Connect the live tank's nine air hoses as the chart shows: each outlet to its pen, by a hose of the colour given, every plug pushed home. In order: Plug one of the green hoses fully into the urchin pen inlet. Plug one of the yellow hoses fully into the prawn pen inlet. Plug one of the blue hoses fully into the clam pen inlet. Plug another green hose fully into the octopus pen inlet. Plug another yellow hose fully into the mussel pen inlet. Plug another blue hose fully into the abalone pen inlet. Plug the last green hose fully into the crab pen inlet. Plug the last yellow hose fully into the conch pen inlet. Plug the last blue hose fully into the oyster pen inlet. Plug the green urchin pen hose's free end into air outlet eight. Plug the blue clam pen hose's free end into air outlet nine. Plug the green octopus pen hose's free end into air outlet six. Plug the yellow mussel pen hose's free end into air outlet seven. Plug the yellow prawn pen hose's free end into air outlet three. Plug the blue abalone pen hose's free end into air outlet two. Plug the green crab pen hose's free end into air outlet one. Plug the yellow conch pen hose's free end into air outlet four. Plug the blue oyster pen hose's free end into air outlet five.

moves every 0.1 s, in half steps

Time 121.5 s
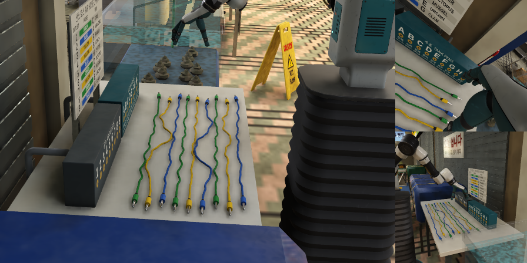C524 R503628735500600500400500504096t515488623i521606624m504606625r487607622l472604602e590531754

R502496498
R502490498
R502476498e504484502
R502458496e504466502
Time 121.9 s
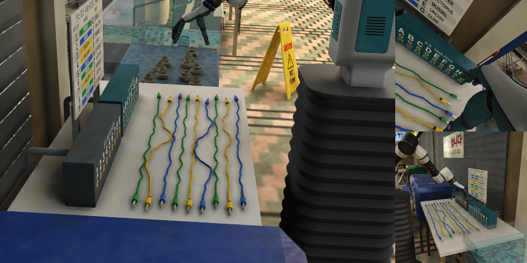C524 R503625735500600500400500504096t515488623i521606624m504606625r487607622l472604602e590530754

R502444496e504454500
R502452498e502460502
R502462498e500466502
R502466498e498468504
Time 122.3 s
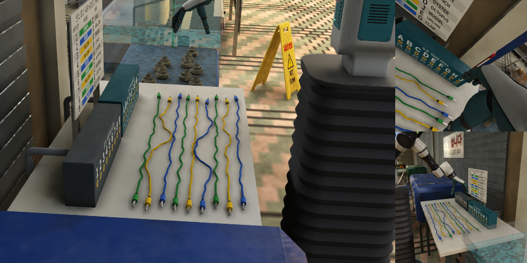C524 R503616735500600500400500504096t515488623i521606624m504606625r487607622l472604602e590521754

R502474498e494474506
hold
hold
hold
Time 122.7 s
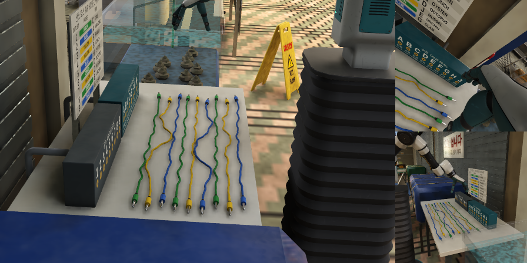C524 R503614735500600500400500504096t515488623i521606624m504606625r487607622l472604602e589517754

hold
hold
E500499
E502488
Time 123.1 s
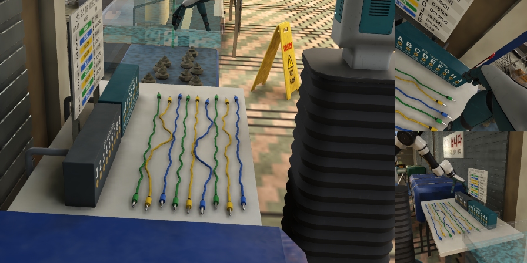C524 R503614735500600500400500504096t515488623i521606624m504606625r487607622l472604602e590517754

E506473
E508464
E506471
hold
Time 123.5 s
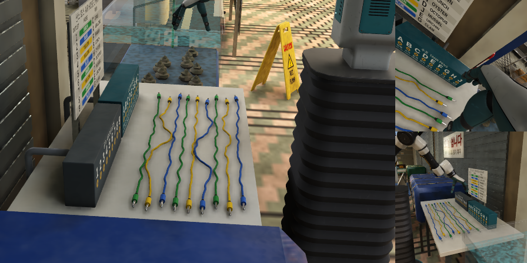C524 R503614735500600500400500504096t515488623i521606624m504606625r487607622l472604602e590517754

hold
hold
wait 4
Rr500499500
Ri501500500m501500500r500480501l501492504
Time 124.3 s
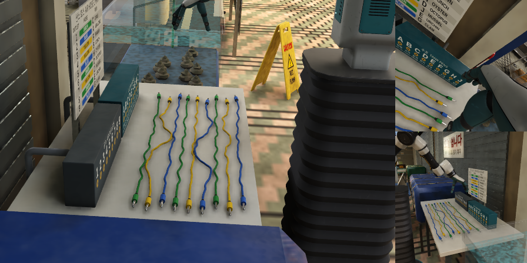C524 R503614735500600500400500504096t515488623i521606624m504606625r487606622l472604602e590517754

Ri502500500m502500500r501448487l503463506
Rr502437457l507439486
Ri502500500r502458447l506446460
Rr502485460l505473455
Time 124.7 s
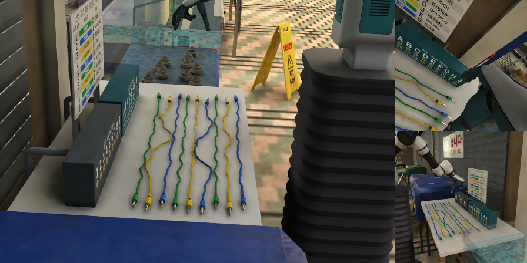C524 R503614735500600500400500504096t515488623i523605624m506606625r489541584l478543590e590517754

Rr501499487l501496473
Rr500500498l500500491
Rr500500498
Rr500500498l500500498
R502496502r500500498
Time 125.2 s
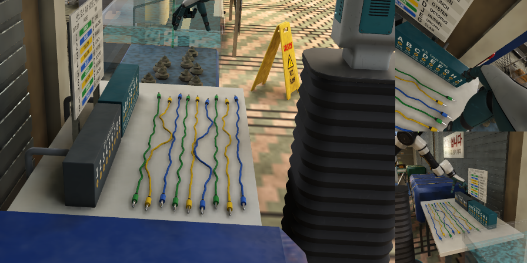C524 R503614735500600500400500504096t515488623i524605624m506606625r490540568l479539562e590517754

R500494508502500502500r500500498l500500498
R501494512502498504500l500500498
R503494518500498506500
R505494524500498506500
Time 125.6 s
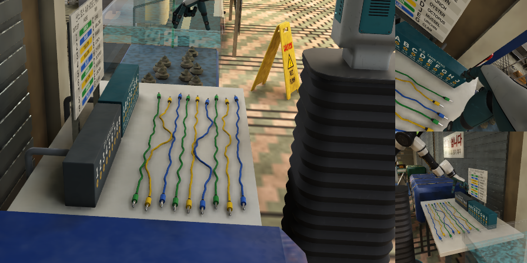C524 R503613738498600500400498503096t515488623i524605624m506606625r490540566l478539560e592519757

R505494528502498506500
R506494532504498508500
R506494536504498508500
R506496538504498508500
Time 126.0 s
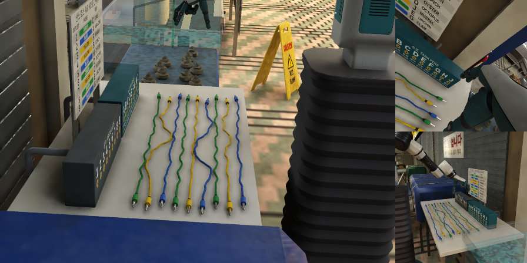C524 R503613745493600502400493501096t515488623i524605624m506606625r490540566l478539560e598525763

R508500542504496510500
R510504544504496510500
R514506545504498510500
R514508545506498510500
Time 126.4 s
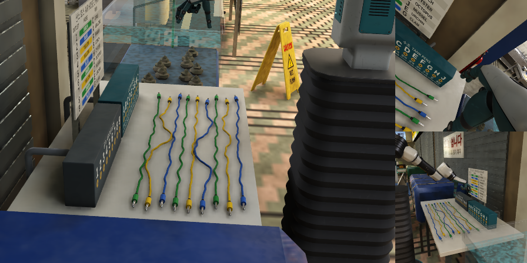C524 R505614755486599505401486499096t515488623i524605624m506606625r490540566l478539560e607535770

R516514545506498510500
R516520545506498510500
R518526541506498510500
R520530537506496510500
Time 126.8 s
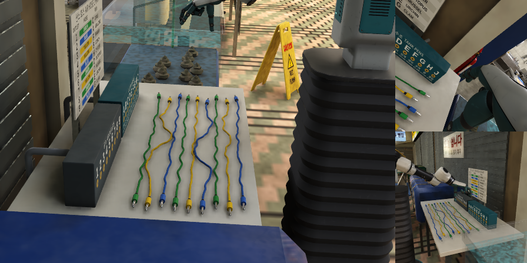C524 R508619766478597510402478496096t515488623i524605624m506606625r490540566l478539560e617550775

R520534533508498508500
R519540529508498508500
R519544523508498506500e540598494
R517548515506498506500e539606486
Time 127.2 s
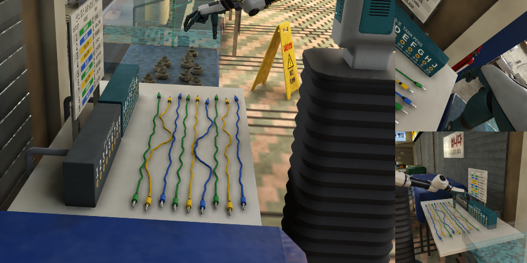C524 R512628772473595514404474493096t515488623i524605624m506606625r490540566l478539560e626569775

R512546507506498508500e531600479
R508544502508498510500
R504540494508498510500
R501542488508498510500
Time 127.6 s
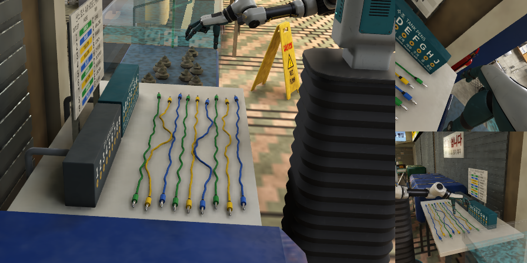C524 R514637772467593519406468490096t515488623i524605624m506606625r490540566l478539560e632590770

R497542482508498508500
R495540476508498508500
R493538472508498508500
R493536468508498506500
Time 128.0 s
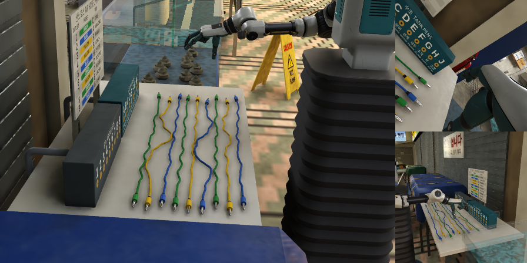C524 R512646768462589523408464486096t515488623i524605624m506606625r490540566l478539560e633609759

R490534464506498504500
R488530461506498504500
R488528461506498504500
R486524459506498504500
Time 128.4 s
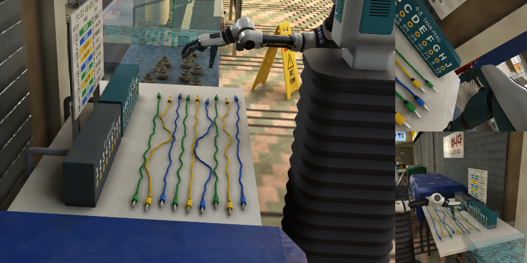C524 R510653761459587527409462483096t515488623i524605624m506606625r490540566l478539560e631622747

R486522461504498504500
R486518461504498502500
R488516463504498502500
R488512465504498502500
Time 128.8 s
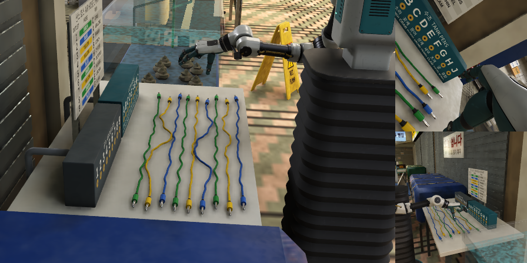C524 R507657753457586529410461481096t515488623i524605624m506606625r490540566l478539560e628630736

R491508468502498502500
R491506472502498500500
R493504478502498500500
R493502482
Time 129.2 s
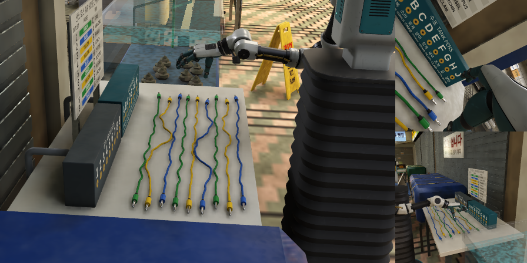C524 R505659748457585530410461479096t515488623i524605624m506606625r490540566l478539560e626634729

R497500488
hold
R500498496
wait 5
R500494496
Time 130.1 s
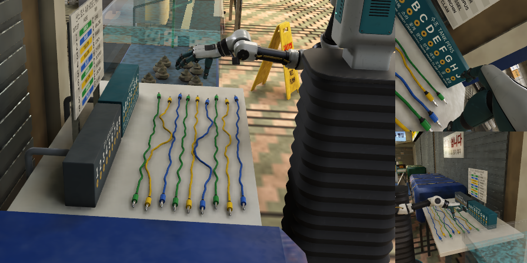C524 R505659747457585529410461479096t515488623i524605624m506606625r490540566l478539560e625635727

hold
hold
hold
R519496517494510494500t500510501i500486501m500489500
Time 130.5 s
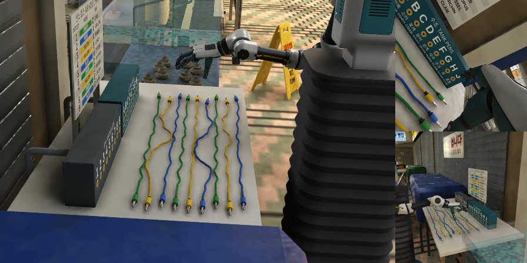C524 R505658747457585529410461480096t515488623i524605624m506606625r490540566l478539560e625635727

R540496536487522489500t500512501i500485501m500488500
R561496557481534481500t500513501i500487500m500488500
R571496571475542477500t500512500i500489500m500488500
R576500579473546475500t500513500i500488500m500488500
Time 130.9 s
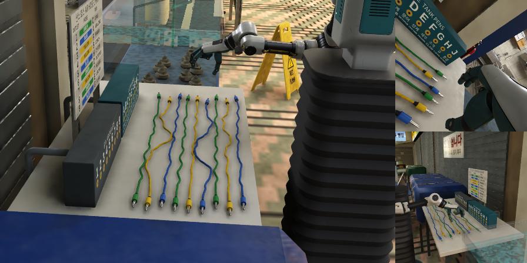C524 R519659760476594524404473509068t515505624i524586626m506589625r490540566l478539560e632628739

R578504578473546473500t500512500i500488500m500488500
R578510576475546473500t500511500i500488500m500488500
R571512573475544475500t500510500i500488500m500488500
R557510557481536481500t500510500i500495500m501488500
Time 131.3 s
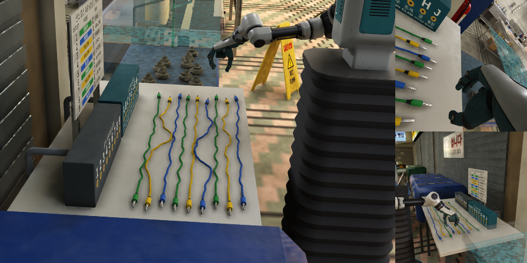C524 R535662775499600510409495541039t515518624i524570626m506574625r490540566l478539560e638609758

R540506542485526485500t500509500i500495500m501495500
R521502521t500503500m500495500
R506498506498504496500t500503500
Rt500502499i500498499m500497499
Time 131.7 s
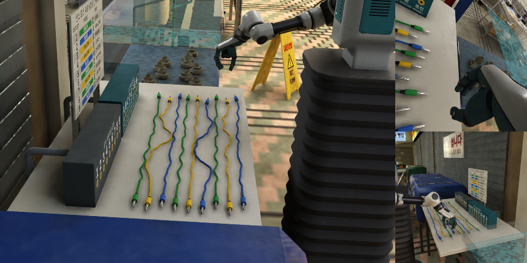C524 R539663779504600505413502549028t515524625i524567626m506568625r490540566l478539560e638598765

Rt500508499i499496499m500496499r500501498l501501498
Rt500501500i500501500m500501500r500501500l501500500
R500498498i500501501m500501501r500500501 B500499502
Rl500500501 B499494509
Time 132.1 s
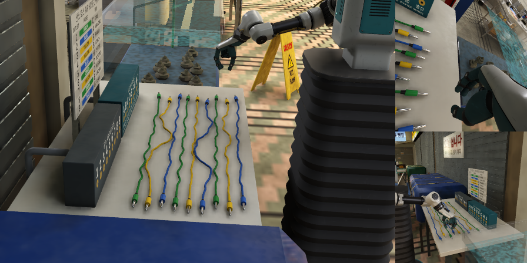C524 R539662779505600505413502549025t515527624i524567626m506567625r490540566l479539560e638599765

Rt500499500 B498488520
B496481530
B495475539
B495470547
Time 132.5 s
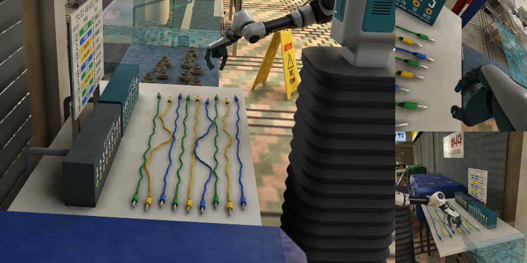C524 R528663778504600505408502540026t515526624i524567626m506567626r490540566l479539560e630599773

B495466554
B495463559
B494460563
B494459566
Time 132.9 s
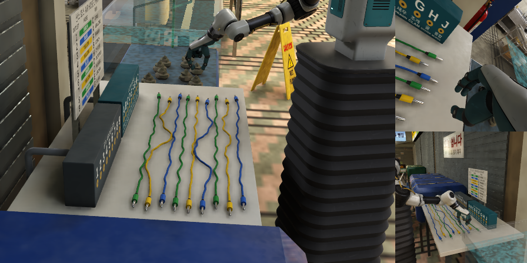C524 R509663775503600506403502523026t515526624i524567626m506567626r490540566l479539560e610599787

B494459565
B494460564
B494462560
B495466555
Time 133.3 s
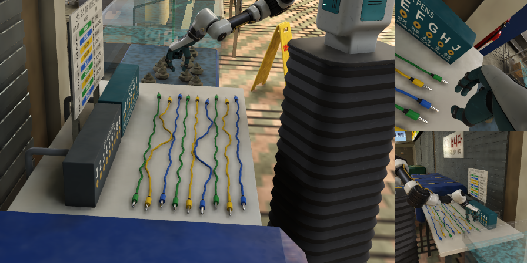C524 R492663769502600506400502506026t515526624i524567626m506567626r490540566l479539560e587599798

B495469549
B496474542
B497480532
B498486522
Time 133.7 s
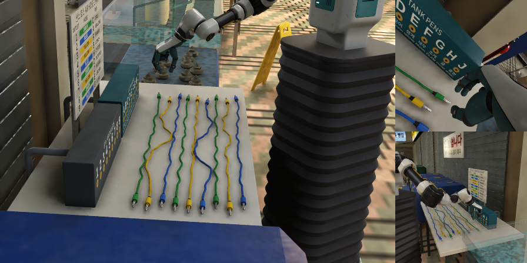C524 R478663761501600506400502493026t515526624i524567626m506567626r490540566l479539560e570599803

B498492512
hold
hold
hold
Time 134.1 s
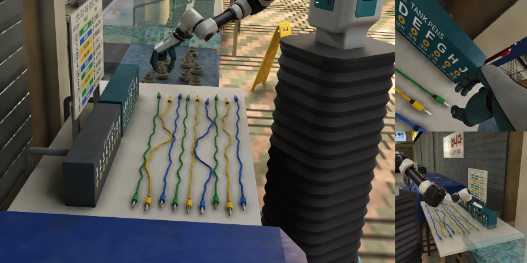C524 R477662760501600507400502491026t515526624i524567626m506567626r490540566l479539560e567599804

hold
hold
hold
hold
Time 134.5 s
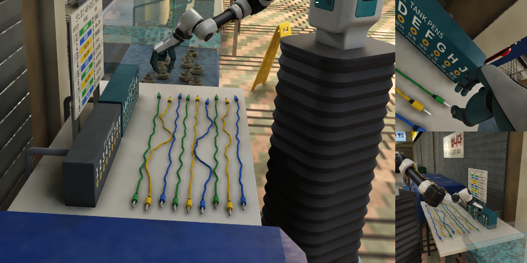C524 R477663760501600506400502491026t515526624i524567626m506567626r490540566l479539560e567599804

hold
R502496497
hold
E498501
E481503
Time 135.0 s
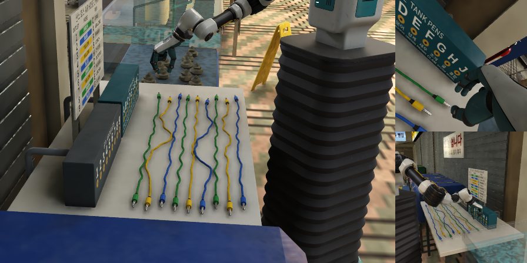C524 R477663760501600507400502491026t515526624i524567626m506567626r490540566l479539560e567599804

E452506
E421509
E402511
E403511
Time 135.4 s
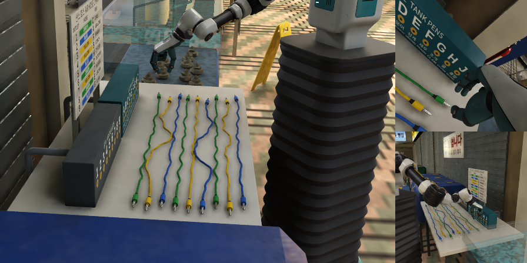C524 R477663760501600507400502491026t515526624i524567626m506567626r490540566l479539560e567599804

E427508
hold
hold
hold
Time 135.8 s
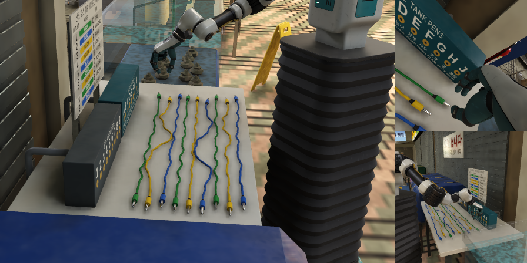C524 R477663760501600507400502491026t515526624i524567626m506567626r490540566l479539560e567599804

hold
hold
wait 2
R490524504
R482550510
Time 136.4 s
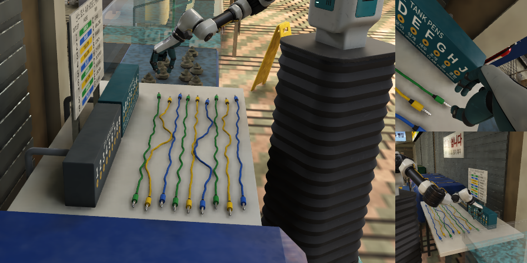C524 R477664761501600507400502491026t515526624i524567626m506567626r490540566l479539560e568601803

R480560509
R484550508500500500500
R490528504
hold
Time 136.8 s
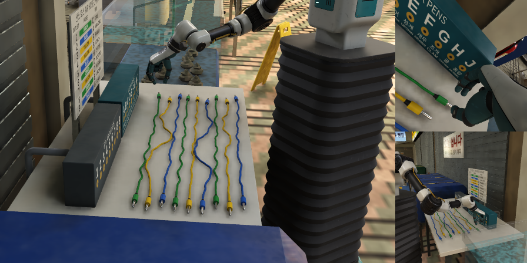C524 R473675762502600506400502491026t515526624i524567626m506567626r490540566l479539560e570614794

hold
hold
R502518482500502500500
R505538468
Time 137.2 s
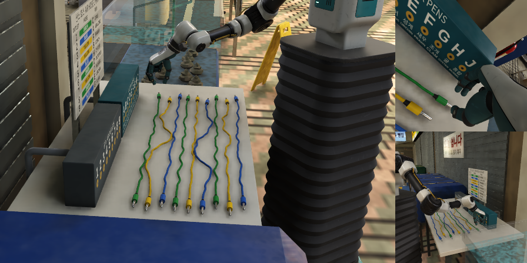C524 R473676762502600506400502492026t515526624i524567626m506567626r490540566l479539560e571616792

R505550464500502500500
R503548474500502502500
R500542486
R502530496
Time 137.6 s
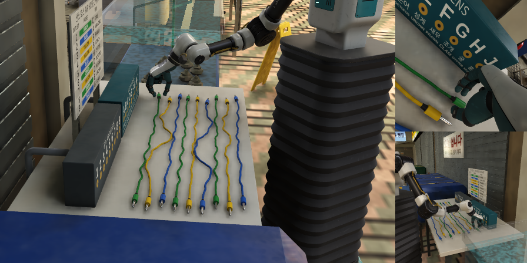C524 R474687756501600506400502493026t515526624i524567626m506567626r490540566l479539560e573625781

R502514498
R502504500
hold
hold
Rt500504500i500494499m500494499
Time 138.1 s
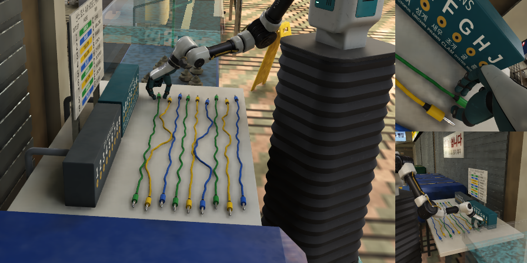C524 R474689756501600506400501493026t515526624i524567626m506567626r490540566l479539560e573626780

R500498498
Rt500504500i500494500m500494500
Rt500504500i500496500m500496500
Ri500496500m500495500
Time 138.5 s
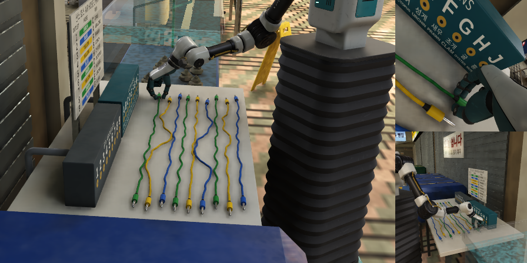C524 R473689756501600506400501493014t515531624i524560625m506561625r490540566l479539560e573626780

Rt500504500i500495500m500495500
Rt500499500i500495500m499500500
Ri500495500m500501500
Rt500504499i500499499m500497499
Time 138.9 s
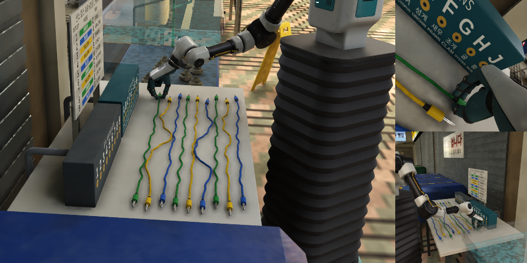C524 R474689756501600506400501493012t515531625i524555626m506559626r490540566l479539560e573626780

Rt501512497i499497499m500493498r500500498l500500498
Rt502518495i498495498m500491497r500500497
Rt502519494i498493497m499491496l501500497
Ri498492496r500500497
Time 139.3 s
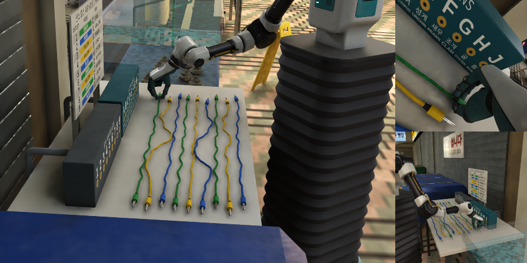C524 R474689756501600506400502493008t515534624i523556626m506558626r490540564l479539558e573626780

Rm499490495r500500497l501501497
Rr500500497
R502494498i499491497r500500497l500500498
R502474498r500500497l500500498
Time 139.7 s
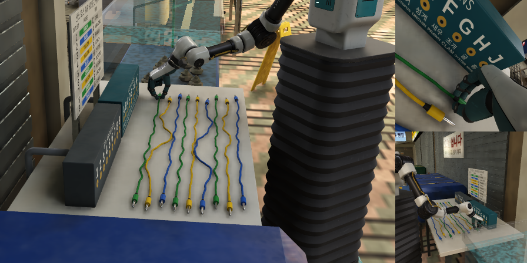C524 R474689756501600506400502493008t515534624i524556625m506557626r490540560l479540555e573626780

R500450498500498500500
R502436494502486500500i498492497r500501498l500501498
R504436486502472502500
R507454478502458502500
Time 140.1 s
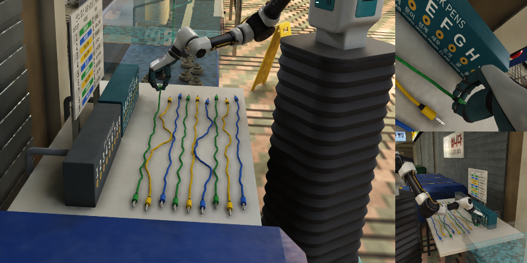C524 R474678755500600507401501484008t516534624i524555625m506557626r490541558l479541552e572620788

R507474474502450502500r499501499l500501499
R507484472502446504500
R505486472502444504500
R505486468502444504500r500501499l500500499
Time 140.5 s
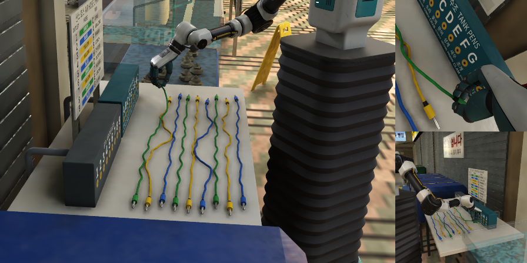C524 R475674750495600508414499448008t516534624i524555625m506557625r490541557l478542552e570614794

R505486462502444504500
R505488450502446504500
R504490438502446502500
R502492418502446502500
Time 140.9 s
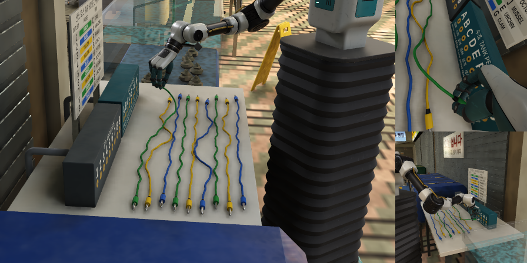C524 R476672741489599506441499420008t516534624i524555625m506557625r490542556l478542551e566614791

R502494402502444504500
R503496390502444504500
R497498388502446504500
R484510414502454504500
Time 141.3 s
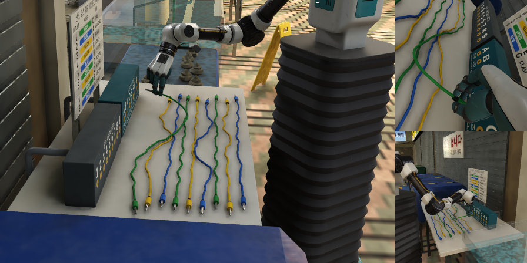C524 R475672719485599502476499403008t516534624i524555625m506557625r490542556l478542551e560625771

R471524445502464502500
R467528477502478502500
R470524493502486502500
R484514502
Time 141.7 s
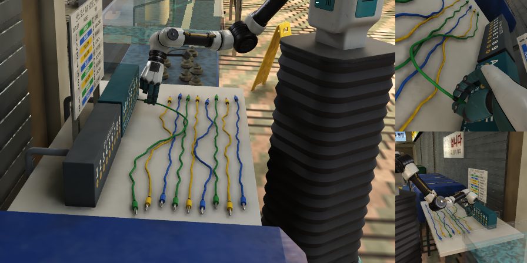C524 R469678712483599501495500400008t516534624i524555625m506557625r490542556l478542551e552625756

R496502500500498500500
hold
hold
hold
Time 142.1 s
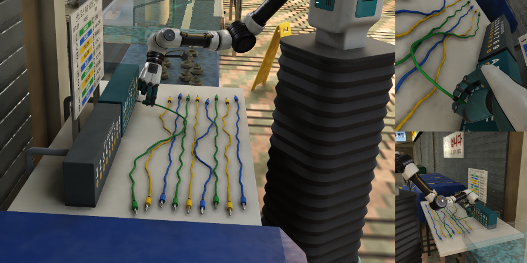C524 R468678712484599500496500400008t516534624i524555625m506557625r490542556l478542551e551625755

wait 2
R502496502
hold
R504496500
hold
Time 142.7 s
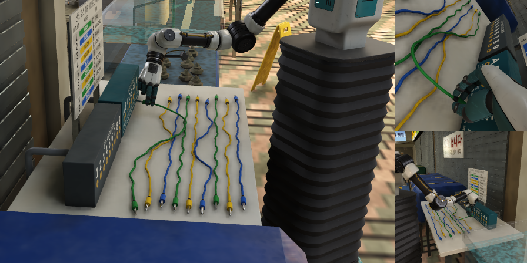C524 R468678712484599500496500400008t516534624i524555625m506557625r490542556l478542551e551625756

hold
hold
R496492498500498494500
R492488498500496488500
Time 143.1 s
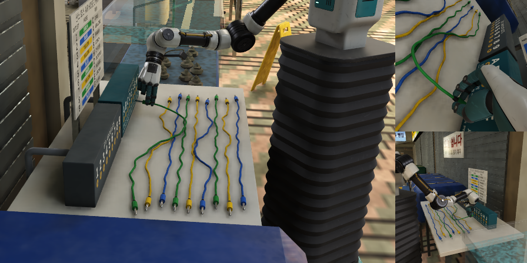C524 R467678712486599500497500400008t516534624i524555625m506557625r490542556l478542551e550624755

R488486496500494488500
R488490496500496490500
R486492498500498494500
R486494500
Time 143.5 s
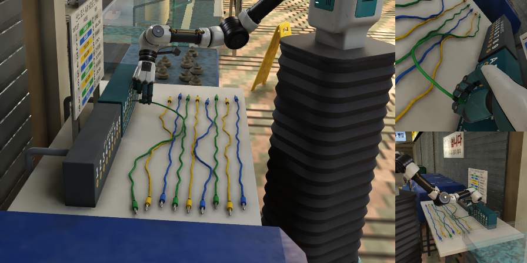C524 R464677712492600500499500400008t516534624i524555625m506557626r490542556l478542551e543620750

hold
hold
R502496500
hold
hold
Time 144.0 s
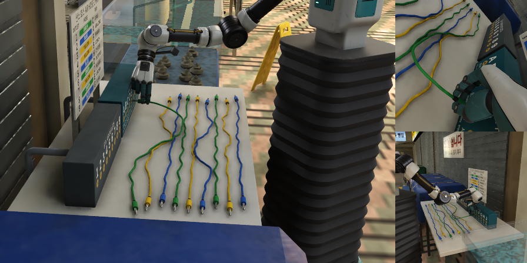C524 R463677712492600500499500400008t516534624i524555625m506557626r490542556l478542551e542619749

R494492500500500508500t502520493i498490496m500489495r500501499
R488490502500500516500t502522492m499488495
R490492502500500514500i497489496
R494496502500500508500t501523491m499488494
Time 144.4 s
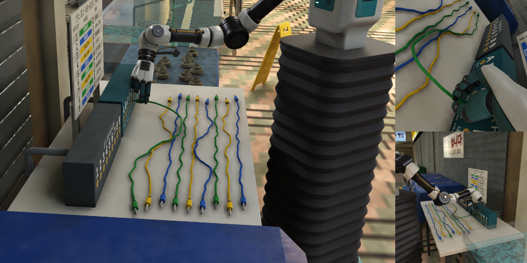C524 R462676712486599500499500400007t516534624i524555625m506557626r490543556l478542551e543620750

R494500500500500506500
R494500500500500508500
R496498500502500512500
R498494500502500514500
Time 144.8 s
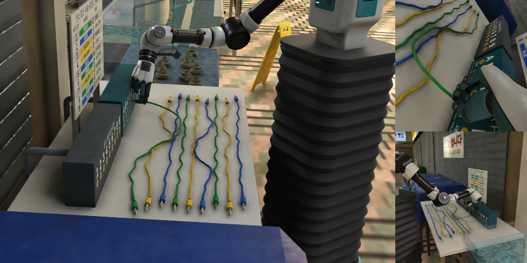C524 R461677712481598500500500400007t516534624i523555625m507557626r490543556l478542551e545621751

R498492498
R498492500
hold
hold
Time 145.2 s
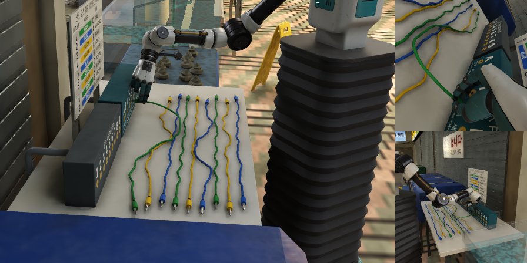C524 R461676712477597500500500400007t516534624i523555625m507557626r490543556l478542551e546622752

hold
Rt501520493i498490496m498490495r500500501l500500501
Rt500509496i499498498m499498497r500498503l501498502
Rt499497500i500508500m500507499r500498506l501498505
Rt499492500i500508500m500510500r500498509l501498507
Rt499491501i500511500m500510501l500499507
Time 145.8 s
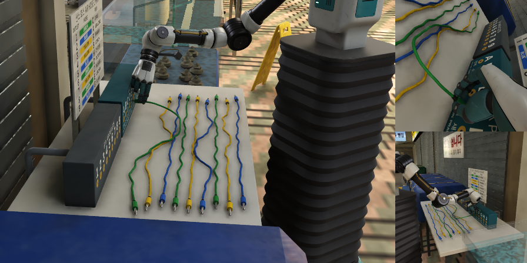C524 R460676712477597500500500400014t516532624i523561625m507562625r490540562l479539555e546622752

Ri500506500m500505501
Rt500498500m500501500l500500503
Rl500501503
R506498498500502500500
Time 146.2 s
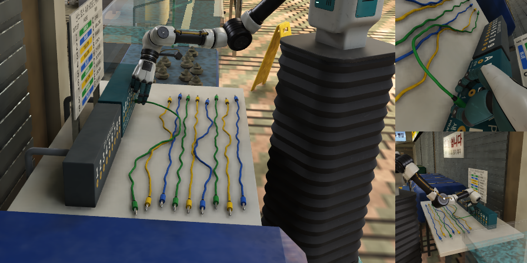C524 R460676712476597500500500400026t515526624i523567625m506567625r490540566l479539559e546622752

R516502496500504500500l499501502
R524506497500504500500
R526506497500504500500l500500499
R520502498
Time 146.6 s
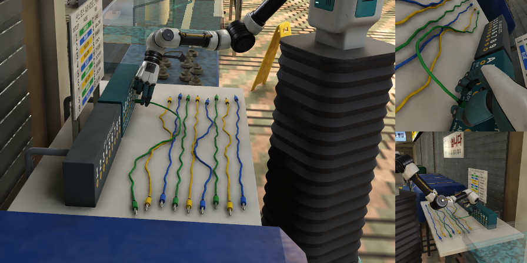C524 R464678712476597501497500400025t515527624i523567625m506567625r490540566l479540561e550625755

hold
hold
Rl500500499
hold
Rt500504500i500496500m500495500
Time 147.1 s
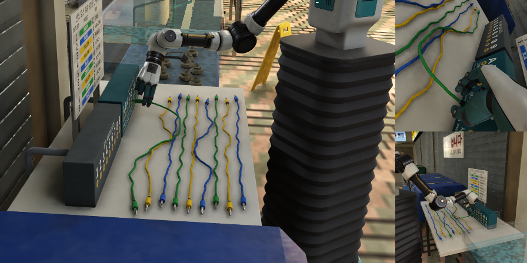C524 R465678712476597501496500400025t515527624i523567625m506567625r490540566l479540560e551625755

R504496500
Rt500504500i500496500m500495500
Rt500503500i500495500m500495500
Rt500503500m500495500
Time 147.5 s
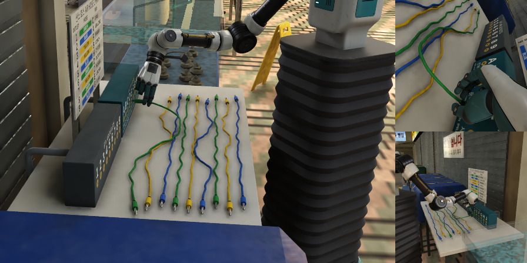C524 R465678712476597501496500400014t515532624i523561625m506560625r490540566l479540560e551625756

Rt500503500i500495500m500495500
Rt500504500i500495500m500495500
Ri500495500m500495500
Rt499504500i500495500m500494500
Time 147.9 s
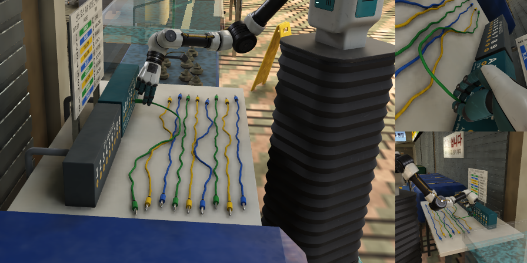C524 R465678712476597501496500400005t515535624i523555625m506555626r490540566l479540560e551625756

Rt499504500i500495500m500499499
Rt500505500i500495500
Rt500506500i500494499
R500496500t500508499i500493498
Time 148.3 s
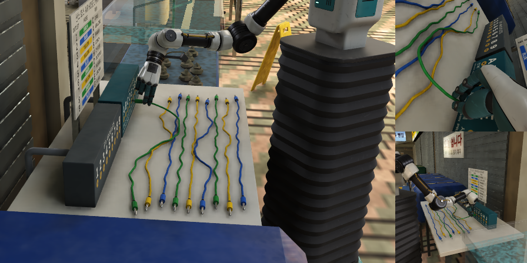C524 R465678712476597501496500400004t516535626i524553626m507556625r490540566l479540560e551625756

R492496500500500504500t500514495i498492497m499493497r500500499l500500499
R484498500500500508500t501525490i495486495m499487495r500500497l500500497
R478496499502500510500t502534484i493482492m498483492
R470494501502500512500r500500497l501500497
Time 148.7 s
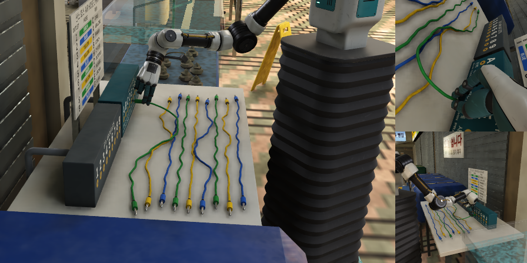C524 R463677712472596501497500400001t519536626i527550625m510554626r490540563l479540557e551625755

R464494501502500512500r500500497l501501498
R466496503500500512500t500535484l501501498
R474496501r500500497l500500498
Rl500500498
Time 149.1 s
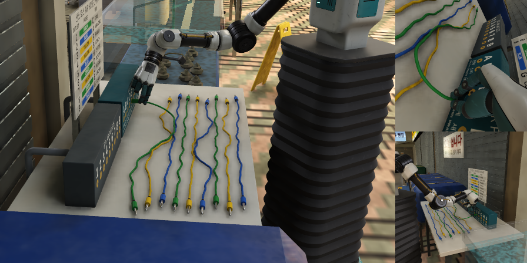C524 R460677712468595500497499400001t519536626i528549625m509554626r490540560l479540554e550624754

R482496502r500501497l500500498
Rl500501498
Rl500501498
R488496500t500531486i493488495m496487493l500500499
R502496500t497516493i495498498m497496496r500499502l501499502
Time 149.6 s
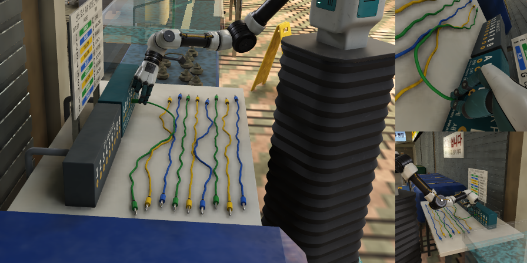C524 R461677712468595500497499400001t519536626i528549625m509554626r490541557l478541552e550625754

R506496498t496497498i496513500m498509499r500499506l500499504
R504498498t496490499i498516500m499513500l500499507
Rt497489499i499513498m500514501l500499505
Rt498491500i499511499m499508501r500500502l500499504
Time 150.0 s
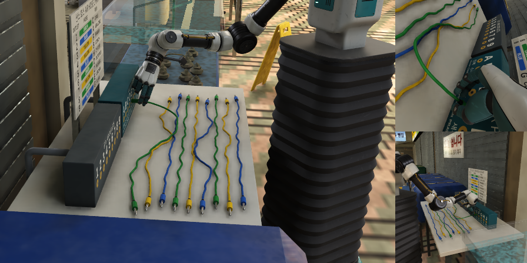C524 R461678712467594501497500400021t515528624i524563625m508565625r491540563l479539558e552626756

Rt500497500i499504500m499502500r500500502
Rt500500501
R504496500r500500502
R506492500t500501500
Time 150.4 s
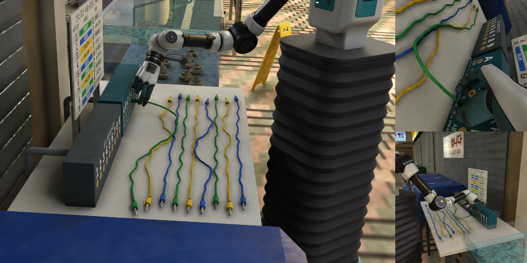C524 R461677712467594501497500400027t515525625i523568625m507567625r491540565l478539560e552626756

R520472500500502500500
R534452503500506500500
R538452515498522496500
R531466531496542494500
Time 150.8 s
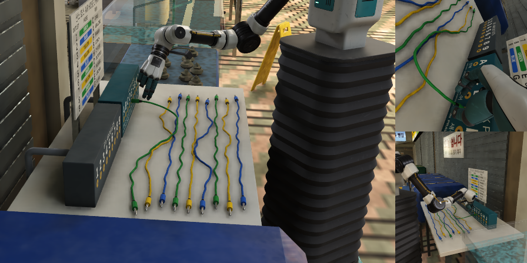C524 R466670713467595503490499401026t515526624i523567625m507567625r491540566l478539560e557627763

R521482539492554492500
R513492542492558492500
R507498542492556492500
R507500542492558492500
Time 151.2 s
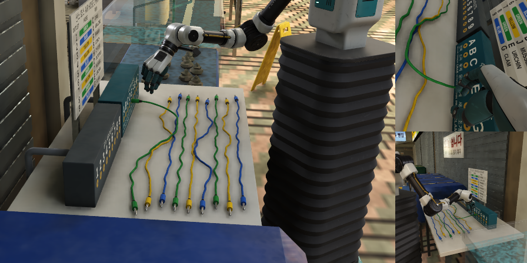C524 R470669722476597509452496412026t515526624i523567625m507567625r491540566l478539560e564627772

R509500542492558492500
R509502544492558490500
R509506544492558490500
R509510544492560492500
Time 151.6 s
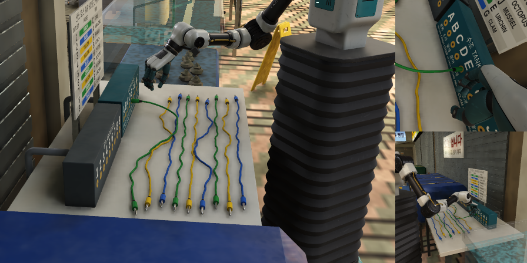C524 R471670732486599511421496439026t515526624i523567625m507567625r491540566l478539560e569627776

R509512544494560492500
R507512544494558492500
R507514542494556492500
R509514540492554492500
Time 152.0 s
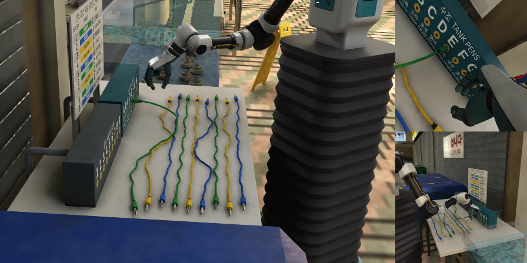C524 R473673741497600509403499477026t515526624i523567625m507567625r491540566l478539560e571627777

R507508532494544494500
R505506524496532496500
R504502512
R502498502500506498500
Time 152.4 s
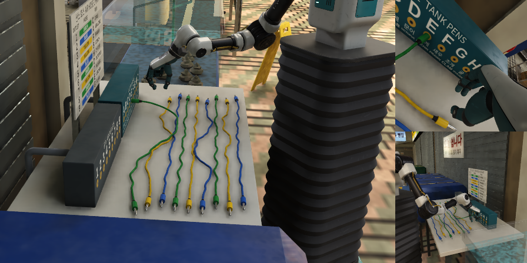C524 R475675747502600506400502500026t515526624i523567625m507567625r491540566l478539560e572627777

R500496498
hold
hold
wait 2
R500496496
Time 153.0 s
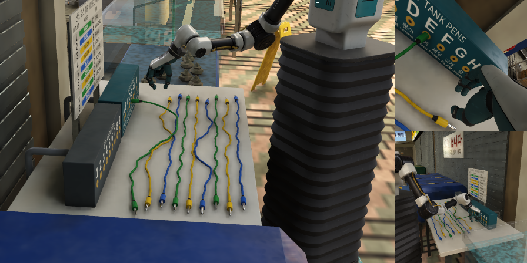C524 R474675747503600506400502501026t515526624i523567625m507567625r491540566l478539560e572627777

hold
hold
hold
R524516497
R544536497
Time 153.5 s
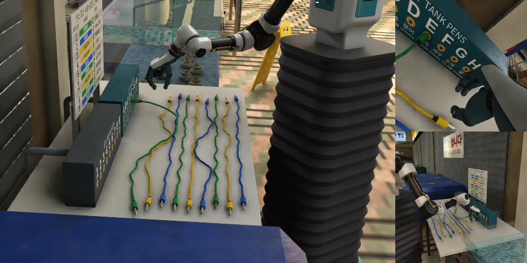C524 R476676746502600506400502501026t515526624i523567625m507567625r491540566l478539560e573628777

R552548497502498500500
R542548497
R524544497
R508536498
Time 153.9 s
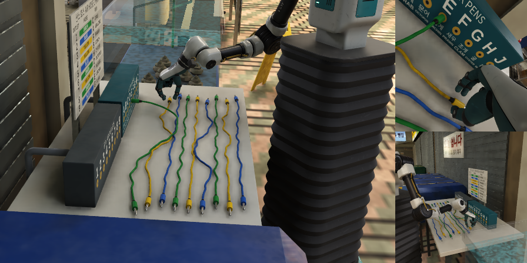C524 R484686746502600506400502500026t515526624i523567625m507567625r491540566l478539560e581631775

R500518498
hold
hold
hold
Rt500505500i501496500m500495500
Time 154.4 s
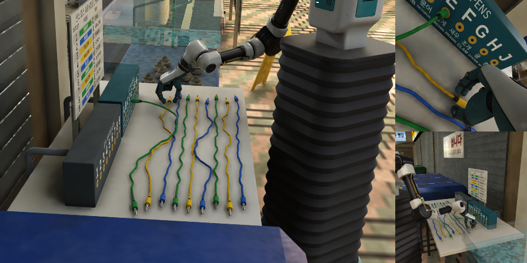C524 R484689746502600506400502500026t515526624i523567625m507567625r491540566l478539560e582632774

hold
Ri500496500m500495500
Rt500504500i500496500m500495500
Rt500504500i500496500m500495500
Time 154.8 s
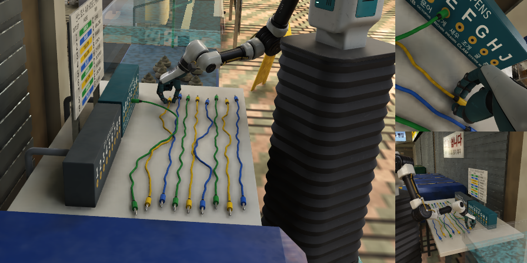C524 R484689746502600506400502500014t515532624i524562625m507561625r491540566l478539560e582632774

Rt500504500i500495500m500495500
Rt500499500i500495500m499500500
Ri500495500
Ri500495500
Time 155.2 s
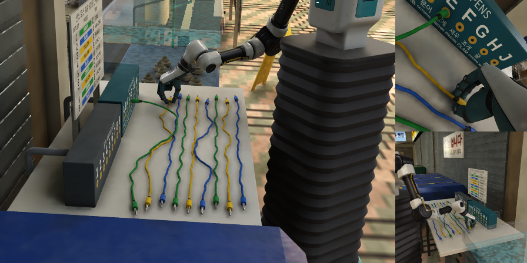C524 R484689746502600506400502500012t515531625i524557626m506560626r491540566l478539560e581632774

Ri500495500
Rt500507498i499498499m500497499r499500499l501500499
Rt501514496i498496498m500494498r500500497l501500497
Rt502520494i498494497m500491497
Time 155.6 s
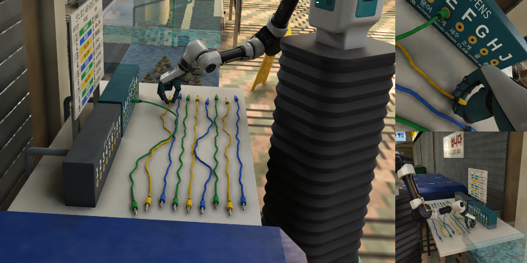C524 R484689746502600506400502500009t515533624i523555625m506559625r490540564l479539558e581632774

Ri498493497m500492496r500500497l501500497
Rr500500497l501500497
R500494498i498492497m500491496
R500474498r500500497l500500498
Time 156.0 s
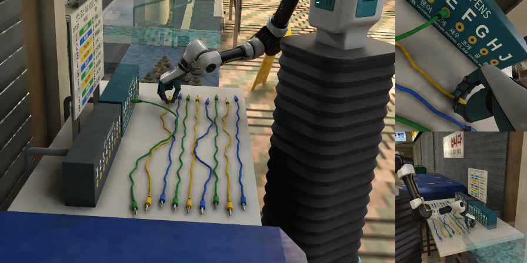C524 R484688746503600506400503500008t515535624i523556625m507559625r491540561l480539555e581632774

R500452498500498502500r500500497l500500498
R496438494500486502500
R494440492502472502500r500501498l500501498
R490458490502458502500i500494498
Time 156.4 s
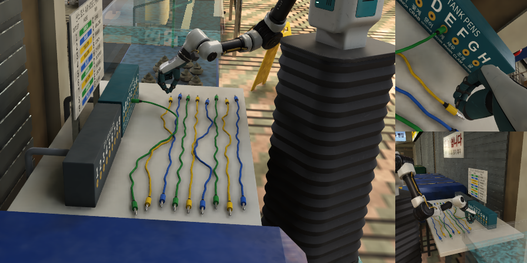C524 R483677745500600507401501487000t515544621i522552624m506552623r491540558l479540553e579627781

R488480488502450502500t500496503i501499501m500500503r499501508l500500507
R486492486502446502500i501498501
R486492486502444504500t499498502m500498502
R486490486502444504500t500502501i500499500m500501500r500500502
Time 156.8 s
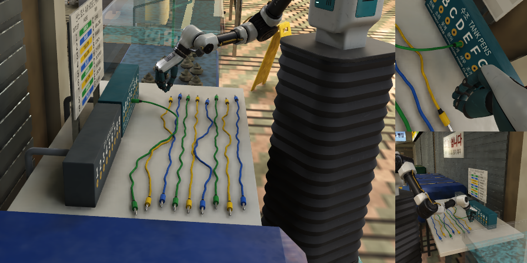C524 R480675743495600508414500450000t515540624i524551626m506551626r490540566l479539560e575621788

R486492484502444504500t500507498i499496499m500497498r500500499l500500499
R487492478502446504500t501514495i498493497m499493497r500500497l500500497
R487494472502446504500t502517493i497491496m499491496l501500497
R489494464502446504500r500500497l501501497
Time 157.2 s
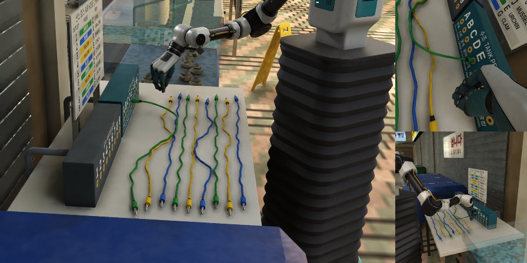C524 R477675738489599507439499421000t515543624i523550625m506550625r490540563l479539557e568618789

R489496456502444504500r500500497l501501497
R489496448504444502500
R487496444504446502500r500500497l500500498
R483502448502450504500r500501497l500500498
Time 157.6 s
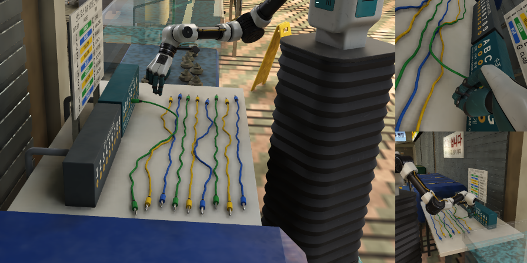C524 R475674729485599504470500405000t515544624i523550625m506550625r490540560l479540554e561621779

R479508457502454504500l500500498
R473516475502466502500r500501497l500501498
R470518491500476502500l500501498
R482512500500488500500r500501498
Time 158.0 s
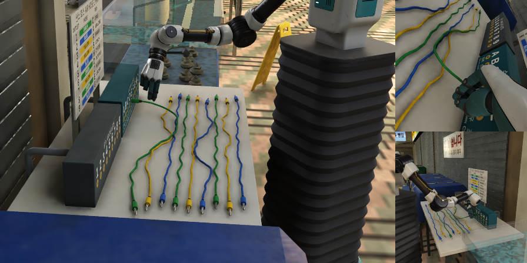C524 R468678723483599500496500400000t515544624i523550625m506550625r490541557l478541552e552622766

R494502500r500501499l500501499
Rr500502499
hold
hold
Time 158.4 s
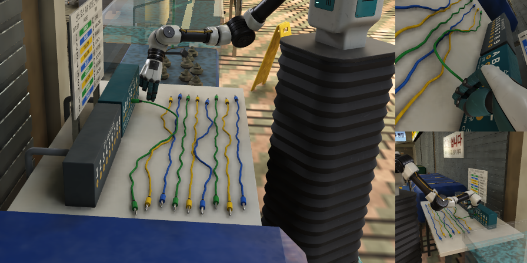C524 R468679723483599500497500400000t515544624i523550625m506550625r490543556l478542551e551622764

hold
R502496500
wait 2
R504496500t502514494
Rt502507496i500498498m500499498r500499502l500499501
Rt501493499i501509500m501510500r500499504l501499503
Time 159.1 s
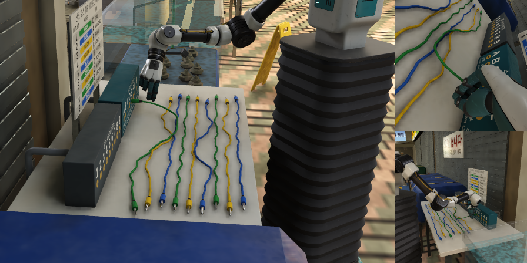C524 R468679723483599501497500400000t515543623i523551625m506551624r490543557l478541551e551622764

Rt500484501i501513501m500513501r500496507l501497506
Rt500483502i500514501m500511501r500498508l501498507
Ri500510501m500510501
Ri500505500
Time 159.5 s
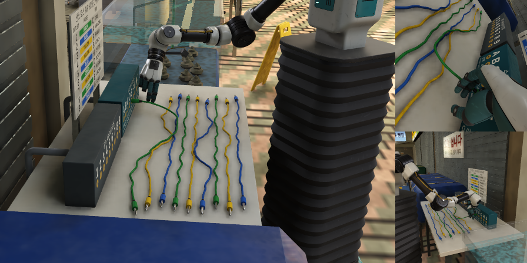C524 R468679723483599501497500400023t515527624i524566626m506565625r490540565l479539559e551622764

Rl500500501
Rr500500501
hold
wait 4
R504466500
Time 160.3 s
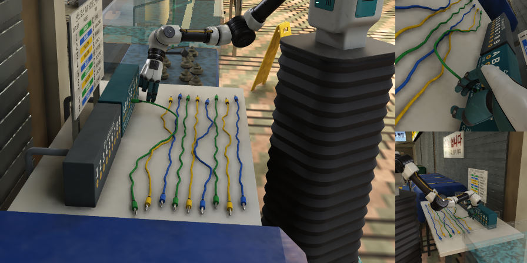C524 R468678723483599500497500400026t515526624i524567626m506567625r490540566l479539559e551622764

R506440502500506500500
R510442512500526500500
R515464522498544498500
R517480528496554496500
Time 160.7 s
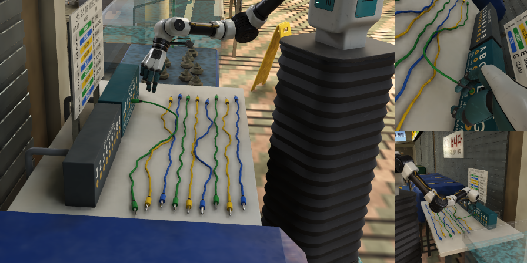C524 R470669727485599503475500403026t515526624i524567626m506567625r490540566l479539559e555620774

R517488526496558496500
R515494526496560496500
R515494526498560498500
R515496526498558498500
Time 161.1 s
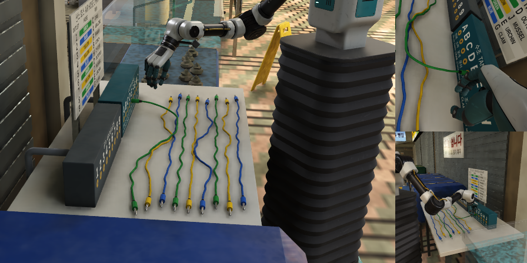C524 R473668732489599506442499419026t515526624i524567626m506567625r490540566l479539559e563619783

R515496528498558496500
R515496528496558496500
R515496528498558496500
R515498528498558496500
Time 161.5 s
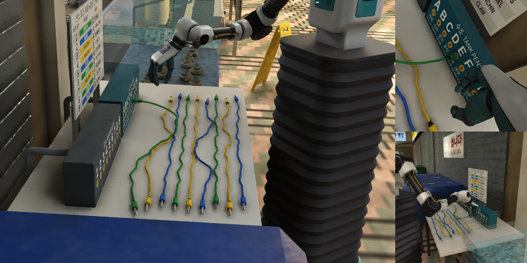C524 R476667739495600508414499449026t515526624i524567626m506567625r490540566l479539559e569620787

R515498528498558496500
R515498528498558496500
R513498526498554496500
R511498520498544498500
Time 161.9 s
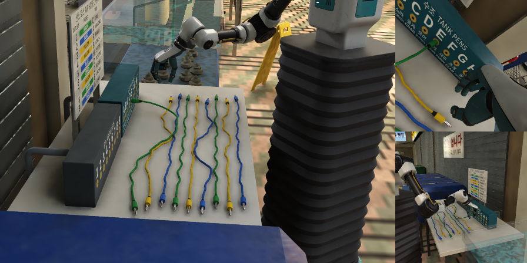C524 R479667746501600506400501491026t515526624i524567626m506567625r490540566l479539559e573622786

R508498512500530498500
R504498506500516498500
hold
hold
hold
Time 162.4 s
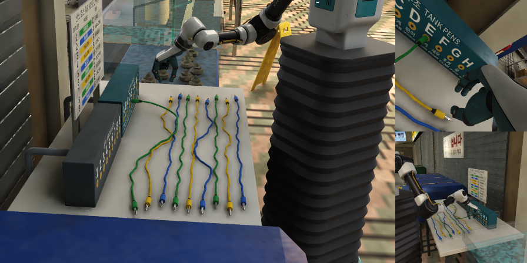C524 R480668747502600506400502502026t515526624i524567626m506567625r490540566l479539559e573623784

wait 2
R500496496
hold
R500498496
hold
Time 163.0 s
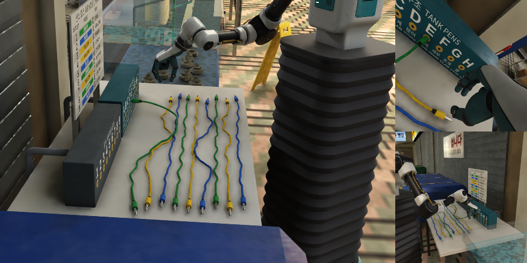C524 R480668747502600506400502502026t515526624i524567626m506567625r490540566l479539559e573624784

hold
hold
R508518498
R518542496
R524560497500498500500
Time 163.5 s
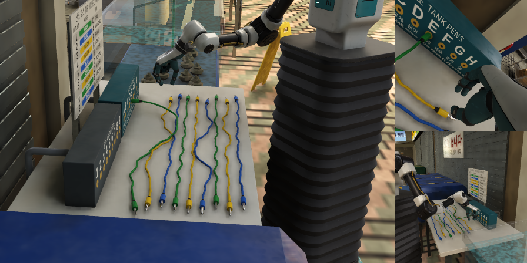C524 R481672747502600506400502502026t515526624i524567626m506567625r490540566l479539559e576626782

R524566497
R520560496
R512550496
R504538498500498502500
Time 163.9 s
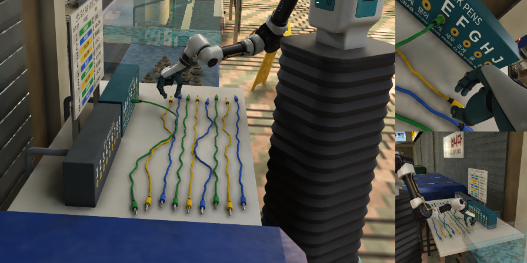C524 R485685746502600506400502501026t515526624i524567626m506567625r490540566l479539559e582630777

R502528498
R500514498
hold
Ri500501500
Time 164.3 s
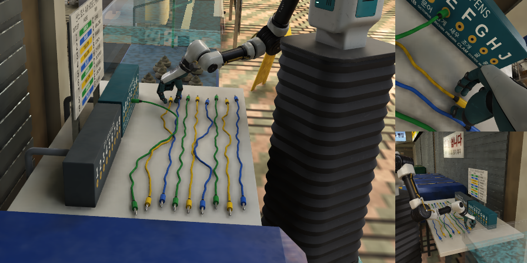C524 R485689746502600506400502500026t515526624i524567625m506567625r490540566l479539559e583631776

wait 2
Rt500506500i500495500m500495500
hold
Ri500494500m500495500
Rt500505500i500494500m500495500
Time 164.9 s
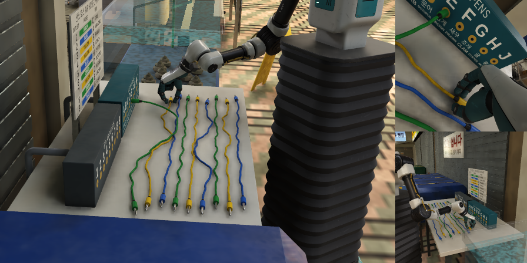C524 R485689746502600506400502500016t515531625i524562626m506563625r490540566l479539559e583632776

Rt500504500i500494500m500495500
Rt500505500i500494500m500495500
Rt500500499i500494500m500500499
Rt500504499i499498499m500497499
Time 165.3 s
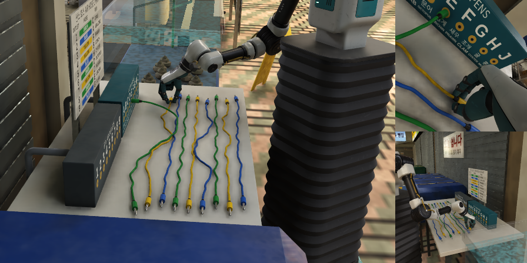C524 R485689746502600506400502500010t515532625i524556626m506560626r490540566l479539559e583631776

Rt501512497i499494498m500493498r500500498l500500499
R502498498t501519494i498492496m499490496r500500497l501500497
Rt502520493i498491496m499490495
Rr500500497l501501497
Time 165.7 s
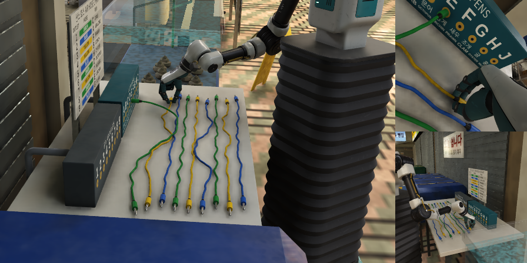C524 R485689746502600506400502500007t515534625i524555625m506558626r490540564l479539557e583631776

Rt501517494i498492497m500491496r500500497l501500497
Rt501514496i499493498m500493497
Rr500500497l500500498
Rl500500498
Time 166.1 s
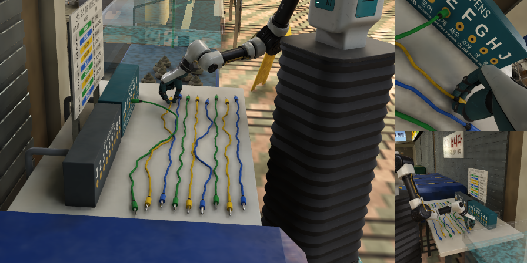C524 R485689746502600506400502500008t515534625i524555626m507559626r491540560l479539554e583632776

Rr499500497
Rr499501498l500501498
hold
R500498500
Rm499492497r500501499l500501499
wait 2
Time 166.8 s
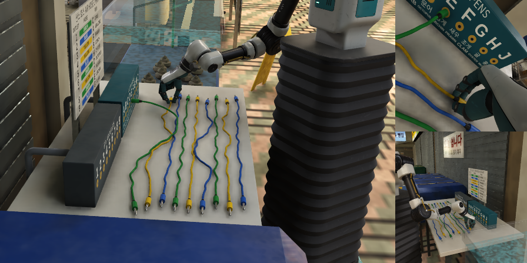C524 R485689746502600506400502500008t515534625i524555626m506559626r490541557l478541551e583631776

R500474498r500501499l500501500
R500452498502498500500
R496436496502486502500t501516495r500501499
R492440492502472502500t501515496r500501499
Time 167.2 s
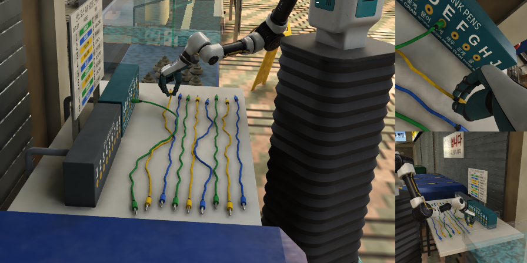C524 R485679746500600507400501494008t515534625i524555626m506559626r490542556l478542551e581629780

R488458490502458502500t501516495
R486478486502450502500t501515495
R484490486502446502500t501516495i498492497m500491496
R484492486502446504500t501517494
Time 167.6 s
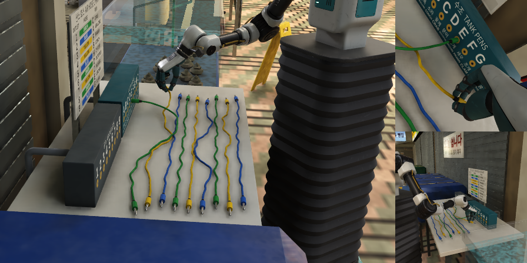C524 R482676744496600508409500459008t515534625i524556626m506559626r490543556l478542551e576622788

R484490486502446504500t501519493i498491496m500490495
R486490482502446504500t502520493i498490496m499489495
R487492476502444504500
R487494470502444504500
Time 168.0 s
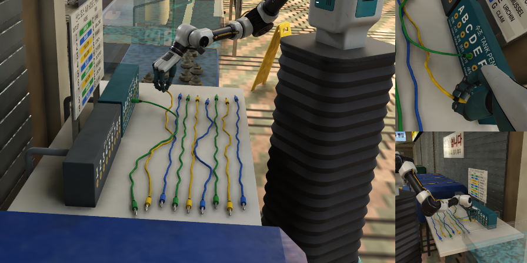C524 R479675741491599507428499431007t515535625i524555625m506559626r490543556l478542551e570617790

R485494464502444504500
R487494456502444502500
R487496446504444502500
R487498442504446504500
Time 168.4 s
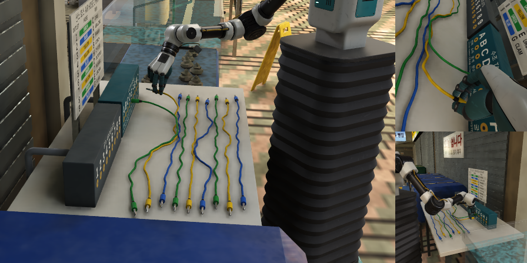C524 R475674732487599505461499408007t515535625i524555625m506559626r490543556l478542551e563619783

R483502446502450504500
R477508457502456504500
R471516477500466502500
R470520493500478502500
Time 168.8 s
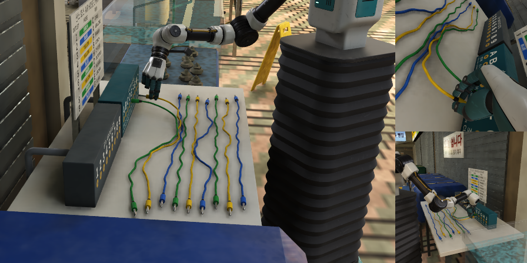C524 R469677723483599500493499400007t515535625i524555625m506559626r490543556l478542551e554622768

R482512500500488500500
Rt501517494i498492497m500491496
Rt501515495i498493498
R504496500m499492497
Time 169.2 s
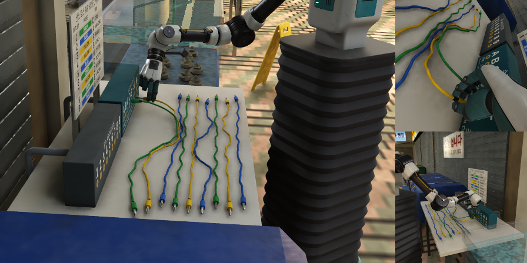C524 R468678723483599500497499400007t515534625i524555626m507559626r490543556l478542551e551622765

R502496500
hold
R500494498502502498500
R498490498502506492500
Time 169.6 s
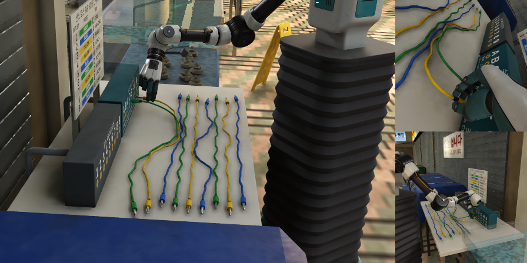C524 R468678723484599501495500400007t515534625i524555626m506559626r490543556l478542551e551622764

R496486498500508488500
R492486500500506490500
R488490500500504494500
R484494500
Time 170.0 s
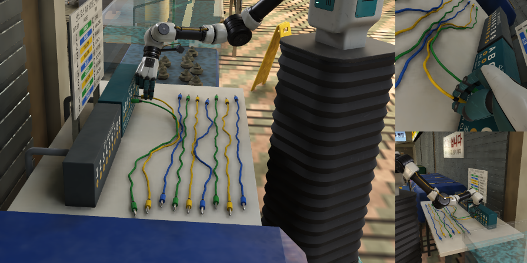C524 R466677724490600501491500400007t515534625i524555626m506559626r490543556l478542551e547620761

R490496500
hold
R502496498
hold
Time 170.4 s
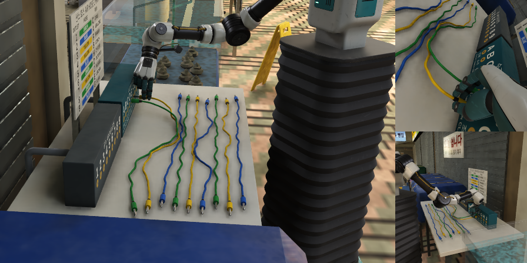C524 R464677723491600501491500400007t515535625i524555626m506559626r490543556l478542551e546619760

hold
hold
hold
R504494500
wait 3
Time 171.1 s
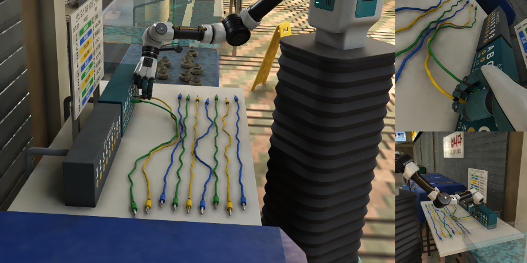C524 R464676724491600501491500400007t515535625i524555626m506559627r490543556l478542551e546620760

R494492500500500504500t501518494i498492497m500490495
R486490498500500508500t502519494m500489495
R488492498502500508500
R492498498502500506500t501520493i498491496
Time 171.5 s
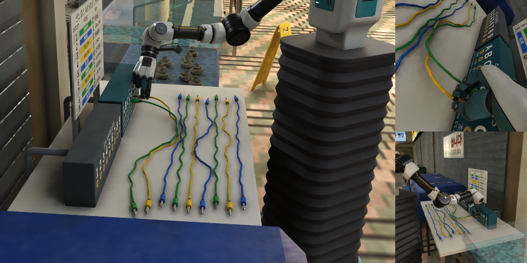C524 R462676723487599502491501400007t516535625i524555626m507558626r490543556l478542551e546619760

R494500500500500506500t501522492i497489496m499488495
R494500500500500508500t501525490i497488495m499487494
R494498500502500512500t502526490m499486494
R496494500502502514500i497487495m498486493
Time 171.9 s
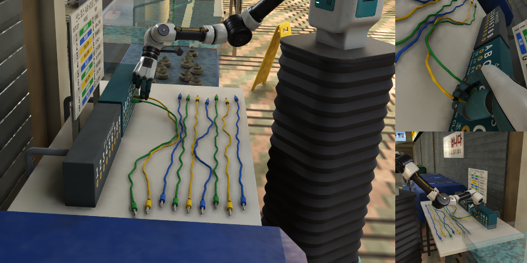C524 R462677723481598502491500400006t516535625i524555626m508558626r490543556l478542551e547620760

hold
R500492500500500504500
Rt500522491i498489495m500488494
Rt499516494i499491496m500490495r500500501
R498496498t499510497i499494498m500493497r500499502l501499502
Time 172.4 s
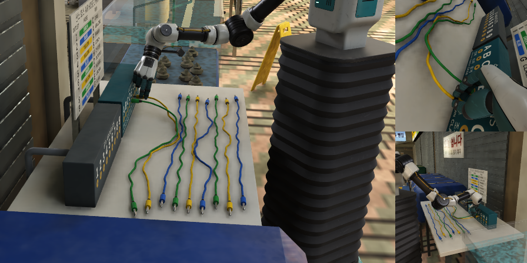C524 R461676724478598502491500400004t518537625i524554626m506557626r490543556l478542551e549621762

Rt498508497i499496498m500495497
Rt498501498i500502499m500500498r500498503l500500503
Rt497493499i500509500m500507499r500499506l500499503
Rt497491500i500511500m500509500r500499505l500498506
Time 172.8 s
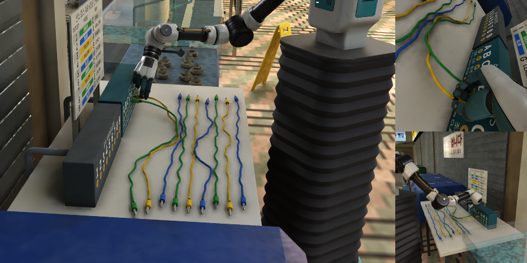C524 R461676724478598502491500400008t517535624i524557625m506560625r490541560l479541554e549621762

Rt497490500i499510500m500508500l500498506
Rt499495500m500504500r500500502l500499506
Ri500502500r500500502
Rr500500502l499500503
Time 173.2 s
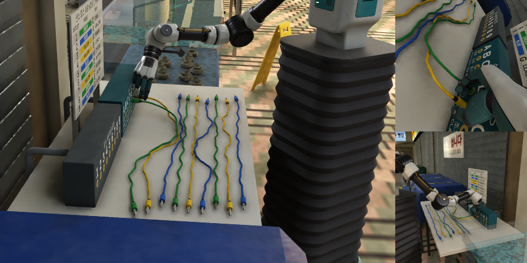C524 R461676724478597502491500400026t515526624i524567625m506567625r490541565l479538560e549621762

R504498498500498500500r500500502
R514502496502496502500l499501502
R524504497502494502500
R526506499500494502500l500500499
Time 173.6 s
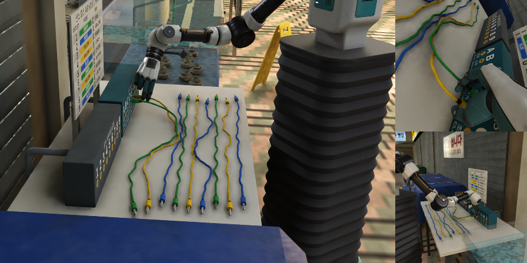C524 R464677723476597502494500400026t515526624i524567625m506567625r490541566l478539562e551622764

R520502501
R512498500500498500500
Rl501500499
hold
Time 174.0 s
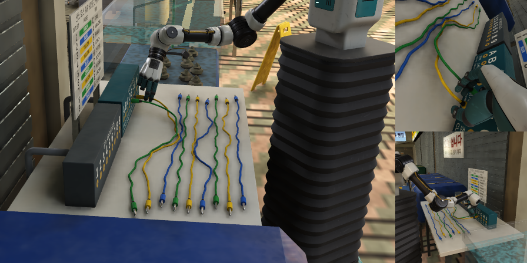C524 R466678723476597501496500400026t515526624i524567625m506567625r490541566l478539561e553623766

R500498498
hold
hold
Rt500504500i500495500m500495500
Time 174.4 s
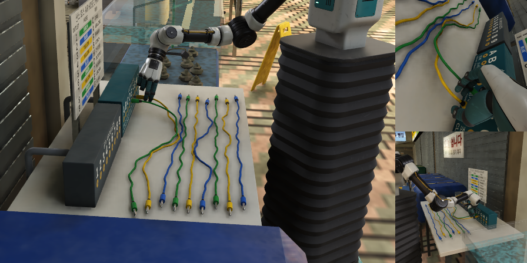C524 R466678723476597501496500400026t515526624i524567625m506567625r490541566l479539560e552623765

hold
Ri500495500m500495500
Rt500503500i500495500m500495500
Rt500503500i500495500m500495500
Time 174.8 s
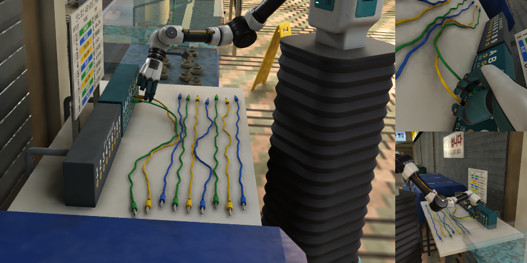C524 R466678723476597501496500400014t515531624i524560625m506560625r490541566l479539560e552623765

Rt500503500i500495500m500495500
Rt500503500i500495500m500495500
Rt500503500i500495500m500495500
Rt500503501i500494500m500495500
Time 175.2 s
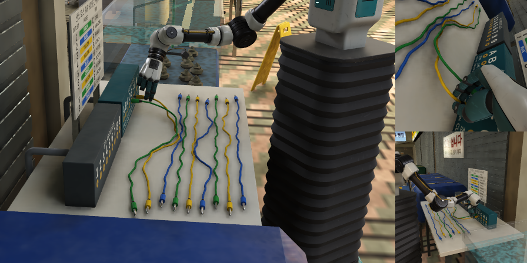C524 R466678723476597501496500400005t515534624i524555626m506555626r490541566l479539560e552623765

Rt500504501i500494500m500500499
Rt500505500i499493499m500501499
R492496502500500504500t500507499i499493498
R484496502500500508500t500509499i499496499
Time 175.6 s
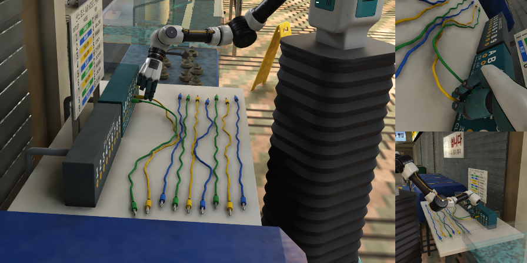C524 R465677723475597501496500400004t516536625i525552626m506556625r490541566l479539560e552623765

R476496501502500510500t501514496i497492497m500495498r500500499l500500499
R470494501502500512500t501525490i495485494m499489495r500500497l500500497
R466494499502500512500t501532484i492479491m498484492
R464496499500500512500i492479491r500500497l501500497
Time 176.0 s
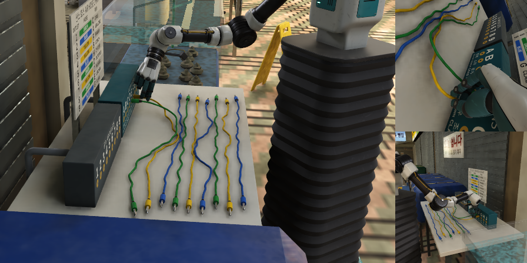C524 R462677723469595501496500400001t520538625i529553626m503556625r491541564l479539558e551622764

R474496499t500531485i491481492r500500497l501501497
Rt499532485i490481492m504485493
Ri493479491r499500497l500500498
Ri494478491r499500497l500500498
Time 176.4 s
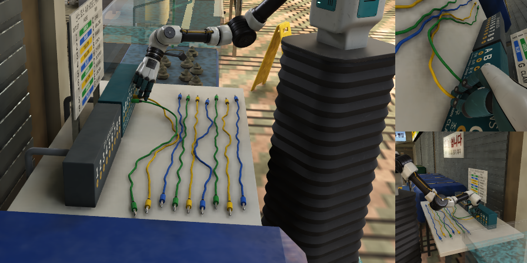C524 R461677723468595501496500400002t521538625i527554627m504556626r490540560l479540555e551622763

R484498502l500500498
R490496502t499528487i493482493m501486493
R504496500t496513494i496494497m501496496r500500502l501500502
R508496500t494495498i496508499m501507499r500500504l500499505
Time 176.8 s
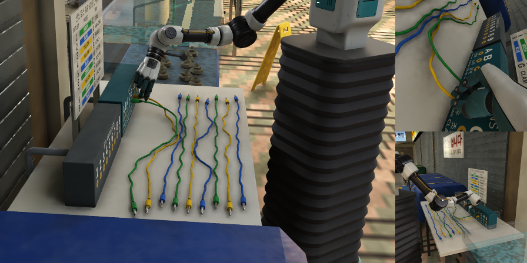C524 R462677723467594501496500400003t520538625i526555627m504556625r490540560l479540554e552622764

R506496500t495489499i497513499m501511500
Rt495487500i499514499m501512501r500500502l500500504
Ri499509499m502508501r500500502l500500502
Rt499497500i500503499m501502500r500500502
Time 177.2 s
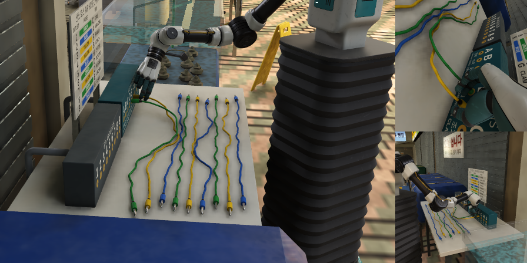C524 R461677724467594501496500400027t515526624i524568625m506568625r490540563l478539559e553623766

Rr500500502
Ri500499500r500500502
R504492500
R520472500
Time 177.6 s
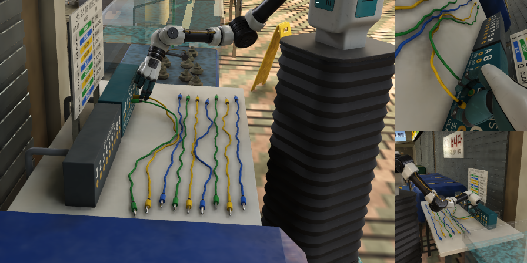C524 R462676724467594501496500400026t515526624i524567625m506568625r490540566l478539559e553623766

R538454503500506500500
R544456515498524498500
R539472531494544494500
R531486539492554492500
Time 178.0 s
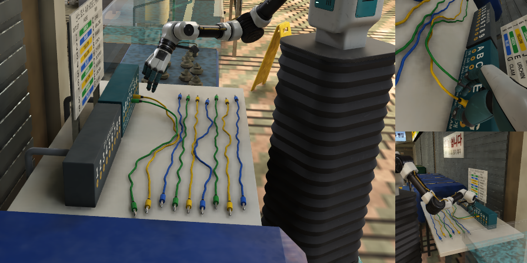C524 R469669727469595505479499402026t515526624i524567625m506568625r490540566l478539559e560621778

R523494541492556492500
R519496540492558492500
R519498540492558492500
R519500540492558492500
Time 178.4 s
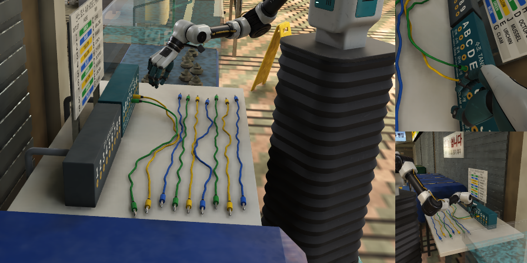C524 R474669737479597511438496422026t515526624i524567625m506568625r490540566l478539559e568618788

R521504541492558492500
R521508543492560492500
R519510542492558492500
R519512542492558492500
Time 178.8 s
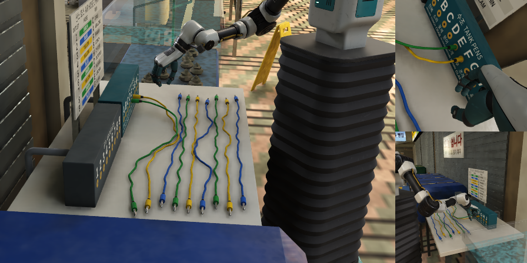C524 R479671747490599511411496454026t515526624i524567625m506568625r490540566l478539559e573617792

R519512542492558490500
R519514542492558492500
R517512540494554492500
R515510532496542494500
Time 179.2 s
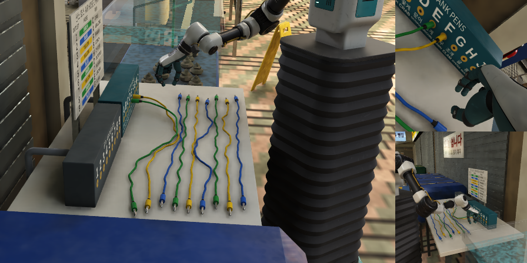C524 R483674755499600508401500488026t515526624i524567625m506568625r490540566l478539559e577616794

R509506520496530496500
R506502510498516498500
R504500502500506498500
hold
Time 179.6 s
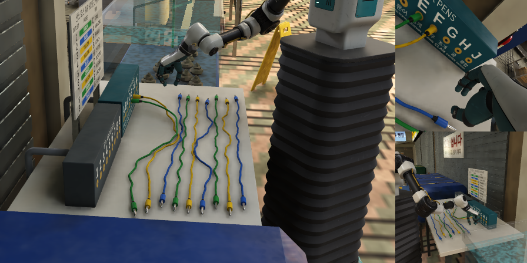C524 R484675758502600506400502502026t515526624i524567625m506568625r490540566l478539559e577616795

hold
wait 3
R498498496
hold
hold
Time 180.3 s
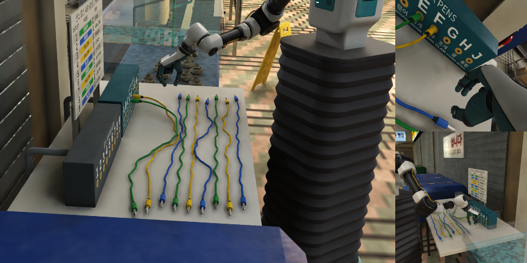C524 R484675757502600506400502502026t515526624i524567625m506568625r490540566l478539559e577617794

hold
R524514497
R544534495500502500500
R552546495
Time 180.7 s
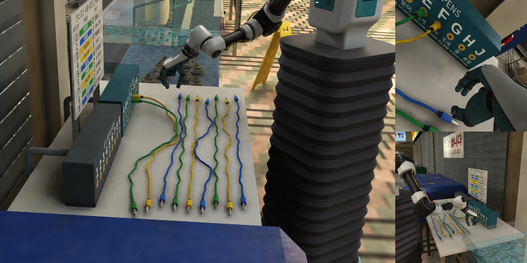C524 R488679757503600506400502502026t515526624i524567625m506568625r490540566l478539559e581618794

R542548497
R526544499
R510536498
R500518498
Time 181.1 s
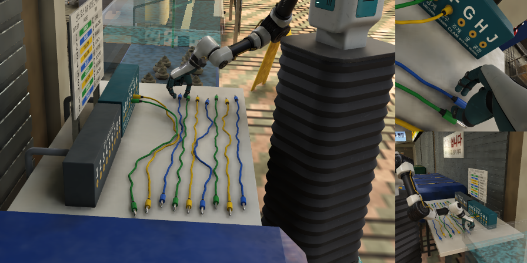C524 R494687757502600506400502503026t515526624i524567625m506568625r490540566l478539559e588623790

hold
hold
hold
hold
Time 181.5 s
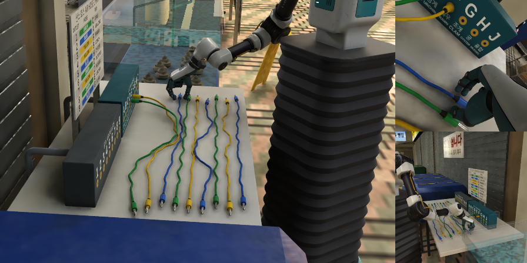C524 R494689757503600506400502503026t515526624i524567625m506568625r490540566l478539559e588624789

Rt500504500i500497500m500495500
hold
R498498498i500497500m500495500
Rt500503500i500497500m500495500
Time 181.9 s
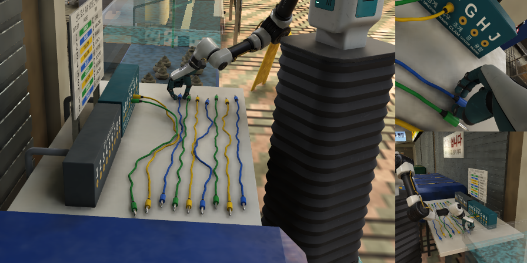C524 R494689757503600506400502503019t515530624i524564625m506563625r490540566l478539559e588624789

Rt500503500i500497500m500495500
Ri500497500m500495500
Rt500503500i500497500m500495500
Rt500498501i500497501m500500499
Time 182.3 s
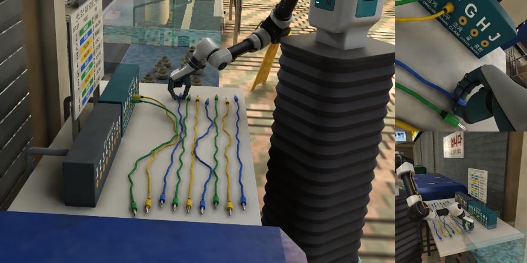C524 R494689757502600506400502503013t515532624i524561625m506558626r490540566l478539559e588624789

Rt500498500i500496500m500501499
Rt500499500i500495500
R502500498i500494500
hold
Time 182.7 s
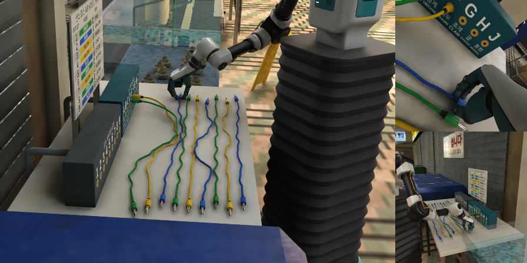C524 R494689757502600506400502503012t515530625i524556626m506559625r490540566l478539559e588624789

Ri500495500
R500500498500500500500t501507499i499498499m500498500
Rt501514496i499495497m500495498r500500497l501501498
Rt502519494i498493496m500493497
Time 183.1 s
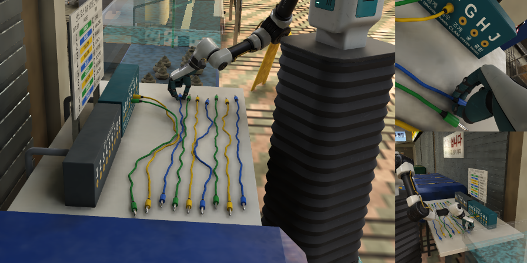C524 R494689757502600506400502503009t515532624i524554626m506558625r490540565l478539559e588624789

R500492498t502519494i498491497m499492497r500500497l501501497
R500472498m499492497r500500497
R498448496500496500500l500500498
R492436494500484502500i498490496r500500497l500500498
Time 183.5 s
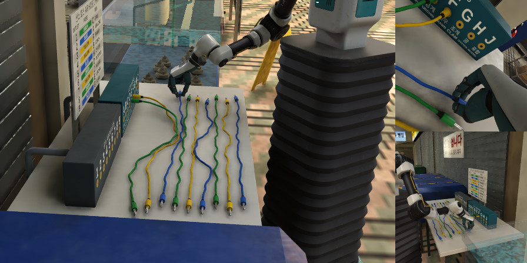C524 R494684757502600506400502502008t515533624i524554626m506558625r490540561l479540556e586620793

R486440492502468502500
R480460488502456502500r500501497l500501498
R474480485502448502500
R472488485502444504500t502518494r500501498l500501498
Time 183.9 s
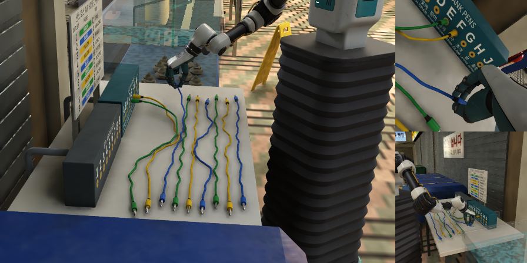C524 R490676755499600507404501473008t515533624i525554626m506558625r490541558l478541553e579608802

R472488485502444504500
R474490485502444504500r500501498l500501498
R474490483502444504500
R477492477504444504500
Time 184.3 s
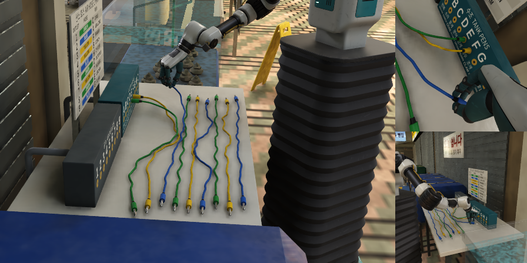C524 R484674752493599507422499437008t515533624i525554626m506558625r490542556l478542551e572602804

R477492469504444504500r499502499
R479494459504442504500
R479494449502442504500
R479496441502442502500
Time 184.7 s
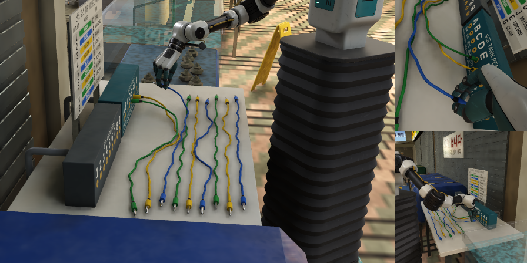C524 R479673745487599506453499412007t515533624i525554626m506558625r490543556l478542551e565607797

R477498441502442502500
R471506451502448504500
R467514465502458504500
R464520481502470502500
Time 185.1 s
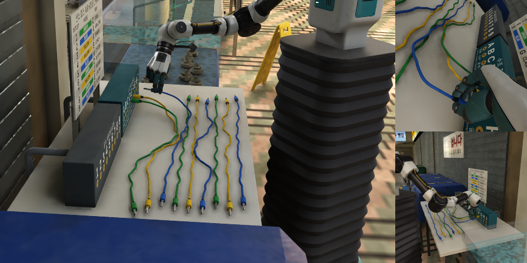C524 R473675735484599501487499401007t515533624i525554626m506558625r490543556l478542551e557617781

R468520493502482502500
R482512500502492502500
R496502500
hold
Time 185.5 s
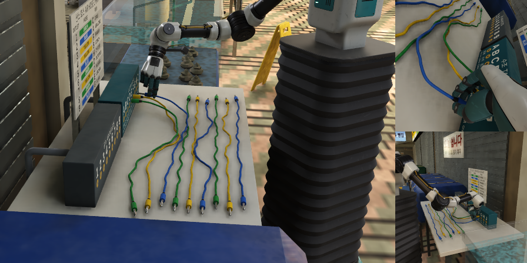C524 R468679734483599501496500400007t515533624i525554626m506558625r490543556l478542551e552618773

R504496500500500500500
hold
hold
R498490498500504494500
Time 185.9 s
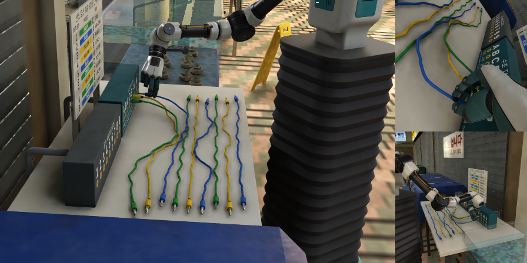C524 R468679734483599500496500400007t515533624i525554626m506558625r490543556l478542551e552618773

R496486498500508488500
R492484498500508488500
R490488500500506490500
R486492500
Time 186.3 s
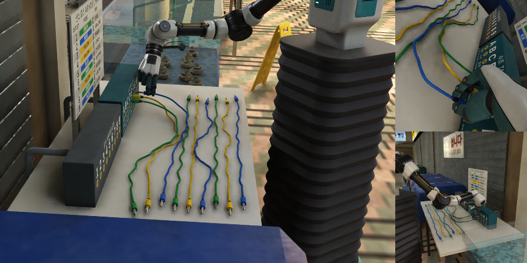C524 R467677734491600501491500400007t515533624i525554626m506558625r490543556l478542551e548617770

R486496500
R492496500
hold
hold
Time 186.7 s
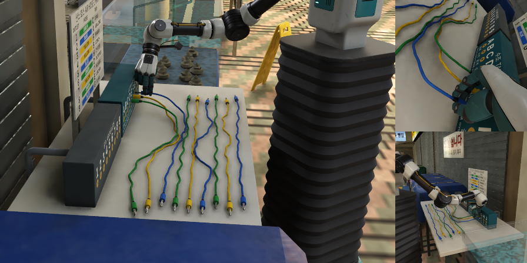C524 R464677734492600501491500400007t515533624i524554626m506558625r490543556l478542551e546616767

hold
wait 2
R504494500
hold
hold
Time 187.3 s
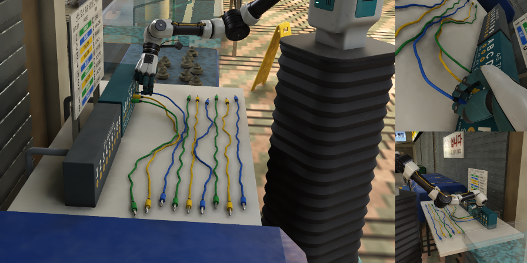C524 R464676735492600501491500400007t515533624i524554626m506558625r490543556l478542551e546616767

Rt501513496i498493497m500494497
hold
R502496500500502502500t502515496m500493497
R496492498500500508500t502516495i497492497m499492497
R488490498502500512500t502517495i497491497
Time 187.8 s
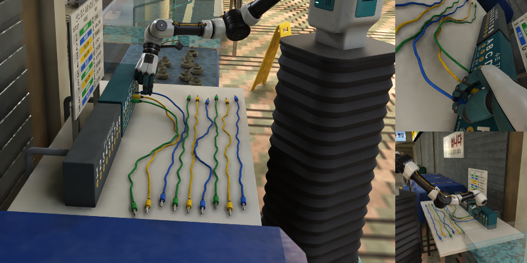C524 R464676734488599501490500400008t515534624i524554626m506558626r490543556l478542551e547617768

R488492498502500510500m499491496
R492498498500500506500t502518494i498490496
R494500498500500506500t502520493i498488495m500490495
R494500500500500508500t502522492i497487495m500489495
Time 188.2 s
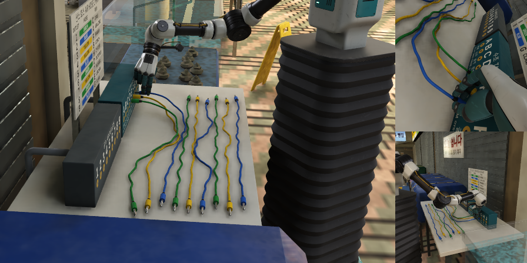C524 R462676734485599502490500400007t516534624i524554626m506558625r490543556l478542551e547617768

R496496500502500512500t502523491m499488495
R496492498502500514500i496487495
R498492498t502524491
R500494500500502504500
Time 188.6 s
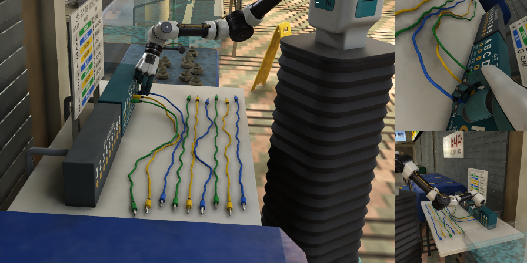C524 R462676734478597502491500400006t515534624i524554626m505557626r490543556l478542551e550618770

hold
hold
Rt501519493i497488495m501491495r500500501
Rt501517494i498490496m500493496r500499501l501499501
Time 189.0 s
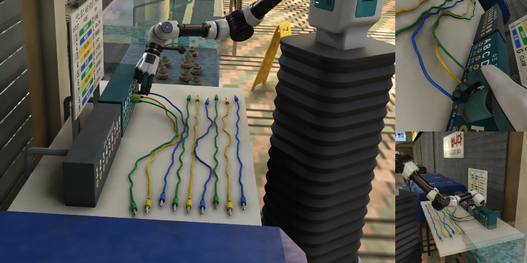C524 R462676734477597502490500401006t516534624i524554626m506556625r490543556l478542551e550618771

Rt500507497i499500499m501500498r500500503l500500503
Rt500497499i500509500m500508500r501497506l501498506
Rt500493500i500508499m500510500r500498505l501498507
Rt499491501i500511500m500509501r500499503l500498506
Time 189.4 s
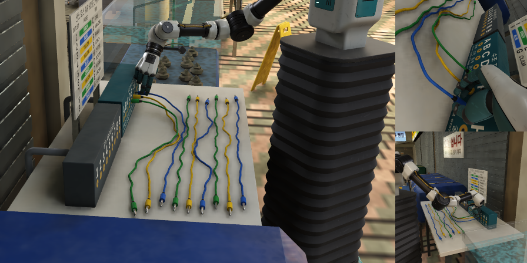C524 R462676735477597502490500401017t515531624i524562625m506565625r490541562l479539557e550618771

Rt500494501i500507500m500504501r500500502l500499505
Rt500498500m500501500r500500502
Rr500500502l500500504
R504500498502498500500r500500502
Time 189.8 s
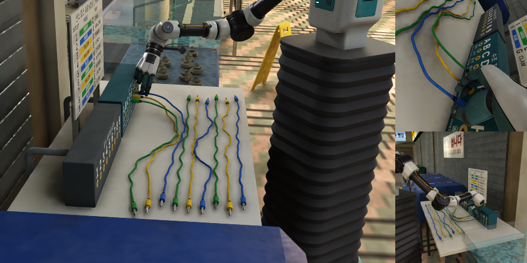C524 R462676735476597502490500401025t515527624i524567626m506567625r490541565l480538560e550618771

R516502498502494500500i500499500l499501502
R524506499500490498500
R524506499500490498500l500500499
R520504499l500500498
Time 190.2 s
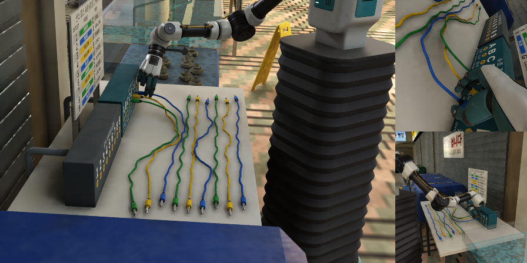C524 R465678734476597501496500400024t515527624i524566626m506567625r490541566l479539561e552618773

R512500498500498500500
hold
hold
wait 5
Rt500504500i500494499m500496500
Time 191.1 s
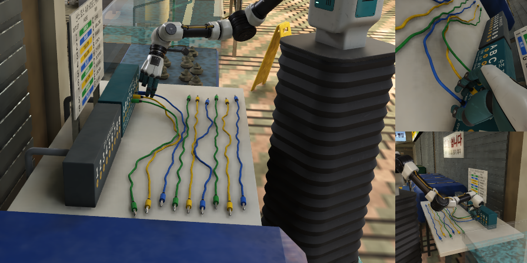C524 R466678734476597501496500400024t515527624i524566626m506567625r490541566l478539560e553618774

hold
Rt500504500i500494500m500496500
Rt500503500i500496500m500495500
Rt500503500i500496500
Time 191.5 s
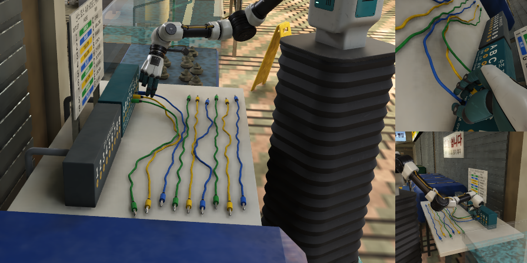C524 R466678734476597501496500400013t515532624i524559625m506561625r490541566l478539560e553618774

Rt500503500i500495500m500495500
Rt500504500i500496500m500495500
Ri499495500m500495500
Rt499504500i499494500m500495500
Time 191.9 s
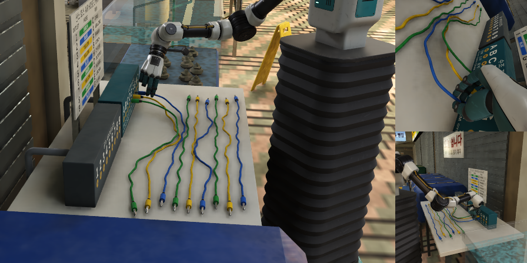C524 R466678734476597501496500400005t515535624i524555626m506556626r490541566l478539560e553618774

Rt499504500m501500500
R496498500500500502500t500505500i500493499m500501500
R486496502500500506500t500507499i500493498
R480496500502500510500t499508499i499496498
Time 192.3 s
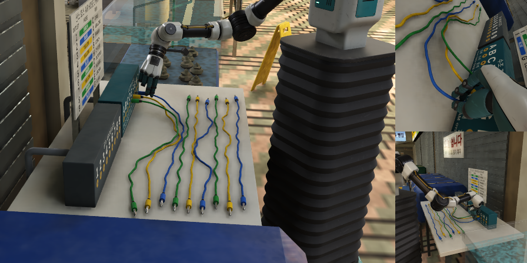C524 R465678734475597501496500400004t517536625i526553626m506557626r490541566l478539560e552618773

R474496499502500510500t499514495i497491497m500493497l501500499
R468494501502500512500t500525490i494485494m499487494r500500497l501500497
R462494501502500514500t501533484i493480491m498483491
R468496501m498484492r500500497l501500497
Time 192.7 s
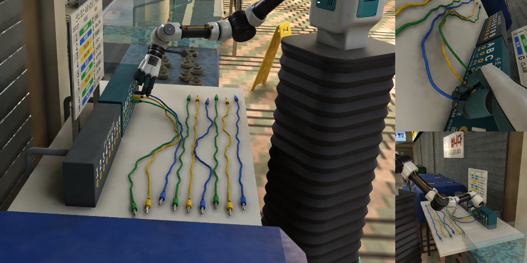C524 R462678734469595501497500400001t517538625i525553627m505555625r490541563l479539557e551619771

R478494501500500506500r500500497l501500497
hold
Rr500500497l500500498
Rr500500497l500500498
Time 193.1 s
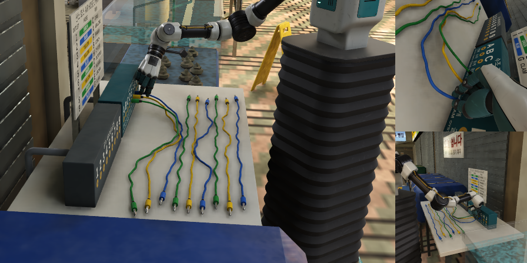C524 R462677734469595500497500400001t517538625i525554627m501555625r490540560l479539555e551619771

R480494503t501531485
R494494502t500522491i496487495m505490495r500500501l501500500
R506496500t498503497i498502498m505502498r500499503l500500503
R508496498t498490499i499512499m503510499r500500506
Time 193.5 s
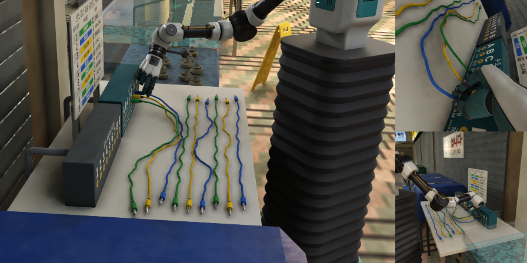C524 R463677734467595501497500400003t517538624i524556626m505557624r491540561l479539555e553619773

Rt498488500i500513499m501512500
Rt498486500i499513499m501511501l500500502
Rt499494501i499505500m501504501r499500502
Rt500499500i499501500l500500502
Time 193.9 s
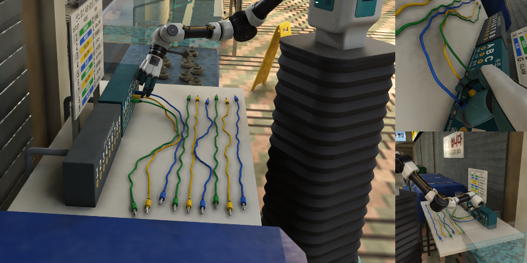C524 R463677734467594501497500400028t515525624i523568625m506568625r490540565l479539557e554619774

Rl500500502
Rr500500501
R510484500
R530458501500502500500
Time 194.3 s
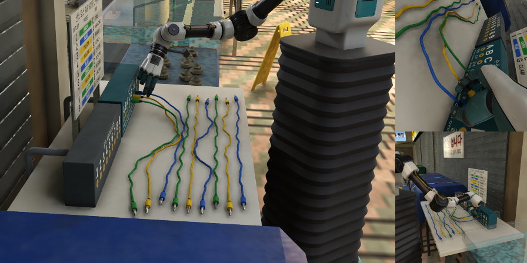C524 R464675734467594501496500400026t515526624i523568625m506568625r490540566l478539559e554619775

R544450505500516498500
R548462515496536496500
R543480521492552492500
R537490523490558492500
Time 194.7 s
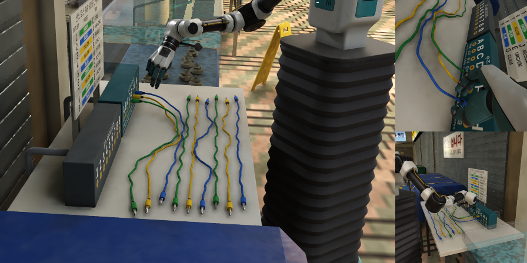C524 R473669738472596507470498405026t515526624i523568625m506568625r490540566l478539559e563613790

R531496521490560492500
R529498523492560492500
R529500523492560492500
R529502523492560492500
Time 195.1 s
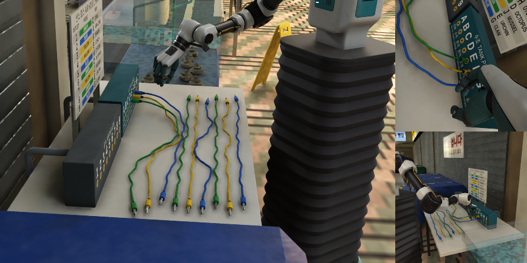C524 R480669743481598511433495426026t515526624i523568625m506568625r490540566l478539559e571610797

R529506525492562492500
R529508525492562492500
R529510525492562492500
R529512525492560492500
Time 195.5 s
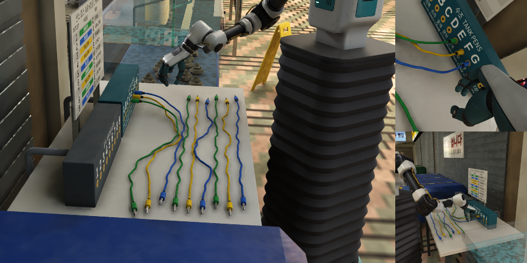C524 R486671749492599511407496462026t515526624i523568625m506568625r490540566l478539559e577612798

R529514525492560492500
R529514525492558492500
R525512523494552492500
R518508516496540494500
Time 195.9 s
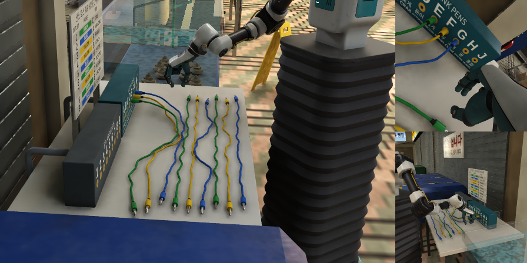C524 R492674754501600507400501500026t515526624i523568625m506568625r490540566l478539559e582616797

R510504508498524496500
R504500502
R502498498500502500500
R500498498
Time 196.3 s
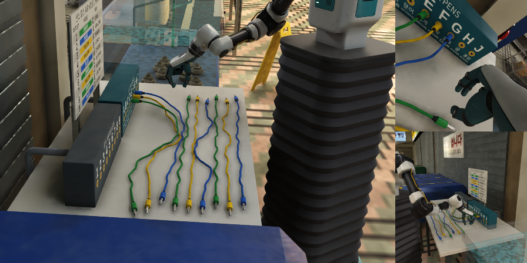C524 R493675755502600506400502508026t515526624i523568625m506568625r490540566l478539559e583617796

hold
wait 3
R498498496
hold
hold
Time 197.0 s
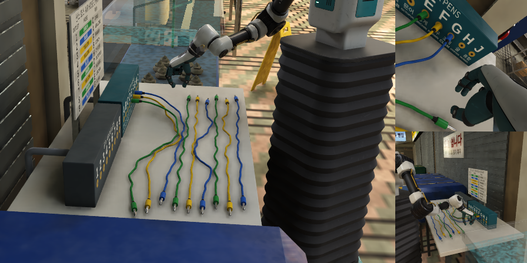C524 R493675755502600506400502507026t515526624i523568625m506568625r490540566l478539559e583617795

hold
R524516495
R544534493
R552546491500502498500
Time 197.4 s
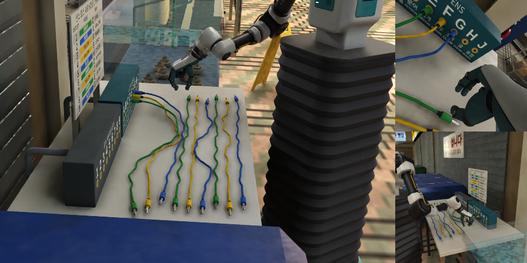C524 R497679754502600506400502508026t515526624i523568625m506568625r490540566l478539559e588620794

R542548493
R524544495
R508536496
R500520498
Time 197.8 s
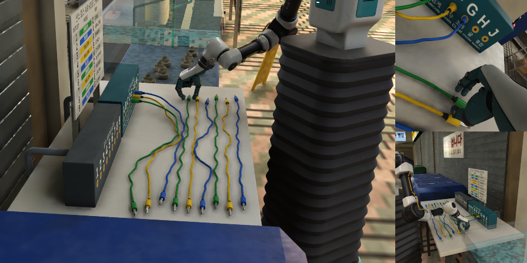C524 R503688754503600506400503508026t515526624i523568625m506568625r490540566l478539559e595625788

hold
hold
Rt500504500i501496500m500495500
hold
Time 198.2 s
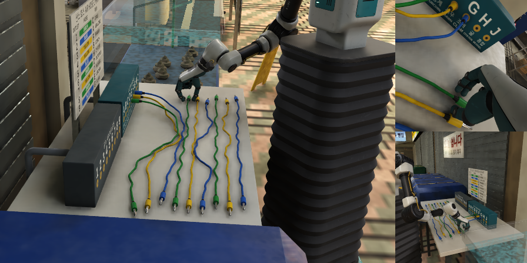C524 R503689754503600506400502508023t515528624i524566625m506565626r490540566l478539559e595625788

Rt500504500i500495500m500494500
Rt500504500i500495500m500494500
Rt500504500i500495500m500494500
Rt500504500i500495500m500494500
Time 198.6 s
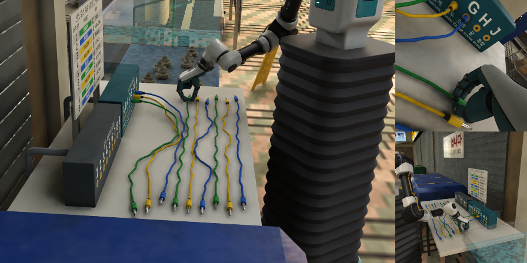C524 R503689754503600506400502508012t515532624i524560625m506559626r490540566l478539559e595625788

Rt500499500i500495500m500499499
Ri500495500m500500499
Ri500494500
Ri500494500
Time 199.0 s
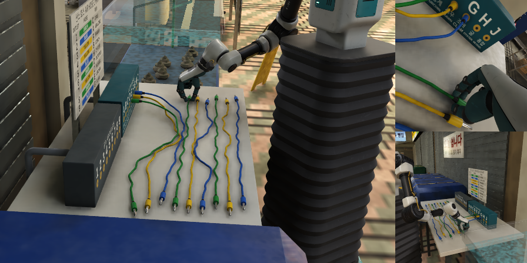C524 R503689754503600506400502508011t515530625i524555626m506559625r490540566l478539559e595625788

Rt500506499i499498499m500498499
Rt501513497i498497498m500495498r500501498l501500498
Rt502519494i498495497m499492497r500500497
Rt502519494i498492497m499491497l501500497
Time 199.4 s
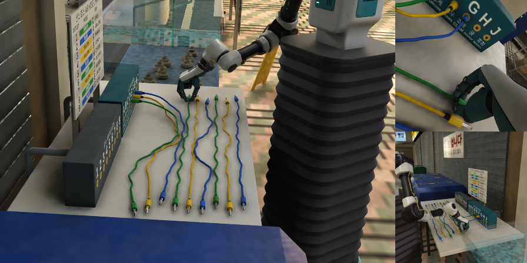C524 R503689754503600506400503508008t515533624i524554625m507558625r490540565l479539558e595625788

Rr500500497
Rr500500497l501500498
R500484498i498491496m500491496r500500497l501500498
R500460498r500500497l500500498
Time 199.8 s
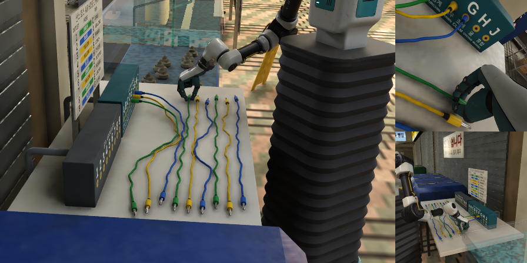C524 R503687754503600506400503508008t515533624i524554625m507558626r490540561l479539555e595625789

R492438494500490502500t501513496i499493497m500493497l500500498
R480430486502472502500i499494498r500501497l500500498
R471440475502458502500l500501498
R465458469504448502500r500501498
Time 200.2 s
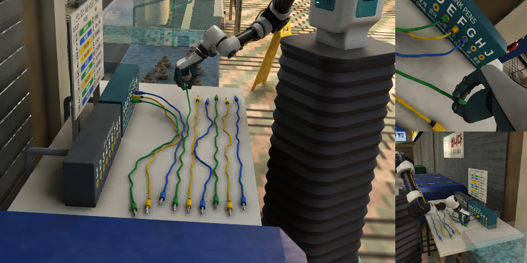C524 R499675751500600507401501487008t515533624i524554626m507558626r490541558l479540552e587615799

R461470469504442504500
R459474469502438504500
R459476467502440504500t501515495i498492497r499501499l500501499
R459476461502442504500t501516495m499491496
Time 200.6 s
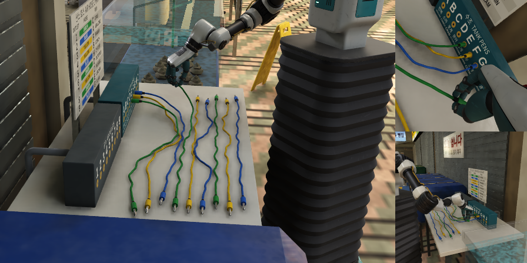C524 R490670745494599508415499447008t515533624i524554626m507558626r490541557l478541551e577608802

R461480451502440504500t501518494i498491497l500501499
R462488435504440502500r500501499
R464496413504440504500
R467502391502440504500m499490496r500502499
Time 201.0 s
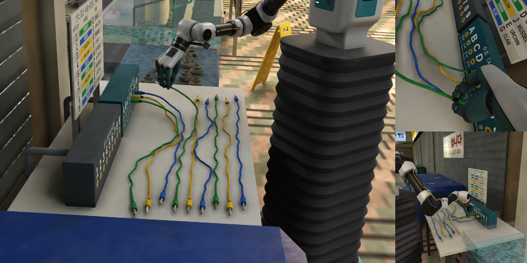C524 R482669730488599507445499416007t515533624i524553626m507558626r490542556l478541551e569617790

R467508377502440504500
R469510367502442504500
R467518383504448504500
R460526413504456504500
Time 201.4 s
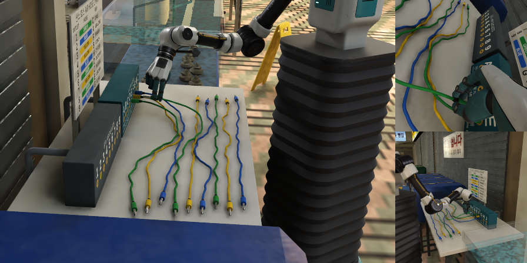C524 R474672705484599503481500402007t515533624i524553626m507558626r490543556l478541551e559629759

R457532451502466502500
R462532483500478502500
R474522499500488502500
R490508502
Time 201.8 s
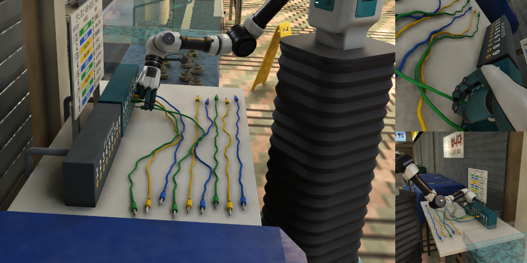C524 R467679701484599501496500400007t515533624i524553625m507558626r490543556l478541551e550626746

R500498500500498502500t501516495m499491496
Rt501513497i498494498m499492497
Rt501513496
R502496500t501514496
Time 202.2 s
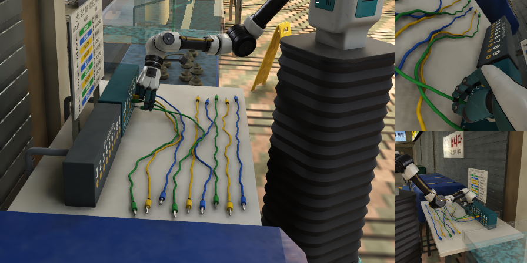C524 R467679701483599501496500400007t515533625i524553626m506558626r490543556l478541551e550626745

hold
R502496502
R504494502
hold
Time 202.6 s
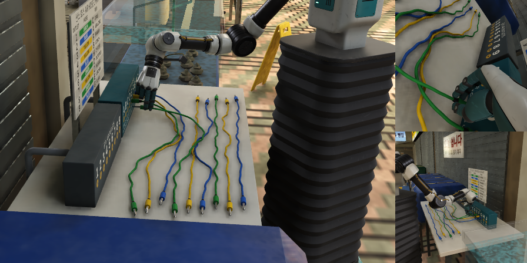C524 R467678702483599501496500400007t515533625i524553626m506558626r490543556l478541551e550626746

R504496500
hold
hold
R500492498500506496500
R498486496498510490500
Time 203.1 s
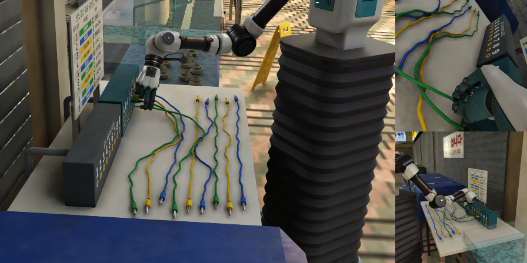C524 R467678702485599501494500400007t515533625i524553626m506558626r490543556l478541551e550626746

R494484496498512490500
R490488498500510492500
R488492498
R488494498500502498500
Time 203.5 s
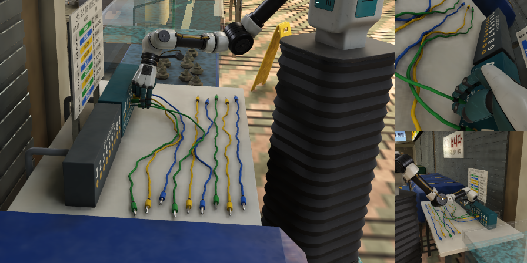C524 R465677701490600502488500401007t515533625i524553626m506558626r490543556l478541551e547624743

R492494500
hold
hold
hold
R494494498500500504500
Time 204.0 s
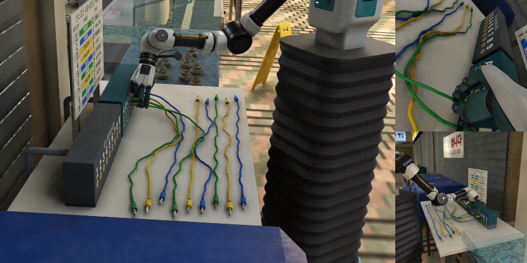C524 R464676701490600501488500401007t515533625i524553626m506558626r490543556l478541551e545623743

R486492496500500508500t502518495i498492497m499490496
R486494496t502518494m499490495
R492498498502500504500t501519494i498491496
R494498500502500506500t501521493i497489496m499489495
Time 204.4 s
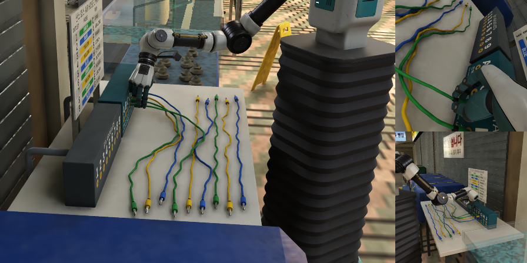C524 R462676701487599502488500401007t516533625i524553626m506557626r490543556l478541550e545622742

R494500500502500508500t501523491i497488495m499488494
R496498500502500510500t502525490m500487493
R498494500502500512500
R498492498500500510500i496488495
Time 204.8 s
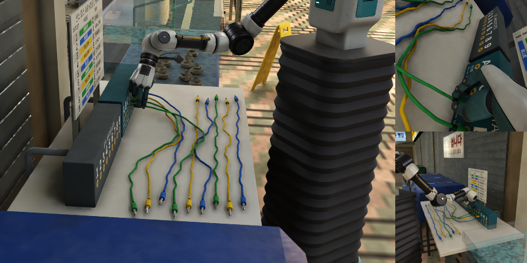C524 R461676701480598503488500401005t517534625i525552626m507556626r490543556l478541551e547624743

hold
Rt499517494i497491496m498491496
Rt499511497i499494498m498494498r500499501l501500501
R498496500t498507498i499496499m498496499r500498503l501499503
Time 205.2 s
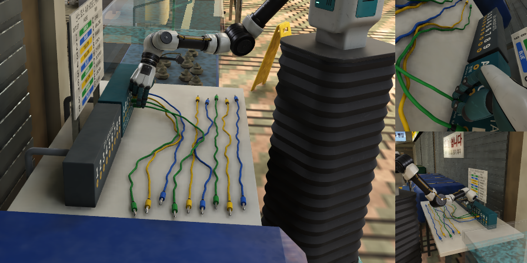C524 R461676701478598502488500401003t518535624i524552626m507555625r490543556l478541551e548625743

Rt498506498i499498499m499498499l500500502
Rt498501499i501506501m500504500r500499504l500500503
Rt497494500i500507499m500510500r500499503l500499503
Rt497492500i500513500m500511500r500497504l501498506
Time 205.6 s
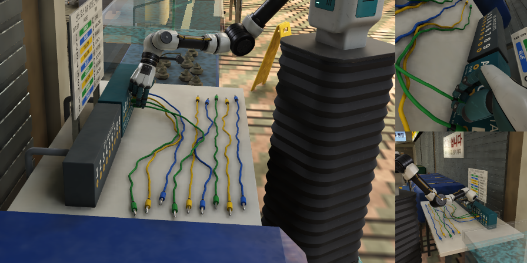C524 R461676701478598502488500401008t517534624i524556626m506558625r490541560l479541554e548625743

Rt497491500m500509500r500498504l500498506
Rt499495500i500508500m500504500l500499505
Rt500499500r500500502
Rr500501501l499501503
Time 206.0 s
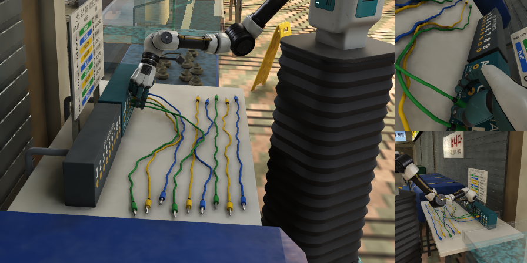C524 R461676701478597502488499401026t515526624i524566625m506567625r490539564l479538559e548625744

R504498498502498498500r500501501l499501503
R514502498502492500500r500501501
R524506501500490500500
R528508503500488502500l500500499
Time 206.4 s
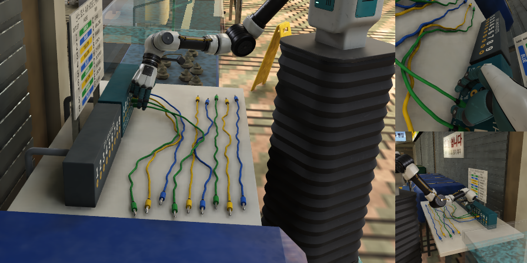C524 R463677701477597502492500400025t515527624i524567625m506567625r490540566l478539562e549626745

R520502502
R512500500
R504498498500498500500l501500499
hold
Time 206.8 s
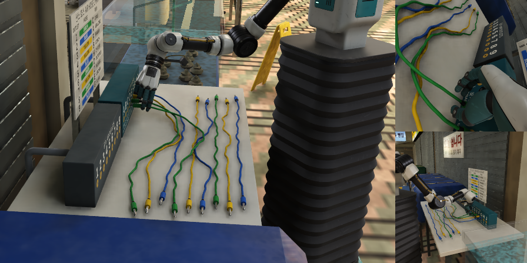C524 R465678701476597501496500400025t515527624i524567625m506567625r490540566l478539561e551627746

R502496498
Rt500505500i500495500m500495500
hold
Rt500505500i500495500m500495500
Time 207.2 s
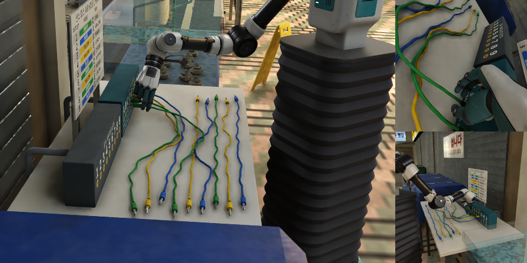C524 R465678701476597501496500400018t515530624i524564625m506563625r490540566l479539560e551627746

Rt500504500i500495500m500495500
Rt500504500i500495500m500495500
Rt500504500i500495500m500495500
Rt500504500i500495500m500495500
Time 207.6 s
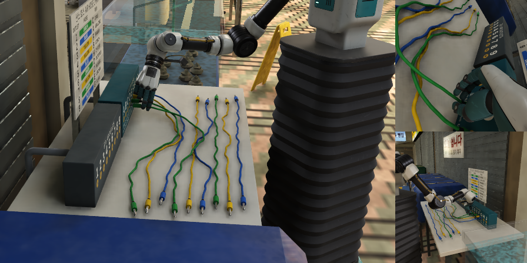C524 R465678701476597501496500400008t515535624i524558625m506558625r490540566l479539560e551627746

Rt500504500i500495500m500495500
Rt500505500i500494500m500499500
Rt500506500i500494500
R500496500t500507499i499493499
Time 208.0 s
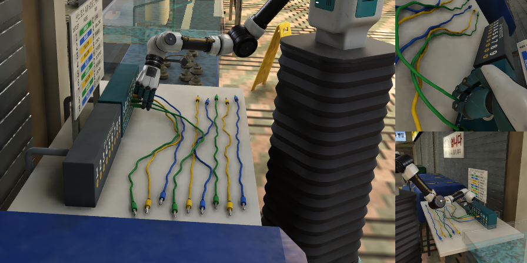C524 R465678701476597501496500400004t515536625i525554626m506556626r490540566l479539560e551627746

R492496500500500504500t500509497i498494498m500494498
R484496500502500508500t501521492i496489495m499488495r500500498l500500498
R476496499502500510500t503532486i495485493m499484492r500500497l500500497
R470494501500500512500t503535484i495484493m498483491r500500497
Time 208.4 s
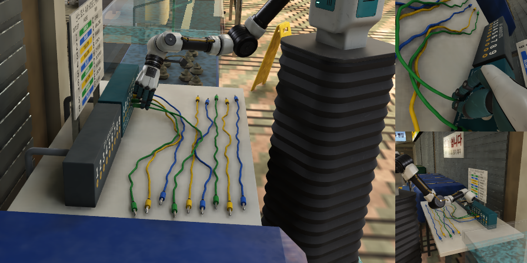C524 R464678701474596501496500400001t516536626i524550626m507555626r490540564l479539558e550626745

R464494503500500514500r500500497l501500497
R466494503502500512500r500500497
R474494501t502535484r500500497l501501498
Rr500500497l500500498
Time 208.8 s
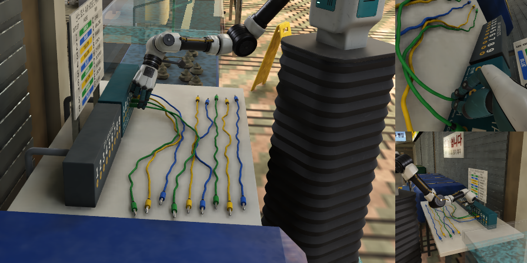C524 R460678701469595501497500400001t517536626i526549625m510555626r490540561l479539555e549626744

Rl500500498
Rr500501497l500500498
Rl500501498
R488494500t501532486i495490496m495485492r500500499l500500499
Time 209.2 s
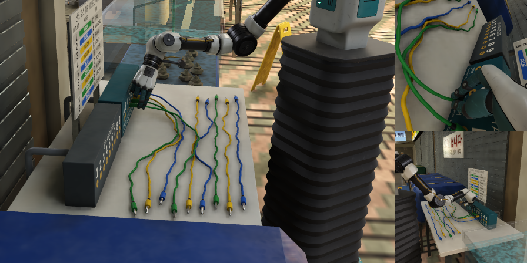C524 R460678701469595501497500400001t517536626i526549625m510555626r491541557l479540553e549626744

R502496500t499516494i498499499m496495496r500499502l500500502
R508496498t498497498i498513500m500508499r500499506l500499503
Rt498490499i499517500m503510499l500499506
Rt498488499i499515499m501513500
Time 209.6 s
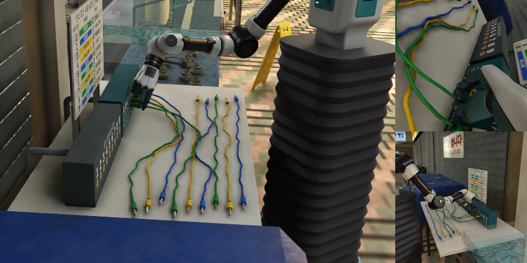C524 R461678701467594502496500400016t515531624i524562626m507562625r491540563l479539557e551627746

Rt499491500i500511499m500508500r500500502
R506496498t500497500i500503500r500500502
Rm500500501l500500501
Rt500501500
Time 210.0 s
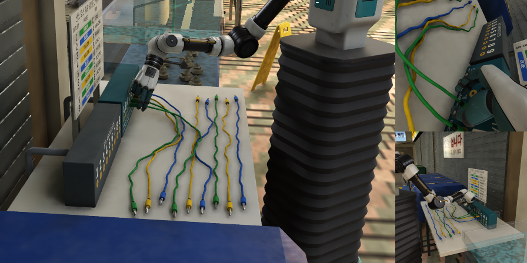C524 R461678701467594502496500400027t515525624i524568625m506568625r491540565l478539559e552627746

R504492500m500499500r499501501
R520472500500502500500
R538452505498506500500
R551452523496522498500
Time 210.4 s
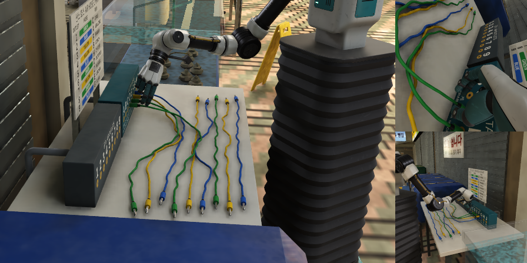C524 R465673702467594502494500400026t515526624i524567625m506567625r490540566l478539560e555629750

R555466545494540494500
R555482559492554492500
R548492563492558492500
R544498565492560492500
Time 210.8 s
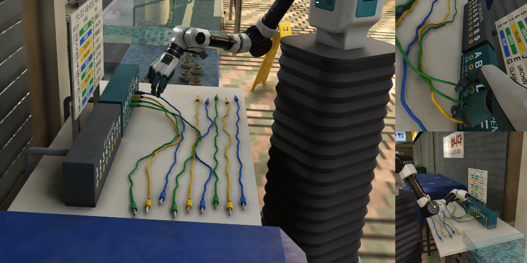C524 R477669715474596508457496410026t515526624i524567625m506567625r490540566l478539560e567631766

R542498565492560492500
R544500565492560490500
R544504565492558490500
R542508565492558492500
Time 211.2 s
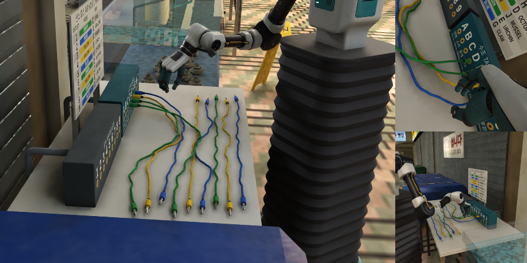C524 R486670729485598511423495436026t515526624i524567625m506567625r490540566l478539560e578628780

R542510565492560492500
R544512565492560492500
R544514565492560492500
R540512563492558492500
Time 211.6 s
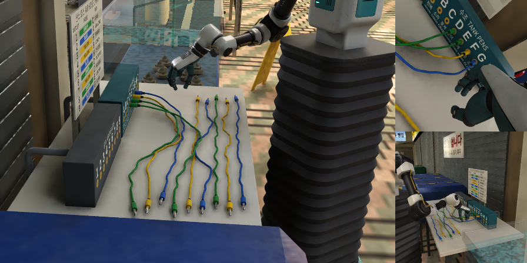C524 R495673743495599509404497474026t515526624i524567625m506567625r490540566l478539560e586622791

R538512561494556490500
R531510549496544492500
R523508535496532496500
R512502516498516498500
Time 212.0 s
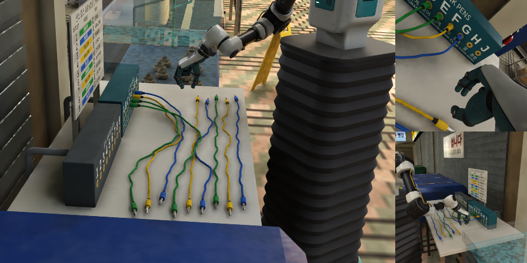C524 R502675752501600506400501502026t515526624i524567625m506567625r490540566l478539560e589616798

R504500504500506498500
hold
hold
hold
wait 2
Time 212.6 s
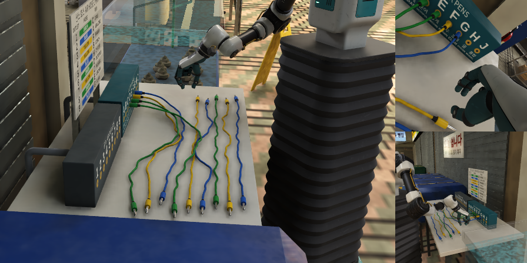C524 R502675753502600506400502503026t515526624i524567625m506567625r490540566l478539560e589615798

R498498494
hold
hold
hold
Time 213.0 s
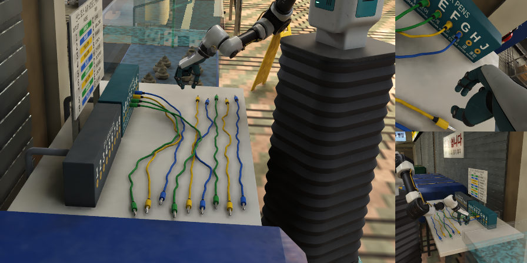C524 R502675752502600506400502503026t515526624i524567625m506567625r490540566l478539560e589616798

R522516497
R544534495
R552548495500502500500
R542548497
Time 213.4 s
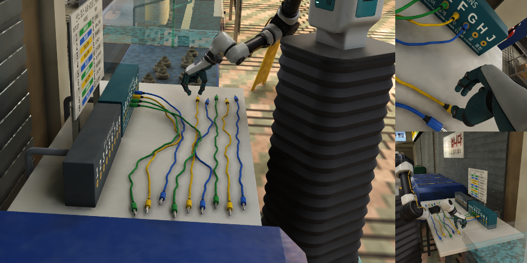C524 R510682752502600506400502504026t515526624i524567625m506567625r490540566l478539560e597620794

R524544497
R510536498
R500520498
hold
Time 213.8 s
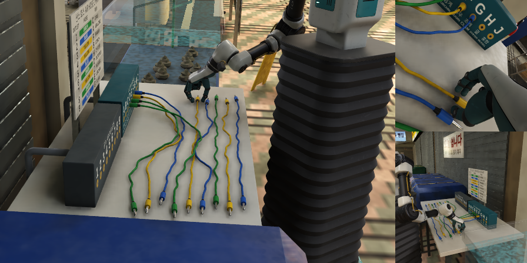C524 R512689752502600506400502503025t515526624i524566625m506567625r490540566l478539560e603624790

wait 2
Rt500504500i500496500m500495500
hold
Rt500504500i500495500
Rt500504500i500495500m500495500
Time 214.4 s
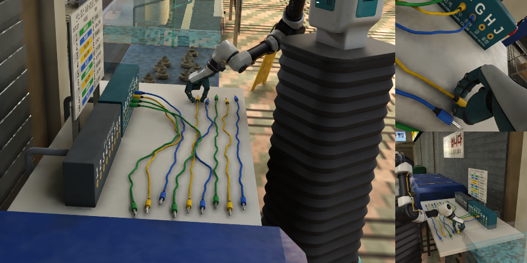C524 R512689752502600506400502504018t515530624i524563625m506562625r490540566l478539560e603624790

Ri500495500m500495500
Rt500503500i500495500m500495500
Rt500501500i500495500m499500500
Rt500499500i500495500m500501500
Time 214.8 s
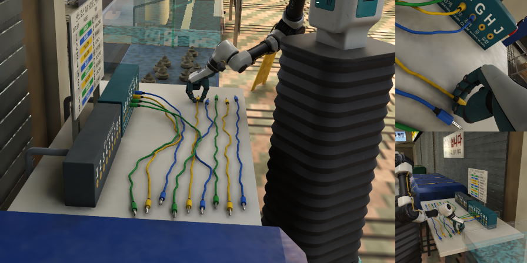C524 R512689752502600506400502504011t515532624i524557626m506559626r490540566l478539560e603624790

Ri500494500
Rt500504499i499498499m500497499
Rt501512497i499497498m500494498r500500498l501501498
Rt502519495i498495497m499492497r500500497
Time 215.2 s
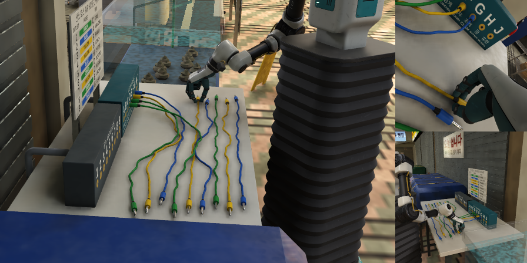C524 R512689752502600506400502504009t515532624i524555625m506558625r490540565l478539559e603624790

Rt502518494i498492496m499492496l501501497
Ri498492497r500500497
Ri498491497m500491496r500500497l501500498
R500494496l500500498
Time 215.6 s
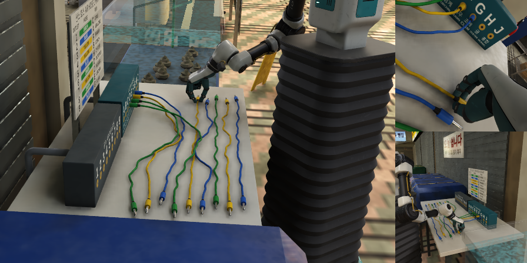C524 R512689752502600506400502504008t515534624i523555625m506558625r490540562l479540556e603624790

R500474496r500500497l500500498
R496450498502498500500
R482436500504484500500r500501497l500501498
R468440499504468498500
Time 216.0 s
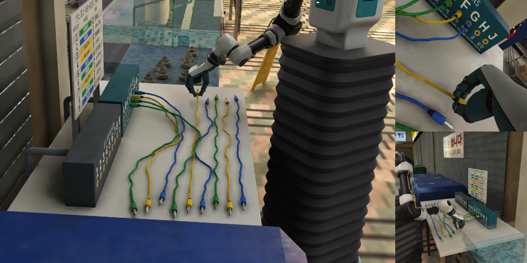C524 R510681752502600507400502499008t515534624i523555626m506558625r490540559l478540554e598618796

R456458499506454498500
R450476499508446496500r500501498l500501498
R448486499508442496500
R446486497508442498500
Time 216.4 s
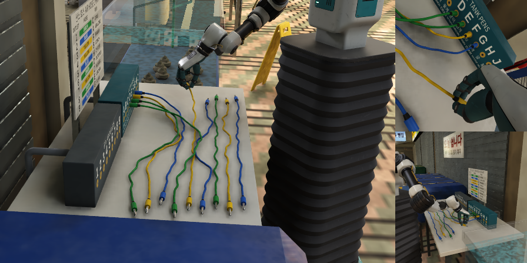C524 R502675753501599512405504469008t515534624i523555626m506558625r490542557l478541552e582603807

R448488499508442498500r500502499
R448488501508444498500
R450488503508442498500
R454490503508442498500
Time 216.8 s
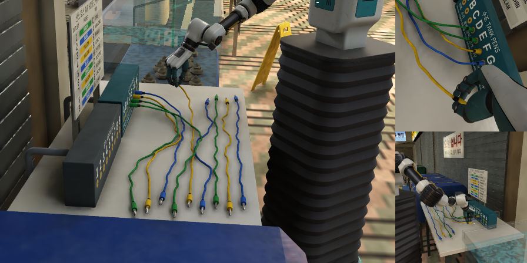C524 R490673753496598518429509430008t515534624i523556626m506558625r490543556l478542551e570597806

R458492505508442498500
R460494505508442498500
R462496505508442498500
R464498505508442498500
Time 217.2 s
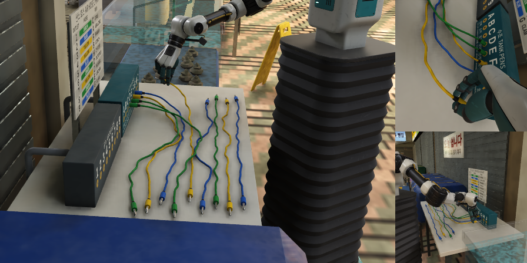C524 R481672755489597520463515408008t515534624i523556626m506558625r490543556l478542551e563601800

R460510505508448498500
R456522503506460498500
R458528499504472498500
R466524499504482500500
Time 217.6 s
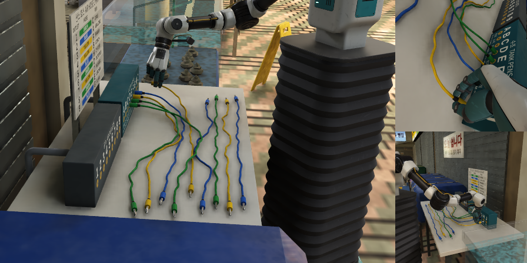C524 R471676756485597520492519402007t515534624i523556626m506558625r490543556l478542551e555612786

R482514498502490500500
hold
hold
hold
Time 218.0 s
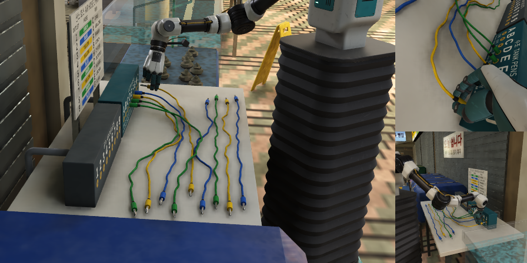C524 R469679756484597520497519402007t515534624i523556626m506558625r490543556l478542551e552613781

R502496500
hold
R502496502
hold
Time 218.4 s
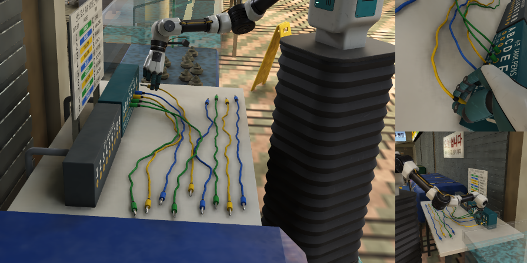C524 R469679756484597520496519402007t516534624i523556626m506558625r490543556l478542551e552613781

hold
hold
R500492496502500494500
R498488494500500488500
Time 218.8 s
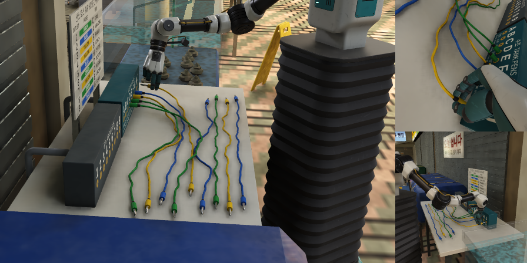C524 R469678756486597520497520402007t516534624i523556626m506558625r490543556l478542551e552613780

R492486494500500486500
R490488494500500488500
R486492496500500492500
R486494498
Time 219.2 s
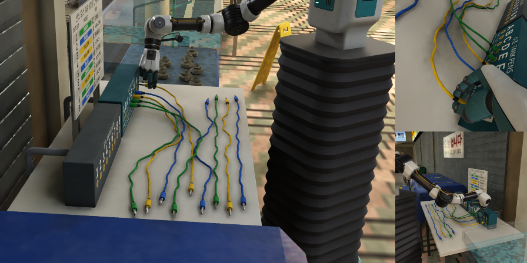C524 R467677756493598520498520402007t516534624i523556626m506558625r490543556l478542551e546613773

hold
hold
R502496500
hold
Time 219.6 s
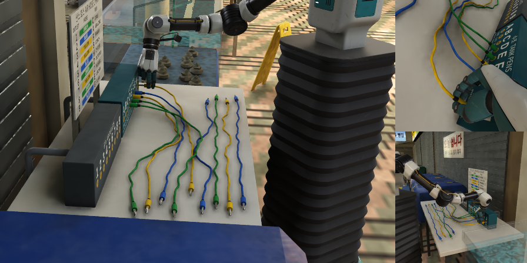C524 R465677756494598520498520402007t515534624i523556626m506558625r490543556l478542551e544612771

hold
R494492500502500508500t502519493i498489496m499490496
R488490500502498514500t502521492i498488495m499489495
R490492500500498514500t502522492
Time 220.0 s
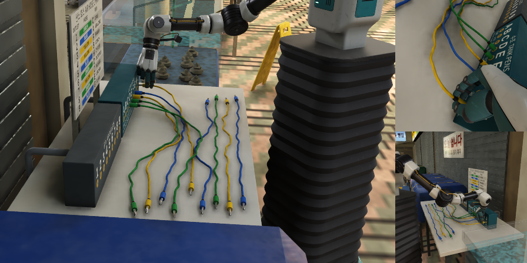C524 R464676756488597520498520402007t516534624i523555626m506558625r490543556l478542551e545613772

R494496500500498508500
R494500502500498506500
R494500500500498508500
R496498500502498512500
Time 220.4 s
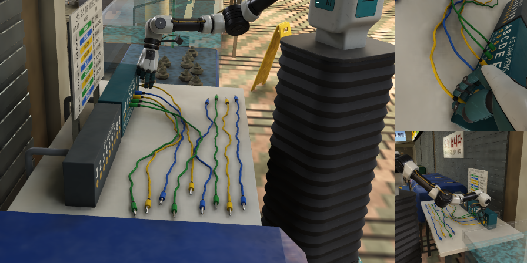C524 R463677756483597520498520402007t516535624i524556626m506557625r490543556l478542551e546613773

R498492500502498514500
hold
hold
hold
Rm499489495
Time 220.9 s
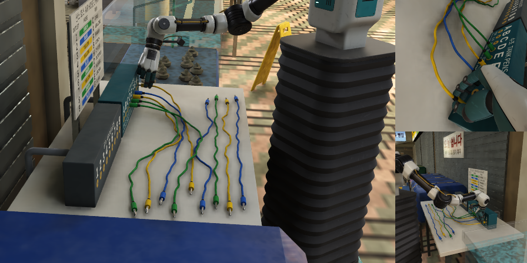C524 R462676756478596520498520402006t516535624i524556626m506557625r490543556l478542551e549613776

Rt501515495i498493497m500494497r500499502l500499501
Rt500502499i500504500m500503499r500498505l501499503
Rt499493500i500508499m500509500r500496507l501497506
Rt499491501i500509500m500509500r500498507l501498507
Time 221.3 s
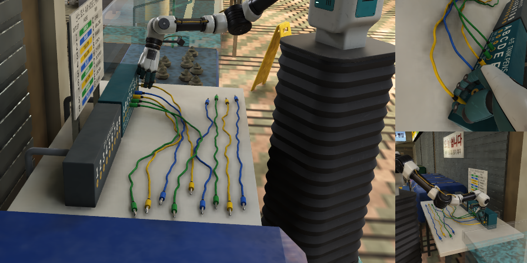C524 R462676756478595520498520402014t516532624i524561625m506563625r490540561l479539555e549613776

Rt499491501i500509500r500499505l500499506
Rt499496500i500505500r500501503l500500504
Rr500500502l500500503
R502498498t500501500l500501503
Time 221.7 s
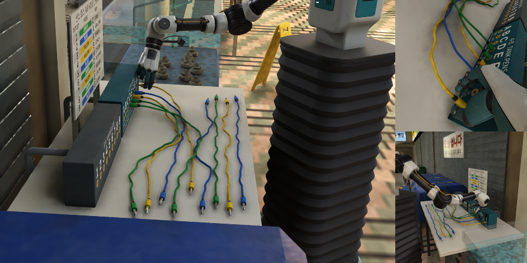C524 R462676756478595520498520402026t515526624i524567625m506567625r490540566l479538560e549613777

R510500498500502500500i500499500l499501502
R520504498500502502500
R526506499
R524504499500502502500l500500499
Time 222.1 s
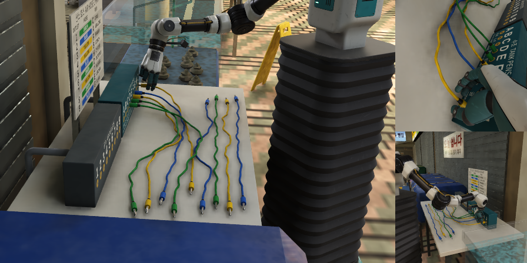C524 R466678756477595520497520402025t515527624i524566625m506567625r490540566l478539561e552614780

R516500498
hold
Rl500500499
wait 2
Rt500505500i500496500m500495500
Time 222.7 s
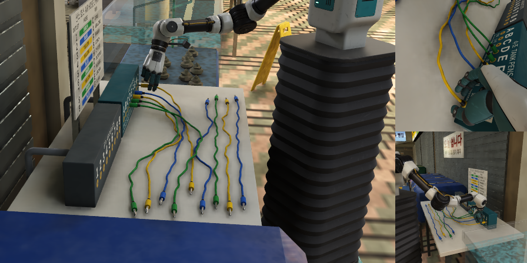C524 R467678756477595520496520402025t515527625i524566625m506567625r490540566l478539560e554613782

hold
Rt500505500i500496500m500495500
Rt500505500i500496500m500495500
Rt500505500i500496500m500495500
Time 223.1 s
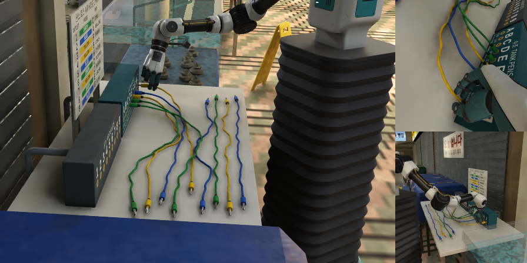C524 R467678756477595520496520402014t515533625i524562625m506561625r490540566l478539560e554613782

Rt500505500i500496500m500495500
Rt500505500i500496500m500495500
Rt500505500i500496500m500495500
Rt500505499i500495500m500500499
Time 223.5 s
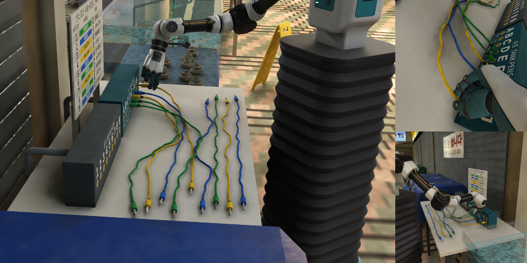C524 R467678756477595520496520402004t515537625i524557626m506557626r490540566l478539560e554613782

Rt500507500i500495500m500500499
R496496500500500502500t500504499i500494499
R488496500500498506500t500503499i499493499
R480496500502498508500t500509497i498494498m500497499
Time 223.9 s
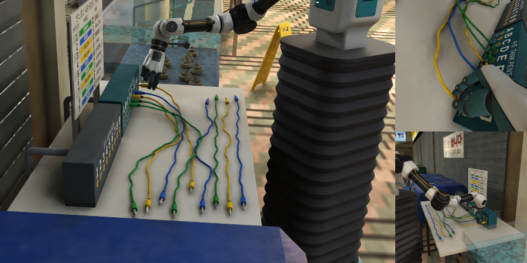C524 R466678756475595520496520402004t517537626i525555627m507558626r490540566l478539560e553613782

R474496499502498510500t500521493i497490496m499492497r500500498l501500498
R470494499500498512500t500531487i496485493m499487494r500500497
R464494499500498512500t500533484i495482492m498485492l501500497
R462494499502498510500t500532484r500500497
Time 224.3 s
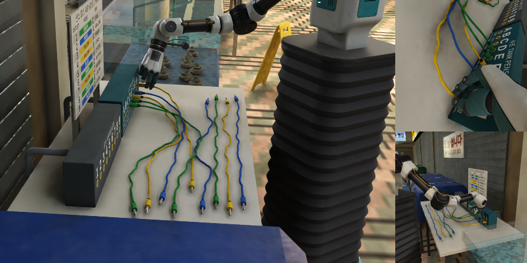C524 R463677756470593520496520402001t519541625i525556626m507558626r490540564l479539558e552614780

R474496497502500506500r500500497l500500497
Rr500500497
Rr500500497l500500498
Rr500500497l500501498
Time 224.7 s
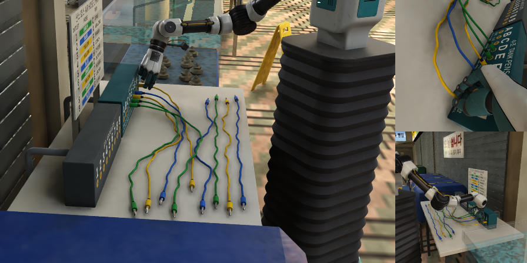C524 R463678756469593520497520402001t518541625i523556626m505558625r491540560l479540555e552614779

R480494498t501531485i497482492l500500498
R494494498t500521490i498489495m501491495r499500500l501500500
R506496500t498501497i499501498m501501498r500500502l501498503
R508496498t496487500i499510499m501509500r500501505l500499506
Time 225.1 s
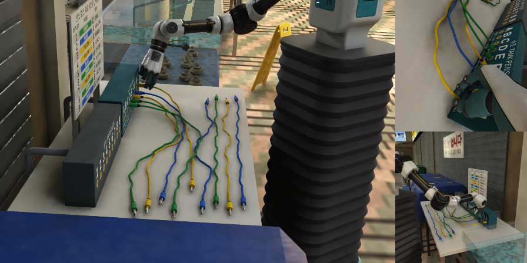C524 R463678757468592521496521402003t518540624i524558625m506559624r490540560l479539555e554614782

R506496496t496485500i500511500m501510501r500501505
R504494496t497484500i500511500m501509501r500500504
Rt499494500i500504500m500503500
Rt500499500r500500502
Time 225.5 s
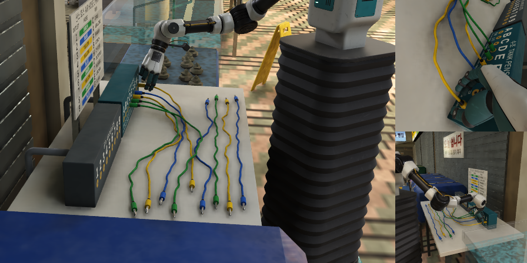C524 R463678756467592521496520402028t515525624i524568625m506568625r490540565l479539559e555614783

Ri500499500
hold
R510484498
R526462499
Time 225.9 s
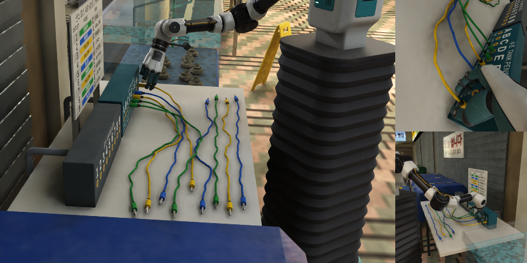C524 R465676756467592521496520402027t515526624i524568625m506568625r490540566l479539559e555613784

R544452497498512500500
R556458493492530500500
R558474489488546500500
R554486485488552498500
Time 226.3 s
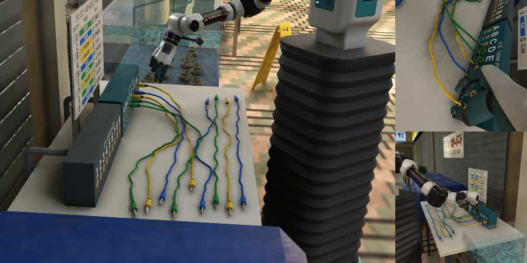C524 R476669755472593523473515405027t515526624i524567625m506568625r490540566l479539559e562601800

R548494483486556498500
R546498485486556498500
R546500485486556498500
R548500485486558498500
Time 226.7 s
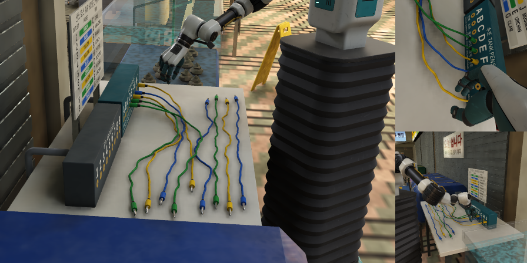C524 R484669753482596523443509418027t515526624i524567625m506568625r490540566l479539559e568596806

R546500487486558500500
R546502489488556500500
R546508489488556498500
R546510487488556498500
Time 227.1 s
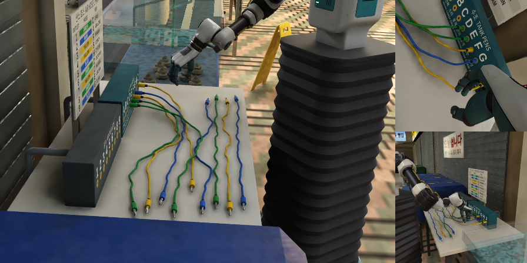C524 R496670750492598519412502452027t515526624i524567625m506568625r490540566l479539559e578602806

R546510487488556498500
R546512487488556498500
R544512489488556498500
R544512489488554498500
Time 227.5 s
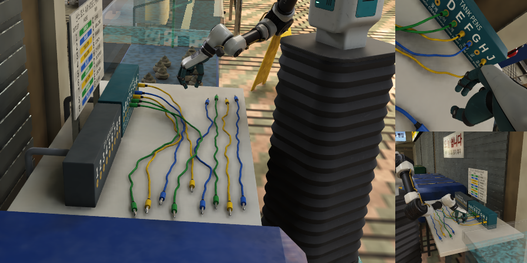C524 R504673748499599512401501485027t515526624i524567625m506568625r490540566l479539559e591617797

R538510491490546498500
R528508491494534498500
R516504492496520500500
R506500496498508500500
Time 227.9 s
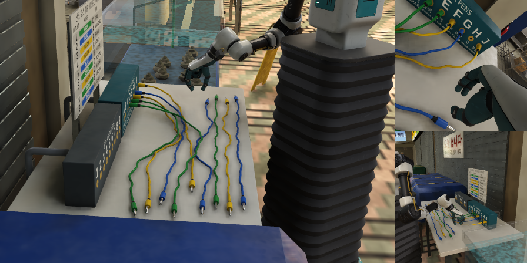C524 R511675747502600505401501512027t515526624i524567625m506568625r490540566l479539559e600625789

R502500498500502500500
hold
hold
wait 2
R498498496
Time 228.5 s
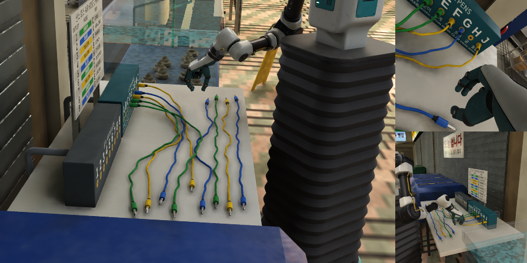C524 R511675747502600506401501512027t515526624i524567625m506568625r490540566l479539559e600625789

R498498494
hold
hold
hold
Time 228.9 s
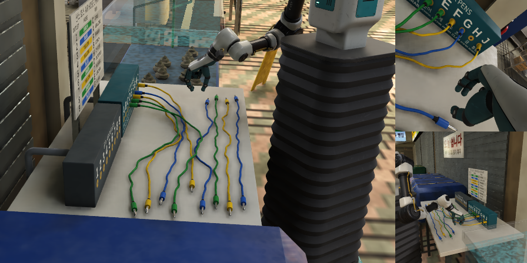C524 R511675746502600505401501512027t515526624i524567625m506568625r490540566l479539559e600626788

R522516495
R542534491500502498500
R550548489
R540548491
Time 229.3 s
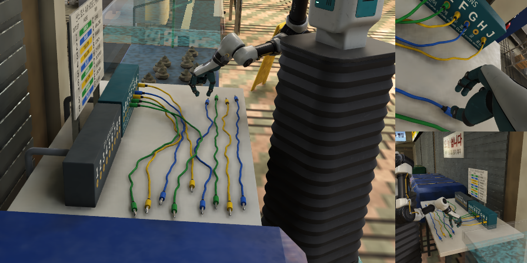C524 R518681745503600505401502513027t515526624i524567625m506568625r490540566l479539559e609628783

R524544495
R508534498
R498520498
hold
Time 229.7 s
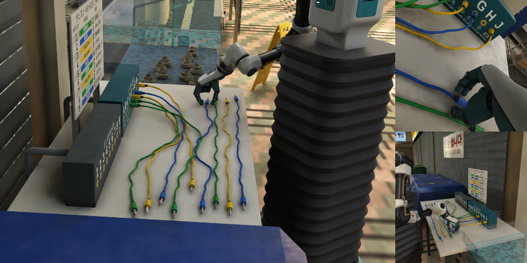C524 R521689745503600505401502513026t515526624i524567625m506568625r490540566l479539559e613630779

hold
hold
Rt500505500i500497500m500496500
hold
Rt500505500i500496500m500496500
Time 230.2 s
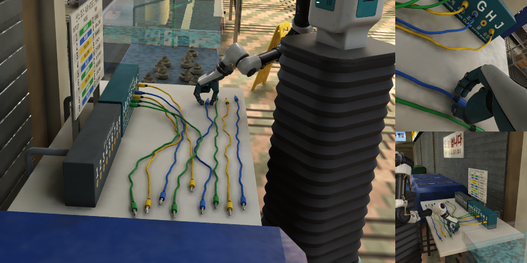C524 R521689745503600505401502513019t515530624i524564625m506564625r490540566l479539559e613630779

Rt500504500i500496500m500496500
Rt500504500m500496500
Rt500504500i500496500m500496500
Rt500505500i500496500m500496500
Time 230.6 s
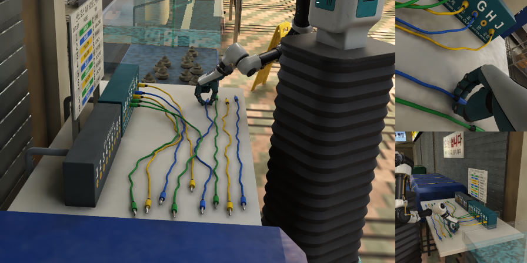C524 R521689745503600505401502513012t515533625i524560625m506561625r490540566l479539559e613630779

Rt500499500i500496500m500501500
Ri500496501m500501500
Rt500499499i500496500
Rt500506498i500499499m500497499
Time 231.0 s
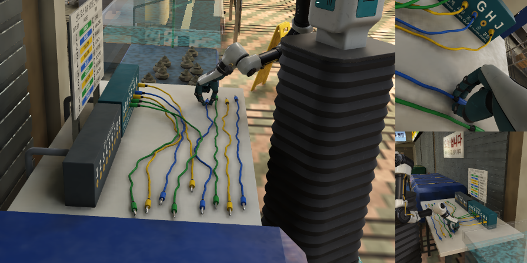C524 R521689745503600505401502513012t515532624i524556626m506561625r490540566l479539559e613630779

Rt501513497i499497498m500494498r500500498l500501498
Rt502519494i498495497m500492497r500500497l501500497
Rt502519494i498493497l501500497
Rr500500497l501501498
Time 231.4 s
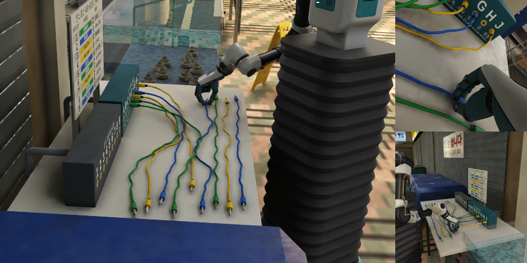C524 R521689745503600505401502513008t515536624i523557625m506560625r490540563l479539556e613630779

Rr500500497l500500498
Rl500500498
R500486498m499492496r500500497l500500498
R500462498
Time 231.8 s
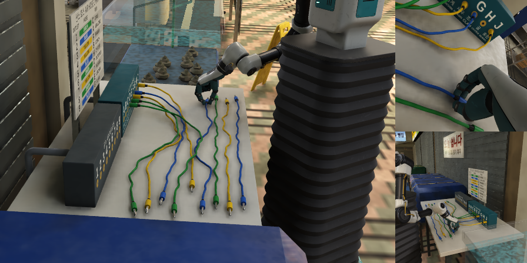C524 R521687745503600505401502513008t515536624i523558625m506560625r491540560l479540554e613630779

R490440492502492500500r500501497l500501498
R474432481502478500500
R457440471502464502500
R445458465502452504500m500492497r499501498l500501499
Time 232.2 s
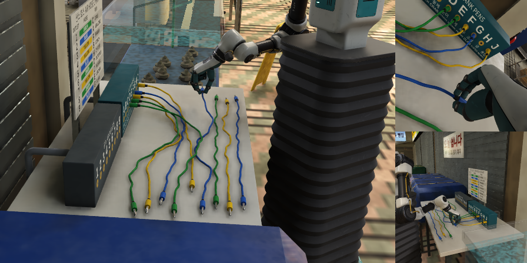C524 R515675742501600507400501495008t515536624i523558625m506560625r491541558l479541552e606627786

R439472460502446504500
R437476460504444502500
R435476458504444502500
R435476456502442504500r500502499l500501499
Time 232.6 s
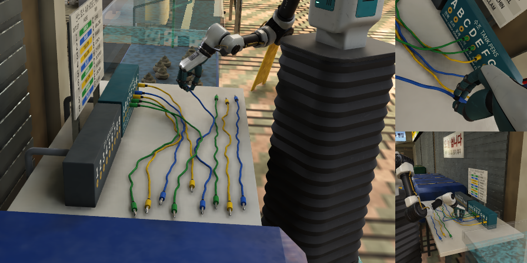C524 R503671735496600509408500460008t515536624i523558625m506560625r490542556l478541551e591624789

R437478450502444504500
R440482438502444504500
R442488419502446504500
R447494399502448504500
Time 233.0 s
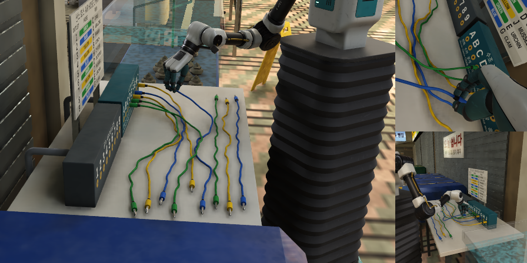C524 R488668720490599508434499425008t515536624i523558625m506560625r490543556l478542551e577628779

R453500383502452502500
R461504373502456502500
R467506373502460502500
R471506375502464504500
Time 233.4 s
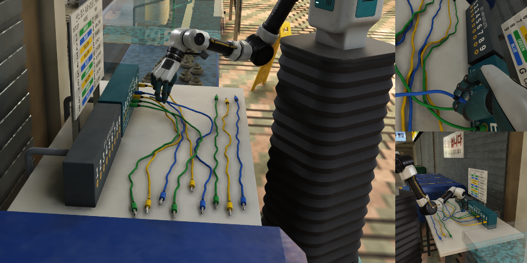C524 R480670694487599505460500408006t515537624i523557625m506560625r490543556l478542551e567635749

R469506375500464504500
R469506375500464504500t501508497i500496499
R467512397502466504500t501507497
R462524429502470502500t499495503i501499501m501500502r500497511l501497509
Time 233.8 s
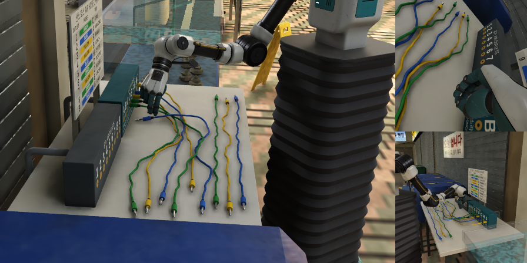C524 R473673671484599503485500401000t516546621i523554624m506554623r490543556l478542551e557629724

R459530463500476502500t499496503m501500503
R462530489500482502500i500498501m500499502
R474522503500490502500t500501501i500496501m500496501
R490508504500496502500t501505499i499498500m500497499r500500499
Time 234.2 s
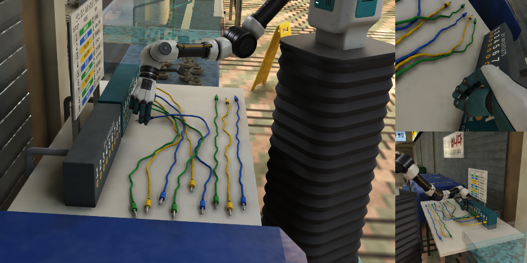C524 R466678668484599501496500400000t515542624i524553626m506553625r490540566l479539559e546620717

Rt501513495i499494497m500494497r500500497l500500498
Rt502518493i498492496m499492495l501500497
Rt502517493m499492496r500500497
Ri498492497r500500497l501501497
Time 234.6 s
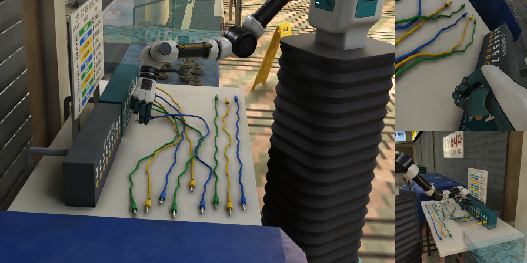C524 R466679668483599501496500400000t515545623i524551625m506551625r490540563l479539557e546620717

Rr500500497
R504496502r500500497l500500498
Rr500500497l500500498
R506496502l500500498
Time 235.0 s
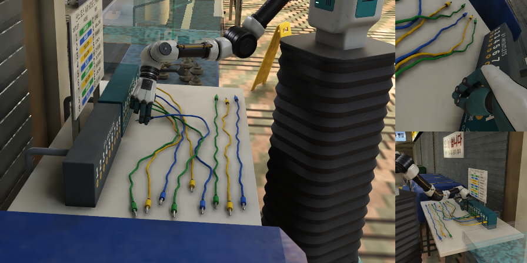C524 R466679668483599501496500400000t515545623i524551625m507551625r490540559l479540554e546620718

Rr500501497l500501498
Rl500501498
R502496500
Rr500501499
Rt501507497i499498499m499498498r500500501l500500501
Rt500492500i501508501m500508500r500499503l501498503
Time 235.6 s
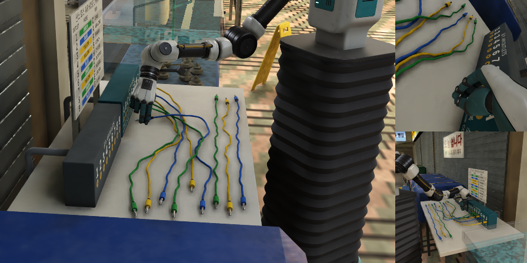C524 R466679669483599501496500400000t515545623i524552625m506552625r490541557l478541552e546621718

Rt500484501i500514501m500514501r500499508l500499504
Rt500482501m500514501l500499504
Ri499510500
Rm500504500r500500502l500500502
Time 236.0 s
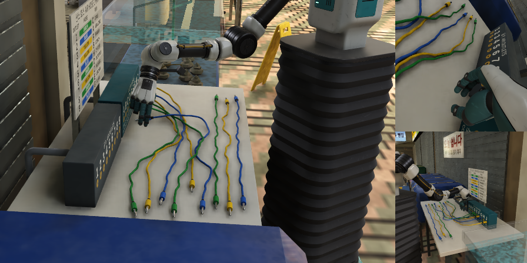C524 R466679669483599501496500400022t515528624i524565626m506566625r490540564l478540556e546621718

Rr500500502l500500502
hold
Rl500500502
hold
Rl501499501
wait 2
R504472500
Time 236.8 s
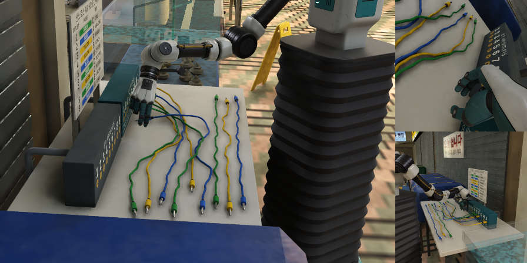C524 R466679669483599501496500400026t515526624i524568626m506567625r490540566l479539559e546621718

R508448504
R519430522500500496500
R533430547500500492500
R542436569500500488500
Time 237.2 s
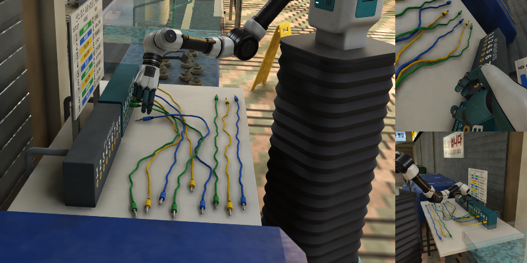C524 R469667673485599501496500400026t515526624i524568626m506567625r490540566l479539559e549624723

R550448583498500484500
R552466589498500482500
R550482585500500484500
R542492565500500486500
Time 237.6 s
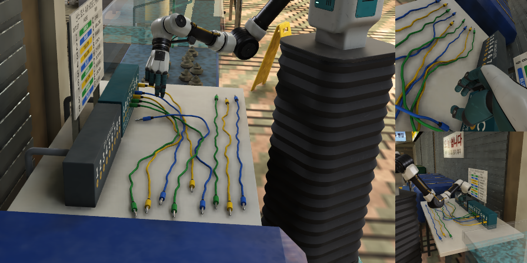C524 R479659690495600500496500400026t515526624i524568626m506567625r490540566l479539559e552628743

R531496545500500490500
R517496522
hold
R502498500
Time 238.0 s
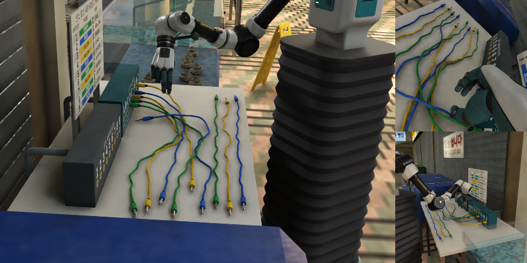C524 R483659697499600500496500400026t515526624i524568626m506567625r490540566l479539559e553627750

hold
hold
R522514505500498500500t500502500i500497500m500498500
R544530507500496500500t500508499i499495499m500496499r500500498l500501499
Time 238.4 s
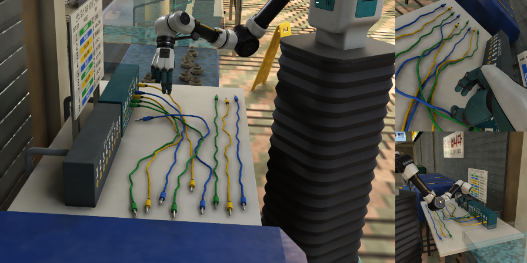C524 R484660697500600500496500400025t515527624i524567626m506567625r490540566l479539559e554628751

R566548510498494498500t500503499i500497499m500498499r500500499l500501500
R574556512498492500500t500508498i500495498m500496498r500500498l500500499
R566562512500494500500t500498501i501501501m500500501r500500501l500500501
R552560505500496500500i500502501m500501501
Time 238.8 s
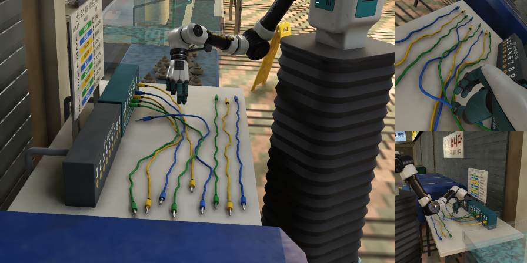C524 R498672699500600500501500400014t515533623i524562624m506563624r490540565l479539559e565633758

R532556501l500500501
R516550498
R506542498
R502530498
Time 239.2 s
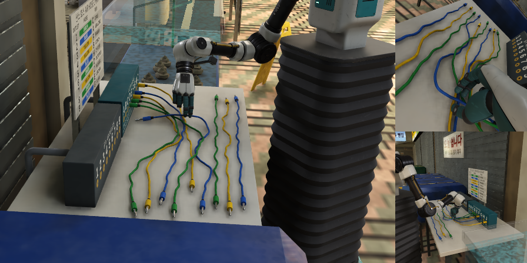C524 R502683700500600499502499400020t515530625i524565626m506565625r490540566l479539560e571635756

R502516498
hold
hold
hold
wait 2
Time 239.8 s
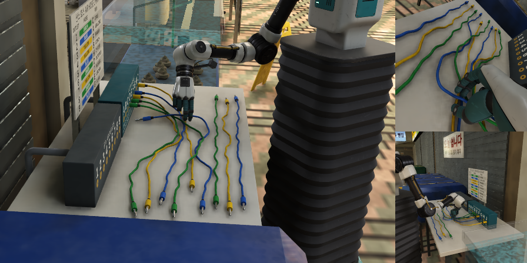C524 R502685700500600499502499400020t515530625i524565626m506565625r490540566l479539560e571636756

R500496498
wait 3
Rt500506500i500494500m500495500
hold
Rt500506500i500494500m500495500
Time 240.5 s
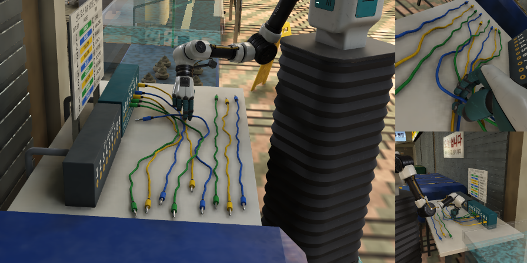C524 R502685699500600500502499400011t515534625i524560626m506561625r490540566l479539560e571635756

Rt500505500i500494500m500495500
Rt500505500i500494500m500495500
Rt500505500i500494500m500495500
Rt500505500i500493500m500495500
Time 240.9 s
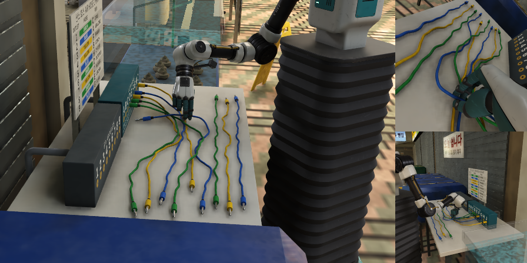C524 R502685699500600499502499400002t516538625i524554626m506556626r490540566l479539560e571635755

Rt499507500i500493499m500494500
Rt499508499i500493498m500494499
Rt499504499i499496499m500492499
Rt500510497i498494498m499495497
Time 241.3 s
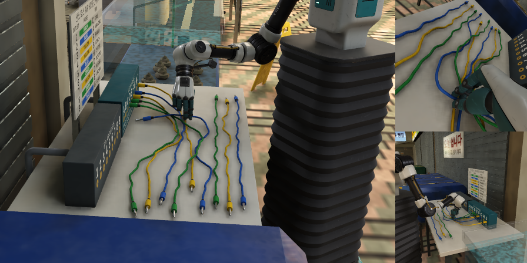C524 R502685699500600499502499400000t515537626i525552626m507553627r490540566l479539560e571635755

Rt501518494i496490497m499492495r500500498l500500498
Rt502526490i495487495m499489493r500500497
Rt502527489i495486494m499488493l501500497
Ri496487495r500500497
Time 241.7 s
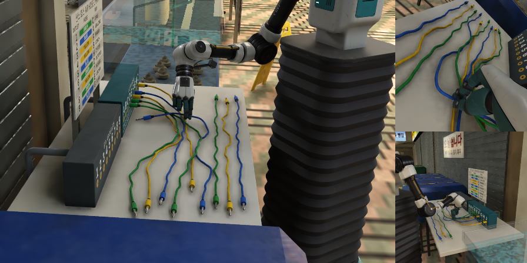C524 R502685699500600499502499400000t515538626i523549625m508552625r491540563l479539557e571635755

Rr500500497l501501497
R508486500
R518470500r500500497l500500498
R532456503l500500498
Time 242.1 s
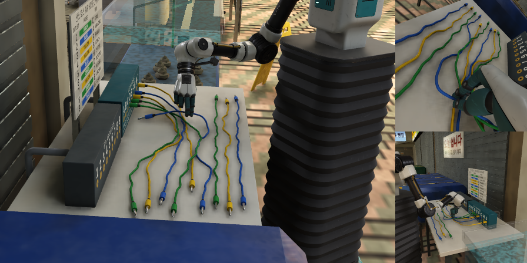C524 R504682700500600499501499400000t515538626i523550625m507552626r491540560l479540554e572635757

R544450503500504500500r499500497l500500498
R548446505500510500500l500501498
R544446509500516498500r500501498l500501498
R538446511500520498500
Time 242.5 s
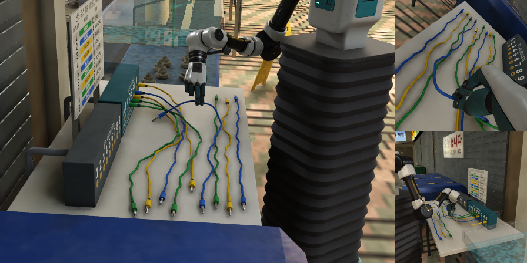C524 R512672701500600499495499400000t515538626i523550625m507552626r490540558l479541552e578635766

R534446511500522500500r500501499l500501499
R532450511500522500500r499501499
R530454509500520500500
R522468505500514500500r500502499
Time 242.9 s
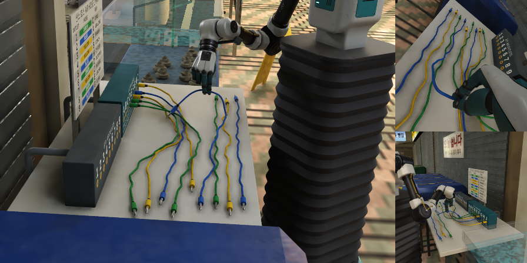C524 R519662704500600499480499402000t515538626i523550625m507552626r490541556l478542551e582632775

hold
hold
hold
hold
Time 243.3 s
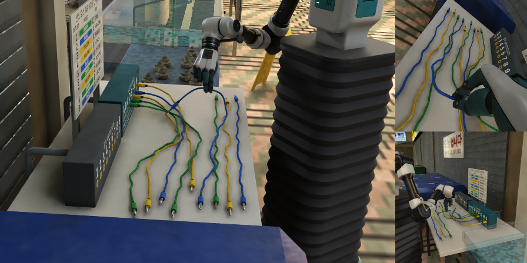C524 R520661704500600499477499403000t515538626i523550625m507552626r490543556l478542551e583631777

hold
hold
R500498498
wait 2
R500498500502502500500
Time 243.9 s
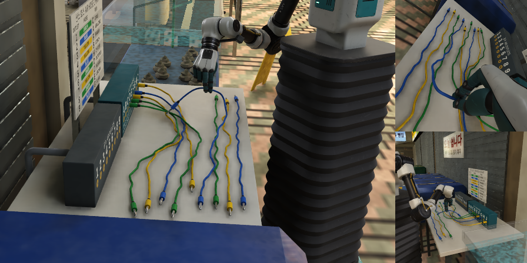C524 R520661704500600499477499403000t515538626i523550625m507552626r490543556l478542551e583631777

R500498506502512500500
R500498512500520500500
R502500518500526500500
R501498522500530500500
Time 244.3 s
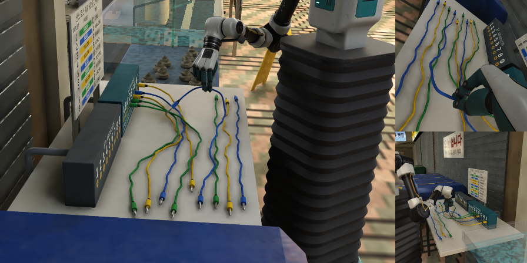C524 R520661707500600500463500407000t515538626i523550625m507552626r490543556l478542551e585630780

R501498522500532500500
R499498522500534500500
R500500520500534500500
R500500520500532500500
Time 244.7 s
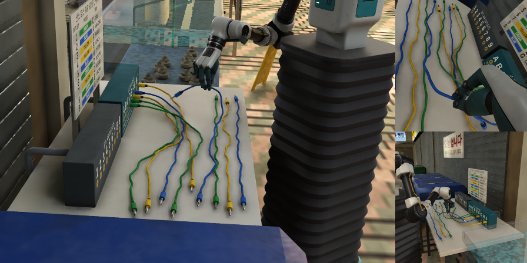C524 R520661712501600499442499419000t515538626i523550625m507552626r490543556l478542551e590627784

R499500522502532500500
R499498522502532500500
R500498520500532502500
R500500520500532502500
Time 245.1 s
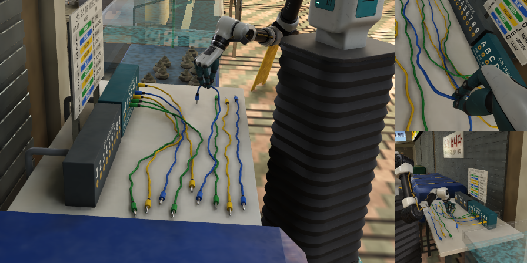C524 R519661717500600499427499432000t515539626i523550625m507552626r490543556l478542551e595627786

R498506518502530500500
R498512516502528500500
R496520512502528500500
R494528508500526500500
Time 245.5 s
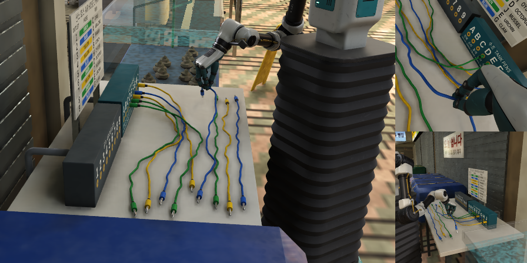C524 R519664721500600499414500449000t514539626i523550625m507552626r490543556l478542551e602629782

R494530506500524500500
R494532506502524500500
R494534506502524500500
R494536504500522500500
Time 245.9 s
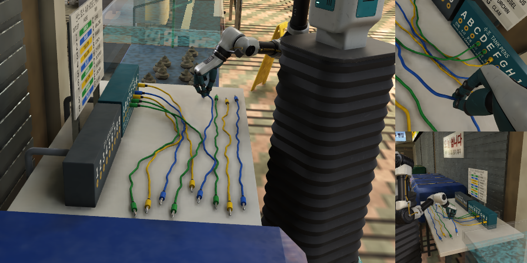C524 R517672723500600499406500467000t514539626i523549625m507552626r490543556l478542551e607634774

R496542498500516500500
R496548494502512500500
R498548490
R498544488
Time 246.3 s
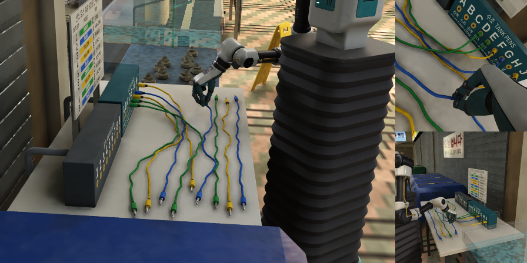C524 R517681722500600500404500474000t514539626i523549625m508552626r490543556l478542551e611636766

R500542488
R500536488
R500522492
hold
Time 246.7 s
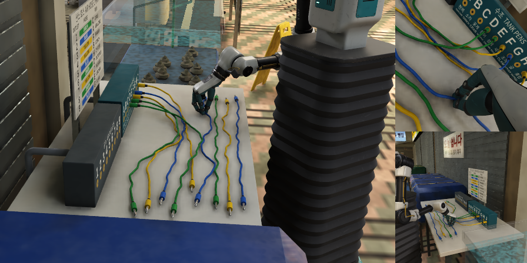C524 R517689720500600500404500474000t514539626i523549625m508552626r490543556l478542551e612638762

hold
hold
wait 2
Rt503524491i497490496m498490495
Rt502511495i500500499m499500497r500499503l501499502
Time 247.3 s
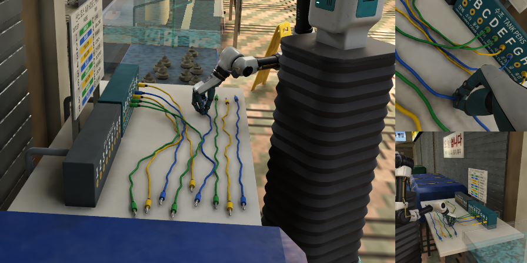C524 R517689721500600500404500474000t514538626i523550625m507552626r490543556l478542551e612638762

Rt501493498i501514500m499512499r500499504l500499503
Rt501485499i501519501m499518500r500498508l500499505
Rt501482499i500519499m499518501r500499504l500499504
Rt500488500m500509501
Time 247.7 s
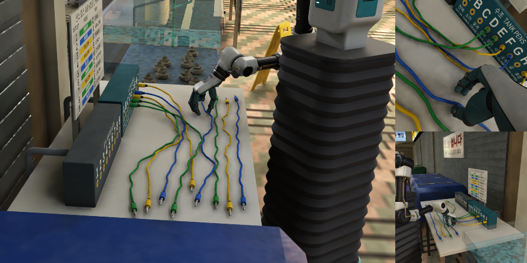C524 R517689721500600500404500474030t515524624i524568626m506570625r490541563l478540556e612638762

Rt500496500r500500502l500500502
Ri500501500r500499503l500500502
Rr500500502
Rr500500502
R500488498l501499501
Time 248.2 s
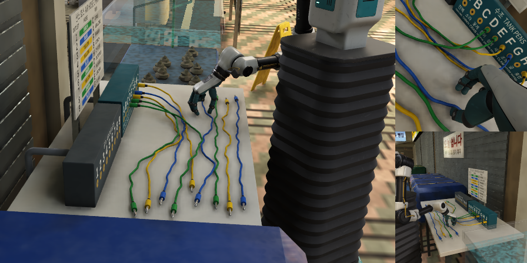C524 R517689721500600500404500474034t515522624i524571626m506571626r490540565l478540558e612638762

R500458498
R498436510500506500500
R495434540502518500500
R492446570504528498500
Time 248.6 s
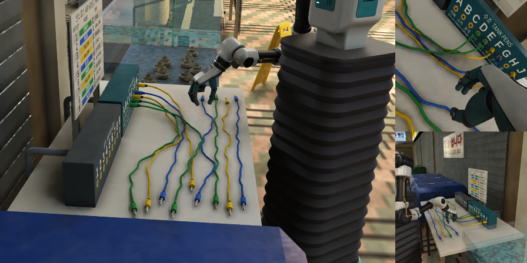C524 R516678724500600500402500479033t515522624i524571626m506571626r490540566l479539559e610636767

R490456590506534498500
R488466596506538498500
R488470596506540498500
R488472588506538498500
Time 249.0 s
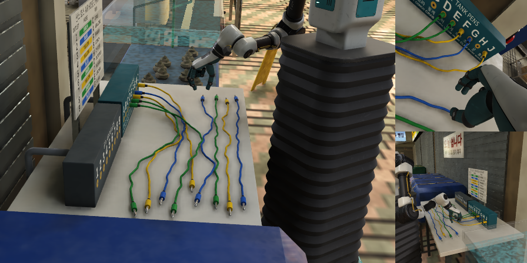C524 R514672741501600503400501502033t515522624i524571626m506571626r490540566l479539559e601623792

R490476572504530498500
R493482548504522500500
R498490520
R500496502
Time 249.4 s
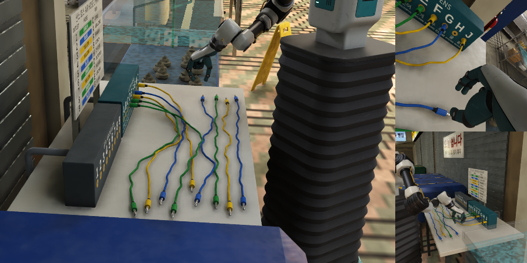C524 R513668755502600505402501521033t515522624i524571626m506571626r490540566l479539559e590606806

R500498496
hold
hold
hold
hold
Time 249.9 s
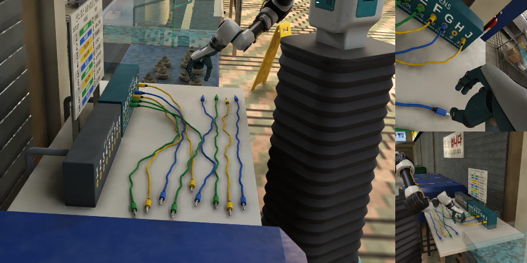C524 R513668755503600505402501521033t515522624i524571626m506571626r490540566l479539559e590606806

R498498494
hold
hold
hold
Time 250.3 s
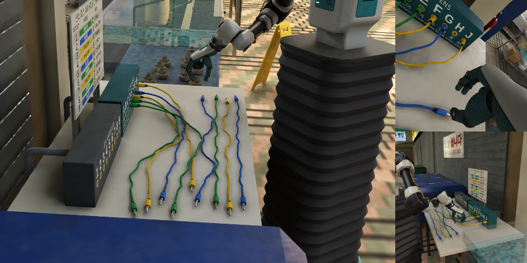C524 R513668755502600505402501521033t515522624i524571626m506571626r490540566l479539559e591607806

R486500498500490498500t500502500i500498500m500498500
R474500497500480498500t501508498i499495499m500495498r500500499l500500499
R470498497500478498500t500504499i500498499m500498499l500500501
R474498495500482500500t501510498i499495499m500495499r500500498l500500499
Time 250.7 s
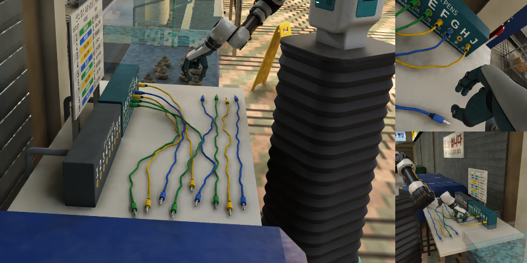C524 R508668755503600506400503509025t516528623i523567625m506568624r490540565l479539559e583599810

R484498496500488500500t500499500i500500501m500500501r499500500l500500501
Rt500506499i500497500m500497499r500500499l500500498
Rt499496501i501502500m500501500r500500501l500500501
Rt499496501
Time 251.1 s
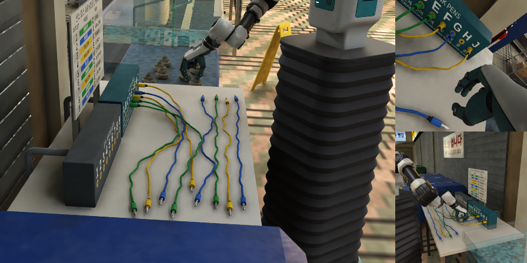C524 R507668755503600506400502505021t515530623i524566625m506566624r490540565l479539559e579594811

Rm500502501
R506510498
R520530496i500500501
R534550495
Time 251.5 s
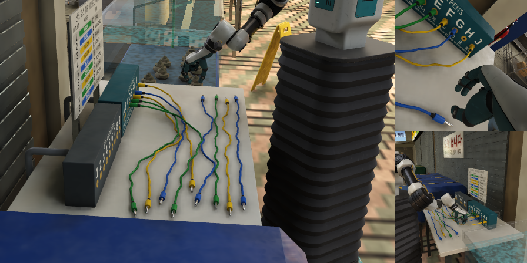C524 R509672755503600505400503505026t515526624i524568625m506568625r490540566l479539560e585601809

R542560493
R540562493502500502500
R528558495
R514548496
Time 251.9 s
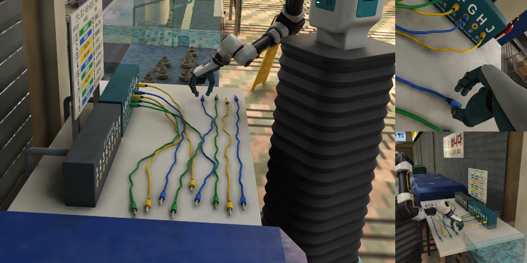C524 R516684755502600506400502505026t515526624i524568626m506568625r490540566l479539560e603617797

R504538498
R500524498
R500510498
hold
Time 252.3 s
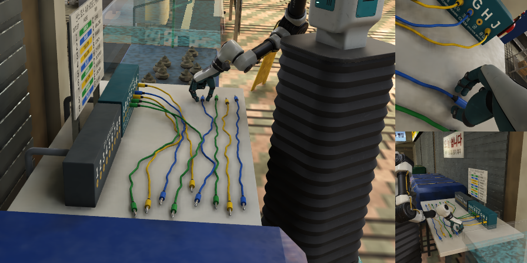C524 R517689755502600506400501505026t515526624i524567626m506568625r490540566l479539560e606621793

hold
Rt500504501i500494500m500496501
hold
Rt500504500i500494500m500495500
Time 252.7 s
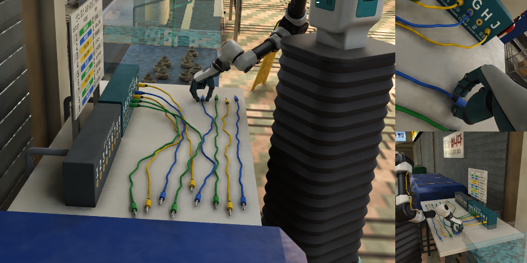C524 R516689755501600506400501505019t515529625i524563626m506564626r490540566l479539560e606621793

Rt500505500i500493500m500494500
Rt500506500i500494500m500494500
Ri500493500m500494500
Rt500500499i500492499m500498499
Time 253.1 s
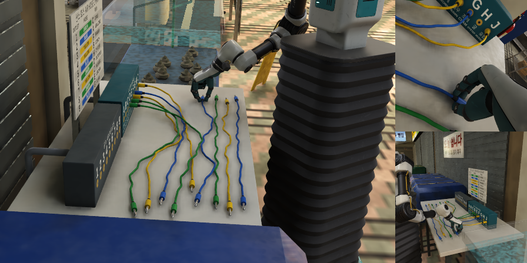C524 R516689754501600506400501505010t515533625i524557626m507559626r490540566l479539560e606621793

Rt500503499i500497499m500497499
Rt501513496i498495497m499494497r500500499l500500499
Rt503522493i498493497m499491496r500500497l501500497
Rt503527490i497490496m499489495
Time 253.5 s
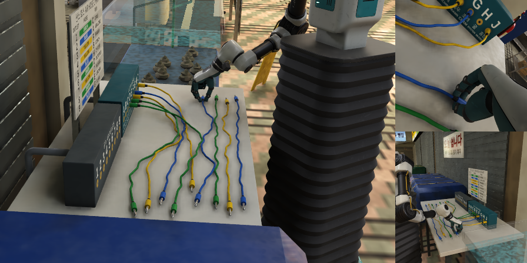C524 R517689755502600506400501505008t515534624i524555626m506558626r490540564l479539558e606621793

Rt503525491i498489496m499488495r500500497l501501497
Rm499488494r500500497l501500497
Ri497488495
Ri497488495r500500497l500500498
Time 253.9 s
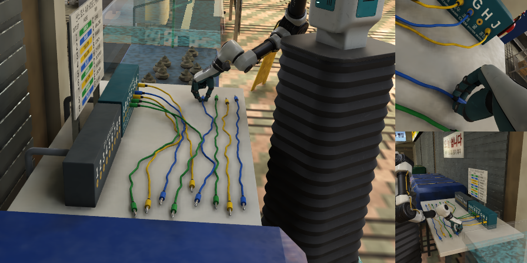C524 R517689755502600506400501505007t514534625i524555626m505558626r490540561l479539555e606621793

hold
Rr500501497l500500498
hold
Rl500501498
R500496498r499501498
R500474498
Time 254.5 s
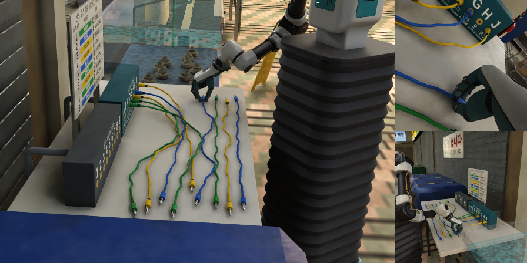C524 R517688755502600506400502506007t514534625i524555625m505558626r490541557l479540552e606621793

R496450496500498500500
R482432486500486500500r500502499l500501499
R467432473502470502500
R449446461502454502500
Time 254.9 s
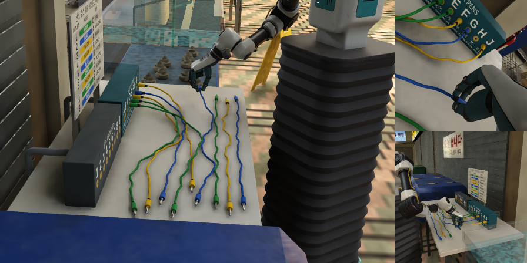C524 R512676752500600507400501491007t514534625i524555625m505558626r490543556l478541551e597612802

R441466453502446502500
R437474450504444504500
R437476450504442504500
R437476448502442504500
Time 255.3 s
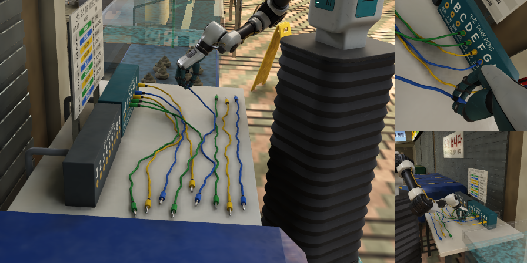C524 R499671742495600508412500452007t514534625i524555625m505558626r490543556l478542551e584610802

R437478442502442504500
R440482426502444504500
R442486407502446504500
R451492385502450504500
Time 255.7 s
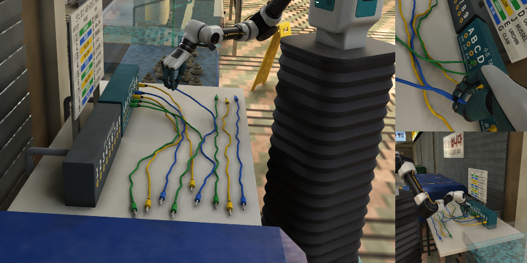C524 R486668726490599506437498422007t514534625i524555625m505558626r490543556l478542551e574621788

R459498373502456504500
R467504369502462502500
R471506371502466502500
R475506371502468504500
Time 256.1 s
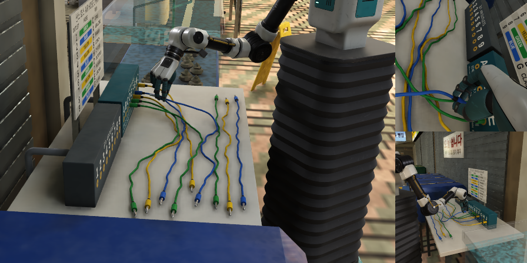C524 R479670699487599504460499408007t514534625i524555625m505558626r490543556l478542551e566634754

R475506373502468504500
R475506373502468502500
R473506379502468502500
R466516407502472504500
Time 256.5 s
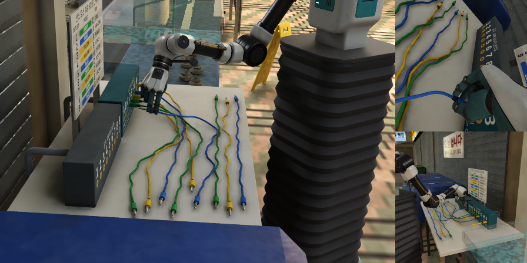C524 R473672673485599502483500401007t514534625i524555625m505558626r490543556l478542551e557630727

R459528441500474504500
R461532475500480502500
R466526495500486502500
R482516504
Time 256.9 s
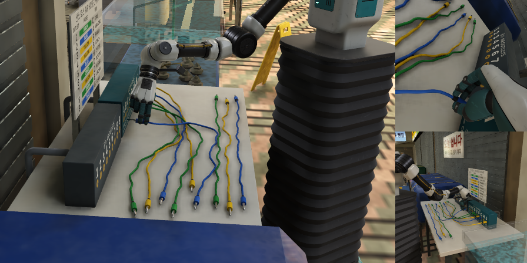C524 R465678668484599501496500400007t514534625i524555625m505558626r490543556l478542551e546620717

hold
hold
R504496500
hold
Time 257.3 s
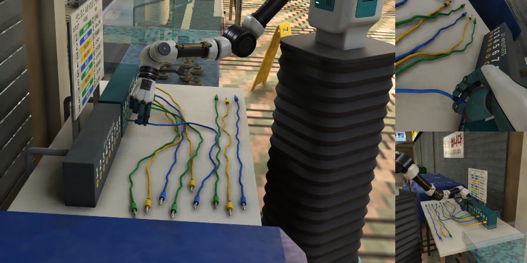C524 R465679668483599501496500400007t514534625i524555625m505558626r490543556l478542551e545619717

hold
hold
R504494504
hold
hold
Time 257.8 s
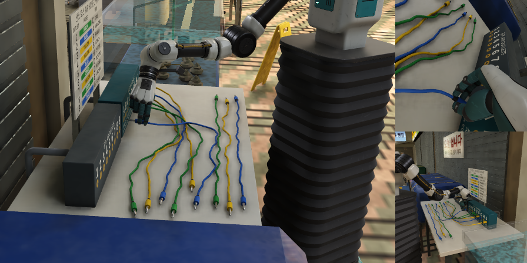C524 R465679669483599501496500400007t514534625i524555625m505558626r490543556l478542551e546620718

hold
R500490498500500492500
R496486496498502486500
R490484498498502484500
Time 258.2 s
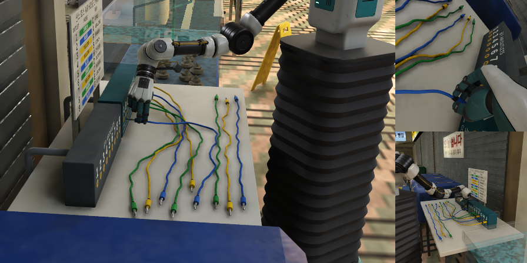C524 R464677668489599500495500400007t514534625i524555625m505558626r490543556l478542551e543617717

R490490500500502488500
R486492500
R490496500500500502500
R496496500
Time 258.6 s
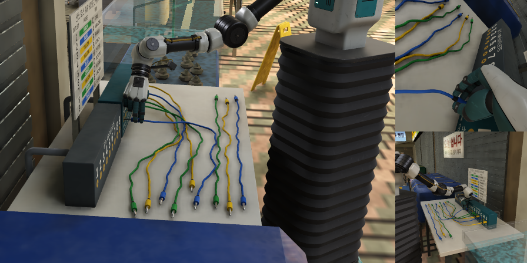C524 R462677668493600500495500400007t514534625i524555625m505558626r490543556l478542551e538611714

R502496500500500504500
hold
hold
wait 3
R504496498
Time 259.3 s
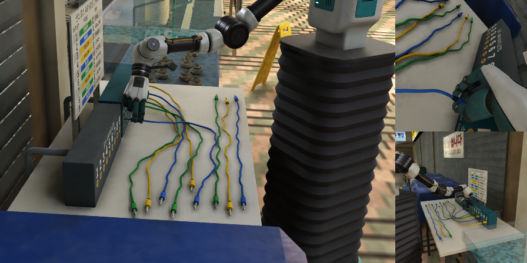C524 R461677668491600500495500400007t515534625i524555625m505558626r490543556l478542551e538611715

hold
hold
hold
R496492500500500510500
R490488500502500518500
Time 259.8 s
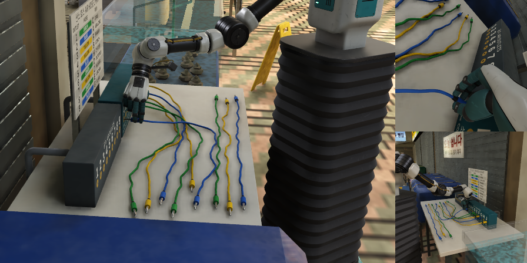C524 R461677668489599500495500400007t515534625i524555625m505558626r490543556l478542551e539612715

R492492500502500514500
R494496498500500508500
R494498500500500506500
R494498500500500508500
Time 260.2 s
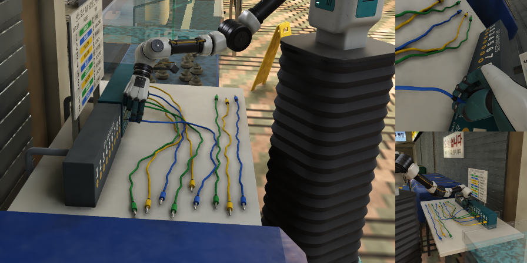C524 R460677668482598501495500400007t516534625i524555625m505557625r490543556l478542551e541614715

R494496500502500512500
R496492500502500516500
hold
hold
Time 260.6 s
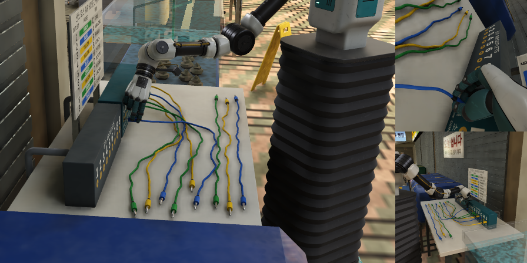C524 R459676668475597501495500400006t516534625i524555625m505556625r490543556l478542551e544618716

R498494500500500502500
hold
hold
Rt501522492i497490496m500492496r500500501l500500501
Rt500510496i499499498m501499498r500500503l501499503
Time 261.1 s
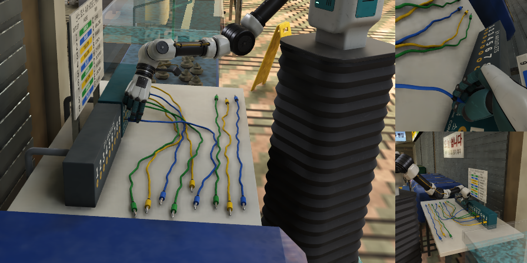C524 R459676668475597501495500400006t516534625i524555626m505556625r490543556l478541551e544618716

Rt499497499i501510500m501508500r500498507l501498507
Rt499492500m501510501r500497508l500498504
Rt499491500i500510500m500510501r500498506l500499503
Ri499505500m500505501r500499503l500500503
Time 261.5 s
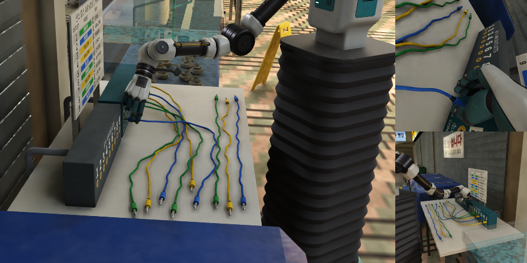C524 R459676668474597501495500400024t515527624i525566625m506567625r490540564l479539556e544618716

Rt500498500r500500502
Ri499500500l500500504
R508498498l500500504
R520502498500498498500t500501500l500500504
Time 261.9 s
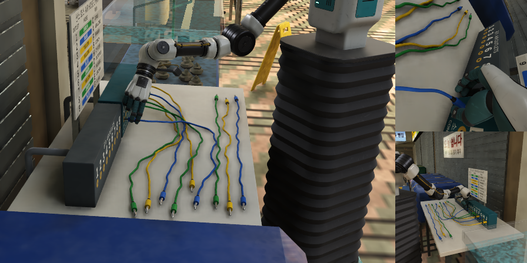C524 R459676668474596501495500400026t515526624i524567625m506567625r490540566l479539560e544618717

R528504499500498496500l500500502
R530504501500498496500l500500499
R524502501
Rl500500498
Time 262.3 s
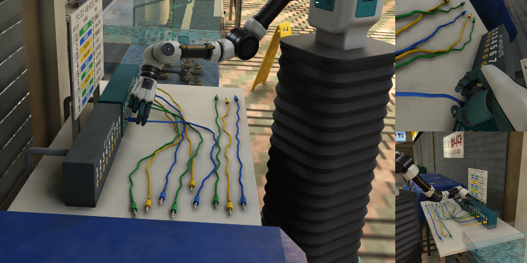C524 R464678668476597501496500400025t515527624i524567625m506567625r490540566l479539561e548622718

hold
R502496498
hold
Rt500504500i500496500m500495500
hold
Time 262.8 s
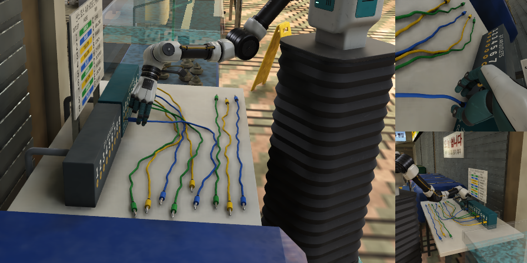C524 R464678668476597501496500400021t515529624i524565625m506565626r490540566l479539560e548622718

Rt500504500i500496500m500495500
Rt500504500i500496500m500494500
Ri500496500m500495500
Rt500504500i500496500m500494500
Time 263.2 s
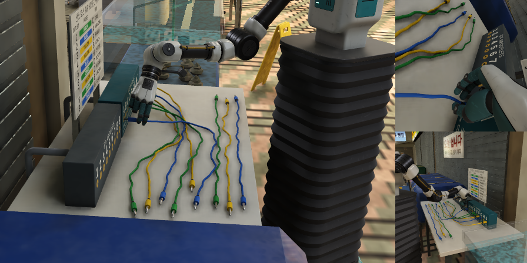C524 R464678668476597501496500400011t515533624i524560625m506558626r490540566l479539560e548622718

Rt500504500i500495500m500494500
Rt500504500i500496500m500494500
Rt500505500i500495500m500494500
Rt500505500i500495500m500499499
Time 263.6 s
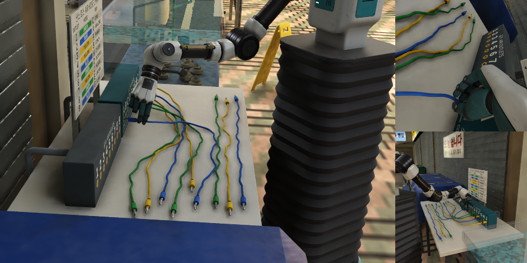C524 R464678668476597501496500400004t516535625i524555625m507554627r490540566l479539560e548622718

R500498500t500507500i500495500
R492496500500500504500t499505499i500495499
R482496502500500508500t499503499i500494499
R476494501502500510500t499510497i499496498m499496498
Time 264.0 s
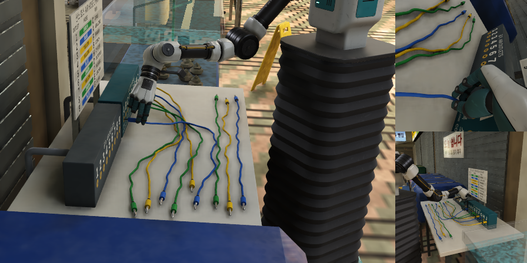C524 R463678668474596501496500400003t518535626i525553626m507555626r490540566l479539560e548622718

R470492501502500512500t500522492i497491496m499491496r500500498l500500498
R466492501500500512500t500532486i495486493m499486493r500500497l501500497
R464494503500500512500t501536484i495485493m499485492
R464494503i495485493m498485492r500500497l501501497
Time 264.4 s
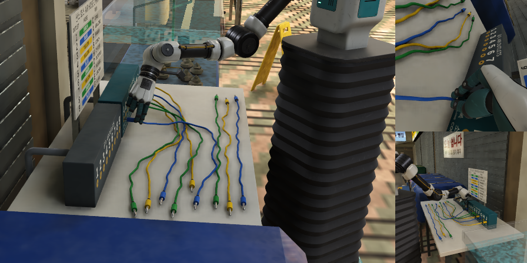C524 R461677668469595501497500400001t520536626i527551626m509554625r490540563l479539557e546620717

R466494503t500536483r500500497
Rt500537483l500500498
Ri497484492r500500497l500500498
Rl500500498
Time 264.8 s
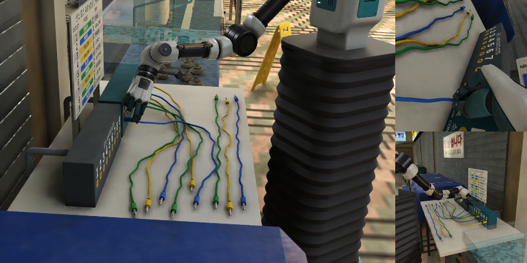C524 R459677668469595501497500400001t517536626i524551626m508553625r490540560l479540554e545619717

R484494502t502534485i498487494
R498496500t499526489i496492496m497491495r500500501l500500501
R512496498t497505497i499505499m498504499r500500502l500500503
R510494498t498490499i501513499m499512500r499501505l500499503
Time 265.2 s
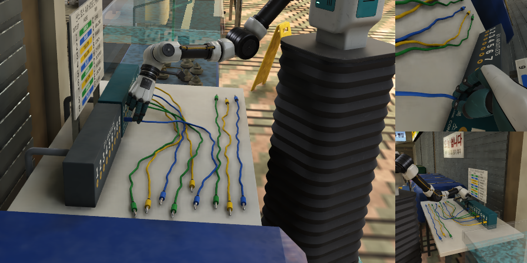C524 R460677668467594501497500400003t517537625i524555626m507555624r491540561l479540555e548622718

Rt498488499i500514499
Rt498487500i500512500m499512501r500500504l500500502
Rt500494500i500505500m499505500r500500502l500500502
Rt500499500i500501500r500500502
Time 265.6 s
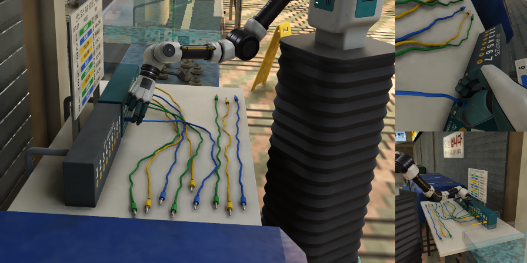C524 R460677668467594501497500400028t515525624i524568625m506568625r490540565l478539558e549622718

Ri500499500l500500502
Rl501500501
R512486500
R528464499500502500500
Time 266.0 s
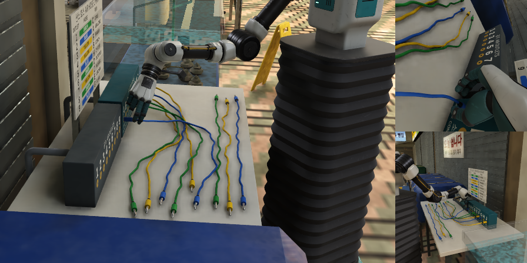C524 R462675668467594501497500400027t515526624i524567625m506568625r490541566l479539559e549623718

R546456517498512500500
R561462552496528498500
R568476584496542494500
R568488602494550492500
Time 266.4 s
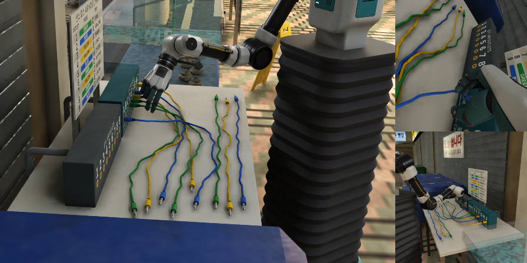C524 R472669677469595504480498402027t515526624i524567625m506568625r490541566l479539559e562633728

R565496608492554492500
R563498608492554492500
R563498608494554492500
R563500608494554492500
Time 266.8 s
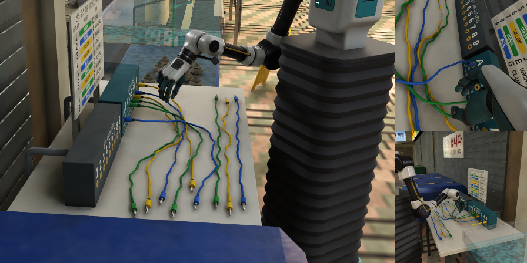C524 R487669703478597510440495420027t515526624i524567625m506568625r490541566l479539559e579639748

R565504608494556492500
R563504606494556492500
R563506606494554492500
R561510608494554492500
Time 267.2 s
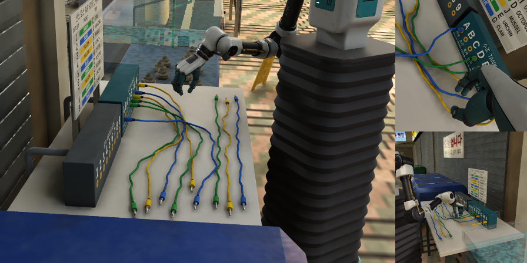C524 R499670722487598511416495445027t515526624i524567625m506568625r490541566l479539559e592635772

R561512608494554492500
R561512606492554492500
R561514604492554492500
R556512597494552492500
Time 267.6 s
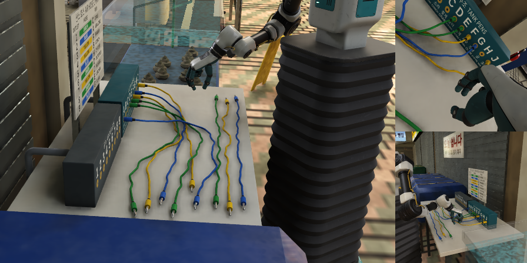C524 R514673748498600509401499485027t515526624i524567625m506568625r490541566l479539559e599617798

R548510583496546494500
R536506563496534494500
R523504539498522496500
R512502516500512498500
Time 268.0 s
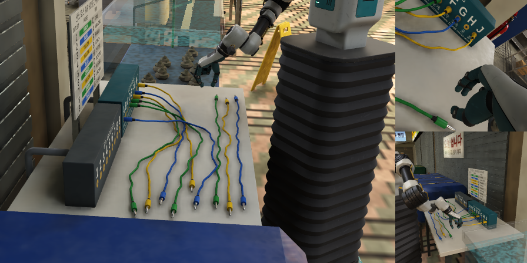C524 R521675760502600506400502507027t515526624i524567625m506568625r490541566l479539559e593596812

hold
hold
hold
hold
R498498498
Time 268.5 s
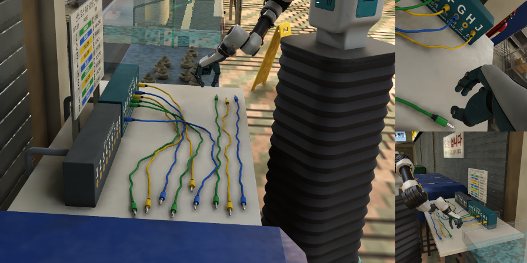C524 R521675760502600506400502508027t515526624i524567625m506568625r490541566l479539559e593596812

R508506496
R528524493
R544540491498498500500
R546548491
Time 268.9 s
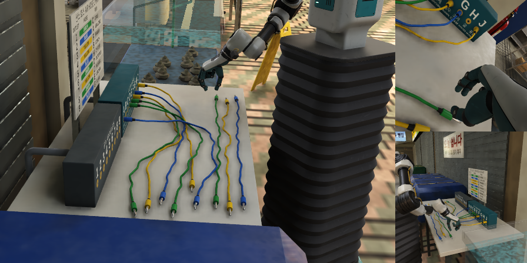C524 R526680759503600506400502507027t515526624i524567625m506568625r490541566l479539559e604604808

R532548493
R514542494
R502530496
hold
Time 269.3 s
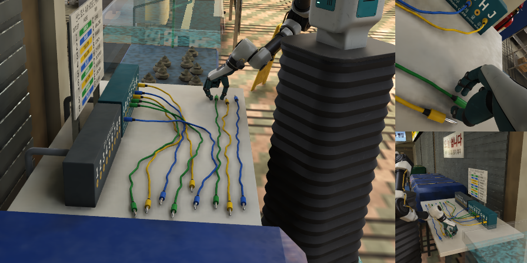C524 R531689759503600506400502507027t515526624i524567625m506568625r490541566l479539559e615613799

hold
hold
Rt500505500i500496500m500496500
hold
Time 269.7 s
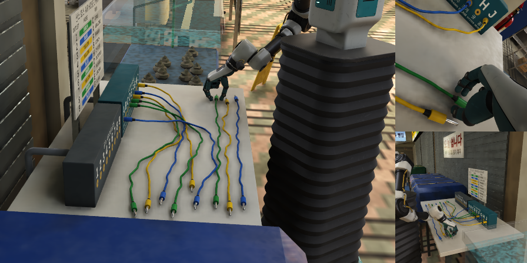C524 R530689759502600505400502507022t515528624i524565625m506566625r490541566l479539559e615613799

Rt500505500m500496500
Rt500504500i500496500m500496500
Rt500504500i500496500m500496500
Rt500504500i500496500m500496500
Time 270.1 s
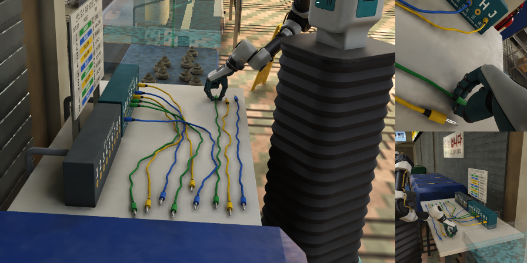C524 R530689759502600505400502507013t515533624i524560625m506561625r490541566l479539559e615613799

Rt500504500i500496500m500496500
Rt500499500i500496500m500501500
Ri500495500
Rt500506498i500499499m500497499
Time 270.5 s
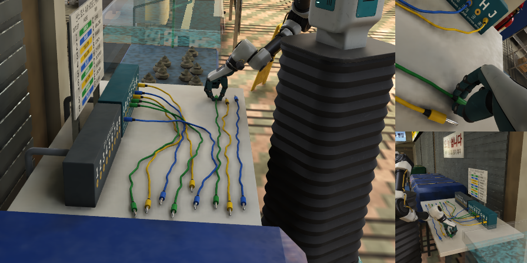C524 R530689759502600505400502507012t515532625i524557626m506561625r490541566l479539559e615613799

Rt502516495i499496498m500493498r500500498l500500498
Rt503524492i498493497m500489496r500500497
Rt503524491i498490496m500489495l501500497
Rt502522492r500500497
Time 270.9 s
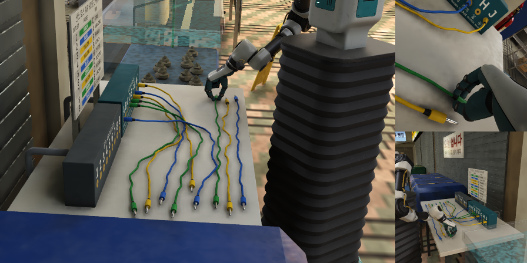C524 R531689759503600505400502507008t515536624i524558625m507560625r490540563l479539557e615613799

Rr500500497l501501498
Rt502522491l500500498
Rr500500497l500500498
R498488496
R498462498r500501497l500501498
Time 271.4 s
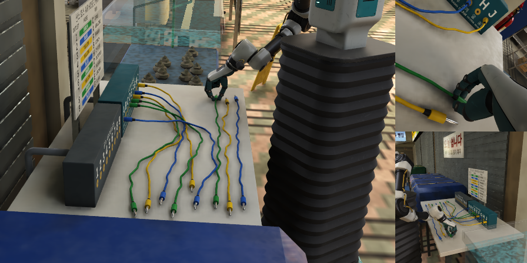C524 R530688759503600505400502507007t515536624i524557625m507560625r490540560l479539554e615612800

R488440486502492500500
R471430461502478500500
R450436435502462502500r500501498l500501498
R432450414502450504500
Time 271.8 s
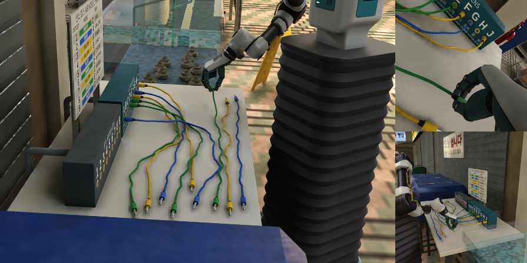C524 R525676753501600507400501492007t515536624i524557625m507560625r490541558l478541552e604606806

R424464404504442504500
R422470400504440504500r499501499l500501500
R422474400502440504500
R422480402502440504500
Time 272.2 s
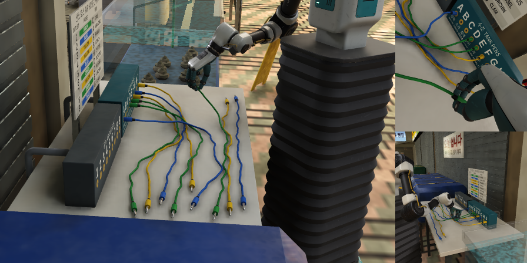C524 R509670733495600508412500453007t515536624i524557625m507560625r490542556l478542551e594622792

R422488404502440504500
R422494404504440504500
R424500406504440504500
R422504404502440504500
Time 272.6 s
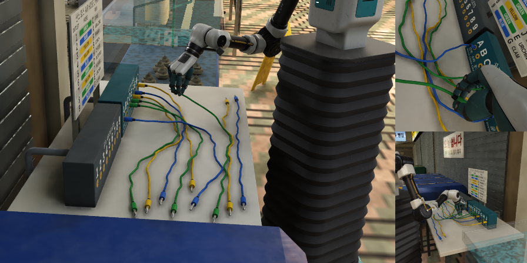C524 R495668716490599507435499424007t515536624i524557625m507560625r489543556l478542551e578633769

R422508404502440504500
R424510406502440504500
R428514418502446504500
R431522440502454504500
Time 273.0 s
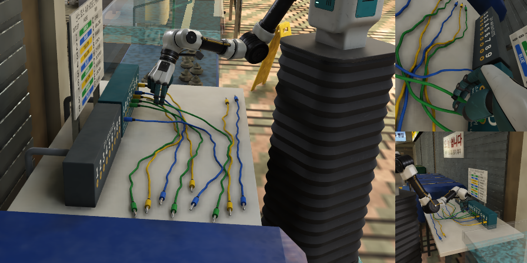C524 R476672694486599503477500403007t515536624i524557625m507560625r489543556l478542551e559632745

R443530467502466504500
R456532489500478504500
R472524499500486502500
R488510504500494502500
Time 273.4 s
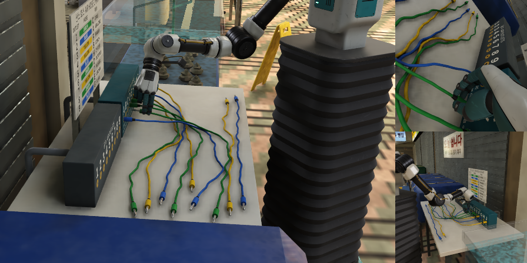C524 R467678690484599501495500400007t515536624i524557625m507560625r489543556l478542551e548625735

hold
hold
hold
hold
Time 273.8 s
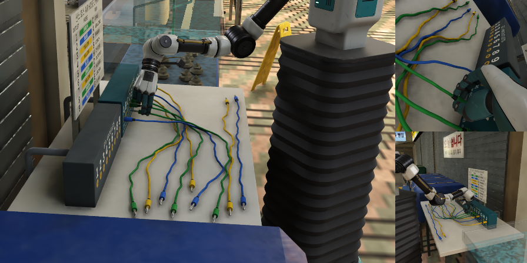C524 R466679690483599501497500400007t515536624i524557625m507560625r489543556l478542551e548625735

R498492500500500492500
R496486500500500486500
R490484500498498486500
R490488502498498488500
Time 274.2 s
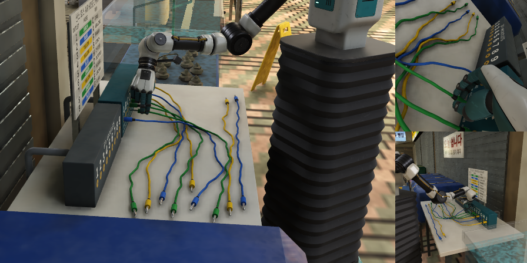C524 R464677690491600500497500400007t515536624i524557625m507560625r489543556l478542551e543621733

R490492502500500496500
R494496500500500502500
R498498498500500506500
R498498498500500508500
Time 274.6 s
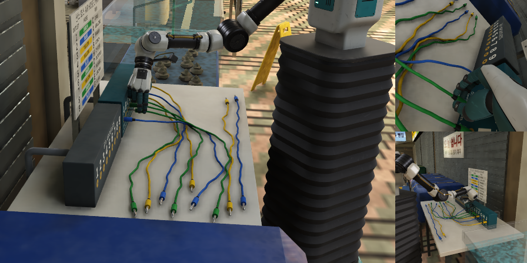C524 R462677691491600500497500400007t515536624i524557625m507560625r489543556l478542551e541619732

hold
hold
hold
R496490500502500510500
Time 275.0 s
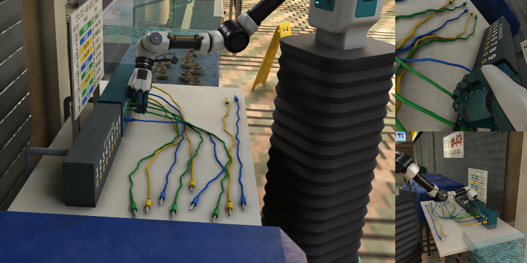C524 R462677691489599500497500400007t515536624i524557625m507560625r489543556l478542551e541619732

R490486502502500518500
R490490502500500516500
R492494500500500510500
R492498500500500506500
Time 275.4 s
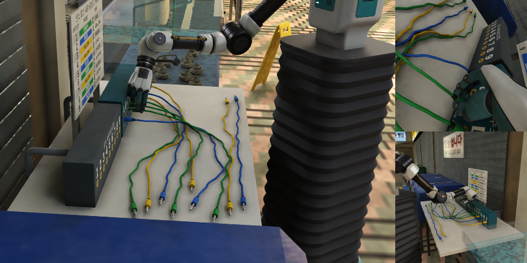C524 R460676691480598501497500400007t516537624i524558625m507559625r489543556l478542551e544621733

R494500500500500506500
R496498502500500512500
R496494500502500514500
R496492500
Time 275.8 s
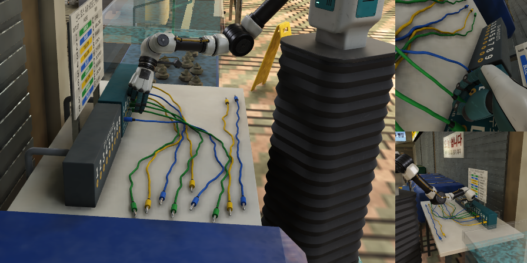C524 R459677691474596501498500400007t516537624i524558625m507559625r489543556l478542551e546623735

R498492500500500504500
hold
hold
hold
Rt501514495i498494498m499495498r500500502l500499501
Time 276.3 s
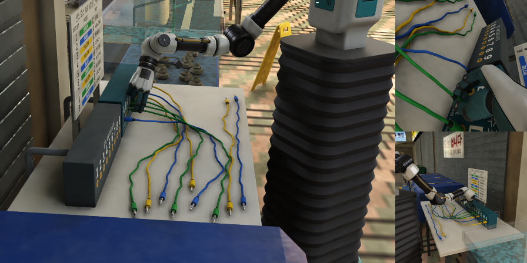C524 R459676691472596500498500400006t516537624i524558625m507558625r489543556l478542551e546624735

Rt500500499i499502500m499502500r500499503l501497503
Rt499491500i500508500m500508500r501498508l501498505
Rt499489501i500509500m500508501r500499505
Rt499490501i500508500m500507501l500500503
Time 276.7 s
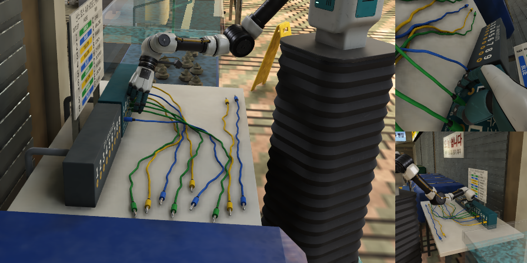C524 R459676691472596500498500400022t515529624i524566625m507566625r490541563l479540555e546624735

Rt500496500i500503500m500502500r500500502l500500503
Rt500499500l500500503
R502498498i500499500r500500502l500500504
R512500496500502498500r500500502l500500504
R522504497500502494500l500500505
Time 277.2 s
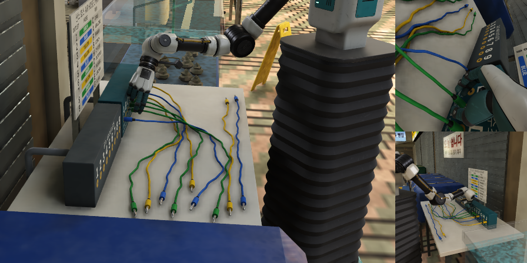C524 R460676691472596500497500400026t515526624i524567625m507567625r490541565l479539560e547624735

R528506497500502492500t500501500l500500502
R528502497500502494500l500500499
R520500498
hold
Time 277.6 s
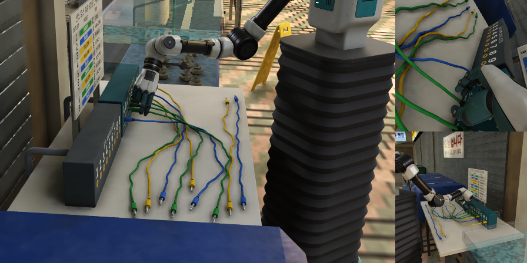C524 R464678690476597501496500400025t515527624i524567625m507567625r490541566l479539561e550627736

Rl500500499
hold
hold
hold
Rt500505500i500496500m500496500
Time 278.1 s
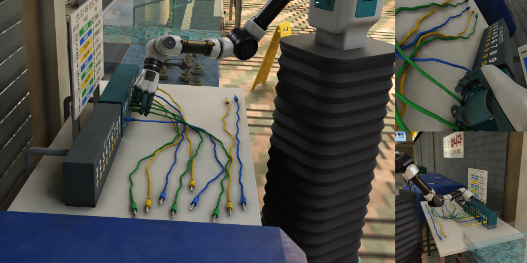C524 R464678690476597501496500400025t515527624i524567625m507567625r490541566l479539560e550627736

hold
Ri500495500m500496500
Rt500504500i500495500m500495500
R502496498t500504500i500495500
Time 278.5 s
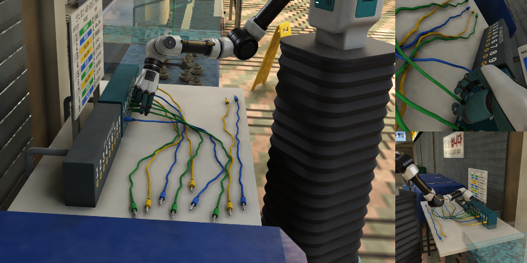C524 R465678690476597501496500400014t515532624i524562625m507562625r490541566l479539560e550627736

Rt500504500i500495500m500495500
Rt500504500i500495500m500495500
Rt500504500i500495500m500495500
Rt500504500i500495500m500495500
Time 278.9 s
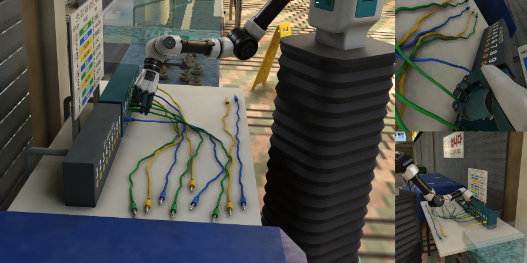C524 R464678690476597501496500400005t515536625i524556626m507556626r490541566l479539560e550627736

Rt500505500i500494500m500501500
Rt500507499i500494499m500501499
R492496500500500504500t500503499i499492498
R484496502502500508500t500515495i498492497m499492497r500500499l500500499
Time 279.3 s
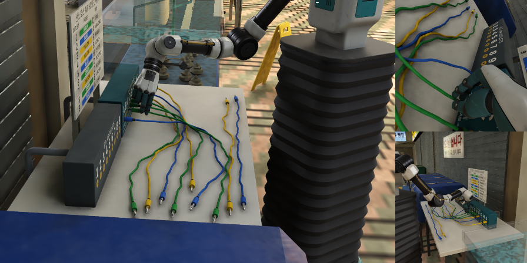C524 R464678690475597501496500400004t516536626i525553626m507557625r490541566l479539560e550626736

R478494501502500510500t501525490i496487495m499487495r500500497l500500497
R472494501500500510500t502534484i494483492m498484493l501500497
R466494501500500512500r500500497
R466494503502502512500r500500497l501501498
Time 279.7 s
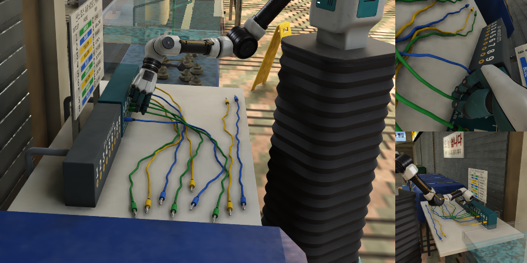C524 R461678690470595501497499400001t517537625i525552626m501554625r490541563l479539557e548625735

R472494505l501500498
Rr500500497l500500498
Ri494484493r500500497l500500498
Rl500500498
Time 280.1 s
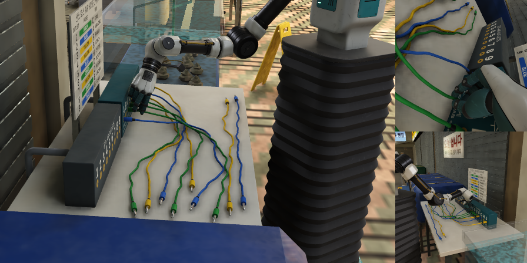C524 R460677690468595501496500400001t518538625i526552626m501555625r490540560l479540554e548625734

Rr500501497l500501498
R486496504t500529487i493487494m504487493r500500499l500500499
R502496500t498513494i495497497m504496496r500500502l500500502
R508498498t497495499i498509499m504507499r500499504l500499506
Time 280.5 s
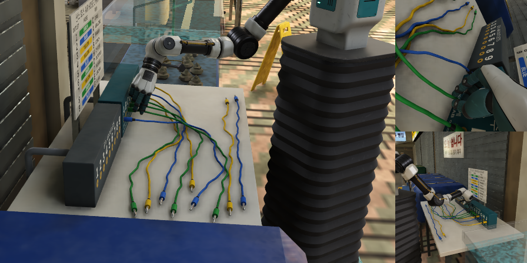C524 R460677690468595501496500400001t518538625i525553626m502555625r490541558l479540553e550626735

R506498498500500502500t498488500i500513499m503511500
Rt498487500i500514499m502513501r500500502
Ri500509500m502508501r500500502l500500502
R506494496t500497500i500502500m501502500r500500502
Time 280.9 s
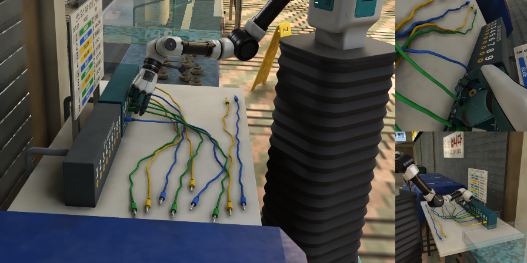C524 R460678690467594502496500400027t515526624i524568625m506568625r490540562l478539559e551627736

Rr500500502
Rr500500502
R506494500t500501500r500500502l501500500
R520474500
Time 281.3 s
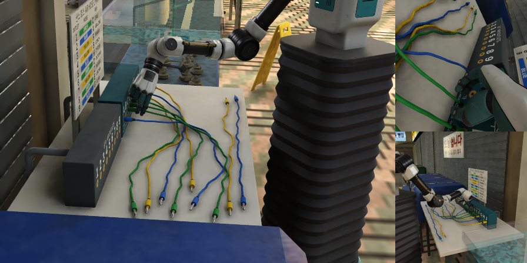C524 R461677690467594502496500400027t515526624i524567625m507568625r490540565l478539559e551627736

R540454505500504500500
R563454526498520498500
R581466550494538494500
R588482568492550492500
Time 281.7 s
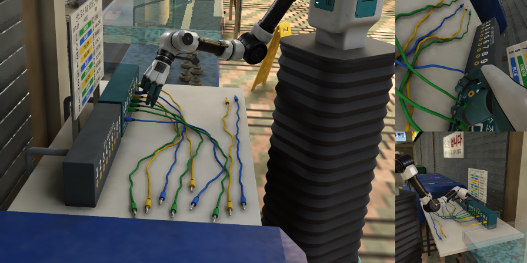C524 R473670695469595504483499402026t515526624i524567625m506568625r490540565l479539559e562633746

R586492576492554492500
R586498578492558490500
R586500576492558490500
R584502576492558492500
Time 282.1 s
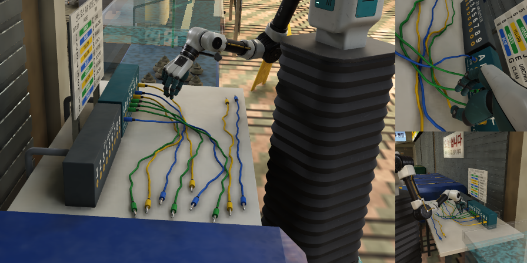C524 R491669711478597509446495416026t515526624i524567625m506568625r490540565l479539559e581636765

R584504578492558492500
R584506578492556490500
R582510578494556490500
R582514578494556490500
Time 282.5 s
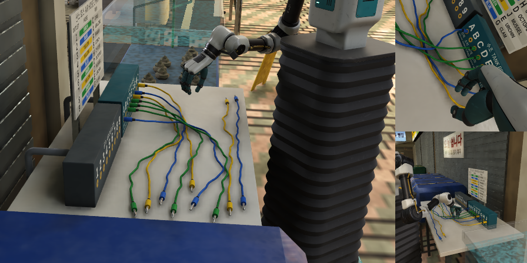C524 R508670728488599510417496445026t515526624i524567625m506568625r490540565l479539559e599629782

R584516578494558490500
R580516574494556492500
R576514570494552492500
R561512558494542494500
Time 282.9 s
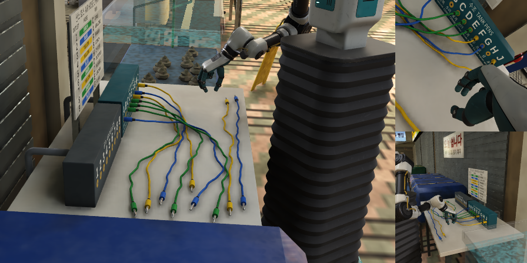C524 R526674743498600508402499481026t515526624i524567625m506568625r490540565l479539559e612618796

R541508539496530494500
R520504518500516496500
hold
hold
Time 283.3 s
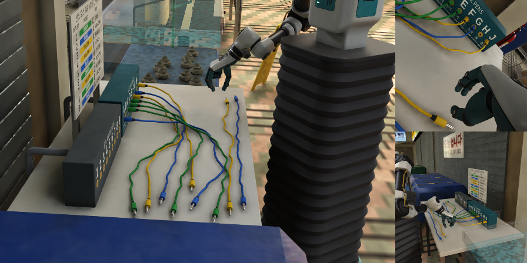C524 R531675749501600506400502495026t515526624i524567625m506568625r490540565l479539559e615612800

R500498496500500500500
hold
hold
R522516497
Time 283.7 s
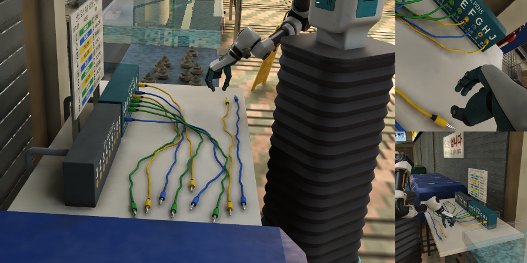C524 R532675749501600506400501495026t515526624i524567625m506568625r490540565l479539559e615612800

R542534495500502498500
R550548495
R542548497
R524544499
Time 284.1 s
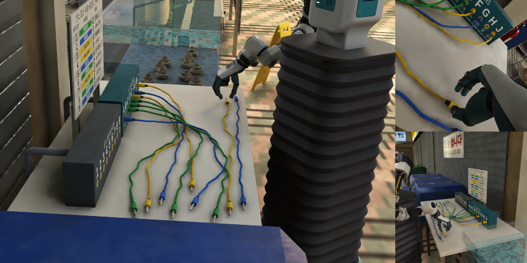C524 R540684749502600506400502496026t515526624i524567625m506568625r490540565l479539559e629616790

R506534498
R498520496
hold
hold
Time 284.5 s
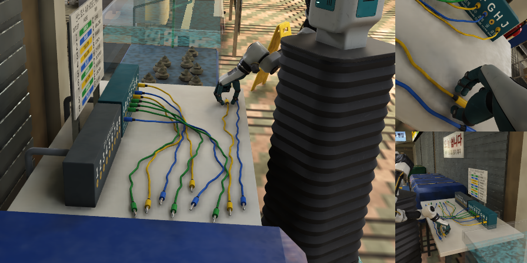C524 R541689749502600506400502496026t515526624i524567625m506568625r490540565l479539559e630618787

R500498498i500501501
hold
hold
Rt500505500i500495500m500495500
hold
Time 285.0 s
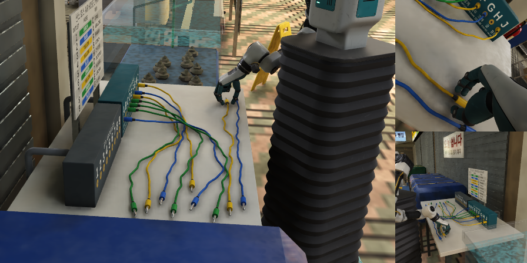C524 R541689749502600506400502496026t515526624i524567625m506567625r490540565l479539559e630618788

Ri500494500
Rt500504500i500494500m500495500
Rt500504500i500495500
Rt500504500i500494500m500495500
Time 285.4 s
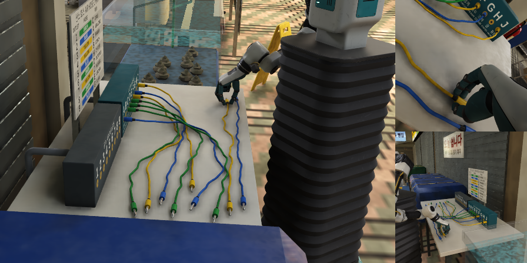C524 R541689749502600506400502496012t515533624i524559626m507560625r490540565l479539559e630618788

Rt500499500i500494500m499500500
Rt500501500i500497500m500499500
Rt501510497i499496498m500496498l500500499
Rt502520493i498493496m500492496r500500497l500500497
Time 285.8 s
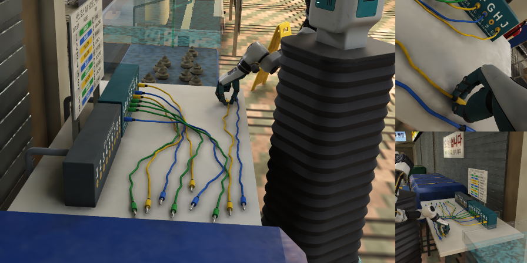C524 R541689749502600506400502496010t515533625i524556626m506559625r490540565l479539559e630618788

Rt502525490i497490495m499489495
Rt502523491
Ri497489496r500500497l501501498
Rl501501498
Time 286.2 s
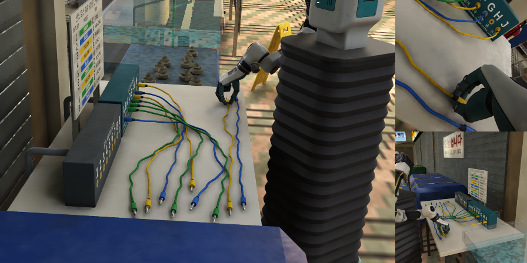C524 R541689749502600506400502496007t515535624i523556625m506559625r491540562l479539556e630618788

Rr500500497l501501498
Rr500500497l500500498
hold
Rr499501498l500500498
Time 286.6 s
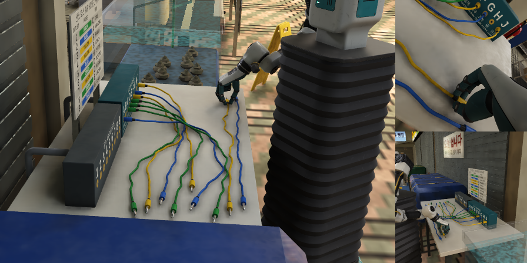C524 R541689749502600506400502496007t515535624i523556625m506559625r491540558l479540553e630618788

hold
R500494498
R500474498r500501499l500501499
R494448496500498500500
R470434485502484502500
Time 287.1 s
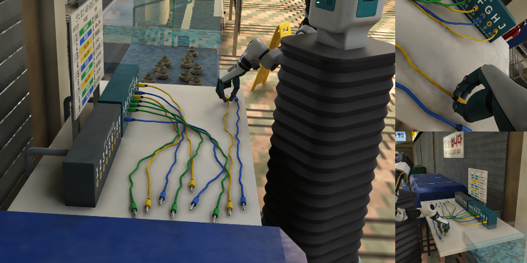C524 R541684749502600506400502496007t515535624i523557626m506559625r490541557l478541552e629616791

R441432475502468502500r500501499l500501499
R413448466502454502500
R397462461504446504500
R393472457504444504500
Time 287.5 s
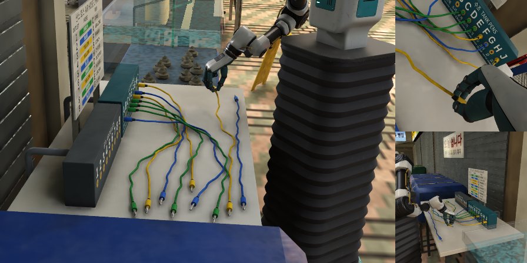C524 R525673744498600508406501466007t515535624i523557626m506559625r490542556l478542551e605610804

R395474455502442504500
R395474449502442504500
R397478443502444504500
R408484428502448504500
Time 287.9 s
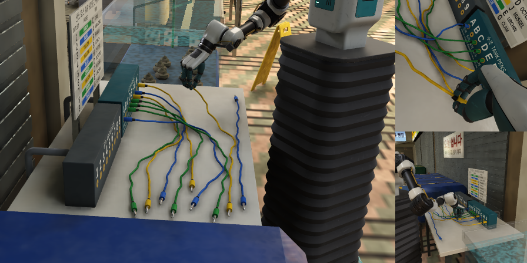C524 R503669734492599508427500432007t515535624i523557626m506559625r490542556l478542551e582611801

R420490416502452504500
R430496398502454504500
R439502384502458504500
R445506375500460504500
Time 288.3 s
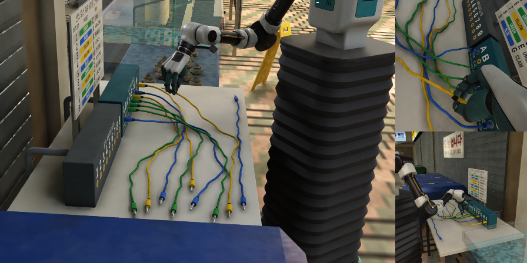C524 R487669715488599506453499412007t515535624i523556625m506559625r490542556l478542551e572630772

R449508375502464504500
R451508375502464504500
R453508377502464504500
R453514399502466504500
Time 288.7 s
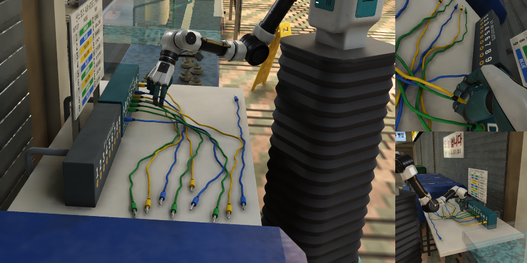C524 R477671688485599503478500403007t515535624i523556625m506559625r490542556l478542551e560633739

R450524433500472504500
R453530469500478502500
R462530491500484502500
R478520501
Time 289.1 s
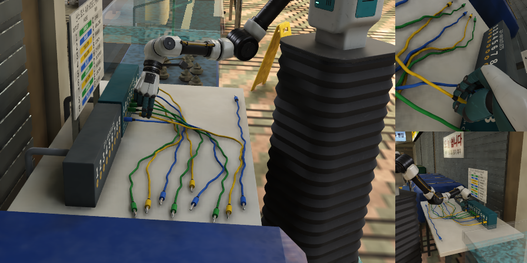C524 R468677679484599501494500400007t515535624i523556625m506559625r490542556l478542551e548624726

R492506504500498502500
R502498502
R504496500
hold
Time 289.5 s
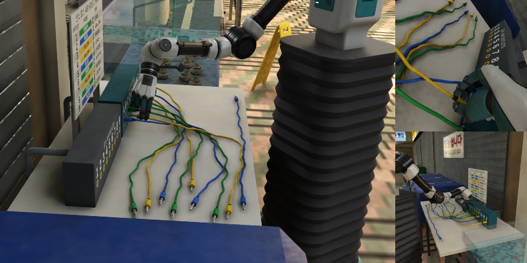C524 R465679679483599501496500400007t515535624i523556625m506559625r490542556l478542551e547623726

hold
R500492500500500494500
R498488500500500486500
R492486502500500484500
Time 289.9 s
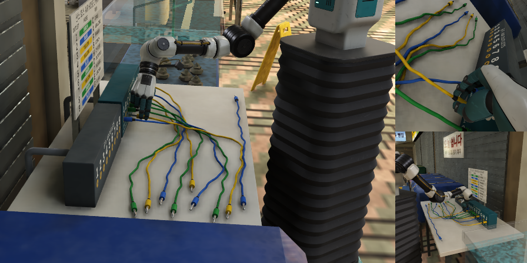C524 R465678679488599501496500400007t515535624i523556625m506559625r490542556l478542551e545621725

R488488502498500486500
R488492500
R492494500500498502500
R496498500502500506500
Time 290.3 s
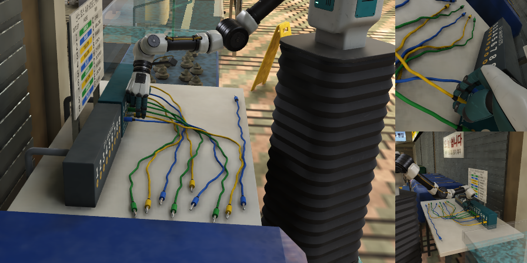C524 R463677679493600500497500400007t515535624i523556625m506559625r490542556l478542551e539616723

R498498500500500508500
R500498500
hold
hold
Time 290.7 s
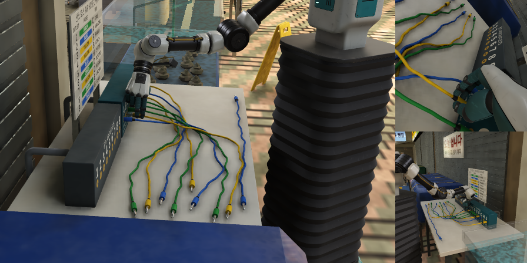C524 R462677679490599500497500400007t515535624i523556625m506559625r490542556l478542551e540616723

hold
R496490500502500510500
R490486500502500518500
R492490500500500516500
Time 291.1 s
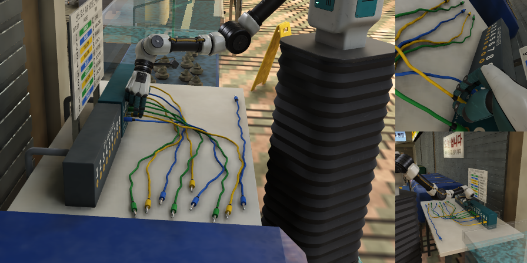C524 R460676679483599501497500400007t515536624i523557626m506558625r490542556l478542551e542618724

R492496500
R492500500500500506500
R494500500502500508500
R496498500502502512500
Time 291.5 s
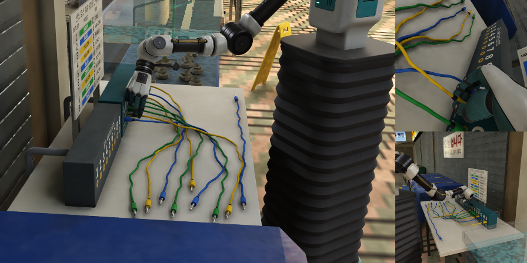C524 R459677679478598501497500400006t516536624i523557626m506558625r490542556l478542551e543619724

R496494500500502514500
R496494500500500510500
R496494500
hold
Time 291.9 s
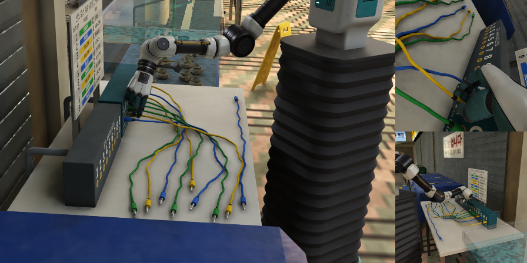C524 R459677680473596501497500400006t516536624i523557626m506557625r490542556l478542551e545622726

Rt501516495i499491497m500493497r499501500
Rt500510497i499493498m500496498r500501501l500499501
Rt500508497i499495498m500497498r500500501
Rt500502499i499501499m500502500r500500503l501499503
Rt499494500i500508499m500507500r500499503l501498506
Rt499492501i500510500m500509501r500498507l500499504
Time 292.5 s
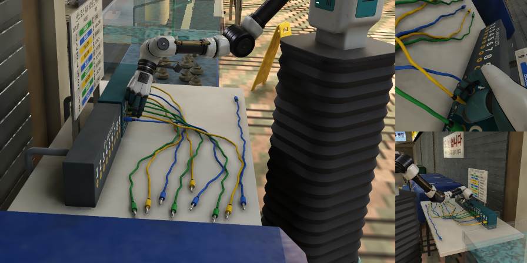C524 R459676680473596501497500400010t516534624i523559625m506560625r490542559l479540554e545622726

Rt499491501i500509500l500499503
Rt500495500i500504500r500499505l500499503
Rl500500504
Rl500500504
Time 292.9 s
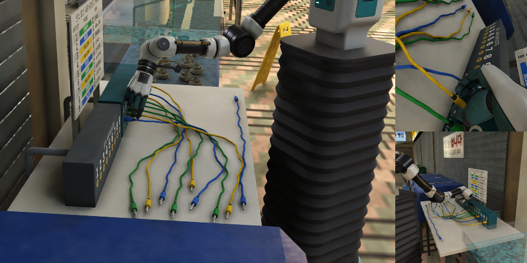C524 R459677680472596501497500400026t515526624i524567625m506567625r490540566l479539558e545622726

R506498498l500500505
R518500496500502496500l499500504
R526504497500502494500
R530504497500500494500l500500499
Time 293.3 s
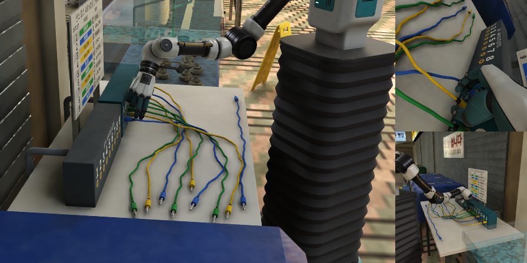C524 R461677679474597501496500400025t515526624i524567625m506567625r490540566l478539562e547624726

R524502499500500496500
hold
Rl500500498
hold
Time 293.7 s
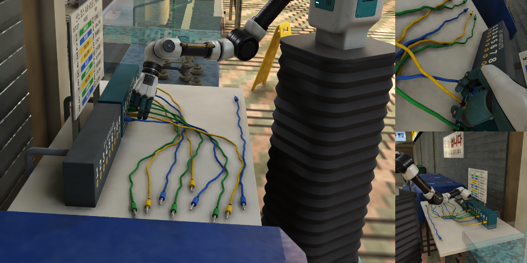C524 R464678679476597501496500400025t515526624i524567625m506567625r490540566l479539560e549625727

hold
hold
Rt500504500i500496500m500495500
hold
Rm500495500
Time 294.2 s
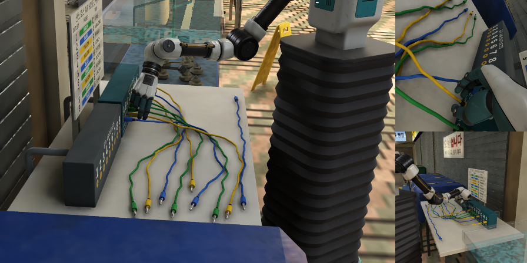C524 R464678679476597501496500400020t515529624i524564625m506563625r490540566l478539560e549625727

Rt500503500i500496500m500495500
Rt500503500i500496500m500495500
Rm500495500
Rt500503500i500496500m500495499
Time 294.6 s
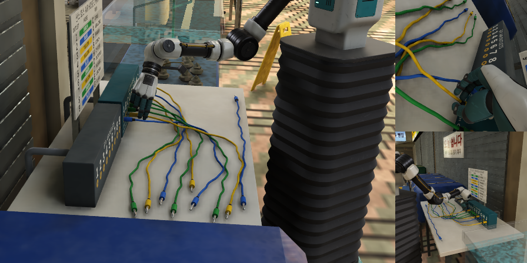C524 R464678679476597501496500400011t515533624i524560625m506557626r490540566l478539560e549625727

Rt500503500i500496500m500495499
Rt500503500i500496500m500495500
Rt499504500i500496500m500501500
Ri500496500m500501500
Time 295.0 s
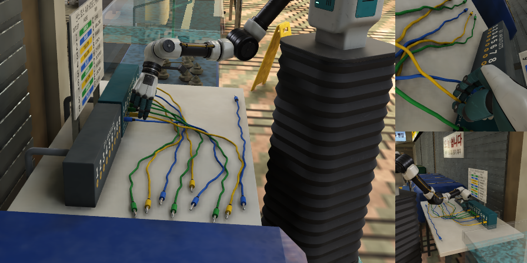C524 R464678679476597501496500400005t515535624i524555625m506556626r490540566l478539560e549625727

Rt500505500i500496500
Rt500505500i500495500
R494496500500500504500t500506500i500494500
R484496500502500508500t500502499i499493498
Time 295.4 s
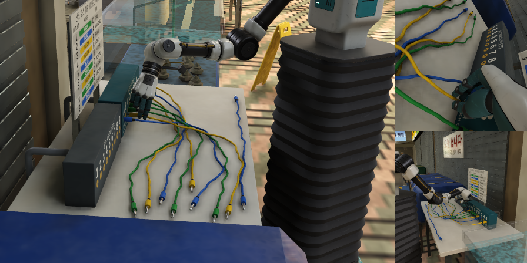C524 R463678679475597501496500400004t517536626i525553627m506556626r490540566l478539560e549625727

R476494501502500510500t500511497m500495498
R472494501502500510500t500522492i496489496m499489496r500500498l501501498
R466492503500500512500t501533486i495485494m499485493r500500497
R464494503500500512500t501535484i495484493m498484492r500500497l501500497
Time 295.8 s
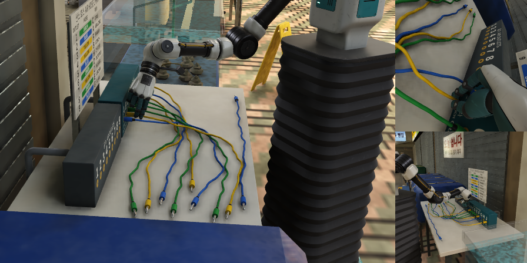C524 R460678679469595501496500400001t519536625i526551626m508555626r490540564l479540558e547623726

Rr500500497l500500497
R482494502t500534484i494483492r500500497
Ri500481492r500500497l500500498
Rr500500497l501501498
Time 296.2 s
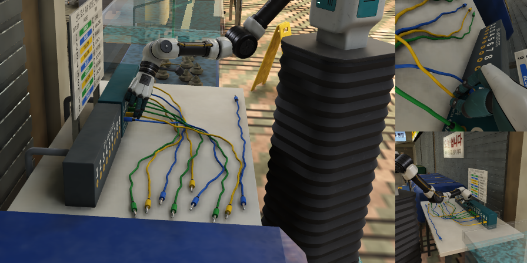C524 R459677679468595501497500400001t522538625i524553626m510555626r490540560l479540555e547623725

Rl501501498
R492496502t499529487i496484493m496487493l500500499
R502496500t495513494i499498499m496496496r500500502l500500502
R508498498t493495499i499509500m498508500r500500506l500500503
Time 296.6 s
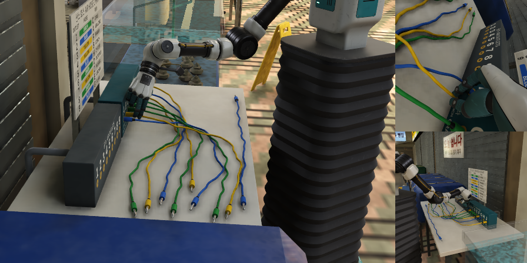C524 R459677679467595501496500400002t523538625i525554626m508556626r491540560l479540554e548624726

Rt492488500i499513500m498511500l500499503
Rt492487500i499515500m500512500l500500502
R504494498t496490500i500509499m499507500r500500502l500500502
Rt499497500i500503499l500500502
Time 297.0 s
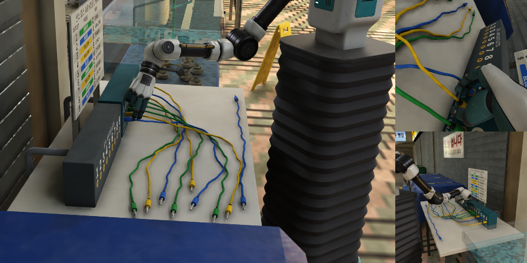C524 R459678679467594501496500400027t514526624i524568626m507568625r491540565l479540557e549625726

Rm499500500
Rl500500501
R506494500l500500501
R520474500
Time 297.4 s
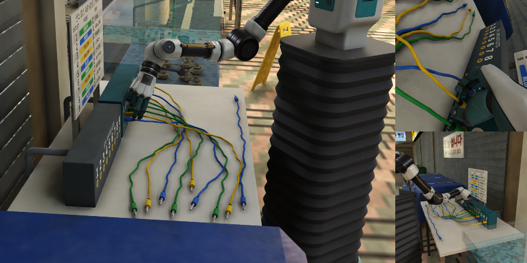C524 R460677679467594501496500400027t514526625i524568625m506568625r491540566l478540559e549625727

R540454505500504500500
R561452528498520498500
R581466554496536494500
R588482574494548492500
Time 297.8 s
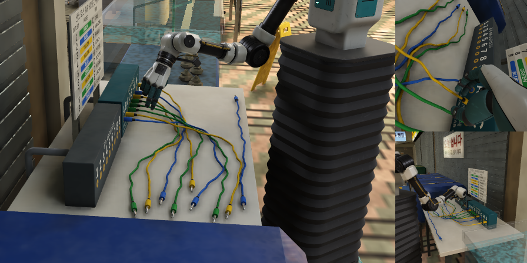C524 R474669687470595505479498402027t515526625i524568625m506568625r491540566l478540559e561633735

R586492584492554492500
R586498588492558492500
R586500588492558490500
R586502588492558490500
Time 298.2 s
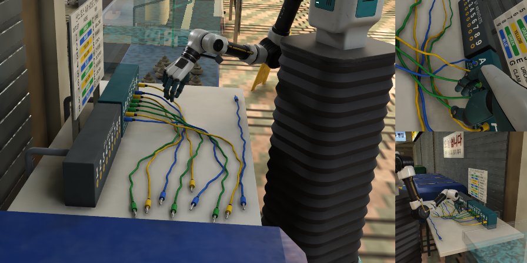C524 R491669705479597510442495419027t515526625i524568625m506568625r491540566l478540559e581639753

R586504588492558490500
R586506588494558490500
R584508588494556490500
R584512588494556492500
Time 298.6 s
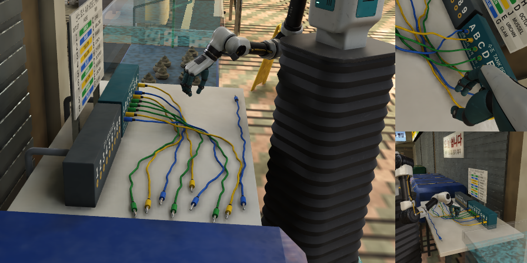C524 R509670724490599510414497448027t515526625i524568625m506568625r491540566l478540559e599635772

R584514588494558492500
R584514586494556490500
R576512578494552492500
R560508564496542494500
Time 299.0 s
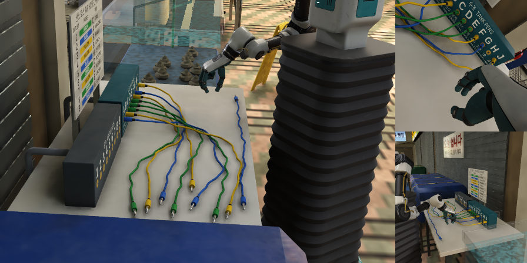C524 R526673742499600508401500485027t515526625i524568625m506568625r491540566l478540559e613623789

R543506545496530494500
R519502520498516496500
R506502504
hold
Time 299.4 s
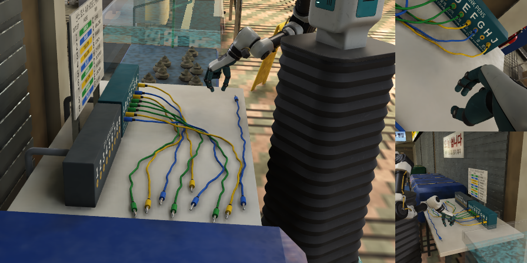C524 R531674746502600506400502495027t515526625i524568625m506568625r491540566l478540559e616617795

R500498496
hold
hold
hold
R496500496
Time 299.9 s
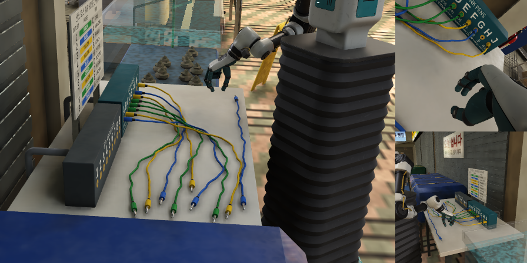C524 R531674746502600506400502495027t515526625i524568625m506568625r491540566l478540559e616617795

hold
R498500496
hold
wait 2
B493498500
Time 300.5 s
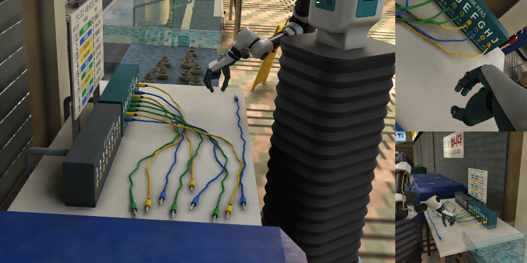C524 R530675746502600506400502495027t515526625i524568625m506568625r491540566l478540559e616618794

B482494500
B472491501
B468490501
B470491501
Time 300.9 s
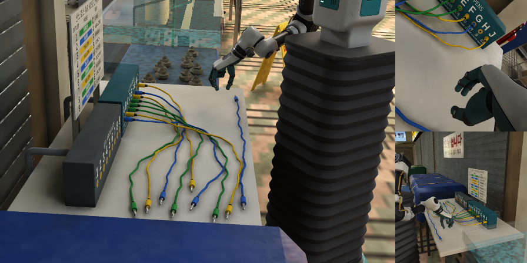C524 R537675754502600506400502494027t515526625i524568625m506568625r491540566l478540559e623617803

B481494500
hold
hold
hold
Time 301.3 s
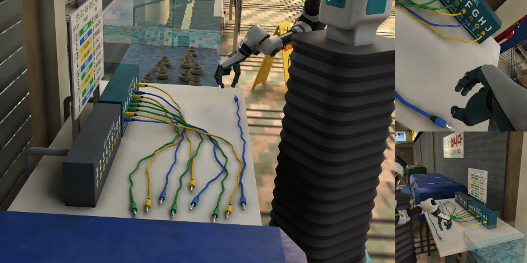C524 R540674758502600506400502494027t515526625i524568625m506568625r491540566l478540559e626619805

hold
hold
hold
hold
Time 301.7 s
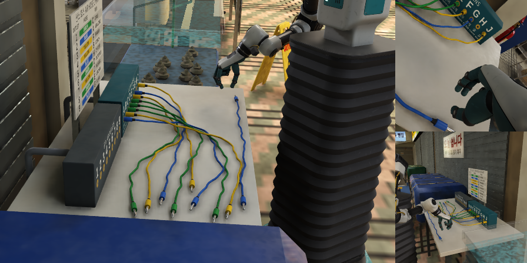C524 R540675757502600506400502494027t515526625i524568625m506568625r491540566l478540559e626617806

hold
hold
R500500496
R504502498
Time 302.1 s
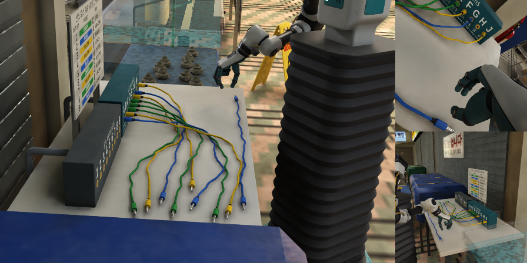C524 R540674758502600506400502494027t515526625i524568625m506568625r491540566l478540559e626618806

hold
hold
hold
hold
hold
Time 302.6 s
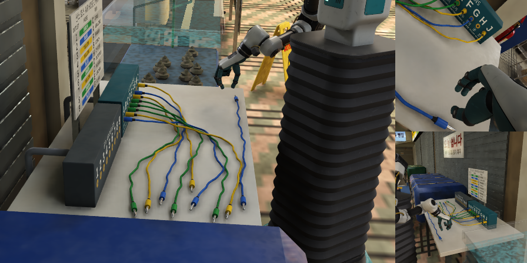C524 R541675758502600506400502494027t515526625i524568625m506568625r491540566l478540559e627618806

hold
R522516499
R544534501
R552548501
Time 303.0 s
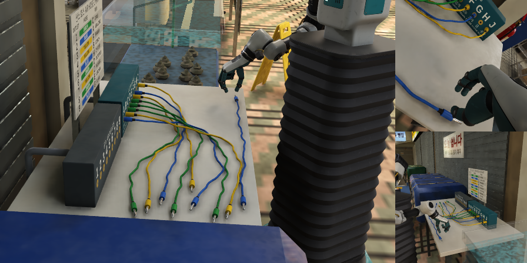C524 R546680758502600506400502494027t515526625i524568625m506568625r491540566l478540559e633618803

R544550499
R524546499
R508536498
R498518498
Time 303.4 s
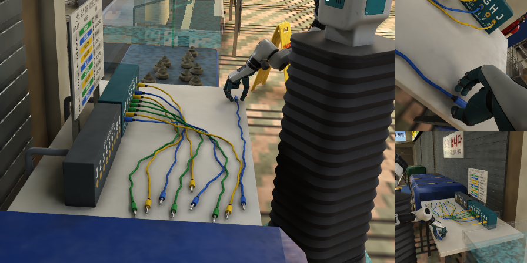C524 R551689758502600506400502494027t515526625i524567625m506568625r491540566l478540559e641620797

hold
R500500498
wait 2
Rt500506500i500496500m500495500
hold
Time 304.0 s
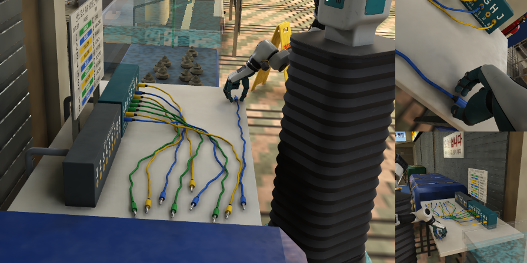C524 R551689758501600506400502494022t515528625i524566625m506566625r491540566l478540559e641620796

Ri500495500m500495500
Rt500505500i500495500m500495500
Rt500505500i500495500m500495500
Rt500505500i500495500m500495500
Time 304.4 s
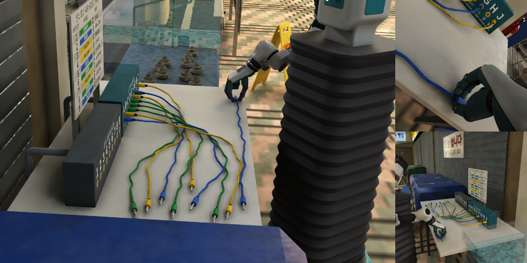C524 R551689758501600506400502494012t515533625i524560625m506560626r491540566l478540559e641620796

Rt500500499i500495500m500499500
Rt500500499i500495500m500500499
hold
Rt501511498i499497499m500494498
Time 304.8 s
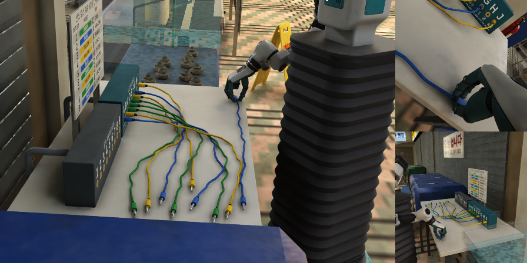C524 R551689758501600506400502494011t514532624i524556626m506560625r491540566l478540559e641620796

Rt502521494i498494497m500490497r500500497l501500498
Rt503526490i497491495m499488495
Ri498490496l501500497
Rt503524491i498489496m499488495r500500497
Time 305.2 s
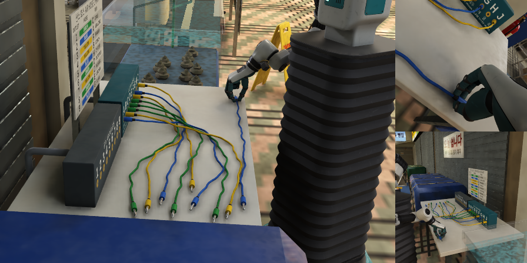C524 R551689758502600506400502494007t515536624i523557625m506559626r491540563l479540557e641620796

Rm500488494l500500498
R500496498r499500497l500500498
R500476498
R494450498500498500500r500500497l500501498
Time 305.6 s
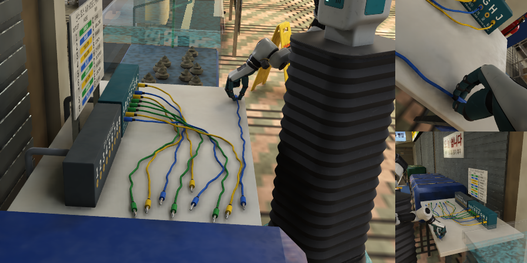C524 R551686759502600506400502494007t515536624i524557625m507559626r490540560l479540554e641619797

R468434495502486500500
R440432492504474498500
R416450492506462498500m498487495r500501499l500501498
R404466491508456498500
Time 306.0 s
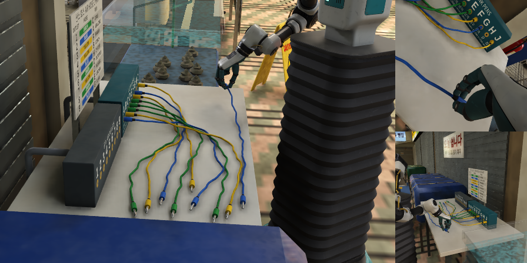C524 R540675758501600509403503478007t515536624i524557625m507559626r491540558l478541553e622612813

R396476491508452498500
R390476489508448498500m499487494r499501499l500501499
R390476489508446498500
R394478489508448498500
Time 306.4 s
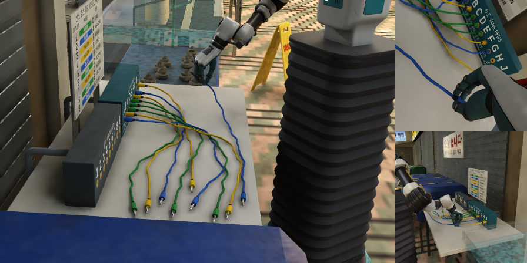C524 R515670757498599515420508441007t515536624i524557626m505559626r490541557l478542551e590598821

R402482487508452500500r500502499
R410486484506454500500
R416492482506454498500
R417498476506452498500
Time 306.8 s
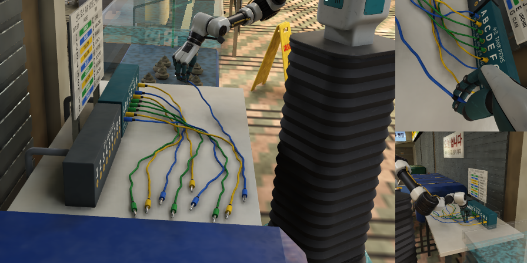C524 R499668755494598519440511421007t515536624i524557626m505559626r490543556l478542551e579606812

R417504468508448498500
R417508460508446500500
R417512456508444500500
R423520464508450500500
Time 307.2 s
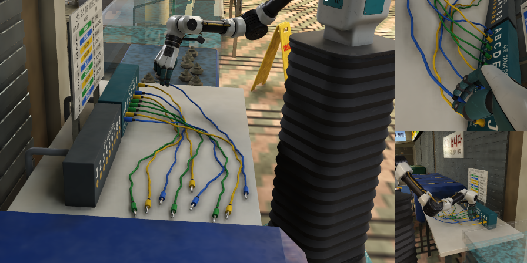C524 R479671747488597520478517404007t515536624i524557626m505559626r490543556l478542551e566620787

R435528476506460500500
R448532489504472500500
R462528497504482500500
R478518501
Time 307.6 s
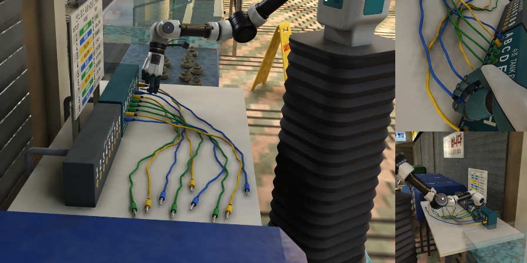C524 R468678745485597520496520402007t515536624i524557626m505559626r490543556l478542551e553618768

R494506502502496502500
hold
R504494500
hold
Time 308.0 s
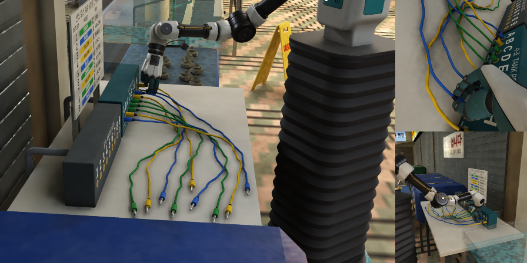C524 R468679745484597520497520402007t515536624i524557626m505559626r490543556l478542551e551617766

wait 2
R504494500
hold
R504494502
hold
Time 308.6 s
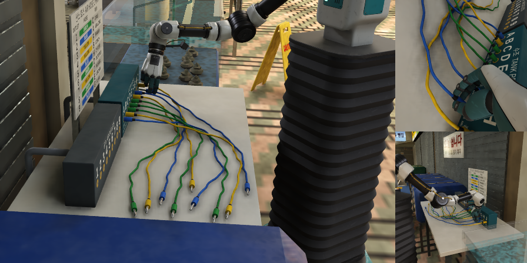C524 R468679745484597520497520402007t515536624i524557626m505559626r490543556l478542551e552617766

R504496500
hold
hold
R500492498500498494500
R498488496500496488500
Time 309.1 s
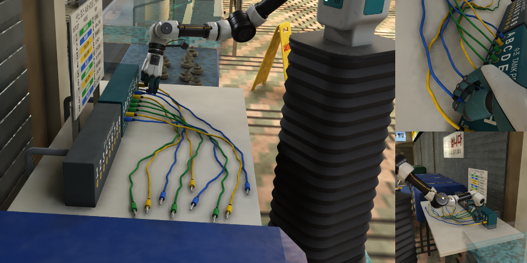C524 R468678745485597520497520402007t515536624i524557626m505558626r490543556l478542551e551617766

R496486494500494484500
R498488494500494484500
R492490496
R490492498
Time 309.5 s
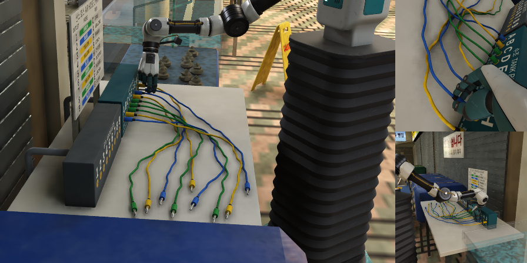C524 R467677744494598520503520402007t515536624i524557626m505558626r490543556l478542551e543610759

R492496500500500502500
R496498502500500504500
R498496500500498504500
hold
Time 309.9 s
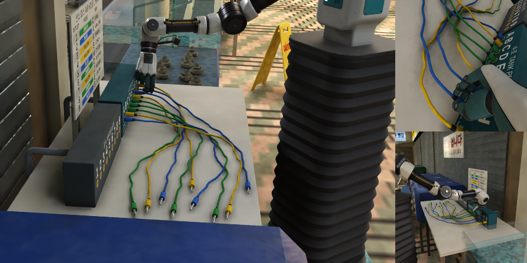C524 R464677745492598520503520402007t516536624i524557626m505558626r490543556l478542551e541608757

hold
hold
hold
R506496500
R508496500
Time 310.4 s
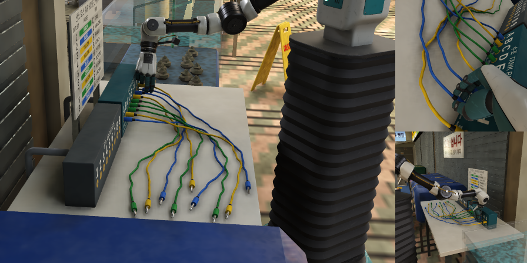C524 R464677745492598520503520402007t516536624i524557626m505558626r490543556l478542551e542608757

hold
hold
R502494500500500502500
R496490500500498510500
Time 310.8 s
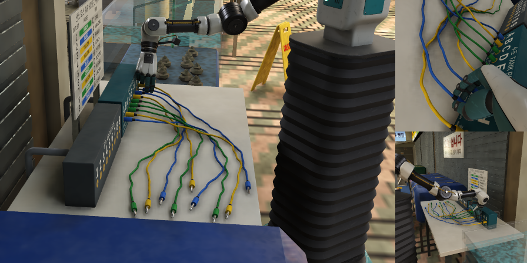C524 R464677745491598520503520402007t516536624i524557626m505558626r490543556l478542551e542608758

R490488502500498518500
R492490502500498514500
R496494502500498508500
R496498500500498506500
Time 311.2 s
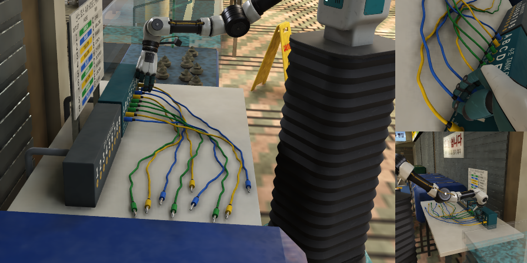C524 R463676745483597519503520402006t516536624i524557626m505558626r490543556l478542551e545611760

R496500500500498508500
R496496500500498512500
R498492500500498514500
R498492500500498512500
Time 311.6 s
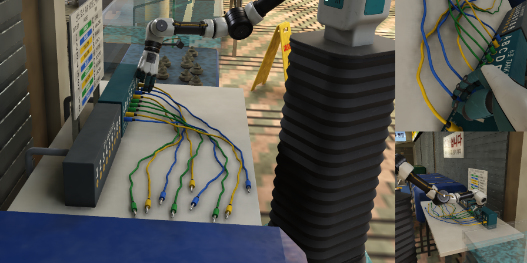C524 R463676745476595519503520402005t517537624i524557626m505557625r490543556l478542551e548614763

hold
hold
hold
R504496498
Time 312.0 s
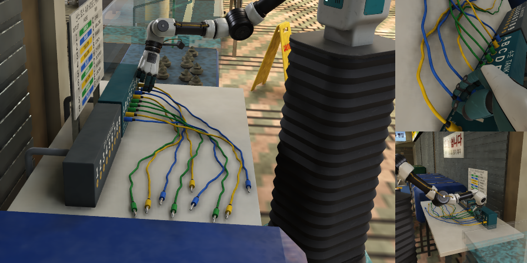C524 R462676745475595518503520402005t517537624i524557626m505557625r490543556l478542551e549615764

R510496498t500515494i498493497m500494497r500499502l500499501
R512496498t499501498i499503499m501504499r500499504l501498505
Rt499491500i501510500m501510500r500497507
Rt499489500i500510500m501511500r500498508
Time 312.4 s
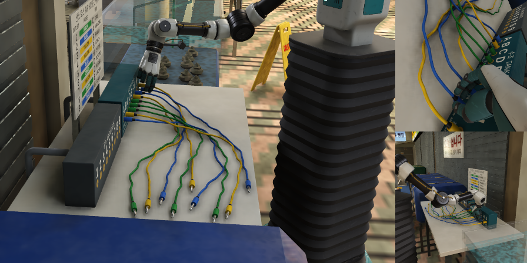C524 R463676745475595518503520402015t515533624i524563625m506563625r490541561l479540555e551616766

Rt499489501r500499505
Rt500495500i500502500m500503500r500500502l500500502
R502498500t500499500r500500502
Rt500501500m500500501r500500501
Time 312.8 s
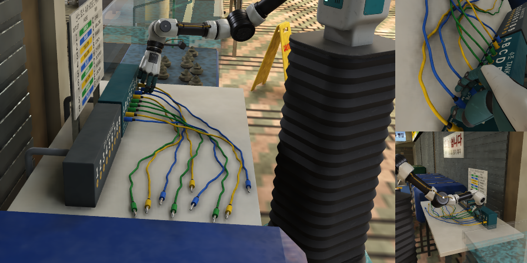C524 R464676745475595518503520402027t515525624i524567625m506568625r490540566l478540557e551616766

Rl500500501
Rl500500501
hold
Rl500499501
R500498500
hold
Rl501500501
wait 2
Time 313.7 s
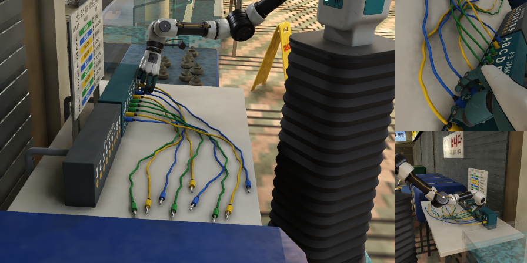C524 R463676745474595518503520402026t515526624i524567625m506567626r490540566l479539559e550616766

R504478498500506500500
R504462494500512500500m500500499
R507462480500512502500
R511476464500508502500
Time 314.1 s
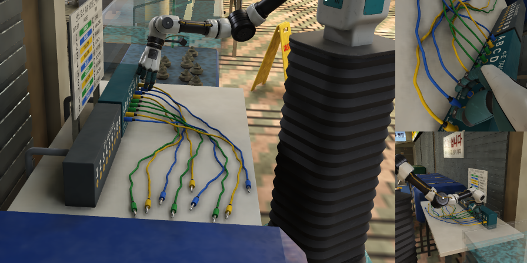C524 R464672743475595520497519402026t515526624i524567625m506567625r490540566l479539560e552617768

R515490458
R513496462m500501501
R507498478
hold
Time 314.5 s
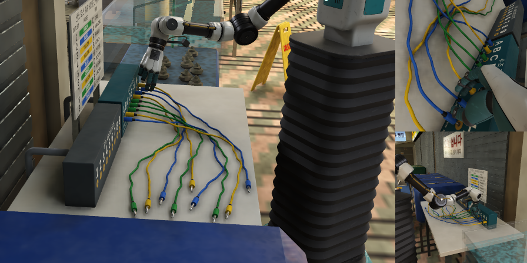C524 R466671737475595520496520402026t515526624i524567625m506567625r490540566l479539560e553620764

hold
R504496500
hold
hold
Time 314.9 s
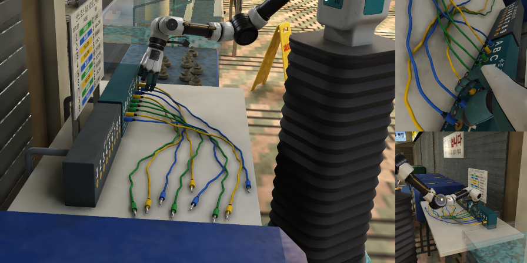C524 R466671736475595520496519402027t515526624i524567625m506568626r490540566l479539560e553620764

hold
R508498518500500498500t500501500i500499500m500499500
R511502538
R511512544500500498500
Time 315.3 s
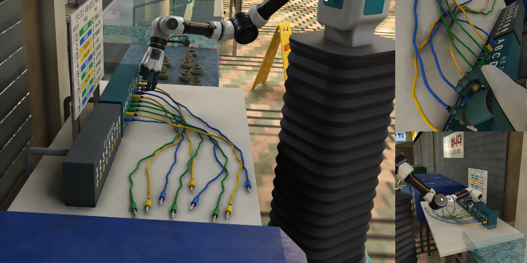C524 R467672741476595520496520402025t515527624i524567625m506567626r490540566l479539560e554619768

R511522536500500498500
R507528520
R504526506
R504516498
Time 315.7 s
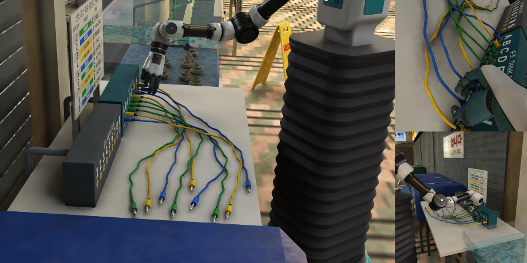C524 R467678745477595520496519402025t515527624i524566625m506567626r490540566l479539560e555619770

hold
hold
hold
Rt500505500i500495500m500495500
hold
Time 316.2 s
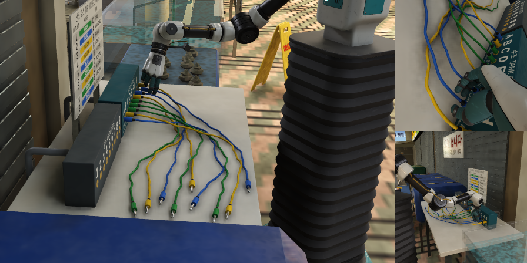C524 R468678745477595520496519402020t515529624i524564625m506564626r490540566l479539560e555619770

Ri500495500m500494500
R502496498t500504500i500495500m500494500
Rt500504500i500495500m500494500
Rt500504500i500495500m500494500
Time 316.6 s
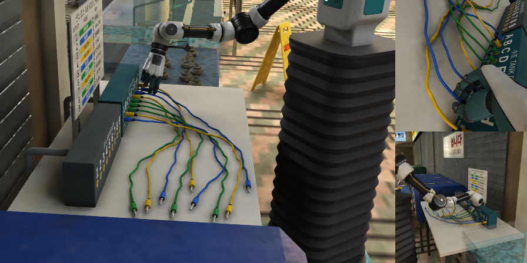C524 R468678745477595520496520402008t515534624i524558626m506557626r490540566l479539560e555619769

Rt500504500i500494500m500494500
Rt500504500i500494500m500499499
Rt500505500i500494500
Rt500506500i499493499
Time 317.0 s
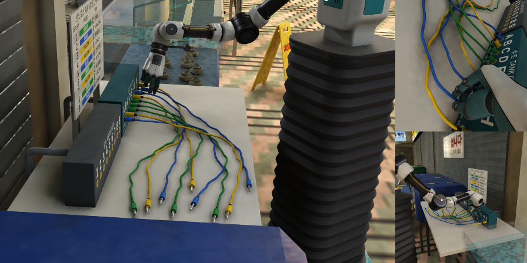C524 R468678745477595520496520402004t515535625i525554626m507556626r490540566l479539560e555619769

R496496500500500502500t500508499i499493498
R486496500500500506500t500509497i498493498m500497499
R478494499502498508500t501521493i496488496m499492497r500501498l500500498
R470494499502498510500t502530487i494483493m499487494r500500497
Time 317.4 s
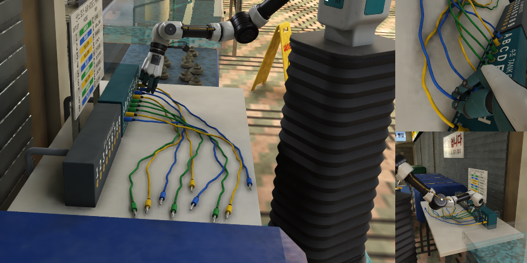C524 R465678745474595520496520402002t517537626i525553626m506555625r490540565l479539559e554619768

R468494499500498510500t503534484i494481492m499485493l501500497
R462492501500498514500t502534484r500500497
R464494501m497485492r500500497l501500498
R476496499502500506500i496481491r500500497l500500498
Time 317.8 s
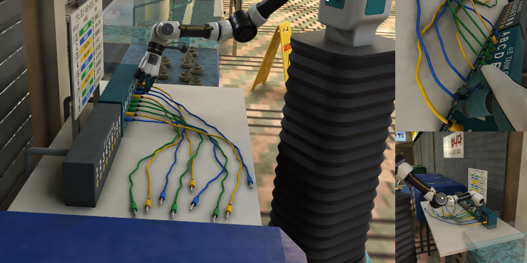C524 R462678745470593520496520402000t518538625i521552626m508556625r490540561l479540556e552617766

Rr500500497l500500498
Rl500500498
Ri494482492r500501497l500501498
R484494500t499531485r500500498l500500498
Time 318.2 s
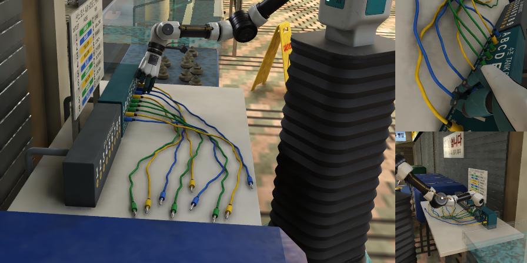C524 R462678745469593520497520402000t521539625i525552626m507555625r491540558l479540553e552618766

R496496500t497522490i496490495m499491495r500500501l501500500
R506496498t495502497i499504499m499503499l500500503
R508496498t494489499i500512500m500511500r499500505l500499504
Rt494486500i499515500m500512500
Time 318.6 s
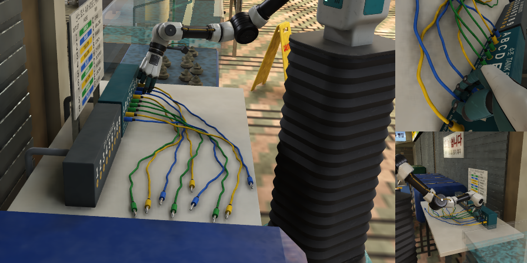C524 R462678745468593520496520402006t518537623i524557626m506559624r490540560l479540555e554619768

Rt495486501i499513499m500511501r500500503l500500502
Rt499494501i500506500m500506501r500500502l500500502
Rt500499500i500501500m500506501r500500502
Rm500505501r500500502l500500502
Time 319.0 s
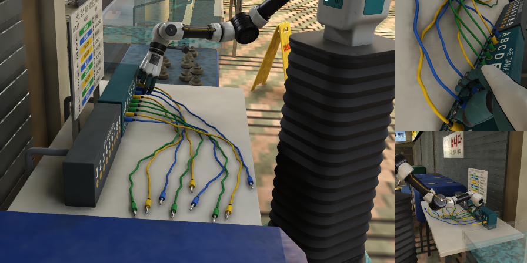C524 R463677745468592521496520402026t515525624i524568626m506566624r490540564l478539558e555619769

Rr500500502
R510486496m500506502
R526464497
R538452497496512500500l501500500
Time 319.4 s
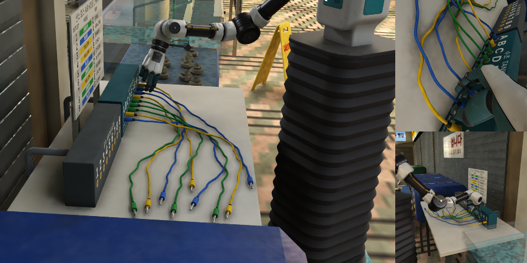C524 R465673745468592520495520402028t515526624i524567626m506571626r490540566l478539559e557620772

R538454499492530498500m500498500
R530468499488544496500m500497499
R518480498486552498500m500497499
R510488500486554498500
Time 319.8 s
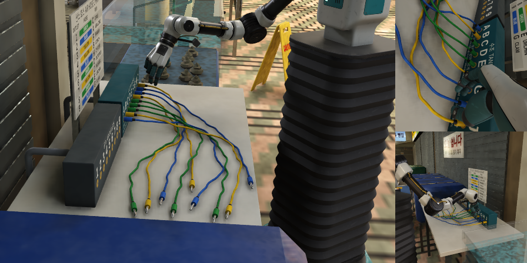C524 R471668745476595521464512407027t515526624i524567626m506568625r490540566l479539559e564622781

R510490500486554498500m500499500
R510490498486554496500
R512490498486554496500
R512490500486556498500
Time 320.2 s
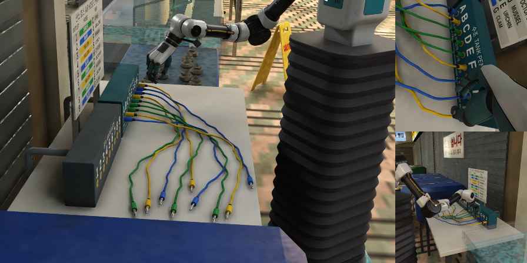C524 R473666745487597519432505427026t515526624i524567626m506568625r490540566l479539559e568624783

R512490500486556498500
R512490500486554498500
R510490500486554498500
R510492500486556496500
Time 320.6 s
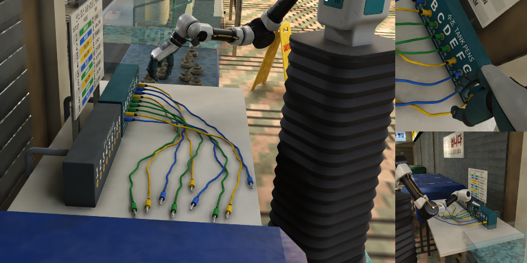C524 R475665745495599512409500459026t515526624i524567626m506567625r490540566l479539559e572627782

R512492500486554496500
R512490502488554496500
R512490500488552496500
R508490500490546498500
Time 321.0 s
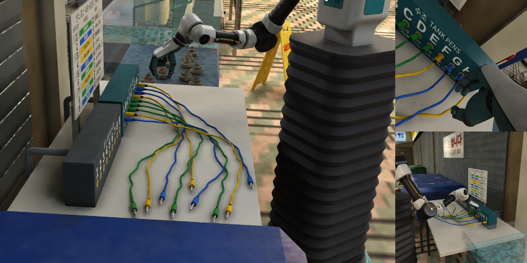C524 R478664745501600504400501492026t515526624i524567626m506567625r490540566l479539559e574629778

R508492500492534498500
R506494500496522500500
hold
R502498498500502500500
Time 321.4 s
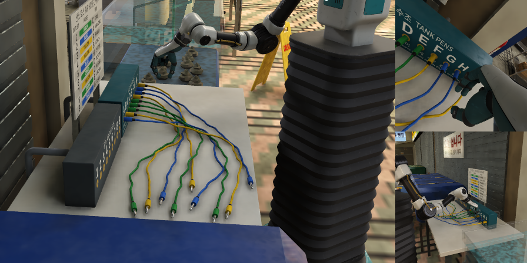C524 R478663745501600500400501509026t515526624i524567626m506567625r490540566l479539559e575631775

hold
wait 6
B501501500
B505505502
B510511505
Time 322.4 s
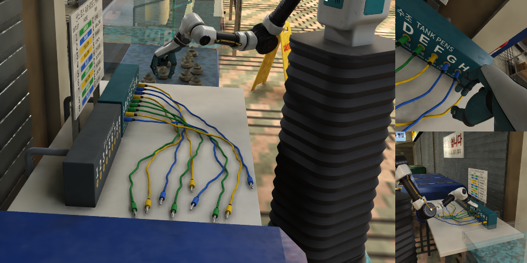C524 R478663745501600500400501509026t515526624i524567626m506567625r490540566l479539559e574631774

R500498492 B515517508
B520523510
B526529512
B530534514
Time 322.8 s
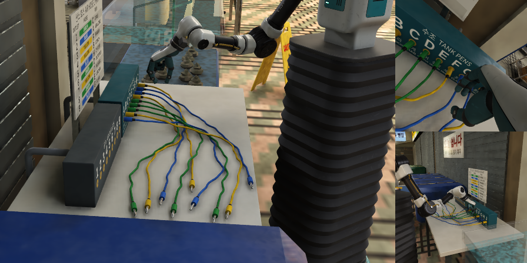C524 R476663730501600500400501506026t515526624i524567626m506567625r490540566l479539559e571631759

B534538516
B537542518
B541546519
B543549520
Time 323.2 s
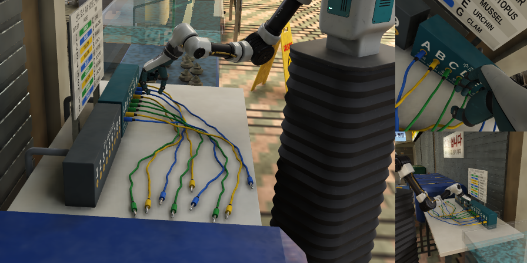C524 R471663695501600500400501501026t515526624i524567626m506567625r490540566l479539559e565631733

B545551522
B546553523
B547554523
B547554523
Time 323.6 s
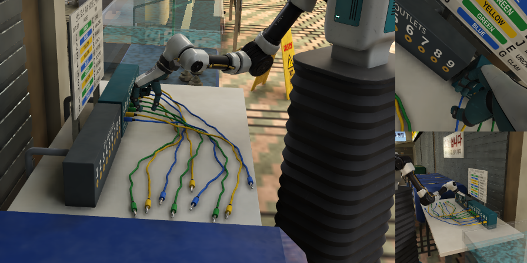C524 R468663654502600500400502494026t515526624i524567626m506567625r490540566l479539559e559631698

B548555523
B546553522
R502496500 B545551521
B542548520
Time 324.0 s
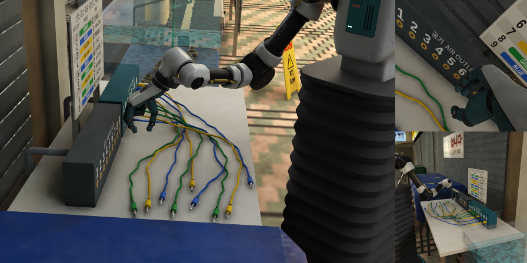C524 R468663613502600501401502488026t515526624i524567626m506567625r490540566l479539559e556631663

B540545519
B537541518
B533538516
B528533514
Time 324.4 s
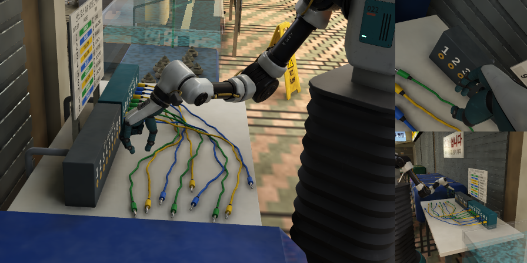C524 R470663580502600501402502482026t515526624i524567626m506567625r490540566l479539559e555630635

B524527512
B520522510
B515516507
B510510504
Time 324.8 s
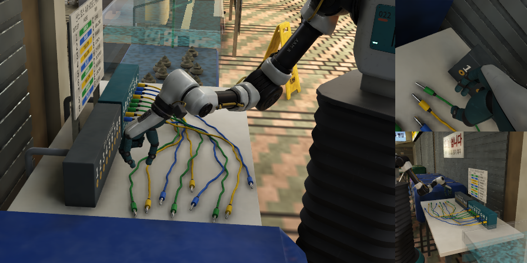C524 R472663562501600501402502479026t515526624i524567626m506567625r490540566l479539559e555630620

hold
hold
hold
hold
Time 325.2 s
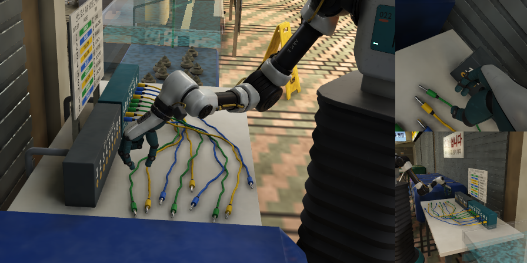C524 R472663561502600500402502479026t515526624i524567626m506567625r490540566l479539559e555630618

hold
hold
hold
hold
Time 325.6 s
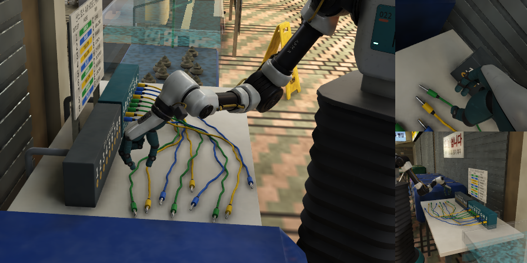C524 R472663560501600500402502479026t515526624i524567626m506567625r490540566l479539559e555631618

hold
E498500
E484500
E455500
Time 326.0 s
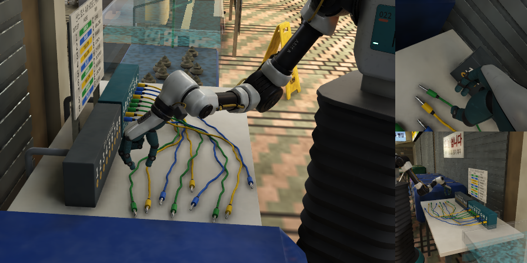C524 R472663561501600500402502479026t515526624i524567626m506567625r490540566l479539559e555631618

E422500
E398500
E393500
E408500
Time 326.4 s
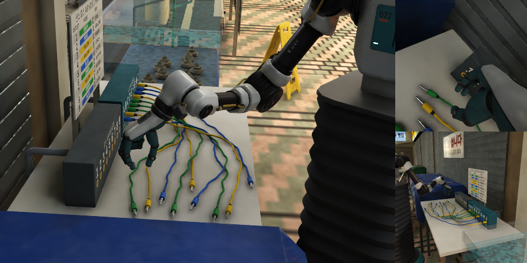C524 R472663561501600500402502479026t515526624i524567626m506567625r490540566l479539559e555631618

E439500
hold
hold
hold
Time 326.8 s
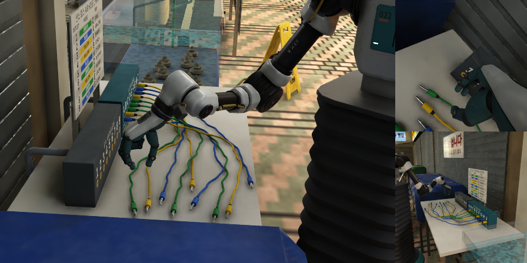C524 R472663561501600500402502479026t515526624i524567626m506567625r490540566l479539559e555631618

hold
hold
hold
R493522490
R484548481
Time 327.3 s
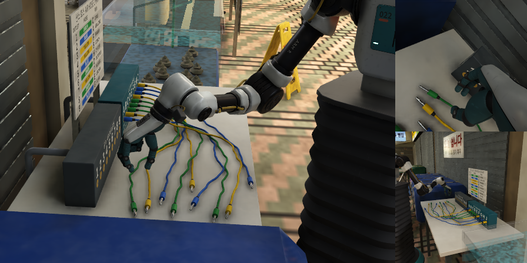C524 R471667560502600500402502479026t515526624i524567626m506567625r490540566l479539559e555631617

R480558479
R483548482
R490526488
R499508496
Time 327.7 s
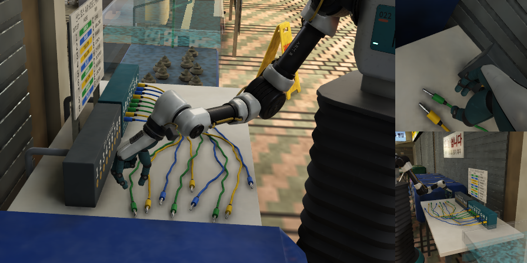C524 R468675556502600501402502479026t515526624i524567626m506567625r490540566l479539559e556632609

hold
hold
R504518491
R505538482499502498500
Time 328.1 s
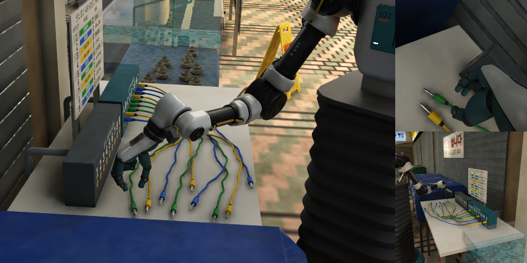C524 R468677556501600500402501479026t515526624i524567626m506567625r490540566l479539559e557633608

R507550481
R505544488500500500500
R503536495
R502528499
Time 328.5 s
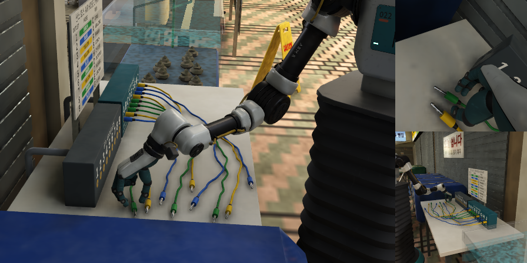C524 R469687553503600500402503479026t515526624i524567626m506567625r490540566l479539559e558634604

R502514501
hold
R502498499
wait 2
Rt500504500i500495500m500495500
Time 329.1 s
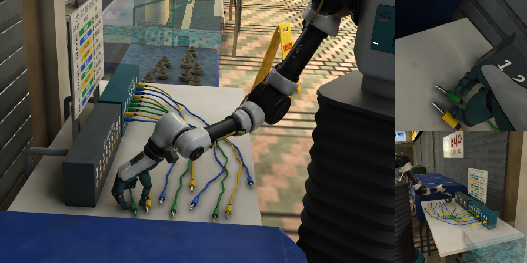C524 R469689554502600500402502479026t515526624i524567626m506567625r490540566l479539559e559634603

hold
Rt500504500i500494500m500495500
Rt500504500i500494500m500495500
Rt500504500i500494500m500495500
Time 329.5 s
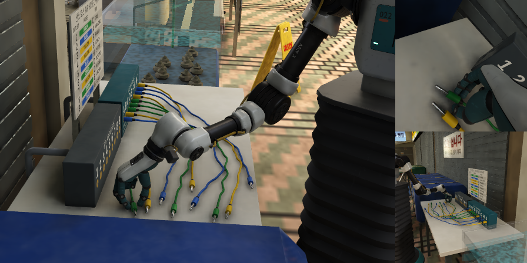C524 R469689553502600500402502479016t515530624i524561626m506562626r490540566l479539559e559634603

Rt500504500i500494500m500495500
Rt500499500i500498499m500495500
Rm500495500
Rm500494500
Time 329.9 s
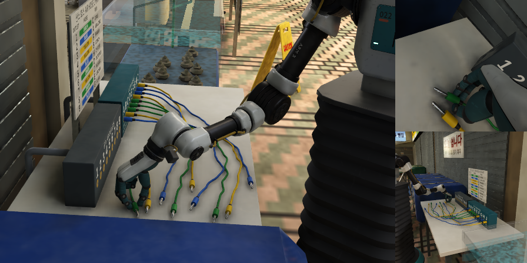C524 R469689554502600500402502479011t515530625i524558625m506556626r490540566l479539559e559634603

Rt501507498i499496499m500499499
Rt501516495i499492498m500497497r500501498l500500498
Rt502523493i498490497m499495496r500500497
Ri498489496m499492495l501500497
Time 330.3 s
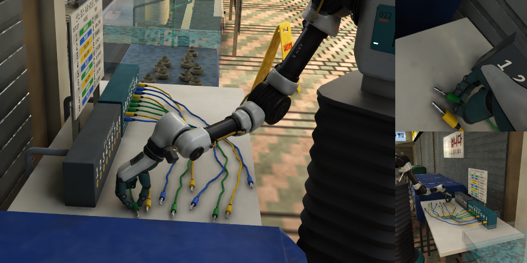C524 R469689554502600500402502479008t514533624i524557625m506555625r490540564l479539558e559634603

Rr500500497
R502486499r500500497l501500498
R502462499m500491496r500500497l500500498
R503440510499506502500r500500497l500500498
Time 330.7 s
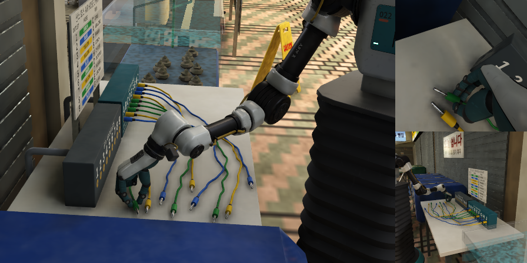C524 R469686554502600500402502479008t514533624i524557625m506555625r490540561l479539555e558634604

R503430534497522503500
R507434562497538503500t503520493m499490495r500501497l500501498
R509450585495548505500
R510464595493556506500
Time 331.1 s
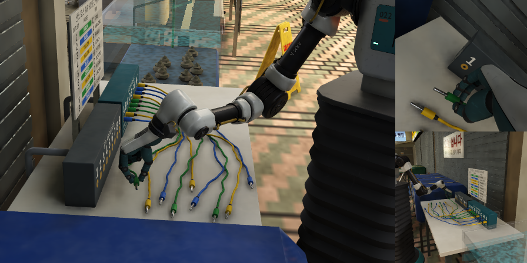C524 R469674565499600497400499502007t514534624i524557625m506555625r490540558l479540553e559633615

R511472599493558506500r499501499l500501498
R510474597495558505500
R510478597495558505500
R508480595493560506500i497489496r500501499
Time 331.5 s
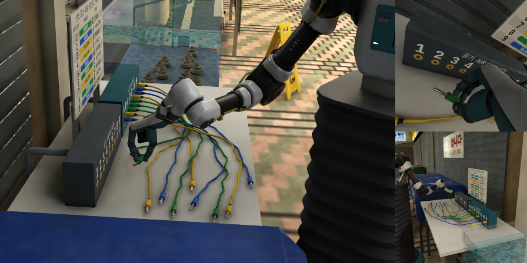C524 R471669585493600494410496543007t514534624i524556625m506555625r490541557l478541551e558628631

R508486597493560506500
R510494597495560505500
R510500597495560505500
R510504595495558505500
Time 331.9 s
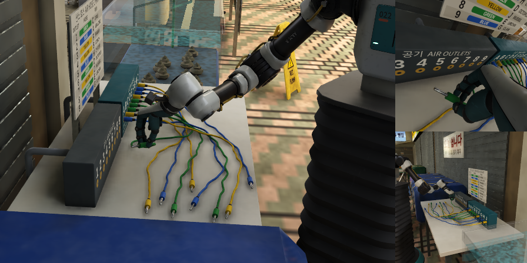C524 R472668605485599494436495577007t514533624i523557626m506555625r490542556l478541551e556620644

R508506595493558506500
R508508595493560506500
R510508595495560505500
R503512586495556505500
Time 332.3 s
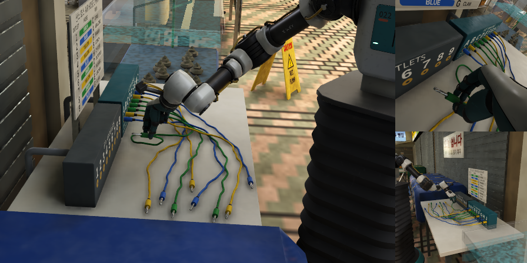C524 R474670626479598497474498596007t514533624i523557626m506555625r490542556l478541551e551608655

R487522564495546505500
R473530539497538503500
R468532513499526502500
R473526501499516502500
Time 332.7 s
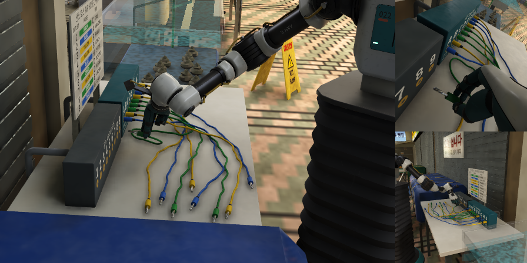C524 R469676636475597500501500600007t514533624i523557626m506555625r490542556l478541551e550612649

R486514495
hold
R501496498
hold
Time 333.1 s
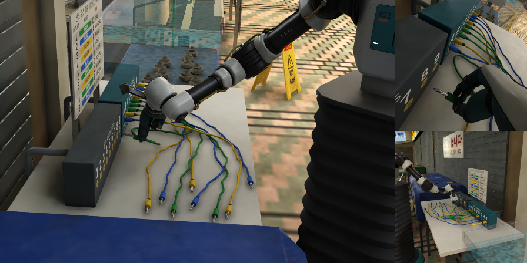C524 R467678636475597501504501600007t514533624i523556626m506555625r490542556l478541551e549615645

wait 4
R501496498
hold
hold
R494494500500502492500
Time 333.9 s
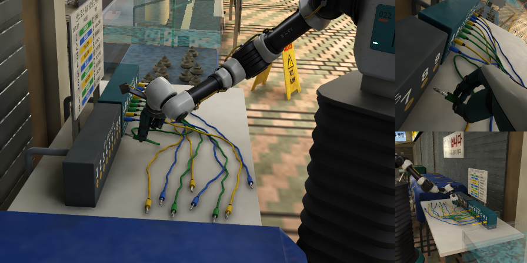C524 R467678635475597500504501600007t514533624i523556626m506555625r490542556l478541551e549615645

R486494502500504484500
R482492503500506477500
R484494500500506477500
R482494501501506481500
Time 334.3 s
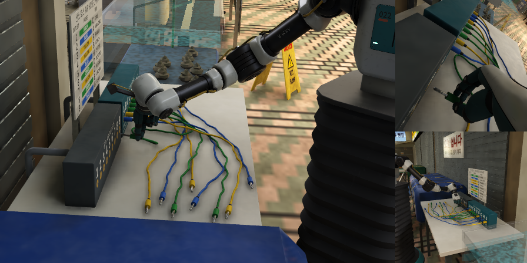C524 R464678636489599501508500600007t514533624i523556626m506555625r490542556l478541551e544616636

R482494501500504485500
R482494501
R484496500
R492496500
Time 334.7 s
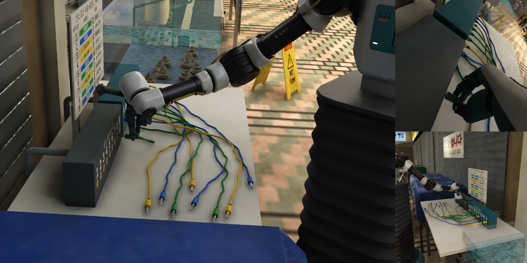C524 R460678636495600500510500600007t514533624i523556626m506555625r490542556l478541551e539616628

R498494499
hold
hold
hold
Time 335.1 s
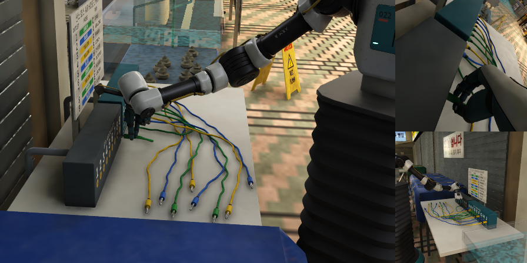C524 R459677636495600501510500600007t514533624i523556626m506554625r490542556l478541551e539616627

R493492498t503524491i498487495m499489495r500501500
R486486495t504529488i497484494m499487493
R486488495
R491496496t505529487i497484493
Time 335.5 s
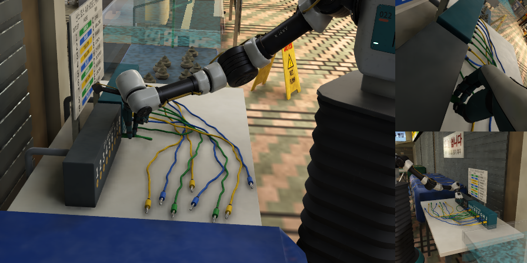C524 R457676636495600501510500600006t513534624i522556626m505554625r490543556l478541551e537615624

R496502499i498483493m500486493
R496500499
R496496499
R495496497
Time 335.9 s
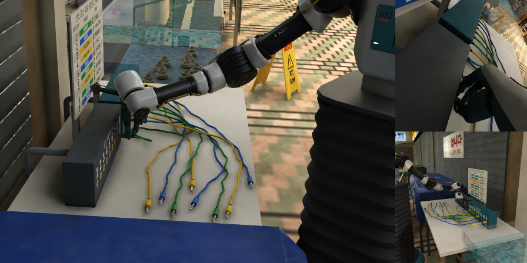C524 R457677636495600501510500600005t512534624i524556626m501553625r490543556l478541551e536615623

hold
R497496497
hold
hold
R485496498
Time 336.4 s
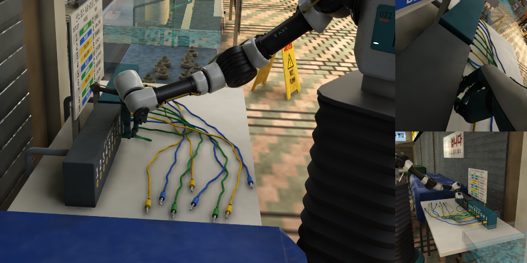C524 R457676636495600501510500600005t512534624i524555626m501553625r490543556l478541551e536615622

R473496499
R466496497
R468500496t509523492i497488495m504490495
R468502496t508516496i498491497m505492496l500500501
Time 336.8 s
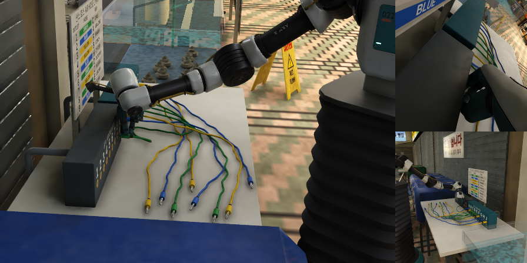C524 R454675637496600501510499599000t509540621i523551624m501554626r490543556l478541551e531611615

R486514495t505502500i500501500m504495497r500500502l500500502
Rt503494503i500502501m502496499r500499503l501499503
R495506491t503495503r500499503l501499503
R506506492t503496503i500500501m500494498r500499503
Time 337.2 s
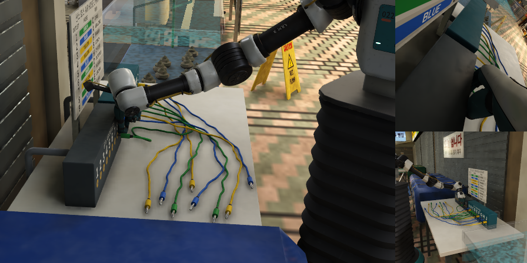C524 R451675637494600502510499599000t513549619i522549624m506554626r490542559l479540554e530610613

R518506491t503497502i500499500m500493497
R520508490t503498501i500497499m500492496
Rt502500500i499495498m500491496
R513506488r500500499
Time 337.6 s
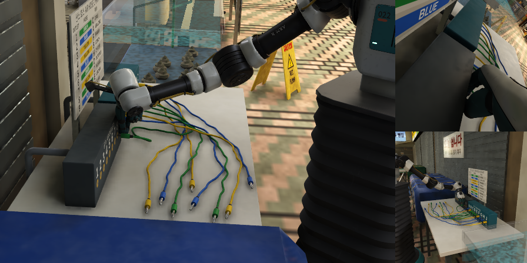C524 R452675637494600502510499600000t515549620i524550625m507554626r490541561l479540555e533613619

Rt501494502i499498499m499494497
Rr500500501l500500501
R507504494t501493503i499499500m499496498
R503500497t500487504i501506500m500503499r500500502l500500502
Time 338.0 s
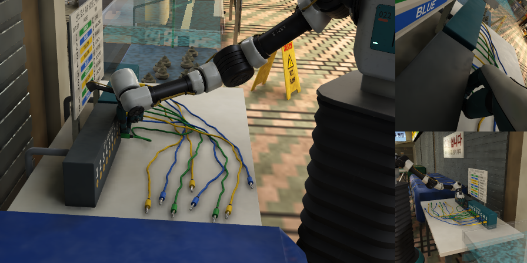C524 R453675637494600501510499600000t515548620i524551625m506554626r490541561l478540555e534613619

R502498499t500480505i500511501m500511500r500500502
R503498497t501478504i500514500m500514500r500500502l500500502
Rt501476504i499512500m500510500r500500502
Rt501475505r500500502l500500502
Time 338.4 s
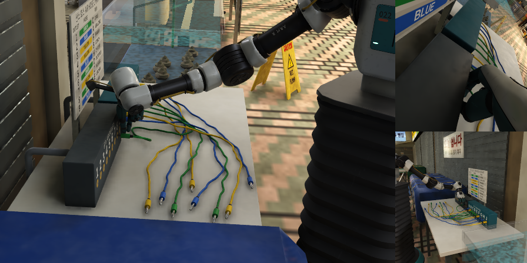C524 R453675638495600501510499600006t515543620i524563625m506565626r490541563l478540557e534613620

Rt500473505i500503500
Rt500473505r500499501
Rt499495501r500499501l501499501
Rt499507499
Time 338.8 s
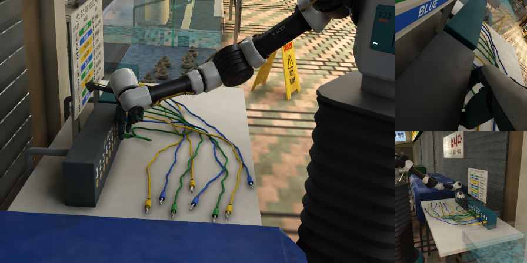C524 R453676637495600501509500600037t516515625i524567625m506567625r490541565l478540559e534613619

Rt499510499
R507494502t500507499
R507494504
R507494502
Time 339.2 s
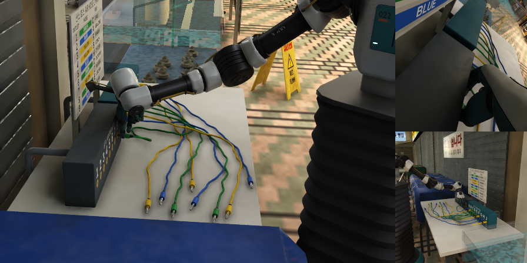C524 R453675637495600501510500600027t515525624i524567625m506567625r490540566l479539559e534613620

Rt500501500
hold
hold
R511496501502500506500
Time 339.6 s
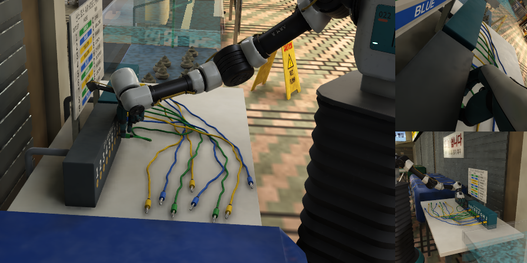C524 R453675638495600501510500600026t515526624i524567625m506567625r490540566l479539559e534613621

R520498499502498514500
R530500496501496518500
R532498495499496519500
R529500494499496519500
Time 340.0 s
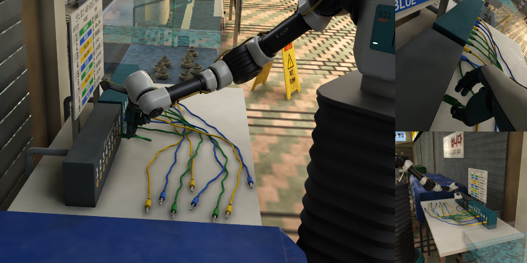C524 R458676637482598501507500600026t515526624i524567625m506567625r490540566l479539559e542615633

R528500494501496520500
R527502493501496520500
R528500494501496518500
R524500496500498516500
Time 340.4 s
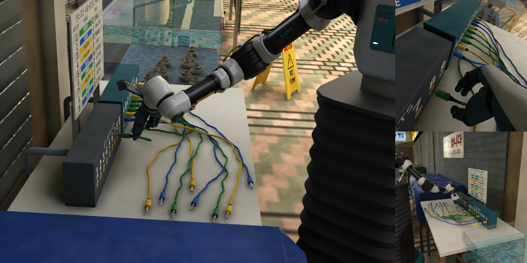C524 R463676636468595502505500600026t515526624i524567625m506567625r490540566l479539559e548615644

R519500495500498515500
R513500496500498508500
R506498498
hold
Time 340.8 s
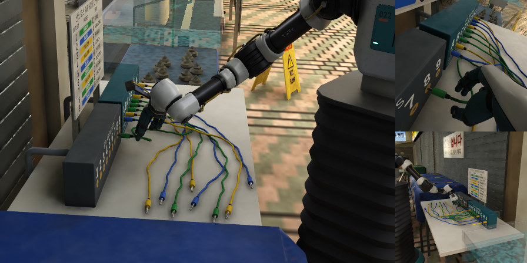C524 R465677636463593501504500600026t515526624i524567625m506567625r490540566l479539559e551615647

hold
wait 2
R501496498
R499496496
R498498494
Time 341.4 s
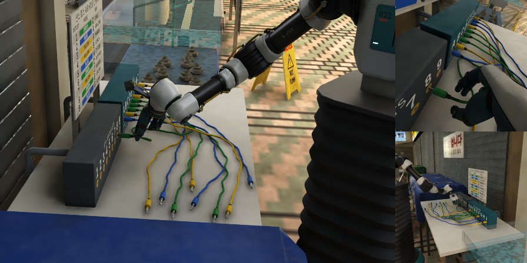C524 R465677635463593501504500600026t515526624i524567625m506567625r490540566l479539559e551615647

R499498496
hold
hold
R494498500500500494500t500501500
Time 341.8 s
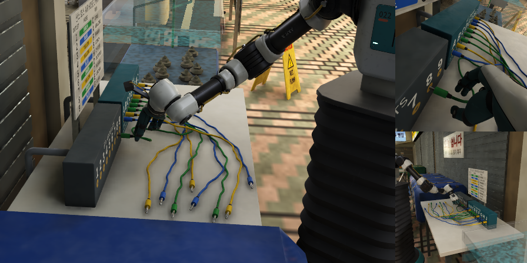C524 R464677635463593501504500600026t515526624i524567625m506567625r490540566l479539559e551616646

R485498500500500485500
R481498497499500482500
R481498497499502482500
R482498497499502482500
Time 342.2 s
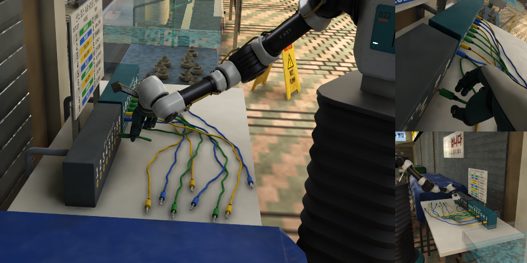C524 R460677635476597501504500600025t515527624i524567625m506567625r490540566l479539559e547616640

R483498498499500482500
R484498500500500484500
R485496500500500485500
R493496498
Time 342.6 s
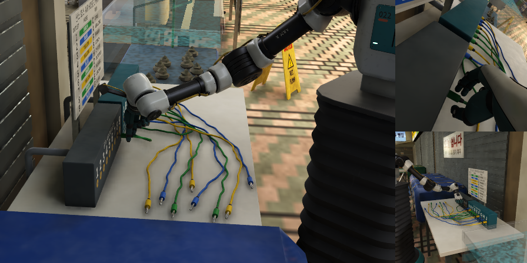C524 R457678635487599500504500600025t515527624i524567625m506567625r490540566l479539559e541616630

R499496496501500498500
hold
hold
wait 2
Rt500505500i500496500m500495500
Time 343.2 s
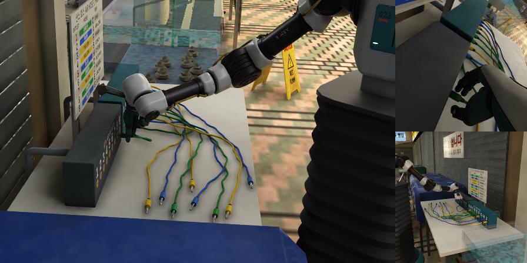C524 R457678635488599501504500600025t515527624i524567625m506567625r490540566l479539559e540617629

hold
Ri500495500m500495500
Rt500504500i500495500m500495500
Rt500504500i500495500m500495500
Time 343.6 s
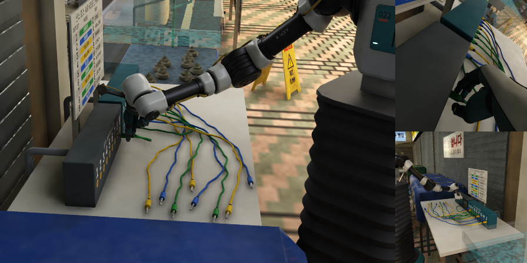C524 R457678635488599501504500600016t515532624i524563625m506562625r490540566l479539559e540617629

Rt500504500i500501500m500495500
Rt500504500m500495500
Rt500505499i499495499m500497499
Rt501515494i498489497m499492495r500500498l500500498
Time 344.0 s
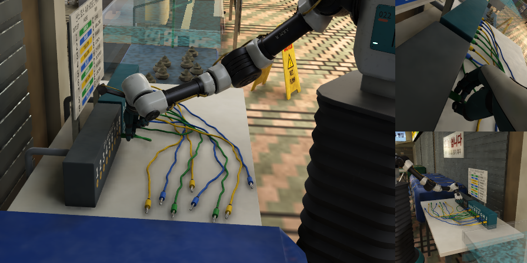C524 R457678635488599501504500600010t515535625i524562626m506558626r490540566l479539559e540617629

Rt503525489i498484495m499487493r500500497
Rt503528487i498484494m499486492l501500497
R502494499499500496500t503528487i497484494r500500497
R498492499498498494500r500500497l501501498
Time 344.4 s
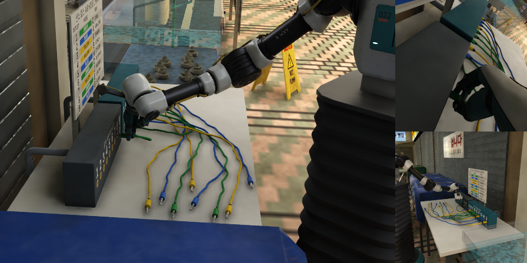C524 R457678635489599501504500600007t515537624i524560625m506557625r490540563l479539557e540616628

R485494500l500500498
R475494499r500500497l500500498
R469494500
R468494498r500501497l500501498
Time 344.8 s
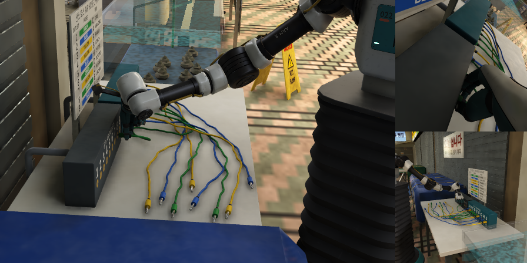C524 R454678636491600500504501600007t513537624i522560625m506557625r491540559l479539554e537615623

R475494499
R481494497
Rm500486493r499501498l500501498
R485492498
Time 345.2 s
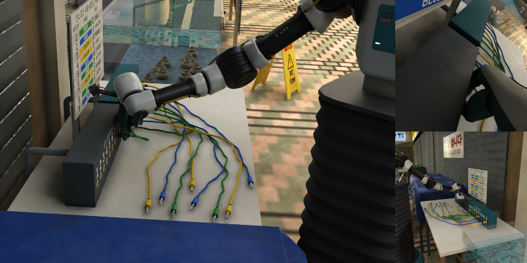C524 R453678636492600500505500600007t512537623i522560625m505557625r490541557l479541552e535614619

R497492497501498504500
R510492497r500502499
R510492497
hold
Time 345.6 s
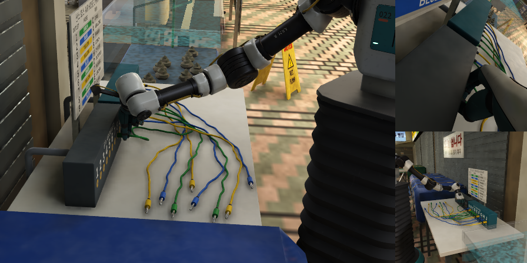C524 R454678636490600500504500600007t514537623i523560625m506557625r490543556l478541551e537616624

hold
R505494496t505527488i498484494
R503496497t503519493i499489496m499492495r500499502l500500501
Rt502502499i500499499m500502499r500499504l501498505
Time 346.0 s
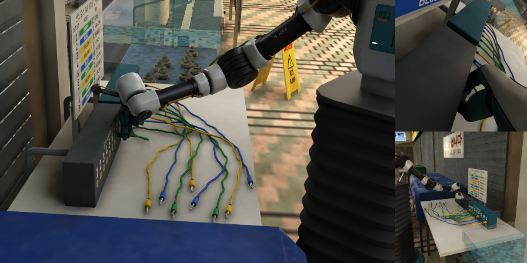C524 R454678635490600501504500600007t514537624i523560626m507557625r490543556l478541551e537616624

Rt501491501i500506500m500509500r500498508
Rt501489501i500507500m500510501r500499505l501498507
Rt500488501i500506500m500509501
Rt500495500i500503500m500503500r500500502l500500503
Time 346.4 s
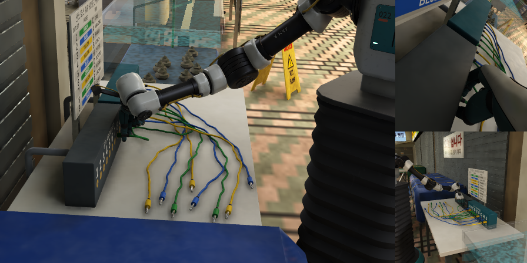C524 R454678635490600500504500600025t515527624i524567626m506567626r490541563l479539558e537616624

Rt500499500i500500499
Ri500499500r500500502
hold
Rr500499501
R504496501r500499501
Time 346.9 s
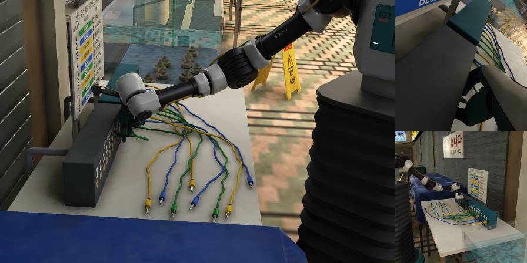C524 R454678635490600500504500600027t515526624i524567626m506568625r490541565l479539560e537616624

hold
hold
hold
R518472499
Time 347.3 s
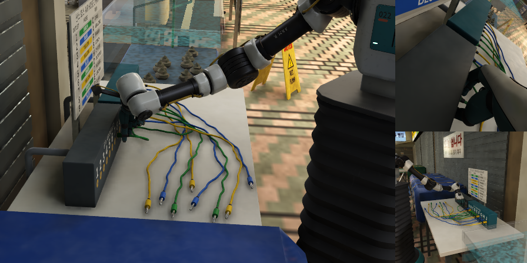C524 R454678635490600500504500600027t515526624i524567626m506568625r490540566l479539560e538616624

R535450492500496500500
R546446471502480499500
R549462443501462498500
R543478424501448496500
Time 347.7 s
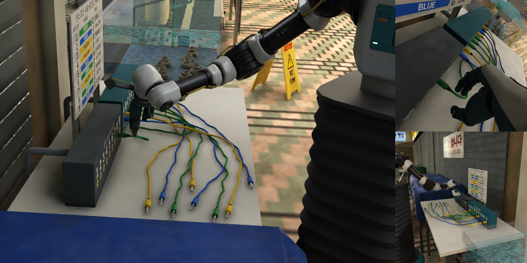C524 R462670630490600500490499599026t515526624i524567626m506568625r490540566l479539560e543614638

R535490418500444494500
R530498415500442494500
R530500413501442496500
R530502415501442498500
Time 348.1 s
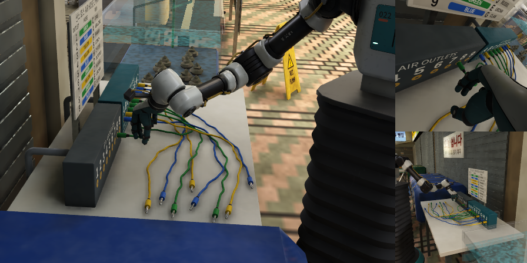C524 R469669610495600498447499585026t515526624i524567626m506568625r490540566l479539560e550619640

R531504417501442498500
R530508415501442496500
R530510415501442496500
R528512415501442498500
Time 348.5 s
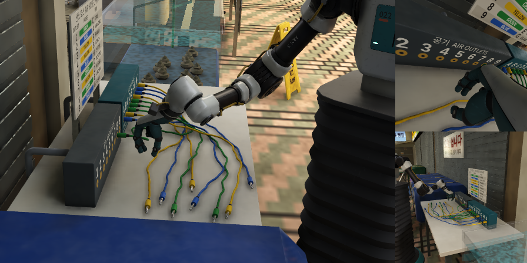C524 R476671593499600498417500555026t515526624i524567626m506568625r490540566l479539560e557626635

R528512415501442498500
R529512417501444498500
R528512422501446498500
R522510438501456498500
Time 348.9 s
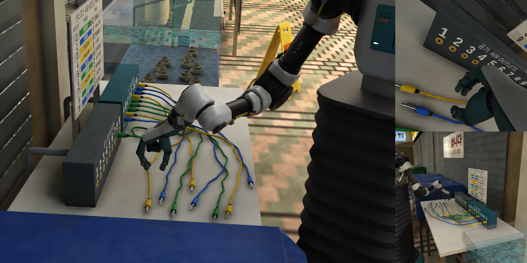C524 R481674577501600499402501519026t515526624i524567626m506568625r490540566l479539560e564633628

R517506456501470498500
R508502477499484498500
R504500493
hold
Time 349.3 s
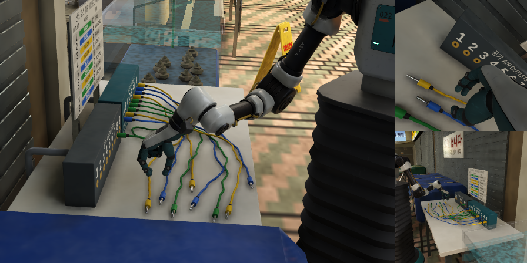C524 R483675573502600500400502508026t515526624i524567626m506568625r490540566l479539560e566634625

R502498499
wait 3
R501498498
hold
R499498498
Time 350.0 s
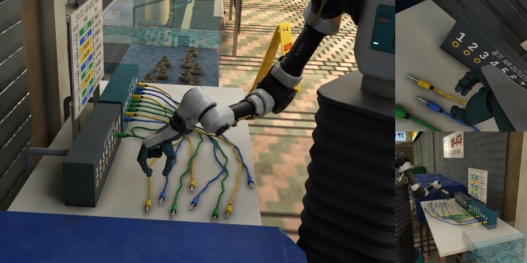C524 R483675572502600500400502509026t515526624i524567626m506568625r490540566l479539560e566634625

hold
hold
hold
R514518490
R526538482501500502500
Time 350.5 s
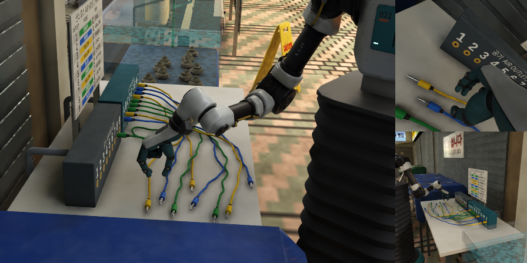C524 R483676572502600499400502509026t515526624i524567626m506568625r490540566l479539560e567635624

R528550482
R521548486
R510540493
R503530497500498500500
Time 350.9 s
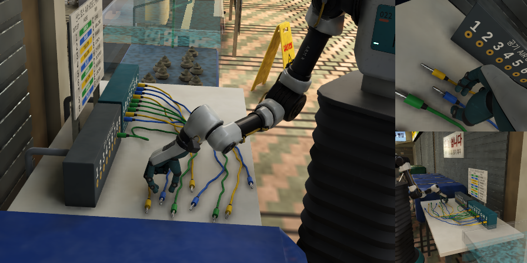C524 R487687569502600500400502509026t515526624i524567626m506568625r490540566l479539560e573638619

R500516500
hold
hold
Rt500505500i500495500m500495500
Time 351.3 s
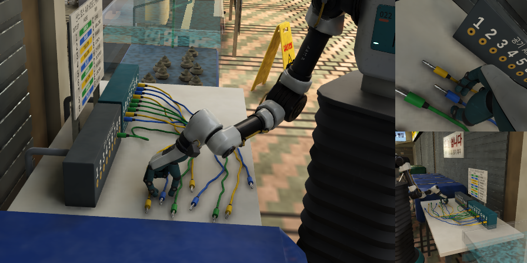C524 R487689569502600500400502508026t515526624i524567626m506568625r490540566l479539560e574638619

hold
Rt500505500i500494500m500495500
Rt500504500i500494500m500495500
Rt500504500i500494500m500495500
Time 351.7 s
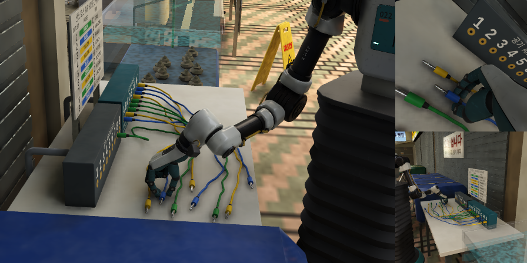C524 R487689569502600500400502508014t515532625i524560626m506561625r490540566l479539560e574638619

Rt500504500i500494500m500495500
Rt500500499i500499499m500495500
Rm500495500
Rt500502500i499497499m500499500
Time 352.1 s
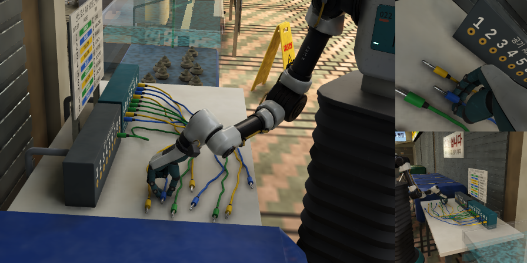C524 R487689569502600500400502508011t515531624i524559625m507555626r490540566l479539560e574638619

Rt501510498i499494499m500499499l500500499
Rt501516496i499491498m499497498r500500497l500500497
Rt502520493i498489496m499493496l501500497
R501498498r500500497
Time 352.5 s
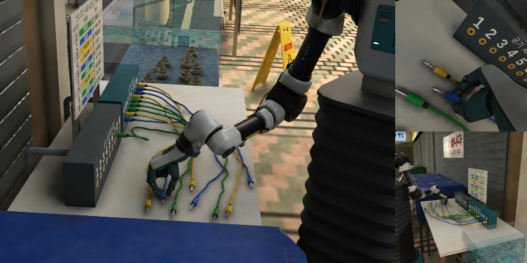C524 R487689569502600500400502508008t514534624i524558626m506556625r490540563l479539557e574638619

R501478498t502518494r500500497l501501498
R502454499500502500500l500500498
R498432521501512502500r500500497l500500498
R493426550499526504500r500500497l500500498
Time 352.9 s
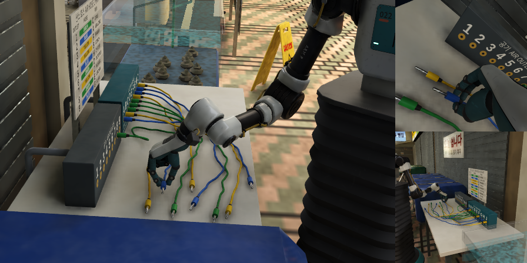C524 R487679572501600500401501514008t514534624i524557626m506556625r490540560l479539554e572637622

R488438578495542505500
R487456597494552508500r500501498l500501498
R488468605494556508500
R488472605496556507500
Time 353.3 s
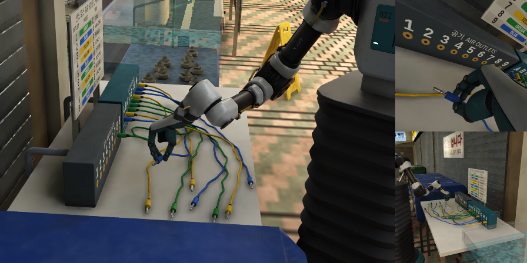C524 R484671592495600496412497548008t514534624i524557626m506556625r491541558l479540552e566629639

R485474604496558507500r499501498l500501499
R485480602494556508500
R485488604494556508500
R487496603494558508500r500502499l500501499
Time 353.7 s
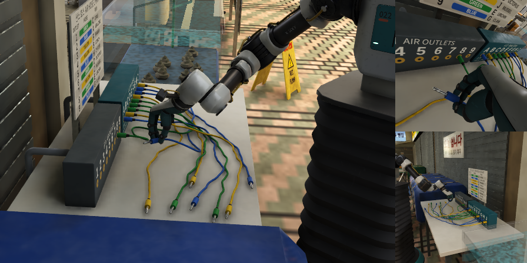C524 R480668614487599495439496579008t514534624i524557626m506556625r490542556l478541551e556611656

R487502603496558507500
R485506604496558507500
R485508602494558508500
R484510600494556508500
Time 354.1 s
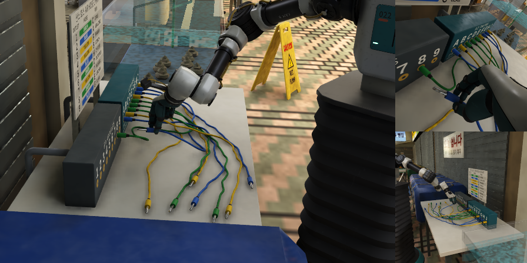C524 R477670636480598497476498597008t514534624i524557626m506556625r490543556l478542551e546590663

R478514579496546507500
R471520552497536505500
R470528527497528503500
R470530510499518502500
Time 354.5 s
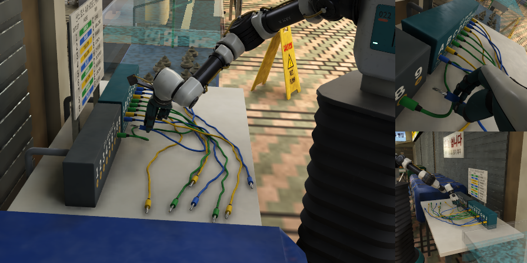C524 R470676647476597500501500600008t514534624i524557626m506556625r490543556l478542551e547597660

R477524498501510502500
R490512492
R498502494
hold
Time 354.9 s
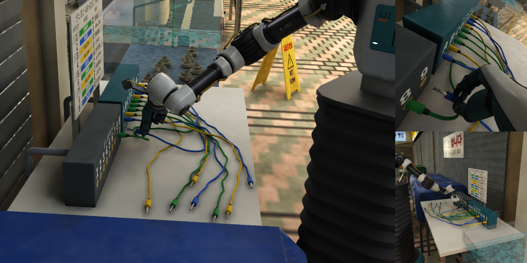C524 R468679646476597501504500600008t514534624i524557626m506556625r490543556l478542551e549607654

hold
R494494500500502492500
R487492499500506484500
R483490498499506480500
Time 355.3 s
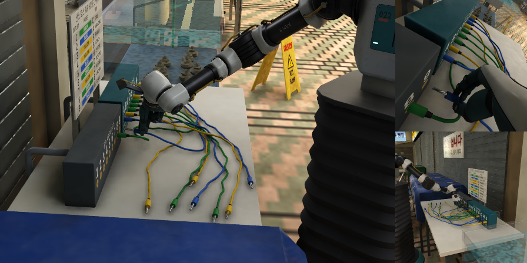C524 R466678647483599501506500600008t514534624i524557626m506556625r490543556l478542551e547608650

R483492498499506480500
R479490500500506484500
R481492499501504487500
R483494498500502492500
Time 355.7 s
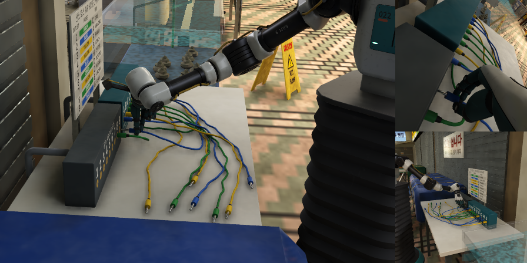C524 R462677647494600501510500600008t514534624i524557626m506556625r490543556l478542551e542611640

R484496500
hold
hold
hold
R502494499
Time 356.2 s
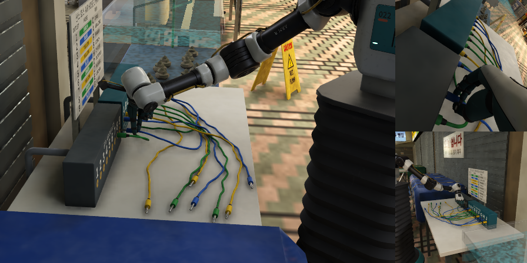C524 R460677647495600501510500599008t514534624i524557626m506556625r490543556l478542551e540612636

hold
R502492499
hold
hold
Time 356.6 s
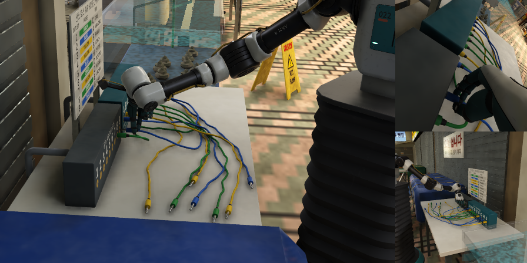C524 R460677647495600501510500599008t514534624i524557626m506556625r490543556l478542551e540612636

hold
R495490497t504526490i497486495m499489495
R488486495t504529487i497484493m499487493
R488490495t504529487
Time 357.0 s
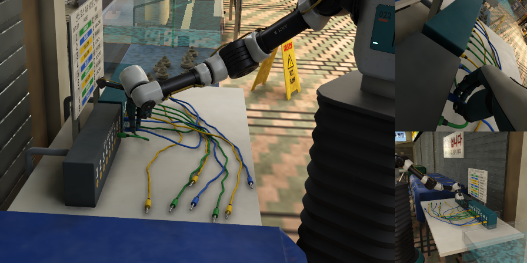C524 R459676647496600501510500599007t513535624i524557626m505556625r490543556l478542551e539612634

R491496496t505529487i497483493m500487493
R491498496
R491498496
R493496498
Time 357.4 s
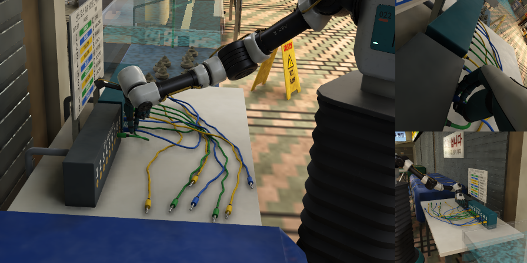C524 R458677647496600501510500599007t514535624i524558626m506556625r490543556l478542551e537612631

hold
R497492497
hold
hold
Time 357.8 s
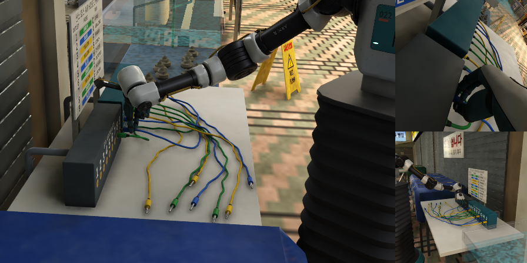C524 R458677647495600501510500599007t514535624i524557626m506556625r490543556l478542551e537612631

R485494498
R473494499
R466492497
R468492496
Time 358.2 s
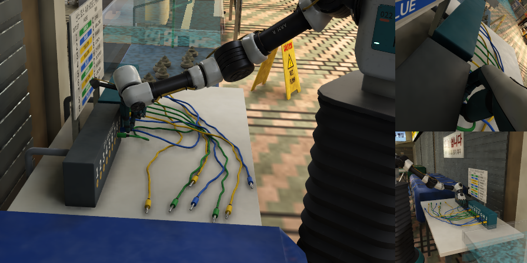C524 R454677647496600501511500599006t512535624i524557626m505556625r490543556l478542551e534611625

R476494496
R482494497
hold
hold
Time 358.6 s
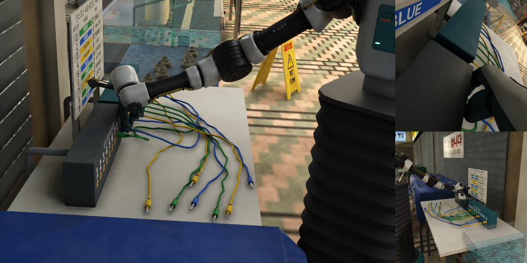C524 R453677647497600501511499599006t509535624i524556626m505555624r490543556l478542551e531610620

R499494496t509530487m500487493
R511494495
R511494495
hold
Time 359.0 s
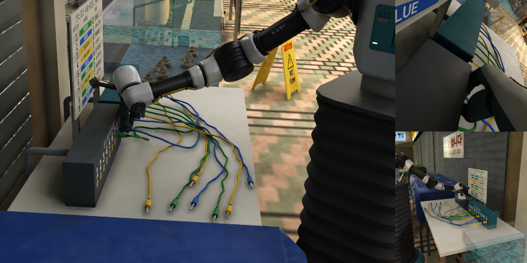C524 R454676647495600501510500599006t511535624i524557626m507555624r490543556l478542551e534612626

R507494494
hold
hold
R506494498t506527489i496485494m498489495r500500501l500499501
Rt505513495i498495497m499498498r500500503l501498502
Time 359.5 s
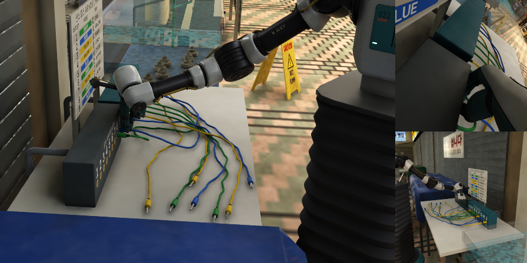C524 R454676647495600501510500599006t512535624i524557626m506555625r490543556l478542551e535612627

Rt503497500i500508500m500508500r500498507l500499505
Rt503490501i501510500m501512501r500497508l501498505
Rt502488501i500510500m500512501r500498506
R504496501i499505500m500506501r500499503l500500502
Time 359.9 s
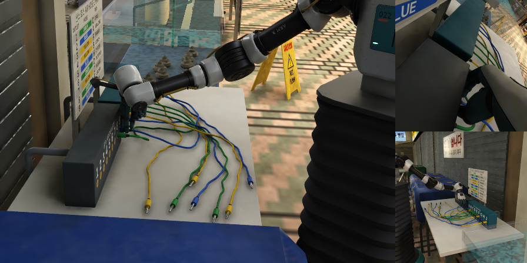C524 R455676647495600501510500599019t515531624i524565626m506564625r490540563l478540556e535612628

Rt500497500r500500502l500500502
Ri500499500
Rt500501500l501499502
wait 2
Rl500500501
R506496500
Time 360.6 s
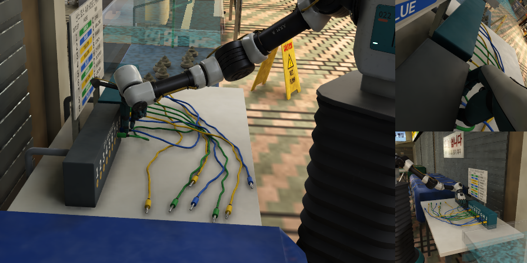C524 R455676647495600501510500599026t515526624i524567626m506568626r490540566l479539559e535612628

hold
hold
hold
R520476497
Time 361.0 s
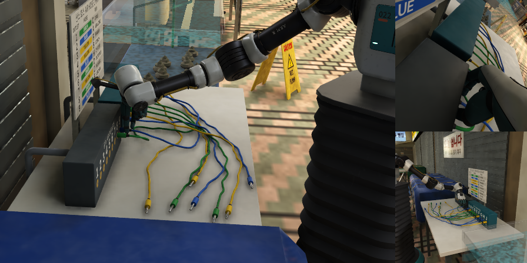C524 R455676647495600501510500599026t515526624i524567626m506568626r490540566l479539560e536612628

R535456492500498500500
R549454466500484500500
R553470429499466498500
R555484398499450496500
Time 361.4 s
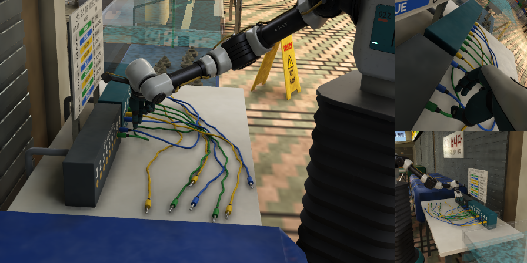C524 R462670642494600501502499600026t515526624i524567626m506568626r490540566l479539560e541608644

R550492382499444496500
R550498372499440496500
R547502371499438496500
R546504373499438496500
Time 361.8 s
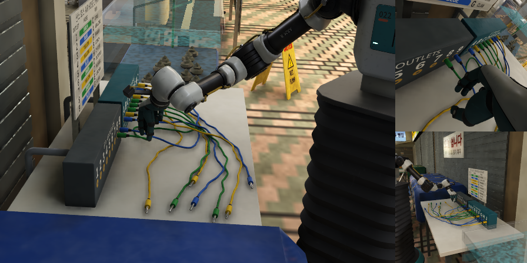C524 R473669615497600499457500591026t515526624i524567626m506568626r490540566l479539560e550617643

R546508375499440498500
R548510375499440498500
R548514375501438498500
R547516377501438498500
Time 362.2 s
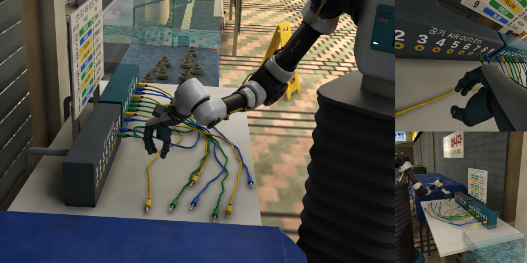C524 R483671590500600499423501564026t515526624i524567626m506568626r490540566l479539560e563632628

R545516378499440498500
R540514391499448498500
R532510414499458498500
R522506446499472498500
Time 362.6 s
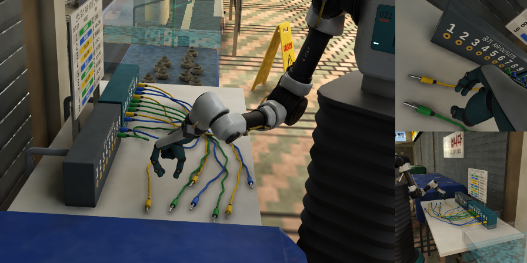C524 R491674569502600500406502535026t515526624i524567626m506568626r490540566l479539560e574639612

R510502476
hold
hold
R502498499
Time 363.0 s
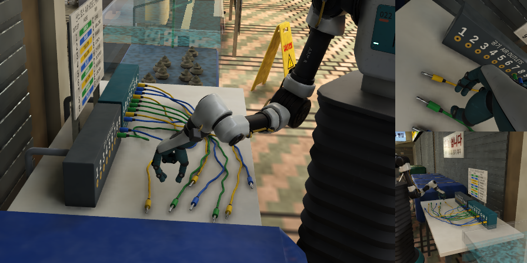C524 R492675565502600499404502526026t515526624i524567626m506568626r490540566l479539560e575639611

R503500497
R511516489
R519536480501498502500
R521550478
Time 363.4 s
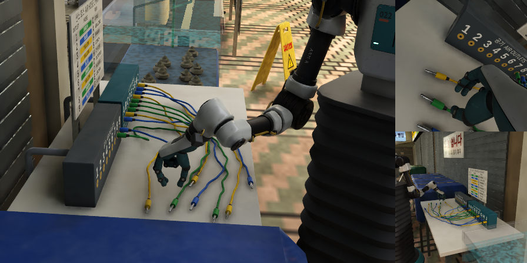C524 R494679563502600500403502526026t515526624i524567626m506568626r490540566l479539560e578640608

R516550483
R510542491498498501500
R505532496
R502518499
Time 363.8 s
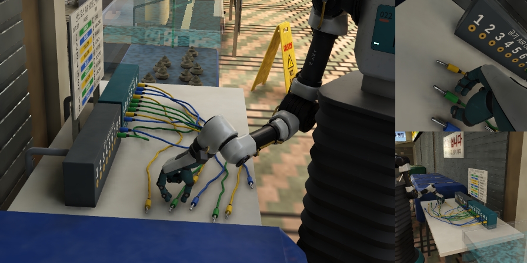C524 R496688561502600499403502525026t515526624i524567626m506568626r490540566l479539560e581641607

hold
hold
Rt500504500i500495500m500495500
hold
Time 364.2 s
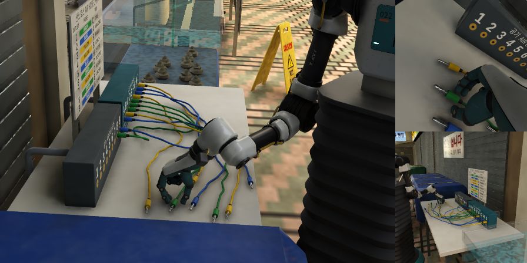C524 R496689561501600499403502525022t515528624i524565626m506565625r490540566l479539560e582641607

Rt500504500i500494500m500495500
Rt500504500i500494500m500495500
Rt500504500i500494500m500495500
Rt500504500i500494500m500495500
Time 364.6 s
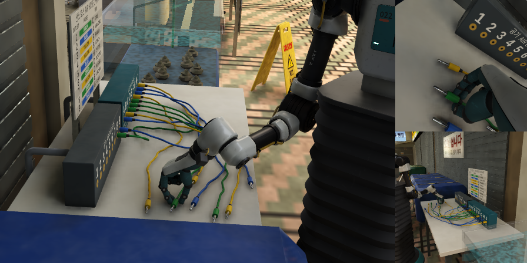C524 R496689561501600499403502525012t515532624i524559626m506559625r490540566l479539560e582641607

Rt500499500i500498500m500495500
Ri499499499m500495500
Rm500494500
Rt500506499i499496499m500499499
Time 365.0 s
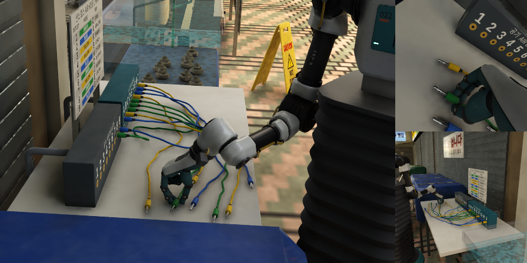C524 R496689561502600499403502525011t515529625i524558625m506553626r490540566l479539560e582641607

Rt501514497i499493498m500498498r500500498l500501498
Rt501520494i499490497m499496497r500500497l501500497
R502498499t502519494i498489497m499492496l501500497
R502478499r500500497l501501497
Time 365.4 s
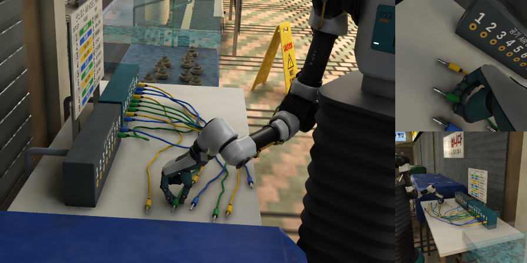C524 R496689561502600499403502525008t515533624i524557626m506555625r490540563l479539557e582641607

R500450500500502500500t502518494r500500497l501500497
R490430517498514501500t502519494i498489496l500500498
R483426542494530502500r500500497l500500498
R476436565490544503500
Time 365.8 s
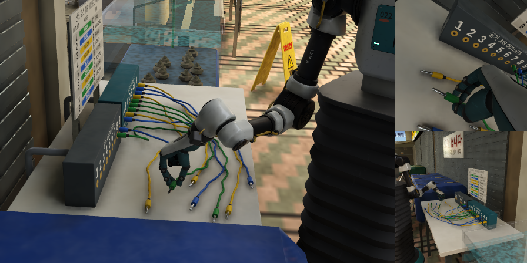C524 R494676566500600496408502538008t514532625i524556626m506555625r490540560l479540554e578640610

R471452576487554506500i497489496m500491496r500501497l500501498
R469466581487558506500
R467472584488560503500
R467478584488558503500r499501498l500501499
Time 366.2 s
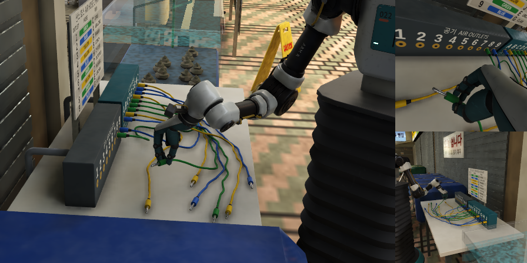C524 R486669583494599487431505572008t515532625i524556626m507554625r490541558l479540552e567635623

R469486583487558504500
R471496583487558504500
R470502581488558503500i498488496r500502499l500501499
R469508581488560503500
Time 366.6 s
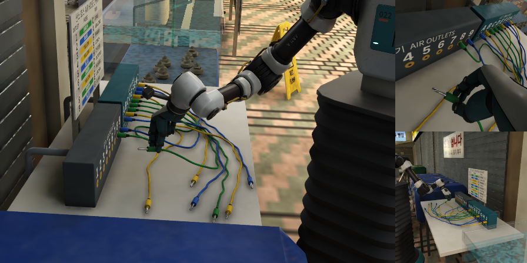C524 R480669600485597482465511593008t515532625i524556626m507554625r490542556l478542551e557625638

R468512579487558504500
R464520566489552505500
R459530547491542505500
R457534524494530502500
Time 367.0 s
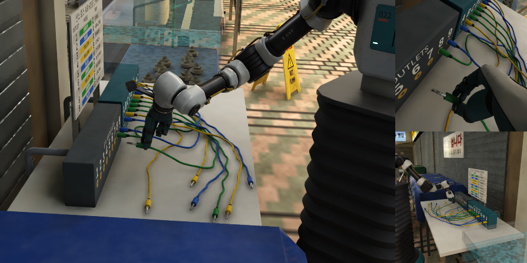C524 R471675613475595482499519598007t514532625i525555626m507554626r490543556l478542551e551617643

R462530506496518501500
R477518498
hold
R501498498
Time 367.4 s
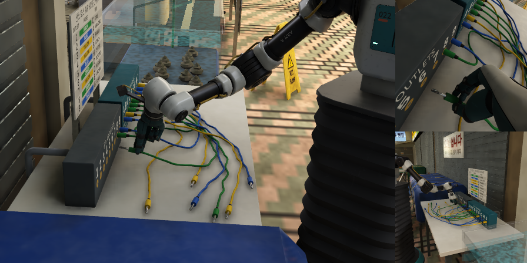C524 R466679613474595482504520598007t514532625i525555626m507554626r490543556l478542551e549620636

hold
hold
R502496499
hold
R498496501500502494500
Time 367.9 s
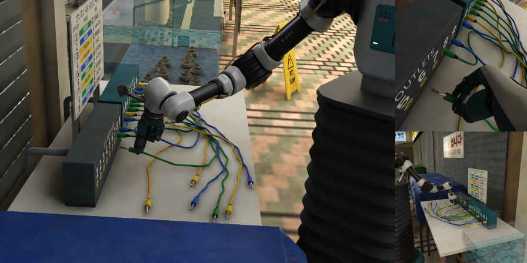C524 R467679613474595482504520598007t514532625i525555626m507554626r490543556l478542551e549620636

R492494502499504488500
R488492501500506484500
R488492501499506482500
R488494501499508482500
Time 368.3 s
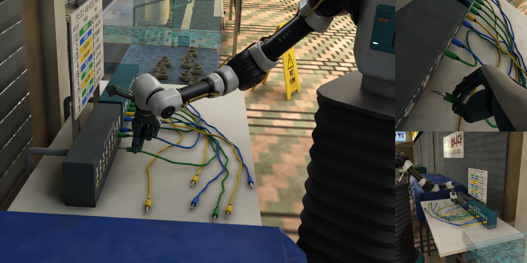C524 R464678614485597482510520597007t514532625i525555626m507554626r490543556l478542551e544619631

R488492503499508482500
R486492502500506484500
R485494500499502490500
R485496500
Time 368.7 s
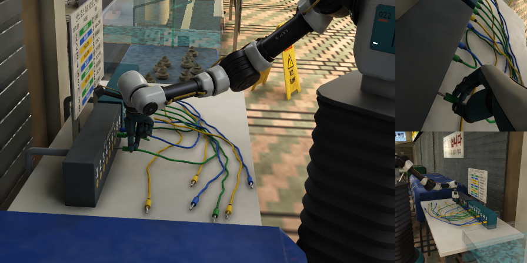C524 R461678615494598481516519597007t514532625i525555626m507554626r490543556l478542551e539617622

R485496500
R490496501500502500500
hold
R502496499
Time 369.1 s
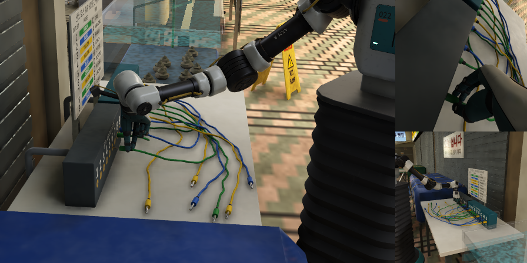C524 R459678615495598481517520597007t514532625i525555626m507555626r490543556l478542551e537616619

hold
hold
R494490500t503524492i497487495m498489495
R487488499t504531487i496484492m498485492
R487490499t505532487i495483493
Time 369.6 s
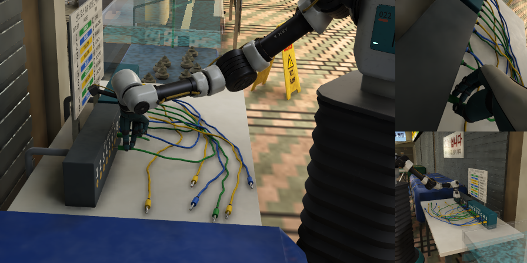C524 R458677615495598481517519597006t513533625i526554626m505554626r490543556l478542551e536616618

R491496498
R496500499i495483493m500485492
R496500499
R496496499t506532486i496482492m501484491
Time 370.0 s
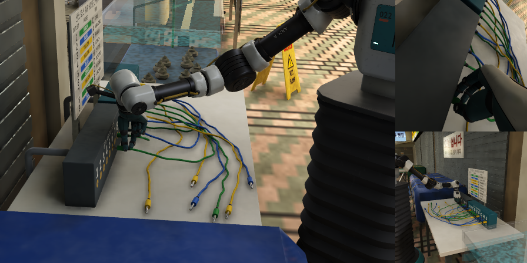C524 R457677615495598481517519597006t512533625i526554626m502554626r490543556l478542551e535615616

R496494499
hold
R498496499
hold
hold
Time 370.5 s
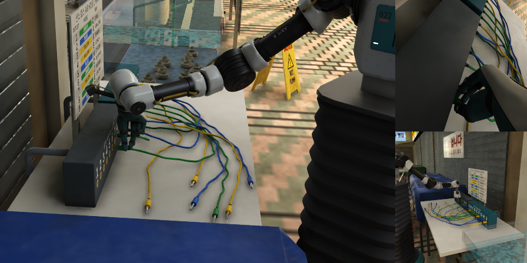C524 R456677615495598481516519597006t510533624i522555626m502554626r490543556l478542551e534615615

R485496500
R473496501
R468496498
R468496498
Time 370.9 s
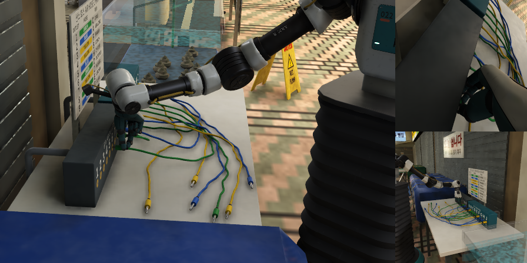C524 R454677615496598481517519597005t508534624i521554626m502554626r490543556l478542551e531612610

R474496497
hold
R487496497
R491496498
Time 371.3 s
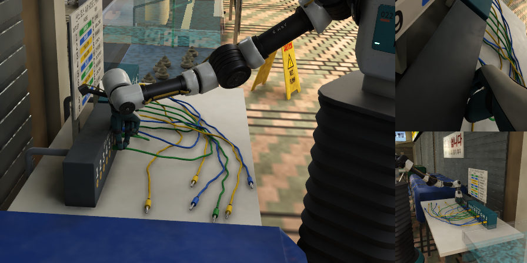C524 R452677615496598481517519597005t507534624i521554626m502554626r490543556l478542551e529610606

R503496497
R513496496
R515498496
hold
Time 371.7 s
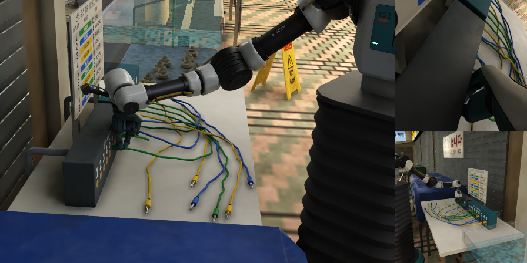C524 R453677615494598481516519597005t509533624i522554626m502553625r490543556l478542551e532613611

Rt508528489i498484493m503487493
Rt508529488
Rt508530488i498483493m502486493
R508498498t507527490i498485494m500488494r500499501l501499501
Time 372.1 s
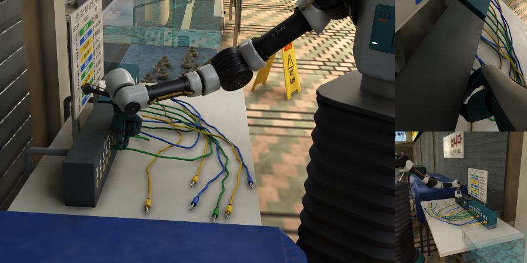C524 R453677615494598481516519597005t511533624i523554626m504553625r490543556l478542551e532613612

R506498498t505514495i500496497m501498497r500498504l501498503
R504498499t504499499i500504498m503510500r500498507l501498507
Rt504493500i501511500m502511500r500498508l500499505
Rt504492500i501512500m501513500
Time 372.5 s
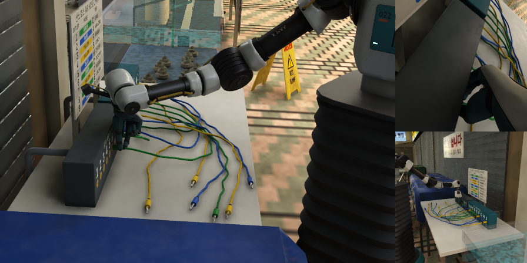C524 R453677615495598481516519597010t513532624i523557625m505558625r490541561l479540555e532613611

Rt502493500i500510500m501508500r500499503l500500502
Rt500498500i500504500m501503500r500500502
hold
Ri500499500l500500501
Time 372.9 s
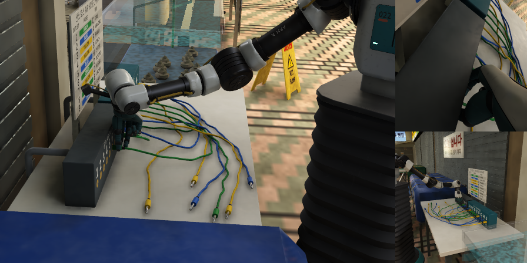C524 R453677615495598481516519597027t515526624i524568626m506567625r490540566l479540558e532613611

R506492500
R521474500l500499501
R539454498500496500500
R554454493502480501500
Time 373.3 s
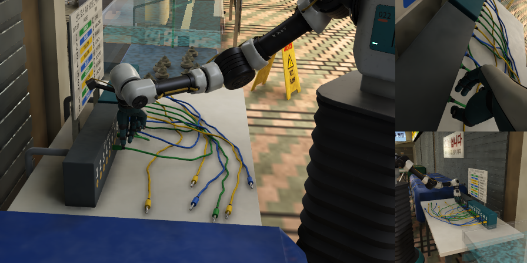C524 R458671614495598481514519597026t515526624i524567625m507567625r490540566l478539559e535614619

R563468487505464503500
R567482479505450503500
R566490476504444501500
R563496474506442500500
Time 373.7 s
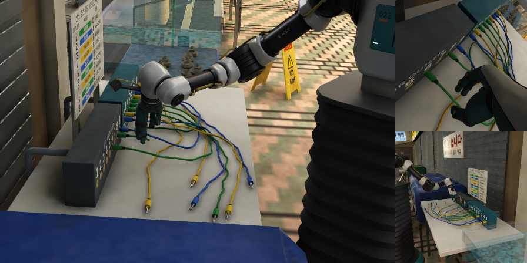C524 R471668611498599484479515597026t515526624i524567625m507567625r490540566l478539559e544616637

R561498475507442502500
R561502475507442502500
R561504475507442502500
R561506475505442503500
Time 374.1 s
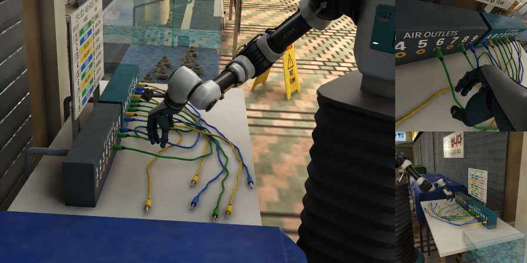C524 R483669606502599490441509580026t515526624i524567625m507567625r490540566l478539559e553615648

R561508475505442503500
R561512475507442502500
R561514475507442502500
R559514473505444503500
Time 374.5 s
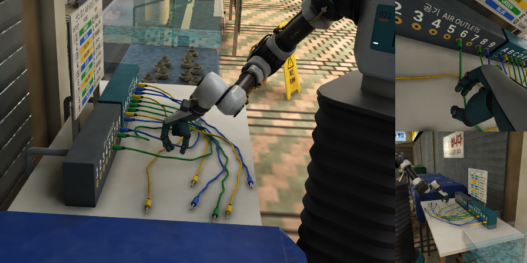C524 R496672602503600496413505550026t515526624i524567625m507567625r490540566l478539559e563616656

R560514475505446503500
R550512478505456503500
R537508484505466503500
R520504488502480501500
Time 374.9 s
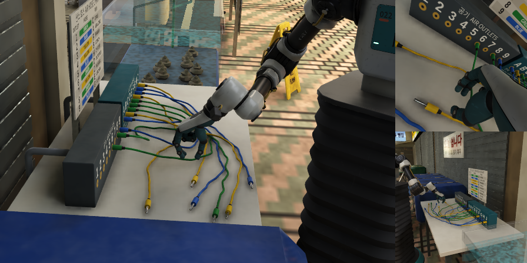C524 R505674598502600500403502522026t515526624i524567625m507567625r490540566l478539559e574618659

R507502494500492500500
hold
hold
R501498498
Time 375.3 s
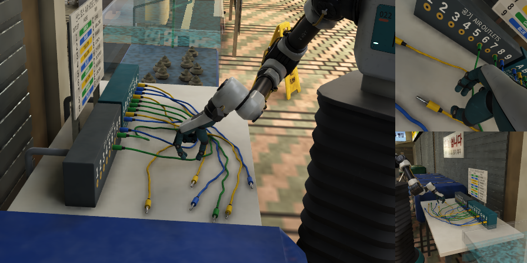C524 R506675598502600500402502521026t515526624i524567625m507567625r490540566l478539559e575617660

R505504495
R512522484
R518540476
R518550476
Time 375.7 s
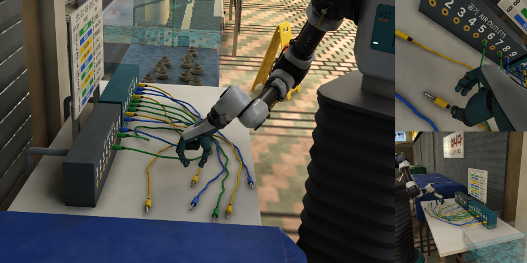C524 R508681595502600499402502521026t515526624i524567625m507567625r490540566l478539559e582624654

R514548482
R508540490500498500500
R503530495
R499514498
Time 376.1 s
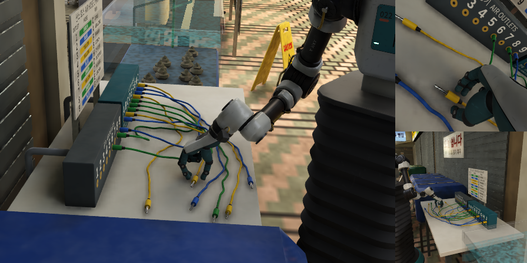C524 R509689594502600500402502520026t515526624i524567625m507567625r490540566l478539559e588630647

hold
R501498498
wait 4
R497500497
hold
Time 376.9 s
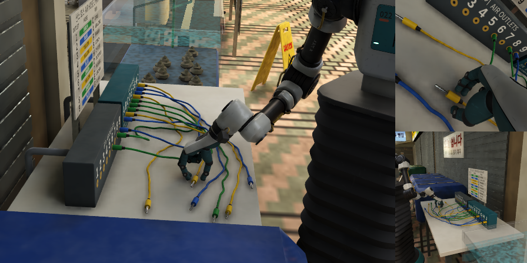C524 R509689594502600500402502520026t515526624i524566625m507567625r490540566l478539559e588630647

hold
Rt500501500
Rt500505500i500497500m500496500
R499502498
Rt500504500i500496500m500496500
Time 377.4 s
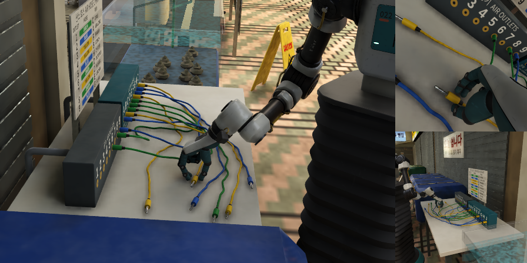C524 R509689594501600499402502520019t515530624i524564625m506564625r490540566l478539559e588630647

R501502498t500504500i500496500m500496500
Rt500504500m500496500
Rt500505500i500496500m500496500
Rt500505500i500496500m500496500
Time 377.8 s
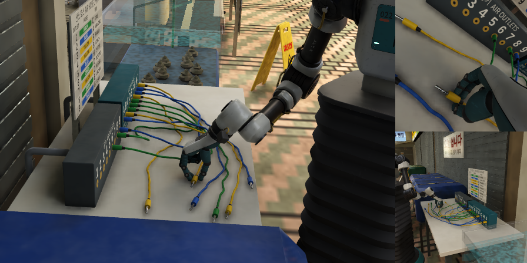C524 R509689593502600499402502520013t515532625i524560625m506559625r490540566l478539559e588630647

Rt500506499i500496500m500496500
Rt500501499i500501500m500495500
Rm500495500
Rt501508498i499497499m500499499r500500499
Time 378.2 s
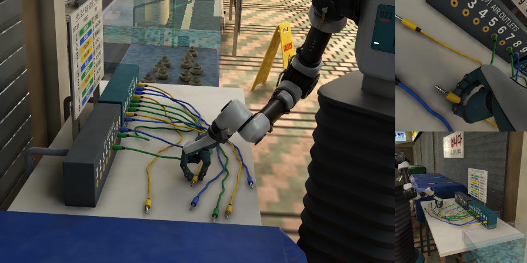C524 R509689593502600499402502520011t515531625i524560625m507555625r490540566l478539559e588630647

R501496498t501515496i499494498m499498498r500500497l501501498
R503476497t502521494i499491498m499495497
R500452500500504500500i499491497m499493496r500500497l501501497
R488432510498514501500r500500497
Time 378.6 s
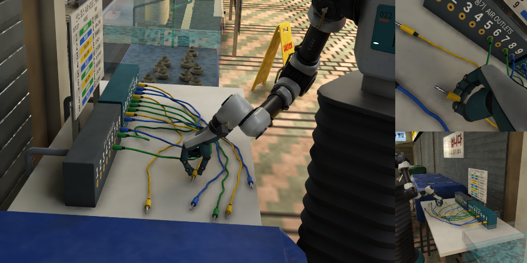C524 R509683594502600499403502522008t515535624i524559626m506557625r490540563l479540557e586628649

R475426521494528502500t502518494m500492496r500500497l500500498
R463442531490540503500r500500497l500500498
R454460538488550503500
R451468541488554503500r500501497l500501498
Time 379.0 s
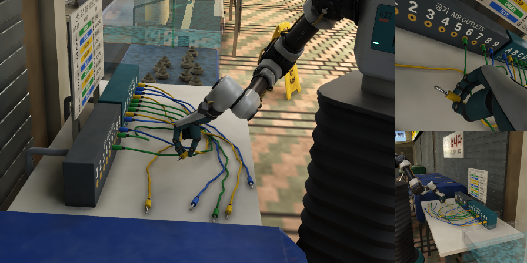C524 R500672601498600491414503550008t515535624i524559625m507557625r490540560l479540554e571618658

R454472542490554503500
R454478542490554503500r500501498l500501498
R453484540488554503500
R453490540488554503500i498491497r500501498l500501498
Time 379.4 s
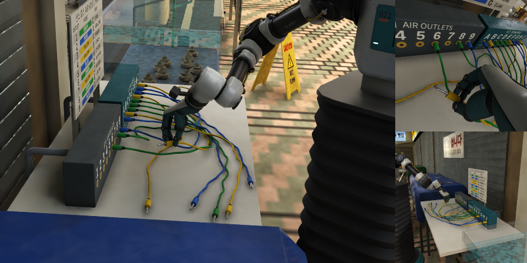C524 R490669610491598485439507579008t515535624i524559625m507557625r490541558l478541552e555603663

R453496540488554503500
R453504540488554503500
R454508542488554503500r499501499
R455510541488554503500
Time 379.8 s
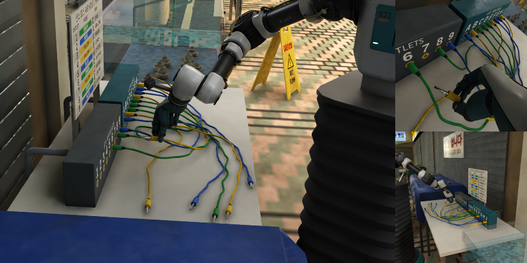C524 R481670618484597481469513594008t515535624i524559625m507557625r490542556l478542551e548596661

R452512538489550505500
R452522528491542505500
R452532515494532502500
R460532505496520501500
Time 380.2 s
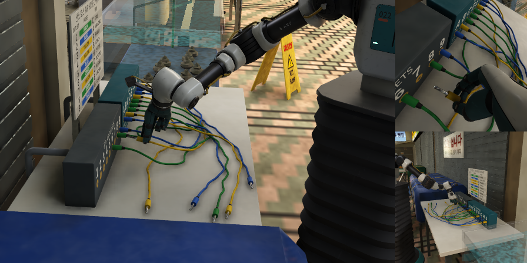C524 R470676624476595481500520598008t515535624i524559625m507557625r490542556l478542551e548606654

R470526498498512501500
R485514498
hold
hold
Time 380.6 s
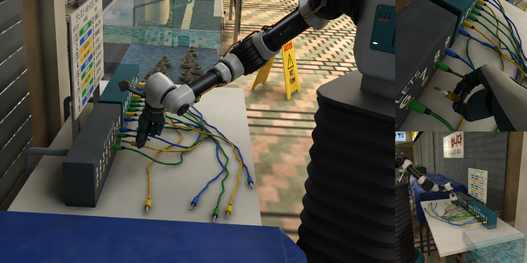C524 R467679624475595481503520598008t515535624i524559625m507557625r490542556l478542551e548613647

hold
hold
hold
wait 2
R496492499500502492500
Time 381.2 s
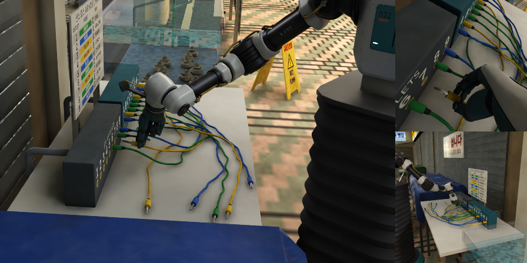C524 R467679624475595481503520598008t515535624i524559625m507557625r490542556l478542551e548613647

R488490501500502484500
R482490501499502480500
R482492501500500479500
R480492501501500481500
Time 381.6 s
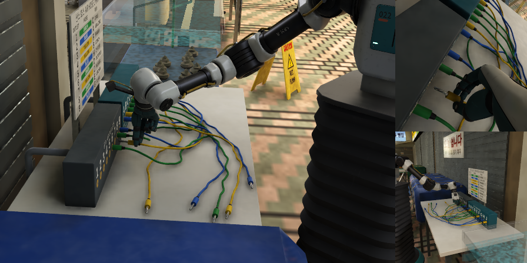C524 R463678625489598481507520598008t514535624i524559625m507557625r490542556l478542551e543613640

R482492501500500485500
R481494499
R484494500
R490496501
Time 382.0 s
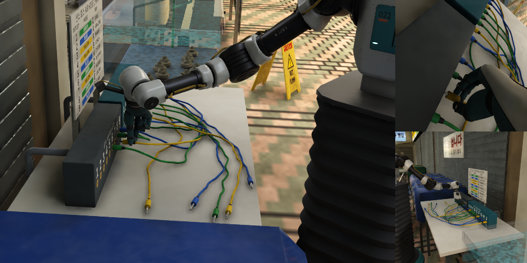C524 R459677625494598481508520598008t514535624i524559625m507557625r490542556l478542551e539614632

R498496499
hold
hold
hold
R496490499t503521492i498489496m499490495r500501500
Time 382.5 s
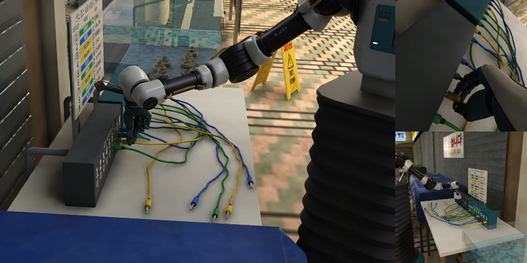C524 R459677625494598481508520598008t514535624i524559625m507557625r490542556l478542551e539614631

R487486497t504528487i497485494m498487493
R487490497t504529487m498486493
R491496496t505529487
R493498498t505529487
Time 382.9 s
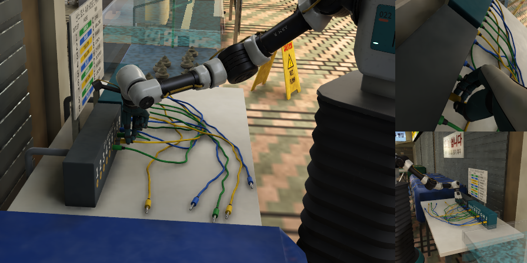C524 R457677625494598481508519598007t513536624i524559625m504557625r490543556l478542551e537614628

R493498498
hold
R496492499
R498492499
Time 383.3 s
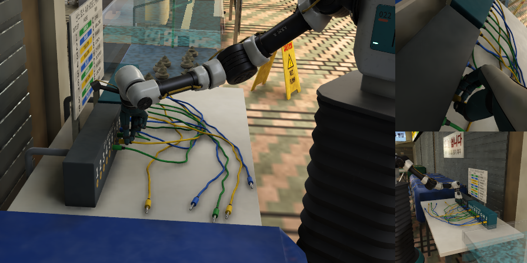C524 R456677625494598481508520598007t513536624i523559625m504557625r490543556l478542551e537614627

hold
hold
R485494498
R473494499
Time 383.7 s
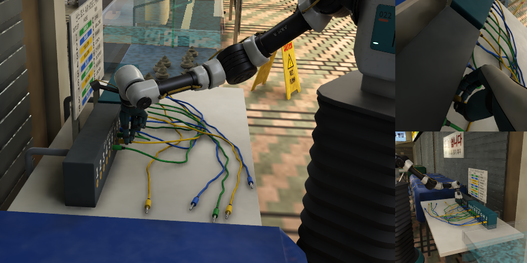C524 R456677625495598481509519598007t512536624i523559625m504557625r490543556l478542551e536614625

R468492498
R468492498501500502500
R475494499
hold
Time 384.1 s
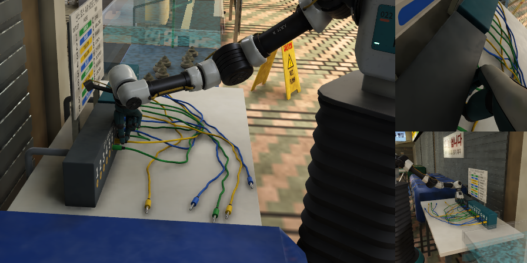C524 R452677625496598481509519598007t509536624i523558625m504557625r490543556l478542551e532611618

R485492498
R487494497
R499494496
R512494497
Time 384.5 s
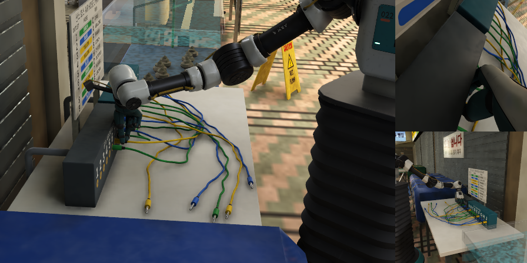C524 R452677625495598481509519598007t510536624i523559625m504557625r490543556l478542551e533612619

R512494497
hold
hold
Rt507528488
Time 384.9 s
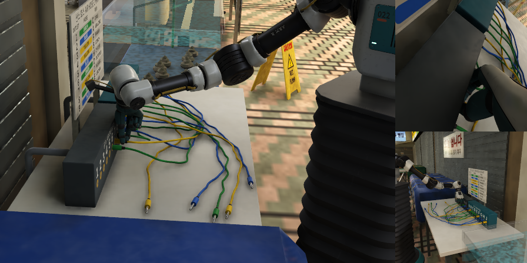C524 R453677625494598481509519598007t512536624i524559625m504557625r490543556l478542551e534613623

R506496498t505520492i498490496m501491495r500499502l500499501
Rt504503498i499500499m502501499r500499504l501499503
Rt503492500i500507500m502509500r500497507l501498507
Rt503490500i500508500m501510500r500498508l501498506
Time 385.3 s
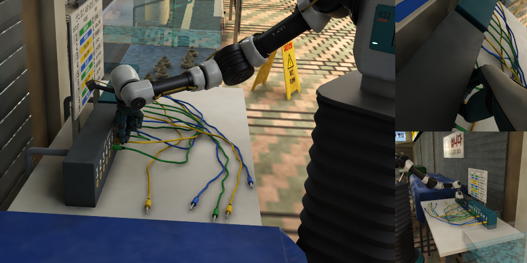C524 R453677625494598481509519598011t514535623i524562625m506560625r490541560l479541554e535613623

R504496501t502489501i500508500m500509500
Rt500495501i500503500m500504500r500500502l500499502
Rm500502501r500500501
Rt500501500m500502501l500500501
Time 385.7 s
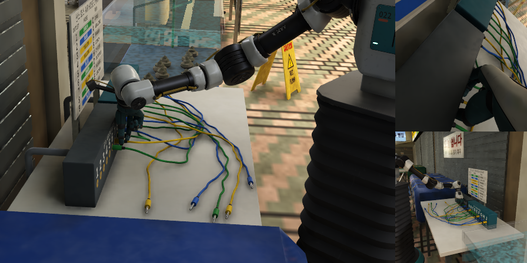C524 R453677625494598481509519598027t515525625i524568625m506566625r490540565l479539559e535613623

R511484501t500501500
R529462500m500503501
R546444494502490501500m500501501
R556436485509476502500m500499500
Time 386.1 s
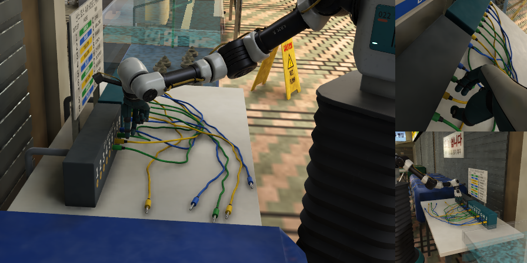C524 R458671625494598482506518598027t515526625i524568625m506569626r490540566l478539559e538611633

R562438477513464501500
R568446467515454500500
R575458463517448502500
R586474458515444500500
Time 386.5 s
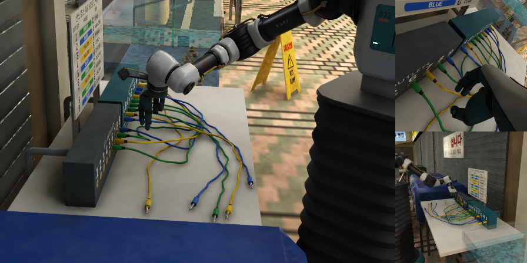C524 R474660619496600493472506596026t515526625i524568625m506567625r490540566l478539559e542603651

R596488457514442498500
R611496457512442497500
R619498459508444498500
R616498462503450497500e523470539
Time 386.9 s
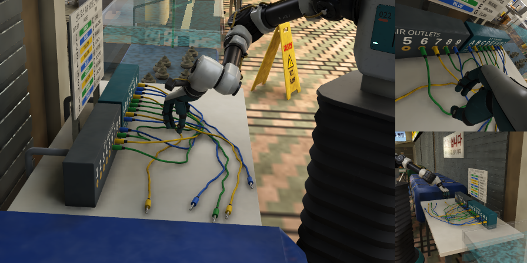C524 R493659612498600499440500580026t515526625i524568625m506567625r490540566l478539559e546592662

R610500463501456496500e566536529
R590500471501466498500e596576517
R569500479501474498500e593576505
R541500484500484500500e560548500
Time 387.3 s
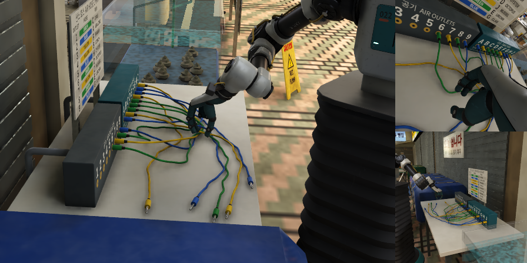C524 R513659607500600500420500561026t515526625i524568625m506567625r490540566l478539559e562604666

R516500489e523516500
Re502500501
hold
hold
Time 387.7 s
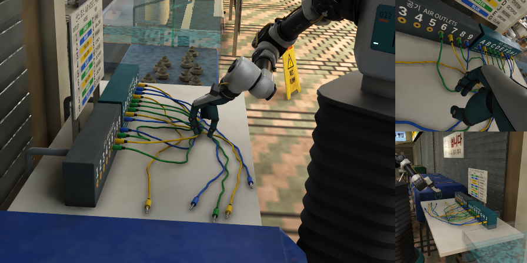C524 R514659606500600499420500559026t515526625i524568625m506567625r490540566l478539559e566607666

hold
R503498495
R502500493
R502500491
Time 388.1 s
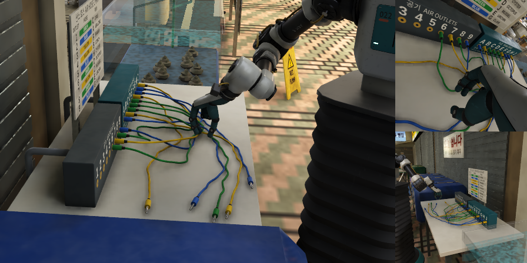C524 R514659606500600499420500559026t515526625i524568625m506567625r490540566l478539559e567607665

R502500493
hold
hold
hold
B505504500
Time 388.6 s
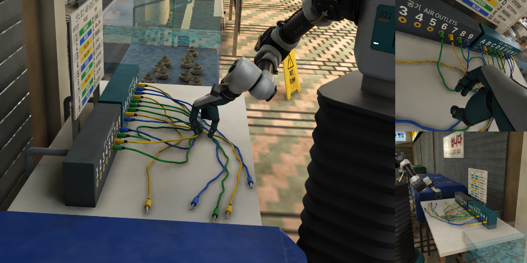C524 R514659606500600499420500560026t515526625i524568625m506567625r490540566l478539559e568609665

B515512500
R501498489502500499500 B527521500
B536529500
B542534499
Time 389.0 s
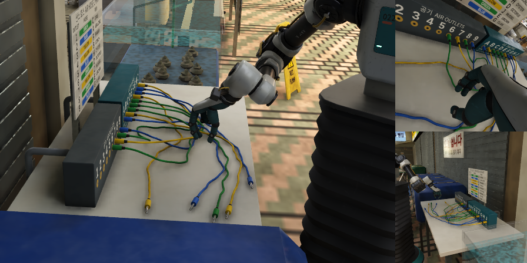C524 R514659594500600499420500559026t515526625i524568625m506567625r490540566l478539559e569612650

B544535499
B541533500
B533527500
B523518500
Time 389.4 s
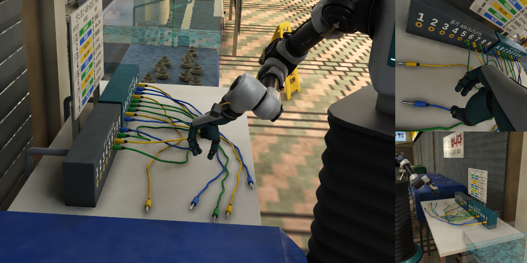C524 R513659570500600500420500560026t515526625i524568625m506567625r490540566l478539559e567610630

B511508500
hold
hold
hold
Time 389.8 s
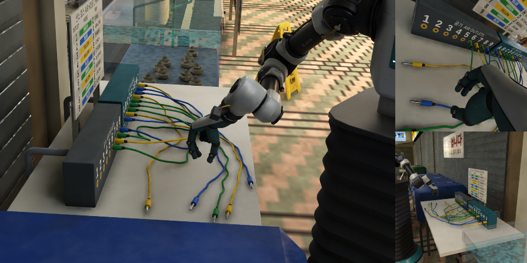C524 R513660568500600500420500560026t515526625i524568625m506567625r490540566l478539559e567609627

hold
hold
hold
hold
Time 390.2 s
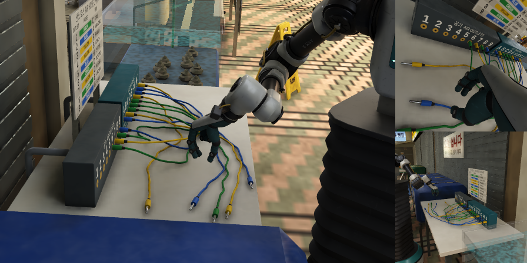C524 R513659568500600500420500560026t515526625i524568625m506567625r490540566l478539559e568610626

hold
hold
hold
R476506496500496500500
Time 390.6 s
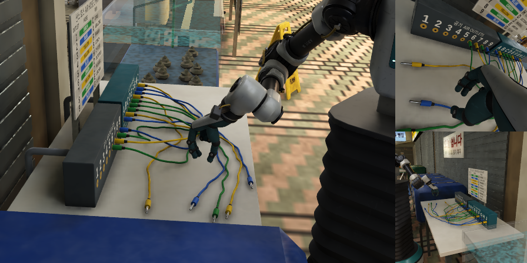C524 R513659568500600500420500560026t515526625i524568625m506567625r490540566l478539559e567610626

R445518497500490500500
R415532494500480500500
R402540490499470498500
R410538482499458498500
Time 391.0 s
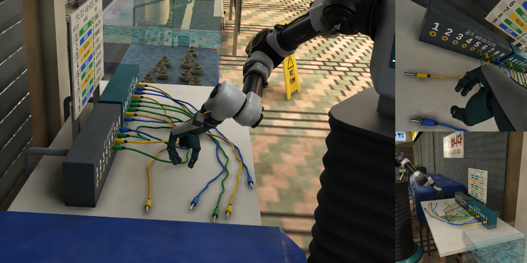C524 R498666568501600500413501549026t515526625i524568625m506567625r490540566l478539559e556602626

R427536475500448500500
R446532471500446500500
R457528473498450501500
R468522476498460501500
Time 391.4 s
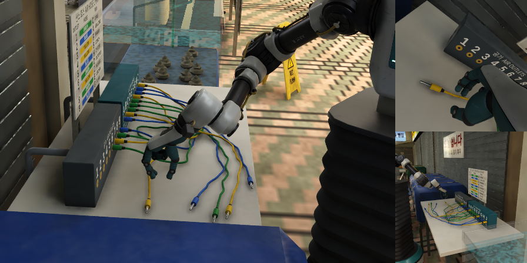C524 R486672564502600500402502519026t515526625i524568625m506567625r490540566l478539559e555605623

R478516481499472502500
R490508488501484502500
hold
hold
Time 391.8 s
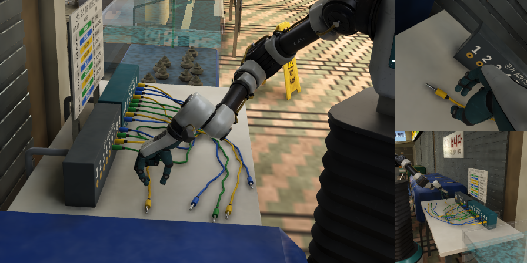C524 R482675561502600501400502501026t515526625i524568625m506567625r490540566l478539559e556607622

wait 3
R499498498
hold
R499496498
hold
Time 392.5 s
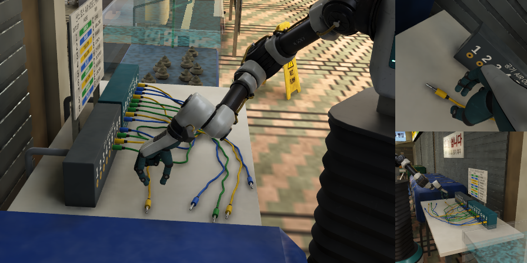C524 R482675561502600500400502501026t515526625i524568625m506567625r490540566l478539559e556607622

hold
hold
R490518493
R481540484498500499500
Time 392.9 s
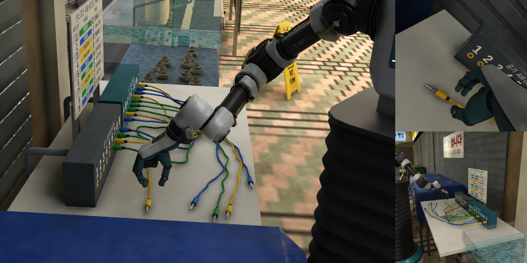C524 R481677561502600501400502501026t515526625i524568625m506567625r490540566l478539559e557609620

R483550482
R488546487
R493540491
R499530496
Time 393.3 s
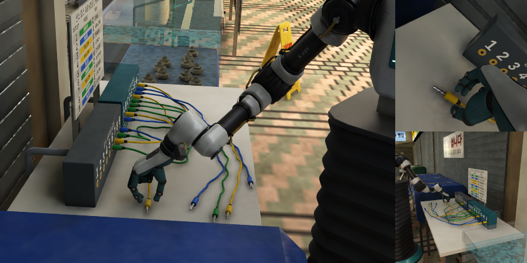C524 R478688558503600499400503501026t515526625i524568625m506567625r490540566l478539559e562621611

R502516499
hold
hold
Rt500506500i500496500m500495500
hold
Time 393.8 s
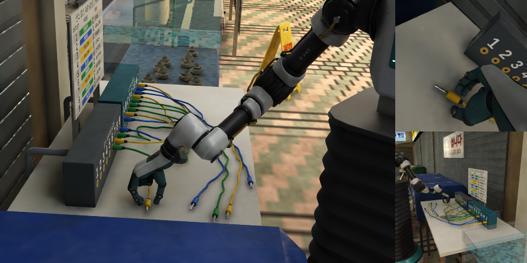C524 R478689558502600499400502501025t515527625i524567625m506566625r490540566l478539559e563623609

Ri500495500m500495500
Rt500505500i500495500m500495500
Rt500505500i500495500m500495500
Rt500505500i500495500m500495500
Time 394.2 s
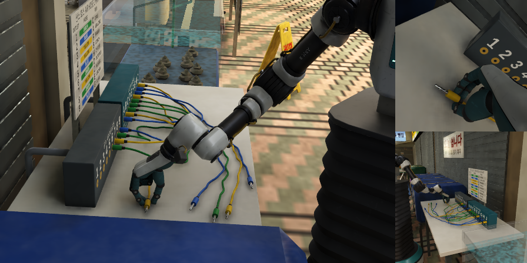C524 R478689558502600499400502501012t515534625i524562626m506559625r490540566l478539559e563623609

Rt500501500i500499500m500495500
Rt500505498i499497499m500499499
Rt501512496i499495498m500496498r500501498l501500498
Rt501519494i498490497m499492496r500500497
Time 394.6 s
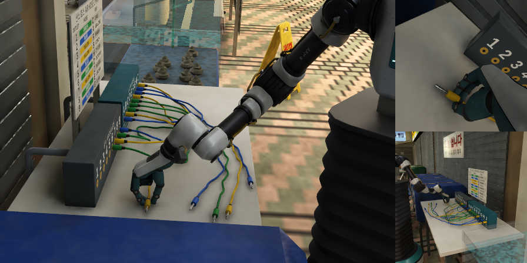C524 R478689558502600499400502501009t515535624i524561626m506558625r490540565l479539559e563623609

Rt501519493l501500497
Rr500500497
Rm500491496r500500497l501500497
hold
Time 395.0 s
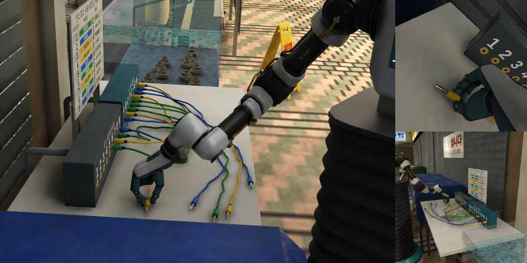C524 R478689558502600499400502501008t515536624i524560626m506558625r490540562l479539556e563623609

Rr500500497l500500498
Rt502518494l500500498
R502496499
R502476499r500501498l500501498
R500452500
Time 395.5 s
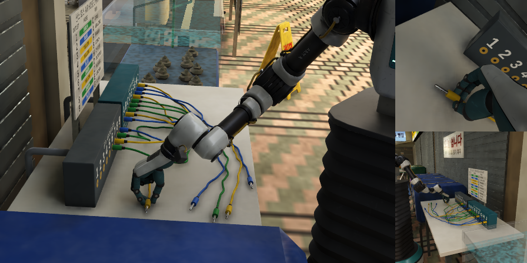C524 R478688558502600499400502501008t515536624i524560626m506557625r490540558l479539553e562622611

R497438505498514501500
R497440513494530502500r500501499l500501499
R493456521492544500500
R492478525490552501500
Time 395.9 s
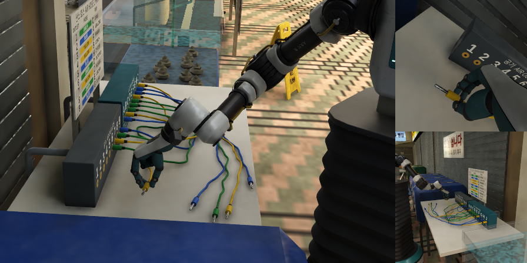C524 R477677561501600495402502520008t515536624i524560626m506558625r490541557l478541551e557613617

R491490527488556501500r499501499l500501499
R491492527488556503500
R491490527490556503500
R493494527490556501500
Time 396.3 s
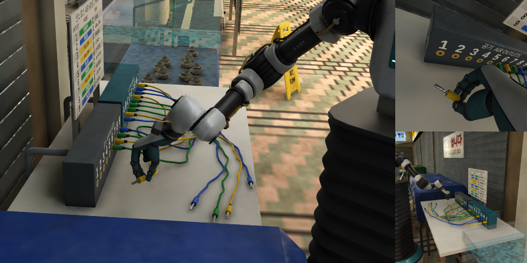C524 R475675567496599487418504556008t515536624i524560626m506558625r490542556l478542550e555613616

R493496529488556501500
R493496527488556503500
R493496527490556503500
R493496527490556501500
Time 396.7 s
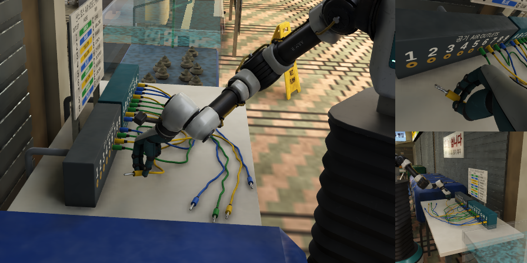C524 R473675573488598482446509584008t515536624i524560626m506558625r490542556l478542550e553613614

R493496527488556501500
R493496527488558501500
R490500524490554503500
R484506519492548502500
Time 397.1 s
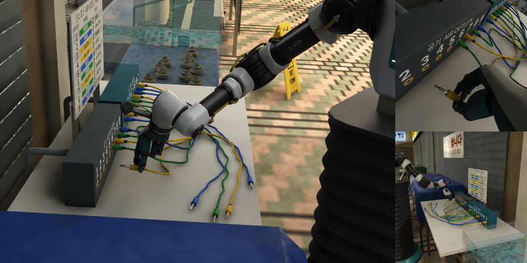C524 R471675578480596480479515597008t515536624i524560626m506558625r490542556l478542550e549613611

R478514512494538500500
R472518506494528500500
R479514500
R491502498501504502500
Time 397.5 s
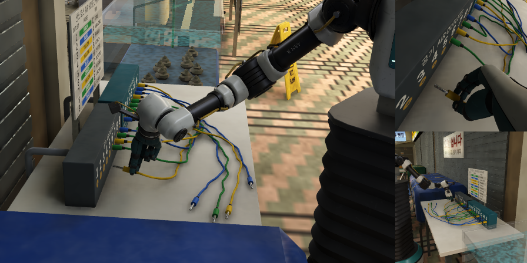C524 R465679580475595481504520598008t515536624i524560626m506558625r490542556l478542550e547617604

hold
hold
hold
hold
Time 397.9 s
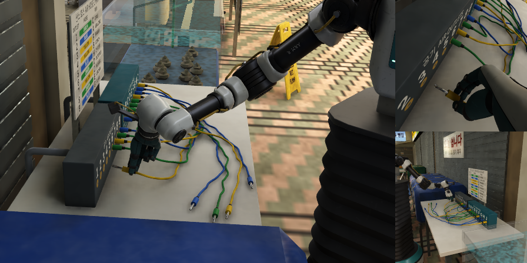C524 R465679580474595482504520598008t515536624i524560626m506558625r490542556l478542550e547617603

R495496497500498492500
R489494499500498484500
R484490500498496480500
R483492499500496477500
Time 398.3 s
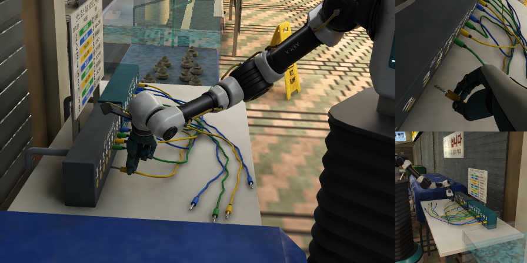C524 R464678580481596481504520598008t515536624i524560626m506558625r490542556l478542550e544617599

R481492499501498481500
R481494499500498485500
R482494501
R483494499
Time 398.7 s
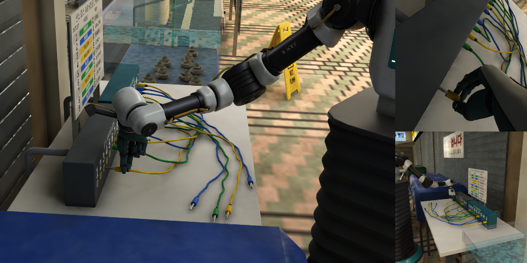C524 R459678581494598480504520598008t515536624i524560626m506558625r490542556l478542550e539616591

R491496498500500500500
R498496499
hold
hold
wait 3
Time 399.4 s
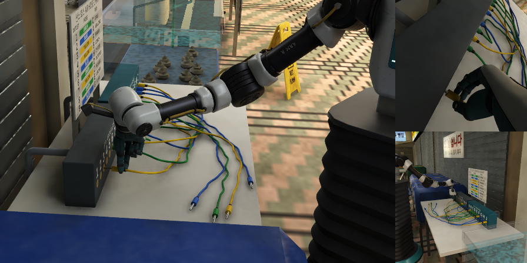C524 R458677581495598480504520598008t515536624i524560626m506558626r490542556l478542550e538616588

R504494501
hold
hold
R502496499
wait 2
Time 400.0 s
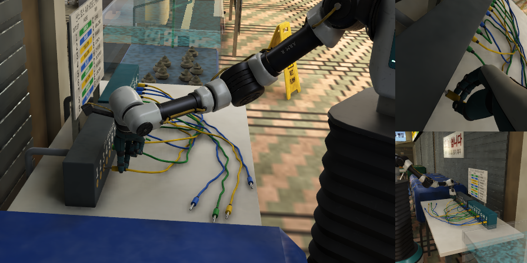C524 R458677581495598480504520598008t515536624i524560626m506558626r490542556l478542550e538616589

R494492500t503526489i498486495m499487494r500501500l500500501
R487488499t503529487i498484494m499486493
R489490499t503530487i497484494
R491496498m499486493
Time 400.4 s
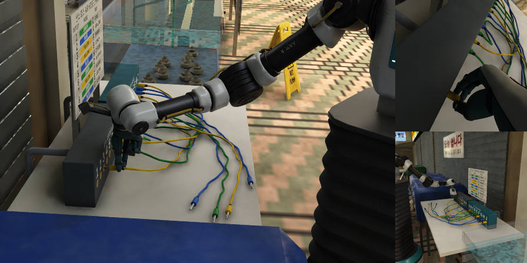C524 R456677581495598480505520598007t515537624i524560626m506557625r490543556l478542551e536615587

R493498498l501500500
R495500497
R498496499
R498492499
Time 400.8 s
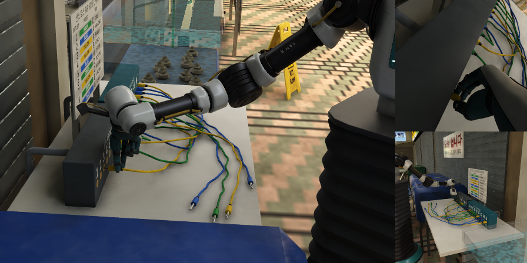C524 R455677581495598480505520598007t514537624i523560626m506557626r490543556l478542551e536615585

hold
hold
hold
R487496499
R475496499
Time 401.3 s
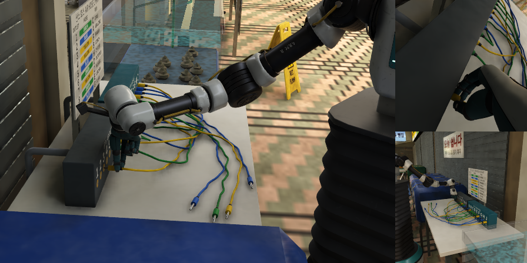C524 R455677581495598480505520598007t514537624i523560626m506557626r490543556l478542551e535615584

R468494498
R468492498
R475494499
R483494499
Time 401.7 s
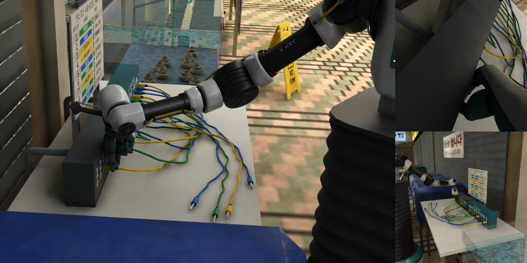C524 R451677581496598480505520598007t511536624i522559626m506557625r490543556l478542551e532613578

R485494498
R487494497
R499494498
R512494497
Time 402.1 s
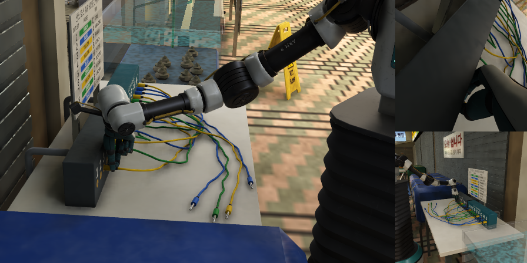C524 R451677581495598480505520598007t511536624i522559626m506557626r490543556l478542551e532613578

R512494497
hold
hold
R507494496
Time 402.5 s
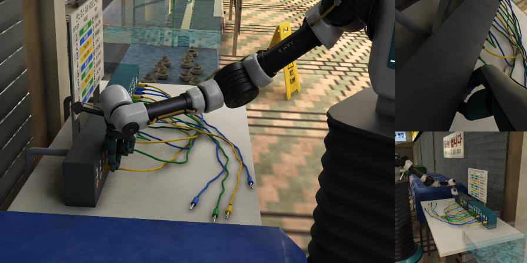C524 R452677581495598480505520598007t513537624i523560626m506557626r490543556l478542551e534614582

Rt506530486i498483493m499485492
Ri498484494
R506496500t504520492i499490496m500492495r500499502l500499501
Rt502502498i499500499m501503499r500499504l501499503
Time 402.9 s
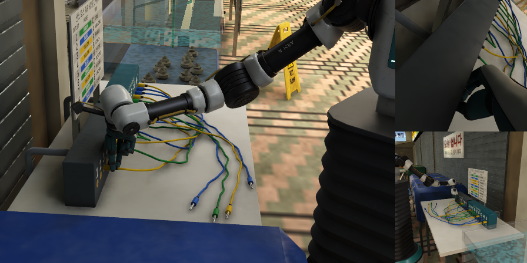C524 R452677581494598480504520598007t514537624i524560626m505557625r490543557l478542551e534614582

Rt501491500i500507499m501509500r500498505l501498505
R506496500t501489500i500507499m500510500r500499504l500499504
Rt501488501i500506500
Rt500495500i500502500m500503500r500500502l500500502
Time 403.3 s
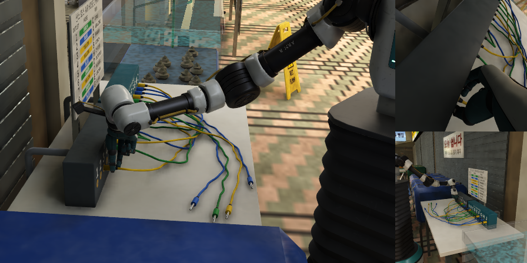C524 R453677581495598480504520598025t515527624i524567625m506567625r490541562l478540556e534615582

Rt500499500r500500502
Rr500500502l500500502
Rt500501500r500500502l500500502
Rr500500502
hold
Rr500499501l501499501
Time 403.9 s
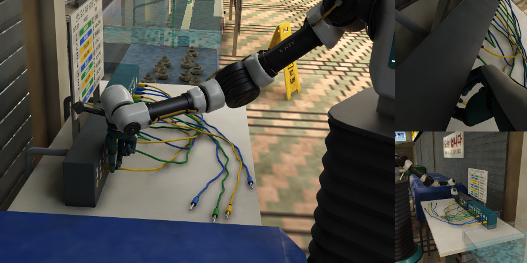C524 R452677581495598480504520598027t515526624i524568625m506568625r490540566l478539560e534614582

hold
hold
R523474500
R543452498501494502500
R562454493502476501500
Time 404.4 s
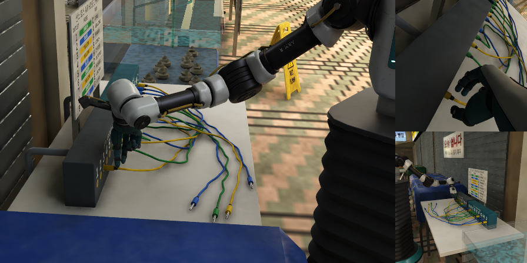C524 R456672581494598481503520598026t515526624i524568625m506568625r490540566l479539560e537614590

R575470485504460501500
R578484480507448502500
R577492477509442502500
R574498475509440502500
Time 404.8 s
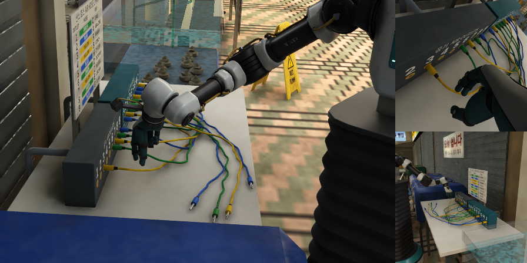C524 R473669577498599485465513593026t515526624i524568625m506568625r490540566l479539560e544609611

R574502475506442500500
R574506475506442500500
R572508476507442502500
R572512476507442502500
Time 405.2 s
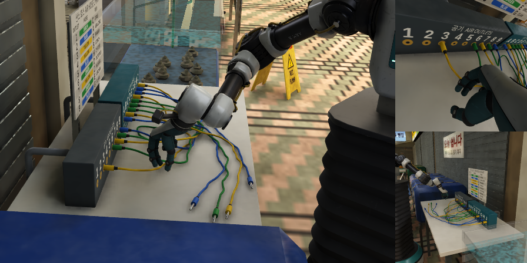C524 R488670573502600491430508571026t515526624i524568625m506568625r490540566l479539560e550601623

R572514476509442502500
R572516476509442502500
R568516477507446502500
R555514481505456503500
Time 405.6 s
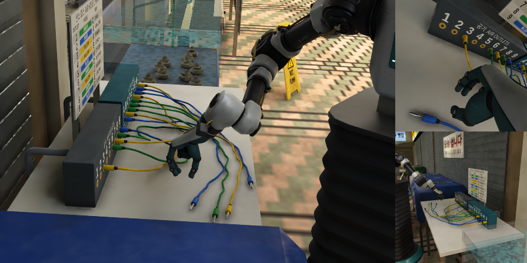C524 R502674569503600498408503539026t515526624i524568625m506568625r490540566l479539560e562603628

R539510485503468503500
R522506490502482501500
hold
R499498496
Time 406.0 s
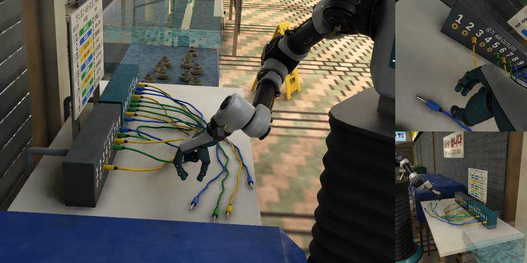C524 R506675568502600500404502528026t515526624i524568625m506568625r490540566l479539560e569606629

hold
hold
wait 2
R498500494
hold
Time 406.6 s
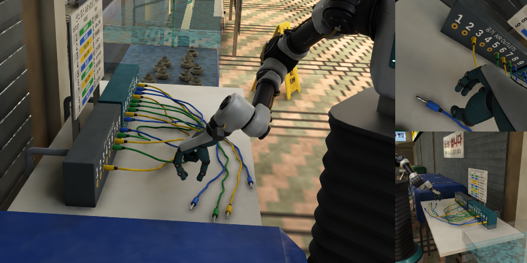C524 R506675568502600499404502528026t515526624i524568625m506568625r490540566l479539560e569606629

hold
hold
R511518487
R520538476
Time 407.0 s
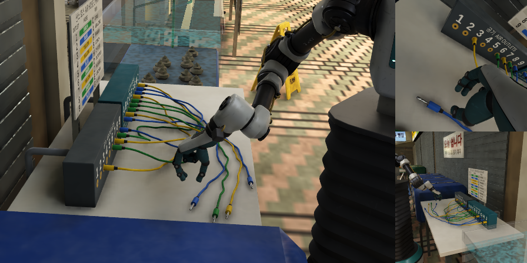C524 R506676567502600499404502528026t515526624i524568625m506568625r490540566l479539560e572610628

R521550471
R514548477
R509542487
R503532495
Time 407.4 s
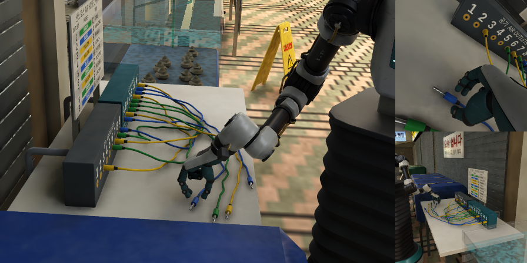C524 R510687563502600500404502528026t515526624i524568625m506568625r490540566l479539560e585624617

R499516498
R499504498
hold
Ri500500501
hold
Rt500505500i500496500m500496500
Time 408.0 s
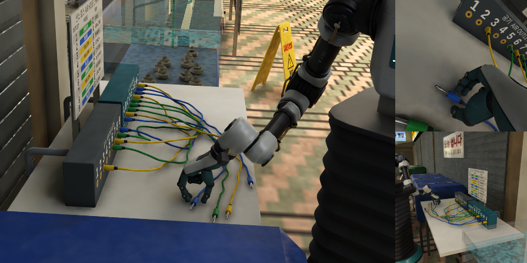C524 R510689563502600499404502528026t515526624i524567626m506568625r490540566l479539560e586625616

Ri500494500
Rt500505500i500494500m500496500
Rt500504500i500495500m500496500
R501500498t500504500i500494500m500496500
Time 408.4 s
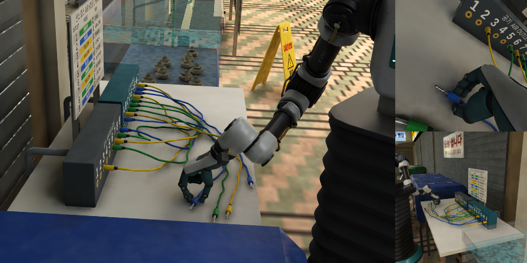C524 R510689563501600499404502528015t515532624i524562626m506563625r490540566l479539560e586625616

Rt500504500i500494500m500496500
Rt500499500i500499500m500496500
Rt500499500m500496500
Ri499500499m500495500
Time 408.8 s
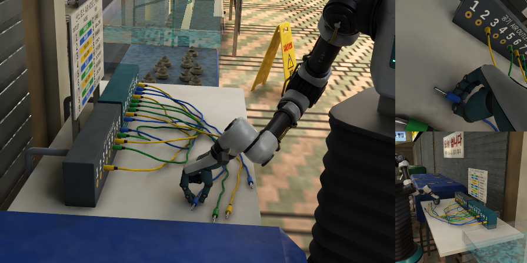C524 R510689563501600499404501528012t515532625i524560626m506558625r490540566l479539560e586625616

Rm500495500
Rt500504499i499497499m500500499
Rt501512497i499494498m500498498r500500498l500500498
Rt501518494i499491497m500496497r500500497l501500497
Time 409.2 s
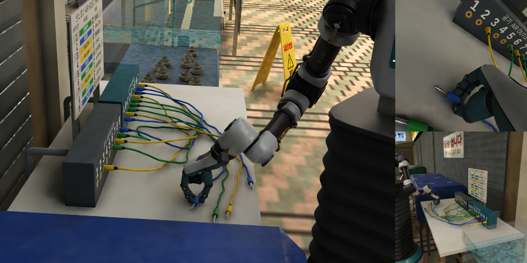C524 R510689563502600499404502528011t515532625i524559625m506556625r490540566l479539560e586625616

Rt501518494i499491497m500493497
R501490498t502517494r500500497l501501497
R501466498i498491497r500500497
R493442498498506501500l500500498
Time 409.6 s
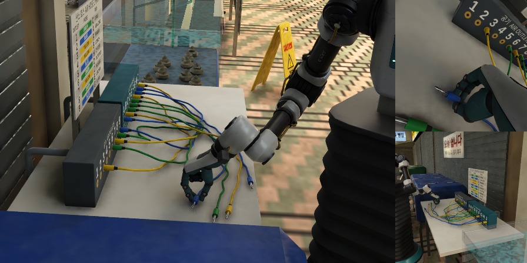C524 R510686563502600499404502528008t515534624i524559625m507557625r490540562l479540556e585624617

R478432502496520501500r500500497l500500498
R462440504492536502500
R450458506488548503500i498490497r500501497l500501498
R443474505488554503500
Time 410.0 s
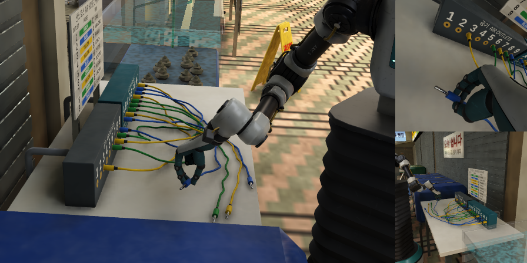C524 R503675565499600493413503549008t515534624i524559625m507557625r490540559l479540554e572618621

R442482508488558503500
R444484507487558504500t502517494r500501498l500501498
R444486507487558506500
R444490507487558506500
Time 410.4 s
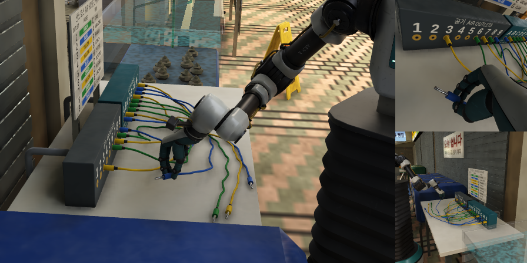C524 R491672566492599485440507580008t515535624i524558626m507557625r490541557l478541551e562618615

R444494507488556503500m499492496r499502499l500501499
R444496507488556503500
R444496507487556506500
R446502507489554505500
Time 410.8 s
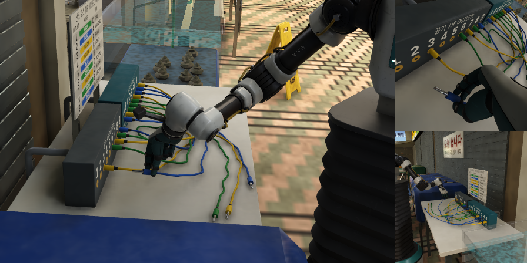C524 R478672568482597481476514596008t515534624i524558626m506557625r490543556l478542551e554620606

R445514505491546505500
R449526502492534502500
R456528500494522502500
R469524500498512501500
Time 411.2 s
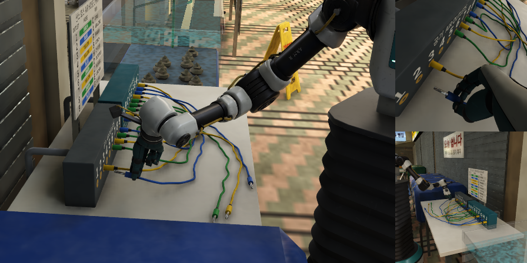C524 R468676569476595481500519598008t515534624i524558626m506557625r490543556l478542550e548623594

R485512500501504502500
hold
hold
hold
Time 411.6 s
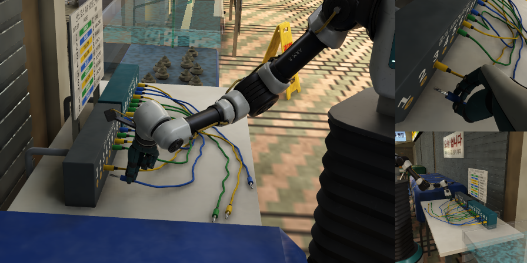C524 R465679569475595482503520598008t515534624i524558626m506557625r490543556l478542550e548623591

hold
R500496500
R501494502
hold
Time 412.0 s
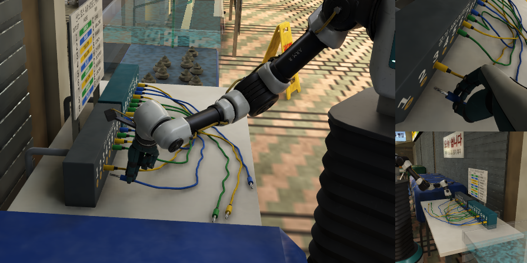C524 R465679569475595482503520598008t515534624i524558626m506557625r490543556l478542550e548623591

hold
hold
R494496500500502492500
R486494502498502484500
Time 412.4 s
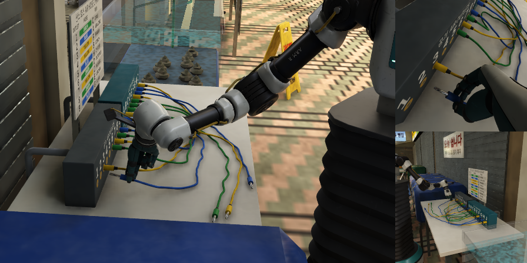C524 R465678570477596482504520598008t515534624i524558626m506557625r490543556l478542550e547623591

R482492501498502478500
R482494501500502477500
R481494499499502482500
R481494499498502486500
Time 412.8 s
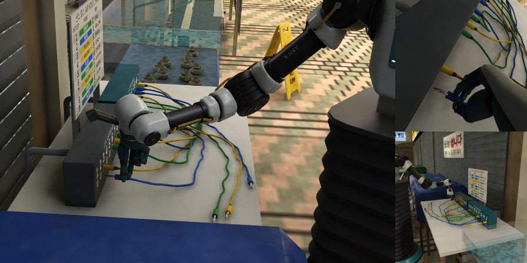C524 R461678570491598481509520598008t515534624i524558626m506557625r490543556l478542550e540620582

R480494502500502492500
R482496501
R490496501
hold
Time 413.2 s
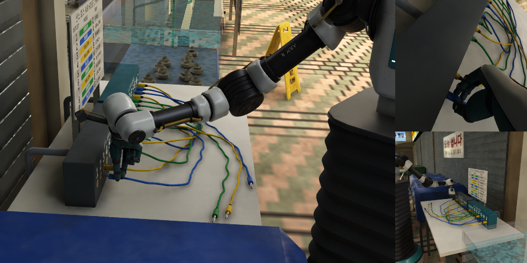C524 R457678570495598480510520597008t514534624i524558626m506557625r490543556l478542550e536618576

hold
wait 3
R504496499
hold
hold
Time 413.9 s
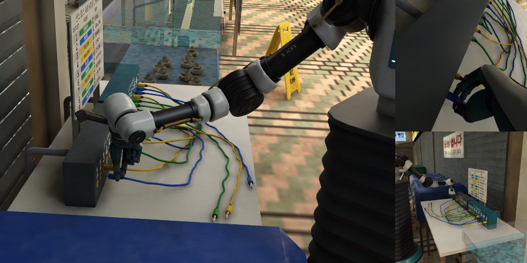C524 R457678570494598481510520597008t514534624i524558626m506557625r490543556l478542550e536618576

hold
R496490499t503524490i498487494m499488494l501500501
R489486499t504528488i497485494m499487493
R489488497m499486493
R491494498t504528488i497485494
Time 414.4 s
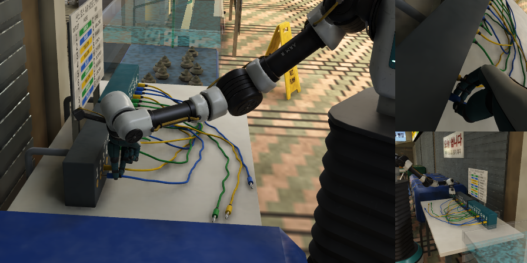C524 R455677570495598481510520597007t514535624i523558626m506556625r490543556l478542551e535617575

R493500498i498484494
hold
R498496499
R496492499t504529487m499486493
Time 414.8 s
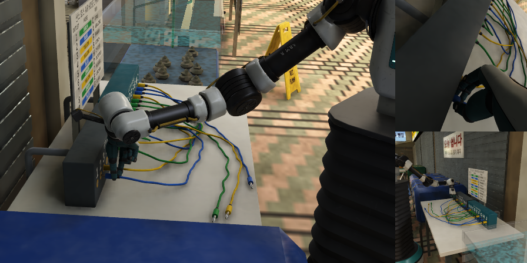C524 R455677570495598481511520597007t514535624i525558626m506556625r490543556l478542551e534616573

hold
hold
hold
R487494497
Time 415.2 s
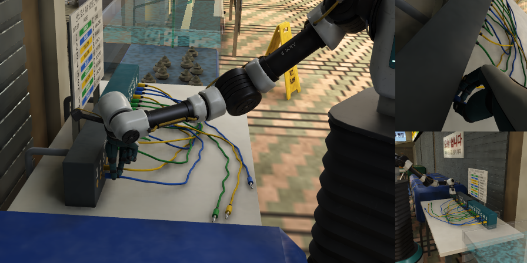C524 R454677570495598481511520597007t514535624i525558626m505556625r490543556l478542551e534616573

R475494499
R466494499
R466494499
R472494497
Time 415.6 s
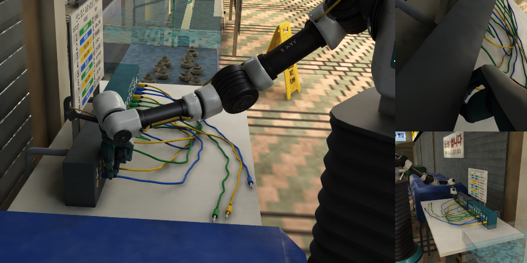C524 R451677571495598481511520597007t511535624i525557626m505556625r490543556l478542551e530612566

R481494497
hold
R487494497
R497494497
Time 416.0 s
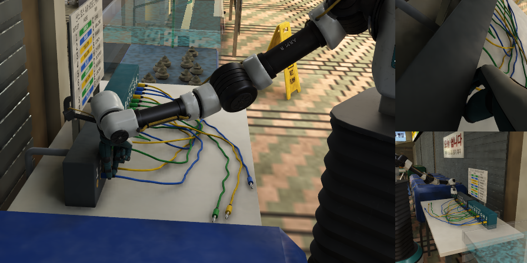C524 R450677571496598481511520597006t510535623i525557626m505557625r490543556l478542551e529611565

R509494495
R512494497
hold
hold
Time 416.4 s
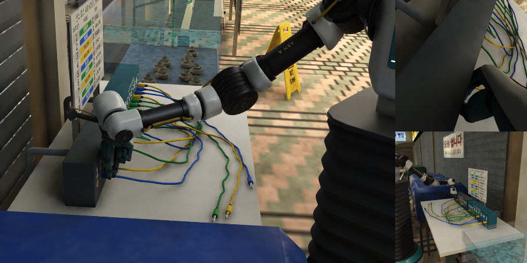C524 R451677571494598481511520597007t512535624i525558626m505556625r490543556l478542551e531614570

hold
R508496498t506526489i496486494m500487494r500500501
R506498500t504512496i498495497m500497497l500499501
Rt502497500i499507500m500507500r500499505l500498504
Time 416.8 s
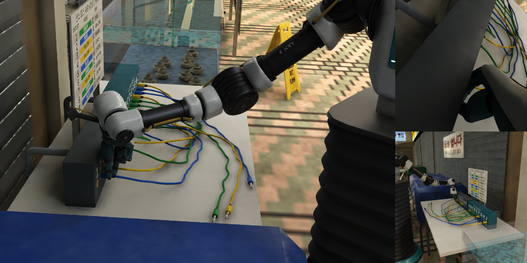C524 R451677570494598481510520597007t513535624i525558626m506557625r490543557l478542552e532614570

R506498500t502491501i499510500m500511500r500498505l501498505
Rt502490501i499509500m500511501l500499504
Ri499505500m500506501r500500502
Rt500497500i500501500r500500502l500500502
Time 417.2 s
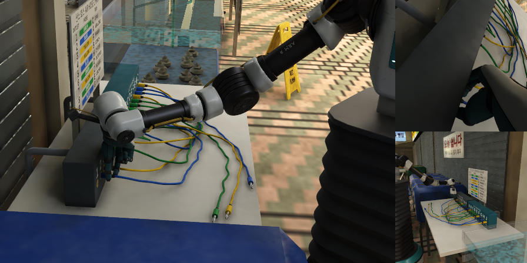C524 R452677570494598481510520597026t515526625i524568626m506566625r490541562l478540556e532614570

Rt499500500i500499500
Rt500501500m500503500r500500502
R513484503t500501500r500500502l501500501
R530462502m501504501
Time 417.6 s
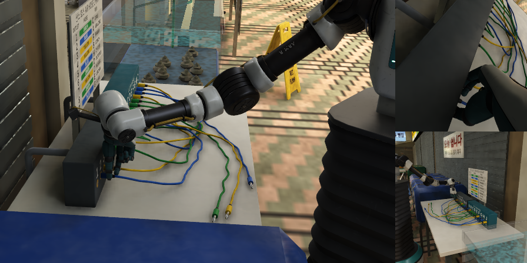C524 R453676570494598481511520597026t515526625i524567626m506568625r490541564l478540558e532615571

R549452497501490502500l500500501
R565460488502472501500m500499500r500499501l500499501
R576476483504460501500
R580486480504452501500
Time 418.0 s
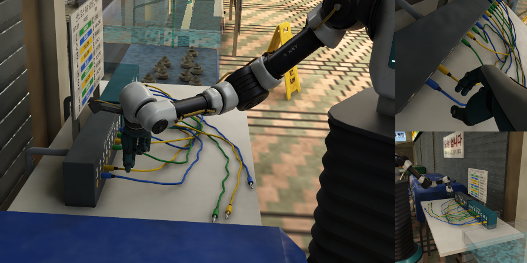C524 R466669568496598483490517598026t515526625i524567626m506568625r490540566l478539559e541619589

R581494477504446501500
R582498475507442502500
R584500474507440502500
R582502475507442502500
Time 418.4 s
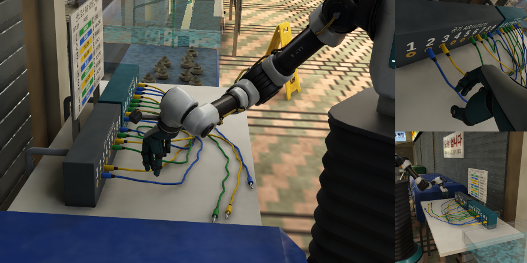C524 R483669564500599487451512587026t515526625i524567626m506568625r490540566l478539559e552620604

R580504476507442502500
R580508476507442502500
R580512476507442502500
R580514476505444503500
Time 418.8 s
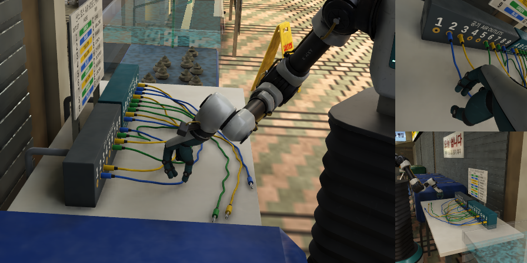C524 R497671560503600492423507564026t515526625i524567626m506568625r490540566l478539559e566623611

R580514476505444503500
R580514476507446502500
R572514476507450502500
R557510480505460503500
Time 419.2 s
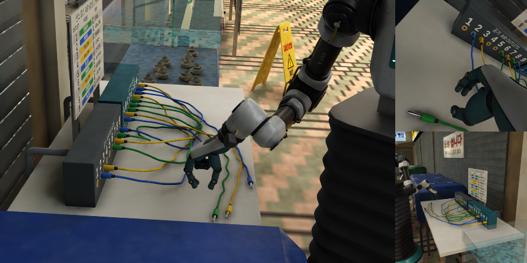C524 R515674556502600499404503527026t515526625i524567626m506568625r490540566l478539559e586627613

R540506487502470501500
R521502492
R507502496500496500500
R499500496
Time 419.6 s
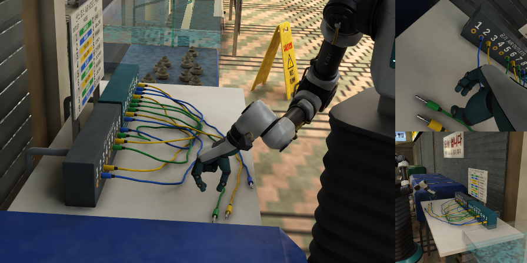C524 R519675555502600500402502517026t515526625i524567626m506568625r490540566l478539559e593627613

hold
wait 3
R499498496
R498500494
hold
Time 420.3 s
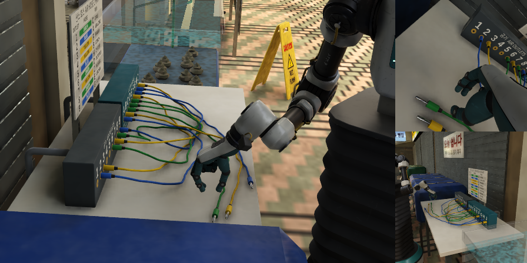C524 R518675554502600499402502518026t515526625i524567626m506568625r490540566l478539559e593628613

R501498496
hold
hold
R508510492
R516530481
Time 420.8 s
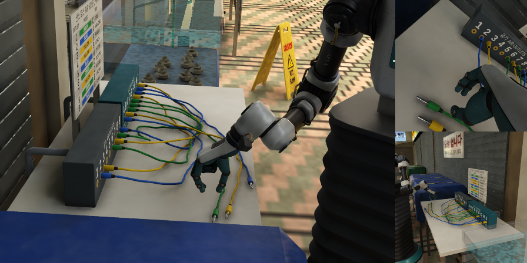C524 R519676554502600499402502518026t515526625i524567626m506568625r490540566l478539559e594628612

R520544476500498500500
R517548479
R511544487
R502536493
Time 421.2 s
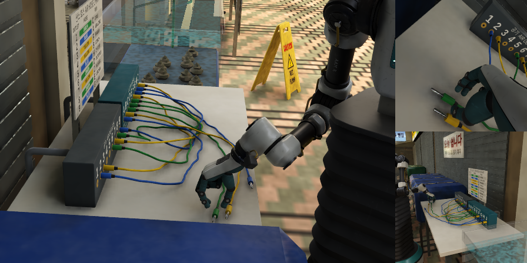C524 R522686550502600500401502517026t515526625i524567626m506568625r490540566l478539559e603633603

R499524498
hold
R501500498
hold
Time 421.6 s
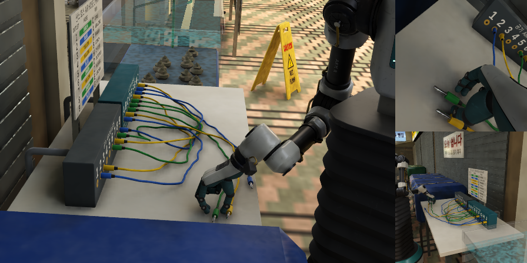C524 R522689550502600499401502517026t515526624i524567625m506568625r490540566l478539559e603633602

hold
hold
Rt500505500i500495500m500495500
hold
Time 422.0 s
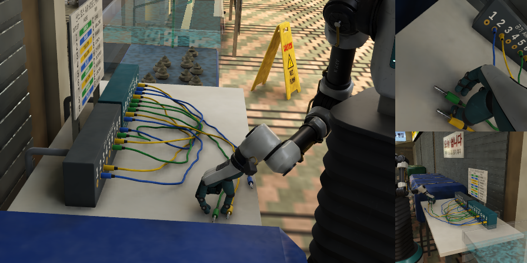C524 R522689550502600499401502517024t515527625i524567626m506567625r490540566l478539559e603633602

Rt500505500i500494500m500495500
Rt500505500i500494500m500495500
Rt500505500i500494500m500495500
Rt500505500i500494500m500495500
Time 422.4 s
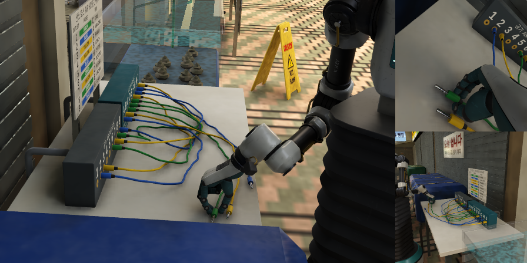C524 R522689550502600499401502517012t515533625i524560626m506560625r490540566l478539559e603633602

Rt500500499i500499500m500495500
Rt500499499i500499499m500495500
Rt500505498i499495498m500499499
Rt501513497i499492498m500498498r500500499l501500499
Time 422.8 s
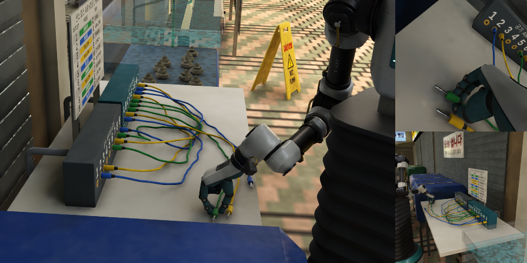C524 R522689550502600499401502517010t515532624i524559626m506556626r490540566l478539559e603633602

Rt502520494i498490497m500496497r500500497l501500497
Rt502521493i498489496m499493496
Ri498489496r500500497
R499484498t502519494r500500497l501501497
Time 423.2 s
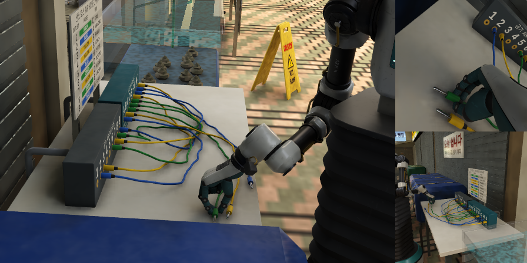C524 R522689550502600499401502517008t514535624i524558626m506557625r490540563l479539557e603633602

R499460498
R489438499500508500500r500500497
R473428501496522501500r500501497l500500498
R454434505492536502500
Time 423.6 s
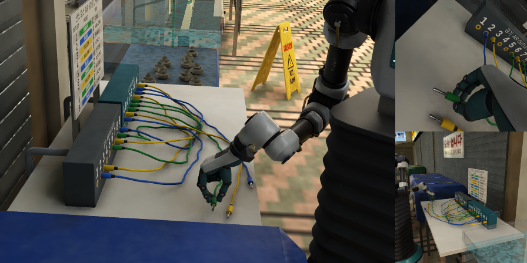C524 R520678551502600498403502524008t514535625i524558626m506557625r490540559l479540554e598632605

R438450507490548503500
R432466509488554503500r500501498l500501498
R430470509488556503500
R432474511488554503500
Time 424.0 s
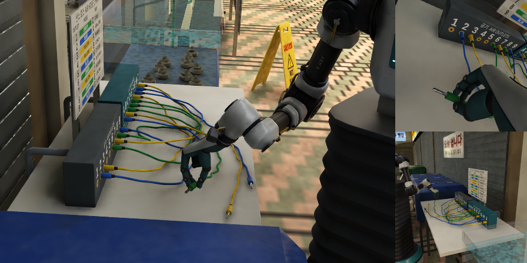C524 R506671553497599489418504557008t514535625i524558626m506557625r490542557l478541552e580631605

R432480511488554503500r500501499l500501499
R432488511490556503500
R434494508490556503500
R434502508488554503500
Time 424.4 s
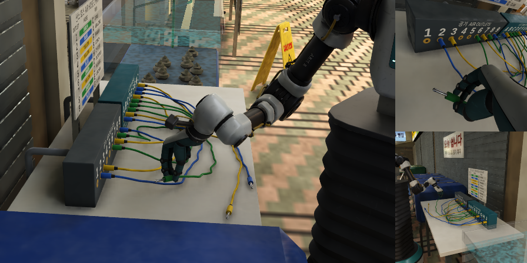C524 R492668555490598484446508584008t514535624i525558626m506557625r490542556l478541551e565629600

R434506510488554503500
R432510511488554503500
R434510508489554505500
R438518507491548505500
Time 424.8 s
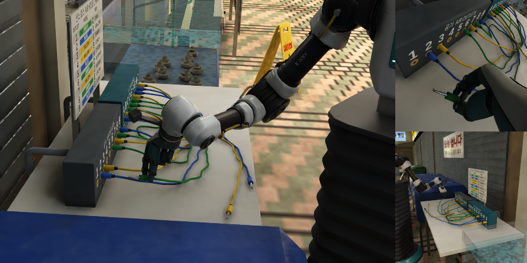C524 R477671557481596481482515597008t513535624i525558626m506557625r490542556l478541551e554628591

R441528504492536502500
R451532501494526502500
R463530500497518503500
R477520500
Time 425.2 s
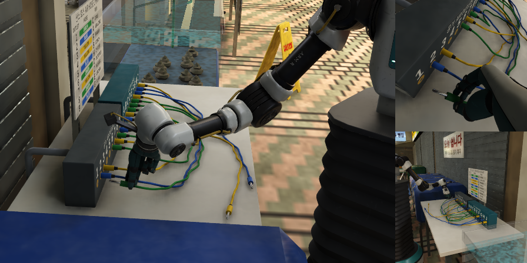C524 R467676558476595481501519598008t513535624i524558626m506558625r490542556l478541551e548627581

hold
R500498500500500500500
hold
hold
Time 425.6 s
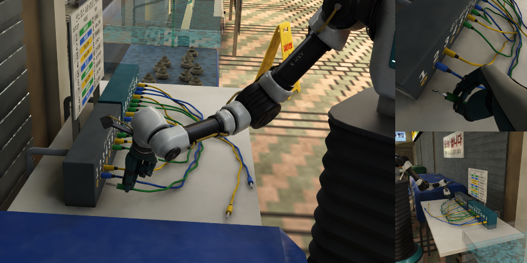C524 R464679558475595482503520598008t513535624i524558626m506558625r490542556l478541551e548627579

hold
hold
R502494501
hold
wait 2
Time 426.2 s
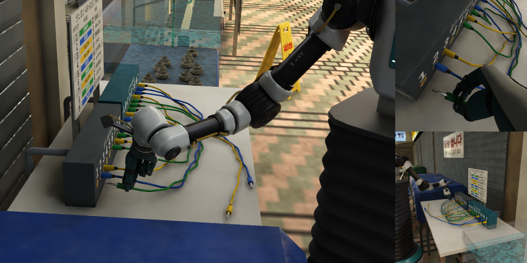C524 R464678558475595482503520598008t513535624i524558626m506558625r490542556l478541551e548627580

R494496502498504494500
R487496504498506486500
R481494505499506482500
R483494505498506480500
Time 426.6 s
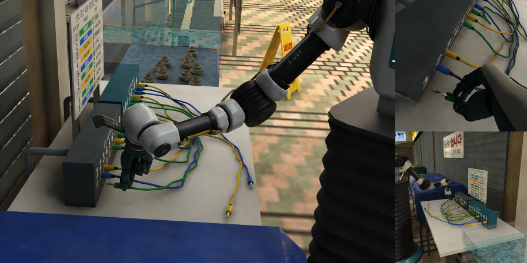C524 R462678559482597481508520598008t513535624i524558626m506558625r490542556l478541551e543624576

R481494505500506484500
R480494503499506488500
R482496501
R485494500
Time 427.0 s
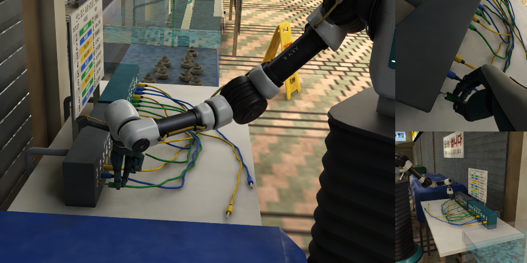C524 R458678560491598481513520597007t513535624i524557626m506558625r490542556l478541551e537620569

R492496500
hold
hold
hold
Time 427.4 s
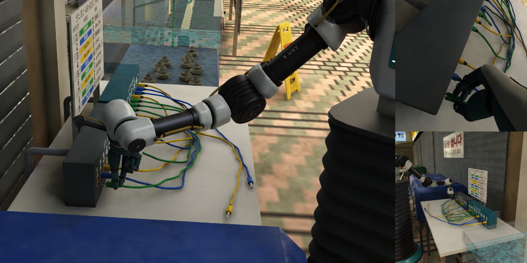C524 R457678560491598481513520597007t513535624i524557626m506558625r490542556l478541551e536619567

hold
R495488495t505526489i497486494m500488494
R488482493t506530487i496484494m500486493
R486486494
R488494495
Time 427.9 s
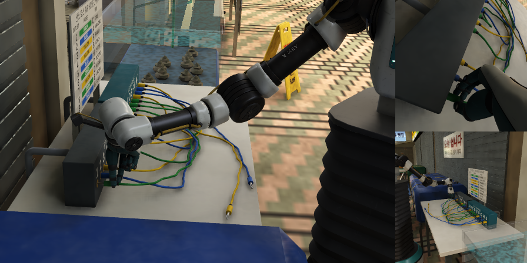C524 R455677559491598481513520597007t513536624i524558626m507557625r490542556l478541551e534617565

R493500496t505530487i497483493
R495498495
R495496497
R495494497
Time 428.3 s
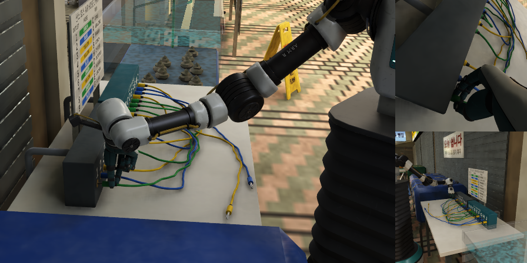C524 R454677559491598481514520597007t513536624i524558626m507557625r490542556l478541551e534616564

hold
R495494497
hold
hold
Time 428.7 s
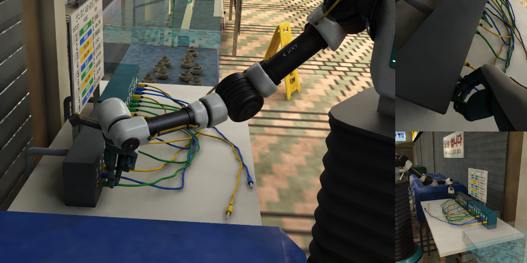C524 R454677559491598481514520597007t513536624i524558626m507557625r490542556l478541551e534616564

R483494499
R471494500
R466494497
R464494498
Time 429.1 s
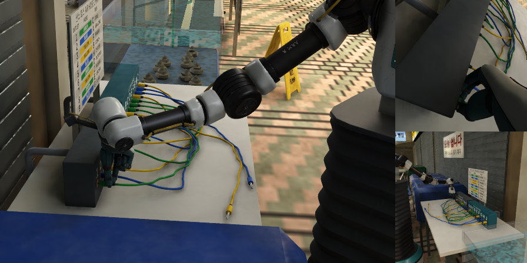C524 R451677560492598481514520597006t510536624i524557626m507557625r490542556l478541551e531613559

R468496498
R479496498
hold
R484494496
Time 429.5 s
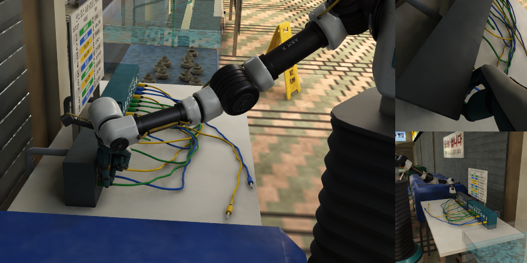C524 R450677560492598481514520597006t509536624i524557626m506557624r490542556l478541551e528609556

R495494497
R507494496
R509496495
R507496496
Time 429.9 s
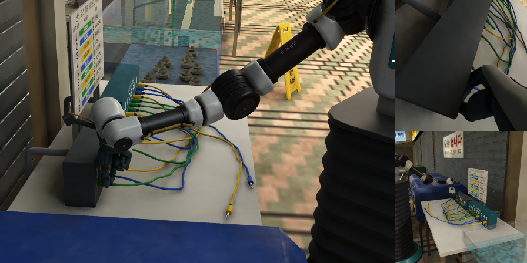C524 R451677560491598481514520597006t511536624i525557626m507557624r490542556l478541551e531613560

hold
hold
R506496498t505523491i497487495m498489495
Rt501508498i499495499m499496499
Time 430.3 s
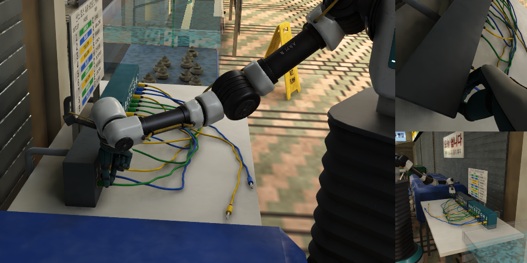C524 R451677560490598481513520597006t511536624i525558626m506557625r490542556l478541551e531614561

Rt500499500i500501500m500501500
R506498500t500497500i500503500m501503500
Rt500495500i500505500m501505500
Rt502490500i500509499m500511500r500500503l500499503
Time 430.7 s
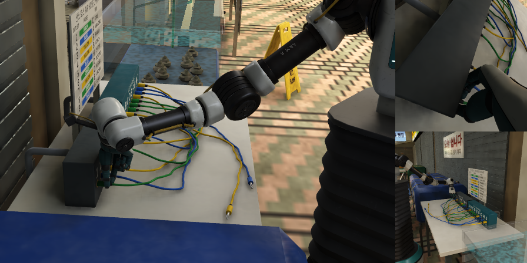C524 R451677559491598481513520597015t511531625i525562626m507561625r490542556l478541551e532614561

Rt503492500i499508499m500508500r500499504
Rt503496500i499504499m499504500r500498507l501498506
Rm499502501r500499504l500499503
R513484503t501501500m499502501r500500504
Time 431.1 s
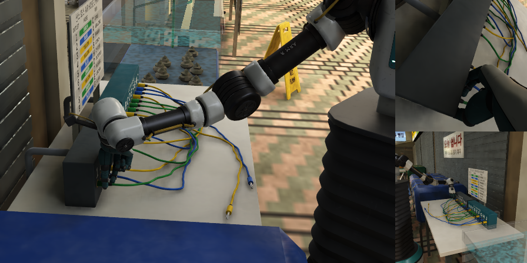C524 R451677559491598481513520597026t514526625i524568625m506566625r490541562l478539556e532614561

R529464500500498500500m500503501r500500502l500500502
R548454499502492499500m500501500r500499503
R563462501504478501500r500500502
R573474500504466501500r500500502l501500502
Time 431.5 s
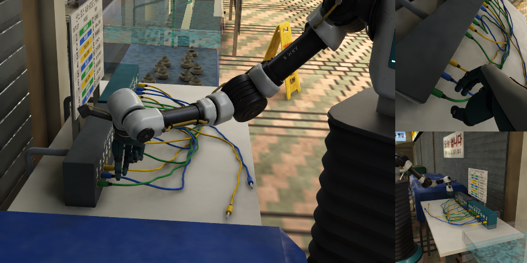C524 R461670560492598482503518598027t515526625i524568625m506568625r490540566l478539558e538620573

R582486498504456501500
R589492498506448500500
R595498496506444500500
R595498497507442502500
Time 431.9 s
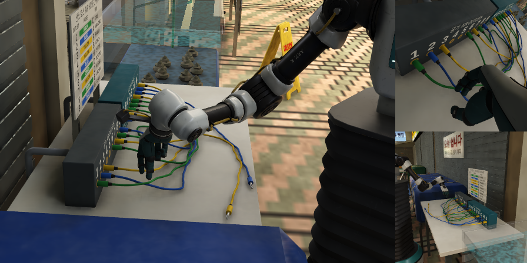C524 R479669559497599485467513594027t515526625i524568625m506568625r490541566l479539559e550625592

R595500497509440502500
R593502497509442502500
R593506497506442500500
R595510497506442500500
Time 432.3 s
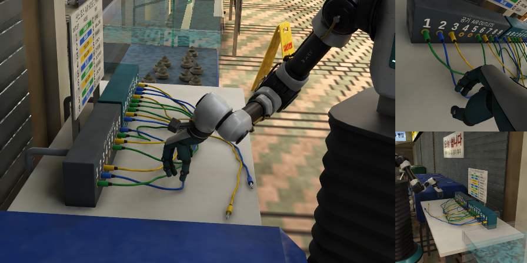C524 R499670559501599490431508572027t515526625i524568625m506568625r490541566l479539559e565626607

R595512497509442502500
R594514495509442502500
R592516495507444502500
R588516494507446502500
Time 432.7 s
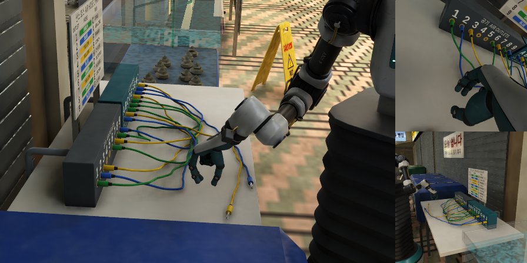C524 R518673559502600496408503539027t515526625i524568625m506568625r490541566l479539559e587626614

R576512496506454500500
R555508497504466501500
R530504496502480501500
R512502497
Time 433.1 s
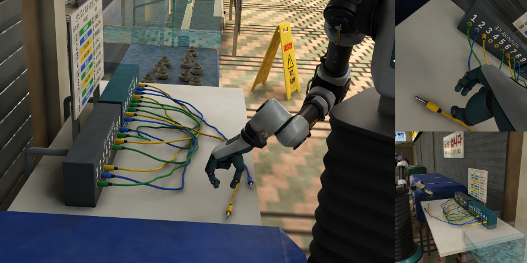C524 R528675559501600500402501519027t515526625i524568625m506568625r490541566l479539559e603624616

hold
hold
hold
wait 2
R501498496
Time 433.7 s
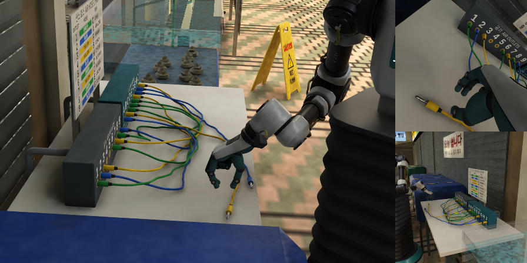C524 R528675559501600500402501519027t515526625i524568625m506568625r490541566l479539559e604624617

R500500494
hold
hold
hold
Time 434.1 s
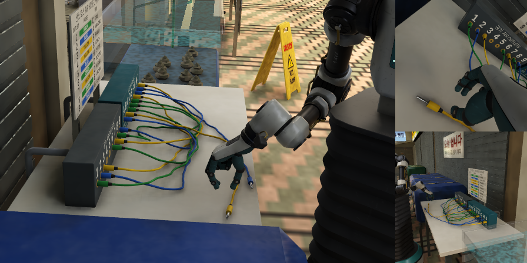C524 R528675559501600500402501519027t515526625i524568625m506568625r490541566l479539559e604625616

R513518486499500498500
R522538475
R522548475
R516546481
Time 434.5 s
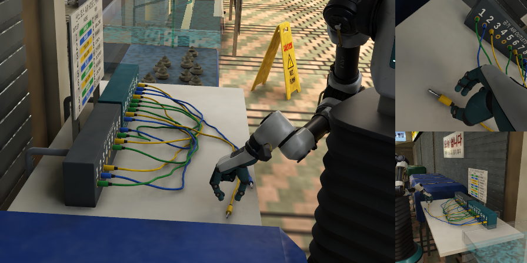C524 R532683555502600500402502519027t515526625i524568625m506568625r490541566l479539559e612629608

R507540490
R503532495
R499518498
hold
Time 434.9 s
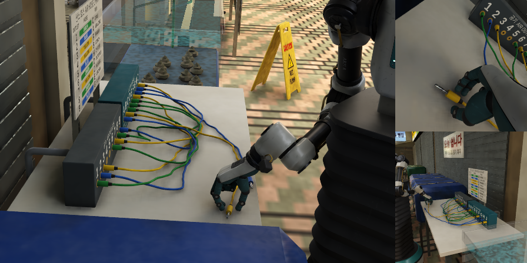C524 R532689555502600499402502519026t515526625i524567625m506568625r490541566l479539559e614630605

R501498498500502500500
hold
Ri499500500
Rt500506500i500495500m500495500
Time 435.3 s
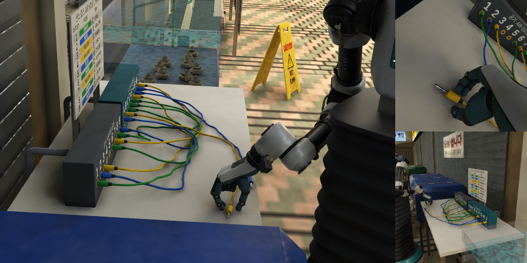C524 R532689555502600499402502520026t515526625i524567625m506568625r490541566l479539559e614630605

hold
Rm500495500
Rt500505500i500495500m500495500
Rt500505500i500495500m500495500
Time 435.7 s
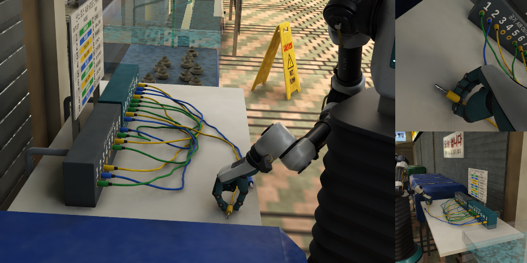C524 R532689555502600499402502520014t515532625i524562625m506562625r490541566l479539559e614630605

Rt500505500i500495500m500495500
Rt500500499i499500500m500495500
Rm500497500
Rt501509497i499495498m500498498r500500499
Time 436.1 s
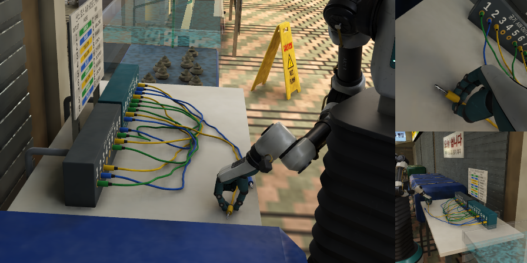C524 R532689555502600499402502520011t515532624i523561626m506557626r490541566l479539559e614630605

Rt502516496i499492498m500497498r500500497l500500498
Rt502521494i499490497m500494497
Rt502519494m499492496r500500497l501500497
Rm499492496r500500497
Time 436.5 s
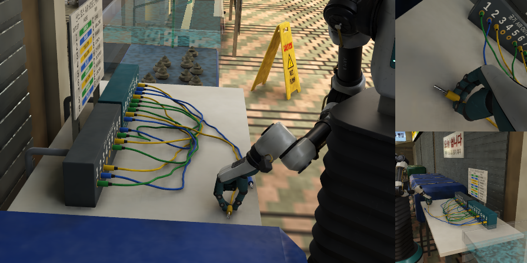C524 R532689555502600499402502520008t515536624i524560626m506558625r491541563l479539557e614630605

R499496496i498490497l501500498
R499472498r499500497l500500498
R496444499500502500500
R473428514499516502500r500500497l500500498
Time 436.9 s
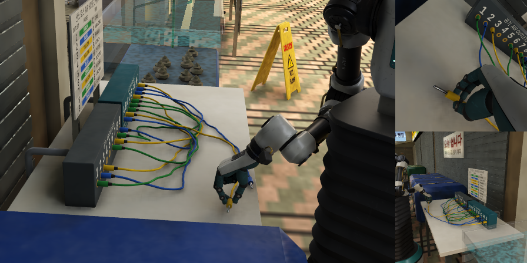C524 R532684555502600499402502520008t515536624i524560626m506558625r490540560l479539555e613629606

R446428532497534505500
R426442546496548507500r500501497l500501498
R413456551494556510500
R409468554494560510500
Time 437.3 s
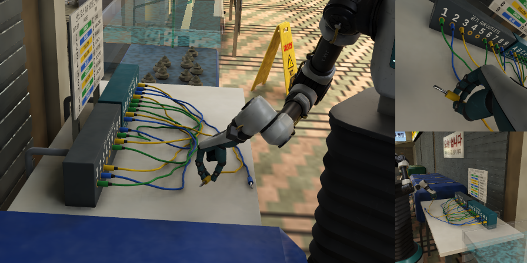C524 R518672564496600495413499549008t515536624i524560626m506558625r490541557l479540552e590624618

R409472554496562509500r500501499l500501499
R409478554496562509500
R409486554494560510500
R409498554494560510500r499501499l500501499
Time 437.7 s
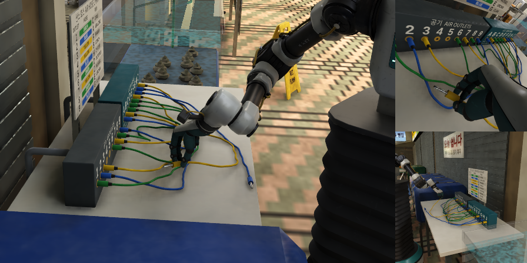C524 R496668577487599495446497584008t514536624i524560626m506558625r490542557l478541551e563609624

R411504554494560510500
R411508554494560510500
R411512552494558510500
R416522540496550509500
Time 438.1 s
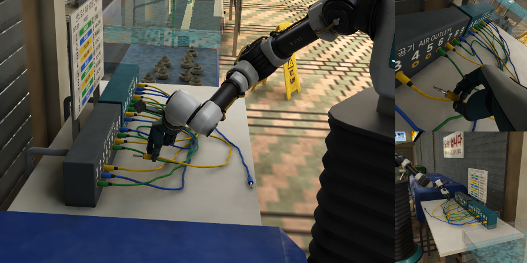C524 R477671589478598498486499599008t514536624i524560626m506558625r489542556l478542551e551608618

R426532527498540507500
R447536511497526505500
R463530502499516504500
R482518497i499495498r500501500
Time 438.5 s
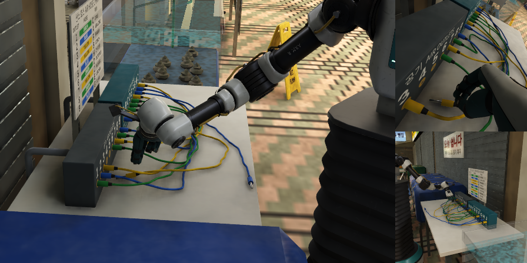C524 R466678591476597500504501600000t516546621i523554624m506553623r489542556l478542551e548618603

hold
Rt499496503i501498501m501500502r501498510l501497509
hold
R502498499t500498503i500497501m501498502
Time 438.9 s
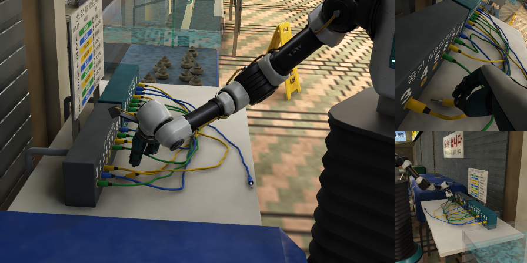C524 R466678591475597501504500600000t515543624i524553626m507553625r490540565l479539559e549619601

Rt500483501i499509500m500514501l500500502
Rt500485500m500515501
Rt500486500i500513501m499513500
Ri500508500
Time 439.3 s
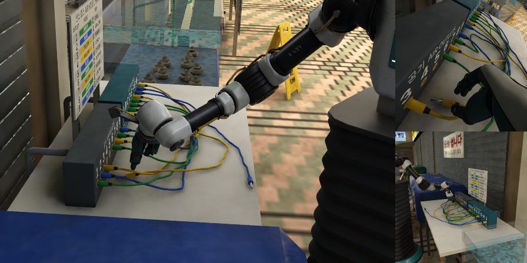C524 R466679591475597501503500600023t515528625i524564626m506567626r490541566l479539559e549619601

Rt500498500
Ri500502499
hold
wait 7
R502494499
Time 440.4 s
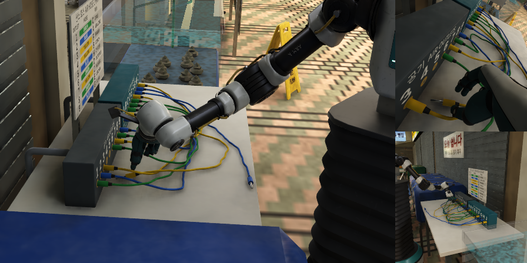C524 R466679591475597501503500600026t515527625i523567625m506568626r490541566l479539559e549619601

hold
hold
hold
R500474500
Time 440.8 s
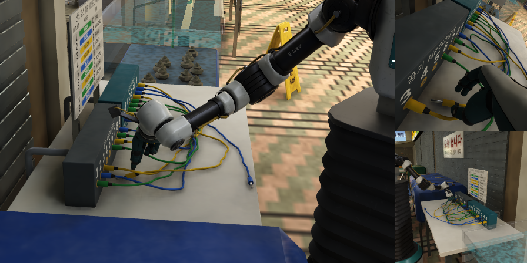C524 R466678591475597501503500600026t515527625i523567625m506568626r490541566l479539559e549619601

R500452500499498498500
R500446500501488487500
R501456502502476477500
R499470502501470473500
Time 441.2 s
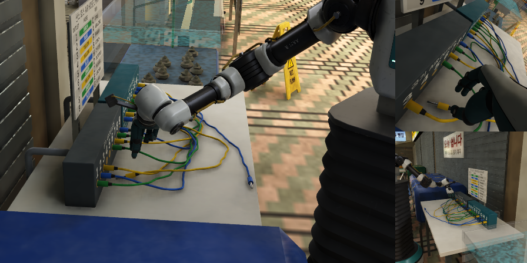C524 R466669592485599499492500600026t515527625i524567625m506568626r491541566l479539559e545612607

R499484502501470473500
R499492502500474477500
R500494500500482484500
R502496499500490492500
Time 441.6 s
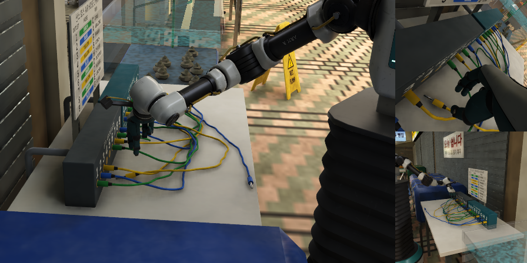C524 R466668592500600498476502597026t515527625i524567625m506568626r490541566l479539559e542607610

hold
hold
hold
R501518498
R501542498500502500500
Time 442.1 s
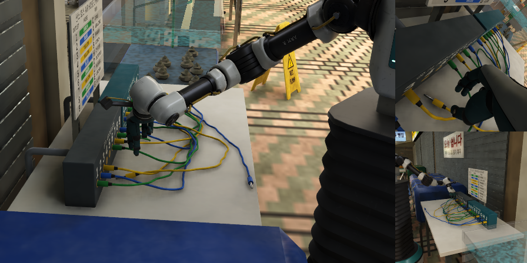C524 R466668593501600498475502597026t515527625i524567625m506568626r491541566l479539559e543608609

R503562497
R501566498502502501500
R503558497
R503546497
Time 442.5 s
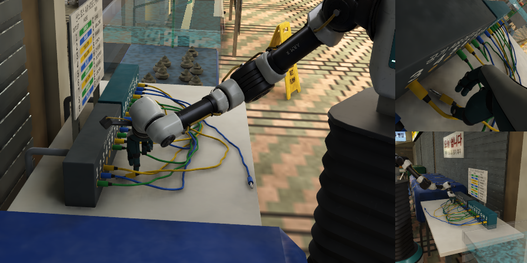C524 R466682592501600498477502597026t515527625i524567625m506568626r491541566l479539559e546618599

R502536499
R502528499
R502514499
Rt500499499
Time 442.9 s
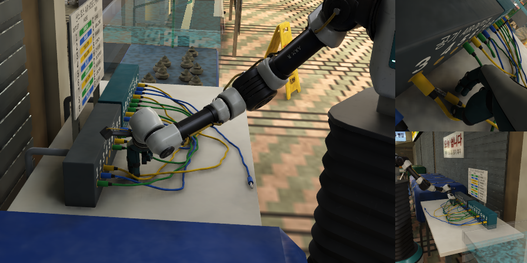C524 R466689592501600498477502597026t515527625i524567625m506568626r491541566l479539559e547621595

hold
hold
Rt499499500
hold
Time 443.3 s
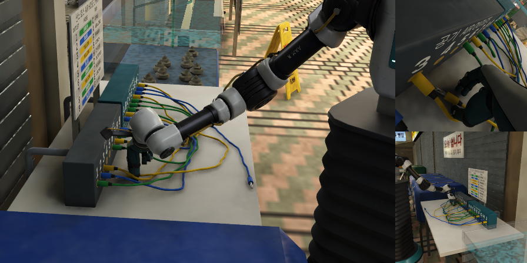C524 R466689592500600498477502597026t516526624i524567625m506568626r491541566l479539559e547621595

Rt499503501i500496500m500494500
hold
Rt499504500i500495500m500494499
Rt500505500i500495500m500494500
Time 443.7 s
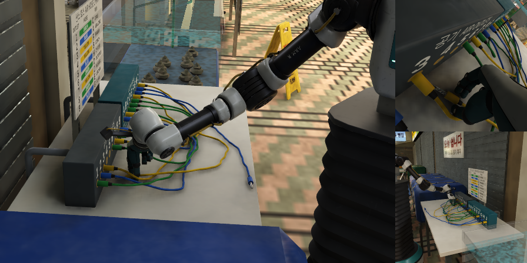C524 R466689592500600498477502597019t515529625i524563625m506562625r491541566l479539559e547621595

Rt500505500i500495500m500495500
Rt500505500i500495500m500495500
Rt500503500i500495500m500495500
Rt500500499i500500499m500495500
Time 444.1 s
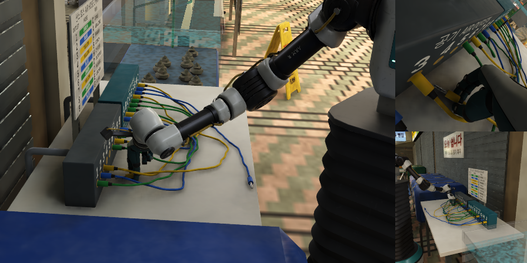C524 R466689592500600499477501597010t515532625i524559626m506556625r491541566l479539559e547621595

Rm500495500
Rt500503499i500499499m500499499
Rt501510498i499494499m500497498r500500499
Rt502516496i499491499m500495497r500500497l501500497
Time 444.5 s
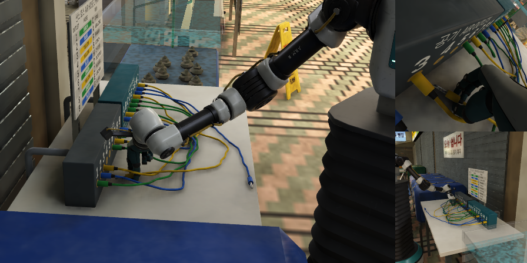C524 R466689592500600498477502597009t515533624i524559625m506554625r490541566l479539559e547621595

Rt502519494i498490497m500492496
Rr500500497
R501480498t502518494i498490496r499500497l500500498
R501456498l500500498
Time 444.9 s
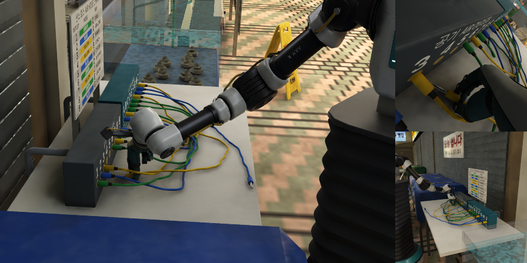C524 R466689592500600498477502597006t515534624i524558625m507553625r491540562l479539557e547621596

R508440498500508506500t502513496i499493498m499496498r500500497l500501498
R514436498500518515500m499495498r500501497l501501498
R515454496499528525500t502515495i498492497m499494497l500501498
R512476492498534532500t502517495i498491497r500501497l500501498
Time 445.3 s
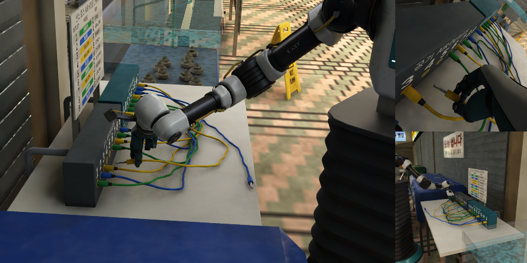C524 R467678592493600499485500599006t514534624i524558626m506553625r490541559l479540554e547616605

R504498493499530527500t502518494m499493496l500501498
R490510494501520518500t502513496i499493497m500495497r500501498
R487510497500510508500l500501499
R493504498i499492498r499501499
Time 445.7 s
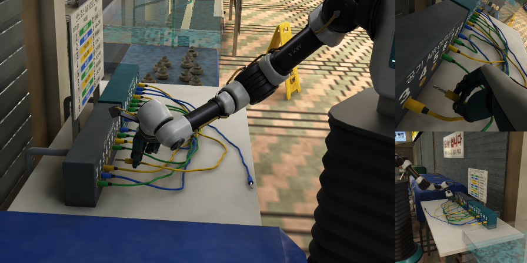C524 R466678591476597501504500600006t514534624i524558625m507553625r490542556l478541551e549619601

Rr499501499
R502496499501500502500
hold
R501496498
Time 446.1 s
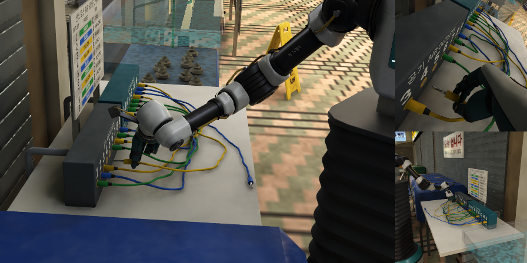C524 R466678591475597501504500600006t514534624i525557626m507553625r490543556l478542551e549619601

R498496499499500498500
R484492500498500494500
R473490501500500494500
R473492501501500496500
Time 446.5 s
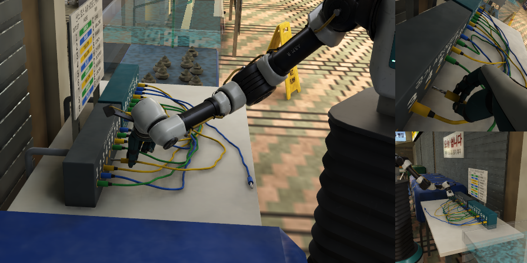C524 R463678592478598501504500600006t514534624i525557626m507553625r490543556l478542551e546619598

R481496499
R485496498
R487494497t503515495i498492497m499493497
R489494499t504516495i498491497
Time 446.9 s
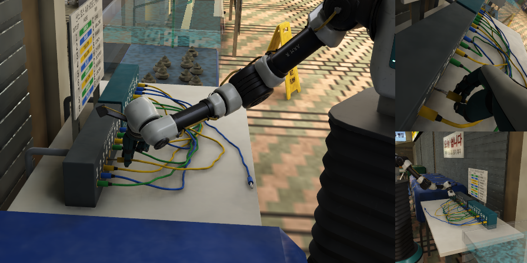C524 R459677592479598501504500600000t514540623i524554625m507550624r490543556l478542551e544619594

hold
Rt501504499i499499499m499498499
Rt501502500i499500500m499499500
R504496499
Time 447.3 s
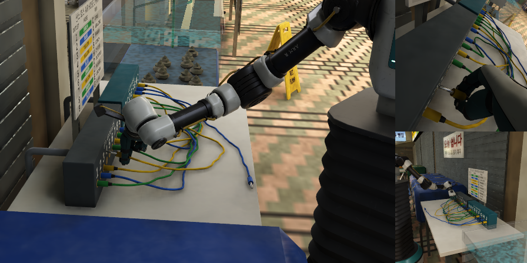C524 R458678592479598501504500600000t515541623i523552624m506550624r490543556l478542551e544619594

Rr500500501
Rm500498499
R504496499
R524490497
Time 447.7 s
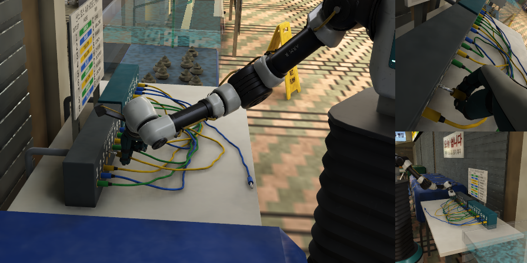C524 R459678592479598501504500600000t515541623i523553625m506550624r490543556l478542551e544619594

R551482496
R570482489500492500500t501504499i500498499m500498499
R576484481501480498500t501506498i500497499m500497499
R569490472502470493500t501508497i500496498m500496498r500501499
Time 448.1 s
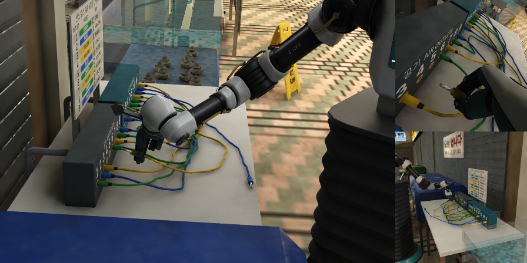C524 R471675590479598500498499600000t515541623i523553624m506550624r490543557l478542551e550616607

R559496465504464493500t501509497m500495498
R553498460504462493500t501510496i499495498
R553500460504462493500t501506498i499498500m500497499
R552498463504462493500t500502499i499499500m500499499
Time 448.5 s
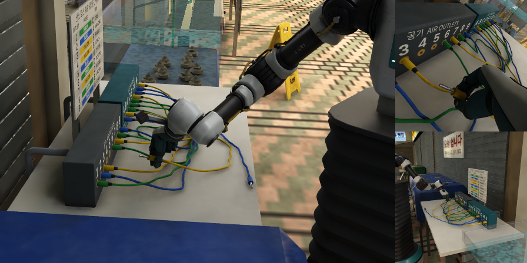C524 R483675582484599498472497596000t515542623i523552624m506550624r490543556l478542551e557617613

R552500463504462493500m500498499
R551500461502462493500t500503499
R551500461502462493500
R551498461505460495500
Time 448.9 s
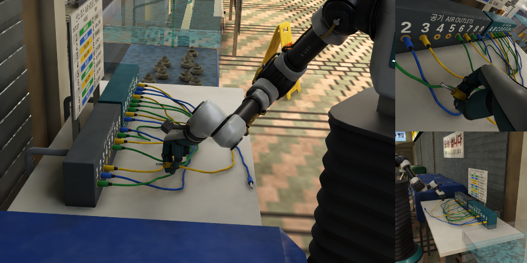C524 R493675575489599497447497585000t515541623i523552624m507550624r490543556l478542551e566620615

R551498461505460495500r500500501
R551500461504462493500
R551500461502462493500
R551500461503462495500
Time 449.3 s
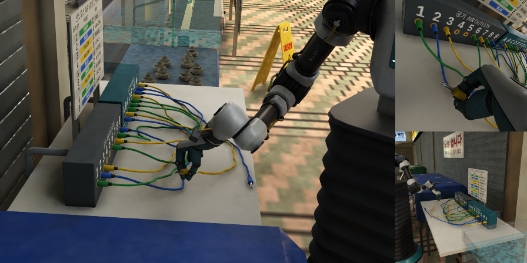C524 R504675567495600498425497566000t515541623i523552624m507550624r490543557l478542551e577625614

R551500461505462495500
R549508461505464495500
R544518465502468493500
R530532475501478496500
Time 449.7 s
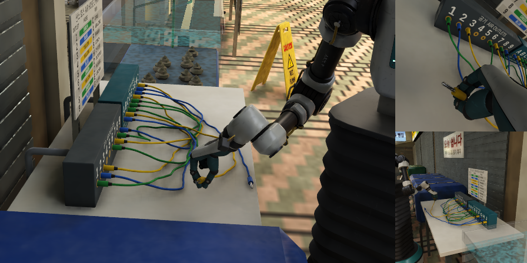C524 R514677561498600500412499547000t515541623i523552624m507550624r490543557l478542551e590629610

R515544487501488498500
R505548495
R501542498
R499526498
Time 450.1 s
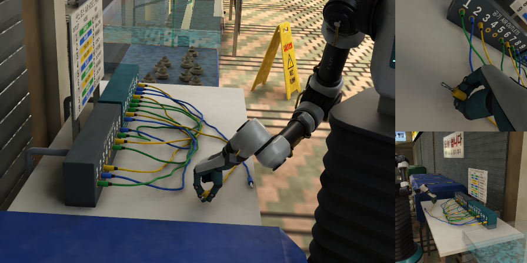C524 R517687559500600500408500540000t515541623i523552624m507550624r490543557l478542551e596632606

hold
hold
hold
Rt500502500i500499500m500499500
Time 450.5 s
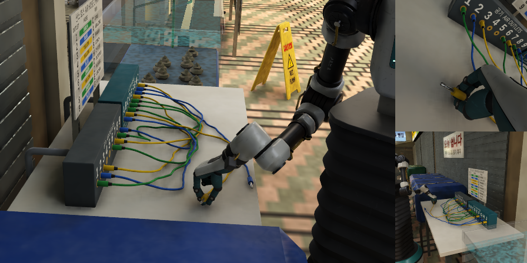C524 R517688559500600500408500540000t515541623i523552624m507550624r490543557l478542551e596632606

Rt500501500i500499500m500499500
Rt500498500i500502500m500502500
Rt500496500i500504500m500504500
Rt500492500i501509500m501512500r500499501l500499501
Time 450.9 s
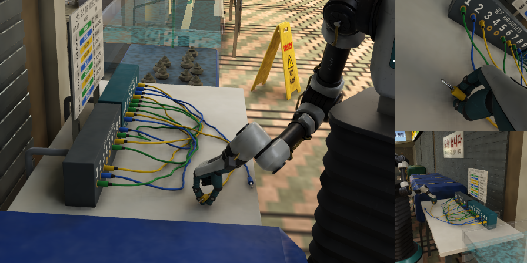C524 R516688559500600500408500540001t515538623i523555625m507553624r490543557l478542551e596632606

Rt500479501i500516501m500524501r500498504l500500503
Rt500476501i500520501r500500504l500499504
Ri500518500m499518500r500499505l501497504
Rt500491500r500500503l501498504
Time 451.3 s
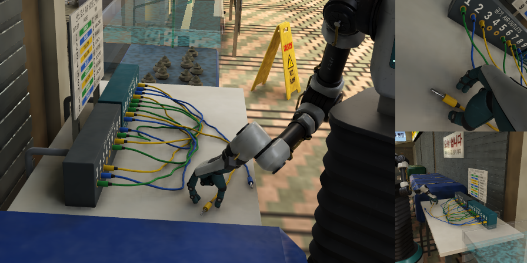C524 R516688559500600500408500540047t515515624i523577625m507577625r490542562l478540556e596632606

hold
Ri500502500m500502500r500500502
Rl500500502
R501488496
R501464496r500499501
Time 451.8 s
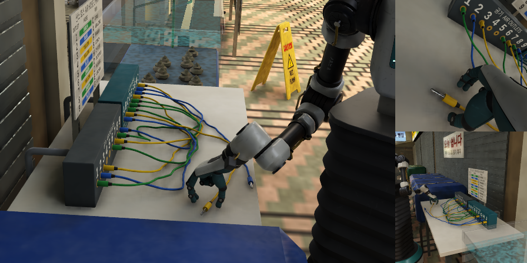C524 R517687559500600500408500540052t515513624i524580625m506580625r490541564l478539559e596632606

R497438490r500499501
R493422481499500498500
R488420472r500499501
R490432472499500496500
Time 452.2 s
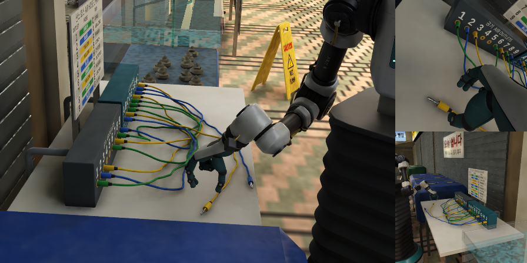C524 R515673556501600500408501540052t515513624i523580625m506580625r490540566l478539559e591631607

R492454479
R497476488
hold
hold
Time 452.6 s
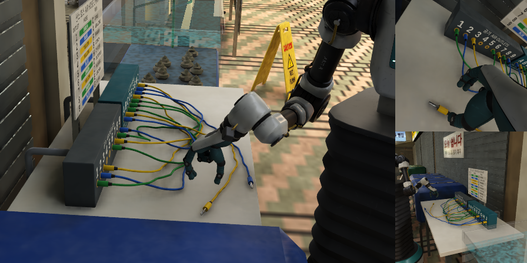C524 R514667554502600499408502540052t515513624i523580625m506580625r490540566l478539559e587632605

hold
hold
hold
R499500496
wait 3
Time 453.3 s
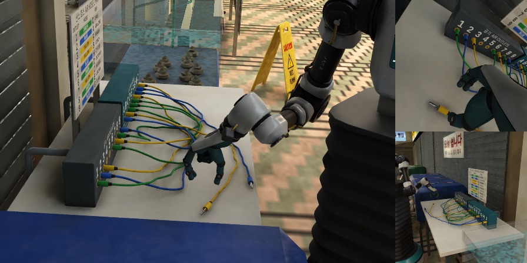C524 R514668553502600499408502540052t515513624i523580625m506580625r490540566l478539559e587632605

R509512504509502495500t500510500i500491500m500491500
R517528510519504493500t500512500i500488500m500488500
R522532511521504492500t500512500i500489500m500489500
R519526507519504493500t500504500i500499500m500499500
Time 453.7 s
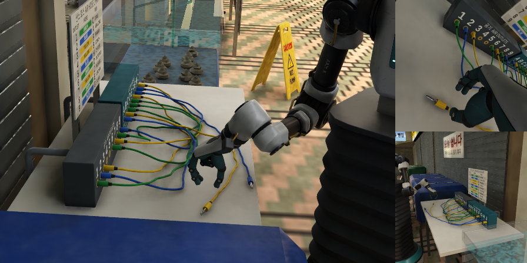C524 R517672556506599509409502542031t515524624i524569625m506570625r490540566l478539559e591635599

R512516505511502495500t500502500i500498500m500498500
Rt500503499i500498500m500497500
Rt500509498i500494499m500493499r500500498l501500498
Rt500503500i500499500m500499500r500501500l501500500
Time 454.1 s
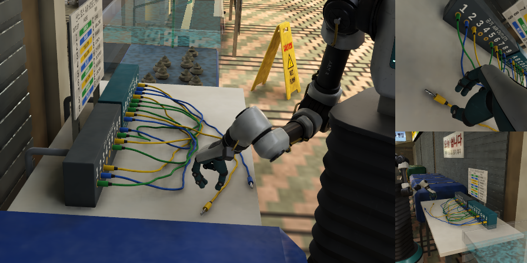C524 R518675557508599513410502543023t516528624i524567625m506566625r490540566l479539559e593636597

Rt500507499i500497499m500498499r500501498l500500499
R501508496t499495501i500502501m500502501r500500501l500500501
R499530496502502499500l500500501
R499546498502504499500
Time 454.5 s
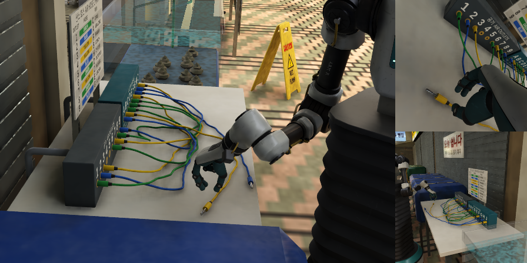C524 R518677557509599514410502543023t515528624i524567625m507566625r490540566l479539559e593636596

R499548498
R499542498
R501534498
R501522498
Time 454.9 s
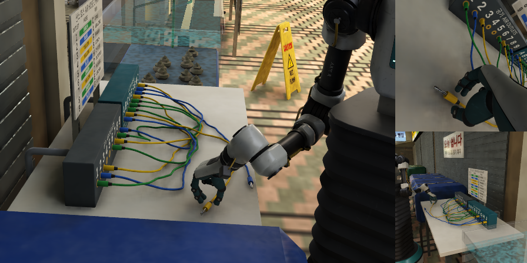C524 R518687557509599514411502545026t515526624i524567626m507567626r490540566l479539559e595637594

hold
hold
hold
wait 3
R500496500
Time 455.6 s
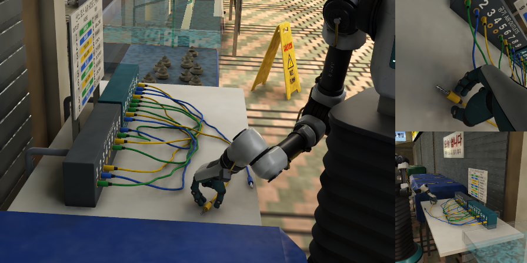C524 R518688557509599514411502545026t515526624i524567626m507567626r490540566l479539559e595637594

hold
hold
hold
Rt500505500i500494500m500494500
hold
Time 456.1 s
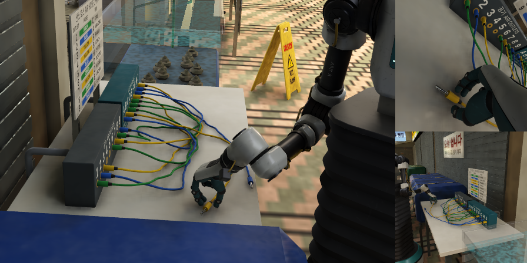C524 R518688557509599514411502545024t515527624i524566626m507566626r490540566l479539559e595637594

Rt500505500i500494499m500494499
Rt500504500i500494499m500494499
Rt500504500i500495500m500495500
Rt500504500m500496500
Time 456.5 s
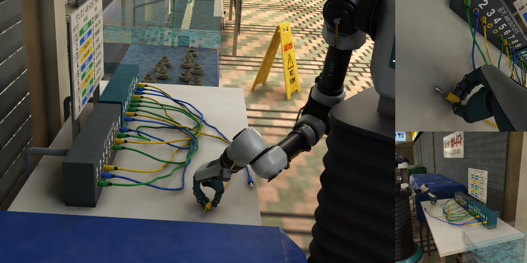C524 R518688557509599514411502545010t515533624i524558626m507557625r490540566l479539559e595637594

Rt500499500i500501500m500495500
Rm500495500
Rm500495500
Rt501510498i499495499m499499499r500500499l500500499
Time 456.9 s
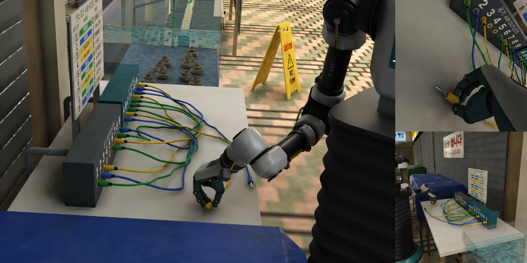C524 R518688557509599514411502545010t515531624i524559625m507553626r490540566l479539559e595637594

Rt501511497r500501498l500500498
Rr500500497l500500497
Rt501507498m500498498r500500497
R501494498i499495498m500497498r500500497l500501498
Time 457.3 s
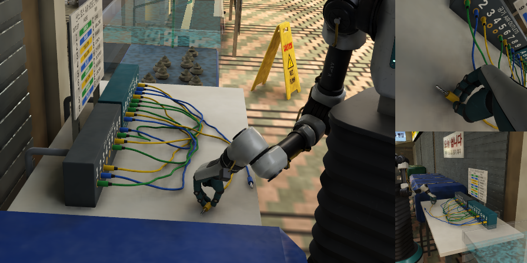C524 R518688557509599514411502545006t515535624i524559626m506554625r490540563l478539557e595637594

R501472498r500501498
R496446501500504500500i499494498
R474430518497518505500t501508498m500497499r500501499l501500499
R450428537495534512500t501506498m500498499r500501498l501500498
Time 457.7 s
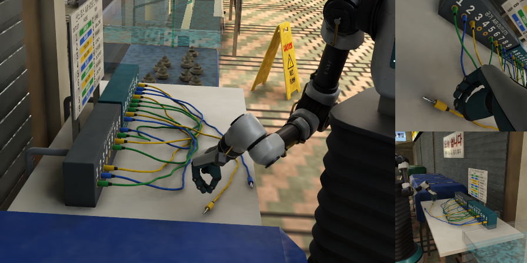C524 R516679559508599512413501549000t515540622i523553624m506552623r490541561l478540555e591636597

R430440553492548517500t501505499i500499500m500498500
R421454559490554517500t499498502i501500502m500499502r500499506l500499505
R418466562491556519500
R418476562491558519500t499500502i501497501
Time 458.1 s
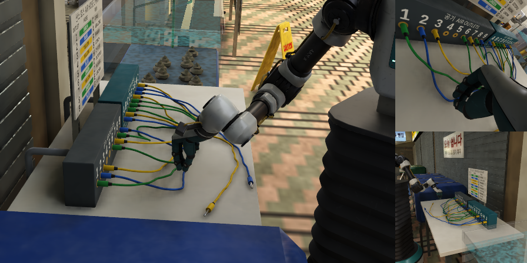C524 R500670571499600504436496577000t515540624i524554626m506551625r490540565l479539558e568624611

R420488562491558519500t500503501
R419496560491558519500t500504499i499496499m500497499r499500500
R419504560491558521500t501513495i498492497m500493497r500500497l500500498
R419512558491556519500t502517493i497491496m499491495r500500497l501500497
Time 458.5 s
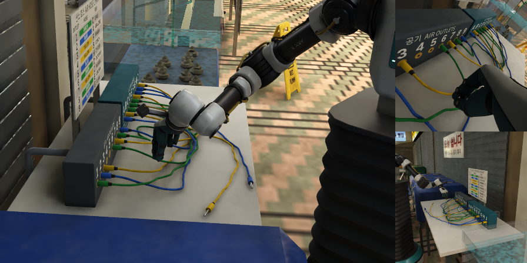C524 R483669584486599501474496596000t515542624i524550625m506550625r490540566l479539559e553612615

R424524546490548517500t502520491i497490495m499491494r500500497
R432532531494536514500t502520491i497490496r500500497l501501497
R448536514496524509500t503520491i497490496m500491495r500500497
R463532502499512504500r500500497l500500498
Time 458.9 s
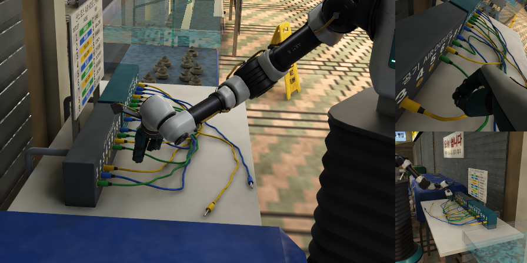C524 R467676592477597500503500600000t515544623i523550626m507549624r490540561l479540555e548616605

R481518497501504502500r500500497l500500498
Rt502519491i498489495m498491495l500500498
R503498497501500502500t502518492m498492495r500501497l500501498
R504498499l500501498
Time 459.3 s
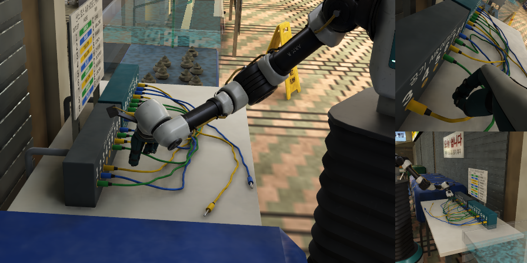C524 R465678591476597501504500600000t516544623i523550625m508549624r490541558l479540553e548619601

Rt502519491
Rr499501499l500501499
Rm497491495l500501499
Rt501520491
R503476497t501514494i498493497m498495497r500500501l500500501
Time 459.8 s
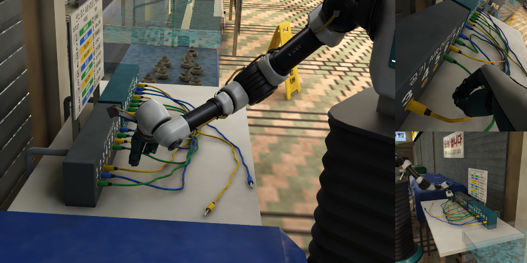C524 R465678591476597501504500600000t516544623i523550625m507549624r490542557l478542551e548619601

R505450496500498500500t500499498i500504499m500506499r500500503l501498504
R523444485501482498500t500485502i501512501m500513501r500499508l501498506
R552460471504464493500t500482502i501513501m500517502l501498506
R574480459506452490500i500513501m500513502l500499504
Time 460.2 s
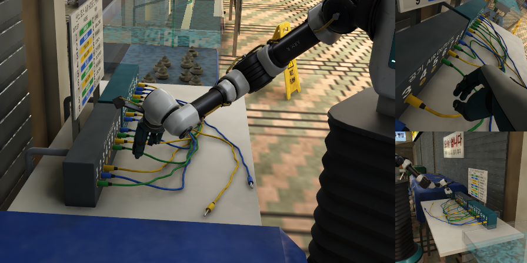C524 R470670589478597499492499600011t515534624i524560626m506560625r490541563l479540557e548612610

R578490453506448490500m500507500r500500502
R578498451505446488500i500504499r500500502l500500501
R578502451505446488500
R576506452506446490500
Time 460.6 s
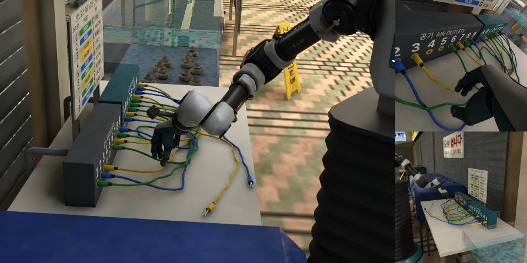C524 R487669579486599496455497589026t515527625i524567625m506567625r490541566l478539559e556610619

R576508452506446490500
R576512452505446488500
R577514449505446488500
R575516450504448491500
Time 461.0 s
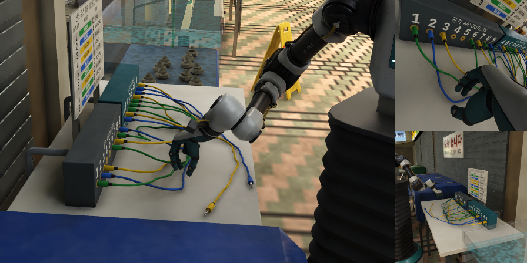C524 R503672570495600497424498565026t515526625i524568625m506567625r490541566l478539559e571617621

R572516453504450491500
R560514461504458493500
R543510469503468495500
R524506481501482498500
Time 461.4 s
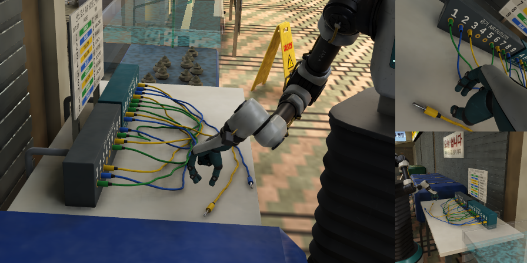C524 R516675562501600499408501540026t515526625i524568625m506567625r490541566l478539559e587624617

R510502491499492498500
hold
hold
hold
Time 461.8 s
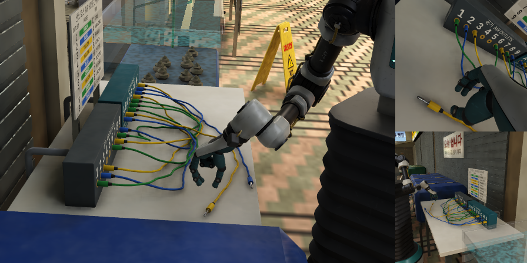C524 R517675561501600499407502536026t515526625i524568625m506567625r490541566l478539559e589625617

hold
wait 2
R501498496
hold
hold
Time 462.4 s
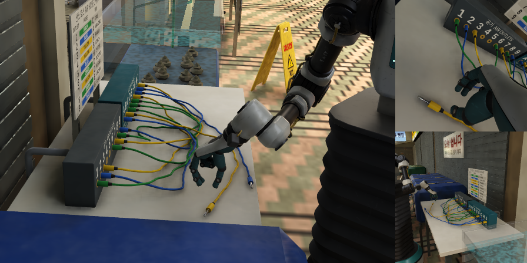C524 R517675561502600498407502536026t515526625i524568625m506567625r490541566l478539559e589625616

R508518485502502499500
R518538474
R519550472502502499500
R513548480502502499500
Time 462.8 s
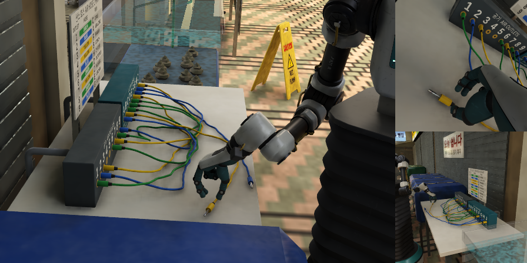C524 R520683557502600500407502538026t515526625i524568625m506567625r490541566l478539559e597631607

R505540488
R501532496
R499518498
hold
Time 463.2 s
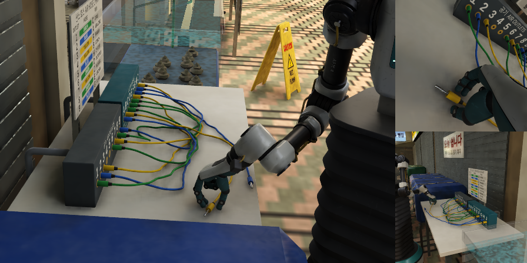C524 R520689556502600500408502538026t515526625i524567625m506567625r490541566l478539559e600633603

hold
Rt500507499i500496500m500495500
R501498498
hold
Rt500504500i500496500m500495500
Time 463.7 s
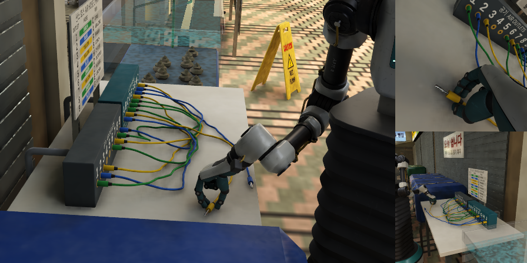C524 R520689556502600500408502538016t515532624i524564625m506563625r490541566l478539559e600633603

Ri500496500m500495500
Rt500503500i500496500m500495500
Rt500499500m500495500
Rt500503499m500499499
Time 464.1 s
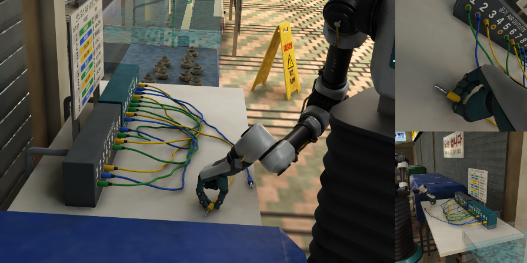C524 R520689556502600500408502538011t515533625i524561625m506558626r490541566l478539559e600633603

R501486498t501511496i499495498m500496497r500500498l501500499
R501464498t502520493i498493497m500494496r500500497l501500497
R491440505501506502500t502521492i498491497m499491496
R471426516499520504500m499491496r500500497
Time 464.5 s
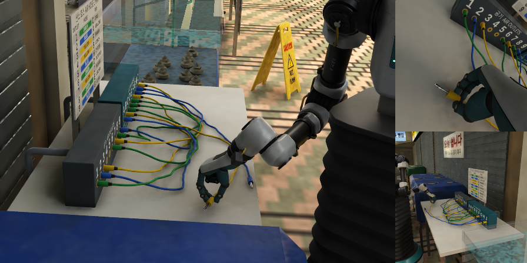C524 R520684557502600500408502538008t516536624i524560625m507558625r490541564l479539557e598632605

R451430532498534507500r500500497l501500498
R434446545494546508500l501501498
R426462554494552510500r500500497l500501498
R424470556496554509500l500500498
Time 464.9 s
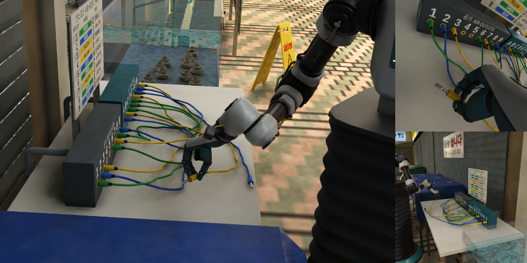C524 R507671566495600496424499565008t516536623i524561625m506558625r490540561l479540555e577623616

R426476554496554509500r500501497l500500498
R425482552495554512500
R425492552495554512500
R426500554494554510500r500501498l500501499
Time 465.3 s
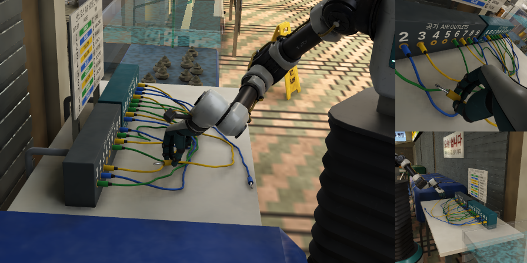C524 R491669578486599496454497589008t516536623i524561625m506558625r490541558l479540553e558610621

R426508554494554510500
R424512554496554509500
R427518545496548509500r500501499l500501499
R436528530498538509500
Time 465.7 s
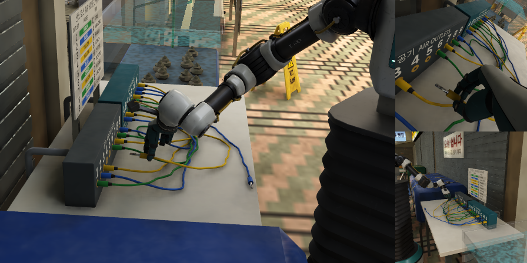C524 R477671588480598498486499599008t516536623i524561625m506558625r490542557l478541552e550611614

R450532514500524506500
R461532502499514504500
R476522496499508502500
R491510496
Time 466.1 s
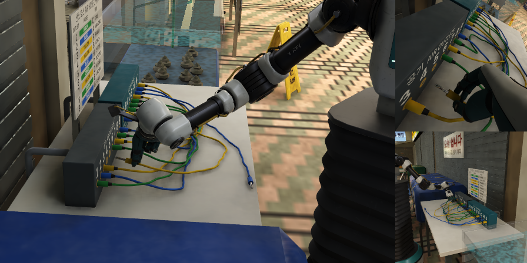C524 R466678591476597500504501600008t516536623i524561625m506558625r490543556l478542551e548619601

hold
hold
hold
hold
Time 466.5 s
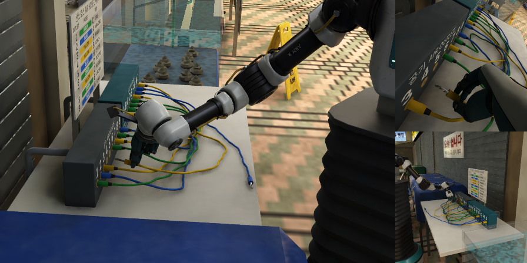C524 R465679591476597501504501600008t516536623i524561625m506558625r490543556l478542551e548619601

hold
R502496499
hold
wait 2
R495494497500500492500
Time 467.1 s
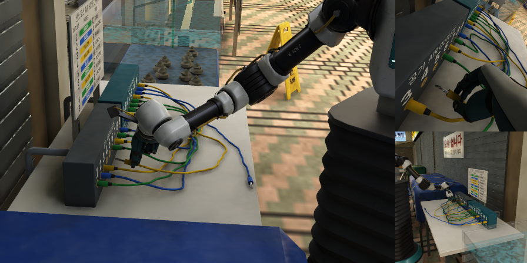C524 R465679591476597501504500600008t516536623i524561625m506558625r490543556l478542551e548619601

R489492497501500483500
R482492497500500479500
R482492497500500479500
R481492499500500484500
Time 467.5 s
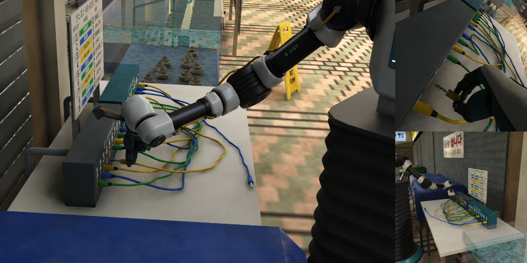C524 R462678591491600501504500600008t516536623i524561625m506558625r490543556l478542551e543619593

R483494499501500487500
R483494499
R483494499
R490496501
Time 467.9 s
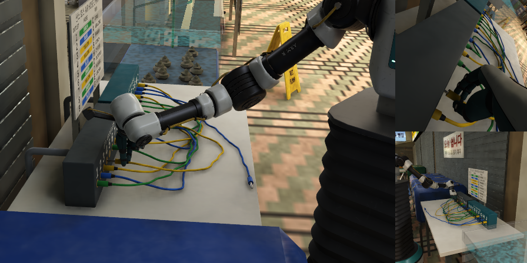C524 R458677591495600501504500600008t516536623i524561625m506558625r490543556l478542551e538618586

hold
R502496499
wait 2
R496490499t502522491i498488496m500489495
R487486497t503526489i498486495m499487494
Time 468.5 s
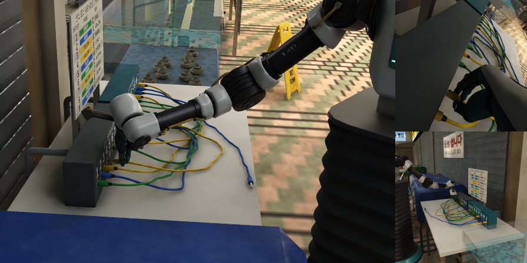C524 R458677591495600501504499600008t516536623i524561625m506558625r490543556l478542551e538618585

R487490497
R491496498t503527488
R493498498i498485494m500486493
R495498497
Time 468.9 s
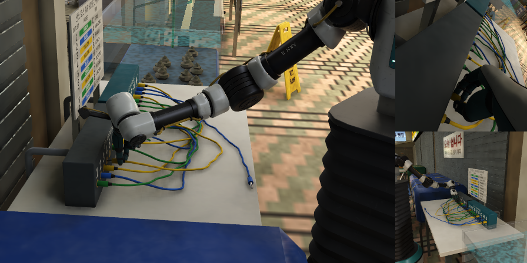C524 R456677591495600501504499600007t515537623i524560625m505557625r490543556l478542551e536617582

R496496499
R496492499
R497492497
hold
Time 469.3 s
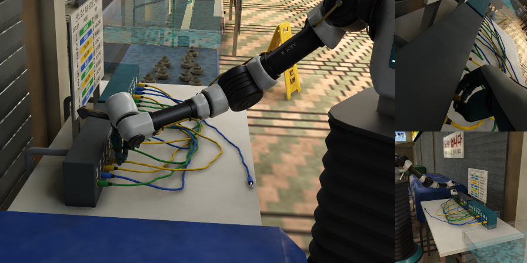C524 R455677591495600501504499600007t514537624i524560625m505557625r490543556l478542551e536617581

hold
R485494498
R473494499
R468494496
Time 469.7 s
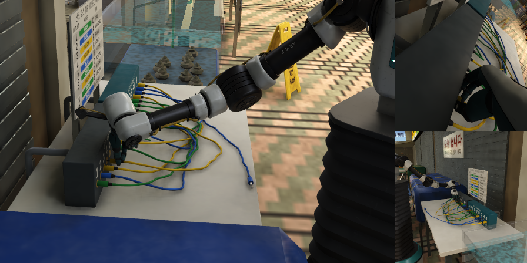C524 R453677592496600501505499600007t513537623i524560625m504557625r490543556l478542551e534615578

R470494496
R476494496
R482494497
hold
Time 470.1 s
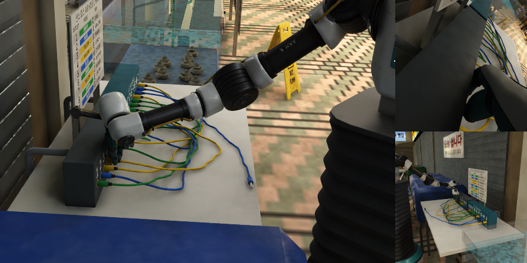C524 R451677592496600501505499600007t511537623i524559625m504557625r490543556l478542551e531613573

hold
R499494496
R511494495
R511494495
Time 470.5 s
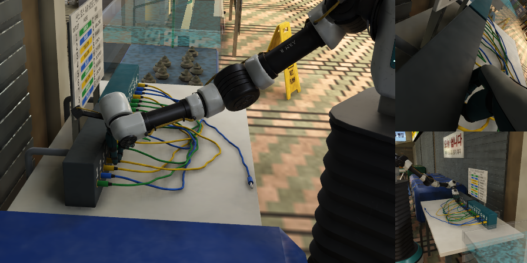C524 R452677592495600501504499600007t512537623i525560625m504557625r490543556l478542551e533615576

hold
hold
R505494496t506527489i496486495
R506496498t504519493i497491497m501492496r500500502l500499501
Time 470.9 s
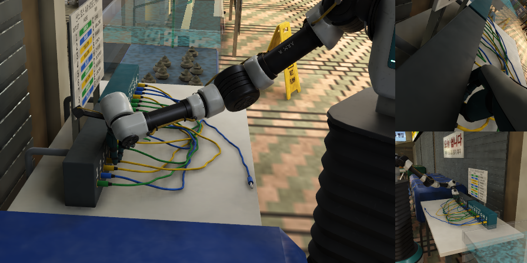C524 R452677591495600501504499600007t513537624i525560625m505557625r490543556l478542551e534615578

Rt503502499i499500499m501502499r500499504l500499503
Rt502491501i500506500m501509500r500499506l501497506
Rt502489501i500507500m501510500r500499504l501498507
Rt501489501i499506500
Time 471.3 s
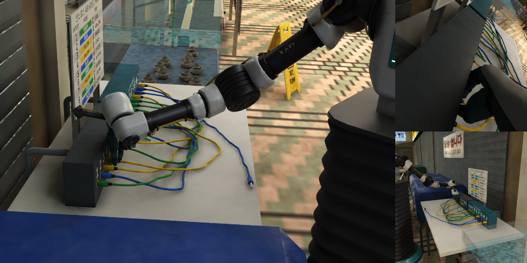C524 R452677591495600501504499600019t515531624i524565625m506565625r490541562l479539557e534615578

Rt500495500i500503500r500500502
Rt500499500l500500501
Ri500499500m500499500r500500502
Rr500500502
hold
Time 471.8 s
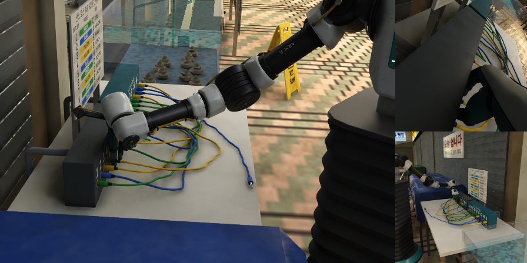C524 R452677591495600501504499600026t515526625i524567625m506567625r490541565l478539559e534615578

R504494501r500499501
Rr500499501
hold
hold
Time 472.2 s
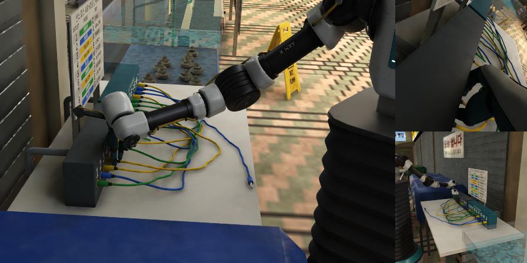C524 R452677592495600501504499600026t515526625i524567625m506567625r490540566l478539559e534615579

R523474500
R543454498500498500500
R563456495500490500500
R574474490499482498500
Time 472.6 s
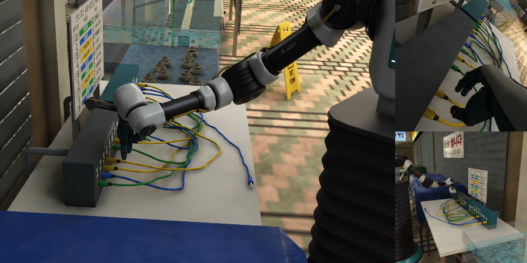C524 R461670591494600501500499600026t515526625i524567625m506567625r490540566l479539559e539616592

R581484486499478498500
R590488481499472498500
R606494477501466496500
R617498474501460496500
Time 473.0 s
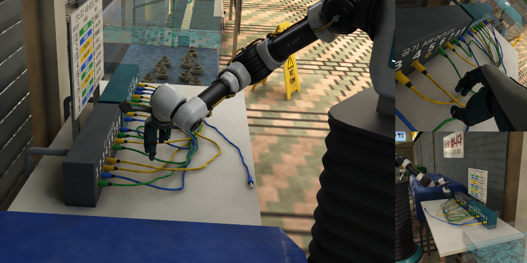C524 R480669587495600501478498598026t515526625i524567625m506567625r490540566l479539559e547609613

R623500472501454496500
R625502471499448496500
R617504472498444494500
R605506473500442494500
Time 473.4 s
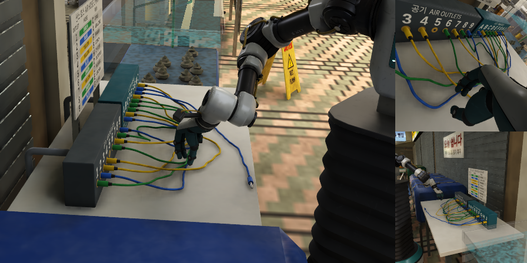C524 R505669582497600499444499583026t515526625i523567625m506567625r490540566l479539559e553595629

R592508474501440496500
R583510477501440498500
R577510479501440498500
R576510481501442498500
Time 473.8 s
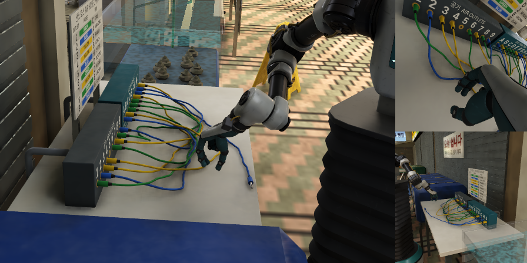C524 R522671578499600500415500552026t515526625i523567625m506567625r490540566l479539559e573600635

R576508481499442498500
R575508479499442496500
R573510480501442496500
R566508482499448498500
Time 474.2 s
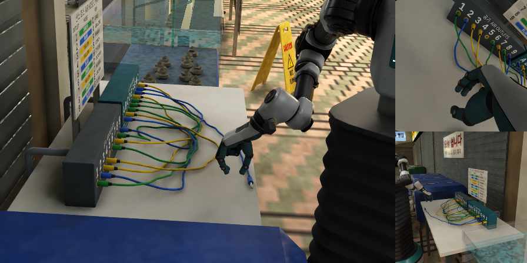C524 R537673575502600501401501514026t515526625i523567625m506567625r490540566l479539559e594599639

R551506484499460498500
R536504488499472498500
hold
hold
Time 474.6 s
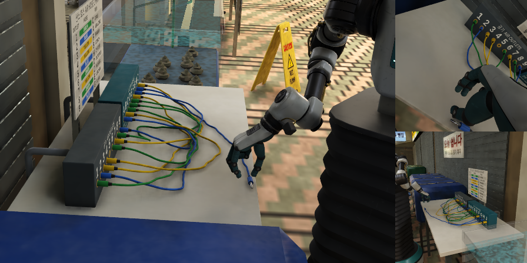C524 R543674574502600501400502497026t515526625i523567625m506567625r490540566l479539559e603596640

hold
R501498496
hold
hold
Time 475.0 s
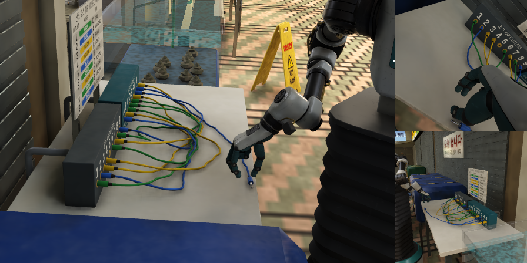C524 R543674574502600500400502497026t515526625i523567625m506567625r490540566l479539559e603596640

B497498500
B491492500
B484486500
B477481500
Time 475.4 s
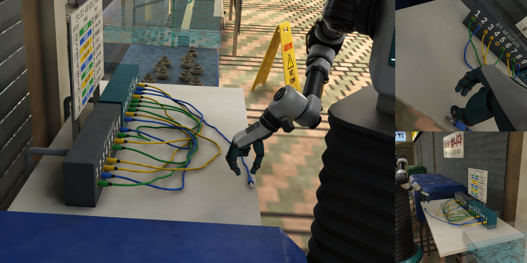C524 R543674579502600501400502497026t515526625i523567625m506567625r490540566l479539559e603596645

B473478499
B473478499
B475479500
B479482500
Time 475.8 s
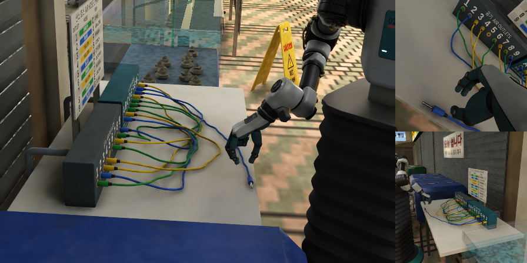C524 R543674596502600500400502497026t515526625i523567625m506567625r490540566l479539559e604596659

B485488500
B492494500
hold
hold
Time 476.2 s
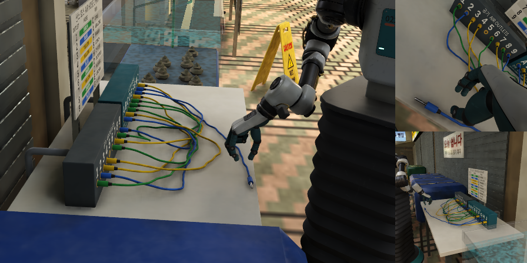C524 R543674599502600500400502497026t515526625i523567625m506567625r490540566l479539559e605597664

hold
hold
hold
hold
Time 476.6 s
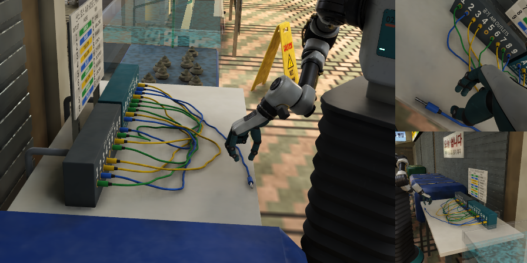C524 R543674599502600500400502497026t515526625i523567625m506567625r490540566l479539559e604596664

hold
hold
R503502482
R506506471
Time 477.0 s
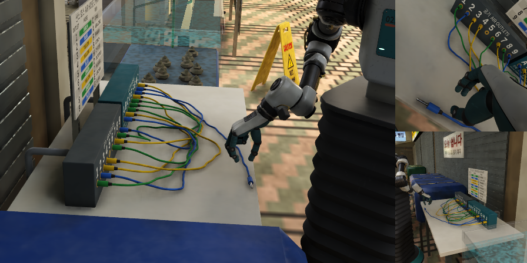C524 R543675597502600500400502497026t515526625i523567625m506567625r490540566l479539559e606598663

R506504476
hold
hold
hold
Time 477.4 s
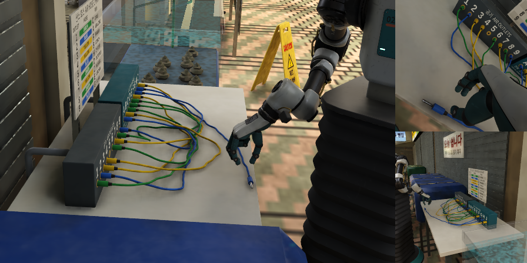C524 R544675595502600500400502497026t515526625i523567625m506567625r490540566l479539559e612603659

hold
R501498496
R500500494
hold
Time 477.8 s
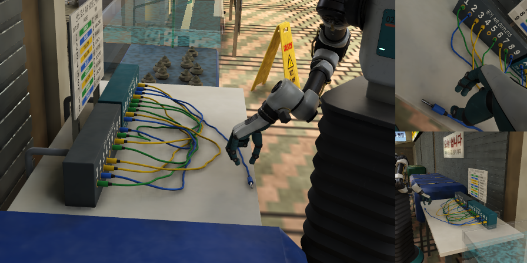C524 R544675595502600500400502497026t515526625i523567625m506567625r490540566l479539559e612603658

hold
R499498496
hold
hold
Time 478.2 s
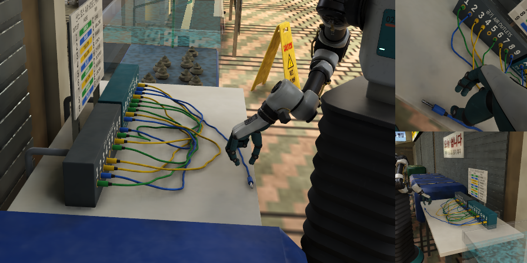C524 R544676595502600500400502497026t515526625i523567625m506567625r490540566l479539559e612604658

R515518496
R528538496
R529548498
R520546498
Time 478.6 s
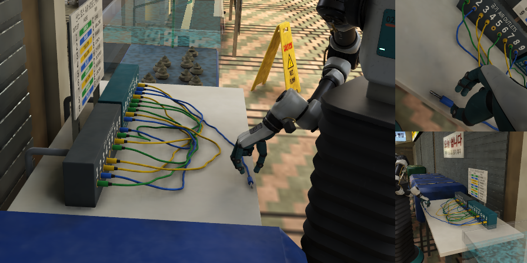C524 R548683595502600501400502497026t515526625i523567625m506567625r490540566l479539559e621607652

R510540499498500501500
R504530499
R499516498
hold
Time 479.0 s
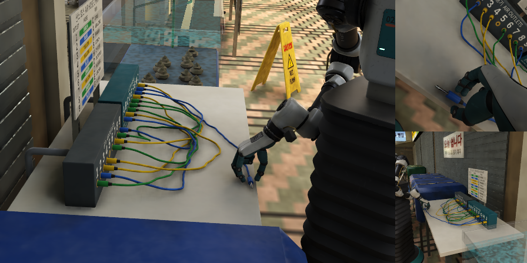C524 R549689595502600500400502497026t515526625i523566625m506567625r490540566l479539559e624610650

hold
R501498498
hold
Rt500506500i500496501m500496501
Ri500496500m500496500
Ri500495500m500495500
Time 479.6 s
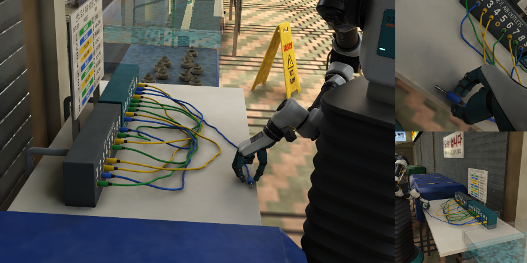C524 R549689595502600499400502497022t515529625i523566626m506565626r490540566l479539559e624609650

Rt500505500i500493500m500494500
Rt499505500i500495500
Ri500494500m500495500
Rt500500499i500498500m500494500
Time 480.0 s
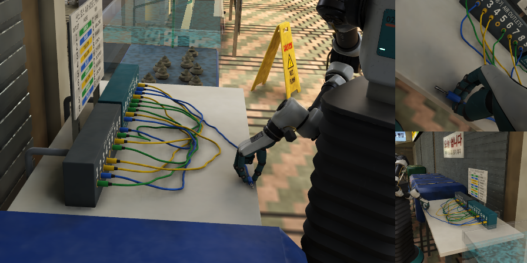C524 R549689595502600499400502497011t515533625i524560626m506559626r490540566l479539559e624609650

Rt500502499i500497499m500499499
Rt501511497i499494498m500497498r500500499
Rt502520494i498491497m499495497r500500497l501501498
Rt503525491i498489496m499491496
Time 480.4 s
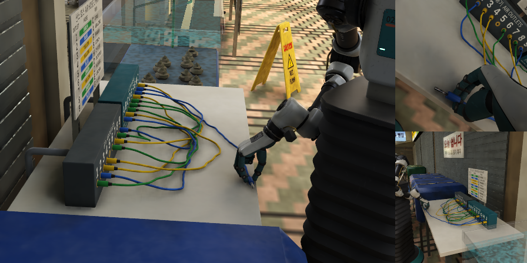C524 R549689595502600499400502497009t515534625i524559626m507557625r490540565l479539559e624609650

Ri498488495m499490495r500500497l501501497
Rr500500497
Rl500500498
Rr500500497l500500498
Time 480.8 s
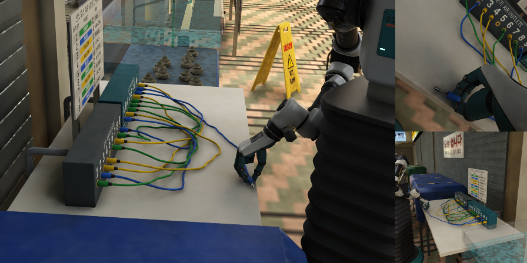C524 R549689595502600499400502497008t515535624i524558625m506557625r491540561l479540555e624609650

hold
Rr500500497l500501498
R499494498
R499474498r499501498l500501498
R497450497500504500500
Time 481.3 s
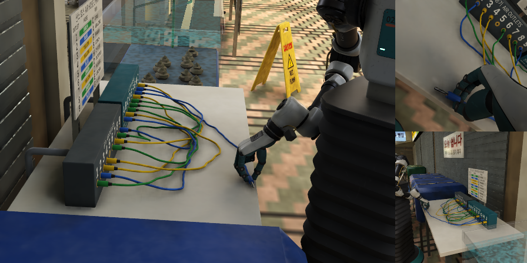C524 R549687595502600499400502497008t515535624i524558625m506557625r490540558l479541553e623609651

R481440499498516501500
R461444501494532502500r500501499l500501499
R440464502492544502500
R430484503490552503500
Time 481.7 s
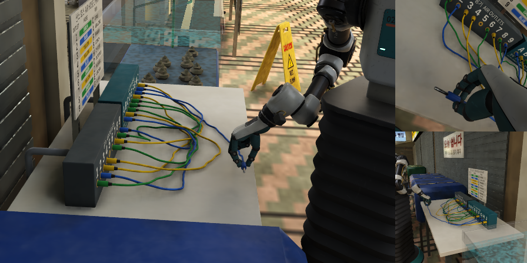C524 R542677596501600495401502517008t515535624i524558625m506557625r490542557l478542552e613607656

R426494504490556503500r500502499l500500499
R426496504490558503500
R426496504490558503500
R428496503488558503500
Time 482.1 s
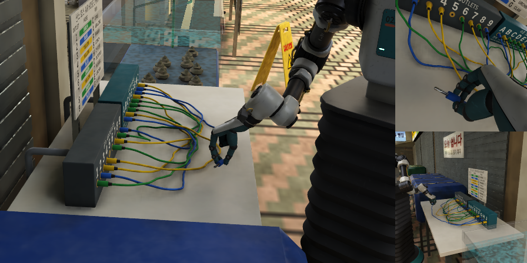C524 R526677597496599488416503555007t515535624i524558625m506557625r490543556l478542551e594612654

R428496503488556503500
R426496504490556501500
R422494503490556501500
R416492503490556501500
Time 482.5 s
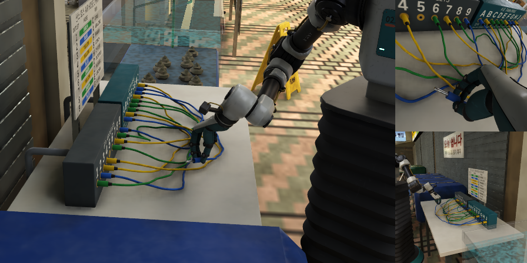C524 R510676598488598482445508583007t515535624i524558625m506557625r490543556l478542551e575613651

R400488507490556503500
R384484510490554503500
R378480509490548503500
R378480509492542502500
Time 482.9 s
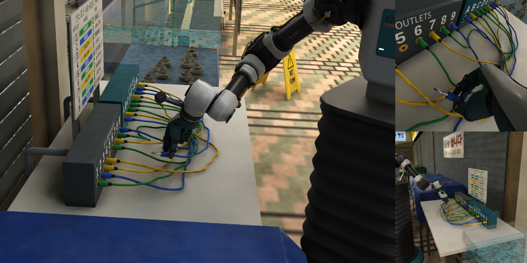C524 R487674600480596481479515597007t514535624i524558625m506557625r490543556l478542551e556610643

R394496509492536502500
R418514504494528502500
R446526501496520501500
R464526498498514501500
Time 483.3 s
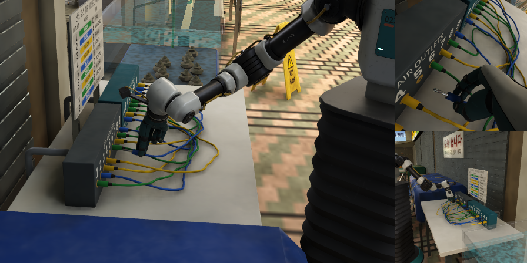C524 R469675602476595481499519598007t514535624i524558625m506557625r490543556l478542551e548617629

R482518497
R495506497501502502500
hold
hold
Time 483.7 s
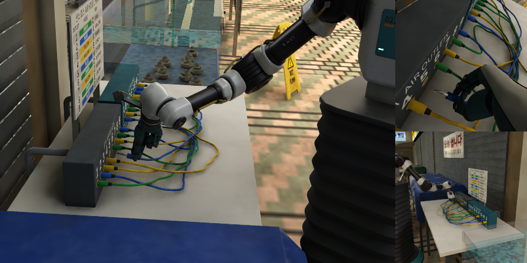C524 R466678602475595482504520598007t514535624i524558625m506557625r490543556l478542551e548619624

hold
hold
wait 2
R504496499
hold
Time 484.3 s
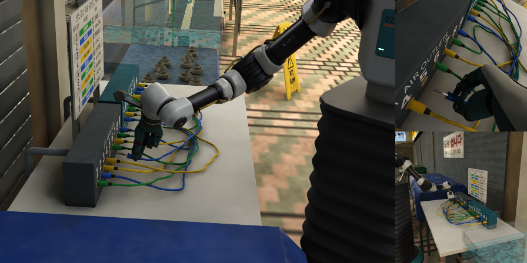C524 R466678602475595482504519598007t514535624i524558625m506557625r490543556l478542551e548619624

hold
hold
R494496502500504494500
R490496501498506486500
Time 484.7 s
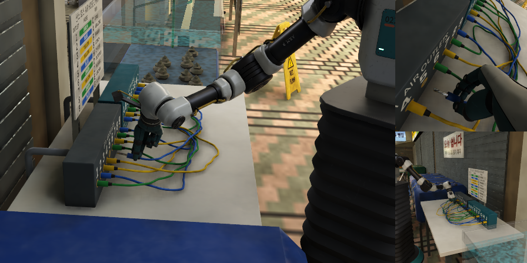C524 R465678603477596482506519598007t514535624i524558625m506557625r490543556l478542551e547619624

R487494499497508482500
R485494500497508482500
R485492500499508482500
R485494500499508482500
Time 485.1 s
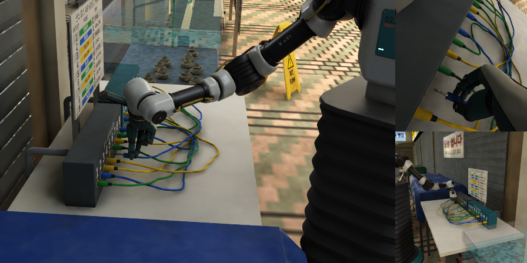C524 R462678603489598482514520597007t514535624i524558625m506558625r490543556l478542551e542618616

R485494500498506486500
R484494500499504490500
R484494500
R483496499500502500500
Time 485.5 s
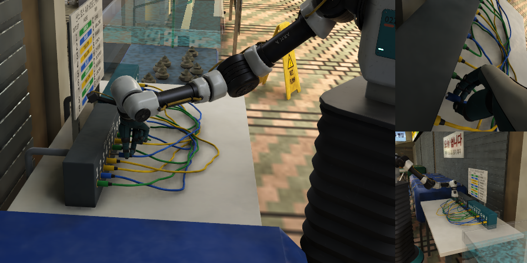C524 R459678603495598481517520597007t514535624i524558625m506558625r490543556l478542551e536616608

hold
hold
R502496499
hold
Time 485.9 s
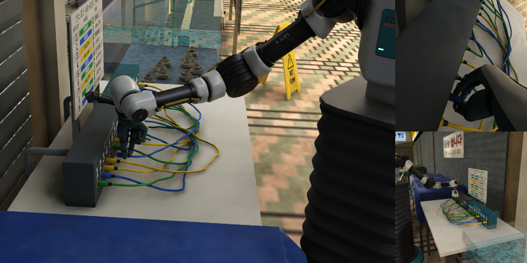C524 R458678603494598481518520596007t514535624i524558625m506558625r490543556l478542551e536616606

hold
R494490500t505528488i497486495m499486494
R487486499t505529487i497485494m499486493
R487488499t505530487
R491496496m499485493
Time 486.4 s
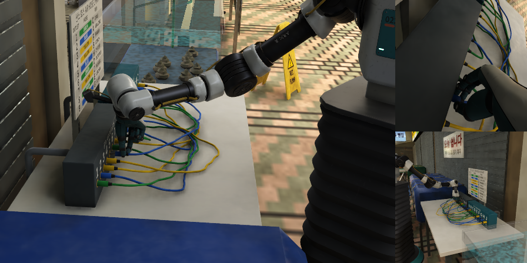C524 R456677603495598481518520596007t513536624i525558625m506558625r490543556l478542551e534615604

R493500496
hold
R493494498
hold
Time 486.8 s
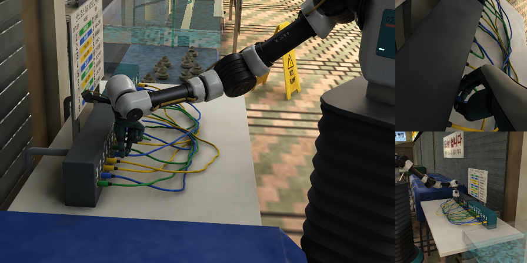C524 R456677603495598481518520596007t512536624i525558625m506558626r490543556l478542551e533614602

R493494498
hold
hold
R483494499
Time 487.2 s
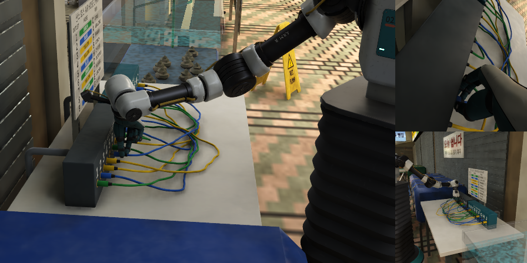C524 R455677603495598481518520596007t512536624i525558625m506558626r490543556l478542551e533614602

R471494500
R465494500
R462494498
R464494498
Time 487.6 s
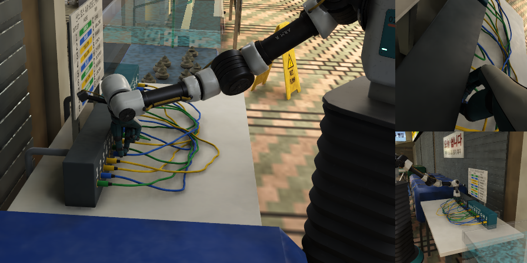C524 R454677604497598481519519596006t507537623i525557625m505559626r490543556l478542551e529610595

R464494498
hold
R485494498
R498494499
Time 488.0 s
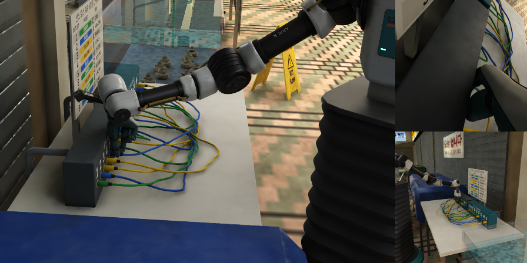C524 R451677604496598481519519596006t508537624i525557625m505559626r490543556l478542551e528609593

R508494498
R510496497
hold
hold
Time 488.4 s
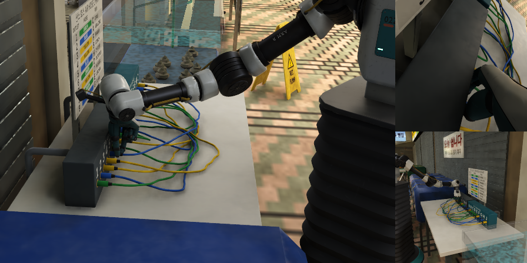C524 R452677604494598481518520596006t510536624i525557625m506558626r490543556l478542551e531612598

hold
Rt504516495i498492498m500492497
R504498499t499500500i500499500m500499500
Rt499498500i500502500m500502500
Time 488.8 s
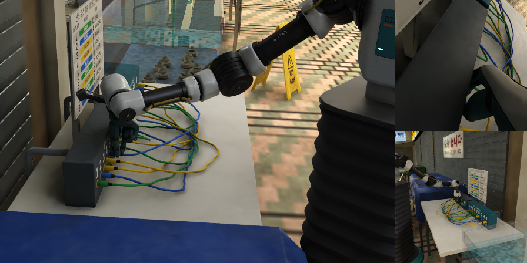C524 R452677604494598481518520596009t510535624i526558626m506559626r490543556l478542551e531612598

Rt500496499i500504499m499504499
Rt501491499i500510499m500510499r500499502l500499501
Rt504490500i499510499m500509499r500496504l501497503
Rt504494501i498506500m501505500r500499505l500499504
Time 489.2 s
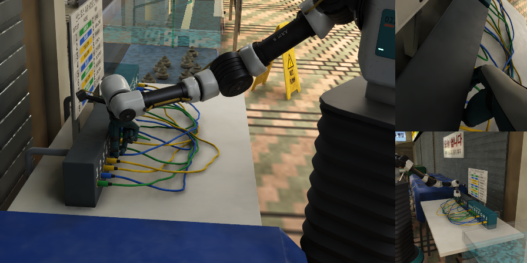C524 R452677603494598481518520596026t512526624i525567625m506567625r490541558l478540553e531612598

Ri499501501r500499503l501499503
Rt502501500i499500501r500501505l501500506
R511484503t501501500
R527464501
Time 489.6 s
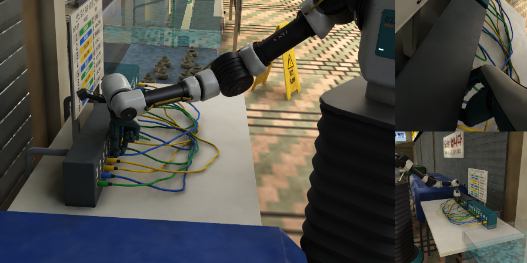C524 R453675603494598481518520596027t515526624i524568626m506568625r490541564l479539559e531613600

R542450494500492500500r500500502
R553446483500480500500r500499501
R559444473500472500500
R564446463499460498500m500499500r500499501
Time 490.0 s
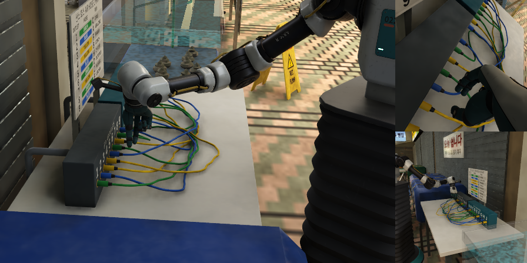C524 R463665600496598481503519598027t515526624i524568626m507568625r490541565l479540559e538614617

R568446454499452498500
R569450450499448498500
R566452453499450498500
R555460460499458496500
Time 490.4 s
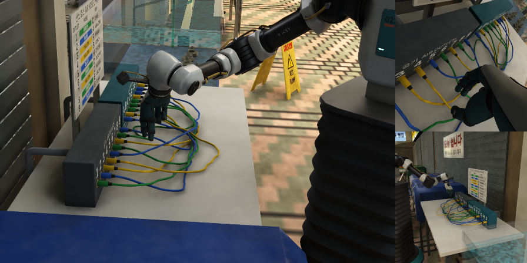C524 R477655590503598481469519593026t515526624i524568626m506567625r490540566l479540559e541608632

R539472470497470497500
R522484481498484499500
R508492492
hold
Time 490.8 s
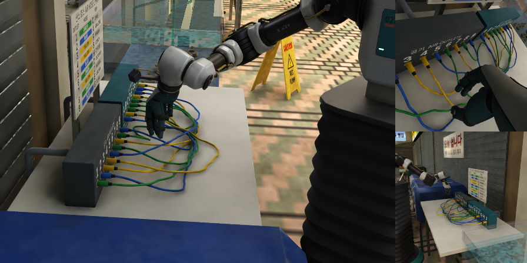C524 R481653588506598481460520590026t515526624i524568626m506567625r490540566l479540559e541603637

hold
hold
hold
Rt500495500i500504500m500505500
Rt500483500i500516500m500517500
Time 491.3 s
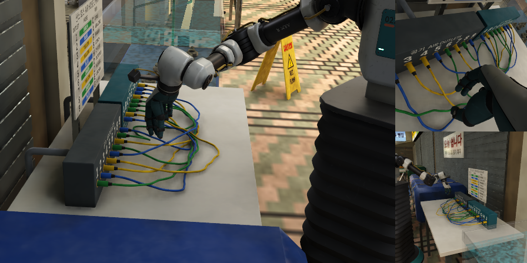C524 R481653588506598481460520590031t514524624i524570626m507570625r490540566l479540559e541603637

Rt500472500i500527500m500528500
Rt501467499i500529500m500528502
Ri500520499m500524499
Rm500513499
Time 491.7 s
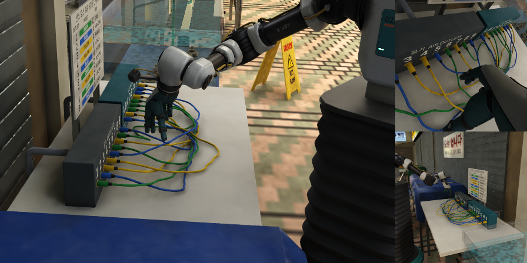C524 R481653588506598481460520590096t515490624i524602626m507603626r490540566l479540559e541603637

Rt500497499i500504498
hold
Ri500506498
hold
hold
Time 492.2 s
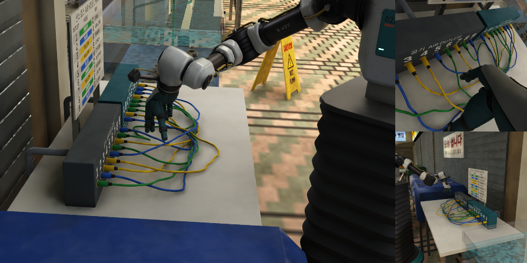C524 R481653588506598481460520590096t515488623i523603625m507606625r490540566l479540559e541603637

hold
hold
hold
hold
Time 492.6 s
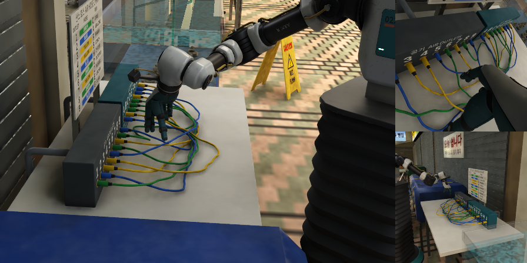C524 R481653588506598481460520590096t515488623i523604625m507606625r490540566l479540559e541603637

hold
hold
hold
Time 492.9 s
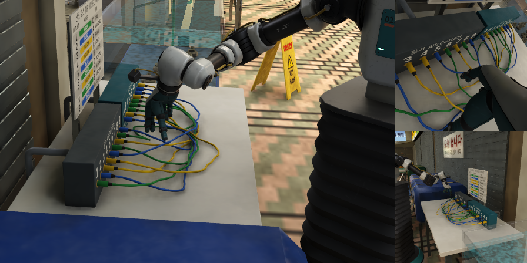C524 R481653588506598481460520590096t515488623i523604625m507606625r490540566l479540559e541603637

hold
hold
hold
hold
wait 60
done
